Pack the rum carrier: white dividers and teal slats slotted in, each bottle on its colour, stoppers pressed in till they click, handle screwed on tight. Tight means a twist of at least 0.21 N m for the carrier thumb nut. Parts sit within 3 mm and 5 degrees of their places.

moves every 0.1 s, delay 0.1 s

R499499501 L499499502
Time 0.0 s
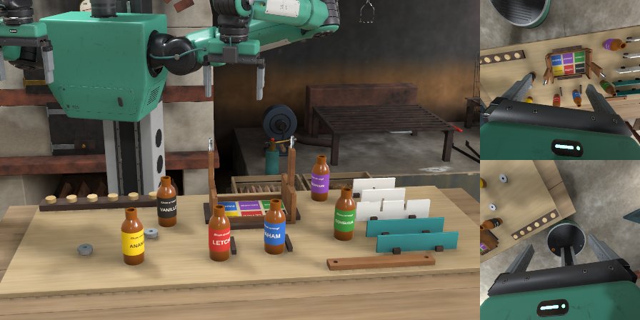C520 R376576579500600500402500521110e293535618 L497586579500600500598500479110e553547651

B500503501
B501510505
B502520510
L503500500 B502530515
B502539518
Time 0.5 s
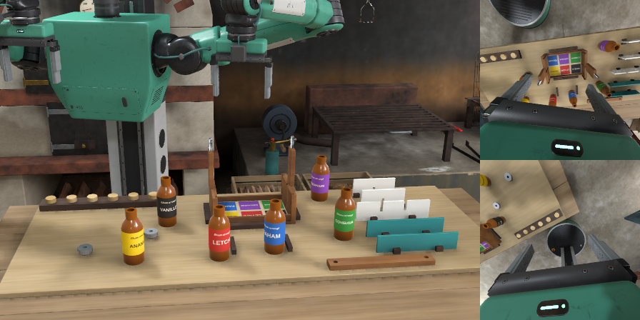C520 R386576576500600500402500519110e303535613 L506585579501600500598499482110e561547653

B503547523
R502499502 B503554526
B503559529
B503564531
B503567533
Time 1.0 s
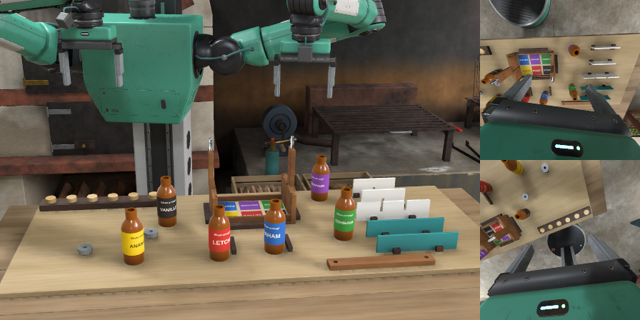C520 R427576568500600500400500509110e341535597 L547585583500600501600500491110e594547662

B503568533
B503566532
B503565532
B503561530
B503556527
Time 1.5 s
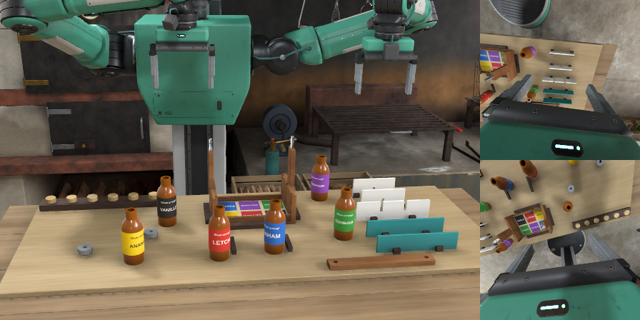C520 R473576565499600500400499498110e379535585 L590586592500600501600500502110e625547674

B503549524
B503542521
B502533517
B502524512
B501514507
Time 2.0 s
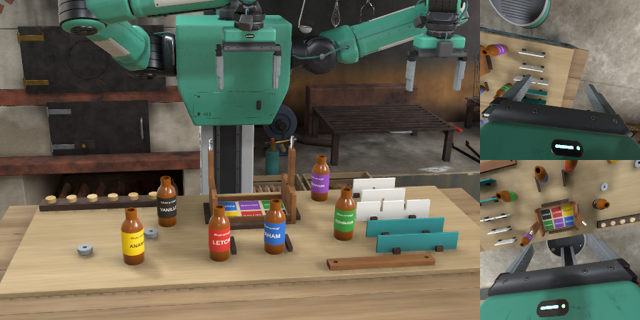C520 R506577565499600500400499490110e413535578 L621586602500600501599500510110e650546687

hold
hold
hold
hold
hold
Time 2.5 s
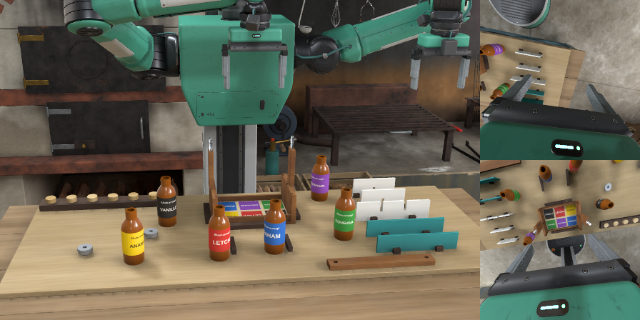C520 R508576565500600500401500489110e418535577 L622585603500600501599500511110e654547689

hold
hold
hold
hold
hold
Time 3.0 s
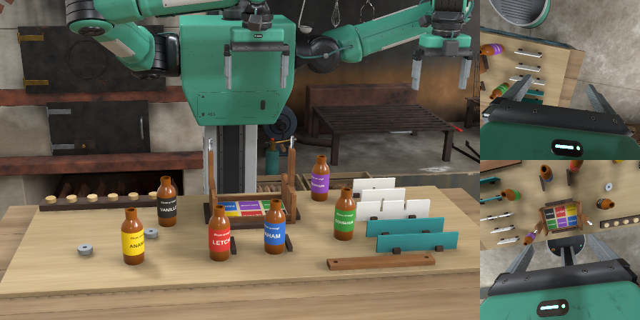C520 R508576565500600500401500489110e418535577 L623585603500600501599500511110e654547689

hold
hold
L499499501
L500500501499501501500
L502501502499502502500e502506502
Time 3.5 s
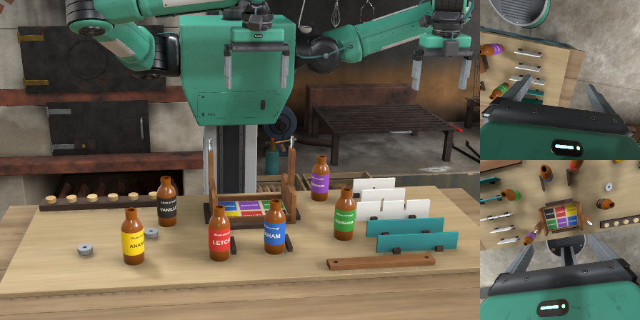C520 R508576565500600500401500489110e418535577 L623586603500600500599500510110e654548689

L503502502498502503500e502508504
L504502501498503503500
L504503500498504504500e503511503
L504505500497504505500e503514504
L503506499496505505500e503516503
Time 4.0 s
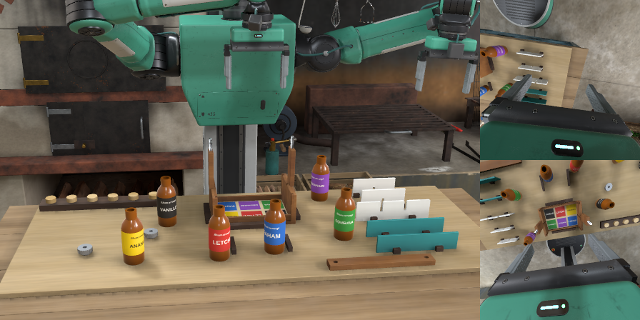C520 R509576565500600500401500489110e418535577 L626587602493600497600507505110e655552691

L503507498496506505500e504520502
L502507496496507506500e504520499
L501509494496509506500e504521497
L499510493495510506500e504525495
L496510491494511506500e504528492
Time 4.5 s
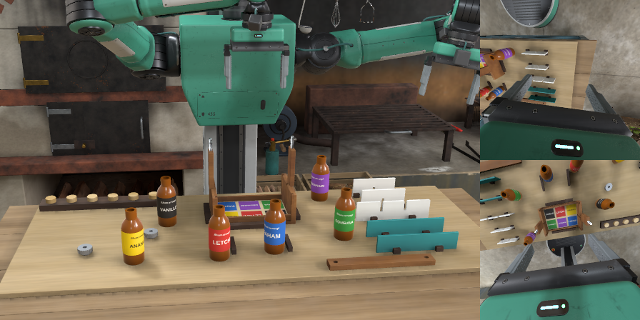C520 R509576565500600500401500489110e418535577 L627592599482598491598518491110e657563691

L493509488493512506500e504528488
L491509485493513506500e503529483
L488508482493515506500e503531478
Re501499500 L485507480493516505500e501527475
L481505478492517504500e500523472
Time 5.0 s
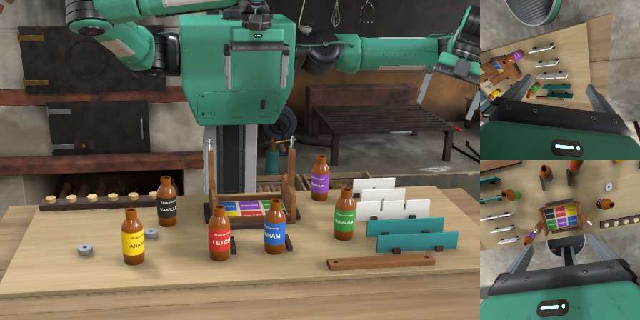C520 R509576565500600500401500489110e418535577 L623597591467594486590526465110e659577685

L478503477492518503500e499520468
L476502477493518501500e498515467
L476501478494517500500e497510467
L476500479495517499500e496505466
L476500481496517497500e495501466
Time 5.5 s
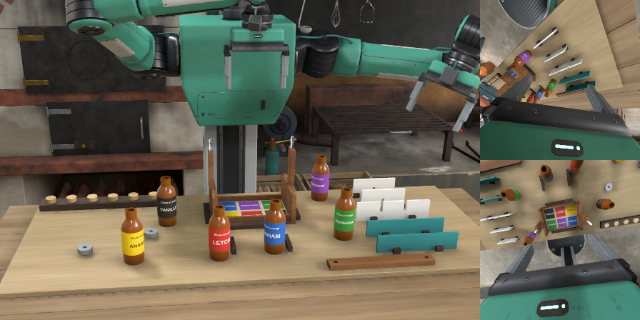C520 R508576565500600500401500489110e418535577 L611599578460591488570522433110e658586666

L477499484496517495500e495496469
L478498485497517494500e494493469
L479497486498516494500e493491469
L480496487498515493500e493485471
L483495489498514492500e493483474
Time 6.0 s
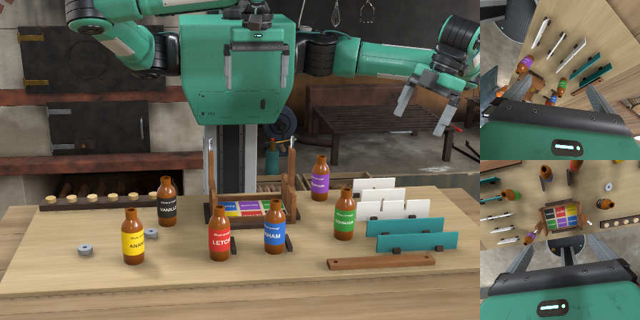C520 R508577565500600500401500489110e418535577 L600599569466594495548513413110e655581650

Re502502499 L485493490498514492500e492482475
L487492491499513491500e491480477
L489492492499512491500e491479479
L490492493499511491500e491478482
L492491494499510491500e491479484
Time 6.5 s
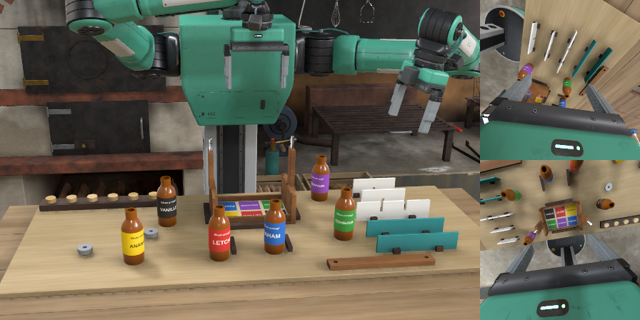C520 R508577565500600500401500489110e418535577 L594596564481598499528505404110e650570640

L494490495499509492500e491481485
L496491496499508493500e492482488
L497492497499506493500e493482491
L497492498500505493500e493483492
L498492498500504494500e494485494
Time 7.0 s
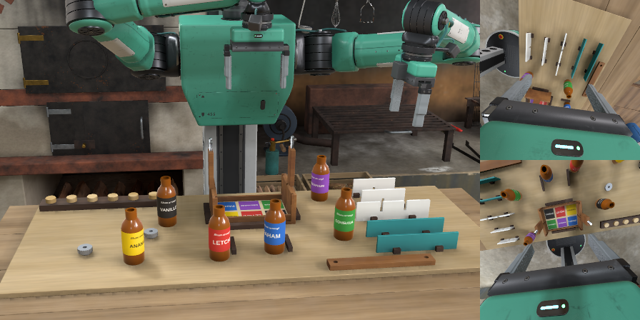C520 R509576565500600500401500489110e418535577 L592592561493600500516501401110e647562635

L499494498500504496500e495489495
L499495499500503497500e497493497
L499496500500501498500
hold
L499498501500501499500
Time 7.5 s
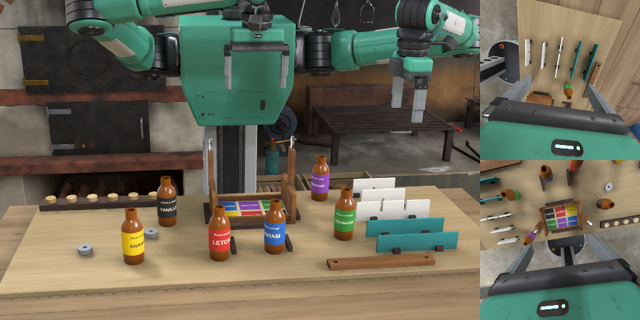C520 R509576565500600500401500489110e418535577 L592590560499600500511500401110e645557633

hold
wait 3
L498499502
L497498502
L498498502
hold
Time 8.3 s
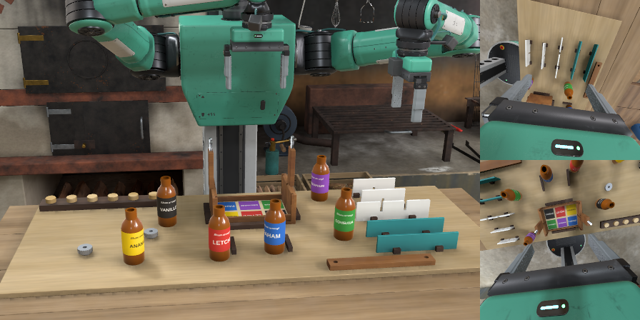C520 R509576565500600500401500489110e418535577 L592590561500600500510500401110e645557633

hold
R487507491500501500460 L496512501499499500460
R474515480500503500460 L493526500499499500460
R465521471500504500460 L490538499500500500460
R461524467500505500462 L489543499500500500460e500514495
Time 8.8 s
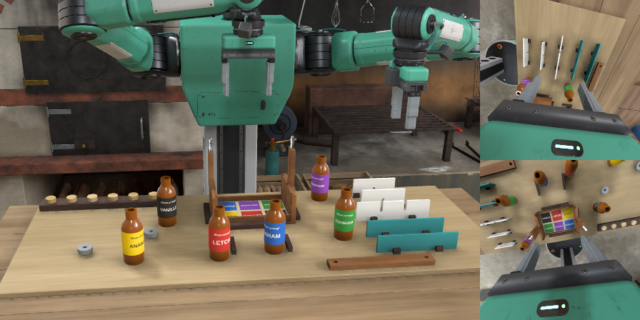C520 R502581560500600500400500492072e413538577 L591597561500600500511500401065e646559633

R461525467500505500500 L490546500500500500469e500512496
R461524468499505500500 L490546500
R461524468499505500500 L490546501
R460524467499504500500 L490545500
R460525467500504500500e478516505 L491538500
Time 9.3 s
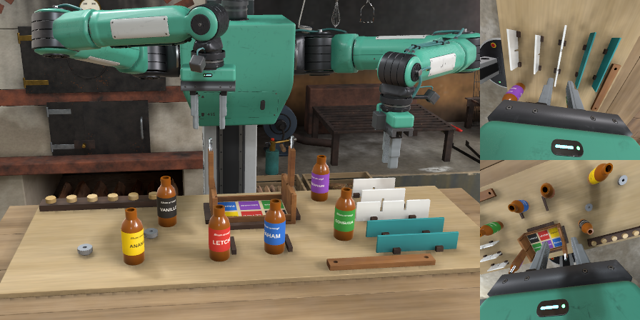C520 R481594542500600500400500501044e398548578 L586622560500600500511500401026e646567631

R460525467500505500500e481514505 L492530500
R461524467499505500500 L495516500
R461524467499505500500 L498505501
R461525467500505500500
R462524468499505500500 L500499501
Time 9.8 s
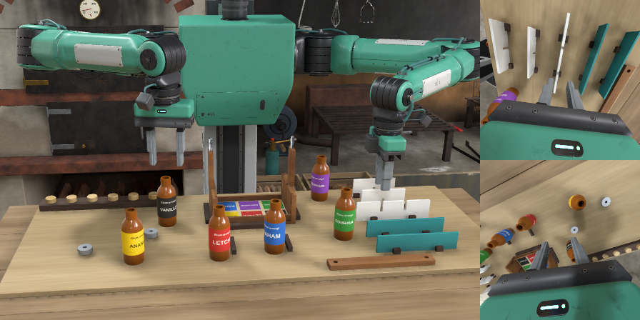C520 R458610522500600501401500511044e386558580 L583633560500600500511500401026e645572629

R466521471499504500500
R472517476499503500500
R484509487
R494503497
hold
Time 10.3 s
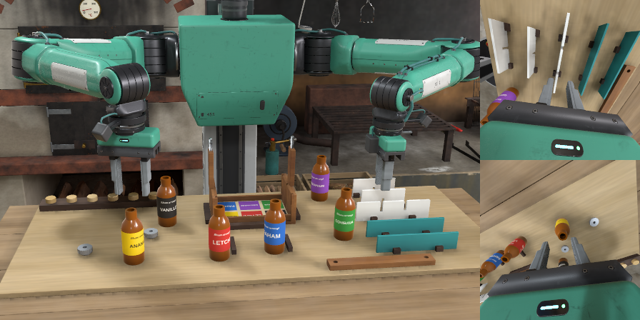C520 R446617512500600500401500515044e384563581 L583633560500600500511500401026e645572629

hold
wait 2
R500498501
L500499501
hold
hold
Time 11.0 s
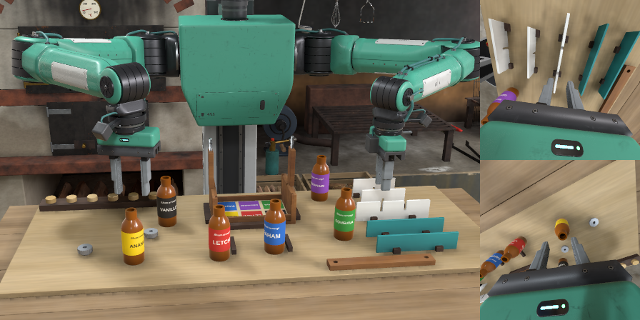C520 R447617512500600500401500515044e384563581 L583633560500600500511500401026e645572629

L499509503
L498519505
L498528505500500499500
L499530503e498509496
L499525502e498507496
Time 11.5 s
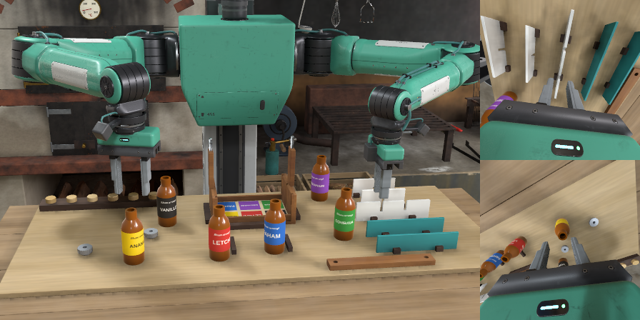C520 R447617512500600500401500515044e384563581 L583642561500600500511500401026e645575628

L499516501499500500474e499505498
L500507501
L500502501
hold
hold
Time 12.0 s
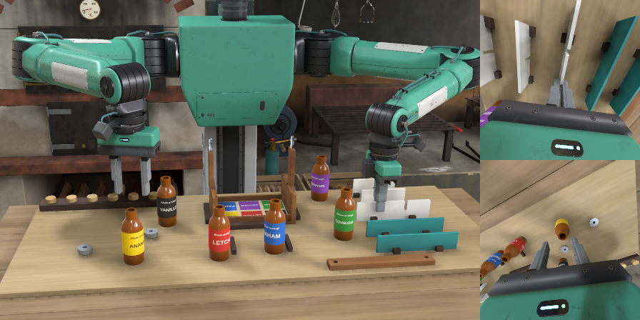C520 R447617512500600500401500515044e384563581 L583648561500600499511499401004e645577628

hold
L499498501
L499487501
L498474501500501500500
L494466501
L488464501500502500500
L480467500500503500500
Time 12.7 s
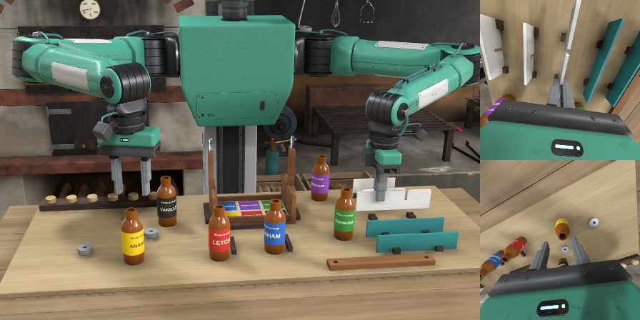C520 R447617512500600500401500515044e384563581 L581638561500600499510499401004e644573628

L472471500500503500500e487485482
Re503498498 L464477500500503500500
L458481499500504500500
L451486499500504500500
L447491499500504500500
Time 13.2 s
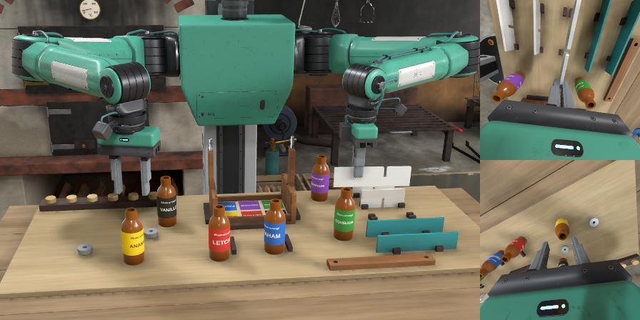C520 R447617512500600500401500515044e384562581 L566626560500600499504499400004e638566619

L444493499500504500500
L443495499500504500500
L443496499500504501500e459494467
L443497500500504501500
L444497499500504500500
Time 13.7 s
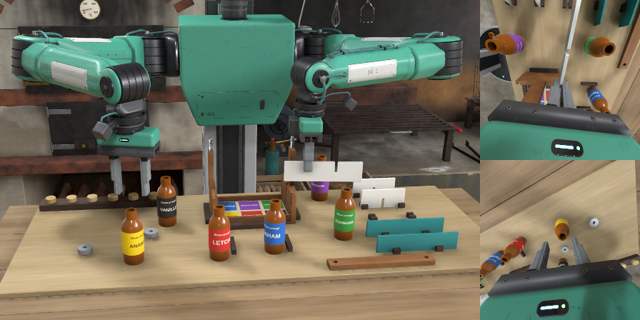C520 R447617512500600500401500515044e384562581 L537623559501600500497500400004e619564601

L445499499500504500500
L445501499499504501500
L448504500499504501500e455501480
L459509500
L474512500500502500500
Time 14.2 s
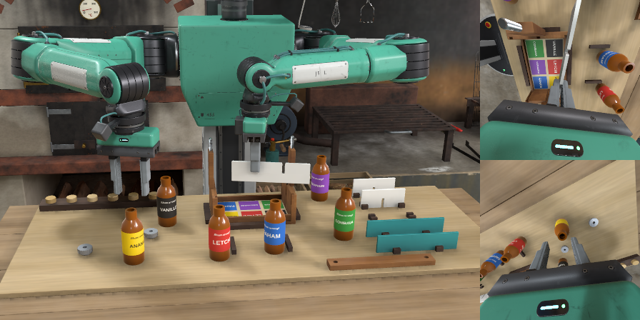C520 R446617512500600500401500515044e384562581 L505624558501600500489500401004e591564586

L489509501
L498503501
hold
hold
hold
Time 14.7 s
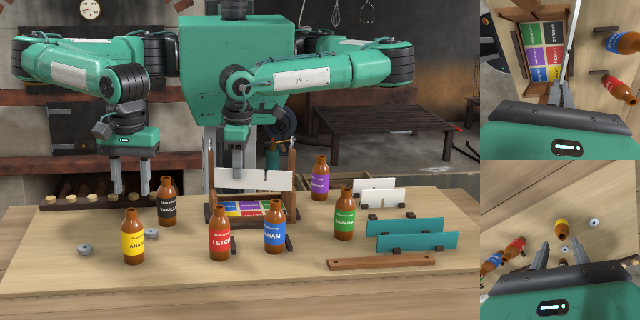C520 R447617512500600500401500515044e384562581 L500627558500600500488500401004e588565585

hold
L502499501
hold
hold
hold
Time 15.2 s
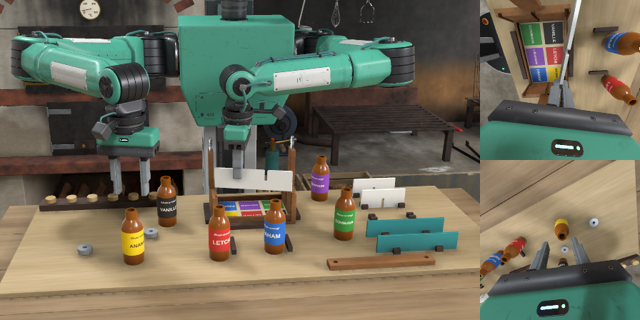C520 R446617512500600500401500515044e384562581 L500627558500600500488500401004e588565585

L501500513
L500500525
L499500530
R501498502 L498500527
L498500515500494500500e499498500
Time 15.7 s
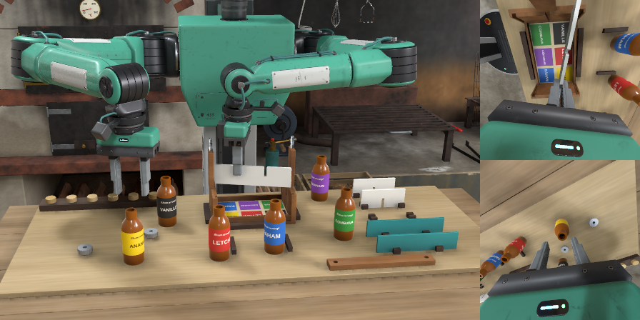C520 R446617512500600500401500515044e384563581 L500627566500600500488500401004e590565585

L499501503500488500500e499497500
R501499501 L501501497501485500500
L501502497500485500500
L501507498500490500500
L501513500
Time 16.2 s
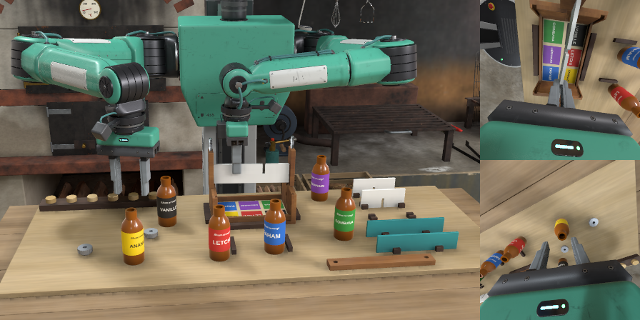C520 R446617512500600500401500515044e384563581 L499628568501600500508500400004e589564585

L501525501
L501534501
L501535501
L501530501e499514499
Re503499498 L501518501e499508499
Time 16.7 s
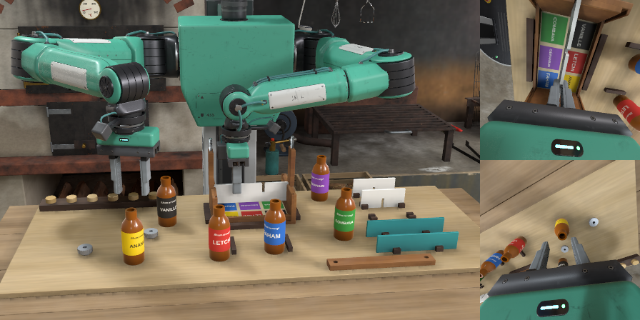C520 R446617512500600500401500515044e384563581 L499644568501600501511501401004e589574584

hold
hold
hold
L501500501500500500514
hold
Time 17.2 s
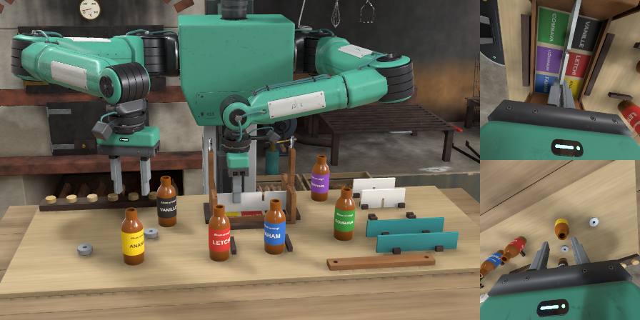C520 R446617512500600500401500515044e384562581 L499646568501600500511500401004e588574584

hold
L501496502
L501483502
L501469501500500500508
L504462499500500499500
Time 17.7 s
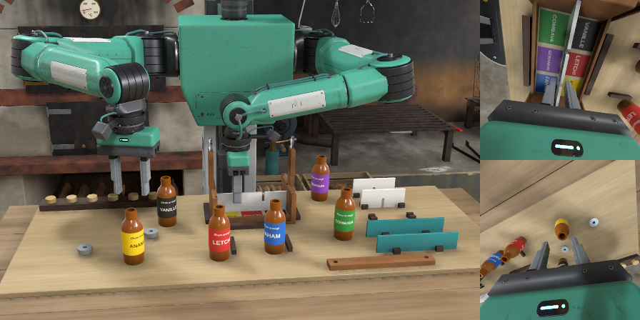C520 R446617512500600500401500515044e384562581 L499642568501600500511500401026e589571585

L509462497500500498500
L516466493500500498500
L522473490500500498500e513483507
L530480486500500497500
L536486483500500497500
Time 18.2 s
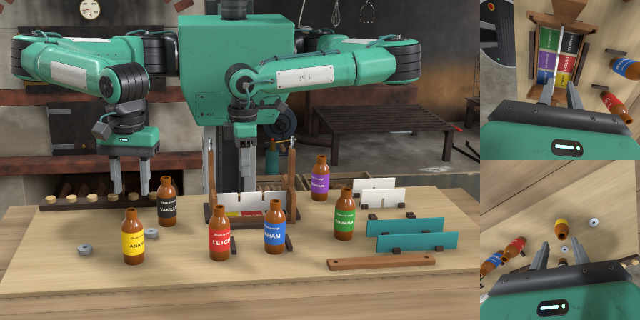C520 R446617512500600500401500515044e384562581 L505626565504600500511500401026e593563587

L543492480501500497500
L546498479501500496500
L547501481500500496500e522500511
L547502485500500496500e524500513
L547502492500500497500e526501515
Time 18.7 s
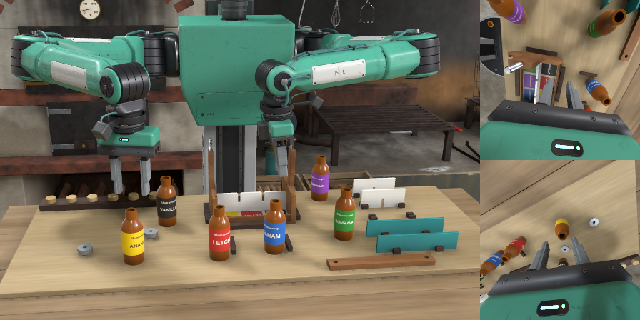C520 R447617512500600500401500515044e384562581 L529623553510599501511500401026e608561594

L547503498500500497500e527501517
L547502505500500496500
L545503512500500496500
L543503519500500497500
L542503525500500497500
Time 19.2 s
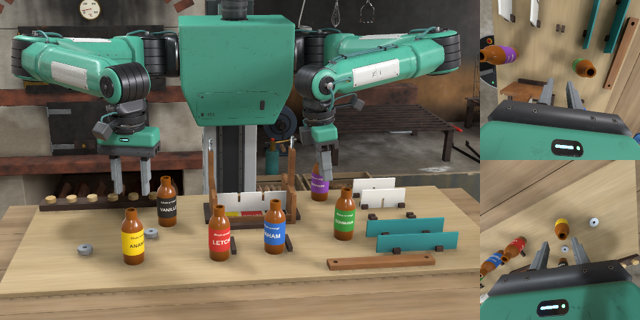C520 R447617512500600500401500515044e384562581 L554625555516599501510500401026e625562606

L542503532500500496500e530500530
L541504536501500496500
L540506538501500496500
L538510536501500496500
L530515528501500496500
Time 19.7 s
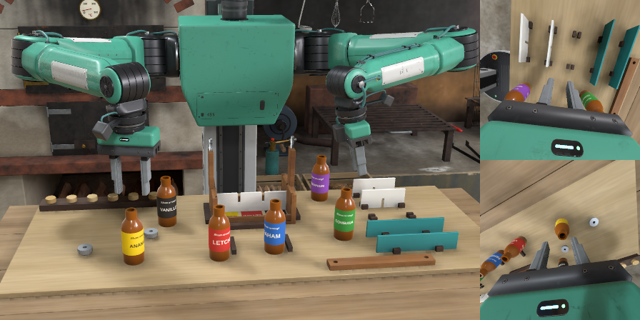C520 R447617512500600500401500515044e384562581 L576628572522597502510499401026e641564624

L520517519
L509511510500500498500
L502504504
hold
hold
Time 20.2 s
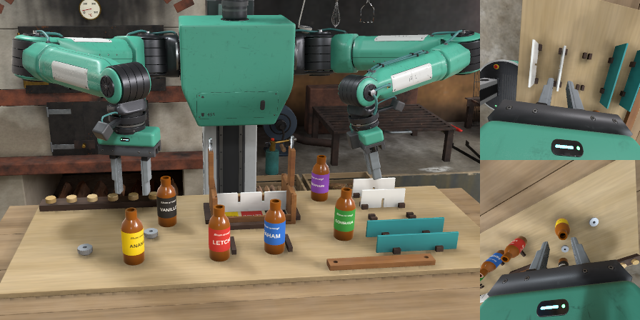C520 R447617512500600500401500515044e384562581 L583634579526597502510499401026e645567629

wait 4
L499499501
hold
hold
hold
L500508501
L499518501e499506496
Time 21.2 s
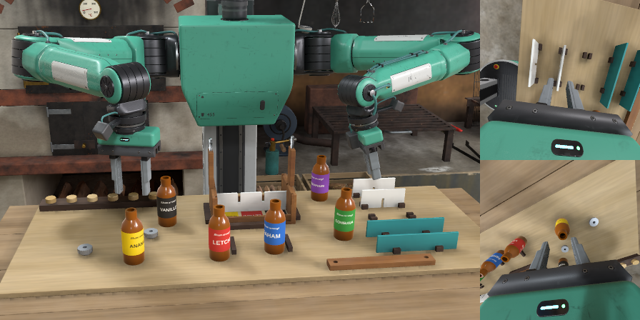C520 R447617512500600500401500515044e384562581 L583634579526597502510499401026e645567629

L499527501500499500500e498508494
L500529501
L500524501
L500515501500500500474
L500506501
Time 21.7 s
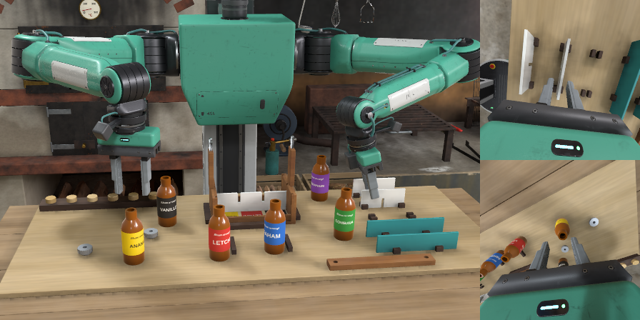C520 R447617512500600500401500515044e384562581 L583648579526597503511500401022e644572627

L499502501
L499500501
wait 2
L499498501
L499488501500501501500
L499474501500503501500
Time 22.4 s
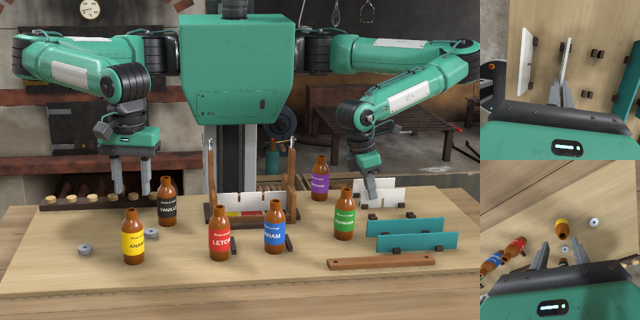C520 R447617512500600500401500515044e384562581 L583647579525597503511500401004e644572627

L498462499500508500500
L495456496500513499500e498480500
L490456493500516499500e494479495
L485460489500516500500e490480490
L479466484500516500500e486483483
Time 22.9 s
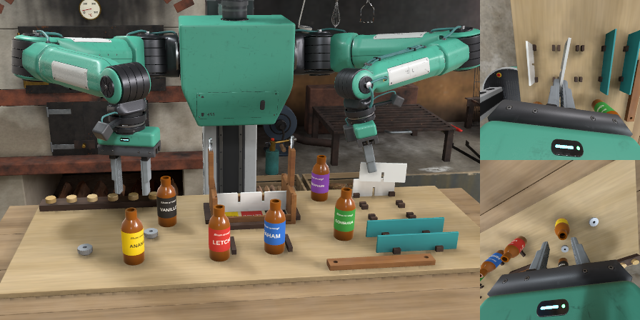C520 R447617512500600500401500515044e384562581 L579626576525597497488500401004e643562627

L474472480500516500500
L469479477500516500500
L467486475500517500500
L463491474500517500500
L460495474499518500500e469495469
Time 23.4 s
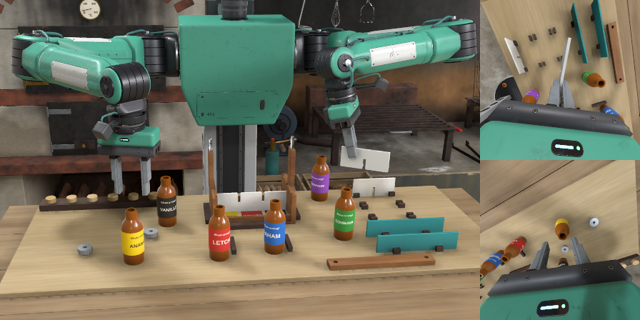C520 R447617512500600500401500515044e384562581 L563616563523597490459501409004e631557613

L457496478499518500500e469496471
L457495484499517500500e469496474
L455495491500517500500e469497476
L454495497500517501500e469497478
L454496505500517501500e471497481
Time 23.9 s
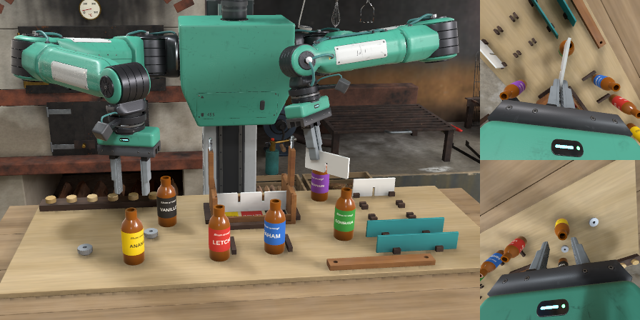C520 R447617512500600500401500515044e384562581 L539614555519597483432500427004e614554600

L455495512499517500500
L456496519499517500500
L457496524500518501500
L460500526501518501500
L462504526500517500500
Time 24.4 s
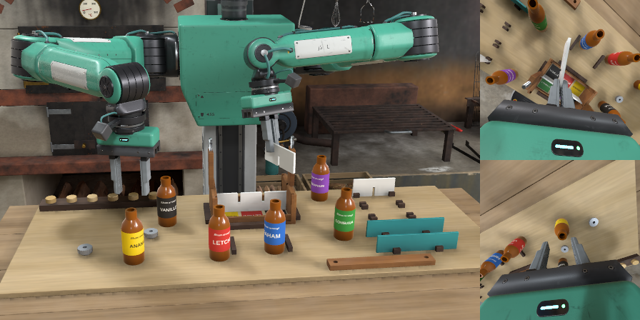C520 R446617512500600500401500515044e384562581 L516613564512597478412500453004e600552592

L466510524500516500500e475502489
L471515520500515500500
L477523517500514500500
L484529513500513500500
L490531508500513501500
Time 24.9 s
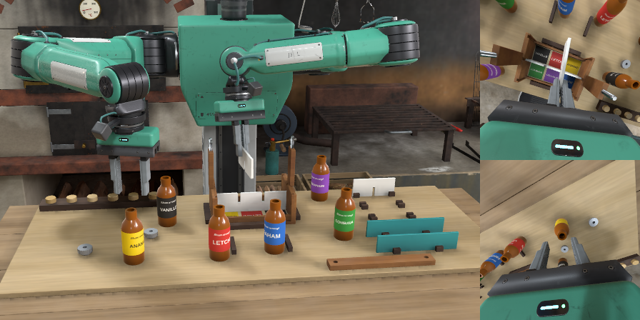C520 R446617512500600500401500515044e384562581 L502621573507597475403501476004e590554588

L495529504500512501500
L499518502500507500500
hold
L501499502
hold
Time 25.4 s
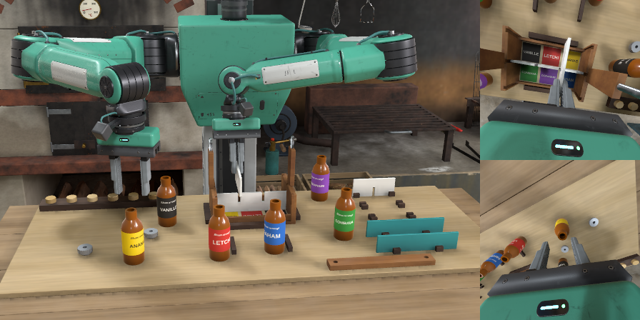C520 R446617512500600500401500515044e384562581 L500631575503597475401500489004e589562586

L501499501
hold
hold
L502499501
hold
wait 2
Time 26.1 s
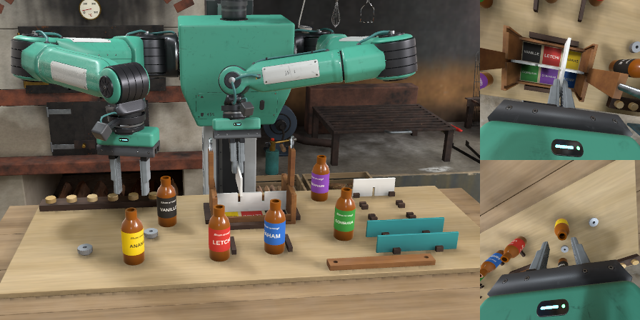C520 R446617512500600500401500515044e384562581 L500631575503597475401500489004e589562586

L501504501500500501500
L502509501
L502513501500500501500
L501515501
L501518501
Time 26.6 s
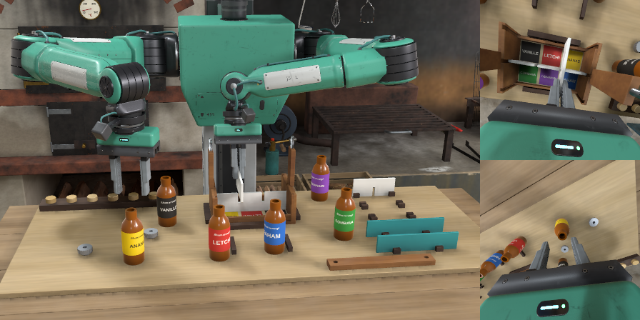C520 R446617512500600500401500515044e384562581 L500636575502597475401499489004e590565585

L501520502
L501521501e498511498
L500520501e496510498
L500513501
L501505501
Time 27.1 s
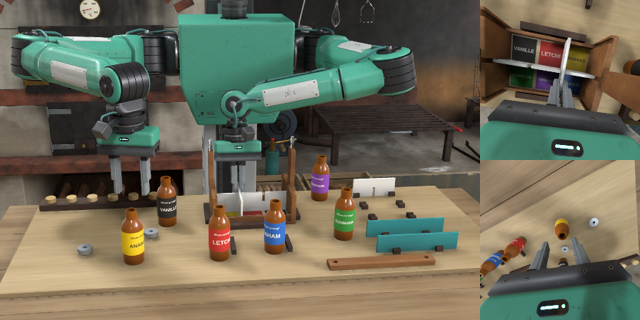C520 R446617512500600500401500515044e384562581 L500646575502597475401499489004e589570584

hold
hold
L501500501500500500514
L501499501
hold
L501496501
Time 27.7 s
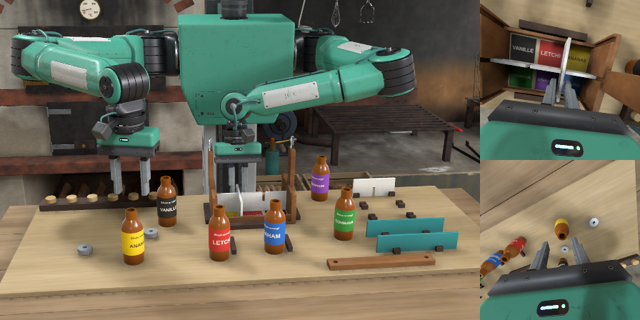C520 R446617512500600500401500515044e384562581 L500646575502597475401499489018e589570584

L501485501
L502472502500499500508
L509468507500494500500
L517472513500488500500
L526479517500484500500
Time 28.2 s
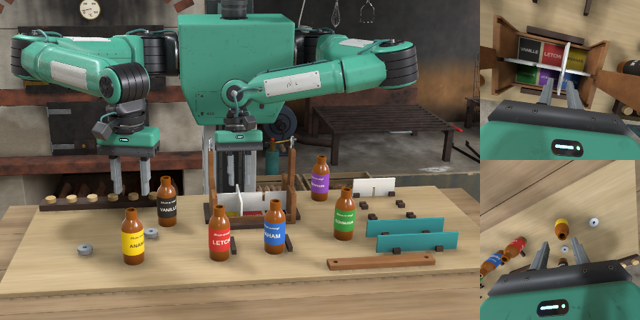C520 R446617512500600500401500515044e384562581 L502637576503597475401499485026e591565586

L531483521500482500500
L534487523500482500500e524489513
L535489524500482500500
L536490523500481500500
L536490521500481499500
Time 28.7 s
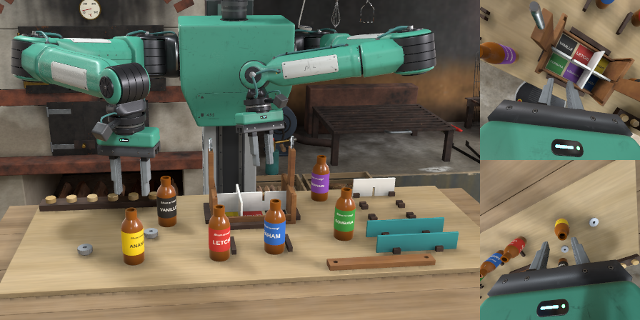C520 R446617512500600500401500515044e384562581 L519628587511597477412498452026e606559593

L537490519500481499500
L538490518501482500500
L540490515501482500500
L541490512500481500500
L541490509500481499500e534496530
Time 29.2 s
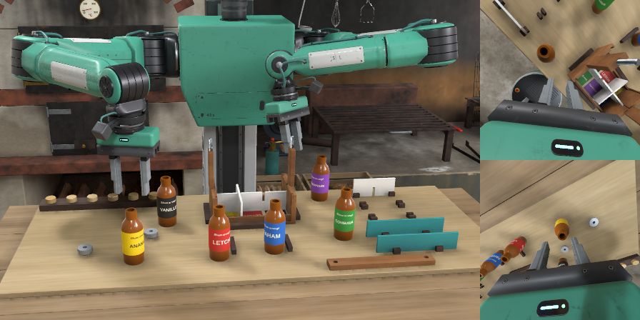C520 R447617512500600500401500515044e384562581 L539623596518597483433499425026e623557606

L541490506500481499500e533498532
L540490503500481500500e531501534
L541491501500481500500e531503536
L542493500501482500500e528504537
L541496498501482499500
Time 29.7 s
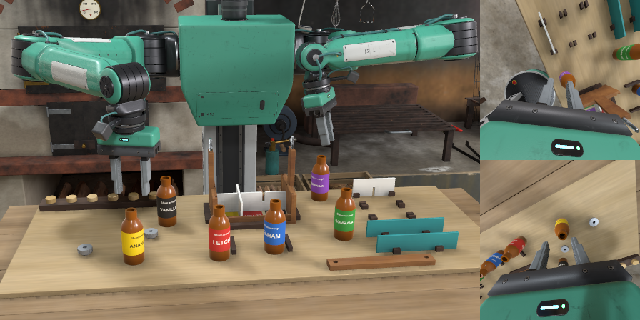C520 R447617512500600500401500515044e384562581 L559619598522597489460499408026e637557621

L537502498500482499500
L533509498500483499500
L527519499500484499500
L520527499500484500500
L512531500500484500500
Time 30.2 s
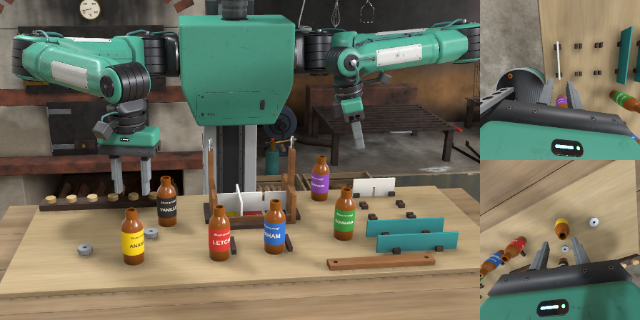C520 R447617512500600500401500515044e384562581 L579624596525597499494500400026e649564637

L506530501500486499500
L502518501499492499500
L499506502499497500500
L499499502
hold
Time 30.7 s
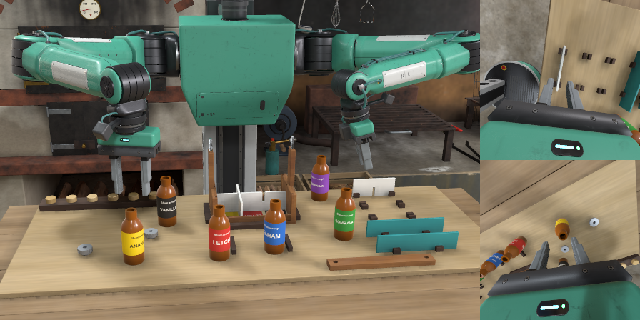C520 R447617512500600500401500515044e384562581 L581634596526597503511500401026e649568637

hold
hold
L499499500
L498499501
hold
hold
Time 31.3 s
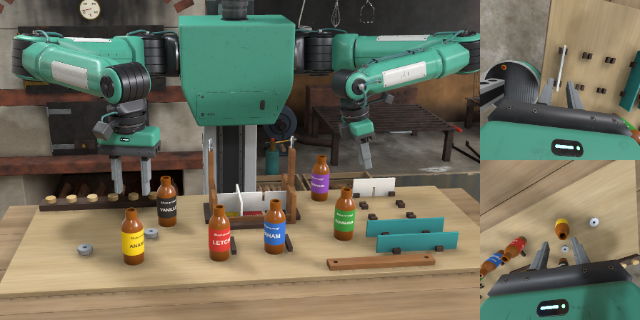C520 R447617512500600500401500515044e384562581 L581634596525597502511500401026e649568636

hold
L499508501e499499497
L499518501
L499526501
L500529501
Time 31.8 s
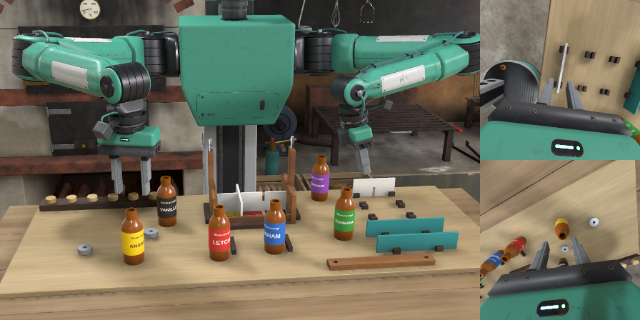C520 R447617512500600500401500515044e384562581 L581641596526597503511500401026e648570635

L500524501
L500515501500500500474
L500507501
L500502501
hold
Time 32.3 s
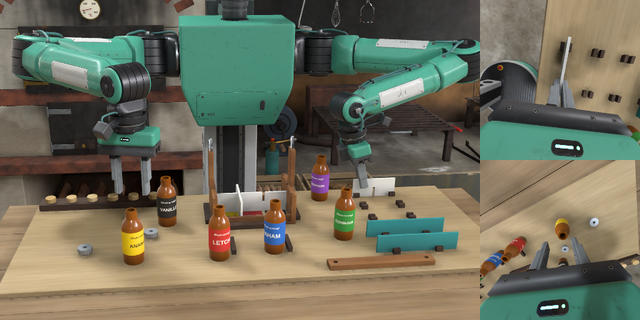C520 R447617512500600500401500515044e384562581 L581648596526597503511500401004e648573634

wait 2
L500499501
L499488501500501500500
L498475502500502500500
L491464502500508500500
L482459503500514500500e494479491
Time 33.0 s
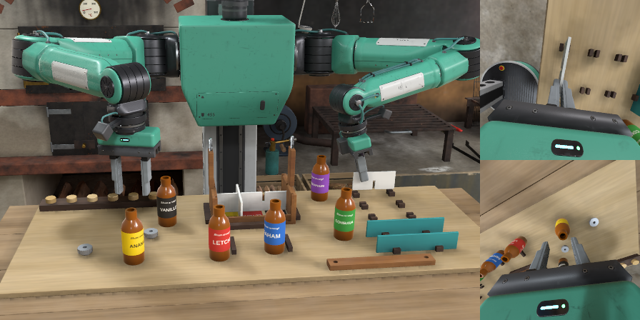C520 R447617512500600500401500515044e384562581 L579640597525597501506500400004e648570635

L473459503500517500500e486477481
L466462504500518500500e482477475
L461465505500518500500e477478470
L459467505500519500500e472478468
L457468503500519500500e470476468
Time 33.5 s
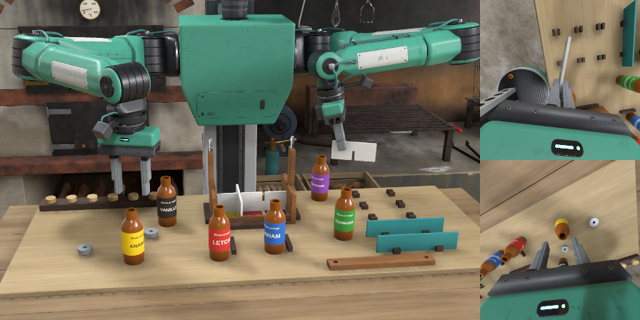C520 R447617512500600500401500515044e384562581 L562620598525597492472500404004e638557622

L458468500500518500500e467476470
L458467495500518501500e468477474
L459467492501519501500
L461467487501519500500
L462468484500519500500
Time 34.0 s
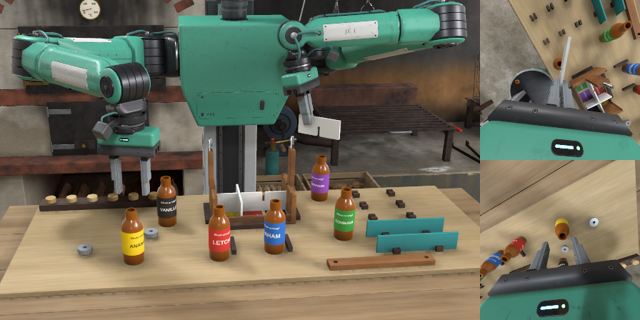C520 R447617512500600500401500515044e384562581 L540603595521597485441500419004e620545608

L465470481499518501500
L469473479499517501500
L475481480500514500500e479493489
L479490483500511500500
L481502485499509500500
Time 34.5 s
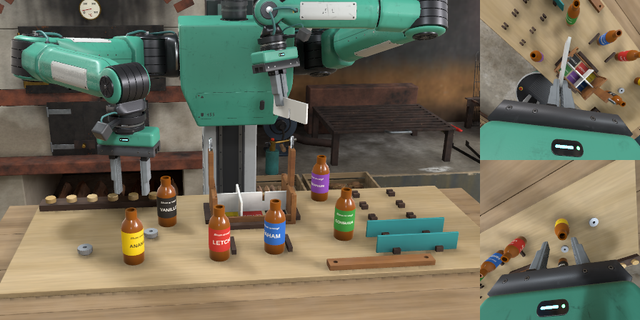C520 R446617512500600500401500515044e384562581 L524591584516597481421500439004e607540601

L483512487499510501500
L486523489500512500500
L489532491500513500500
L491541493500515500500e497525489
L494547495499517501500e501527492
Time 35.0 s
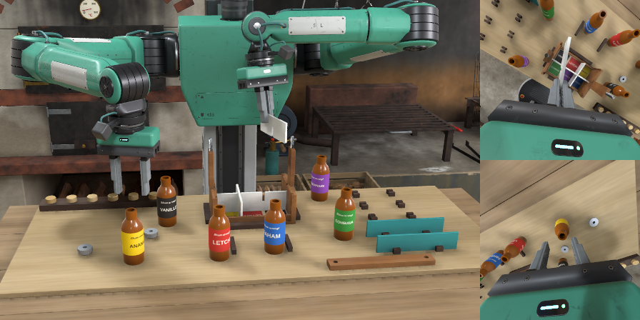C520 R446617512500600500401500515044e384562581 L516605578511597478409500458004e603549594

L496550497499518501500
L497550499500519500500
L498544499500517500500
L499535500500513500500
L500519501500507501500
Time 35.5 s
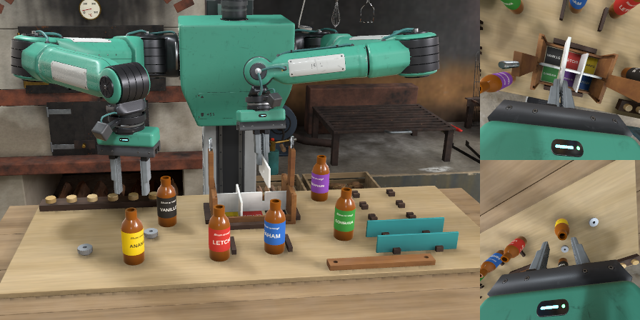C520 R447617512500600500401500515044e384562581 L514629576503597475401500487004e604563592

L500506502
hold
hold
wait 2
L501498501
hold
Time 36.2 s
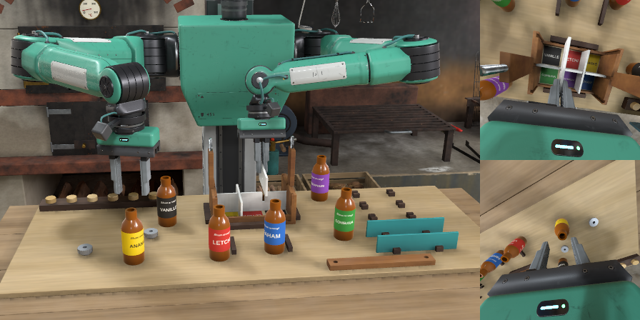C520 R446617512500600500401500515044e384562581 L514631576502597475401499489004e605565592

hold
hold
L501504502
L500508502
L500512502
L500516501
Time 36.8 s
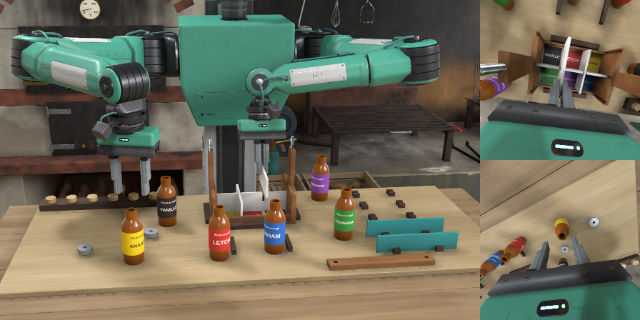C520 R447617512500600500401500515044e384562581 L514633577502597475401499489004e605566591

L501519501
L501520501
L501521502
L500521502
L500513501
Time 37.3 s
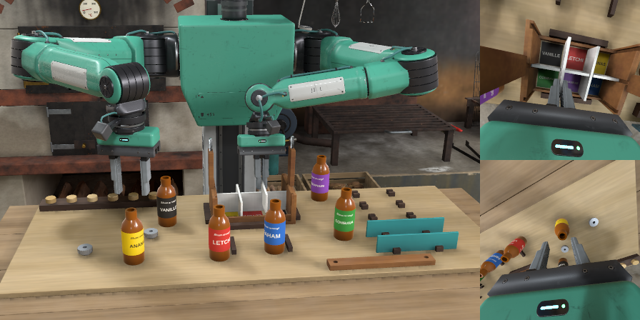C520 R447617512500600500401500515044e384562581 L514643577502597476401499489004e604572591

hold
L501500501
hold
L501500501500500500514
hold
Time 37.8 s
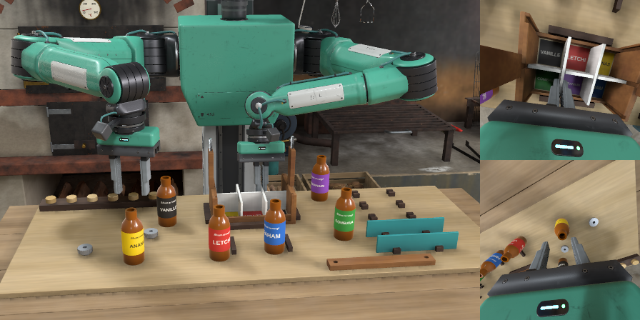C520 R446617512500600500401500515044e384562581 L514646577502597475401499489004e604574590

L501499501
hold
L500495502
L500482502e501487501
L501467501500498500508
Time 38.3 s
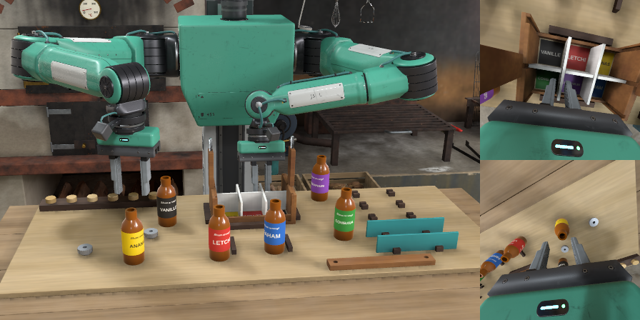C520 R447617512500600500401500515044e384562581 L514645577502597476401499489018e604574590

L503456501501492500500
L505452503502486500500
L509452504502483501500
L513456504503483501500
L518463505503485501500e513480512
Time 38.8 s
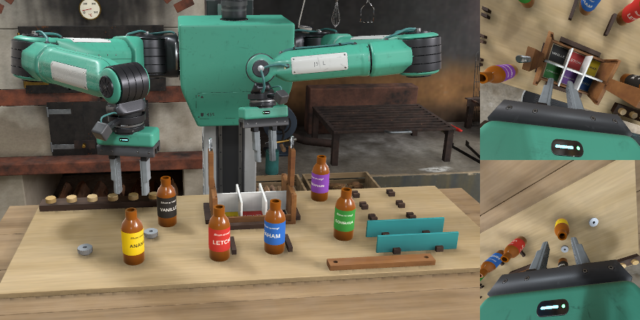C520 R446617512500600500401500515044e384562581 L518620578506598480406499466026e607559594

L522469506502486500500
L527477507502487501500
L531485507502488501500
L536493508502487501500
L540499508502485501500
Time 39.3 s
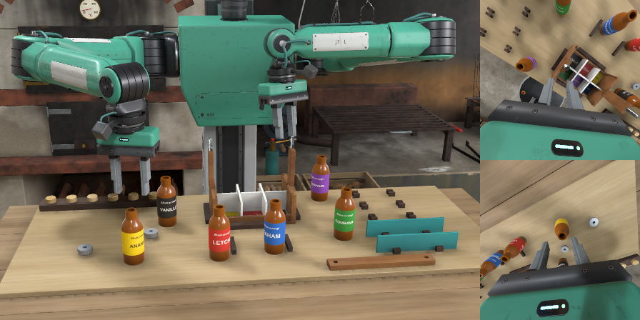C520 R446617512500600500401500515044e384562581 L530610580509598485415499447026e616554601

L544506508502484501500e536508529
L548510506502483501500e537510533
L548511502502482502500e536512535
L547511497502482502500
L544512491502483502500
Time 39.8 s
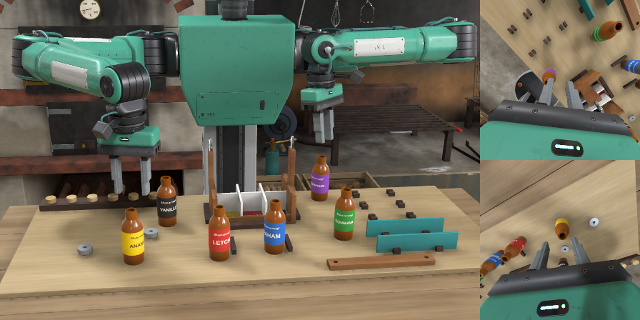C520 R447617512500600500401500515044e384562581 L554614582509599491436499423026e635558617

L542512485502483502500
L539512478501483502500
L536512473501483502500
L533511468501482502500
L529511465501482502500e499506497
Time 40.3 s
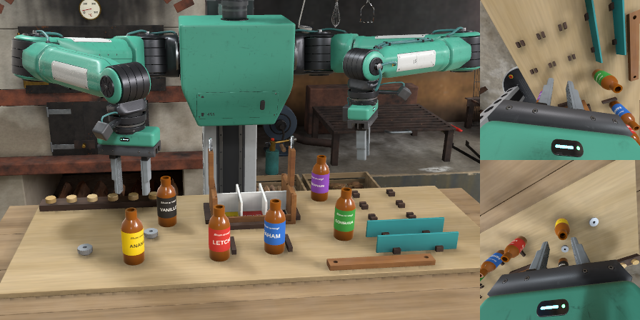C520 R447617512500600500401500515044e384562581 L577621569506600498466500406026e645567630

L526511462500482502500e495503491
L524511461500483502500e493503488
L524514460500482502500
L522517462499482503500
L516519470499485502500
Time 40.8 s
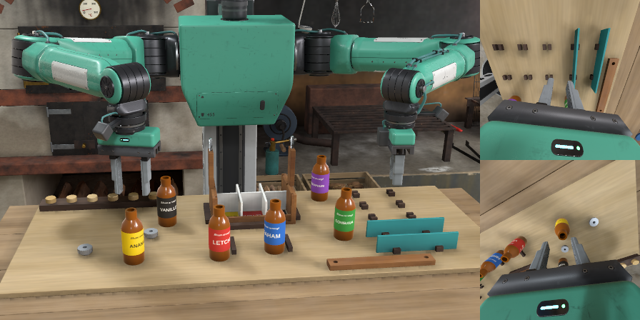C520 R447617512500600500401500515044e384562581 L591629548502600500499500400026e642570625

L511520480499488502500
L505513490499493501500
hold
hold
hold
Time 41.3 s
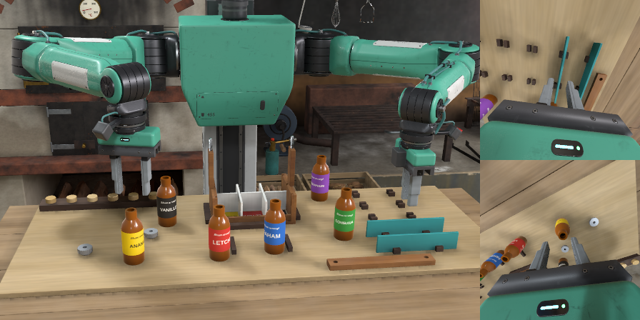C520 R447617512500600500401500515044e384562581 L594635543500600500511500401026e641573623

hold
hold
L499499501
L498499501
hold
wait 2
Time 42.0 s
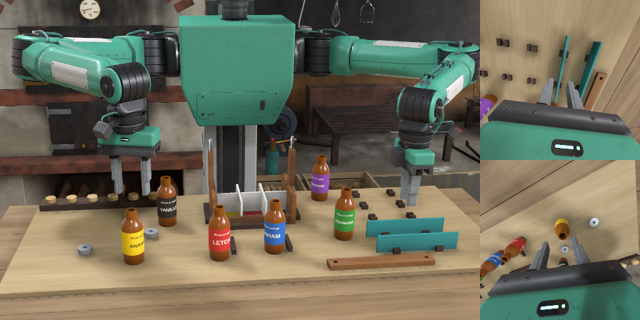C520 R447617512500600500401500515044e384562581 L593635543500600500511500401026e641573623

L499509501
L499519500
L499528500e496509494
L500531500
L500525501
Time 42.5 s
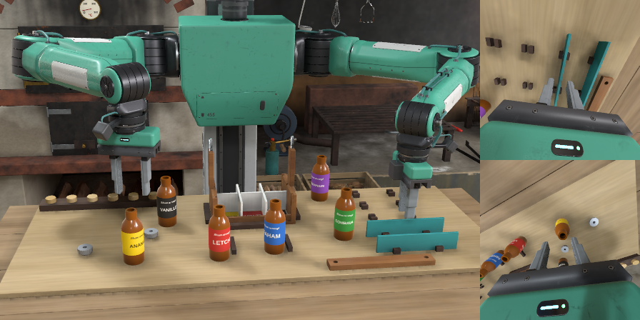C520 R447617512500600500401500515044e384562581 L593646542500600500511500401026e640576622

L500515501500500500474
L499506501
L499502501
hold
hold
hold
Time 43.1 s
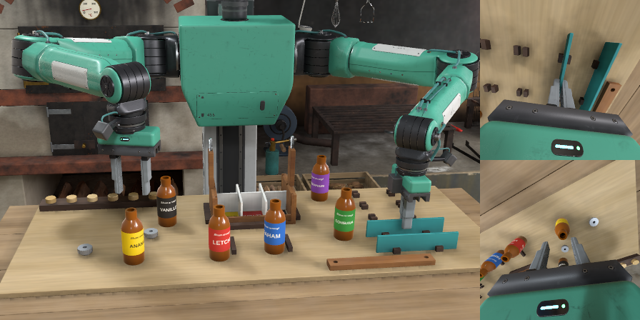C520 R447617512500600500401500515044e384562581 L593650542500600500511500401004e640578621

L499499501
L499488502
L498474503
L494466509
L489465518e503485505
L483468528500500501500
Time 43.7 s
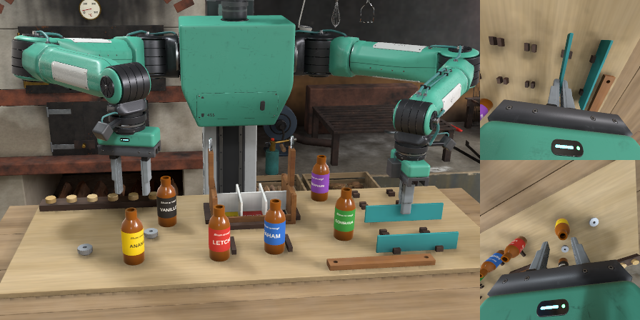C520 R447617512500600500401500515044e384562581 L591638546500600500511500401004e642573624

L477471536
L472477543500500501500
L470482545
L468484545e504494507
L467486542501500501500e502493503
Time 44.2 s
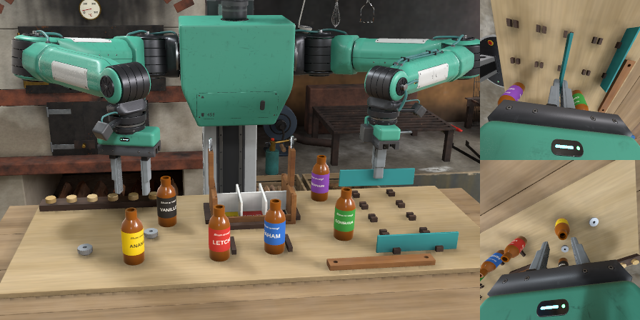C520 R447617512500600500401500515044e384562581 L579627565499600499511499401004e645570630

L463487539501500502500e498492497
L460486535e491491488
L456486530e487491480
L455486523500500501500e482491474
L452486517e476488468
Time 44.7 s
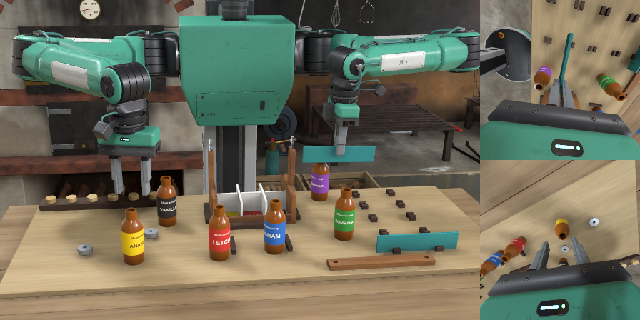C520 R447617512500600500401500515044e384562581 L556619584497600499511500401004e641564624

L450487512e471488464
L446486507500500501500e463487460
L444486501500500502500e458488460
L444489498e455488462
L447493496e454493465
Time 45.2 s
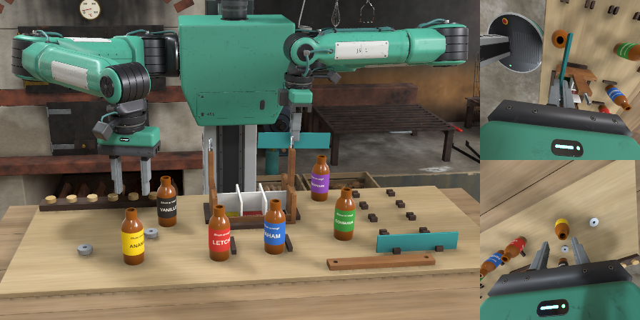C520 R447617512500600500401500515044e384562581 L528613586496600500511500401004e621557604

L453500496500500501500e458497471
L460507497e465501477
L468517498e472508481
L476524498500500501500e478513485
L485530499500500502500
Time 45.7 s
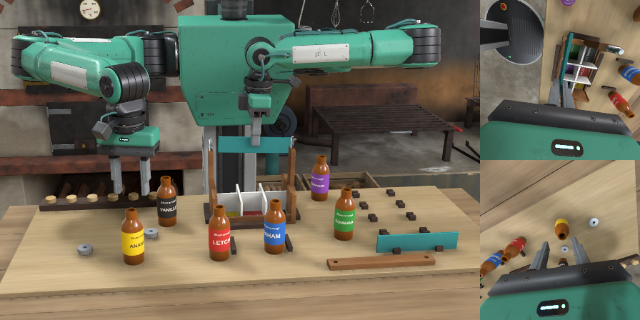C520 R446617512500600500401500515044e384562581 L508619584495600500511501401004e602558592

L493530499
L498519501
hold
L501499502499500500500
hold
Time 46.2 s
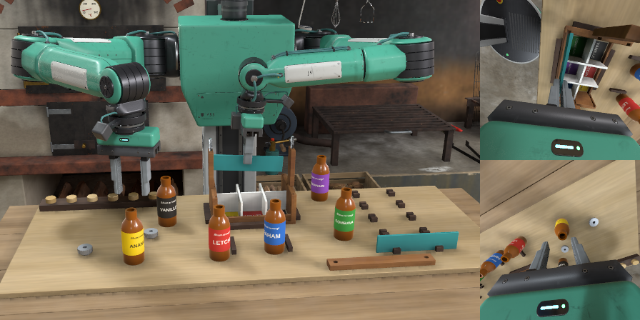C520 R446617512500600500401500515044e384562581 L505627584494600500511500401004e601563590

hold
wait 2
L501499501
L502499501
hold
hold
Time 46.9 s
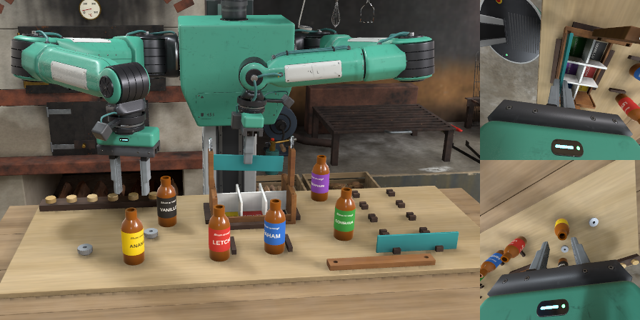C520 R446617512500600500401500515044e384562581 L506627584494600500511500401004e601563590

hold
L500507501
L501513501
L503511501
L505505501499500499500
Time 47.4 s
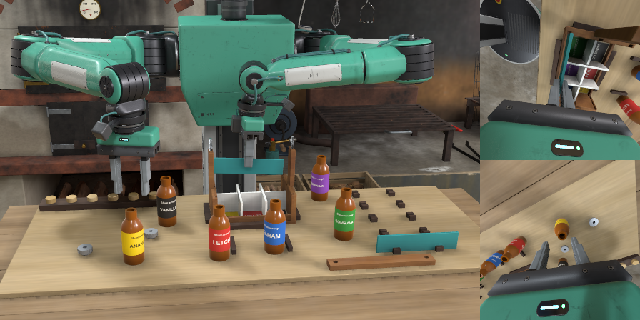C520 R446617512500600500401500515044e384562581 L506630584494600500511500401004e601565590

L504505501499500498500
L501508501500500497500
L500519501501500496500
L499527500500500496500
L499526500e493511496
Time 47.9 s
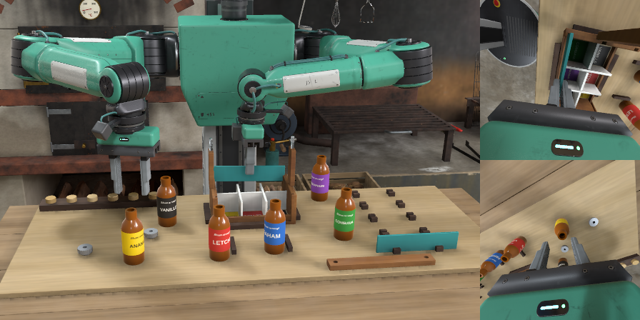C520 R446617512500600500401500515044e384562581 L507638584499600500511500401004e598569588

L500521501
L501511501
hold
hold
hold
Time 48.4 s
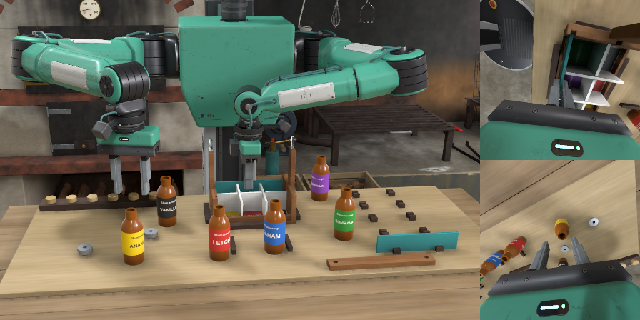C520 R446617512500600500401500515044e384563581 L506644584500600499511499401004e597571588

L501502501500500500514
hold
hold
L500496501
L500483502
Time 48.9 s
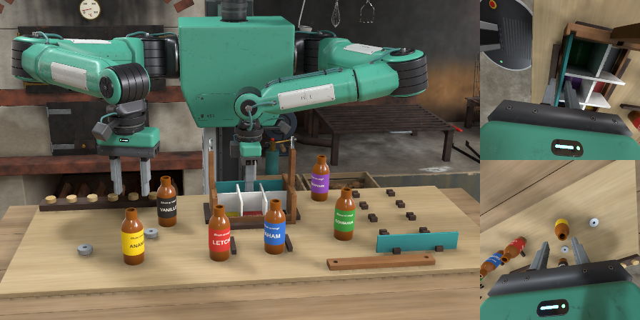C520 R446617512500600500401500515044e384563581 L506645584500600500511500401018e597571587

L501469501500500500508
L503462497
L505463492
L509468486e509482506
L512473479
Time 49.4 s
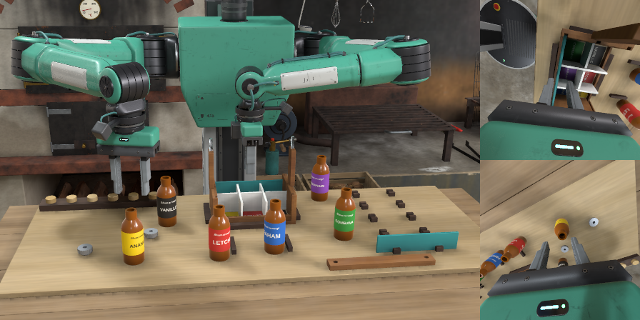C520 R446617512500600500401500515044e384563581 L507631582500600499511499401026e599564589

L516478471
L520484465
L523490459
L525495456
L527498454500500500500e507504503
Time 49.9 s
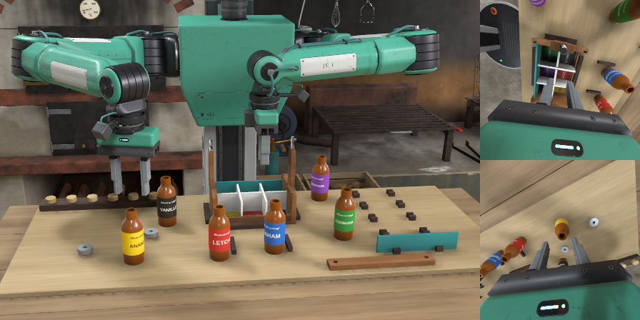C520 R446617512500600500401500515044e384562581 L517621563500600500511500401026e605561593

L529499456e505503502
L533500459e507504503
L536501463
L539501467
L542500471
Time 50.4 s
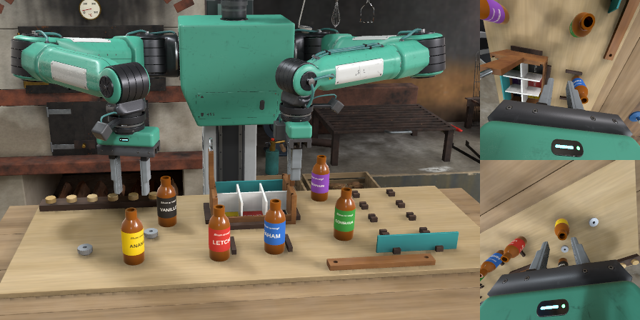C520 R446617512500600500401500515044e384562581 L534621540500600500511500401026e610563595

L544500476
L545500481e514502509
L547500486e516501511
L551500489e518502513
L553501493
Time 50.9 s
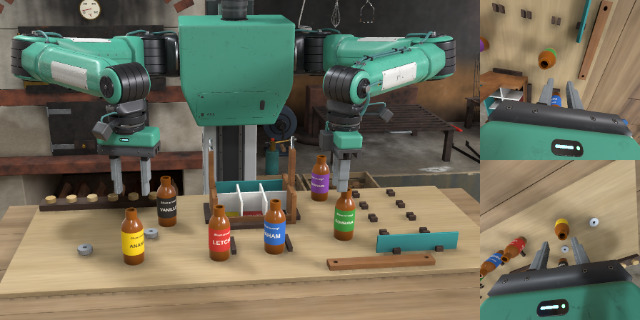C520 R447617512500600500401500515044e384562581 L555621529500600500511500401026e617564599

L555502496
L554505498
L552509498e515506512
L545514498
L536518498
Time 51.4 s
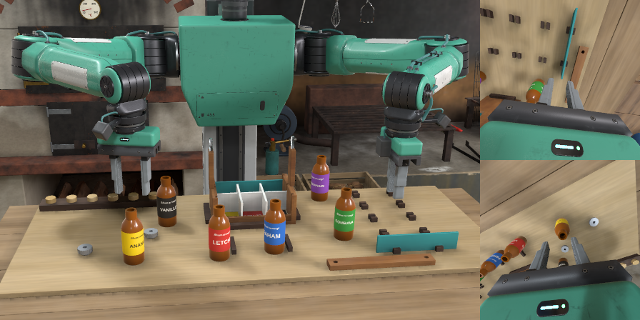C520 R447617512500600500401500515044e384562581 L584624526500600500511500401026e628567608

L524523499
L513523500
L505515501
L501504501
hold
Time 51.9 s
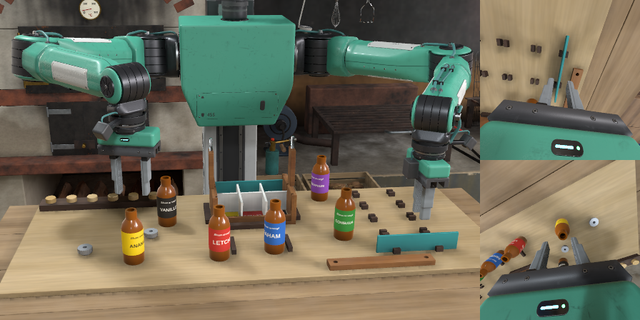C520 R447617512500600500401500515044e384562581 L596635525500600500511500401026e632572611

hold
hold
hold
L498499501
hold
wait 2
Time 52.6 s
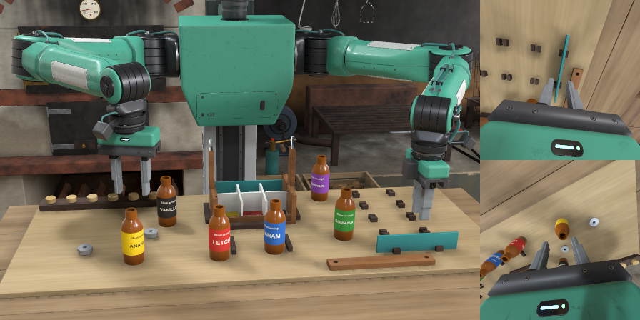C520 R447617512500600500401500515044e384562581 L595635525500600500511500401026e631572611

L499509501
L499520501
L500529500e495511494
L500530500
L500525501
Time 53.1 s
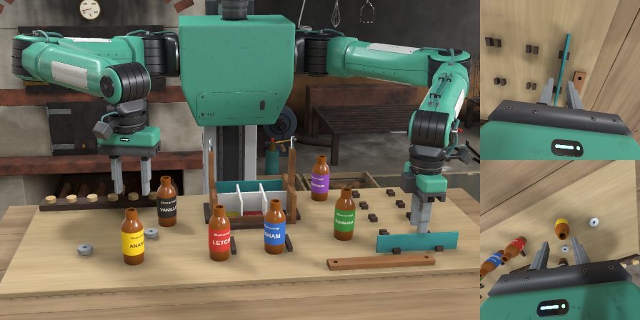C520 R447617512500600500401500515044e384562581 L595646525500600500511500401026e631576610

L500516501500500500474
L500507501
hold
hold
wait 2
L499498501
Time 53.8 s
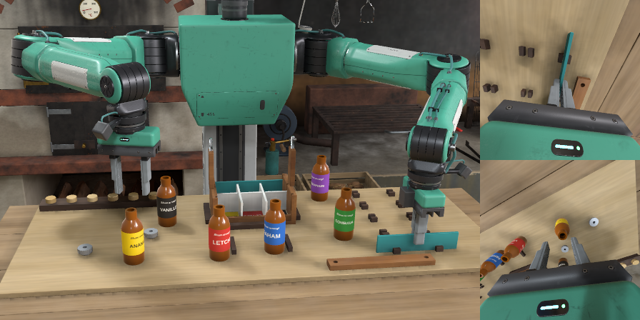C520 R447617512500600500401500515044e384562581 L595650525500600500511500401004e630579610

L499487501
L499474502
L496462503
L492458504e498482499
L486459505500500501500e497482498
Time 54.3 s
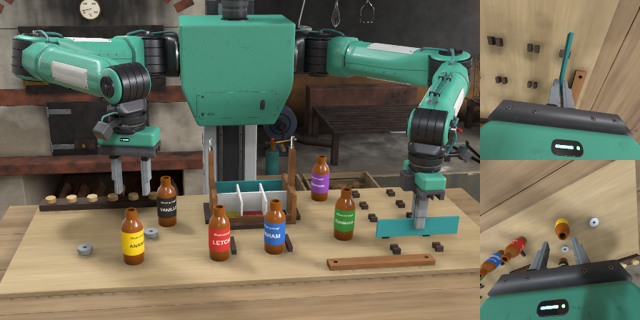C520 R447617512500600500401500515044e384562581 L593637525500600500511500401004e631573611

L481464507e495484496
L475469510
L468474512
L462477514500500501500
L458483515
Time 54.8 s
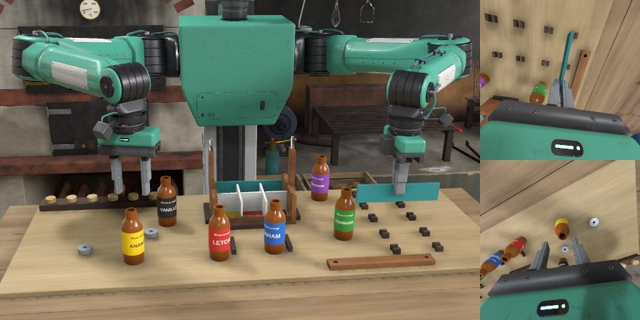C520 R447617512500600500401500515044e384562581 L581622530499600500511500401004e630567610

L453488517500500501500e487492489
L449493518e485494487
L448495519500500502500e483497485
L448496518e481498484
L448497519e478496483
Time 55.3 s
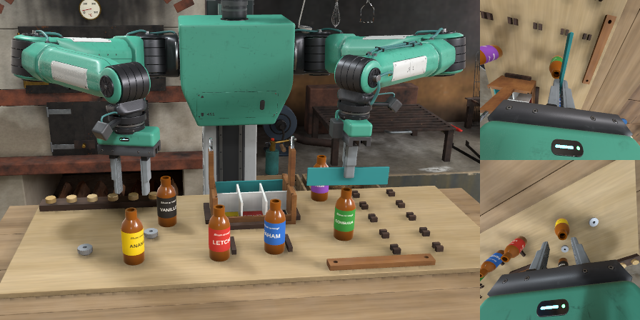C520 R447617512500600500401500515044e384562581 L553617539497600500511500401004e622563603

L448497519500500501500e475495482
L448497519
L448499519500500502500
L448503519
L452506517e469501482
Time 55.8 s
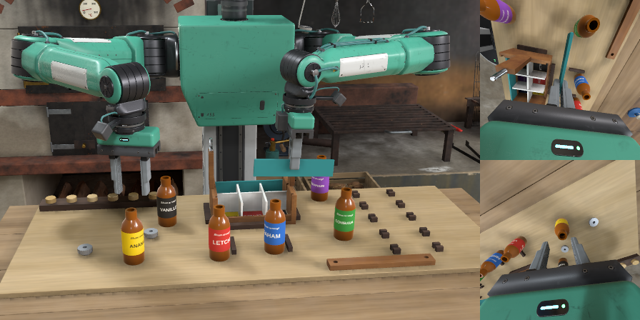C520 R446617512500600500401500515044e384562581 L528617548495600500511500401004e612561596

L458511515e473503485
L467515512500500501500e478507488
L479520509e484510491
L488521506
L495514503500500501500
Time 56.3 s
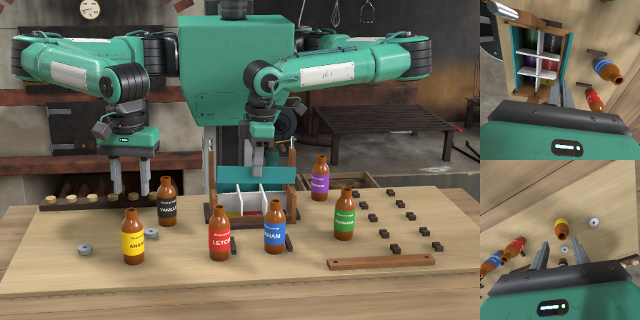C520 R446617512500600500401500515044e384562581 L509626554495600500511501401004e598564589

L499504501
hold
hold
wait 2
L502500501
hold
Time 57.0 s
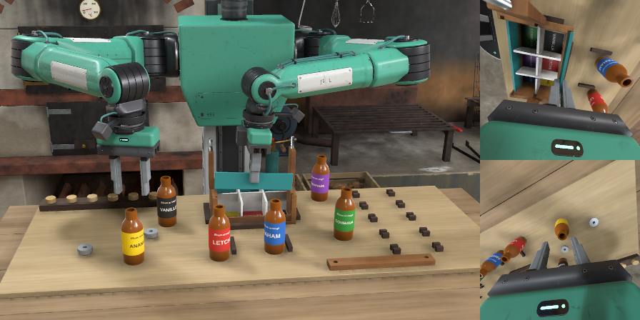C520 R446617512500600500401500515044e384562581 L509628554494600500511501401004e598565589

L502499502
hold
hold
L500506501499501500500
L500511501
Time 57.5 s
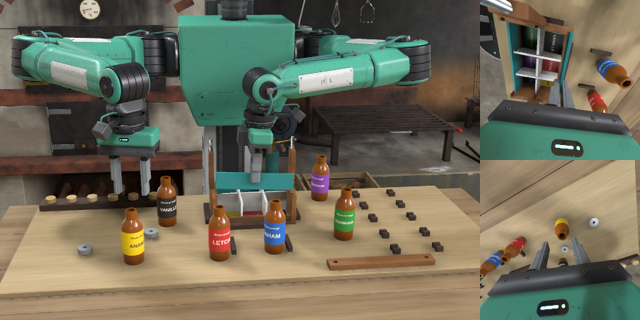C520 R446617512500600500401500515044e384562581 L509629554494600500511500401004e598565589

L502510501
L504505501499500499500
L503505501500500498500
L501508501500500497500
L500519501500500496500
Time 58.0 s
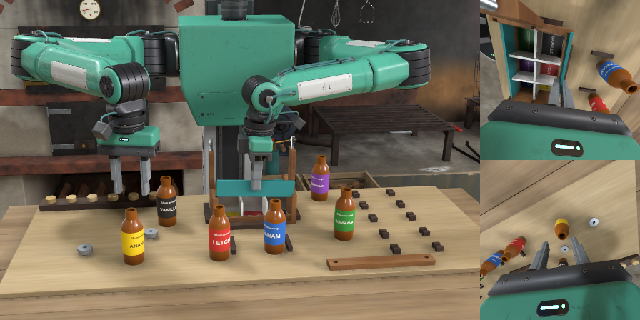C520 R446617512500600500401500515044e384562581 L510633554497600499510500401004e598567588

L499527501500500496500
L500527501
L500521501e497511498
L501511501e498505499
hold
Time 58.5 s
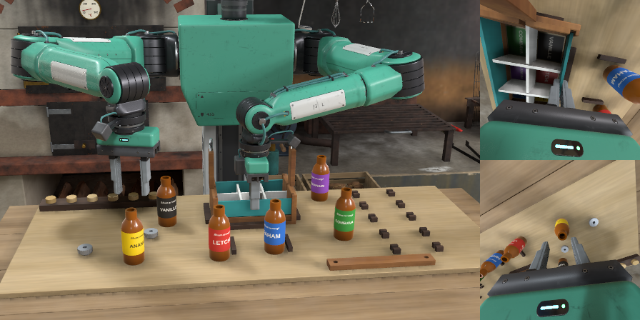C520 R447617512500600500401500515044e384562581 L509645554500600500510500401004e595572587

hold
hold
L501500501500500500514
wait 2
L501497501
L501485501
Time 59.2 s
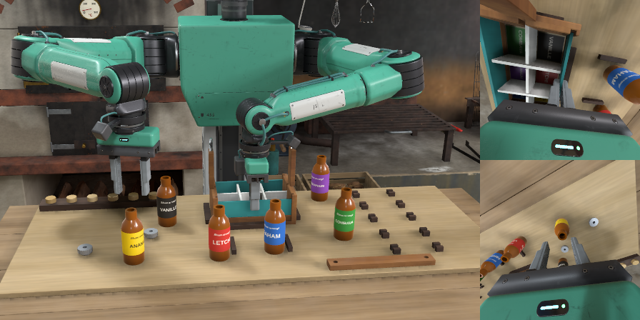C520 R446617512500600500401500515044e384562581 L509645554500600500510500401018e595572586

L501471500500500500526
L503465496
L505466488
L509469477e498485501
L513470466
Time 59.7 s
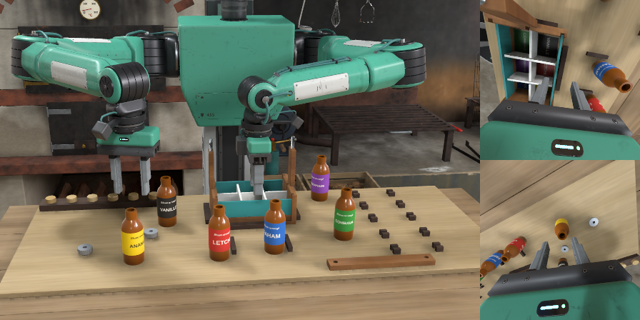C520 R446617512500600500401500515044e384562581 L511630550500600500510500401044e595567587

L516473458
L517478455
L515482457
L513487465e487499496
L508493480e490498497
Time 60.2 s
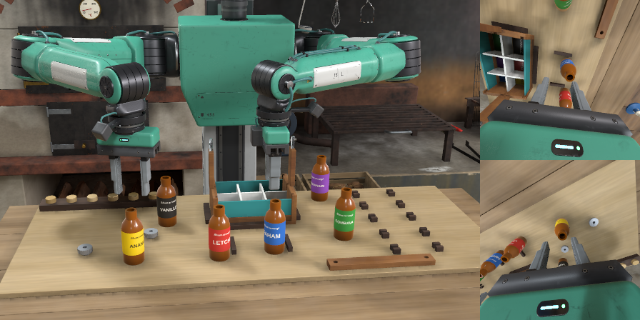C520 R446617512500600500401500515044e384562581 L519618526500600500510500401044e590562586

Le496500499
hold
hold
L501507501500500501500
L500516501
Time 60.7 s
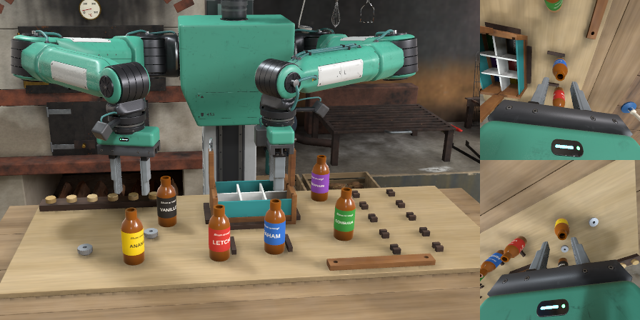C520 R446617512500600500401500515044e384562581 L519618524500600500510500401044e590562586

L500523501
L500525501
L501521501e498511498
L501512501500500500460e496504498
L501505501500500500460e497502499
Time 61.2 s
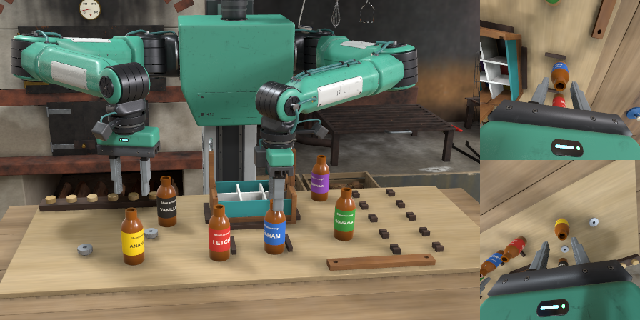C520 R447617512500600500401500515044e384562581 L519630524500600500510500401040e590567585

L500502502500500500460
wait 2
L501500501
L501498501
L500489502
L500477503
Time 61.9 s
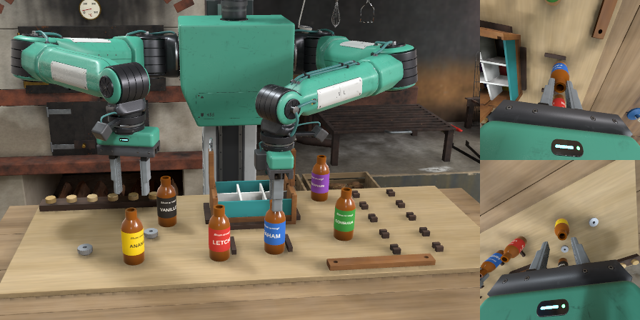C520 R446617512500600500401500515044e384562581 L519629524500600500510500401022e590567585

L498469507
L495467512
L492469518
L489473523e499485502
L485479530e499486502
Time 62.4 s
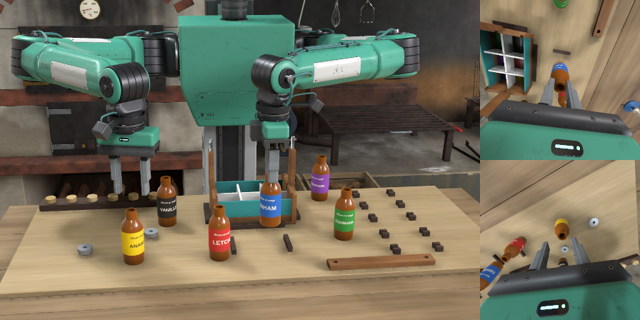C520 R446617512500600500401500515044e384562581 L517615530500600500510500401022e591561586

L482483536e499488502
L479488541e498492501
L478491543e496494500
L477495546e495493500
L477497546
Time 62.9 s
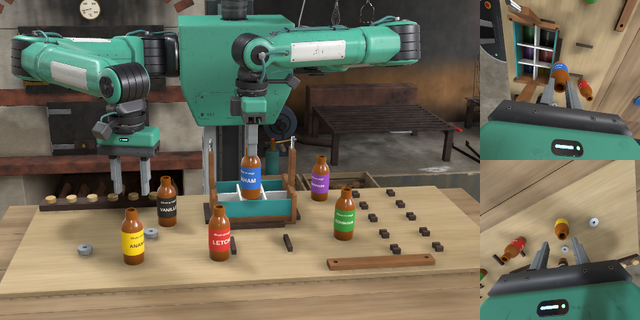C520 R446617512500600500401500515044e384562581 L505608552500600500510500401022e590553588

L476498546
L477498545
L480499540
L485499531e489496498
L492498518e493496499
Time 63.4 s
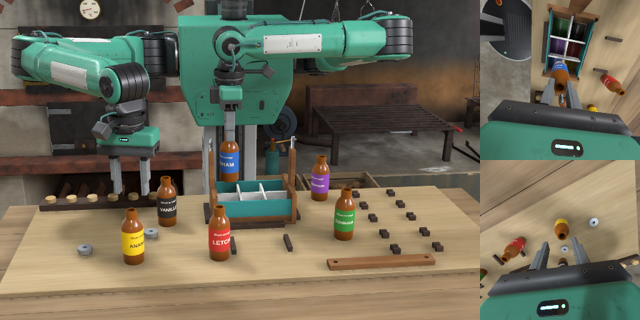C520 R446617512500600500401500515044e384562581 L494608572500600500510500401022e586551587

L498498506
hold
hold
L502506501
L502515501
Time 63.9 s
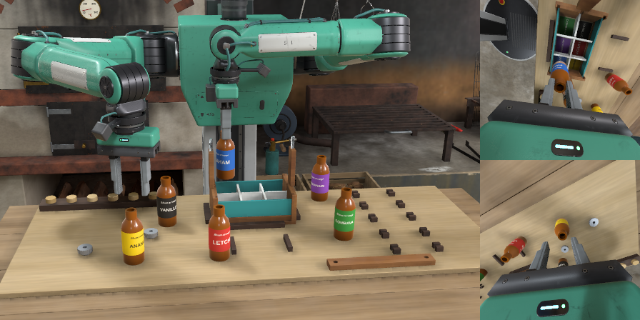C520 R447617512500600500401500515044e384562581 L493608575500600500510500401022e584550587

L502524501500500501500
L502530501
L502533501
L501531501e498514497
L500521501e498509498
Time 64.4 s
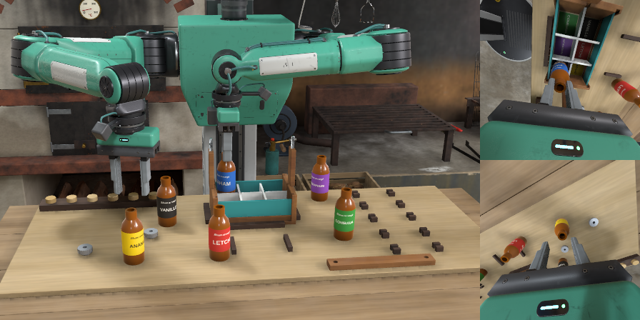C520 R446617512500600500401500515044e384562581 L493625574499600500510501401022e585559585

L501510502
L501503502
L501500501500500500514
hold
L501499501
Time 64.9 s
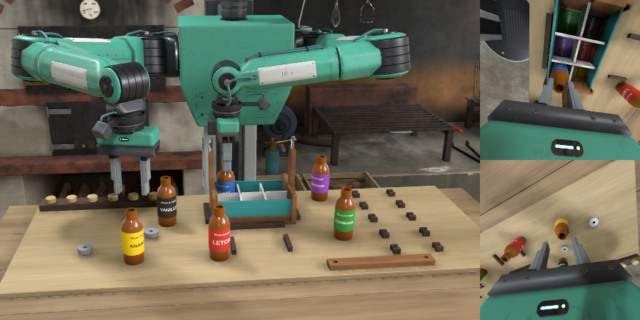C520 R446617512500600500401500515044e384562581 L493628575499600500510500401035e585561585

hold
L501496501
L501485502
L503473502500500500508
L508469504
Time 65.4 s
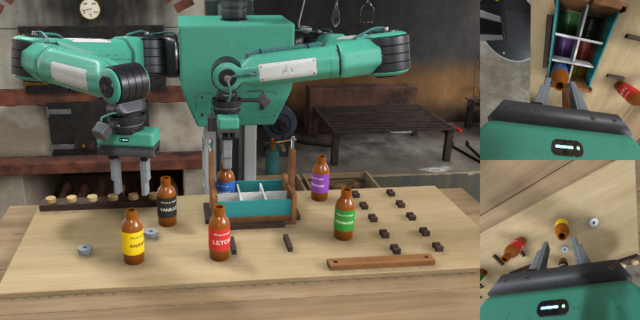C520 R446617512500600500401500515044e384562581 L493622575499600500510501401036e585558585

L516472506
L526477509
L536483511e532492514
L544488514e541493519
L549492516
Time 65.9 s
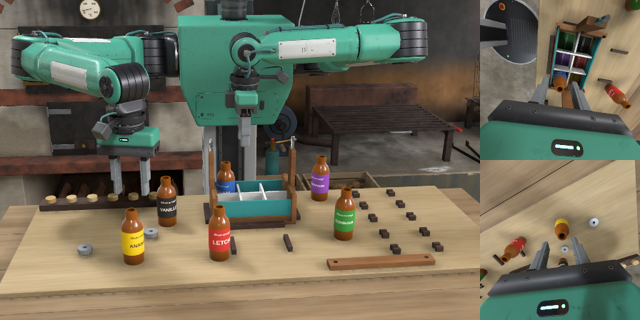C520 R446617512500600500401500515044e384562581 L506612578499600500510500401044e596553590

L552496517500500499500
L552499516
L552502516
L551503516e544508535
L551506516e544509539
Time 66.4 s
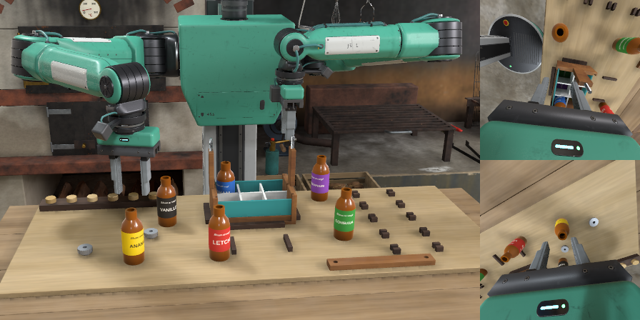C520 R447617512500600500401500515044e384562581 L535612587499600500510500401044e626555608

L548509515e540512539
L536513512
L523515508
L511510504500500499500
L503503502
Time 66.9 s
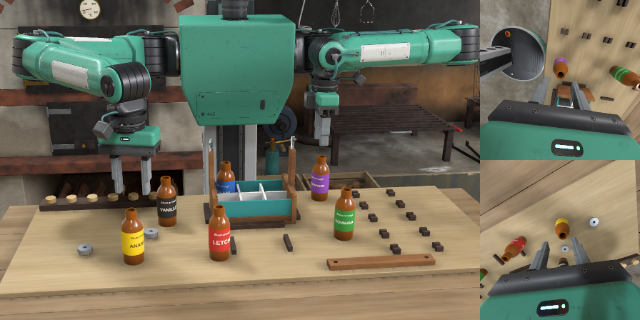C520 R447617512500600500401500515044e384562581 L552618592499600500510500401044e639561622

hold
hold
hold
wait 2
L499499500
hold
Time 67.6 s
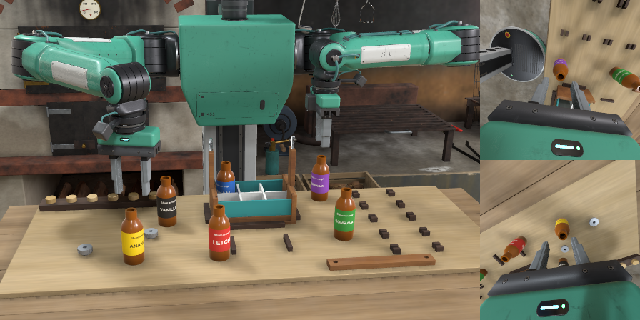C520 R447617512500600500401500515044e384562581 L552618592500600500510500401044e639561622

hold
hold
L500507501
L500516501
L500523501
L500525501
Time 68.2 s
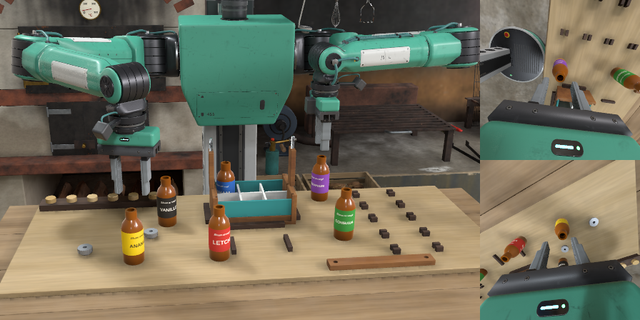C520 R447617512500600500401500515044e384562581 L552622592500600500510500401044e639564622

L500520501
L499512501500500500460
L499506501500500500460
L500502501499500500462
hold
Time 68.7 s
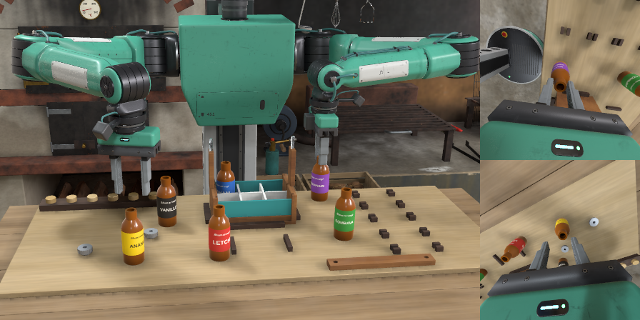C520 R447617512500600500401500515044e384562581 L552630592500600500510500401022e639568621

hold
L500500501500500500500
L500498501
L500486501e498492500
L499472500e498484501
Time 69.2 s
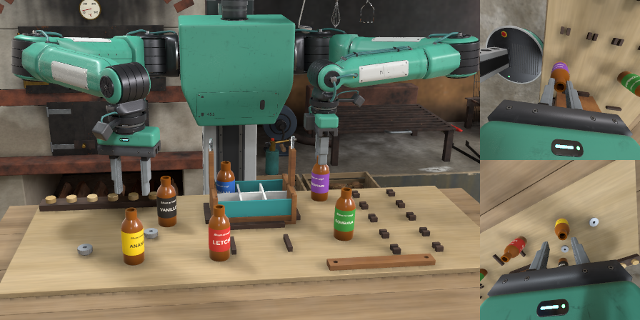C520 R447617512500600500401500515044e384562581 L552630592500600500510500401022e639568621

L494461499e496480498
L489459498e489480492
L483463495e484480486
L477469493
L470477490
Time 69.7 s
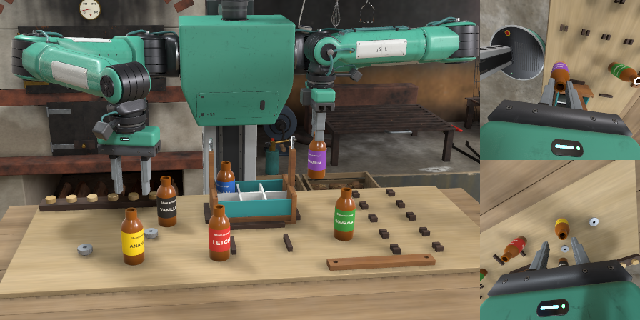C520 R447617512500600500401500515044e384562581 L548613591500600500510500401022e636558619

L464483488
L458490486
L453496485e458491467
L449502484e454493467
L450505483500500501500e453498470
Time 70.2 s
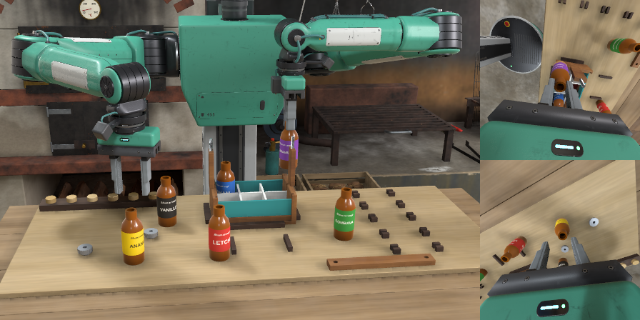C520 R447617512500600500401500515044e384562581 L525606583500600500510500401022e613550600

L455506485
L464505488
L480502494
hold
hold
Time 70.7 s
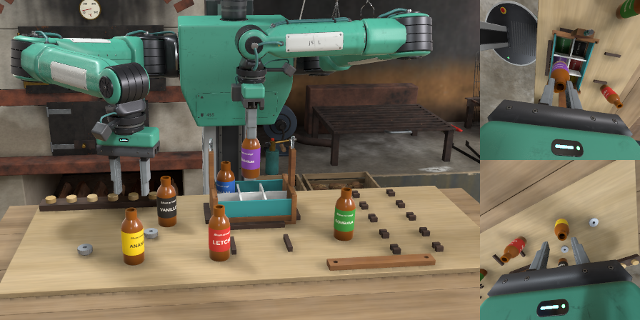C520 R446617512500600500401500515044e384562581 L507608576500600501510501401022e598551592

L502499502500500500500
L501500501
L501507501
L502514502
L502524502
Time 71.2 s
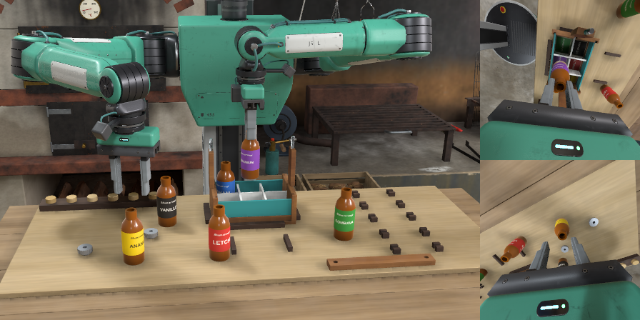C520 R446617512500600500401500515044e384562581 L507609576500600501510501401022e598551592

L501530501e501516496
L501532501500500501500e499517496
L501530502e501516497
L501521502
L500511501
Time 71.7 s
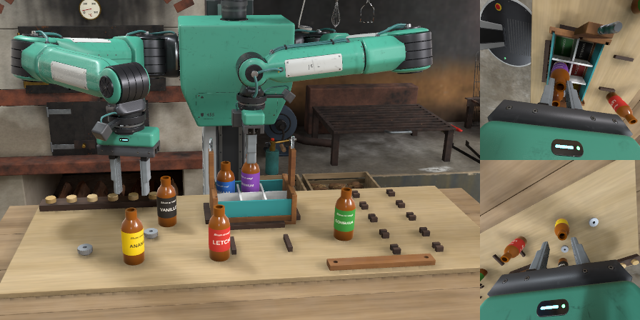C520 R446617512500600500401500515044e384562581 L507626576499600501511501401022e599560590

hold
L501500501500500500514
hold
L501499502
hold
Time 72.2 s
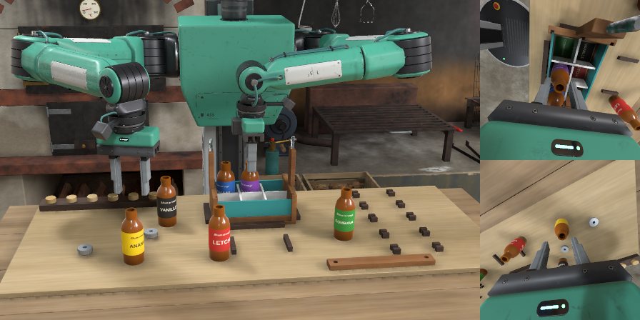C520 R446617512500600500401500515044e384562581 L507628576499600501511501401036e599561589

L500496501
L500486500
L500476498500500500508
L497476489
L494481476
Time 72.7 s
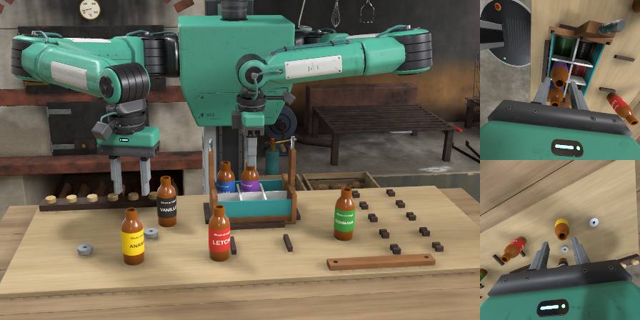C520 R446617512500600500401500515044e384562581 L507622575499600501511501401044e598558590

L490488462
L487492453e476499491
L486496449499500499500
L486497448
L486500449
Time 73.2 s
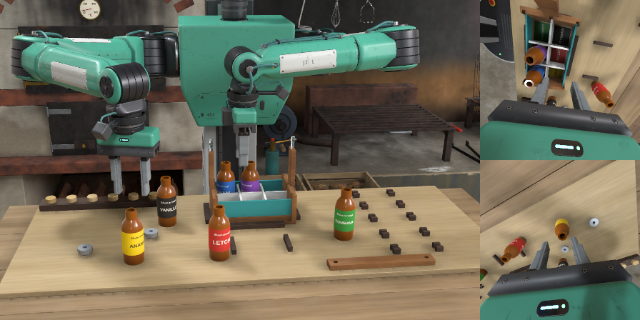C520 R446617512500600500401500515044e384562581 L501617552500600501510501401044e585558585

L486500448e463507490
L486501448e459507491
L487500449e456509492
L489501456e457510494
L491501465e462508497
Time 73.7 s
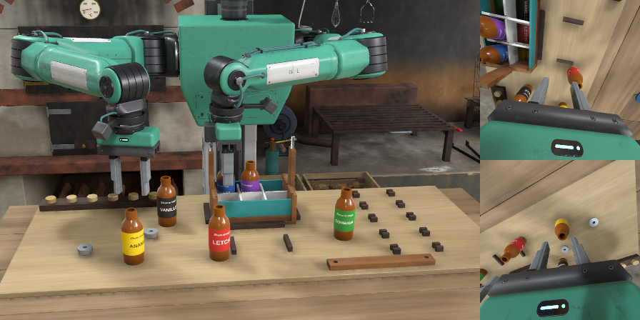C520 R446617512500600500401500515044e384562581 L493617525500600501510501401044e565561581

L495501480
L499499494
L501499500
hold
L501501501
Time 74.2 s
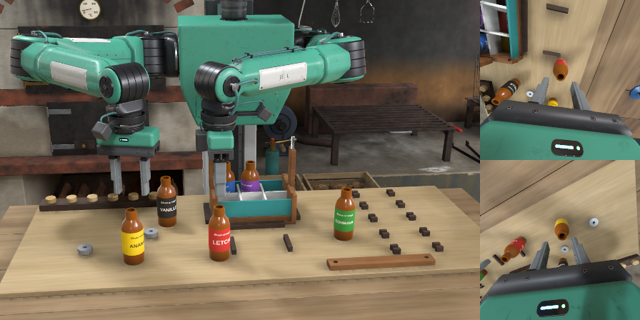C520 R447617512500600500401500515044e384562581 L491617517500600500511500401044e559562581

L501507500
L501514500
L501521500
L501525501
L501521501
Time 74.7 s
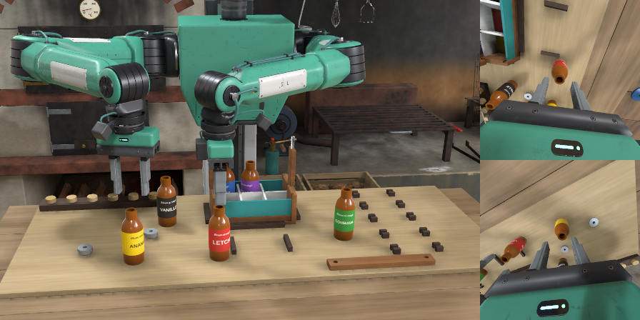C520 R446617512500600500401500515044e384562581 L491625516500600500510500401044e559567580

L501512501499500500460
L501505501499500500460
L501501502500500500468
hold
hold
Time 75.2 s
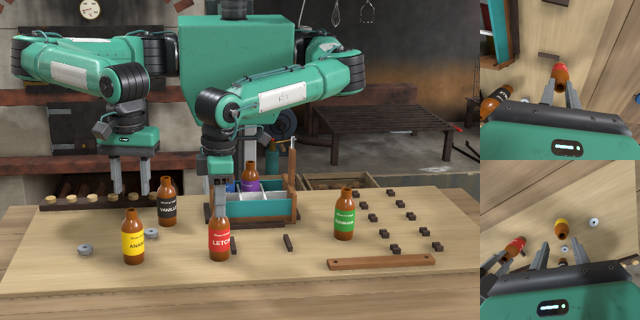C520 R446617512500600500401500515044e384562581 L491630516500600500510500401021e559570580

L501500501
L501497501
L501485502
L501471503e498484502
L503460508e503478503
L505457513e508477504
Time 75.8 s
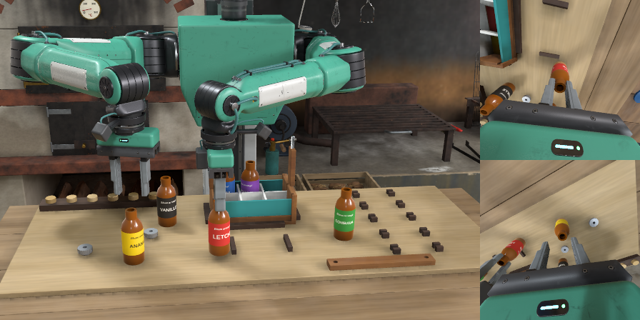C520 R446617512500600500401500515044e384562581 L491625516500600500511500401021e559566580

L508462519
L511469524
L514478531
L515483537
L517491543e535491508
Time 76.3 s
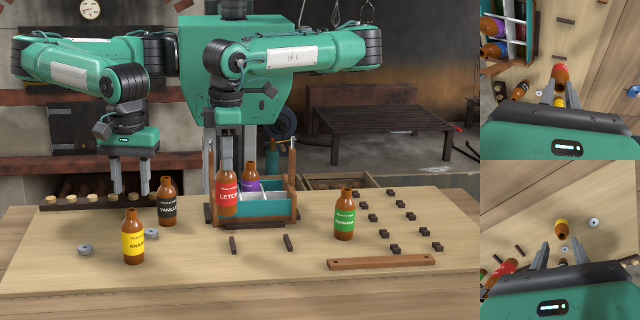C520 R446617512500600500401500515044e384562581 L496607529500600499510499401021e574555583

L519497547e537494509
L521502551e538498510
L522506552e537501511
L520507548e533502511
L516505539e525502509
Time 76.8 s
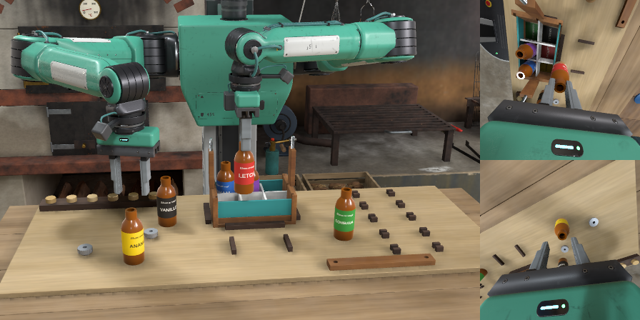C520 R446617512500600500401500515044e384562581 L506607554500600499510499401021e594552589

L509502523e514502505
L503501509e504502501
L500500502e499502499
Le499502499
hold
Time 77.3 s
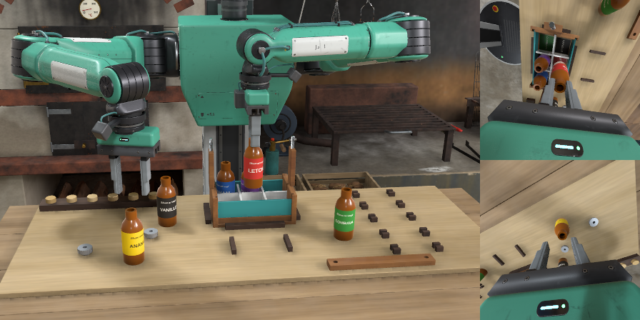C520 R446617512500600500401500515044e384562581 L509608562500600500511500401021e597552591

hold
L501505501
L502514501
L502524501
L501530501e502516497
L501532501e499517496
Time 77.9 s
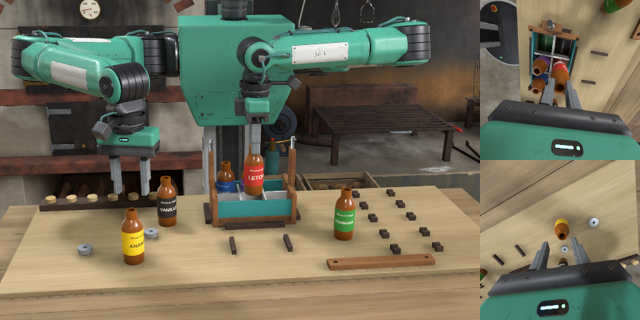C520 R446617512500600500401500515044e384562581 L509616562500600500510500401021e598557590

L500530501e501516497
L500521501e499513497
L500511501e501507499
L501503502
L501500502500500500515
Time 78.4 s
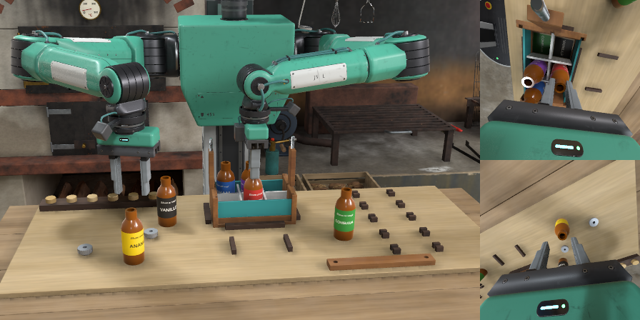C520 R446617512500600500401500515044e384562581 L509628562500600500510500401021e597562589

hold
L501499501
hold
L501496501
L501486501
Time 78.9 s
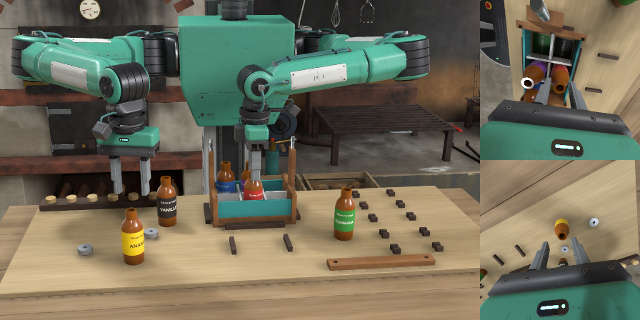C520 R446617512500600500401500515044e384562581 L509628562500600500510500401036e597562589

L504475500500500500508
L516474495
L529481489
L543489483e529498515
L551493479e533500518
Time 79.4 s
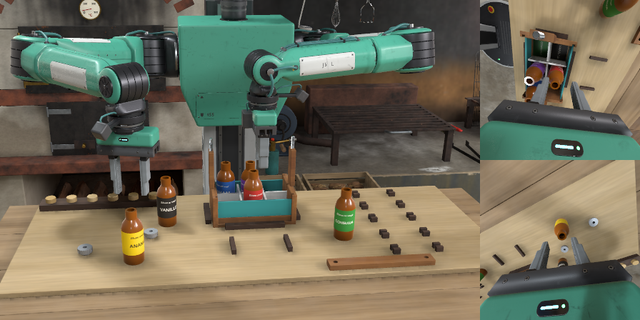C520 R446617512500600500401500515044e384562581 L517618558500600500510500401044e606558593

L555496478e533503519
L554499478e528506517
L554501478e526507517
L552501479e521505515
L547500481
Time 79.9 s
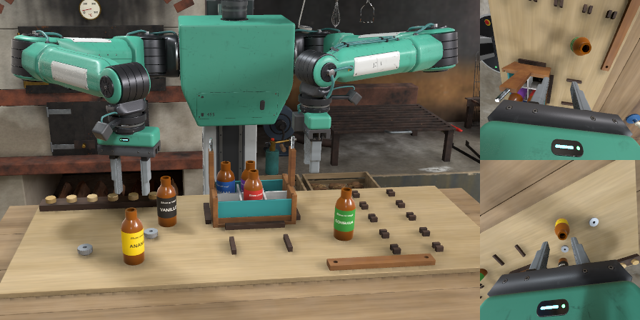C520 R447617512500600500401500515044e384562581 L546617546499600500510500401044e621560603

L538500484
L522500492
L507500498
L500499501
hold
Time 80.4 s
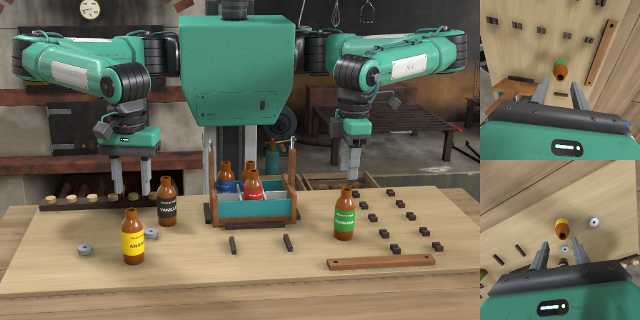C520 R447617512500600500401500515044e384562581 L559618540500600500510500401044e625562606

hold
hold
L500507501
L499515501
L499522501
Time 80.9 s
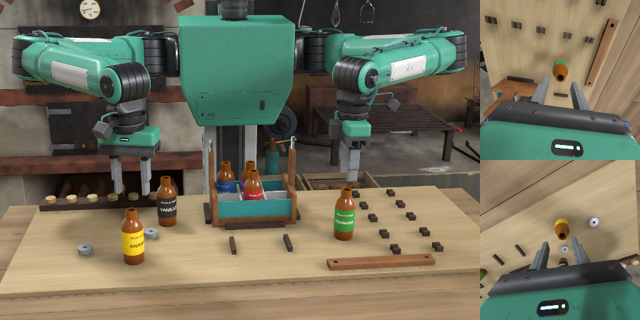C520 R447617512500600500401500515044e384562581 L559620540500600500510500401044e625562606

L500524501
L500520501
L500513501499500500460
L500506501499500500460
L500502501500500500466
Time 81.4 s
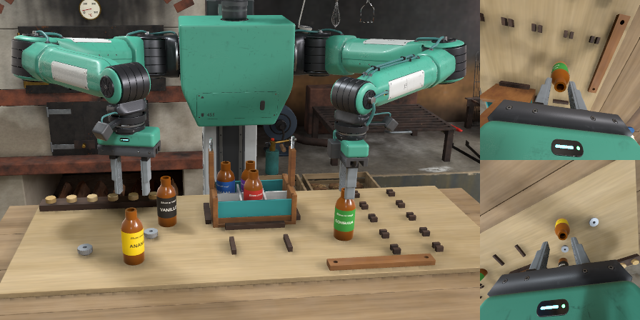C520 R447617512500600500401500515044e384562581 L559630540500600500510500401023e625567605

L500500501e497497498
Le498499498
hold
L500498501
L500486502
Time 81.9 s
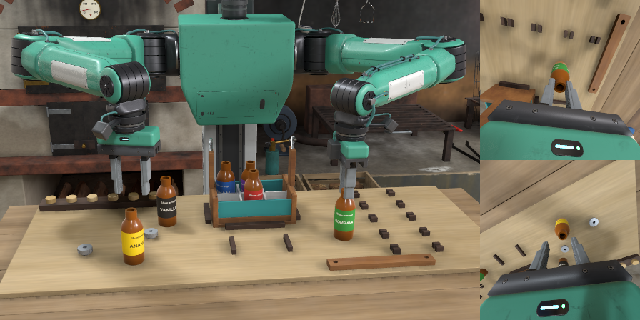C520 R447617512500600500401500515044e384562581 L559630540500600500510500401021e625567605

L500471502
L499456502500501500500e497481501
L498447502500502500500e494476500
L496443502500503500500e493475500
L494443502499503500500e491475499
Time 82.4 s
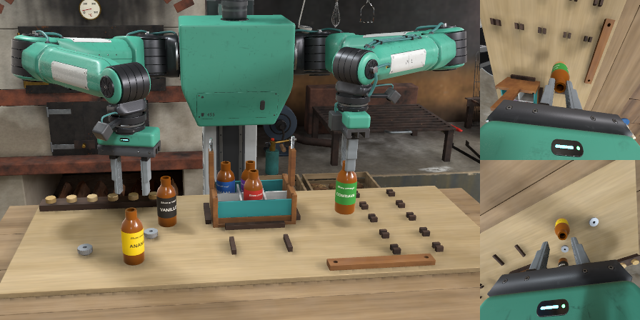C520 R447617512500600500401500515044e384562581 L558608540500600500508500400021e624557606

L492445504500503500500
L489446505500502500500
L485449505500502500500
L481454506500502500500e482478495
L477462508500503500500e481479494
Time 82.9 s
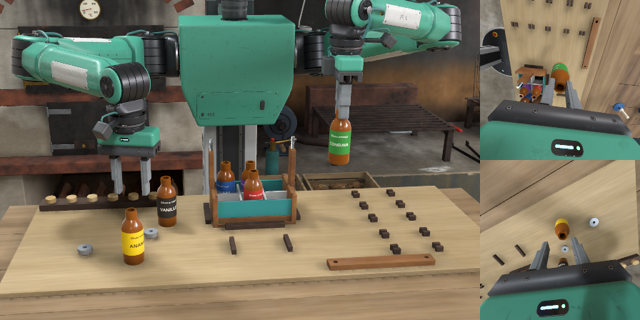C520 R447617512500600500401500515044e384562581 L551581542500600500503500400021e617545605

L475468509e481483494
L469471513500502500500e478484492
L464472518500503500500e477484493
L463469524499503500500e478475499
L467469530499502500500e482470506
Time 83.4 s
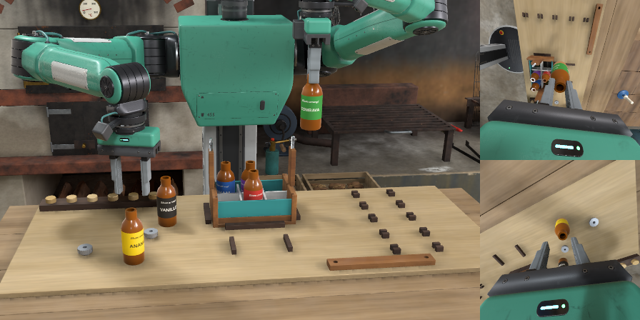C520 R447617512500600500401500515044e384562581 L535566550500600500499500400021e607534603

L473469535500502501500e488473509
L480472538500503500500e492481508
L487479534e497488507
L492488529500502500500e500493505
L495501524e504499503
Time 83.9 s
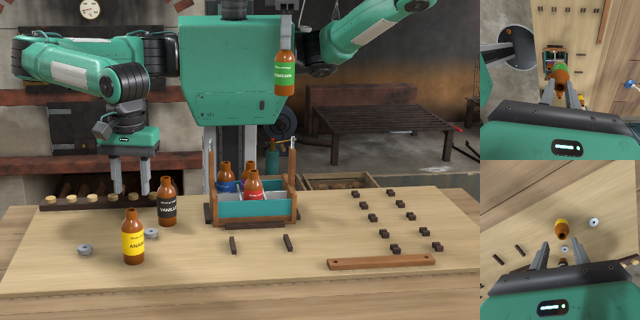C520 R446617512500600500401500515044e384562581 L524554567500600499495499400021e604524608

L496513521501501501500e506504501
L496526517501502501500e508511497
L497537514500502500500e508514495
L498546512500502500500e508518493
L499550510500503500500e508522491
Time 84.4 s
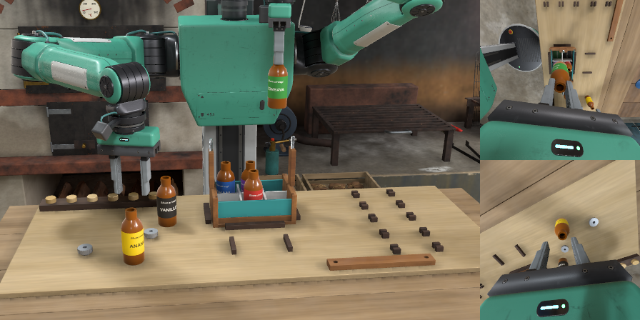C520 R447617512500600500401500515044e384562581 L522570575500600500492500400021e608529607

L499552507500503500500e507525489
L499552505500503500500e505524489
L500553504500503500500e504531487
L500551503500502500500
L500546502501502500500
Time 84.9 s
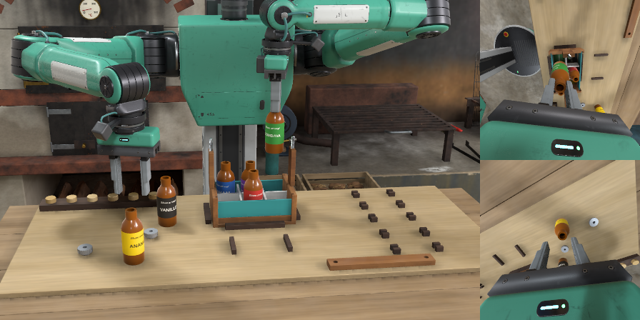C520 R446617512500600500401500515044e384562581 L522598577500600500486500401021e611543602

L501535501500502500500
L501519502
hold
hold
hold
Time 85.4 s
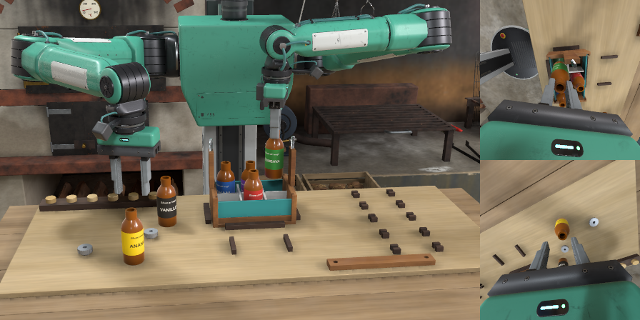C520 R447617512500600500401500515044e384562581 L522608578500600500485500401021e612548600

R498507502500501500500 L500505501
R496516503 L501514501
R496523503 L501524502
R498525502 L501530501e500515495
R500520502 L501532501e499515495
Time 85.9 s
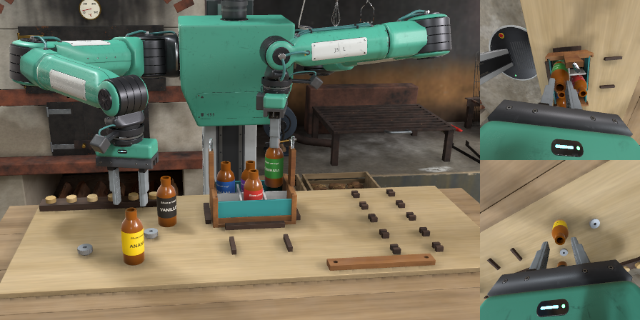C520 R445624512500600500401500516044e383565581 L522616578500600500485500401021e612552599

R501513501500500500460 L501530502e499516495
R500506501500500500460 L500521502e499513496
R500502501500500500460 L500511501e500506498
R500500502500500500478 L500503501
L500500501500500500515
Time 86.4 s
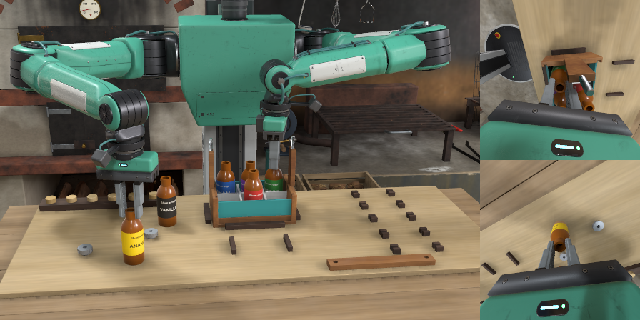C520 R445630512500600500401500516022e382568581 L522628578500600500485500401021e611558597

hold
R501498501 L501499501
R502488502500499500500
R506477504500497500500 L501496501
R519470509500493500500 L500482502
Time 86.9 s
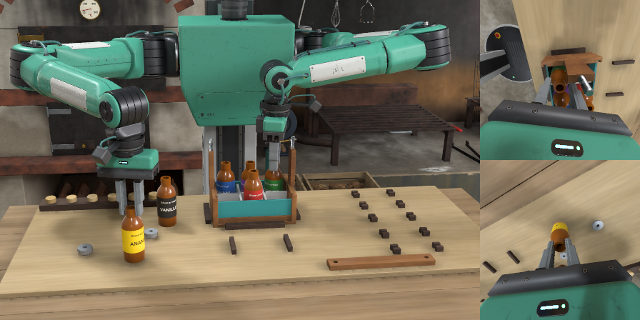C520 R446626513500600500401500514021e383566581 L522628578500600500485500401036e611558597

R534471514500488500500 L501466502500500501506
R545475518500485501500 L503455499500498501500
R549480521500484501500e526488488 L505453497500497500500e501479508
R549483526500484500500e525489490 L507457493500497500500e501479508
R545484530500484499500e523491491 L509465490500498500500
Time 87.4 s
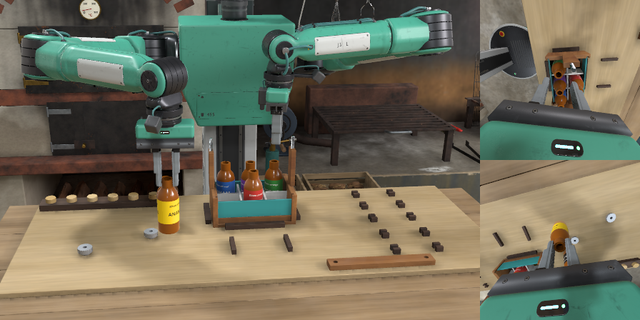C520 R468614522499600500401499488021e393560577 L524607576499600500488500401042e613548601

R541484535500484499500e520491493 L513474486500498500500
R537484540500484500500 L516482482500498500500
R532484545500484500500 L520492477500497500500
R526485547500484500500 L522501473500497499500
R522488550500484500500 L526511469500497499500
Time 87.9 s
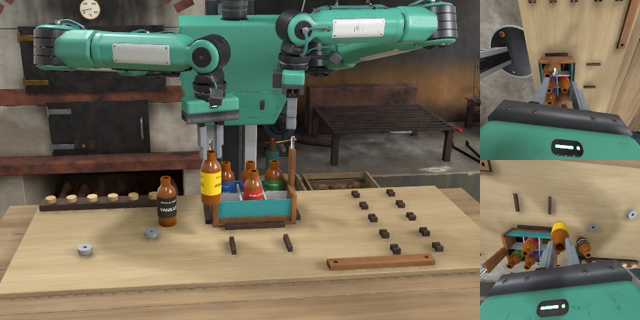C520 R487606543500600500409500459021e400555575 L532599565499600501492501400042e617547604

R518493549500485500500 L528519466499497500500e508515501
R514502538501487500500 L529525465499497500500e507516500
R509509526501490500500 L530527464499496500500e505517498
R504508513 L530528463499496500500
L530529463500496499500
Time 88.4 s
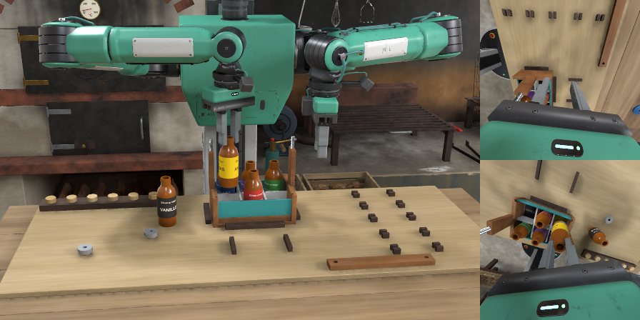C520 R494608560500600500419500442021e403555574 L548612545499600500499500400042e621556604

L529528464500496499500
L529528464499497500500
L529528464499497500500e494515493
R500499501 L529528464499496499500
L528527463499496499500
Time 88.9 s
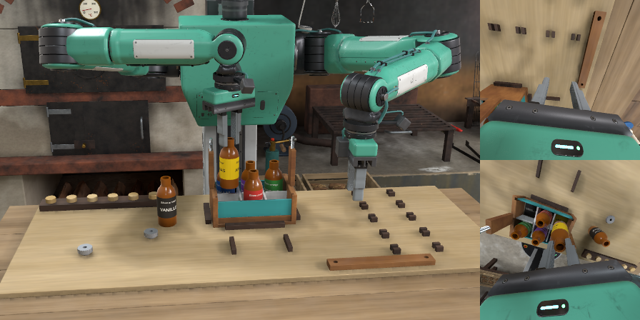C520 R494608560500600500419500442021e403555574 L564628525500600501505501400042e619564600

L528527464499496500500
L525524468499497500500
L521519475499497500500
L510510486
L502502496
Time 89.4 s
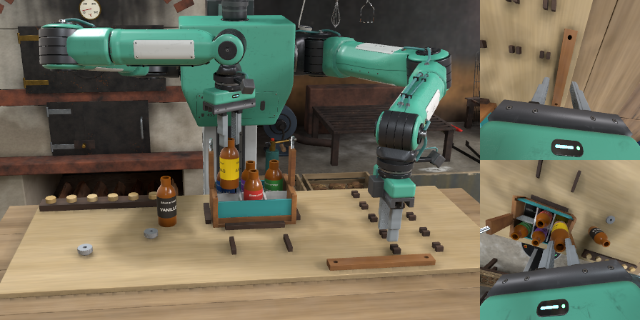C520 R494608560500600500419500442021e403555574 L576640510499600501511501401042e613573596

hold
hold
hold
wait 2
L499498501
hold
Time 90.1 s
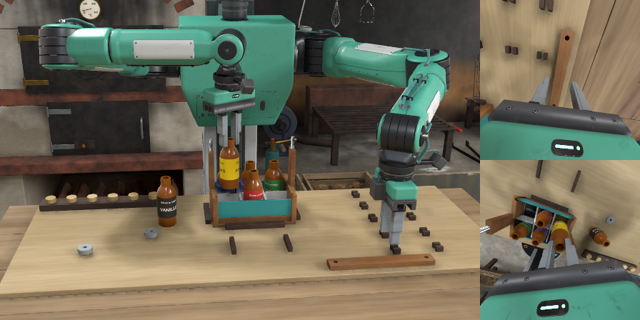C520 R494608560500600500419500442021e403555574 L576640510500600500511500401042e613573596

hold
hold
R498505500
R497514499499499499500
R498524499e498511498
R499530500500500500500
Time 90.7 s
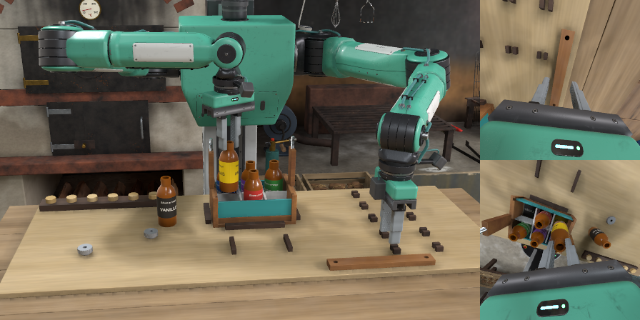C520 R493612559501600500419500441021e401558574 L576639510499600500511500401042e613573596

R500532502
R499530502
R499521502
R499511501
R500503501
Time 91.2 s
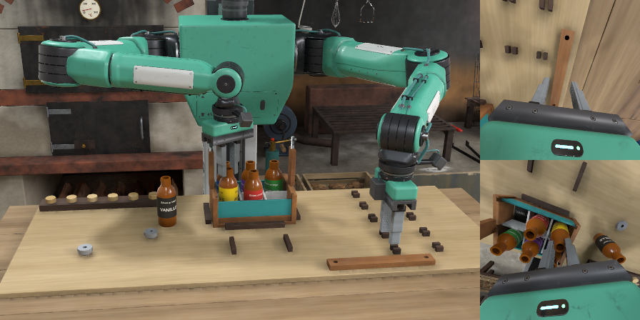C520 R493627560500600500419500441021e402565572 L576640510500600500511500401042e613573595

R500500501500500500515
hold
R500499501
R500498501
R499496501
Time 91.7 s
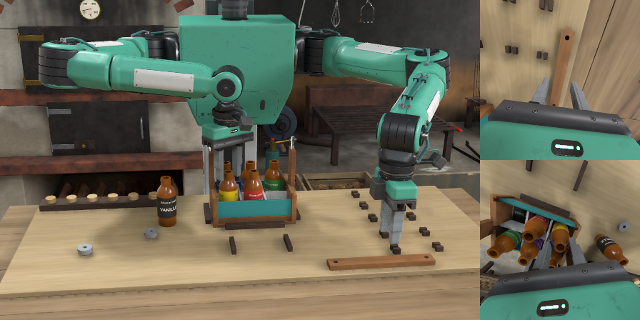C520 R493628560500600500419500441036e402565572 L576640510500600500511500401042e613573595

R499485501
R498473499500501500508
R491472491500506500500
R483478484500510500500
R475488477500513500500e483494508 L499499501
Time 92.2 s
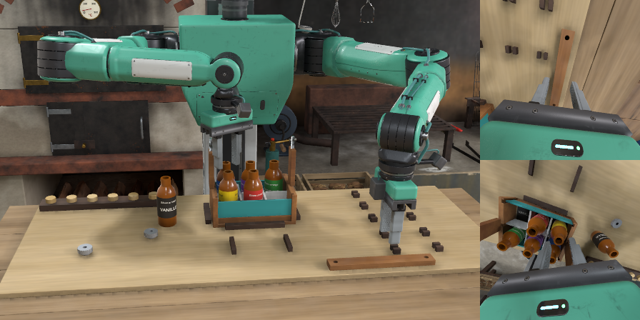C520 R491618557500600500416500446036e399560574 L576639510499600500511500401042e613573595

R470496475500515500500
R466500482500514500500
R463500492499514500500
R459501504499515500500
R457501513500515500500
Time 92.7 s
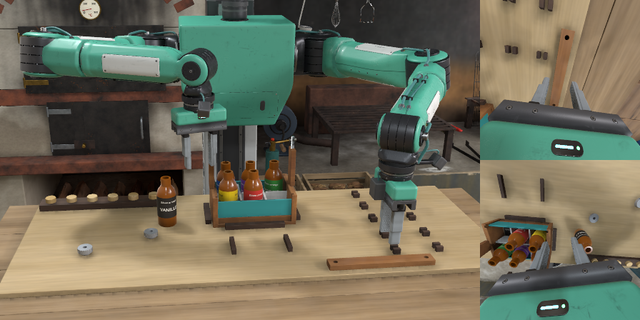C520 R474617548500600500405500470044e384560581 L576640510500600500511500401042e613573596

R460501517500514500500
R467501517500513500500e473500520
R482500511
hold
R500499501
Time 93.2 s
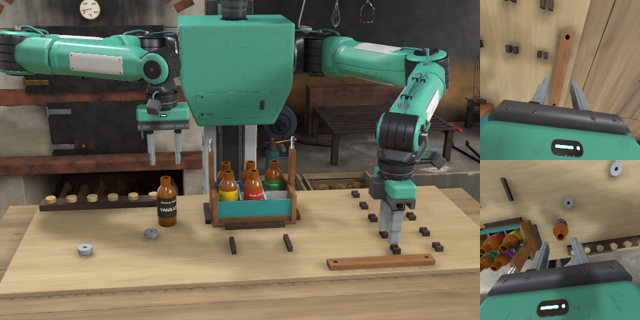C520 R458617555501600499401501489044e372561590 L576639510500600500511500401042e613573595

hold
R500500501
R500507501500501500500
R500515501
R500522501
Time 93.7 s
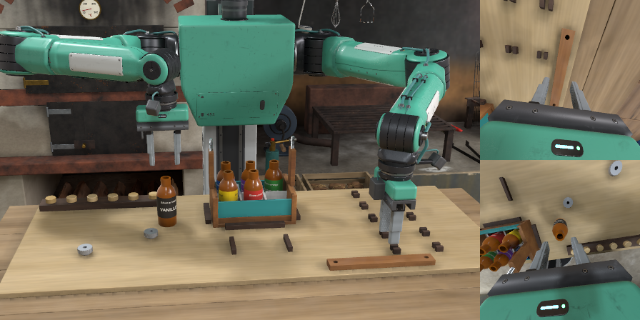C520 R458619555500600500401500490044e372562590 L576639510500600500511500401042e613573595

R500524501500500501500
R501519501
R501512501500500500460
R500505501500500500460
R499502501500500500460
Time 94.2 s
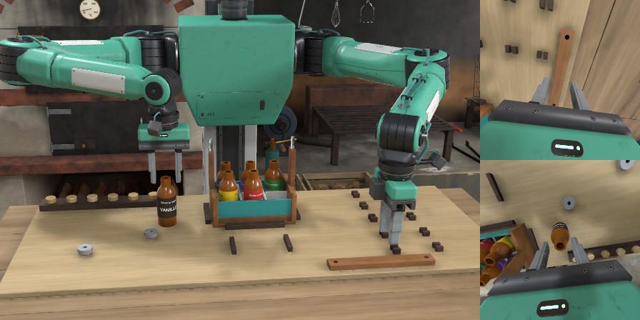C520 R458629555500600500400500490030e372567589 L576640510500600500511500401042e613573595

R500500501
hold
hold
R500498501
R502489500500501500500
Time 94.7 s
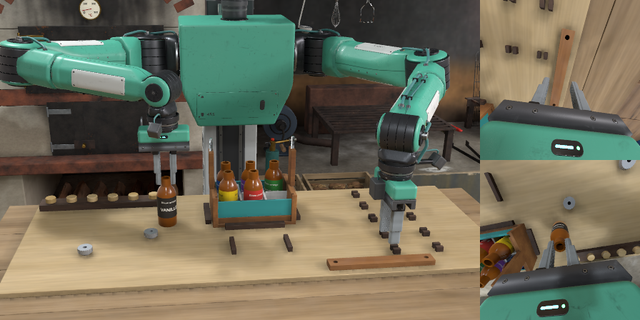C520 R458630555500600500400500490021e372567589 L576639510500600500511500401042e613573595

R505477497500502500500
R517469489499506500500
R529467481499510500500e529482482
R538471475500512500500e540482477
R541475473500513500500e544485477
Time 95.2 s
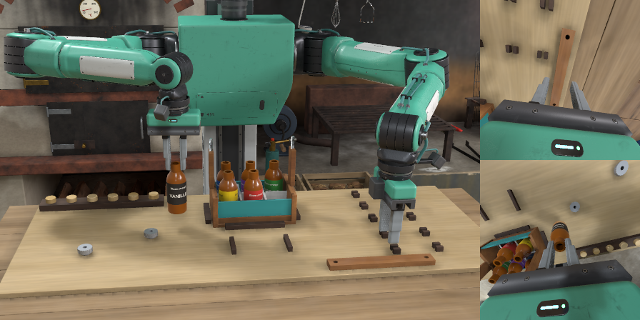C520 R468616547500600500400500503021e383559582 L576639510500600500511500401042e613573595

R543478475500513500500e546489478
R542478479499512500500e544489482
R540479487499511500500e542488486
R539479495499510500500
R537480503499510500500
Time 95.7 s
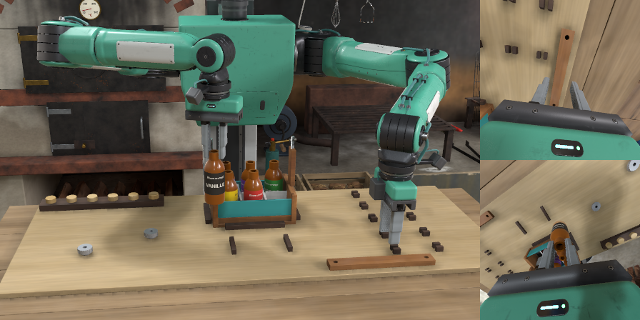C520 R490605537499600500403499525021e406552574 L576640510500600500511500401042e613573596

R536480511500510499500
R535481519500510499500
R534480526500511500500
R533482533500511500500
R531486537500511500500
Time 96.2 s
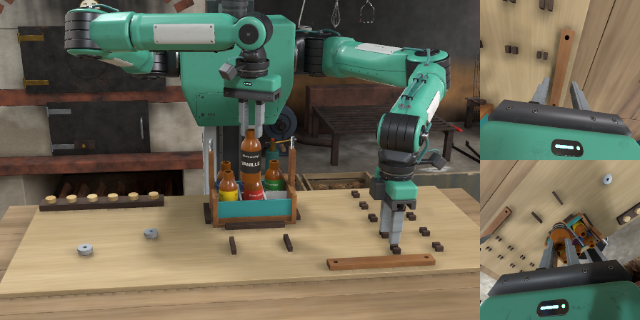C520 R510596547499600500410499543021e421546572 L576640510500600500511500401042e613573596

R526494534500510500500e521489501
R522502529500509500500
R517513523500508500500
R513523517500508499500
R507529511500508499500
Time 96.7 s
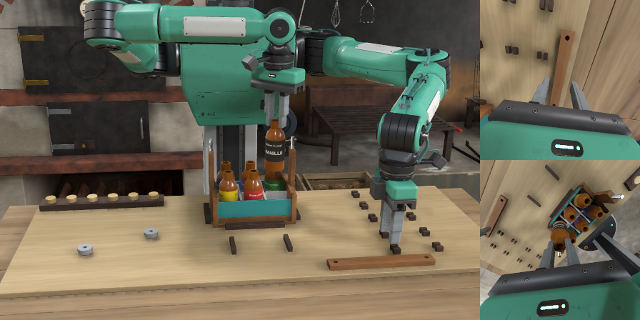C520 R521600561499600500418499558021e430544572 L576640510499600500511500401042e613573595

R503529506500507500500
R500518503500504500500
hold
hold
hold
hold
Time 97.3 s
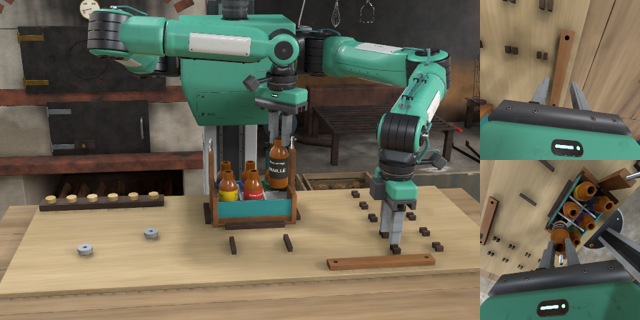C520 R522608562500600500422499563021e431547570 L576640510499600500511500401042e613572596

hold
R498499501
hold
R498498501
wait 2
R499505501
R499513502
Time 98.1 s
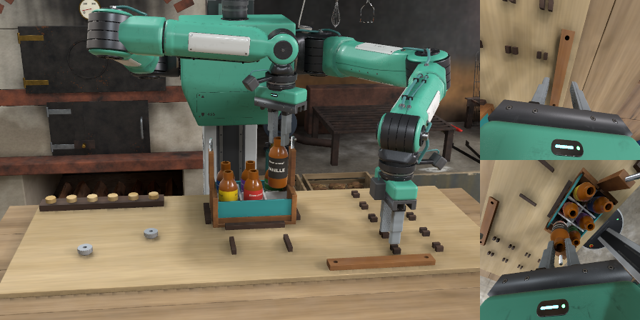C520 R522609562500600500423499563021e430548570 L576640510499600500511500401042e613572595

R499523502
R499529501
R499532501e503515496
R499529501
R499521501
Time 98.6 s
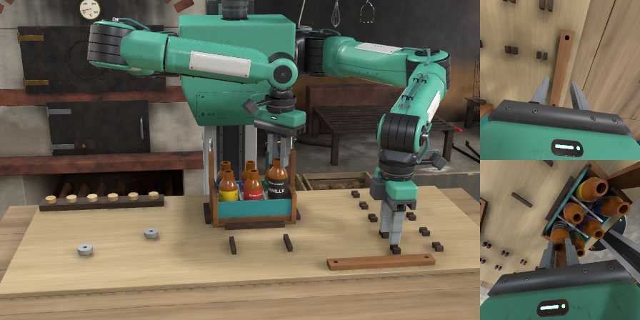C520 R522624562499600500423499563021e431554568 L576640510499600500511500401042e613573595

R499511502
R499503501
R499501501499500500515
R499499501
hold
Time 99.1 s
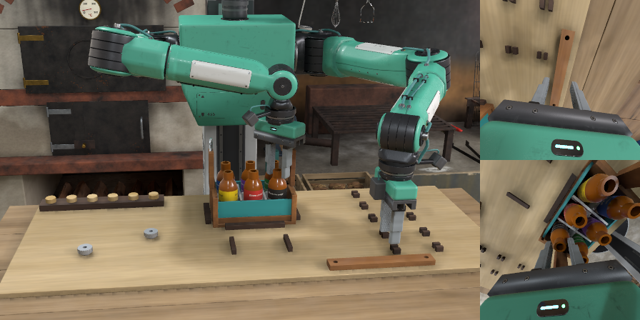C520 R522627562499600499423500563036e431556568 L576639510499600500511500401042e613572596

R499498501
R499496501
R498483502
R497469503500501500506
R491466506500503500500
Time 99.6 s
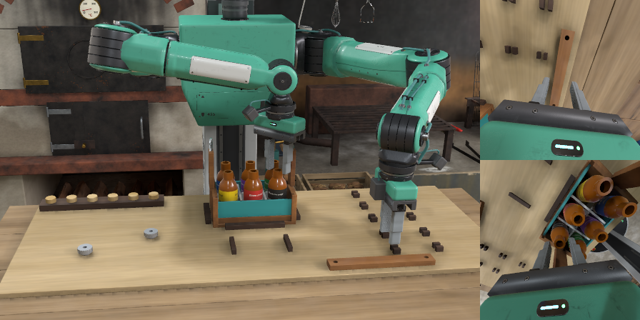C520 R522623563499600500423500563036e431555568 L576640510499600500511500401042e613573595

R484472512500505500500
R473481518500506500500
R465491524500507500500
R458500528500508500500e461495508
R454506530501509500500e457497510
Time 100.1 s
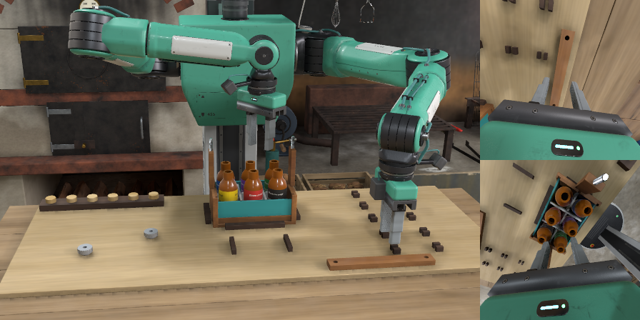C520 R510613571500600499430500571042e420547571 L576640510499600500511500401042e613573595

R450510529501509500500
R449511524500509500500
R446512518500509500500
R446511513501509500500e447509522
R444511507501509500500
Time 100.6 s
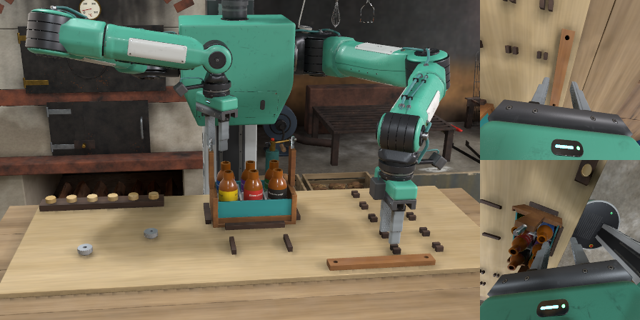C520 R483618583500600499442501582042e395548579 L576640510499600500511500401042e613573595

R445511502500509501500
R445513498500509501500
R449515496500508500500e453518535
R456520496500508500500e463518531
R466524497500507501500e475518522
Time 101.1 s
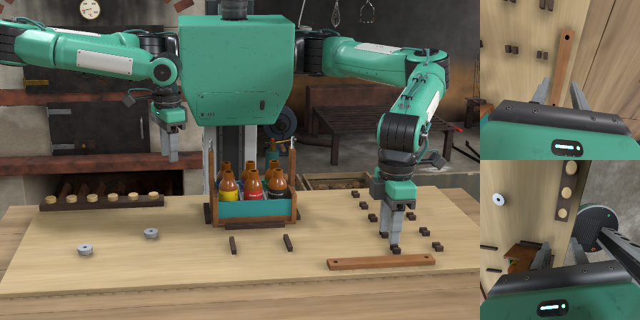C520 R455626583501600500456501590042e366556596 L576639510500600500511500401042e613573595

R477529498500506501500e484518513
R487529499500505500500e492515506
R495519500500503500500
hold
hold
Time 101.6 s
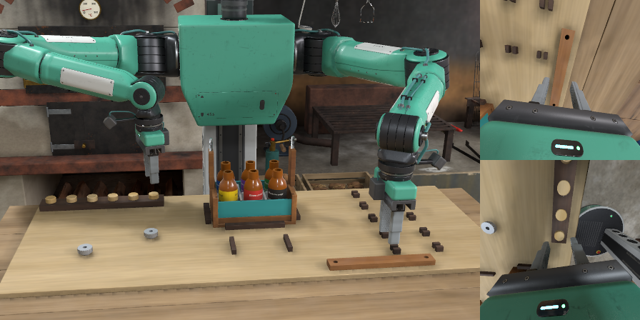C520 R446639582500600500464500593042e358564603 L576640510500600500511500401042e613573595

hold
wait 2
R501499501
R502499501
hold
hold
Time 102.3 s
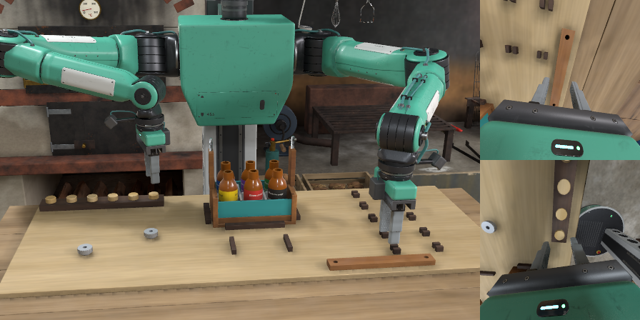C520 R446638582500600500464500593042e358564603 L576639510500600500511500401042e613573595

hold
R500507501
R500515500499501500500
R500522500
R500524500500500500500
R500519501
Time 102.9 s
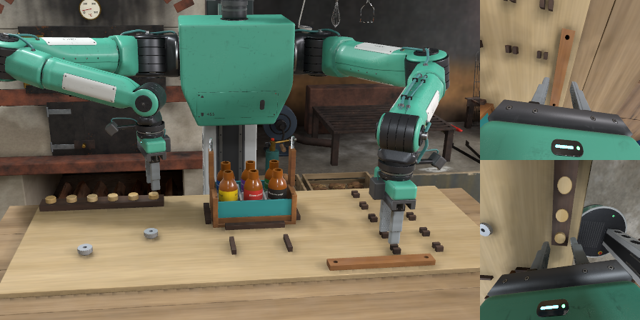C520 R446646582500600500465500594042e359568601 L576639510500600500511500401042e613573595

R500512501500500500460
R500505502500500500460
R501502501500500500460
R501500501
hold
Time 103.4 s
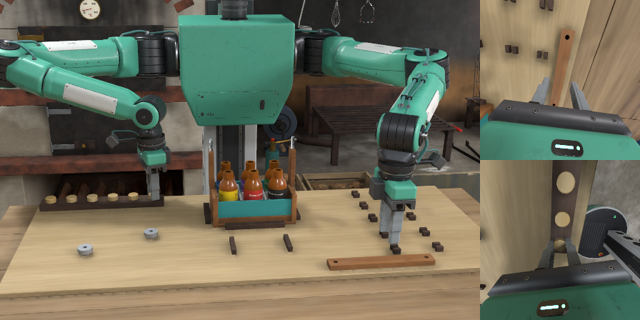C520 R446650582500600500465500594023e359570601 L576639510500600500511500401042e613573595

hold
R500498501
R500487501
R502473501e500486502
R506462502e503480500
R511457503
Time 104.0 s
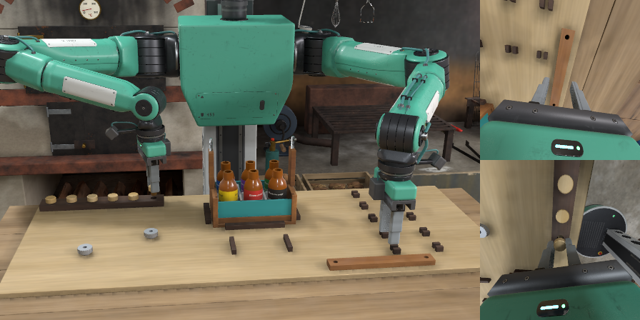C520 R447643582500600500465500594023e359567601 L576640510500600500511500401042e613573595

R520459503
R528465504
R536473505
R543478506e540479470
R549482505e548479468
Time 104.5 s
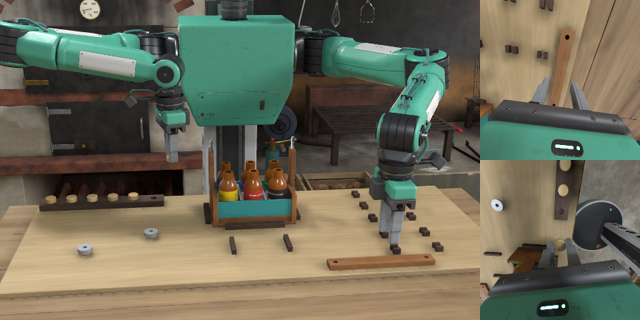C520 R461625583500600500465500594023e368557594 L576640510500600500511500401042e613573595

R554484503e553482468
R554486499e554486472
R554486493
R553486488
R551485483
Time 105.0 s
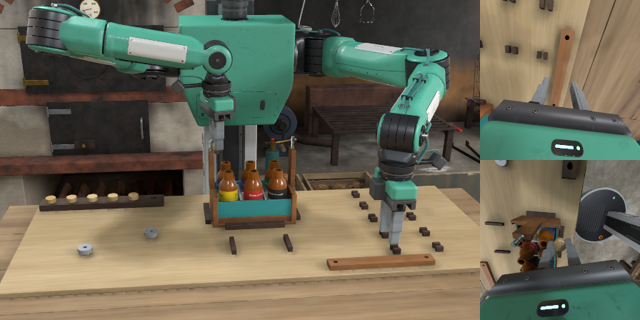C520 R489617582500600500465500594023e395547579 L576640510500600500511500401042e613573595

R548485477
R546487473
R544490471e544498492
R541494471499500500500
R532502477
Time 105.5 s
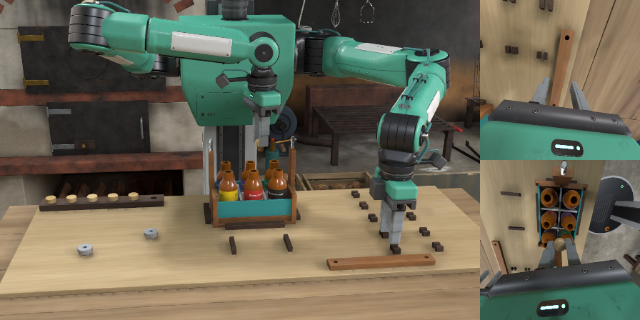C520 R516610566499600500465499594023e425545572 L576640510499600500511500401042e613573595

R521510485
R509509493
hold
hold
R498499501
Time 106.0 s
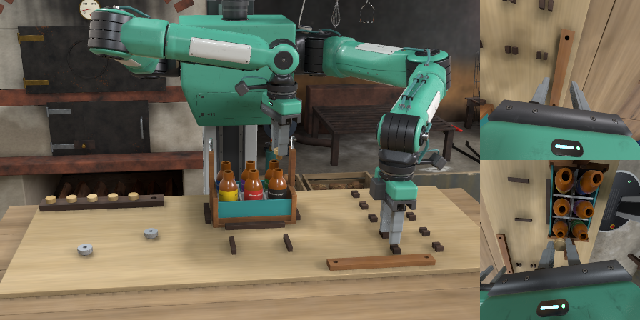C520 R522613562500600500465500594023e431547571 L576640510500600500511500401042e613573595

hold
hold
R498500501
R497500501
hold
hold
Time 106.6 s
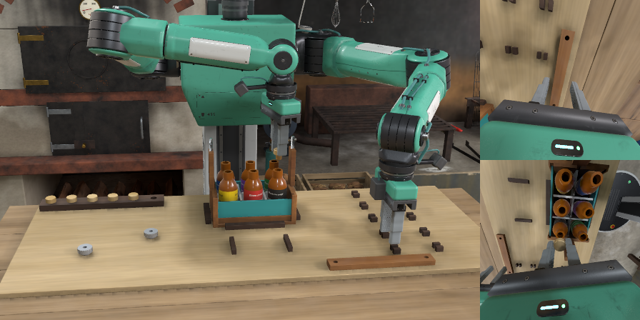C520 R522614562500600500465500594023e431547571 L576640510499600500511500401042e613573596

hold
R498510501
R497520501
R498521501
R499515501
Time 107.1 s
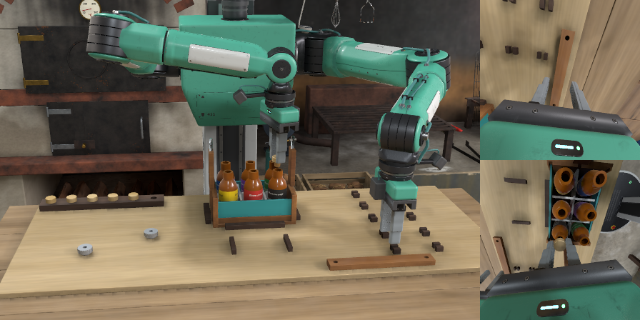C520 R522620562500600500465500594023e431551570 L576640510499600500511500401042e613573595

R499511502
R499507501
R499503501
R498502501500500500513
R498501500
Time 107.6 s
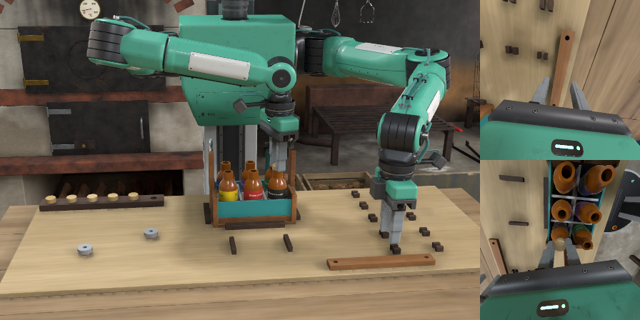C520 R522623562500600500465500594023e431552569 L576639510499600500511500401042e613573596

hold
hold
R499495502
R499483503
R497472503500501500506
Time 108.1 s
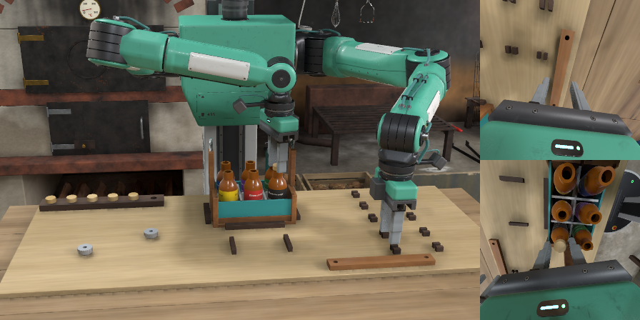C520 R521621562500600500465500594036e430551569 L576640510499600500511500401042e613573596

R491471508500503500500
R484477516500504500500
R475487525500505500500e477488506
R468496532500507500500e470491507
R463505537500508500500e467496507
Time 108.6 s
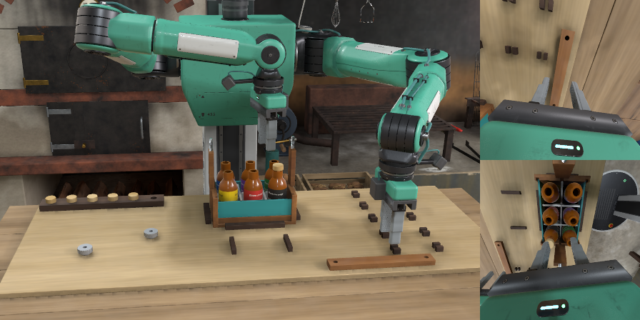C520 R514612570500600500471500596042e424545572 L576640510499600500511500401042e613573595

R460511539501508500500e465500507
R459514535501507500500e465503507
R459515531500507500500e464505508
R457516525500507500500e463508510
R455516520501507500500e459509513
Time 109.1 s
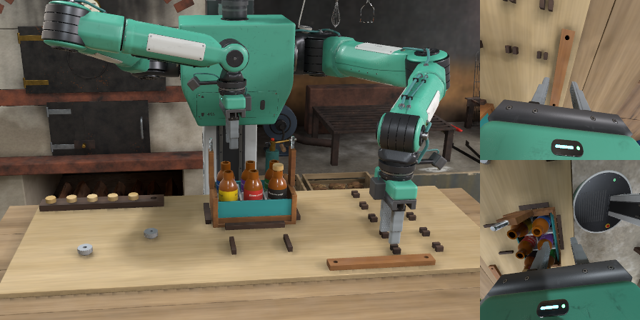C520 R491619589500600499486501599042e401545577 L576640510499600500511500401042e613573595

R454516513501507500500
R453516507500507500500
R451516501500507501500
R449516496500508501500
R449516491500508500500e450519535
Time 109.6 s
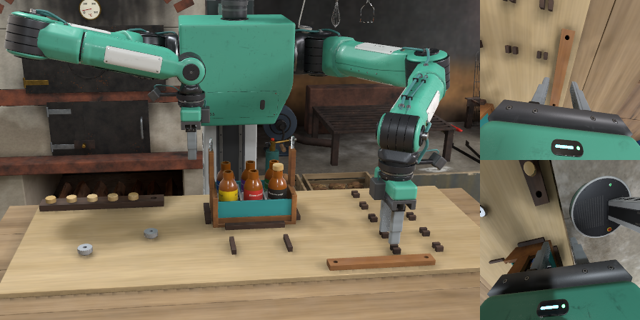C520 R468627592500600500498500600042e381551586 L576640510500600500511500401042e613573595

R448517486500508500500e452520539
R449516483500508500500e456519541
R451515481500508501500
R456512482499507501500
R464510486499505501500
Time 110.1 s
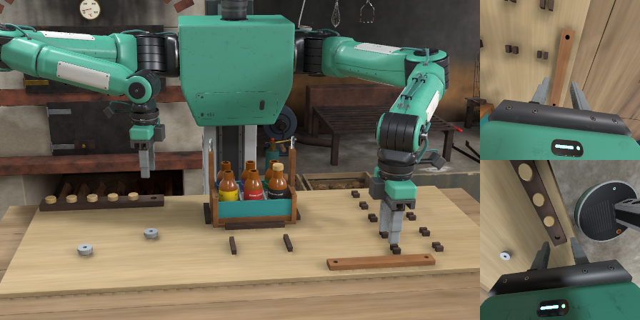C520 R441636584500600500512500599042e355561607 L576639510500600500511500401042e613573595

R480506493
R494501498500501500500
hold
hold
hold
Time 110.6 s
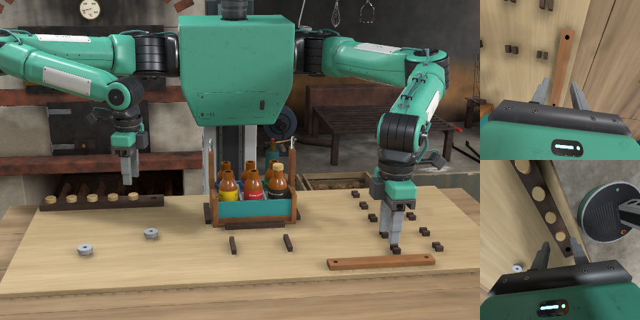C520 R433639581501600500516500599042e349566616 L576640510500600500511500401042e613573595

hold
R502499501
R503499502
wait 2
R500499501
hold
R500502501
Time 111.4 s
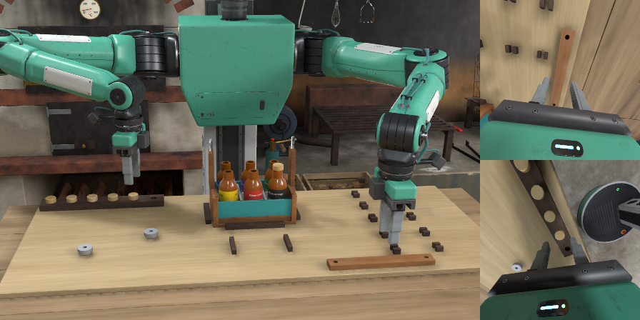C520 R434638581500600500516500599042e349565615 L576639510500600500511500401042e613573595

R500509501
R500517501
R500523501
R500523501e505504492
R500517501
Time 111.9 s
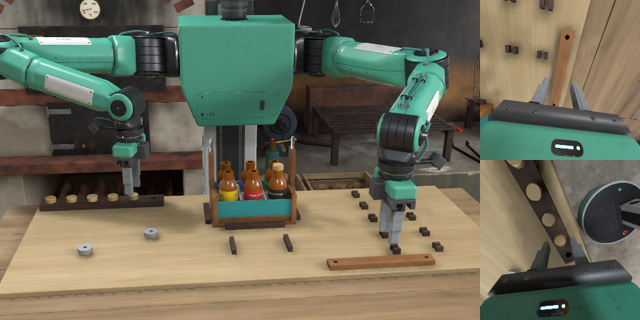C520 R434647581500600500516500599042e350568614 L576639510500600500511500401042e613573595

R501509501499500501460
R501504502500500500460
R500501501500500500468
R500500501
hold
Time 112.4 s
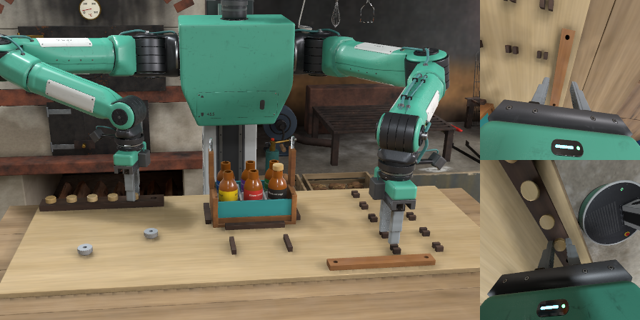C520 R434650581500600500516500599023e351568612 L576639510500600500511500401042e613573595

hold
R500494501
R500481501
R504469501
R510462501
R518461501
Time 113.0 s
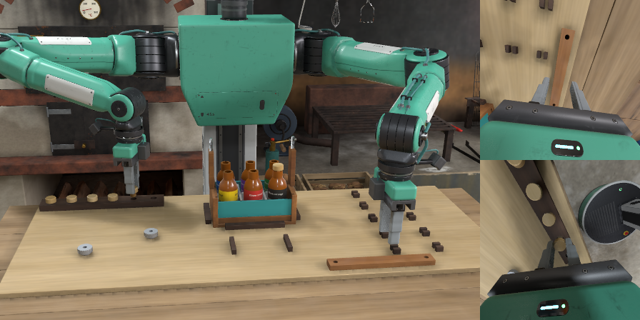C520 R435642581500600499516500599023e351565613 L576639510500600500511500401042e613573595

R526464500e519479479
R534469499e528474471
R542473499
R549476499
R553480500
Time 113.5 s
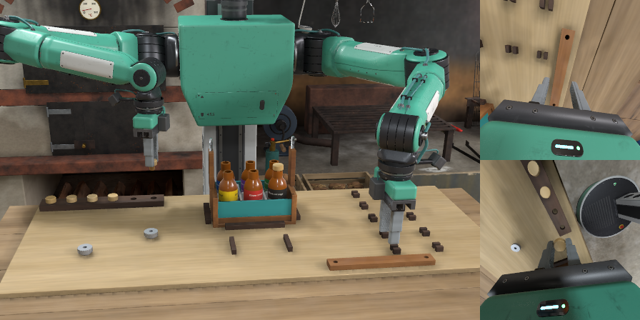C520 R452625580500600500516500599023e366553598 L576639510500600500511500401042e613573595

R555483499e553481463
R557485499e555482466
R558486499e557483470
R557487499e556486475
R557486499e556488479
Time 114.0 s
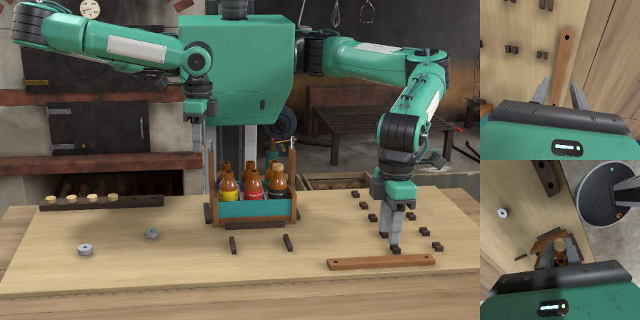C520 R482616578499600500516500599023e394543581 L576639510500600500511500401042e613573595

R556487499500500500500
R556489498
R556492498
R550497499
R538505500e539503494
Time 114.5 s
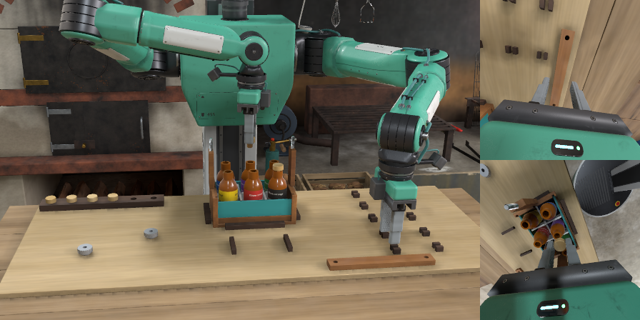C520 R512611577499600500516500599023e424540574 L576640510500600500511500401042e613573595

R523508500
R509505500
hold
hold
hold
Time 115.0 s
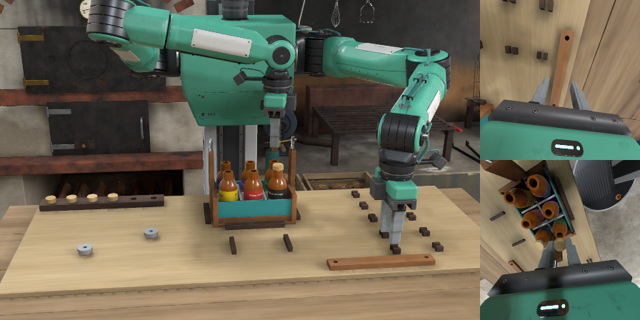C520 R521614577499600500516500599023e431541573 L576640510500600500511500401042e613573595

hold
hold
R497500501
hold
hold
hold
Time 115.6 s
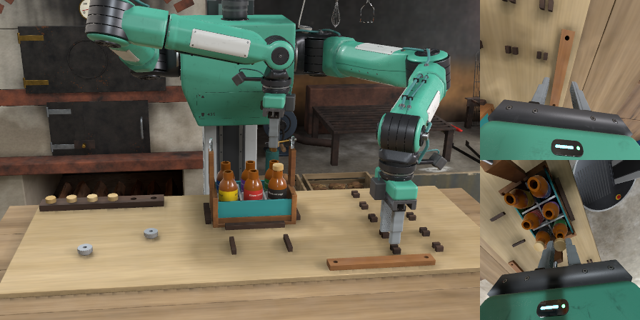C520 R520614577499600500516500599023e430541573 L576640510499600500511500401042e613573595

R499509500
R500519500
R500520501
R499515501500500499500
R499511501
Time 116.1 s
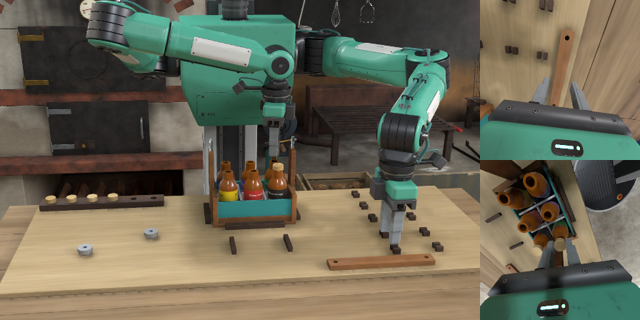C520 R521621576499600500516500599023e431545571 L576640510499600500511500401042e613573595

R499508502
R499503501
R498501501500500500513
hold
R499499501
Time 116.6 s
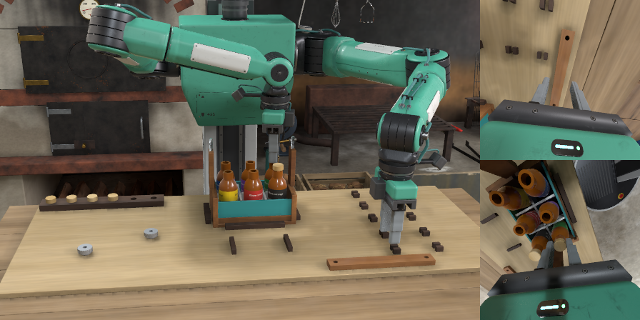C520 R520624576500600500516500599036e431546571 L576640510499600500511500401042e613573595

hold
R499496501
R498487501
R495478502500500500506
R484479506
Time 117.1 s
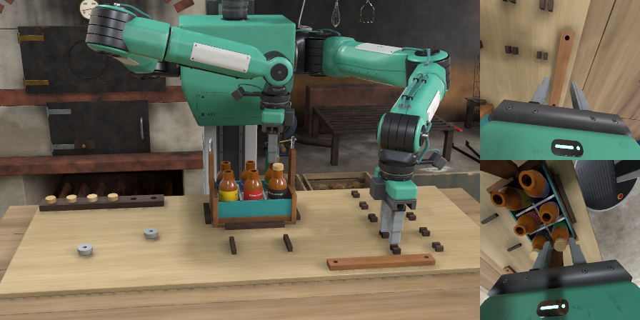C520 R520620576500600500516500599036e430544572 L576640510499600500511500401042e613573595

R471487510
R459495514e463494507
R452501516e456497509
R449506517e453503510
R448509517e451506512
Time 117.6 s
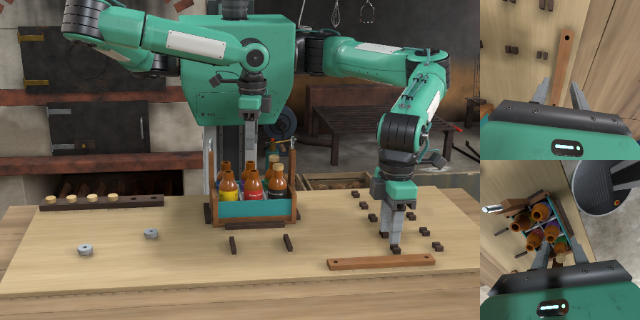C520 R502616583500600500516500599042e409541576 L576640510499600500511500401042e613573595

R447509514
R447509511
R447510508
R447510506e446513527
R447510502
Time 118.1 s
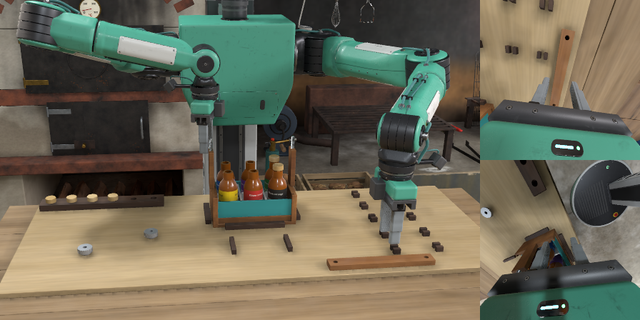C520 R477621588501600500516500599042e386546584 L576640510499600500511500401042e613573595

R447509498
R448509495
R448509492e455520541
R448510489e460519543
R449511487499500501500
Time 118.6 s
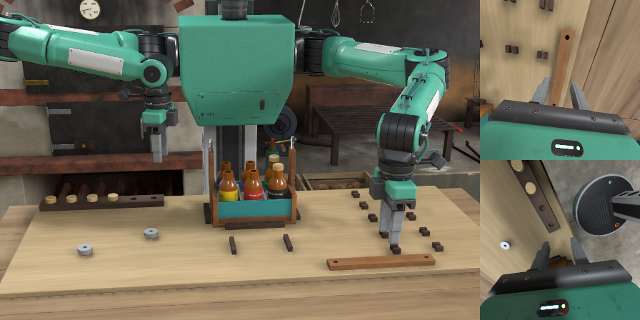C520 R446627586501600500516499599042e355558609 L576639510500600500511500401042e613573595

R451513487
R454515488
R464519490
R477520494
R490512497
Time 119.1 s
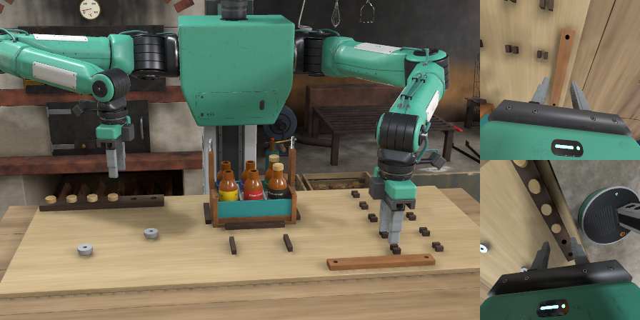C520 R424635580500600500516500599042e344567626 L576639510500600500511500401042e613573595

hold
hold
hold
hold
hold
R501499501
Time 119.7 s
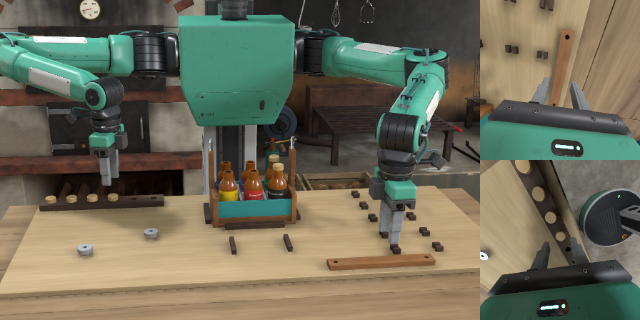C520 R421638579500600500516500599042e343569627 L576639510500600500511500401042e612573595

R502499501
hold
hold
hold
R501506501
R501514502
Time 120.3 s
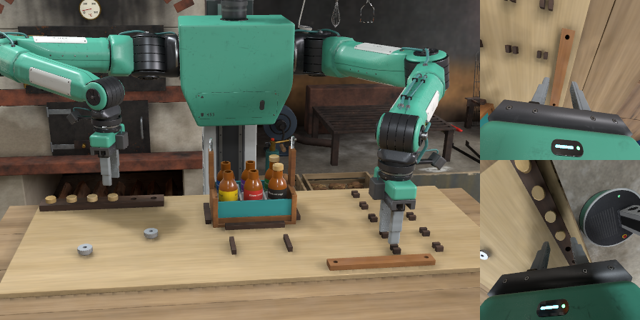C520 R421639579500600500516500599042e343569627 L576639510500600500511500401042e612573595

R501522502e503502493
R501524501e502502493
R501519501e503503493
R501512501500499500460e502501495 Le497498497
R500505501500499500460
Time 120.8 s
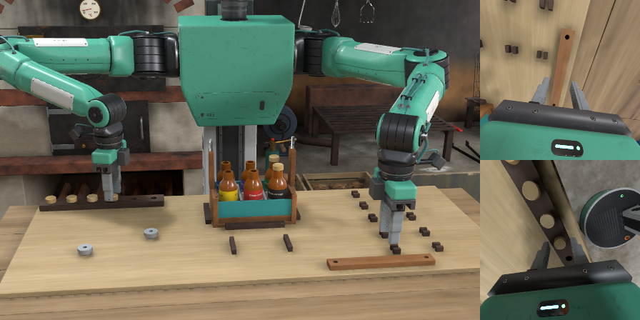C520 R422650580500600500516500599042e344570624 L576640510500600500511500401042e612573595

R500501501500500500464
hold
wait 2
R501498502
R501488502
R501475500
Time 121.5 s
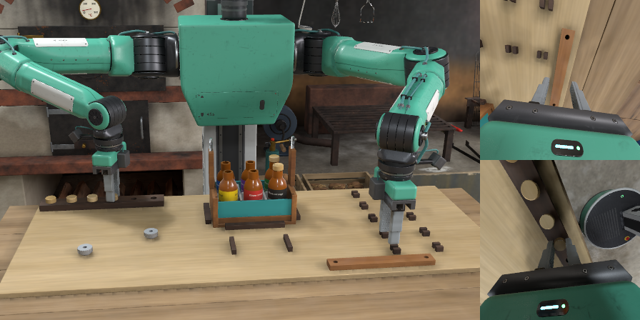C520 R422650580500600500516500599023e344570624 L576640510500600500511500401042e612572595

R504465497500499500500
R508462494500497500500
R513465488500497500500
R518469483500497500500e515480476
R524475477500497500500
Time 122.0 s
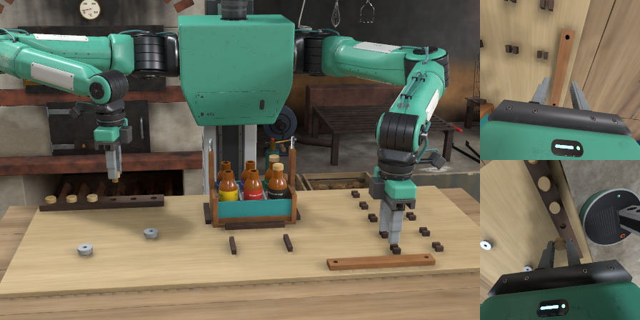C520 R427631574500600500512500599023e347564620 L576639510500600500511500401042e612572595

R528479472500497500500
R532485469500497500500
R535488467499497500500
R537491469499497500500e538484461
R539492473499497500500
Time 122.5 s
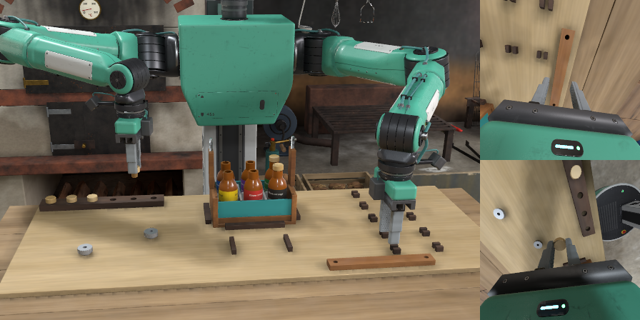C520 R443623557500600500506500600023e363555600 L576640510500600500511500401042e612572595

R541492479499497500500
R542492485500496500500
R543492491500496500500
R546492496500497499500e539492475
R549492501499497499500e541491477
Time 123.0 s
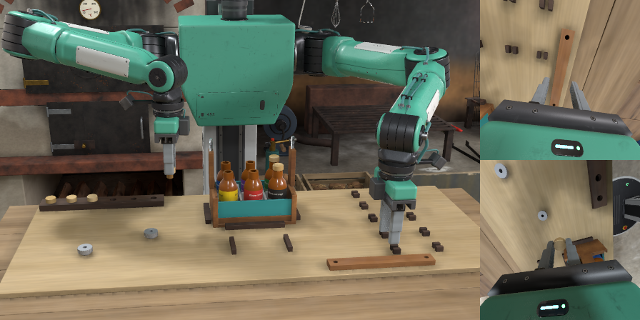C520 R466620549500600501500499600023e382550585 L576639510500600500511500401042e613572595

R550491506499497500500e543491479
R550492512500497500500e543494481
R552492515500496499500e544494483
R551492518500496499500e544493486
R548492520500496500500
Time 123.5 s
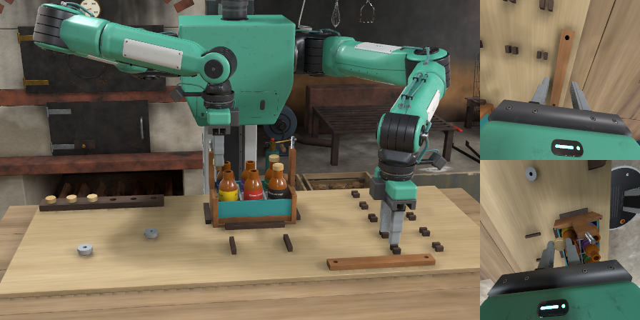C520 R493616555500600500494500600023e405545576 L576640510500600500511500401042e613572595

R542493519500497500500
R534495515500498499500
R519497509500499499500
hold
hold
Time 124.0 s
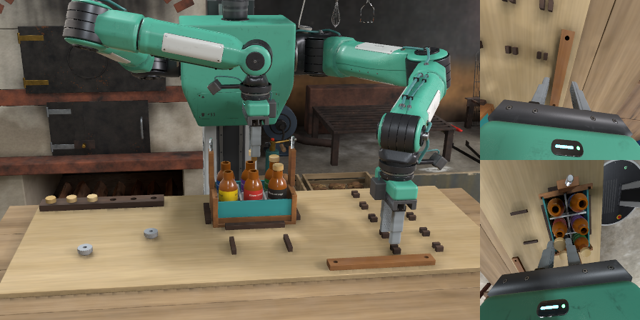C520 R508614561500600500490500599023e418543573 L576640510499600500511500401042e613572595

hold
hold
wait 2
R498499501
hold
R498499501
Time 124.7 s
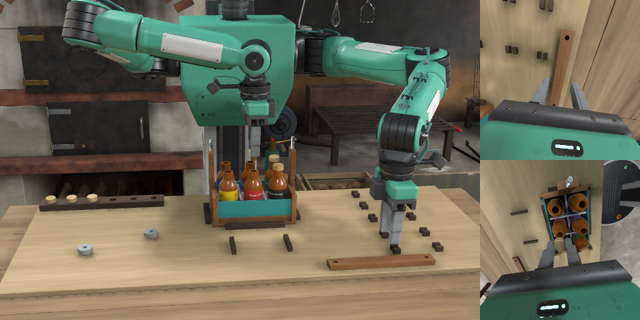C520 R508614561500600500490500600023e417543574 L576640510499600500511500401042e613572595

hold
hold
R499510501
R499520501
R499521501
R499516501
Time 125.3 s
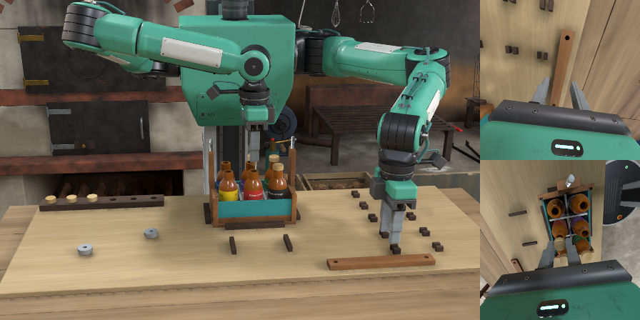C520 R508619561500600500490500599023e418546572 L576640510499600500511500401042e613572595

R499511501
R499507501
hold
R499502501500499501513
R499501501
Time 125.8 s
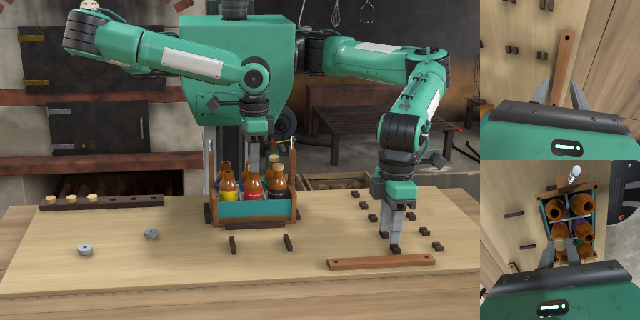C520 R508623561500600500490500600023e418548572 L576639510499600500511500401042e613572595

R499501501500500500500
hold
R499496501500500500506
R499482501
R498467502e497484506
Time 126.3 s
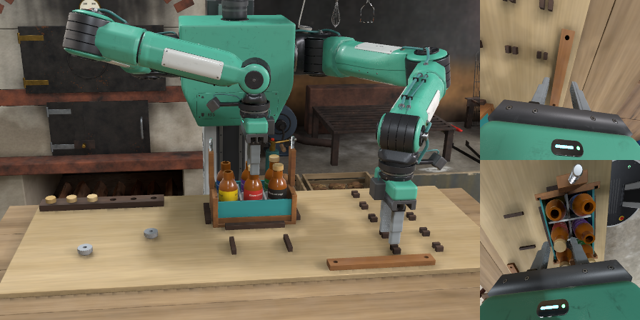C520 R508623561499600500489500599042e418547572 L576640510499600500511500401042e613572595

R494460502e493480508
R488461503e488482509
R482467504
R476475505
R469485506
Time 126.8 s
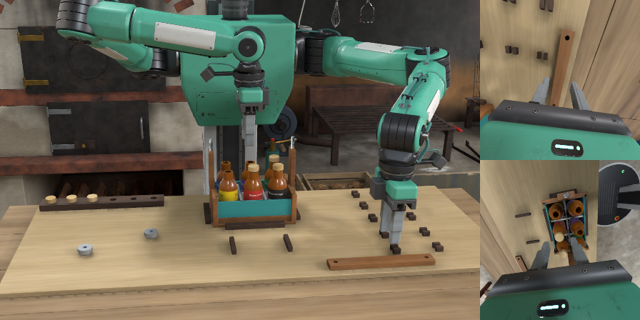C520 R502604562500600500489500599042e410538577 L576640510499600500511500401042e613572595

R462493508
R455501508
R451508509e455509516
R449515510e454511519
R448518510
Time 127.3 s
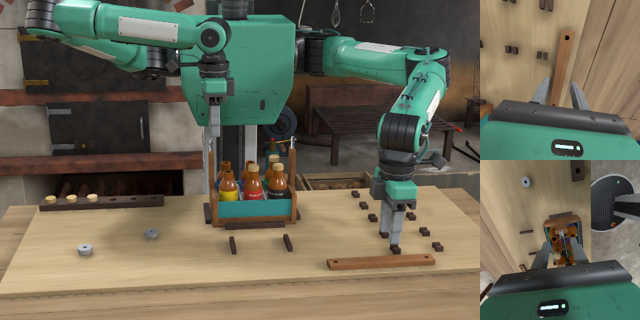C520 R483603565500600500489500599042e392540583 L576640510499600500511500401042e613572595

R447520510
R446521510
R446521510
R447520510e457520535
R448520510
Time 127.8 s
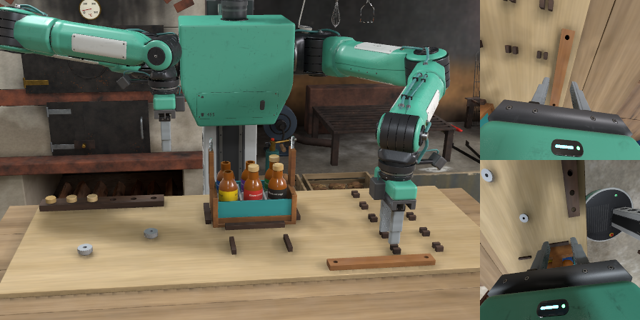C520 R454614570500600500489500599042e366551598 L576639510500600500511500401042e612572595

R448520510499500500500
R448521509
R448522509
R449524509
R453525509
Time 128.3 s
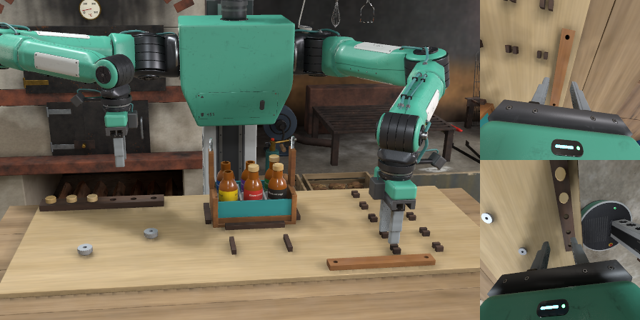C520 R424627575501600499489501599042e343567627 L576639510500600500511500401042e612572595

R462527508
R474525505
R487515502
hold
R501499501
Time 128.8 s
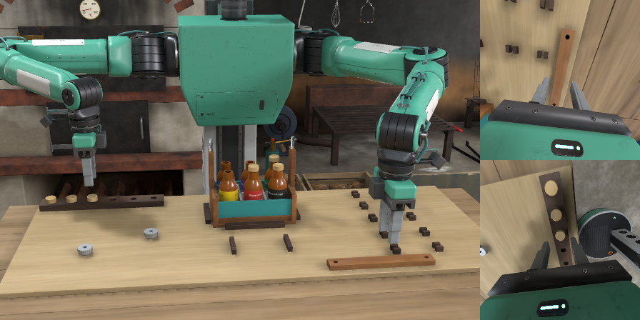C520 R408639578500600500489500599042e339574639 L576639510500600500511500401042e612572595

hold
hold
hold
R502498501
hold
hold
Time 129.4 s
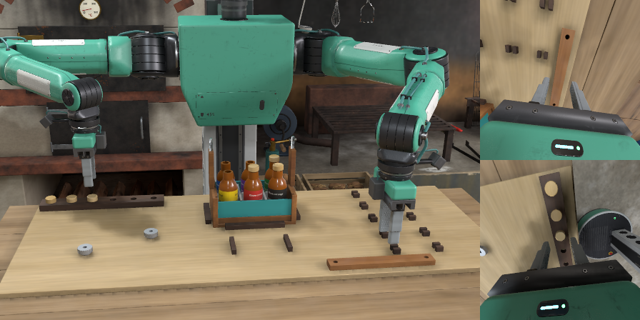C520 R409639578500600500489500599042e339574638 L576639510500600500511500401042e612572595

hold
R501506502
R502514502
R502522501
R501523501e503497493
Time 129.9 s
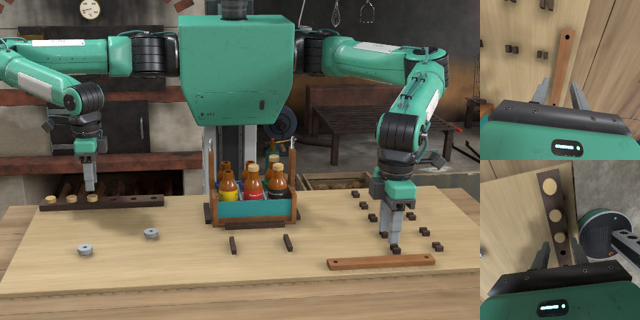C520 R409644578500600500489500599042e339574637 L576639510500600500511500401042e612572595

R500519501e502498493
R500511501500500500460
R501506502500500500460
R501501501500500500468
hold
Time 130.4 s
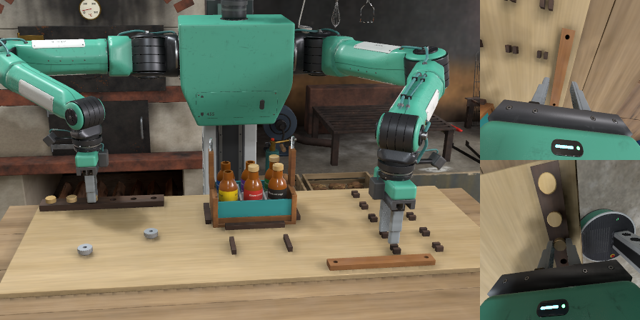C520 R409650578500600500489500599024e339574636 L576639510500600500511500401042e612572595

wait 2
R500498501
R501487501
R503475502
R509467504
R517466506
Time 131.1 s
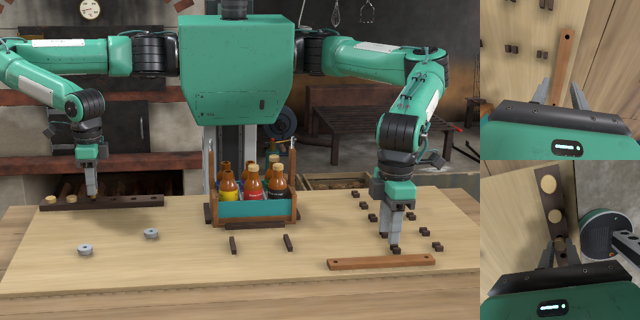C520 R411642579500600500489500599023e339573637 L576639510500600500511500401042e612572595

R529468509
R539471512e512481470
R547476514e518476461
R551480515e525475455
R554484515e530476451
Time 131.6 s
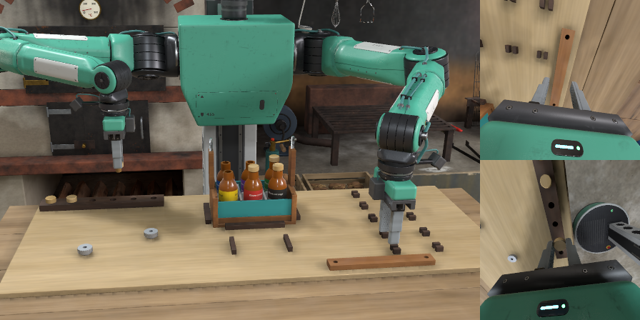C520 R431628584500600500489500599023e347563620 L576640510500600500511500401042e612572595

R554485512e537474450
R555485509e543473450
R555484505e547474453
R555484501e551476457
R555484498
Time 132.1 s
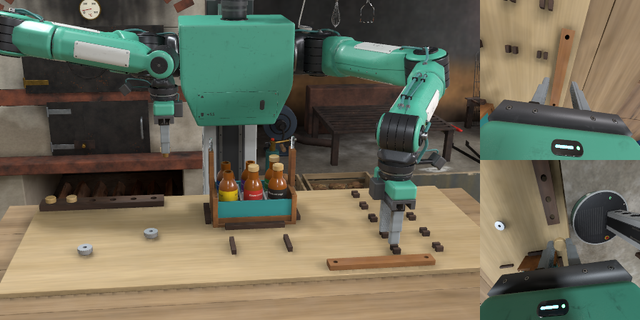C520 R457621588499600500489500599023e364552600 L576640510500600500511500401042e612572595

R554485494
R553485491
R553485487e554487475
R552486485e552487480
R552489484
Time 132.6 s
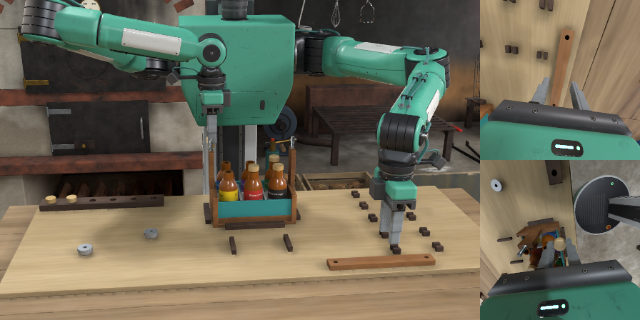C520 R489612581500600500489500599023e398541580 L576640510500600500511500401042e612572595

R549493484500500500500
R538502487
R525509492
R511508497
hold
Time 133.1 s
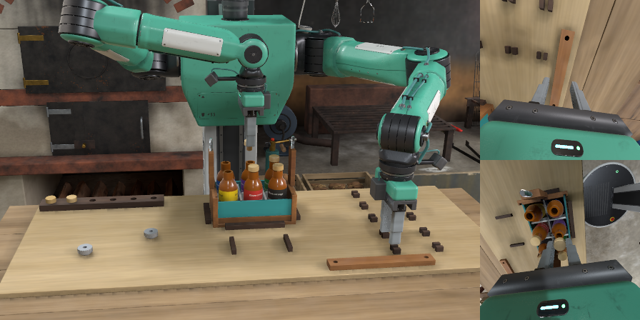C520 R507613575499600501489499599023e415541575 L576640510499600500511500401042e612572595

hold
hold
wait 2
R498500501
hold
hold
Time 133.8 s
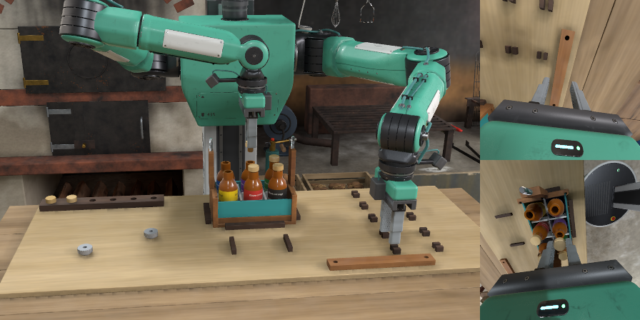C520 R506614575499600500489500599023e416542574 L576640510499600500511500401042e613572595

hold
R499510501
R499520501
R499521501500501499500
R500515500
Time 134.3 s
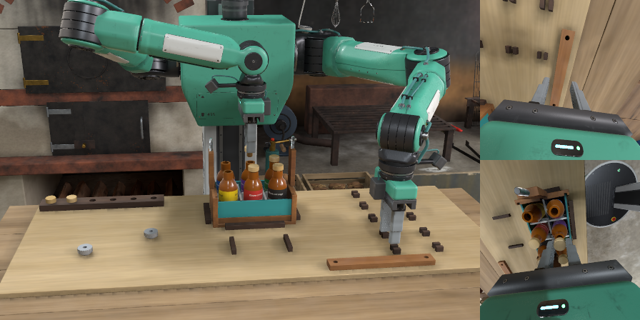C520 R506619575499600500489500599023e416545573 L576640510499600500511500401042e613572595

R499511500
R499508501
hold
R499502501500500501513
hold
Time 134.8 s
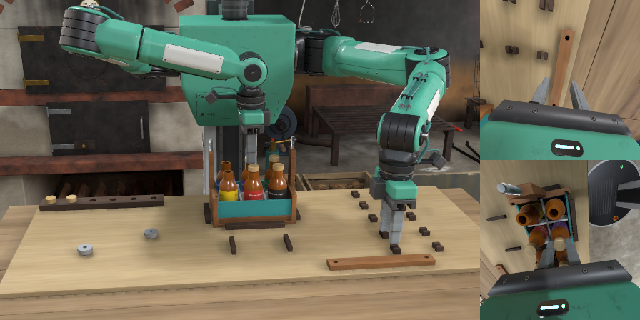C520 R506623575500600500490500600023e416547572 L576639510499600500511500401042e613572595

hold
R499499501
R499495501e500496501
R498483502e497490504
R496472502499500500506e494487506
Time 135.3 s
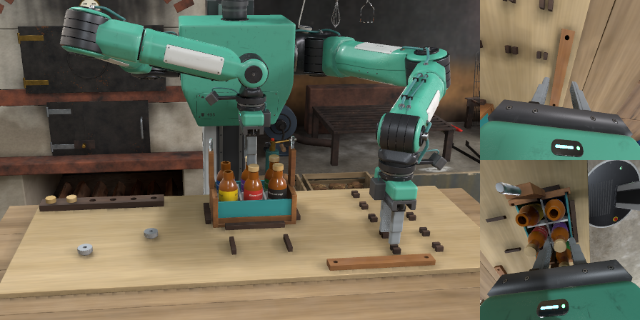C520 R506623575500600500490500600036e417546573 L576640510499600500511500401042e613572595

R489471504e486488507
R480476507e478491508
R468485510e467495511
R458493512e459501513
R451501514e452505516
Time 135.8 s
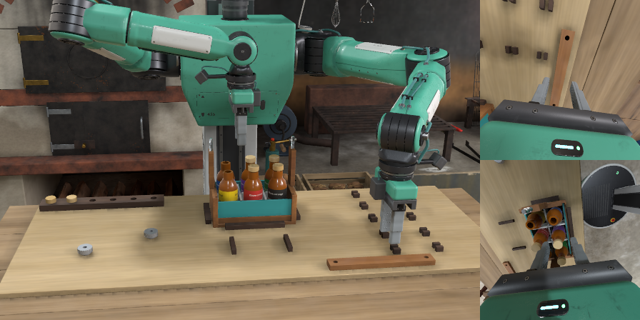C520 R498611577500600499490501600042e407540577 L576640510499600500511500401042e613572595

R448506515e449508519
R447510515e448513522
R447511513501500500500e447516526
R447512511e448518530
R446512508e448520535
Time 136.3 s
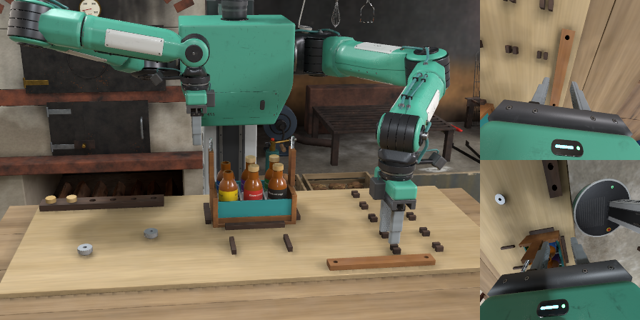C520 R468615585501600500490500600042e374547592 L576639510500600500511500401042e612572595

R445512505e449523540
R446512502e453525543
R447511499e458526545
R446511496e461528548
R446512493e467527548
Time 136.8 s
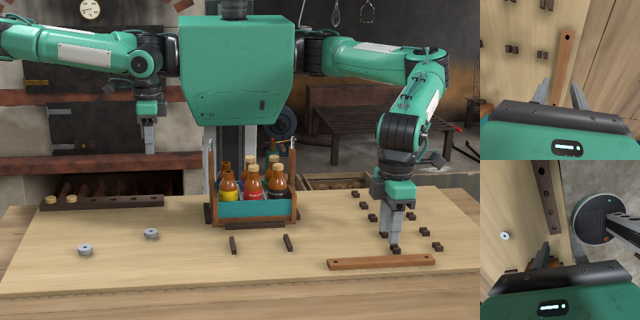C520 R439622586501600500490500600042e349560617 L576639510500600500511500401042e612572595

R446512491499500501500e474524547
R448512488
R449513487
R450515486
R452518487
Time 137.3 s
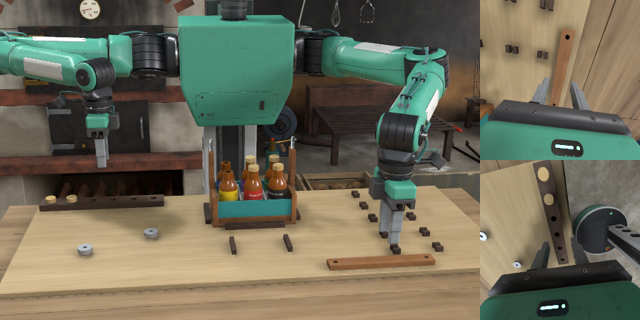C520 R411630581501600500490500599042e338573641 L576639510500600500511500401042e612572595

R462520490
R475520494
R488513497
hold
hold
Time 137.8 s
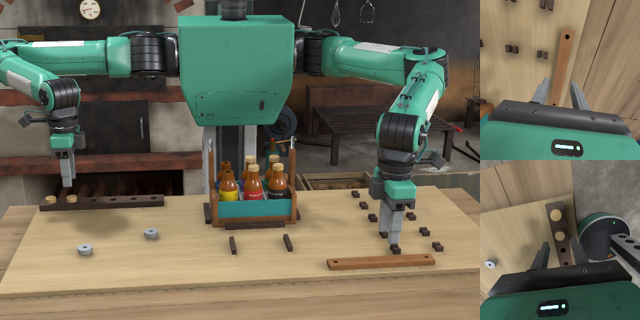C520 R396639577500600500490500599042e336577648 L576639510500600500511500401042e612572595

hold
hold
hold
hold
R503498501
hold
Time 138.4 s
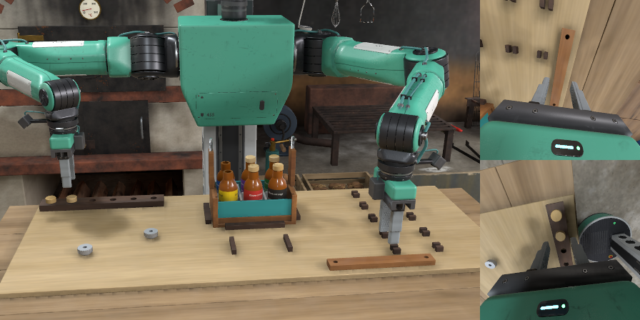C520 R396639577500600500490500600042e336577648 L576639510500600500511500401042e612572595

hold
hold
R501507501
R501515502
R501521502
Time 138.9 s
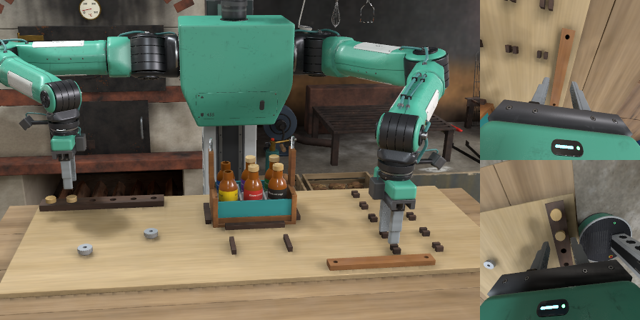C520 R397642577500600500490500600042e336577647 L576639510500600500511500401042e612572595

R501523501
R501519501
R501511501500500500460
R500505501500500500460
R500502501500500500468
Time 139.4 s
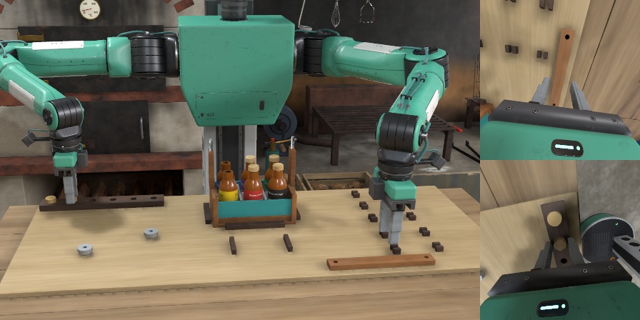C520 R397650577500600500490500599024e337577646 L576639510500600500511500401042e612572595

hold
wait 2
R500499501
R501488501
R502475501
R508466498
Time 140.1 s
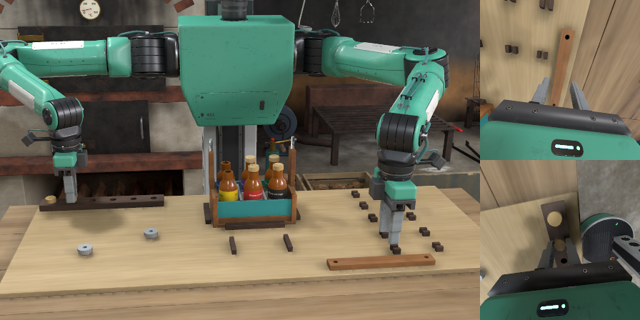C520 R397647577500600500490500599024e337577646 L575640510500600500511500401042e612572595

R516463494
R527463488e509481469
R535466483
R541470480
R544475480
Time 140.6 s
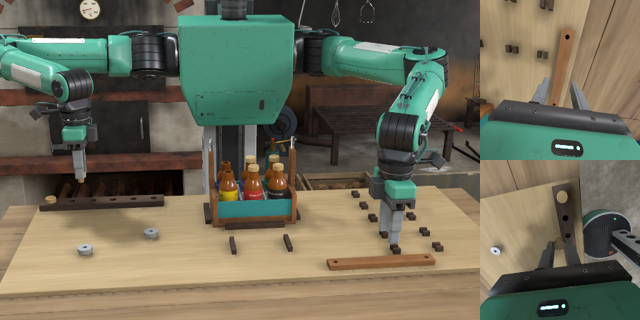C520 R409629571500600500490500599024e342568630 L576639510500600500511500401042e612572595

R547477480
R548478481e530474453
R549478483e532474456
R549478486e534477459
R550479489e536479462
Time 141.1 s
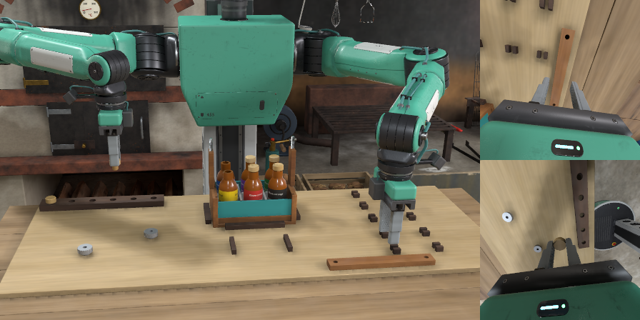C520 R434618560500600500490500599023e357555607 L576639510500600500511500401042e612572595

R550479492e538480465
R550478495e539481468
R551478499e540481471
R552479502e542482473
R551480504e542484476
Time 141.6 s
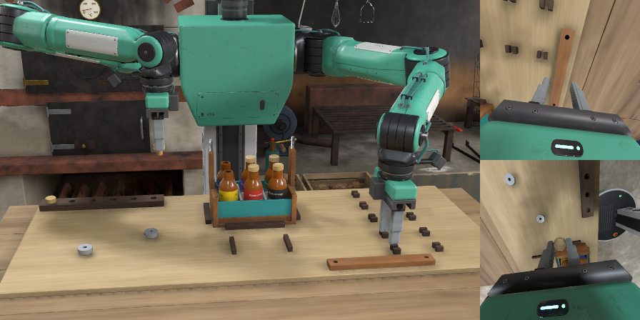C520 R461607556500600500490500599023e378544591 L576639510500600500511500401042e612572595

R549482506e542485479
R546487507e540488482
R541496506e537493484
R536504505
R528513505
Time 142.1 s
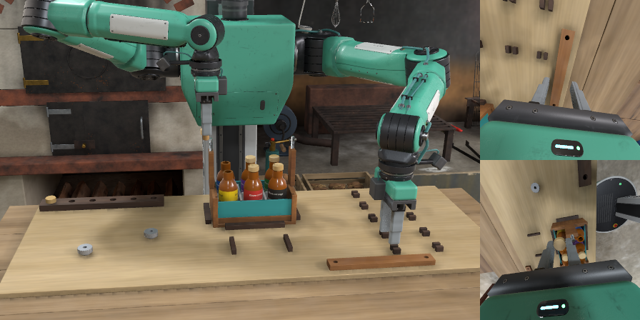C520 R485601558500600500490500599023e398538582 L576640510500600500511500401042e613572595

R520521504
R512527503
R506528502
R502518501
hold
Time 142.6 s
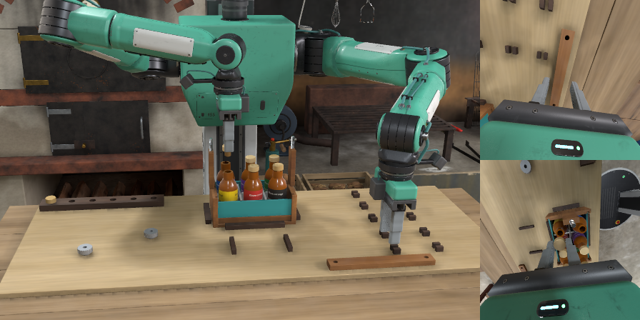C520 R494613559500600500490500599023e404543577 L576640510500600500511500401042e613572595

hold
hold
hold
hold
R498500501
hold
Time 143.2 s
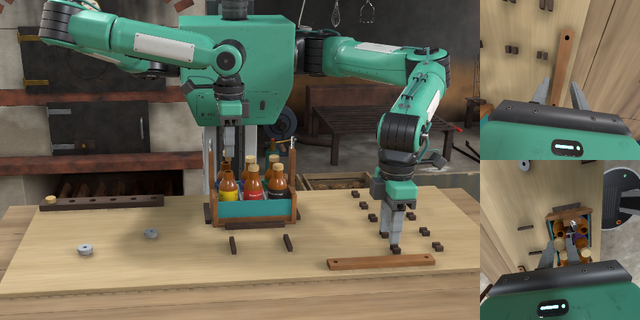C520 R493614559500600500490500599023e404544577 L576640510499600500511500401042e613572595

hold
hold
R500510501
R499519502
R499520502501500500500e503509496
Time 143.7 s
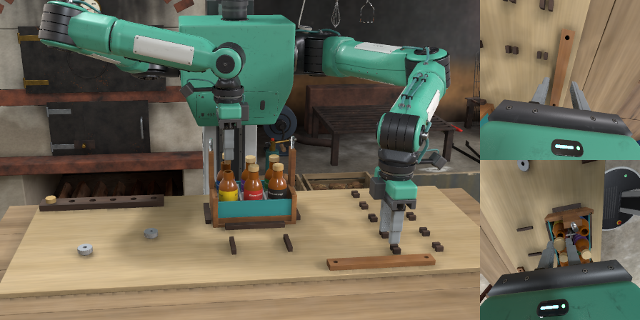C520 R493617559500600500490500599023e404544577 L576639510500600500511500401042e613572595

R499515502
R500511501
R500508501
R499504501
R499502501500500500513
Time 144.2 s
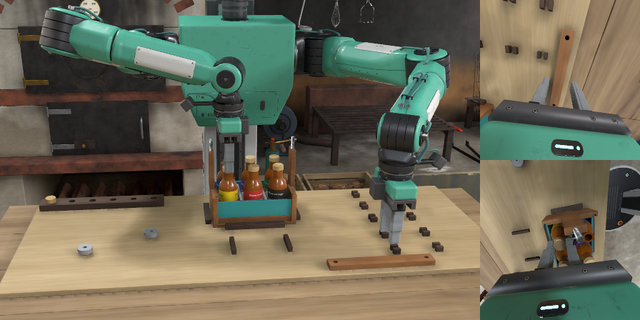C520 R493623559500600500490500599023e405548575 L576639510500600500511500401042e613572595

R499501501
hold
hold
R499496502500500500506
R499482502500501500500
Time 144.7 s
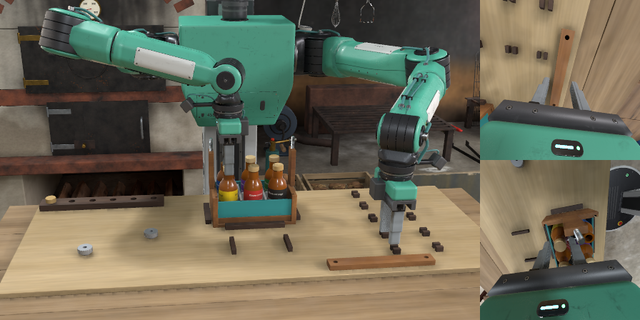C520 R493623559500600501490499599042e404548575 L576640510500600500511500401042e613572595

R499467501499503500500
R496456501499506500500
R492453502500509500500e493478511
R488458503500509500500e490480512
R483465504500509500500e486486512
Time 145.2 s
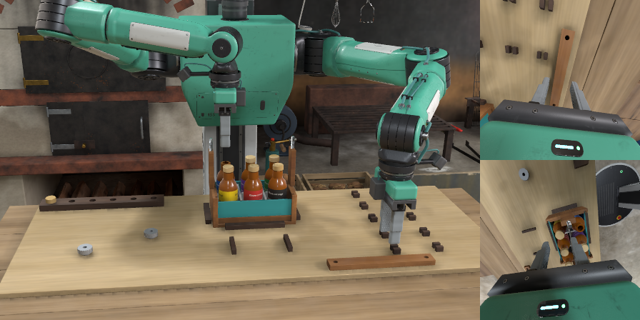C520 R490603560500600500501500600042e400538581 L576639510499600500511500401042e613572595

R477474504500508500500e480491513
R471481504500508500500
R466491506500508500500
R464499506500508500500
R461508506500509500500
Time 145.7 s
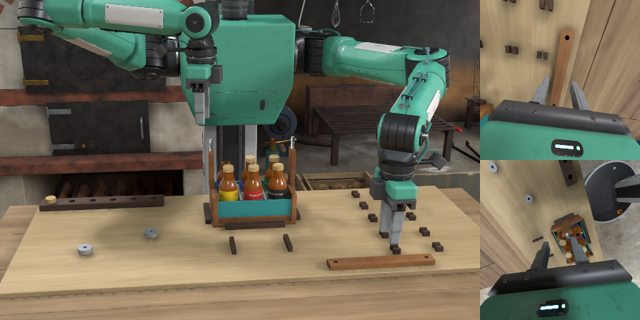C520 R477595562500600500515500599042e390535587 L576640510499600500511500401042e612572595

R457514507500510500500e464512519
R453519508500511500500e461515523
R452521508500512501500e461519524
R451523508500512501500e462522526
R451524507500512500500e465523528
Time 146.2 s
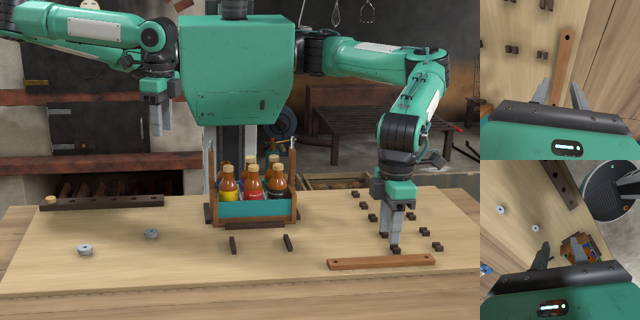C520 R451605566500600500536500593042e365545602 L576639510500600500511500401042e612572595

R452523507500512500500
R452523508500512500500
R452523508500512501500
R451523508500512501500
R451524508500512500500
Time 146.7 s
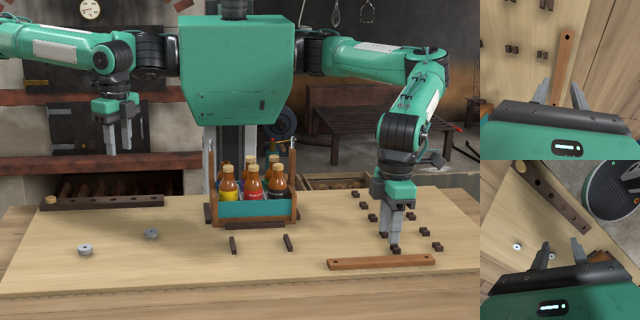C520 R425618569500600500556500583042e347559621 L576639510500600500511500401042e612572595

R451524508500512500500
R452523508500512501500
R452523508500512501500
R452523507500512500500
R453523507500512500500
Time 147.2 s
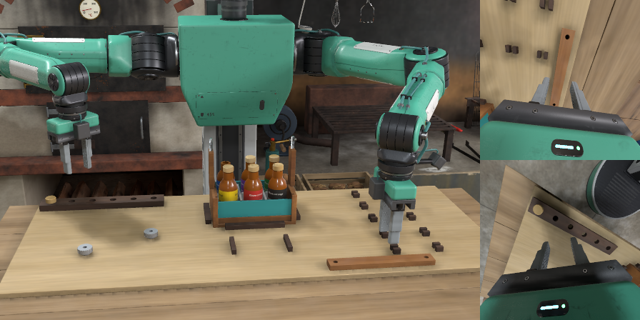C520 R398632573501600500573500568042e337574644 L576639510500600500511500401042e612572595

R458520507500511501500
R466516506500509501500
R481508503
hold
hold
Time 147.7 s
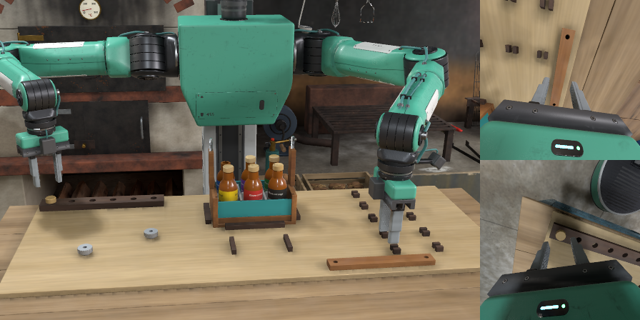C520 R384639576500600500581500559042e335580655 L575639510500600500511500401042e612572595

hold
hold
hold
R502498502
hold
R502499501
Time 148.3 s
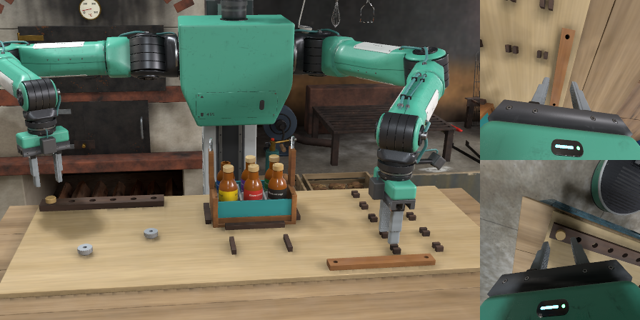C520 R384639576500600500581500559042e335580655 L575639510500600500511500401042e612572595

hold
hold
hold
R501506502
R501514502
R500521502
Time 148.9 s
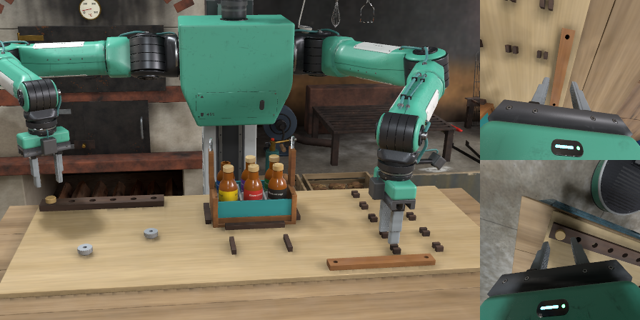C520 R384641576500600500581500559042e335580654 L576639510500600500511500401042e612572595

R500523502
R501519501
R501511501500500500460
R501505501499500500460
R501502501499500500466
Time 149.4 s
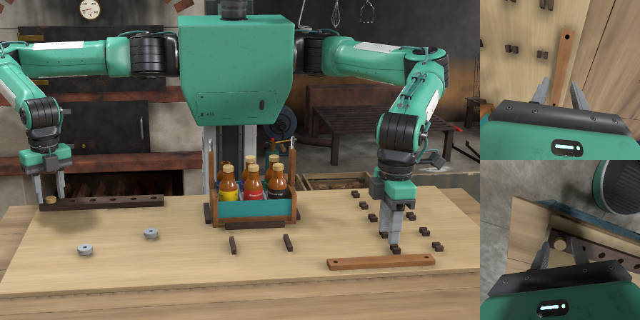C520 R384650576500600500581500559034e335579653 L576639510500600500511500401042e612572595

hold
hold
hold
R501499502
R502488502500501500500
R503476502500502500500
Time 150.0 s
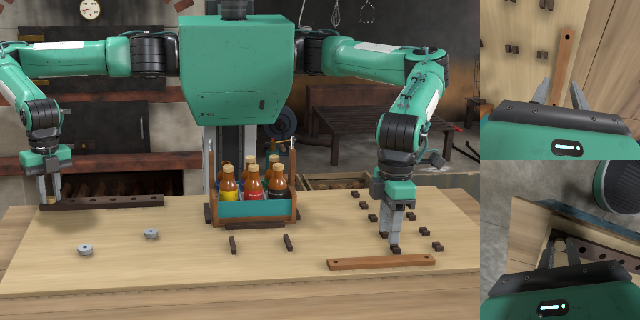C520 R384650576500600500581500559024e335580654 L576640510500600500511500401042e612572595

R508468503500504500500
R516466506500507500500
R526468508500510500500
R535471510501511500500
R544474512501512500500
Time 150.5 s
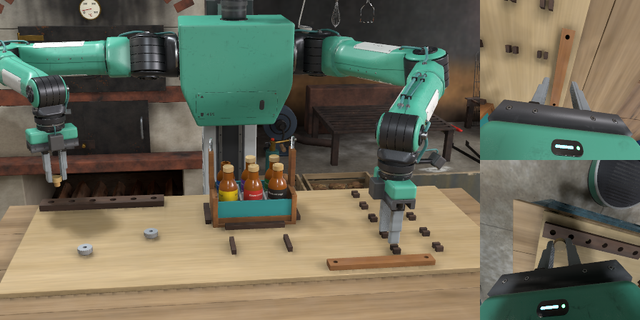C520 R392634578500600499588500548024e336578651 L576639510500600500511500401042e612572595

R549477513500513500500
R551481514500513500500e509479465
R551483514500513499500e513475461
R551483511500513499500
R552484509501513499500
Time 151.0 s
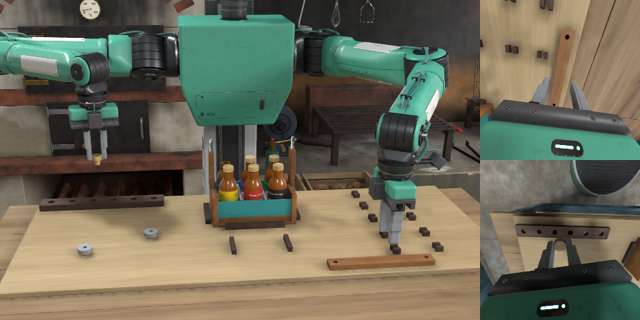C520 R418623584500600499596501526024e341567632 L576640510500600500511500401042e612572595

R553484506501513500500
R553484503500513500500e532468449
R553484500500514499500e538466452
R553483498500514499500
R553483495500513499500
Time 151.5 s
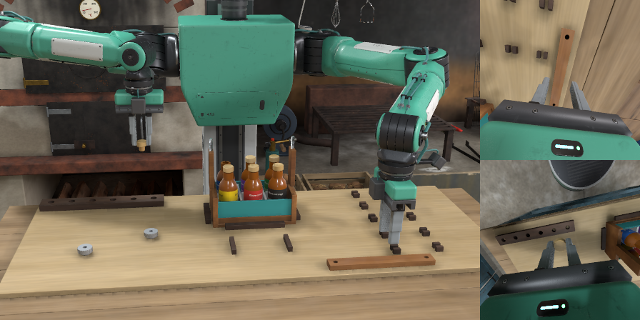C520 R446615585499600500600501502024e359550606 L576639510500600500511500401042e612572595

R552483492500513499500
R551485489500513499500
R551485487500513500500e551478469
R550488487500513500500e551481473
R549492487500513500500e550486476
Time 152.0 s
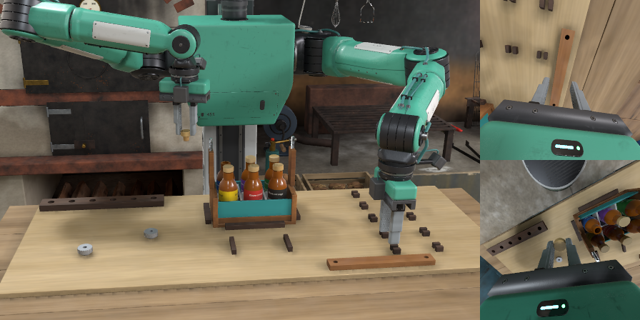C520 R473607579499600500598501478024e386538588 L576640510500600500511500401042e612572595

R541500489500511499500e542493481
R532508491499509499500
R521517494499507499500
R512520497500506500500
R504514500500504500500
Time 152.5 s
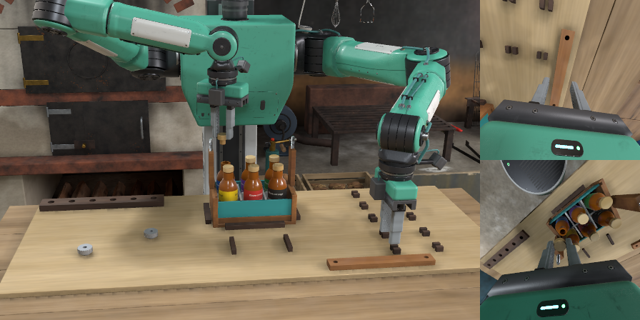C520 R491611574500600501592501461024e402537580 L576640510499600500511500401042e612572595

R500505501
hold
hold
hold
hold
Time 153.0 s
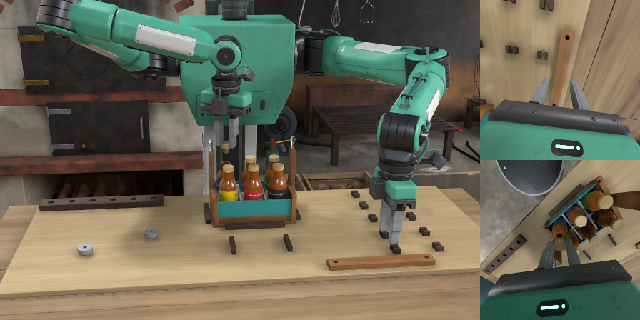C520 R492614574499600500591501459024e402537580 L576639510500600500511500401042e613572595

R499499501
R498499501
hold
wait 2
R499510501
R499520501
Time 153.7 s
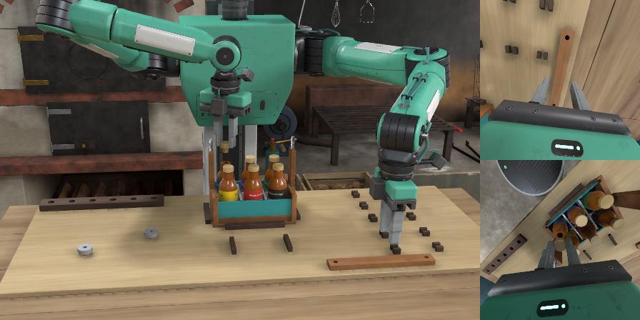C520 R492613574499600500591501459024e402537580 L576640510500600500511500401042e612572595

R499521501
R499516501500500499500
R500511501
R500507501
R500503501
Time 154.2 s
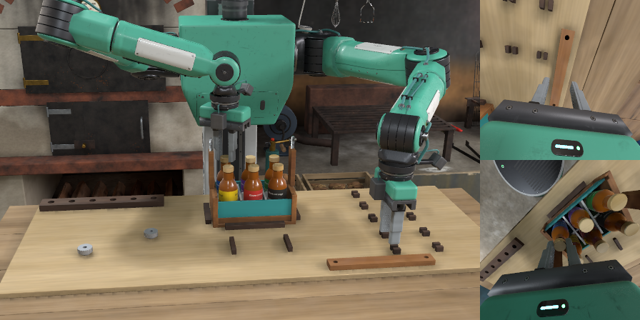C520 R492623574500600501591500459024e403542578 L576640510500600500511500401042e613572595

R499502501500500500513
hold
R500500501
hold
R500496502
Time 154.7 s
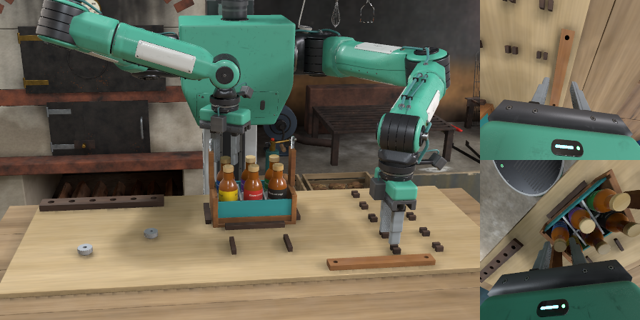C520 R492624574500600501591500459037e403543578 L576640510500600500511500401042e612572595

R499488501
R499481501
R499485501
R500494501499500500464
hold
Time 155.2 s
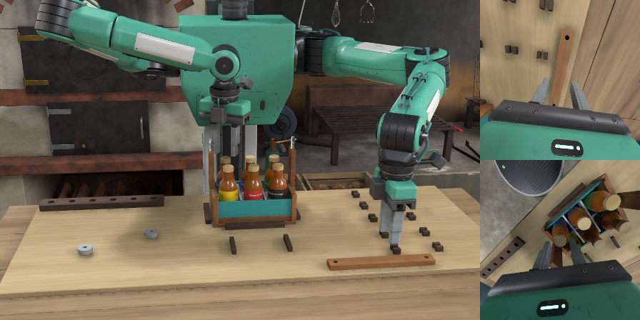C520 R491618574500600500591500459037e402540579 L576639510500600500511500401042e613572595

R499501501
hold
R499502501
R500512501
R500522500
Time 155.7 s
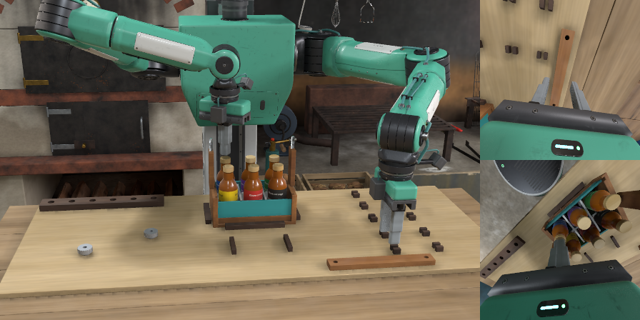C520 R491619574500600500591500459000e402540579 L576640510500600500511500401042e612572595

R499517500e504507496
R498514501
R499502500
R501490500
R515486502
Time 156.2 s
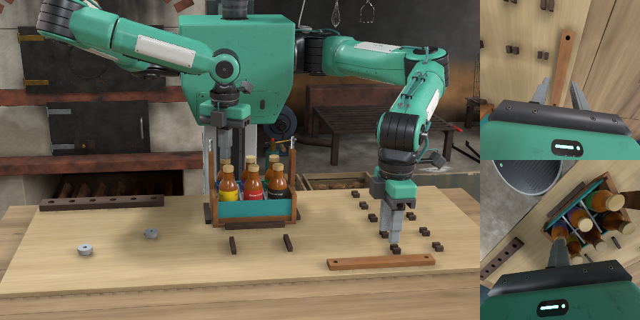C520 R492621574500600500591500459000e402541578 L576640510499600500511500401042e612572595

R529488506
R535498507
R532506505
R518517502
R505523501
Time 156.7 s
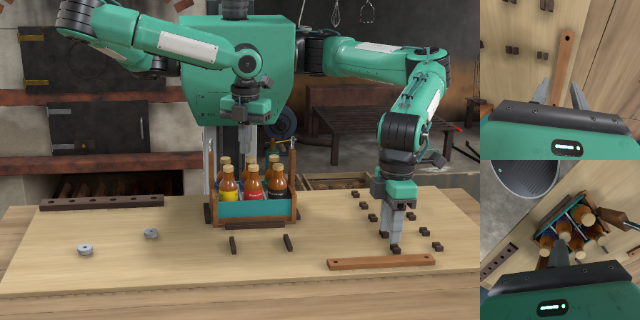C520 R505619575500600500591500459000e415539575 L576639510499600500511500401042e613572595

R498516501
R498514501
R499502500e500500500
R501490501e501494503
R514486503e513493501
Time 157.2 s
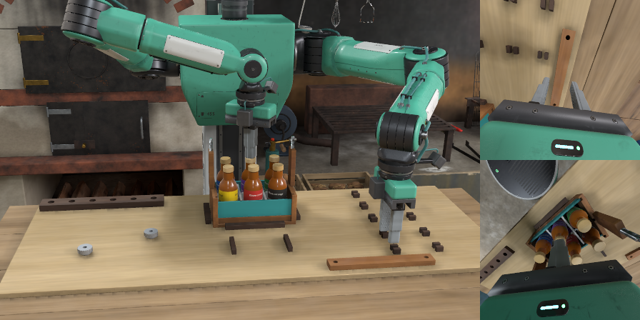C520 R506621575500600500591500459000e418540575 L576640510500600500511500401042e612572595

R527488506
R532497506
R529507504
R517517502
R505523501
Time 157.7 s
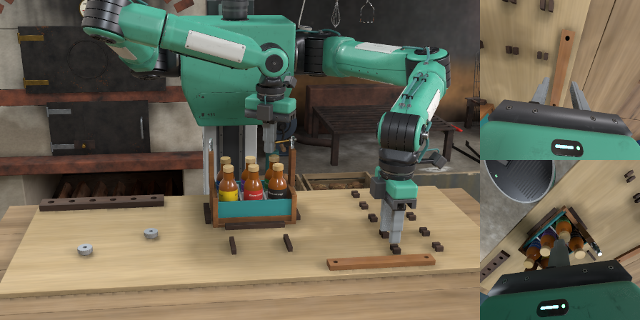C520 R520620577500600500591500459000e432540573 L576639510499600500511500401042e612572595

R499516501
R498514501
R499502500
R498490500
R498488501
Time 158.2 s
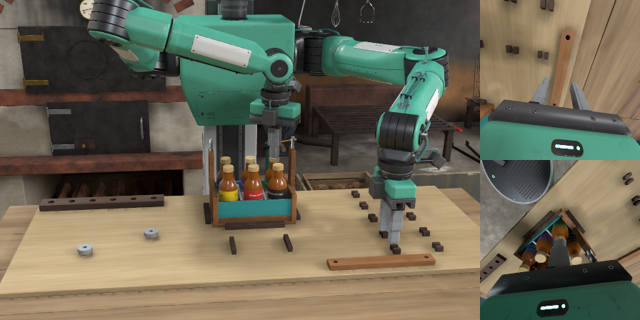C520 R521621576500600500591500459000e432540573 L576640510499600500511500401042e612572595

hold
hold
hold
R501497485 L499509501
R503496470 L499520501500500499500
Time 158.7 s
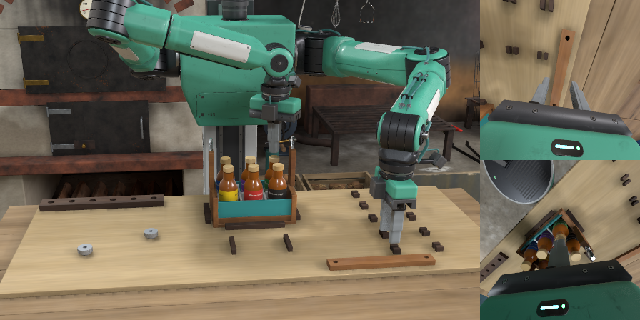C520 R521618577500600500591500459000e431539574 L576639510499600500511500401042e613572595

R503501466 L499529501
R502508471 L499531500
R500516483 L499525501
R499522495 L499515502499500500460
R499516501 L499506502499500500460
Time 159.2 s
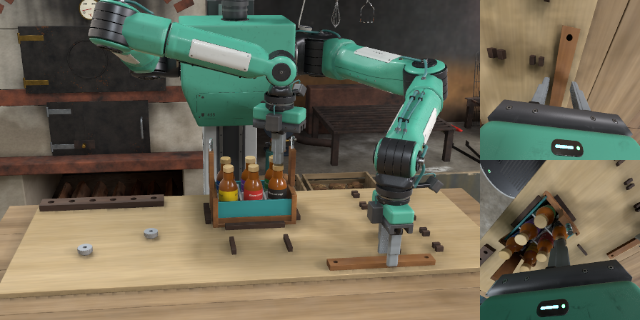C520 R522621562500600500591500459000e432544572 L576654510500600500511500401042e611580595

R499514501 L500503501500500500460
R499502500 L500503498501500500490
R496490500 L500502498500500500490
R484486499 L500502499500500500490
R471488498e472491505
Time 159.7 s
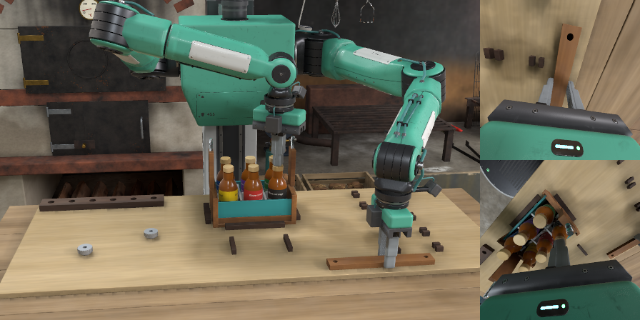C520 R522620562500600500591500459000e432544572 L576654510500600500511500401027e611580594

R466498497
R469507497
R482517499
R494522500
R500517501
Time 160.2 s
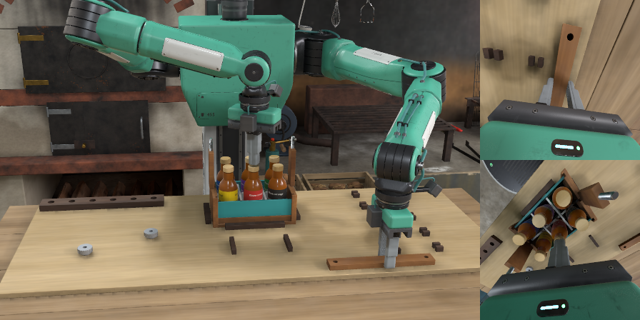C520 R508621561501600499591499459000e419543573 L576654510500600500511500401027e611580594

R499514501
R499502501
R497490500
R485486499
R471488498
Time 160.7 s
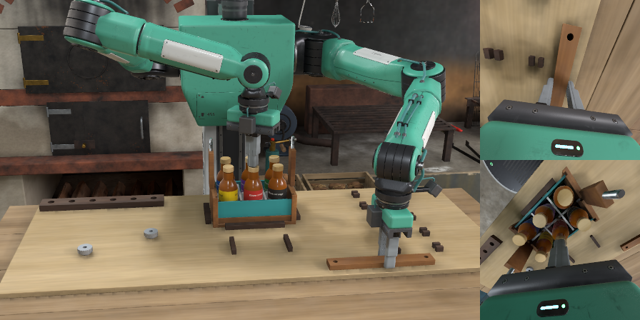C520 R507619560500600500591500459000e416542574 L576654510500600500511500401027e611580594

R465498498
R469507498
R482517499
R494523500
R499516501
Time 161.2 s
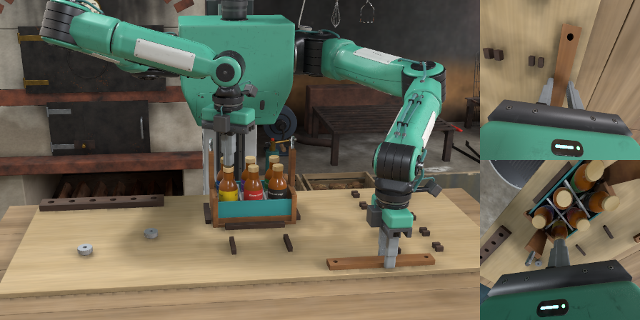C520 R493621559501600500591499459000e405544576 L576654510500600500511500401027e611580594

R499514501 L500500501
R499502500 L499489501e499491499
R499488500501500501540 L497476503
R499472501500497500540 L491464508
R500462503499495500538 L486462515
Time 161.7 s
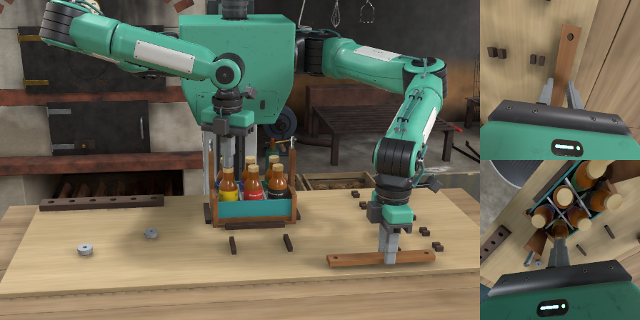C520 R493620559500600500591500459006e405543577 L575650510500600500511500401027e612577595

R499473503499496500500e500488505 L489473512
R500490502500498500500
hold
L499501500
hold
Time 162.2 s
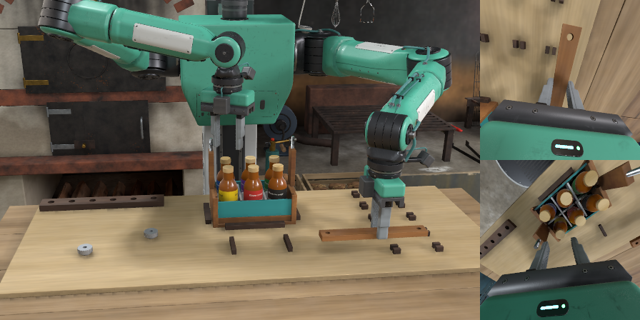C520 R493610560500600500593500464044e404539579 L572640514500600500511500401027e614572596

hold
hold
hold
hold
hold
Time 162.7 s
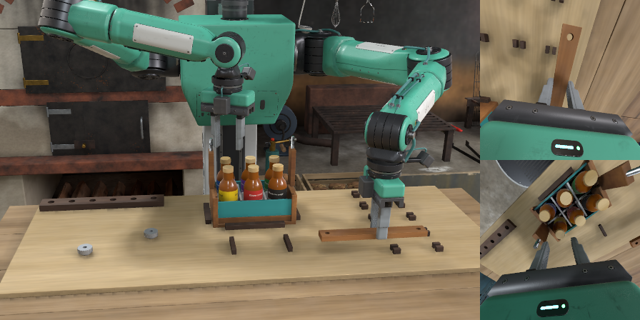C520 R493610559500600500593500464044e404539579 L571640514500600500511500401027e614572596

R498477500500496500500 L487484513
R498454499500492500500 L473469525e504481505
R497443499500490500500 L466462532
R495445498500489500500 L464465534
R493450494500490500500 L464470533
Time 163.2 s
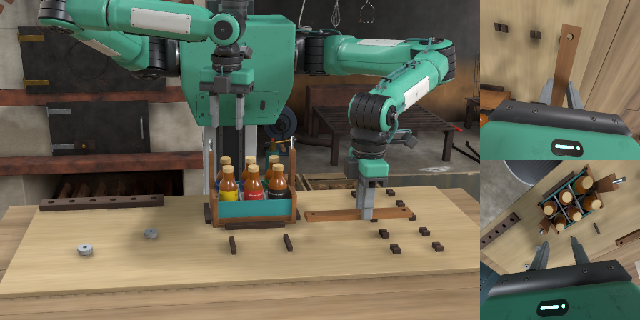C520 R492591559500600500597500475044e403532583 L561629524500600499511499401027e616564599

R492454491500491500500e499486508 L463471532
R490461490500492500500 L462471534
R488469490500493500500 L461470535e491482498
R486480488499495500500 L462471535e488480497
R485488484499495500500 L462471535
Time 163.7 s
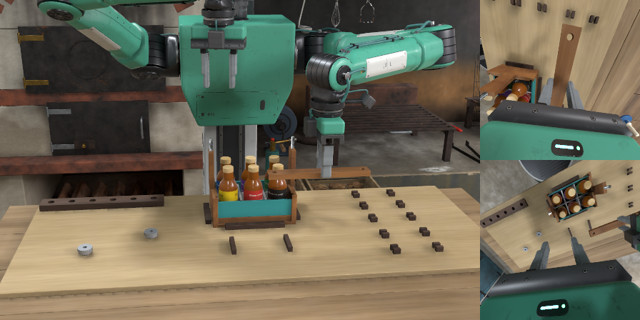C520 R487571553500600500600500490044e401527586 L541614542500600500511500401027e614554599

R483499481500495500500 L462473534
R481509479500494500500 L462473534
R476520477500493500500 L462475535
R473528475500491500500 L462479535e480483495
R470532474499490500500 L466488531e480487494
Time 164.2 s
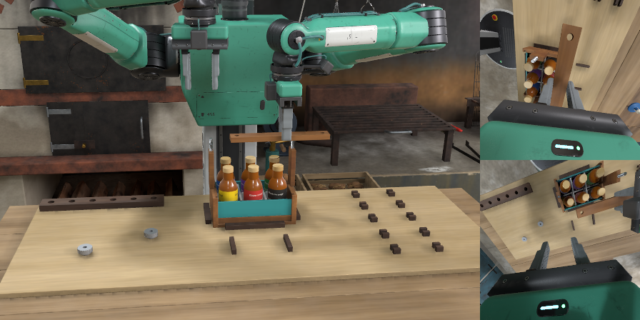C520 R478574543501600500600499500044e396532585 L524601558500600500511500401027e607547597

R468534474499490500500 L472497525e484493494
R467535476499490501500 L482508517
R466535479500490501500 L490516511
R465534482500490500500 L496513506
R464534484499490500500
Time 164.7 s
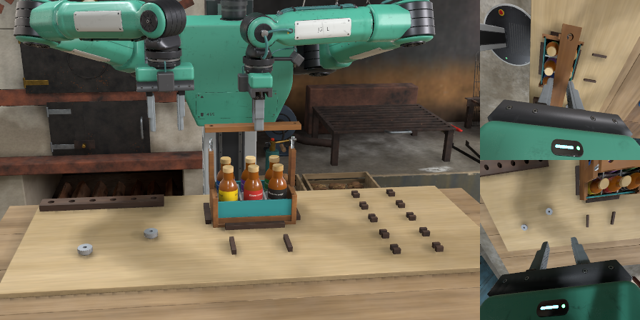C520 R459594529500600500598500520044e384547585 L511603569500600500511500401027e599544594

R461534487499490500500e480518507
R461533490500490500500
R460533492500490500500
R461534493499490500500
R462535494499490500500
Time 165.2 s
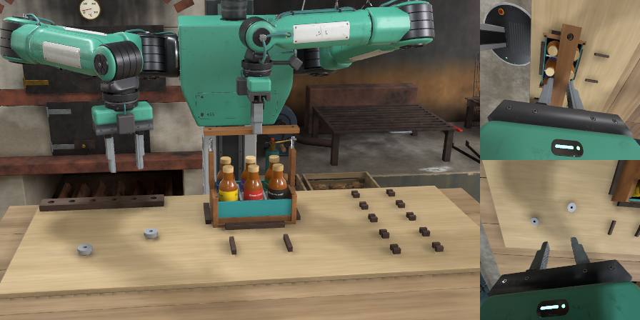C520 R438613522501600500592499538044e372557590 L510603569500600500511500401027e599545594

R463537495500490501500
R467540496500490501500
R473541496499490500500
R481539498499491500500
R490533499500493500500e500510499
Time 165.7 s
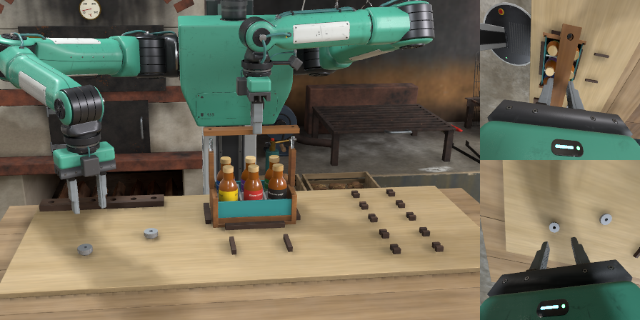C520 R420634519501600500584500555044e365568594 L510603569500600500511500401027e600545594

R497518500e502505498
R500505501
hold
hold
hold
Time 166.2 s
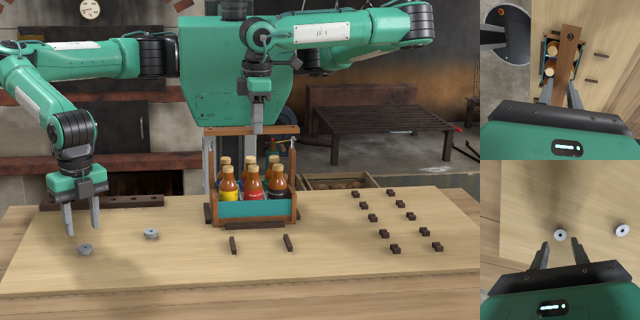C520 R418641519500600500581500558044e366569594 L510603569500600500511500401027e600545594

hold
R502498501 L502500501
R503498501 L503500501
hold
hold
hold
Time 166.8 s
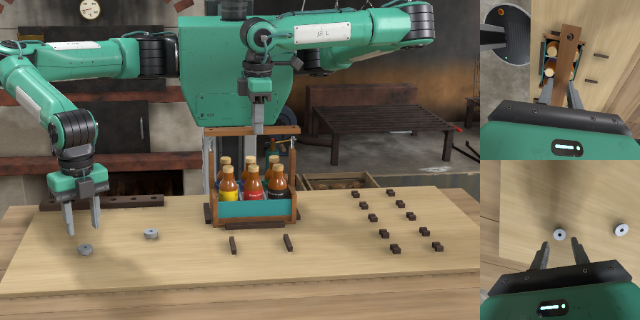C520 R419641519500600500581500558044e366569594 L511603569500600500511500401027e600545595

L501501501
L501503501
L501505501
L501506501
L501509502
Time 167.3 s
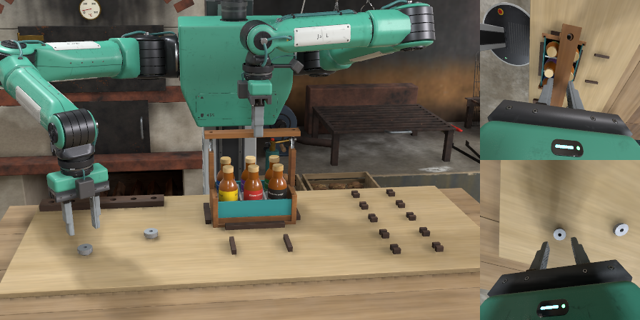C520 R419641519500600500581500558044e366569594 L511605569500600500511500401027e600546594

L501511502
L501513501
L501513501e499505497
L501511501
L501508501
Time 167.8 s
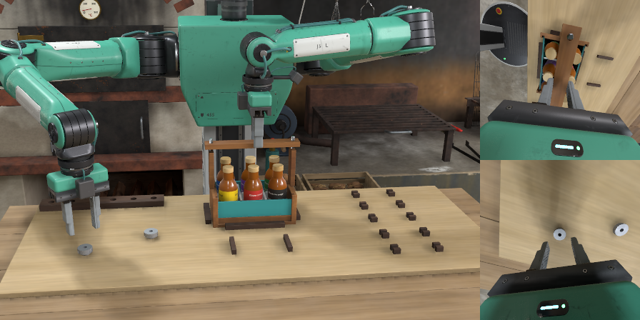C520 R419641519500600500581500558044e366568594 L511612569500600500511500401027e600549593

L501505501
hold
hold
R500507502 L501501501500500500513
R500515502499499501500
R500522502
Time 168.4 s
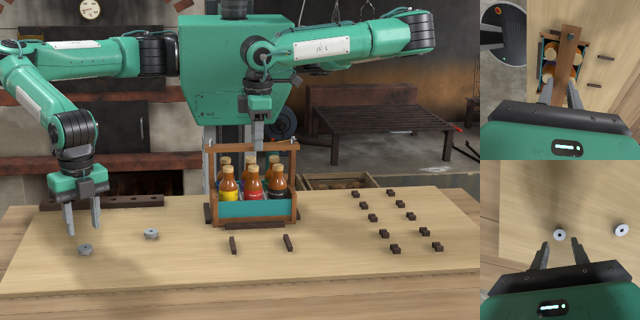C520 R418644520500600500581500558044e366570594 L511613569500600501511500401039e600550593

R501524502500500500500 L501496501
R500520502 L502485502
R501512501500500500460 L504473502
R501505501499500500460 L512470503
R501501501499500500462 L521474504
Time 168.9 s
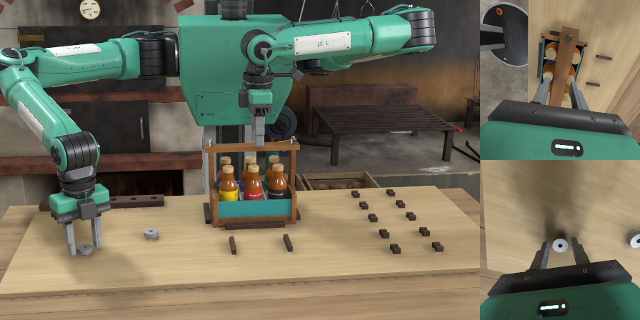C520 R418653520500600500581500559038e366573593 L512608569500600500511500401040e601547594

L534480505e527494518
L544485506e536497524
L552491507e542503528
R501498501 L556495507e543508530
R503489502500499500500 L557498507e543511533
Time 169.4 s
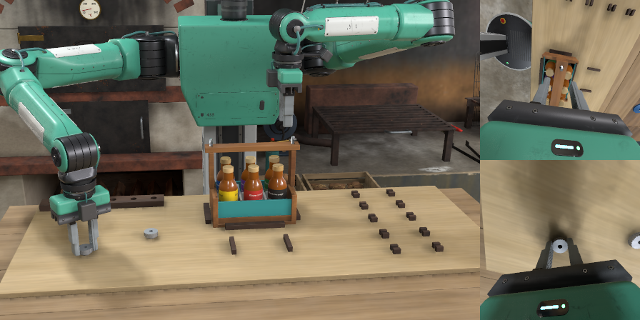C520 R418654520500600499581501559028e366574593 L530598571500600500511500401040e617545605

R506478504500498500500 L557500507e540512535
R517471509500496500500 L557501508e538513537
R528469515500494500500 L557501508e535513538
R538469519500492500500 L557502508
R542471521501491500500 L555502507
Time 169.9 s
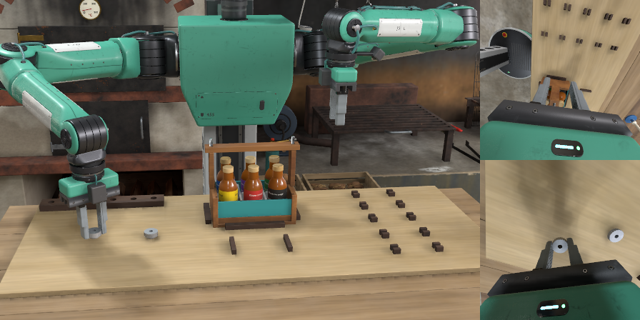C520 R425644523500600499577500563028e367570593 L560599575500600500511500401040e638551625

R544474521501491500500 L549502506
R546476522500491500500e518486487 L540501505
R546477523500491500500e521484486 L523500504
R545477523500490500500 L507499502499500500500
R545478523501490500500
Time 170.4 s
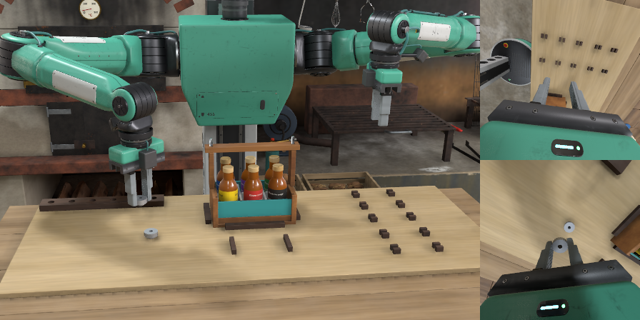C520 R449630534500600499566501575028e374562588 L583600577500600500511500401040e649558641

R545478522501491500500
R545478522500491499500
R546477523500491499500
R546477524500491500500e533485486
R545477523500491500500e536483487
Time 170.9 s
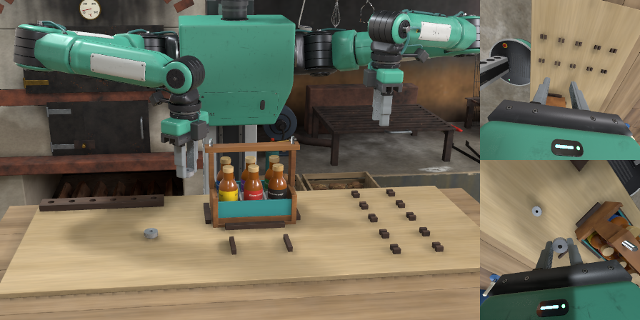C520 R473618545500600500552500586028e388556580 L583600577500600500511500401040e649558641

R546477523500491500500
R545478522500491500500
R545478522500491500500
R544478523500491499500
R545478524500491499500
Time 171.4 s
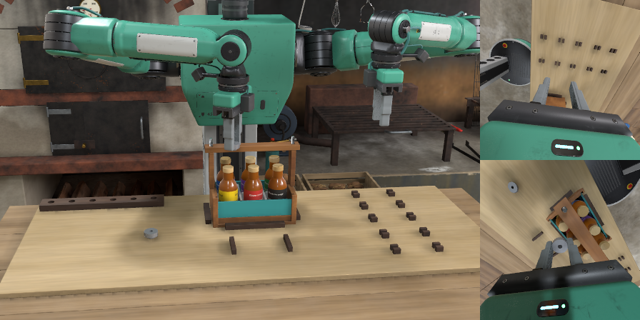C520 R501606557499600500535501594028e412547573 L583600577500600500511500401040e649558641

R545479523500491500500e544487497
R545482523500491500500e546487499
R544485522500491500500
R534494517500493499500
R523503512500495499500
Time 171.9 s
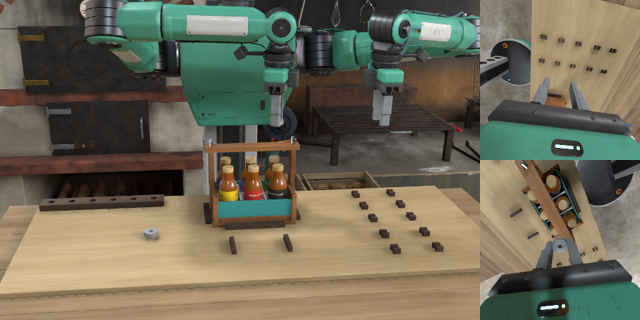C520 R525596569499600500519500598028e434541573 L583600577500600499511500401040e649558641

R510505506500497499500
hold
hold
hold
R499499502
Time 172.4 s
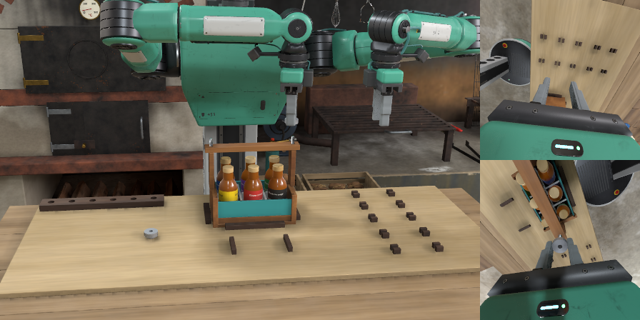C520 R529598571500600500516500599028e437542572 L583600577500600500511500401040e649558641

hold
R499499501 L498499501
hold
L497498501
hold
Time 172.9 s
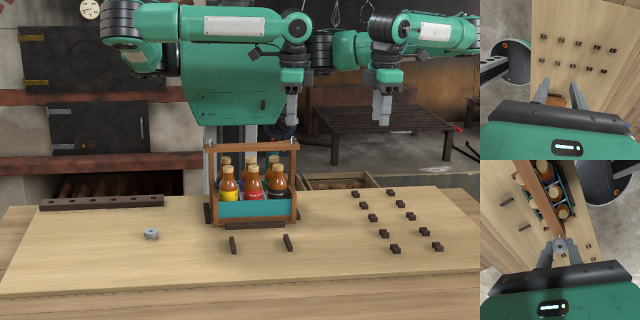C520 R530598571500600500516500599028e437542572 L583600577500600500511500401040e649558641

L499499501
hold
R500502501 L499499501
R502509500
R503513499
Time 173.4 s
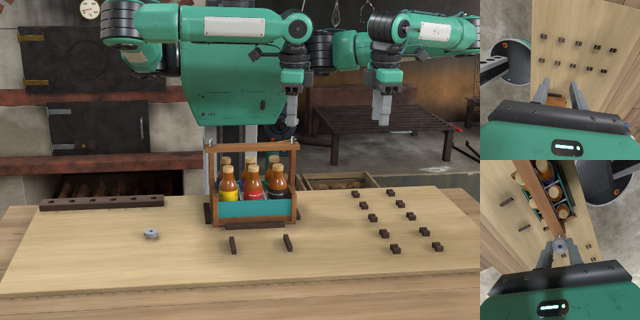C520 R530600571500600500516500599028e438543572 L583600577500600500511500401040e649558641

R501512500
R499508501
hold
R499500501
hold
hold
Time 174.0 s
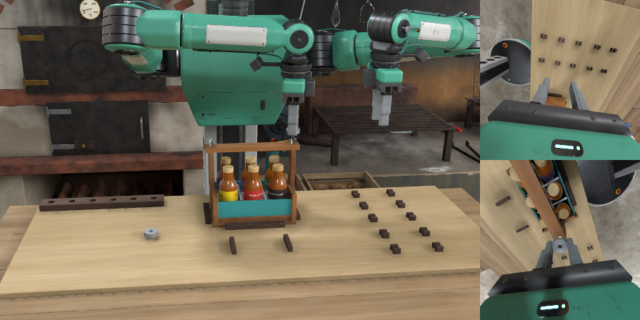C520 R531604570500600500516500599028e438545571 L582600577500600500511500401040e649558641

hold
R498499501
R497499501
R497499501
hold
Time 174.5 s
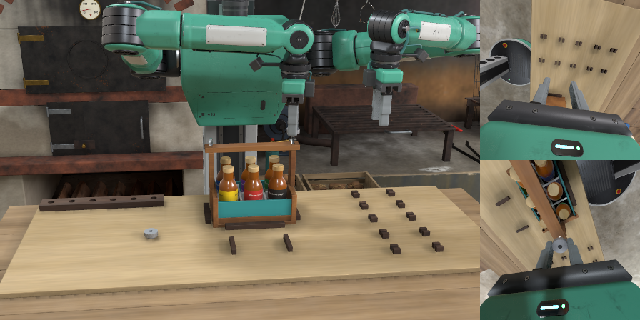C520 R530604570500600500516500599028e438545571 L583600577500600500511500401040e649558641

hold
R499500501
R499502501501501501500
R499505501
R499506501500500500500
R499504501
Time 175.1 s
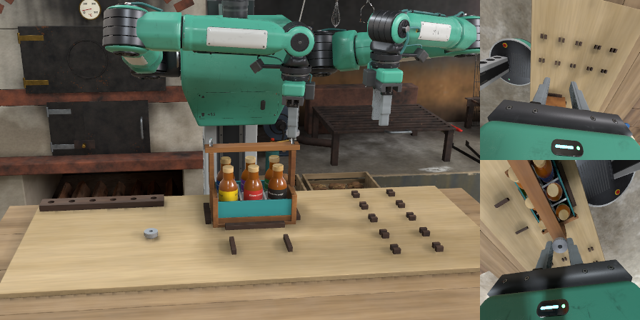C520 R531606570499600501516500599028e439546571 L583600577500600500511500401040e649558641

hold
hold
R499503501
R499505501500500500514
hold
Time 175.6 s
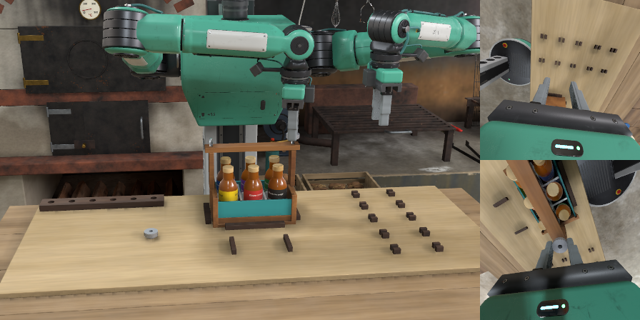C520 R531608570499600501516500599041e439547571 L583600577500600500511500401040e649558641

hold
hold
R498497501
R498485501500499500500
R497473500500497500500
R492472495500494500503
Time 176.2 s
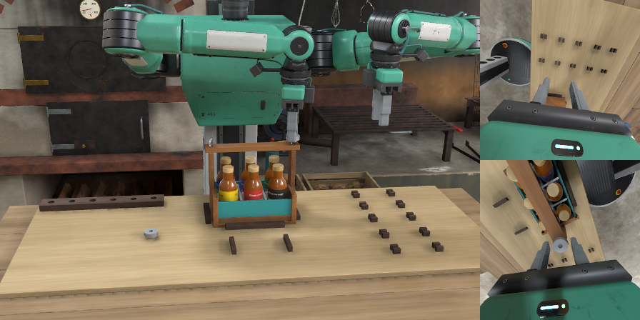C520 R530604570499600501515500599042e438545571 L583600577500600500511500401040e649558641

R485480489500491500500
R477493481500488499500
R469505474500485499500
R465515470500483500500
R464520470499482500500e471515498
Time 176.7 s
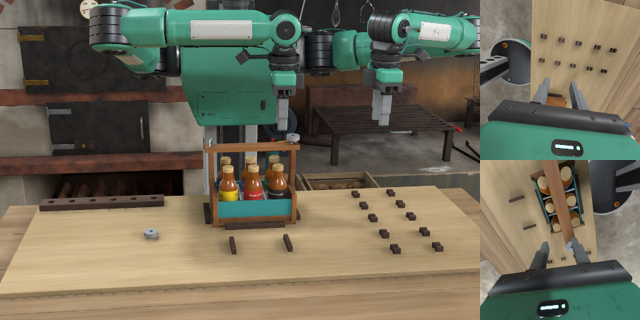C520 R519600561500600501494499600045e426548571 L582600577500600500511500401040e649558641

R463523473499481500500e470517499
R462523475500481500500
R460525477500481500500
R458526479500481500500
R457526483500480500500
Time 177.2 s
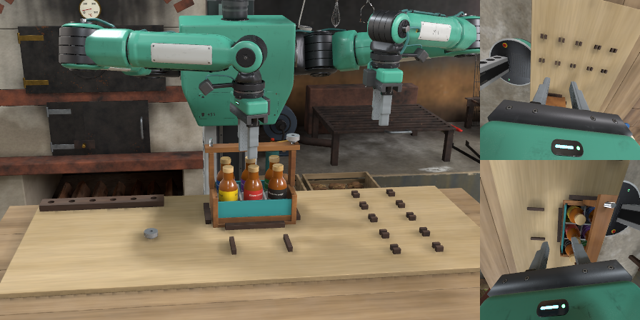C520 R500613547500600500460500592045e408558571 L583600577500600499511500401040e649558641

R457525486499481500500
R457524489499481500500
R455525491500481500500e468515511
R454525492500481500500e466513514
R454525494500481500500
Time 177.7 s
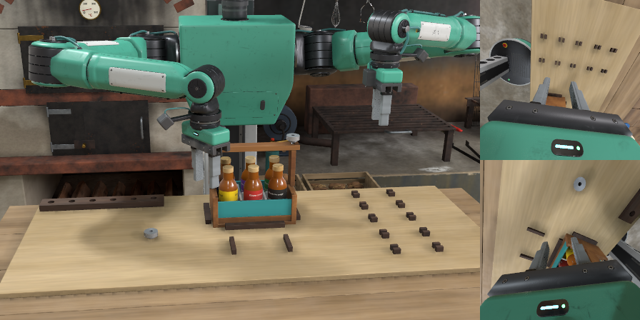C520 R479625540500600500433500574045e393565576 L582600577500600499511500401040e649558641

R454524496500481500500
R455524497500481500500
R459521499500483500500
R467517499500487501500
R480510500500492501500
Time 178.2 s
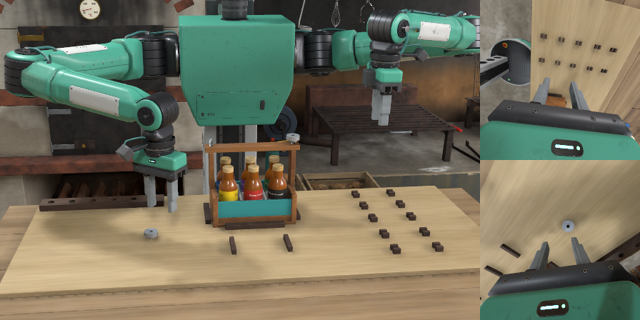C520 R453639538500600500411500545045e374573586 L582600577500600500511500401040e649558641

hold
hold
hold
hold
hold
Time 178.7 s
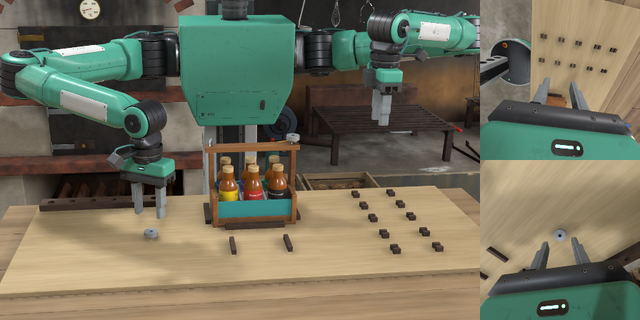C520 R450641538499600501409499541045e373574587 L582600577500600500511500401040e649558641

R500507500499500499500
R500515500
R499523501e504508497
R499525501
R500521501
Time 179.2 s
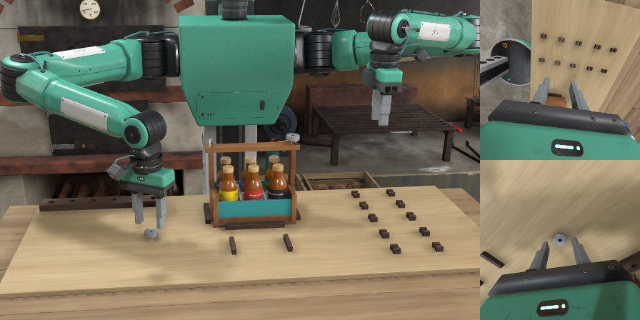C520 R450650538500600500409500541045e374577587 L582600577500600500511500401040e649558641

R500513501500500500460
R500505501500500500460
R500502501500500500460
R500500501499500500490
R500500501499500500490
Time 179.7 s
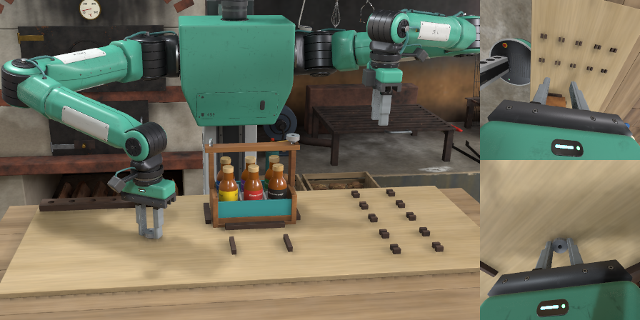C520 R450654538500600500409500541029e374579586 L582599577500600499511499401040e649558641

R500500501500500500490
R500498501
R501487502500498500500
R504472505500495500500
R512459511500489500500
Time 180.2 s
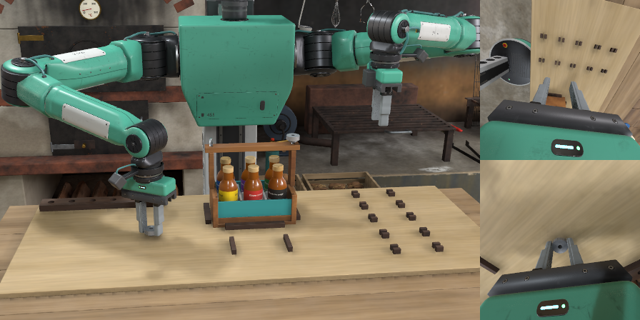C520 R451649538500600500408500538029e374577587 L582600577500600500511500401040e649558641

R519452517500484500500
R524450520500482500500e510478494
R526452522500481500500e513476493
R527452523500481500500
R527454523501481500500
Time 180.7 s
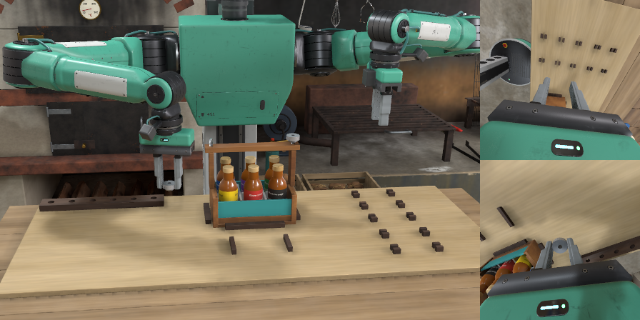C520 R464624548500600499400500507029e378565584 L582600577500600500511500401040e649558641

R528454524501481500500
R529455525500482500500
R529457525500482500500e525477491
R528461524500483501500e525476492
R523474519500486500500
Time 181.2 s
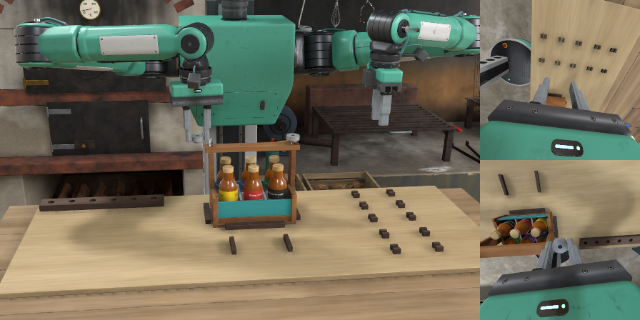C520 R479601560500600500404500473029e389553580 L582600577500600500511500401040e649558641

R516489514500491500500
R507498507501495500500
R502499503
hold
hold
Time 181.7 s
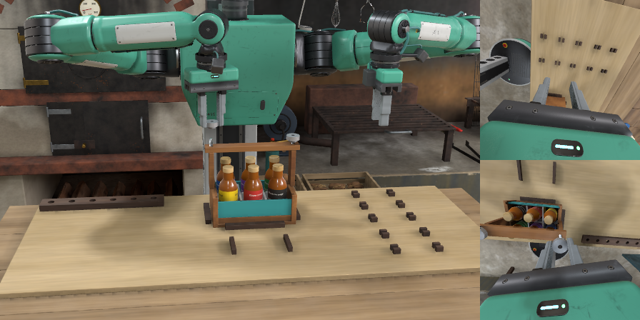C520 R484598564499600500407500464029e393551579 L582600577500600500511500401040e649558641

L493499501500492500504
L488499500500484500500
L485499499500480500500e493492489
L484499499500480500500e493492489
L484499500500480500500e493493489
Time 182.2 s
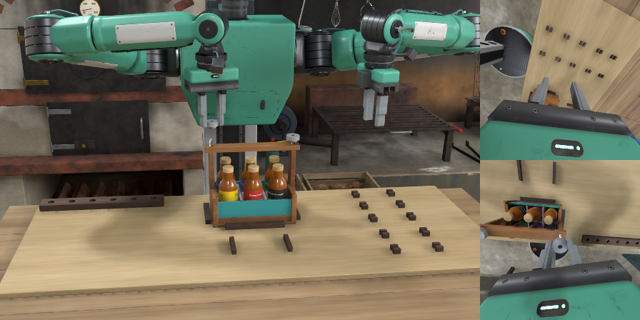C520 R484598564499600500406500465029e393551579 L577600576500600500536500407044e647555637

L485499500500480500500e493494489
R499499501 L486499500500481500500
L485499500500480500500
L485499499500480500500
L485499499500481500500
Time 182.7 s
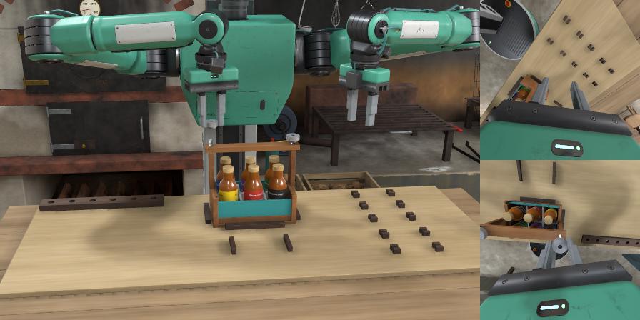C520 R484598564499600500406500465029e393551579 L570600576500600500567500426044e643552632

L486499500500481500500
L485499500500480500500e492493490
L485499500499480501500e491491491
L485498499499480501500
L486499500500480500500
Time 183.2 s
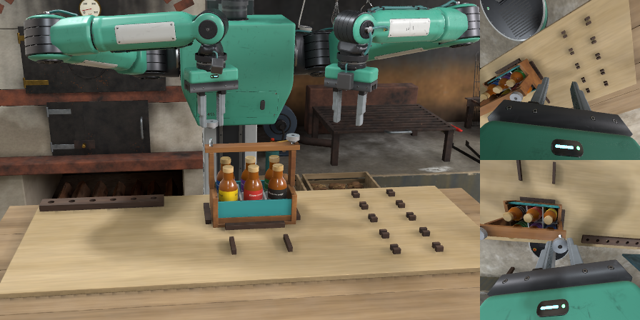C520 R484598564499600500406500465029e393551579 L562599575500600499589500455044e639548627

L485499500500480500500
L485499499500480500500
L485499499500481500500
L486499500500481500500
L486499500500480500500e490491492
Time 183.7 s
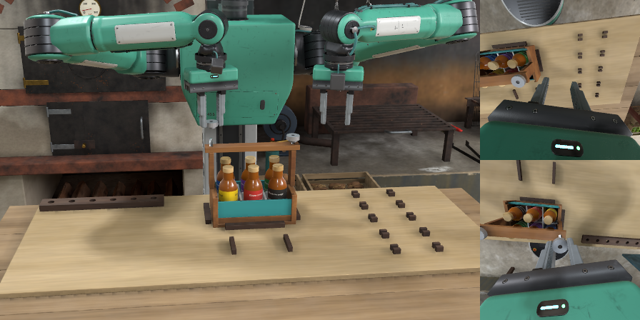C520 R484598564499600500406500465029e393551579 L555600574500600500599500486044e635546623

L486499499500480501500
L485499500500481501500
L485499500499481500500
L485499500499480500500
L486499499500480500500
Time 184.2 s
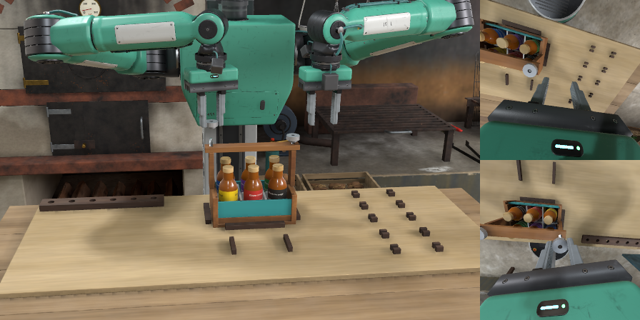C520 R484598564499600500406500465029e393551579 L548600574500600500597500523044e630542619

L486499500500480500500
L486499500500480500500e488491492
L485499500500480500500e488490493
L486499499500481501500e488492493
L486499499500481501500
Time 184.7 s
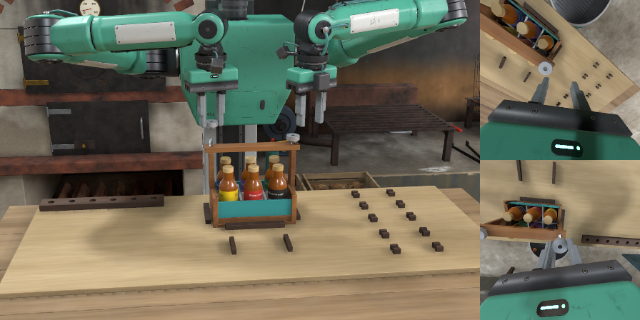C520 R484598564500600500406500465029e393551579 L540600573500600500580500559044e622537614

L486499500500480500500
L486500500500480500500
L485499500499480500500
L486499500499482500500
L492499500500489500500
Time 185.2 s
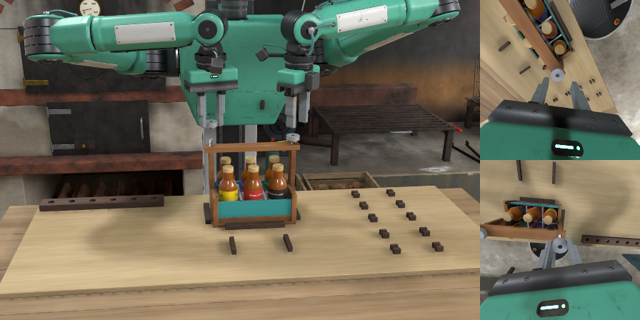C520 R484598564500600500406500465029e393551579 L532600572500600500554500584044e616533610

L498499500500496500500
hold
hold
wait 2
L500499502
hold
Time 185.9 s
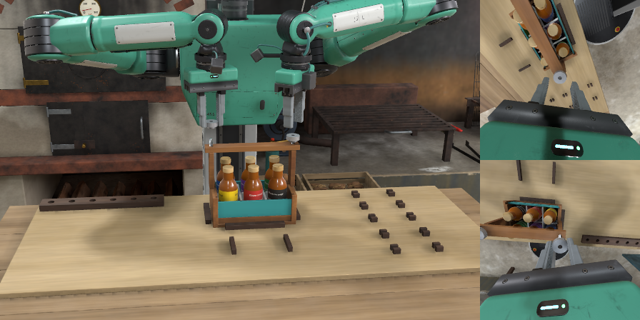C520 R484598564500600500406500465029e393551579 L532599572500600500551500586044e615532610

hold
hold
R499506504 L500505501
R499513507 L500510501
R499515505 L500512501
R499511503 L500510501
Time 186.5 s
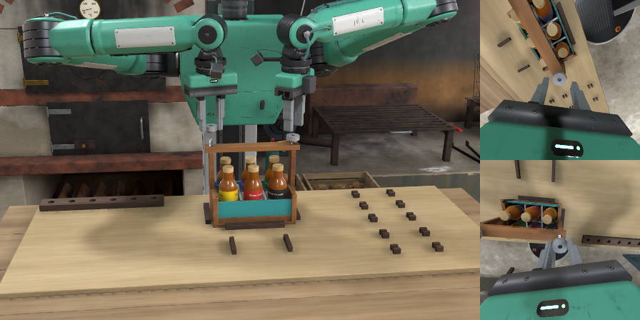C520 R483602565500600500406500465029e393554578 L532603572500600500551500586044e615534609

R500506501 L500506501
hold
hold
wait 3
R500499502
hold
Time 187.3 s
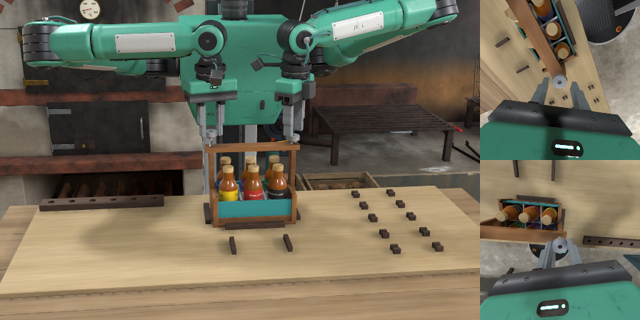C520 R483604565500600500406500465029e392555578 L532605572500600500551500586044e616535609

hold
hold
R500500501499499499500 L500504501e499500499
R500502500 L500509501
R500505501 L500510501
R500506501 L500508501
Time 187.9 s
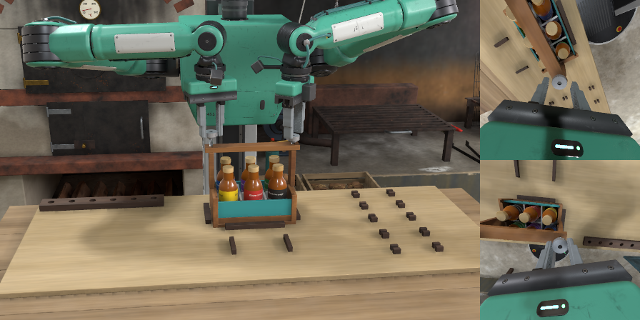C520 R483605565500600499407500464029e392555578 L532607572500600500551500586044e615535608

R500505501
hold
hold
hold
L500499501500500500460
L500499501500500500460
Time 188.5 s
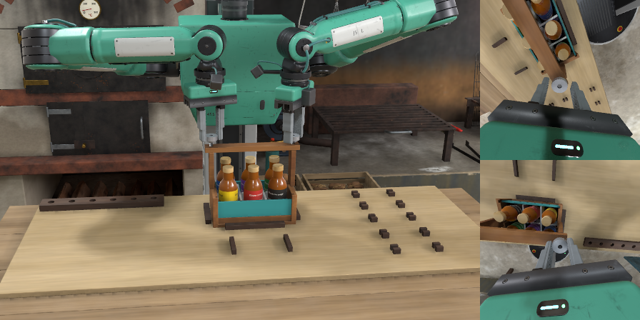C520 R483607565500600500407500464029e392556578 L532609572500600500551500586044e615536608

L500500501500500500467
hold
R500501501
R500504501 L500501502
R500505501500512500500 L500501502500512500500
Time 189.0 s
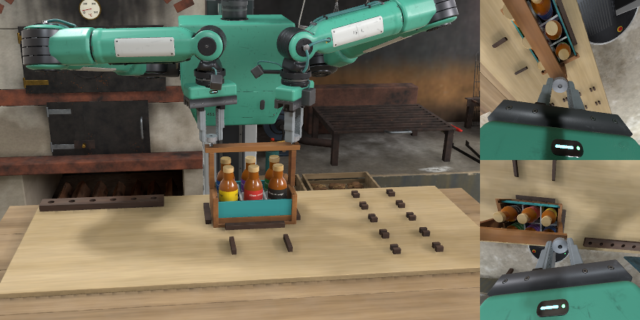C520 R483608565500600500407500464029e392557578 L532609572500600500551500586028e615536608

R500502501500533500500e502494501 L500501502500534500500
R500501501500548500500 L500501502500551500500e503514495
R500501501501552500500 L500501502500556500500
R501501501501554500500 L500501502500558500500e503515495
R501501501500554500500 L500501502501557500500
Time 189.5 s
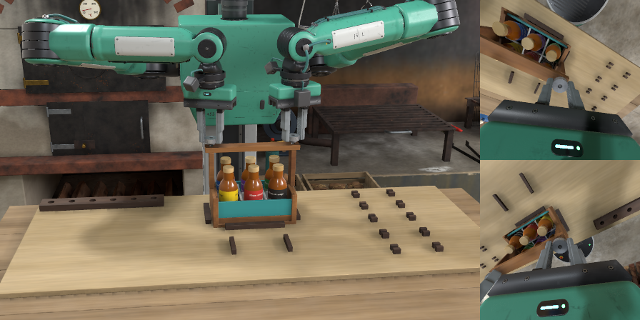C520 R483608565500600500405500532029e392553579 L532609572500600499595500530028e617540607

R501501501500554500500 L500501502501557499500
R501501501500554500500e501492502 L500501502500557499500e501513495
R501501501500553499500 L500501501500557500500
R501501501500553499500 L500501501500557500500e501512496
R502501500500554500500 L500501501500557500500
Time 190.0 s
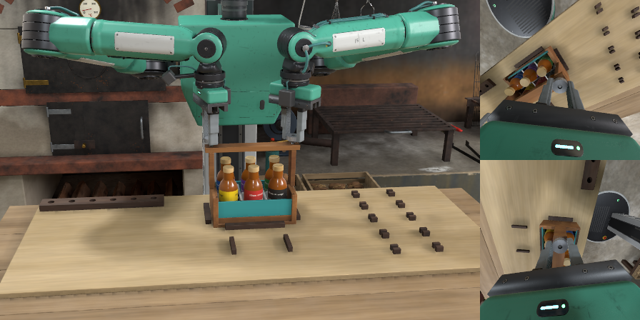C520 R483608565500600500474500596029e392549580 L532609572500600500575500433027e618547605

R502501500500554500500e504489503 L500501501500558500500e500511496
R502501500500554499500 L500501501500557499500
R501501500499554499500 L500501501500557499500
R501501499499553500500e503489503 L500501502500557500500e500511496
R501501499500553500500 L500501502500557500500
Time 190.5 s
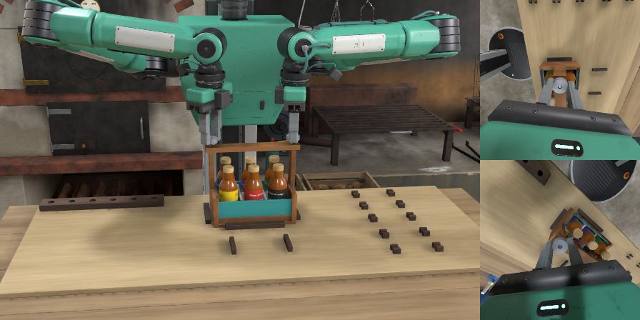C520 R483608566500600500572500569029e393542582 L532609572500600500471500404027e619554603

R501501499499554499500 L500501502500558500500e499509497
R501501499499555500500 L500501502500558500500
R501501499499554500500e505486504 L500501502500557499500
R500501499500554500500 L500501502500558499500
R500501499500554500500 L500501502500557500500e500509498
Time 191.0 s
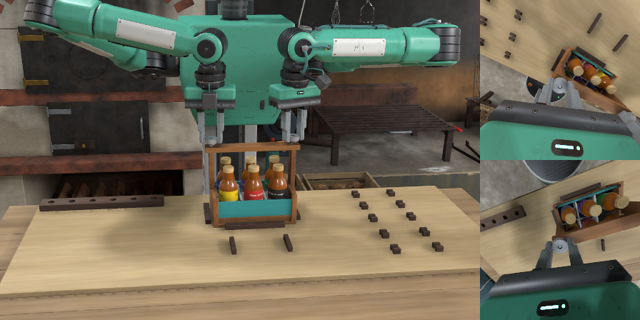C520 R483608566500600500599500488029e394537584 L532609572500600500406500467027e619558602

R500501499499554500500 L500501502500557499500
R500501499499542500500 L500501502500545499500
R499501499499522500500 L500501502500523500500
R499501499
hold
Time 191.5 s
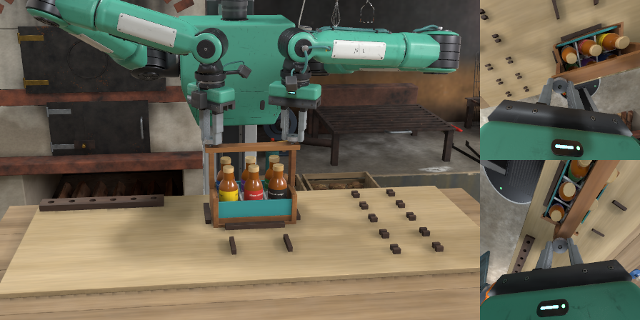C520 R484608566500600500569500428029e396531586 L532609572499600499407500537027e619562601

hold
R499501499499477500510e500505497 L501501502500478500512e500496501
R500501499499454500500 L501501502501455500500
R500501500500444500500 L500500501500445500500e499492501
R500499501500444500500 L499499501500444500500
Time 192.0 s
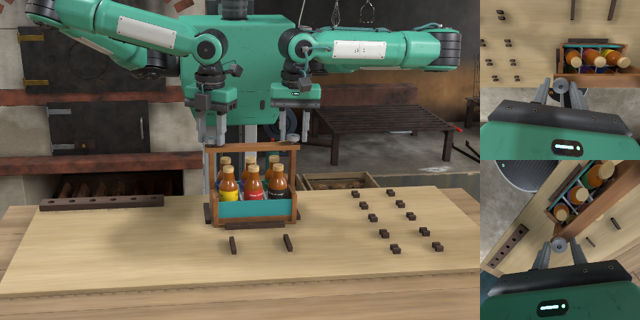C520 R484609565500600500596500473039e395535584 L532610572500600500401500486039e619559602

R500499502499444500500 L499499502500444500500e499492501
R500499502499444500500e498513495 L500499501500445500500
R500499501499444500500 L500499501500445500500
R500499501500445500500 L500499501500444500500e500491502
R500500501500445500500 L500499501500444500500
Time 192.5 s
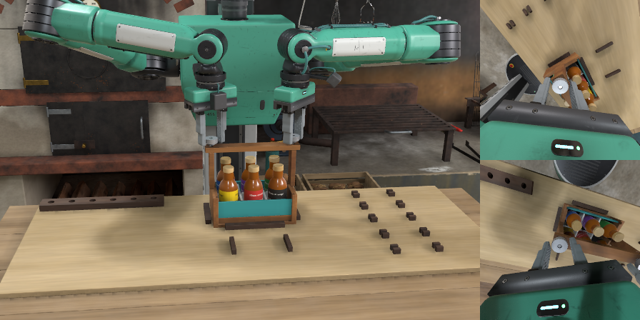C520 R484609565500600500573500568039e393542582 L532609572500600500461500408039e619555603

R500500501500444500500e500511496 L500499501500444500500e499490502
R500500501500444500500 L500499501500444500500
R500498501499444500500 L500499501500444500500
R500499501499444500500 L500499501500444500500e498490502
R500500501500444500500 L500499501499444500500
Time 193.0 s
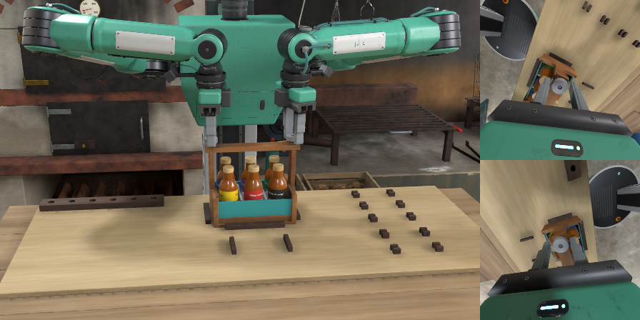C520 R484609565500600499490501600039e393547580 L532609572500600500550500413039e619551604

R500500502500444501500e501509496 L499499501499444500500e498489503
R500499502500445501500 L499500502500445501500
R500499501500444500500 L500499501500444501500e498489503
R500500501500444500500 L500499501500444500500
R500499501499445500500e500510497 L500499501500445500500
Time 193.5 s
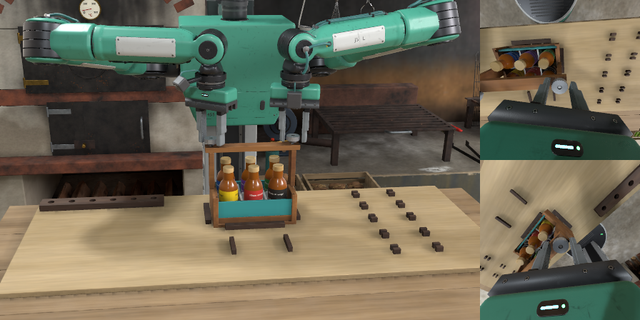C520 R484609565500600500406500534039e392554578 L532609572500600500600500508039e617543606

R500499501500444500500 L500500501500444501500
R500499501500444500500e501508498 L500499501500444501500e496487503
R500500501500452500461 L500499501500452500461
R500499501499490500500 L500499501500490500500
R500499502500531500500 L500499502500531500500
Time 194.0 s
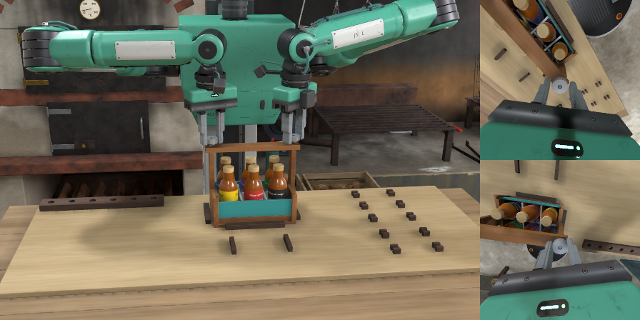C520 R484609565500600500410500456027e392557578 L532609572500600500563500577029e616538607

R500499502500553500500e501491502 L500500502500553500500e503513496
R501499502500558500500 L500500502500558500500
R501499502500558500500 L500500502500558500500
R501499502500557500500e502490502 L500500502500557500500e502513495
R502499502500557499500 L500500502500557500500
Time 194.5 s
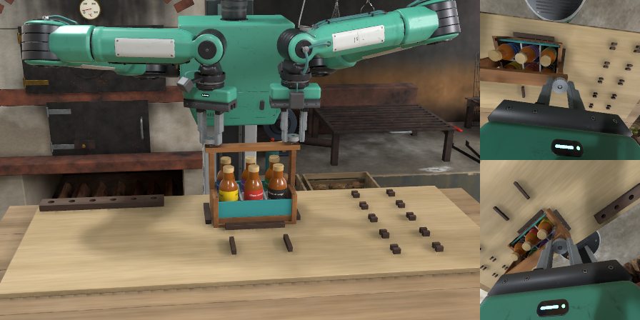C520 R483609565500600500412500547027e392554578 L532609572500600500600500493029e618544606

R502499502500557499500 L500500502500558500500
R502499501500557499500e503490502 L500500502500558500500e501513496
R502499501500557499500 L501500502500557500500
R503500501500557499500 L501500502500557500500
R503500500500557499500e503489502 L501500502500557499500e500510497
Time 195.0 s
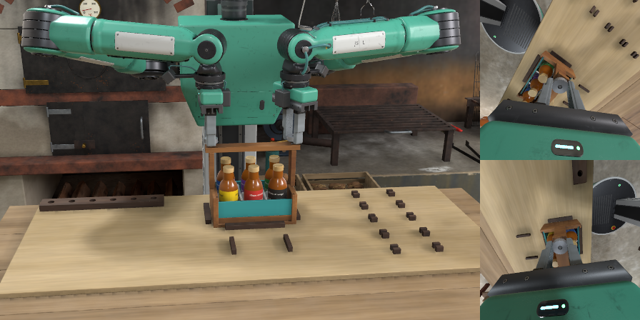C520 R483609565499600500497500600027e392548580 L532609572500600500544500410029e619550604

R503500500500557499500 L501500502500557500500
R502500500500557499500 L501500501500557500500
R502500499500558499500e503489503 L501500501500557500500e500510497
R502500499499557499500 L501500501500556500500
R502500499499556499500 L501500501500557500500
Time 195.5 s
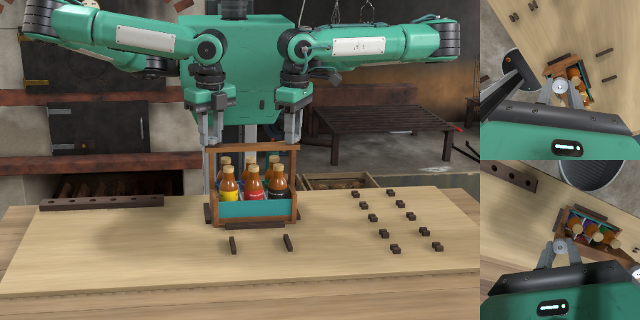C520 R483609566500600500590500544027e394540582 L532610572500600500437500423029e619556603

R502500499499557499500e504488504 L501500501500558500500e500509498
R501500499500558500500 L501500501499557500500
R501500499499558500500 L501500501499557500500
R500500499499557500500e505485505 L501500501500557500500e500508498
R500500499499553500500 L501500501500554500500
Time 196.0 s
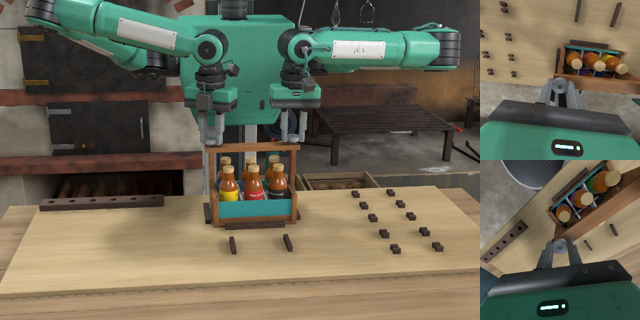C520 R484609566500600500583500444027e396533585 L532610572500600500402500517029e619561602

R500500499499534500500 L500500501500533499500
L500500501500512499500
hold
hold
R499500499499479500512 L500500501500479500510
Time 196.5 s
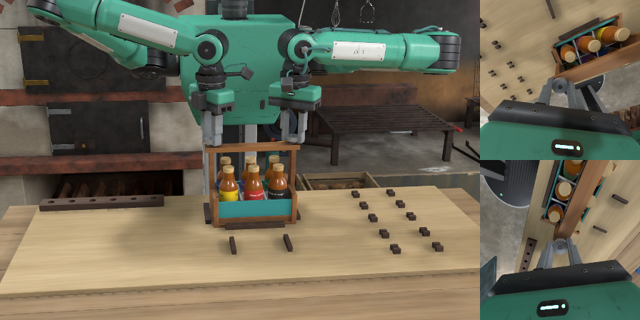C520 R484609566500600500563500422027e397531586 L532610572500600500411500545029e619562601

R500500499499457500500 L501500501500457500500e501494502
R500500500500448500500e497514494 L500499501500448500500
R500499501500447500500 L499498501500447500500
R500498502499448500500 L500499502500448500500
R500499501499447500500e497514495 L500499501499448500500e499492501
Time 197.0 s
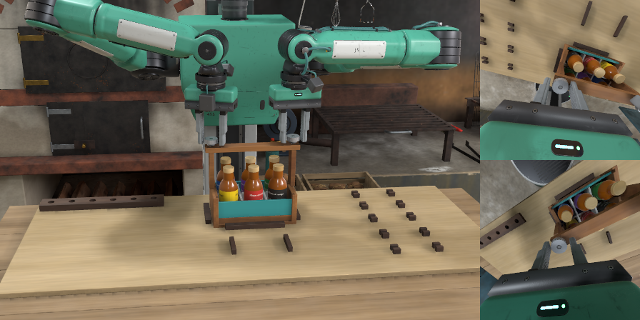C520 R484609565500600500600500497039e395537583 L532610572500600500408500461039e619559602

R500500501500447500500 L500499501500447500500
R500499501500448500500 L500499501500448500500
R500499501500448500500e499512496 L500499501500448500500e499492501
R500500501500449500500 L500499501500448500500
R500499501500448500500 L499499502500448500500e498491501
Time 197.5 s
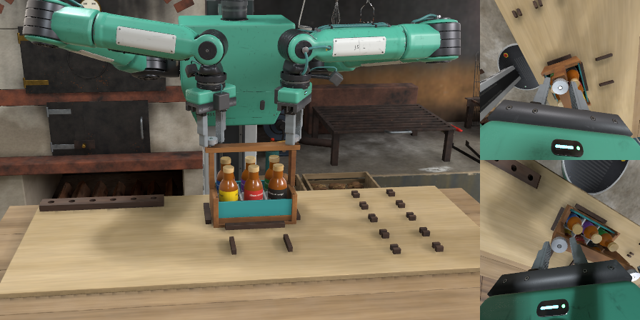C520 R484609565500600500559500581039e393544581 L532610572500600500480500402039e619554603

R499499501500448500500 L500499501500448500500
R500499501499447500500e499510497 L500499501500447500500e499491502
R500500502499448500500 L500499501500448501500
R500499502500448500500 L500499501500448500500e498490502
R500499501500448500500 L500499501500448500500
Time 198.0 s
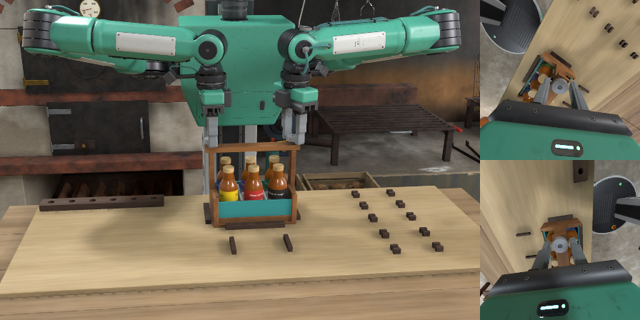C520 R484609565500600500477501597039e393548580 L532610572500600500561500421039e619550604

R500500500500448500500e502510496 L499499501500448500500
R500500501500448500500 L500500502500448500500
R500499502499448501500 L500499501499448500500e498489503
R500499502499448500500 L500499501499448501500
R500499501500448500500e501508497 L500499501500448501500e497489503
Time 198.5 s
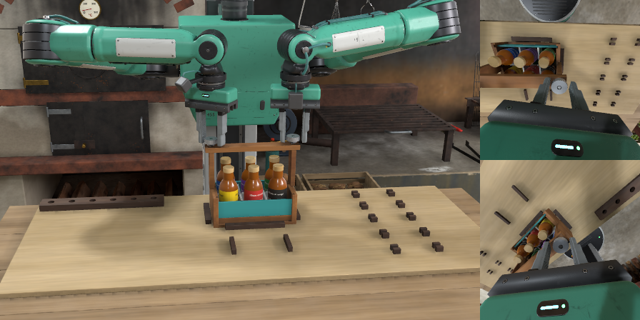C520 R484609565500600500404500528039e392555578 L532610572500600499599500514039e618543606

R500499500500448501500 L500499501500448500500
R500499501500448501500 L499499501500448500500
R500500502500455500461e501507498 L499500501500455501461e496491502
R500499501500492500500 L500499501500492500500
R500499501500533500500 L500498502500533500500
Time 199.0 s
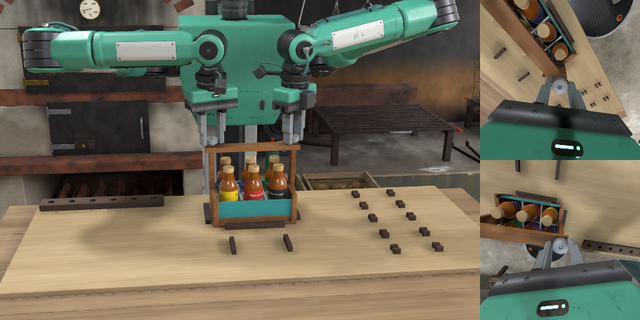C520 R483609565500600500411500455029e392558577 L532610572500600500562500578029e616538607

R501499502500553500500 L501499502500553500500e503515495
R501499502500557499500 L501499501500557500500
R501499502500558499500e501490502 L501499501500557500500e502513496
R502499502500558500500 L501499501500558500500
R502499502500558500500 L501499501500558500500
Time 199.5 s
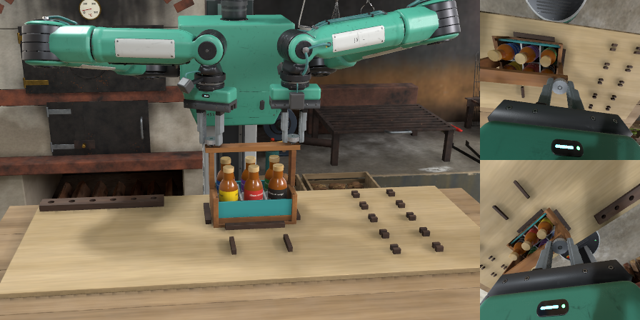C520 R483609565500600500417500556029e392553579 L532610572500600500599500483027e618545606

R502499502500558499500e502490502 L500499501500557500500e501512496
R502499501500558499500 L500499501500557500500
R503499501500558499500 L500499501500557500500
R503499501500557499500e503489502 L500499501500557500500e500510497
R503499501500558499500 L500499502499558500500
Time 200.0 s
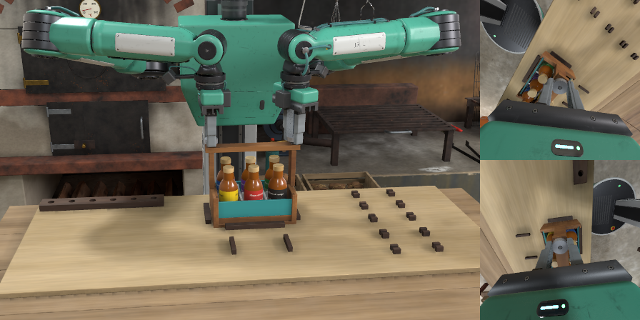C520 R483609565499600500496500600029e393549580 L532610572500600500545500411027e619551604

R503499501500558499500 L500499502499557500500
R503500500500558499500e503489503 L500499502500557499500e499509496
R503500500499558499500 L500499502500557500500
R502500500499558499500 L500499502500557500500
R502500500499558499500 L500499502500557500500e499509497
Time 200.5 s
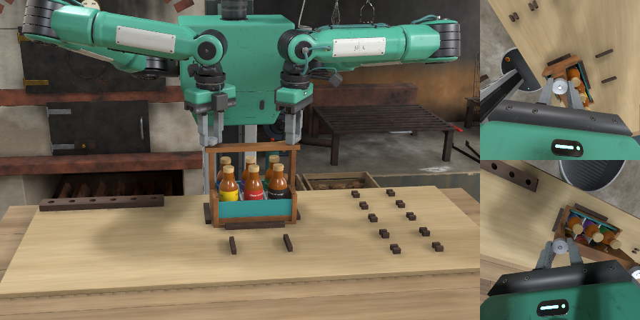C520 R483609566500600500590500544029e394541582 L532610572500600500437500423027e619557603

R502500499500558499500 L500499502500557500500
R502500499500557499500e505486504 L500499503500557500500e500507498
R501500499499558500500 L500499503500558500500
R501500499499558500500 L501499503500557500500
R501500499499554500500 L501499503500553500500e498507498
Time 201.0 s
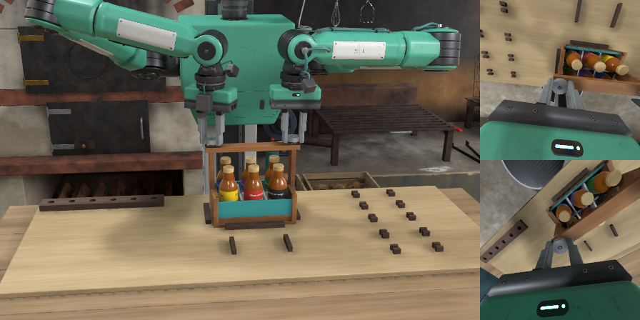C520 R484609566500600500584500445029e396534585 L532610572500600500401500516027e619562602

R501500499499535500500 L501499503500534500500
R500500500499514500500 L501499503500513500500
hold
hold
R500500500499479500510e500505497 L501499503500479500512
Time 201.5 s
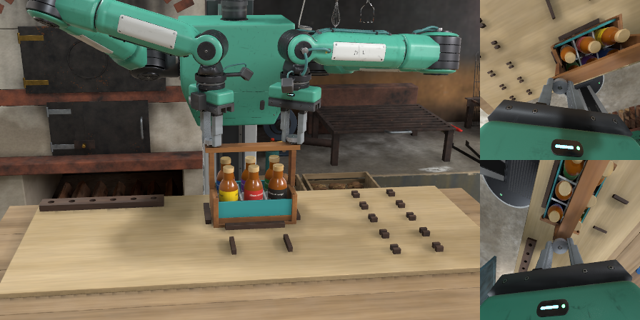C520 R484609566500600500563500422029e396532586 L532610572499600500411499545027e619562601

R500500500499458500500 L501499502500457500500
R500499500500448500500 L500499501500447500500
R500499500500448500500 L499499501500448500500e499492501
R500499501500448500500e498512495 L499499501500449500500
R500499502499448500500 L500499501500448500500
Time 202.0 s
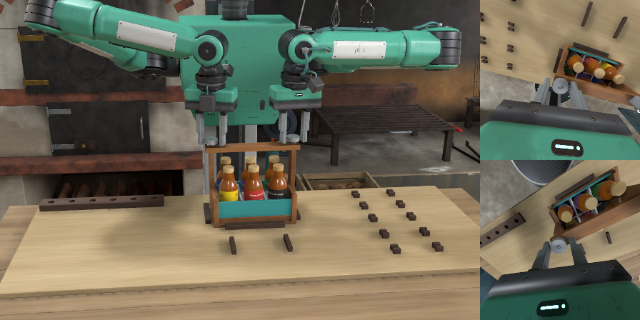C520 R484609565500600500599500489039e395537583 L532610572500600500405500469039e620560602

R500499501499448500500 L500499501500448500500
R500500501500448500500 L500500502500448500500e499493501
R500499500500448500500 L500500501500448500500
R500499501500448500500e499510496 L500499501500448500500e499491502
R500499502500448500500 L500499501500448500500
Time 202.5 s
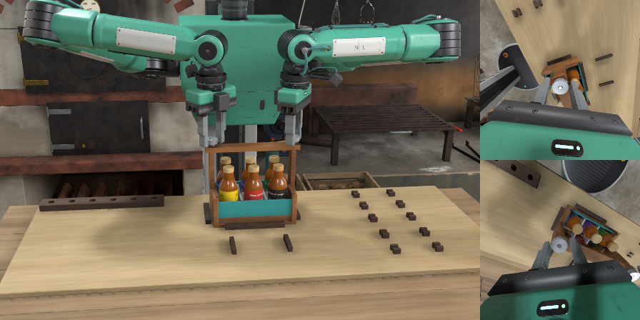C520 R484609565500600500559500581039e393544581 L532610572500600500479500402039e619554603

R500499502499448500500 L500499501500447500500
R500500501499448500500e499511497 L500499501500448501500e499491502
R500500501500448500500 L500499501500448501500
R500499501500448500500 L500499502500448500500
R500499501500448500500e500510497 L500499501500448500500e497491501
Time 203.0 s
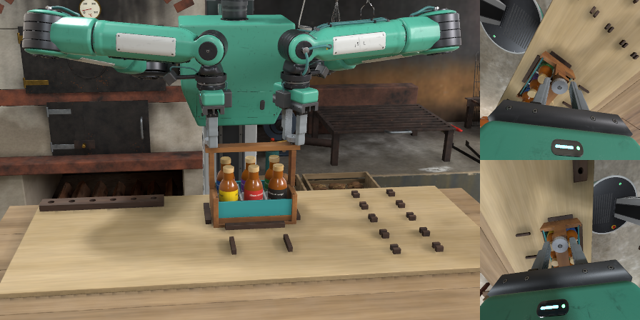C520 R484609565500600500468500595039e393550579 L532610572500600500569500427039e619550604

R499499501500448501500 L500499501500448500500
R500499501500447500500 L500499501500447500500
R500500501500448500500e501510497 L500499502500448500500e497490502
R500499501499448500500 L499499501499448501500
R500499502499448500500 L500499501499448500500e497488503
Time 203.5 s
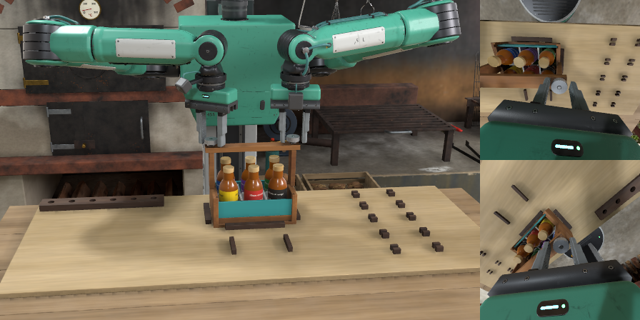C520 R484609565500600500404500529039e392555578 L532610572500600500599500514039e618544606

R500499501500447500500 L500499501500448500500
R500499501500448501500e502508497 L500499501500448501500e495489502
R500500501500456500461 L500500501500455501461
R500499501500492500500 L500499501500492500500
R500500501500532500500e501494501 L500499501500533500500e501508497
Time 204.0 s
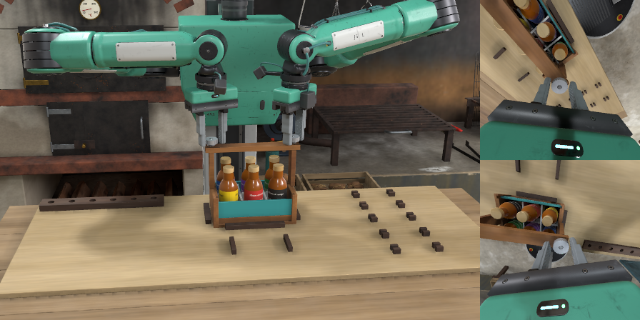C520 R484609565500600500408500460029e392558577 L532610572500600500566500575029e616539607

R501499502500553500500 L500499502500553500500
R501499502500558500500 L500499502500558500500
R502499502500558500500 L500499502500558500500e502514495
R502499502500558500500 L500499502500558500500
R503499502500558499500e502489502 L500499502500558500500
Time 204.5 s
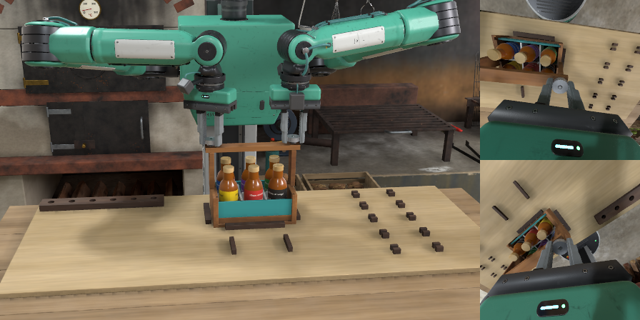C520 R483610565500600500417500556027e392554578 L532610572500600500599500484028e618546605

R503499502500558499500 L500499502500558499500
R503499502500557499500 L501499502500557499500e500511496
R504499501500557499500 L501499502500557500500
R504499501500558499500e504489502 L501499502500557500500e501510497
R504499500500558499500e504489502 L501499502500557500500
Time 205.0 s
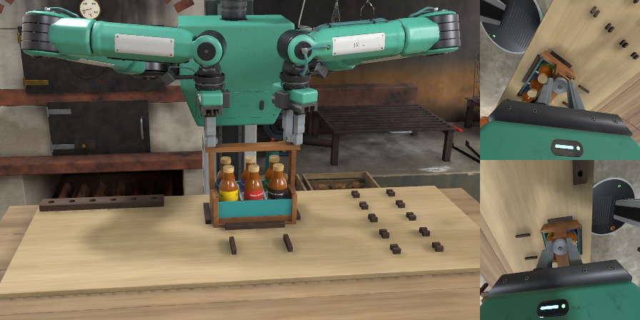C520 R483610565499600500507500600027e393548580 L532610572500600500535500406028e619552604

R504499500499558499500e504490502 L501499502500557500500
R504499500499557499500e505490502 L501499502500557500500
R504499500499557499500e504488503 L501499502500558500500
R504499499499558499500e504487503 L501499501500557500500
R503499499499558499500e503487504 L501499501500557500500
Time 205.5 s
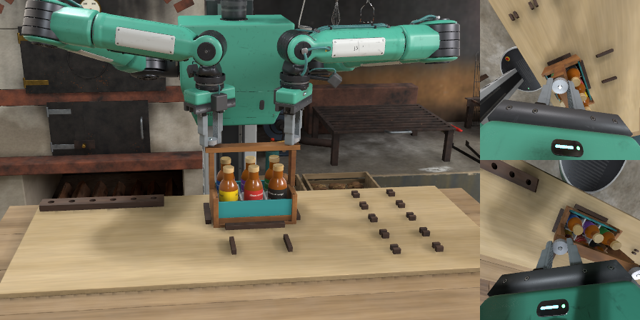C520 R483610566500600500590500544027e394541582 L532610572500600500436500423028e619557603

R503499498499557500500 L501499501500557500500
R502499498499558500500 L501499501500557500500e500509498
R502499498499558500500 L501499501499556500500
R501499498499558500500 L501499501499557500500
R501499499499554500500e506485505 L501499501500553499500e500507498
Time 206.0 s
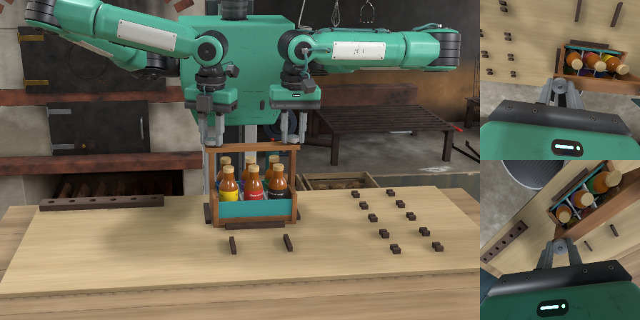C520 R484610566500600501589500454027e395536584 L532610572499600500400499505028e619561602

R500499499499534500500 L501499501500534499500
R500499499499513500500
R500499499499503500500
hold
hold
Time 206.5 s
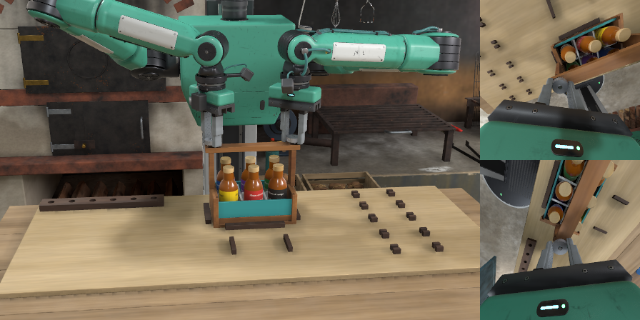C520 R484610566500600500563500422027e397532585 L532610572500600500411500545028e619563601

R500499499499479500512 L501499501500479500511
R500499499499458500500 L501499501500457500500e500494501
R500499500499448500500 L500499501500448500500
R500499501500448500500 L499499502500448500500
R499499502500447500500e498513495 L499500502500448500500e499492501
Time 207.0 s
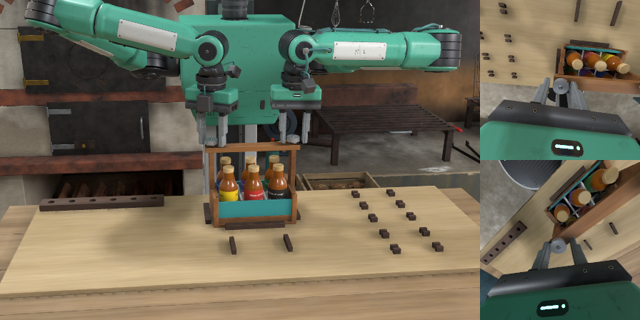C520 R484610565500600500598500479039e395537583 L532610572499600500402499478039e620560602

R500499501499448500500 L500499501500448500500
R500499502499448500500 L500498501500448500500
R500500501500449500500 L500499501500448500500e499493501
R500500500500448500500 L500500501500448500500
R500499501500448500500e500510497 L500499501500448500500e498491501
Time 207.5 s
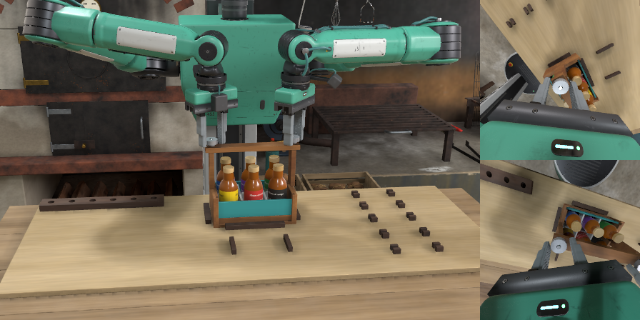C520 R484610565500600500573500568039e393544581 L532610572500600500462500408039e619556603

R500499502500448500500 L500499501500448500500
R500499502499447500500 L500499501500447500500
R500500501499448500500e500511496 L500499501500448500500e498491501
R500499501500449500500 L499499501500449500500
R500499501500448500500 L499499501500449500500
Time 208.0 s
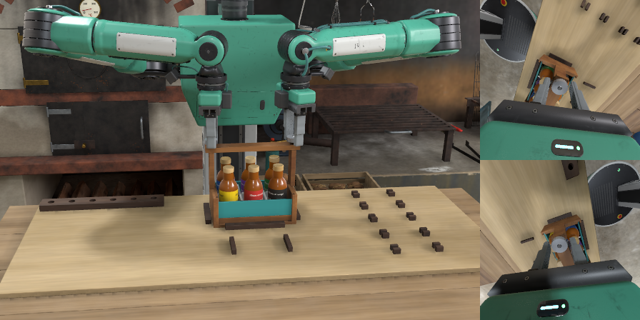C520 R484610565500600500486500599039e393549580 L532610572500600500554500416039e619551604

R500500501500448500500e500510497 L500499501500448501500e499491503
R500499501500448501500 L500499501500448501500
R500499501499448500500 L500499502499448500500
R500499501499449500500 L500499502500449500500e497490502
R499499501500449500500e501507498 L500499501500449500500
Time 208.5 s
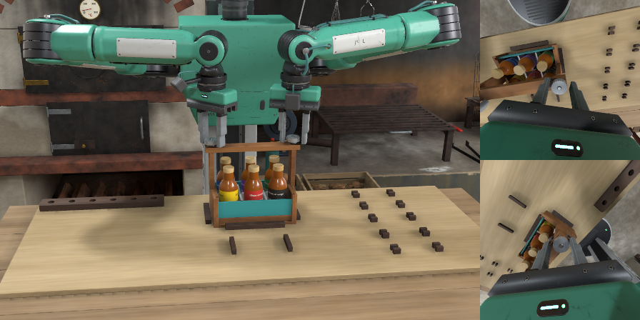C520 R484610565500600499411501546039e392554578 L532610572500600500600500495039e618545606

R500499501500448501500 L500499501500448500500
R500499501500448500500 L500499501500448500500
R500500501500448500500 L500499501500448501500e496490502
R500500501500455500461 L500499501499455501461
R500499502499492500500e503500499 L500499501499492500500
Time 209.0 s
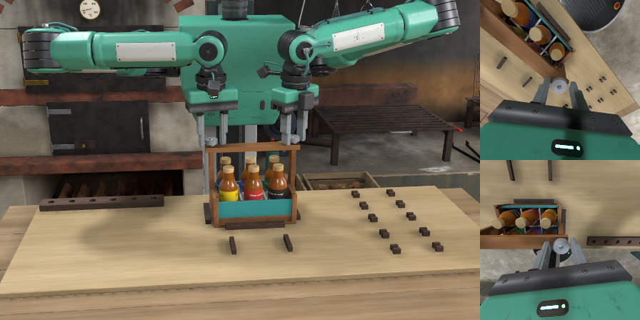C520 R484610565500600500407500464039e392558577 L532610572500600500570500572039e617541607

R500499502500532500500 L500499501500533500500
R502499502500553500500e502491501 L501499502500554500500e502513496
R502499502500558500500 L500499502500557500500
R502499502500558500500 L500499502500557500500
R503499502500558499500e502490502 L501499502500557500500e501513495
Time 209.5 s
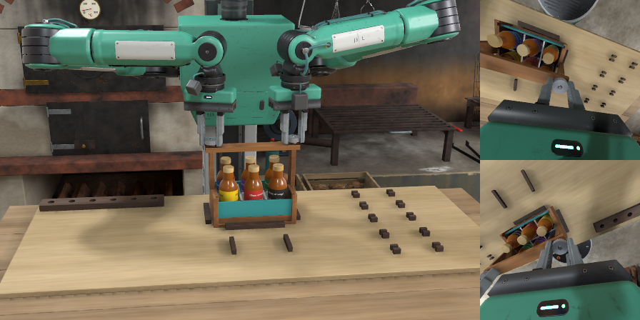C520 R483610565500600500407500537029e392555578 L532610572500600500600500504029e618545606

R503499502500558499500 L501499502500557499500
R503499502500559499500 L501499502500557499500
R504499502500558499500e502490502 L501499502500557499500e500511496
R504499501500559499500e503489502 L501500502500557499500
R504499501500558499500e503490502 L501500502500556499500
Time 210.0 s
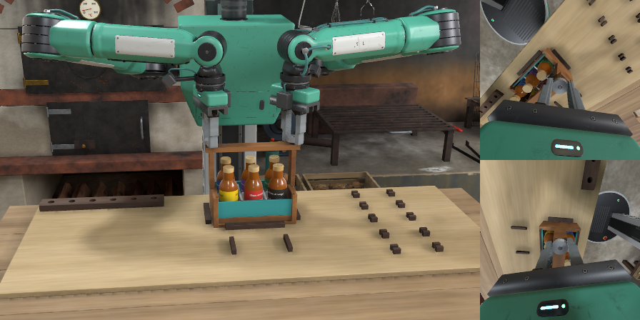C520 R483610565499600500485500599029e393549580 L532610572500600500553500416029e619551604

R504499501500558499500e503490502 L501500502500557500500
R504499500499558499500e503490502 L501500502500557500500
R504499500499558499500e503488503 L501500502500557500500
R504499500499558499500 L501500502500557500500
R504499499499558499500 L501500502500557500500
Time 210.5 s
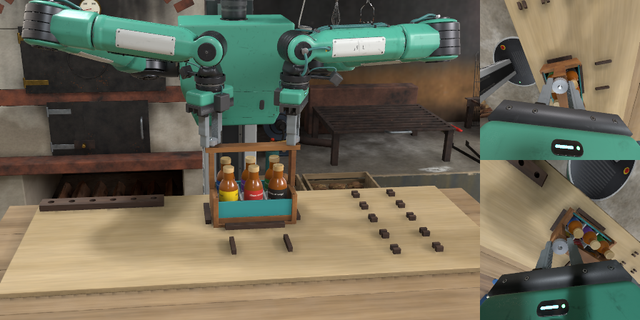C520 R483610566500600500578500563029e394543581 L532610572500600500453500411029e619556603

R503499499499558499500 L501500502500556500500e498508497
R503499499499558499500 L501500502500556499500
R503499499499558499500e505486504 L501500502500557499500
R502499499499559500500 L501500502500558500500
R502499499499558500500 L501500502500557500500e499508498
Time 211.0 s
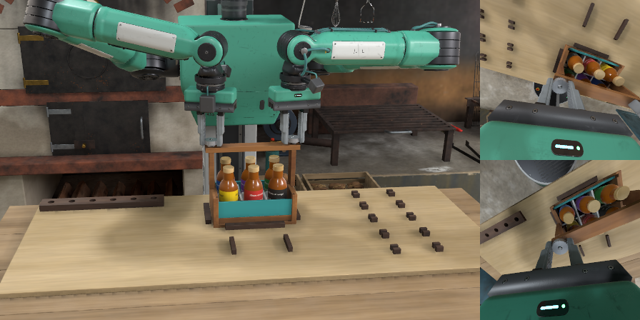C520 R484610566500600500597500474029e395538583 L532610572500600500401500485029e619560602

R502499499499555499500 L501500502500553500500
R501499499499536499500 L501500502500534500500
R501499499499514500500
L501500502500502500500
hold
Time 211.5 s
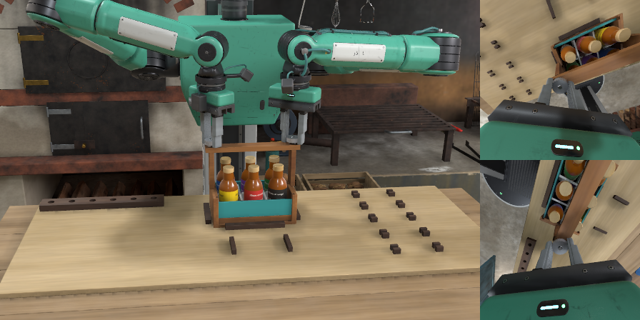C520 R484610566500600500564500423029e396533585 L532610572499600500411500545029e620563601

hold
R501499500499479500510e499504498 L501500502500478500510
R501499500499456500500 L501500502500457500500
R500499500500447500500 L501499501500449500500e499492501
R500499501500446500500 L500499501500448500500
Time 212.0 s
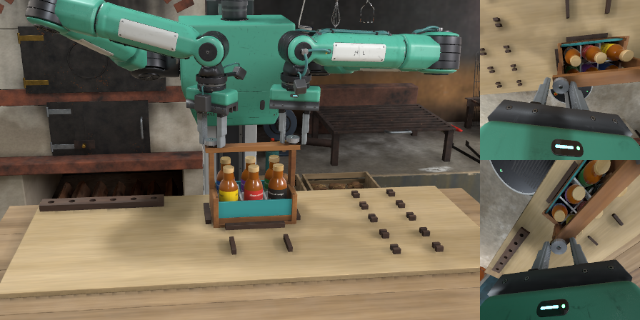C520 R484610565500600500593500463039e395536583 L532611572500600500400500498039e620561602

R499499501500445500500e497513495 L499499501500447500500
R500500501500444500500 L499499501500448500500
R500499501500445500500 L500498501500448501500e499490502
R500499501500445500500 L500499501500448501500
R500499502499445500500e499512496 L500499501500448500500
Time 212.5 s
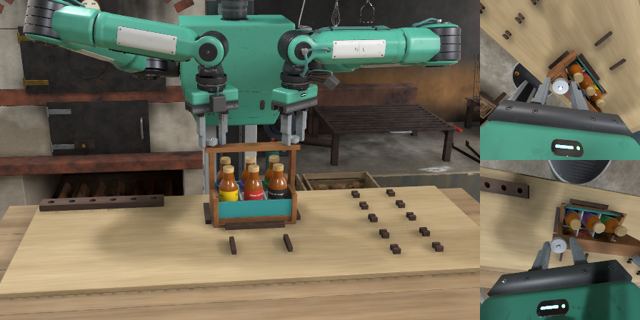C520 R484610565500600500580500560039e394544581 L532610572500600500444500417039e620556603

R500500502499445500500 L500500501500448500500
R500499501500446500500 L500499501500449500500e499493501
R500499500500445500500 L500499501500448500500
R500499501500445500500e500510497 L500499501500448500500e498491501
R500500502500445500500 L500499501500448501500
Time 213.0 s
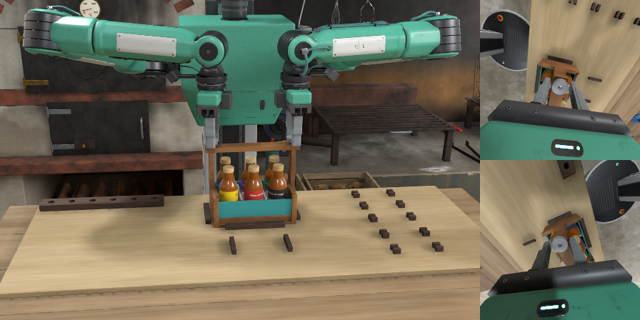C520 R484610565500600500492500600039e393549579 L532611572500600500536500407039e619552604

R500499501500446500500 L500499502500449501500e498491502
R500499501500445500500 L500499502500448500500
R500499501499445500500e501509497 L500499501500448500500
R499500501499444500500 L500499500500447500500
R500500501500445501500 L500499501500448500500e497490502
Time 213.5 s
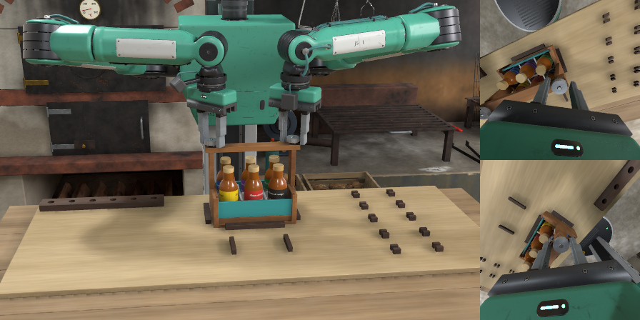C520 R484610565500600500411501546039e392554578 L532610572500600500597500475039e618547605

R500500501500445501500e502509497 L499499501500449500500
R500499501500445500500 L500499501500449500500
R500499502500453500461 L500499501499455501461
R500499501500490500500 L500500502499490500500
R501499502500529500500e501494501 L500499502500527500500e500505498
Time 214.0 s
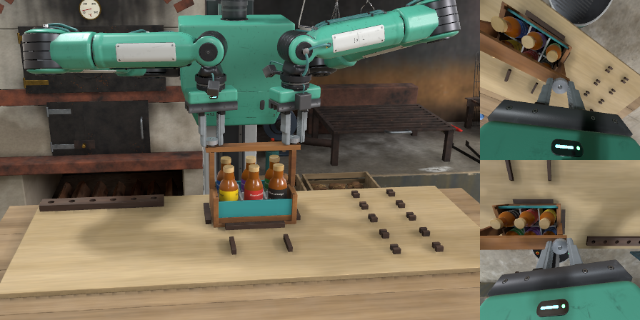C520 R484610565500600500405500470027e392558577 L532610572500600500588500548029e617543606

R502499502500550500500 L501500502500546500500
R502499502500554500500 L501500502500550500500
R502499502500555500500e502490501 L501500502500551500500e501512496
R503499502500555500500 L501500502500550500500
R503499502500555500500 L501500502500550500500
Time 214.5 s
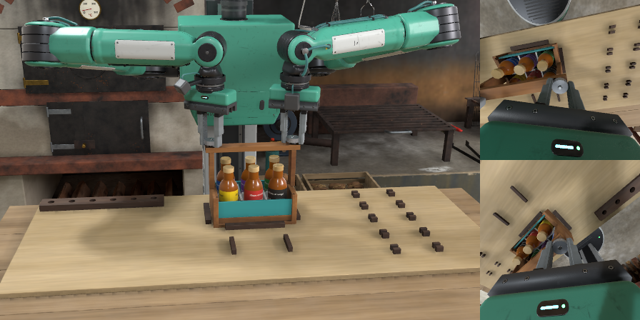C520 R483610565500600500422500563027e392553578 L532611572500600500591500459029e619548605

R503499502500554499500e503491502 L501500502500550499500e500510496
R503499501500554499500 L501500502500550499500
R504499501500554499500 L501500502500550499500
R504499501500555499500 L501500502500551499500e500509497
R504499501500556499500e503489502 L501500502500551500500
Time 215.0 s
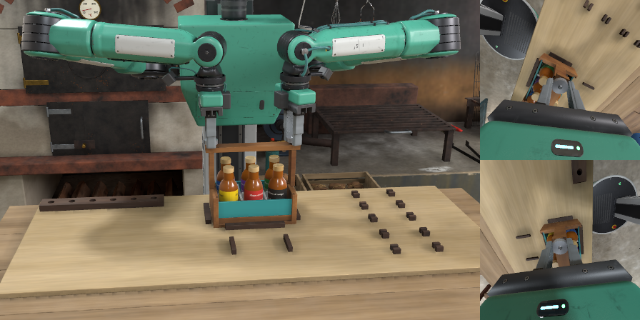C520 R483610565500600500509500600027e393549580 L532611572500600500523500403029e619553604

R504499501500555499500e503487503 L501500502500550500500
R504499500500554499500 L501500502500550500500
R504499500500555499500 L501500502500551500500
R503499500500555499500 L501500502500550500500e500508498
R503499500499555499500 L501500502500550500500
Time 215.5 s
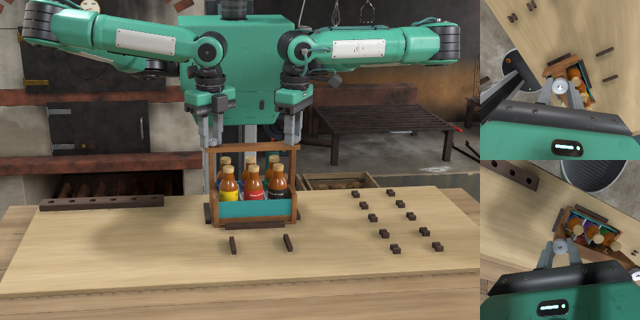C520 R483610566499600500583500556027e394544581 L532611572500600500444500417029e619557603

R503499500499551499500e504488503 L501500502500547500500
R503499499499532499500 L501500502500530500500
R503499499499513499500
hold
hold
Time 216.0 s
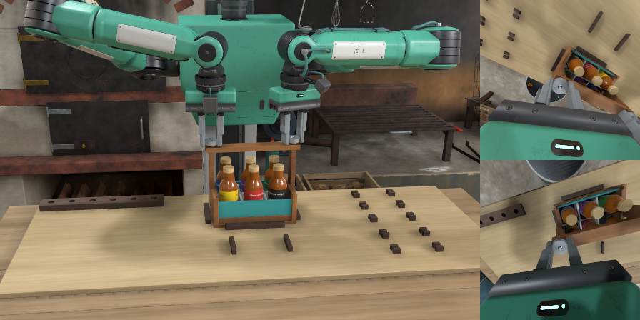C520 R483610566500600500600500501027e394539583 L532611572500600500409500458029e620559602

R502499499499519499500 L501500502500517500500
R502499499499534499500 L501500502500532500500
R502499499499526499500 L501500502500525500500
Le499499500
R502499500500504500500
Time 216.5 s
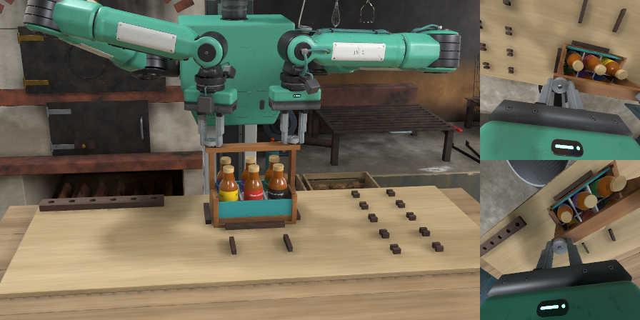C520 R484610565500600500596500471027e395538583 L532611572500600500401500488028e620561602

hold
hold
L501500501500518500500
L501500501500534500500
L501500501500526500500
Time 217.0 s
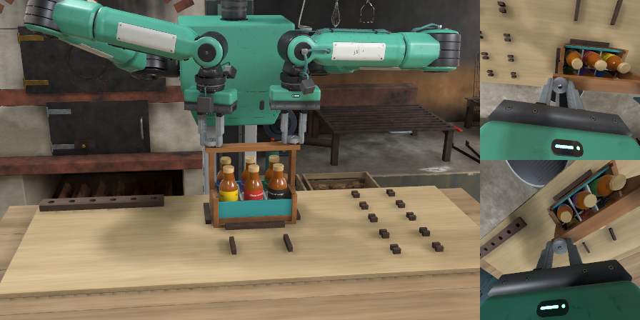C520 R484610565500600500596500470027e395538583 L532611572500600500401500511027e620562602

hold
hold
hold
R502499500499502500519 L501499501500502500519
R502498500
hold
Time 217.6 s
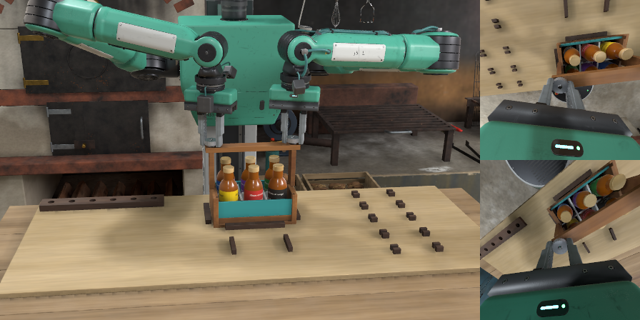C520 R484610565500600500595500470035e395538583 L532611572500600500402500519028e620562602

R500496501 L500496501
R499485501 L499485502
R497472501e497488507 L501472502e499485503
R490467504e491487511 L509466506
R481467506e481490515 L518467510
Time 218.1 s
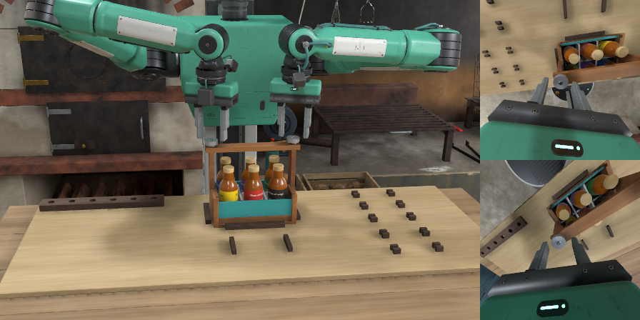C520 R483602565500600499595500469046e393533586 L533603572500600500402500521046e620557603

R469471508e471496519 L529471515
R462476509e466500522 L535476517
R465481508e469502520 L532481516
R474487507e478503515 L524487513
R485493504 L513493507
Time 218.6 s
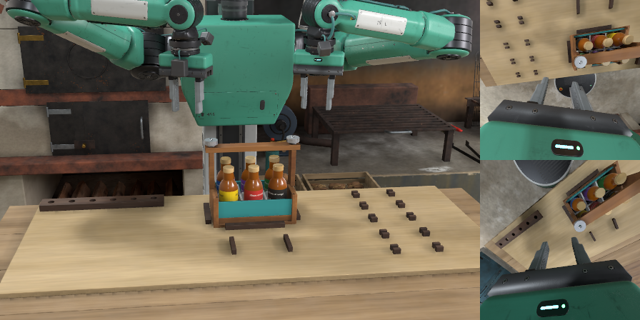C520 R467589569500600499595499469046e378532597 L548590580499600500402499521046e632554616

hold
hold
hold
hold
L500499502
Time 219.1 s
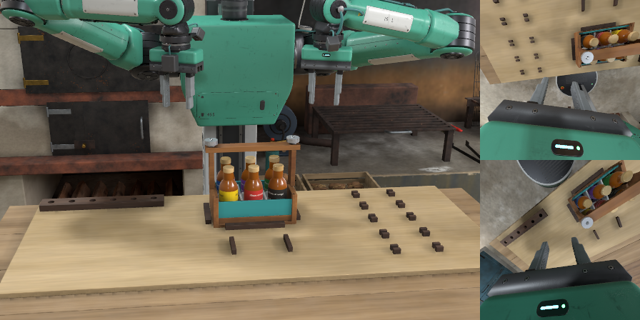C520 R465589569500600500595500469046e377533598 L550589580500600500402500520046e633554616

hold
hold
hold
hold
hold
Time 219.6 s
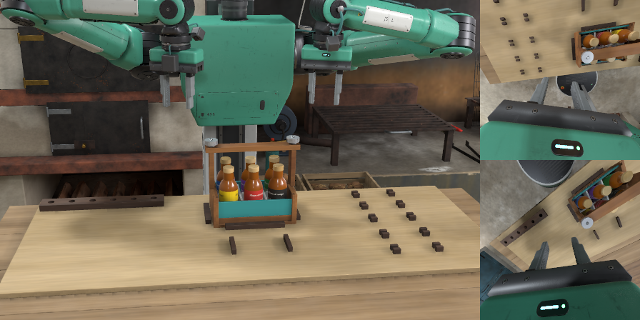C520 R465589569500600499595500469046e377533598 L550589580500600500402500521046e633554616

hold
hold
hold
hold
hold
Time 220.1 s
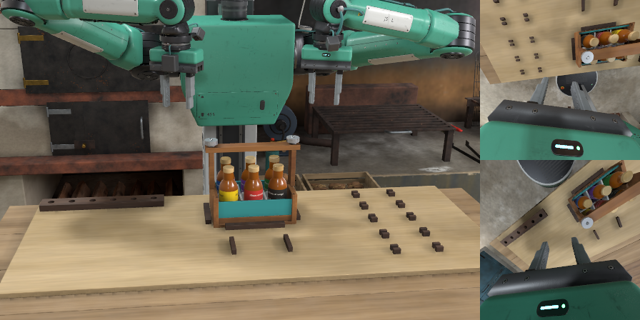C520 R465589569500600499595500469046e377533598 L550589581500600500402500520046e633554616

done
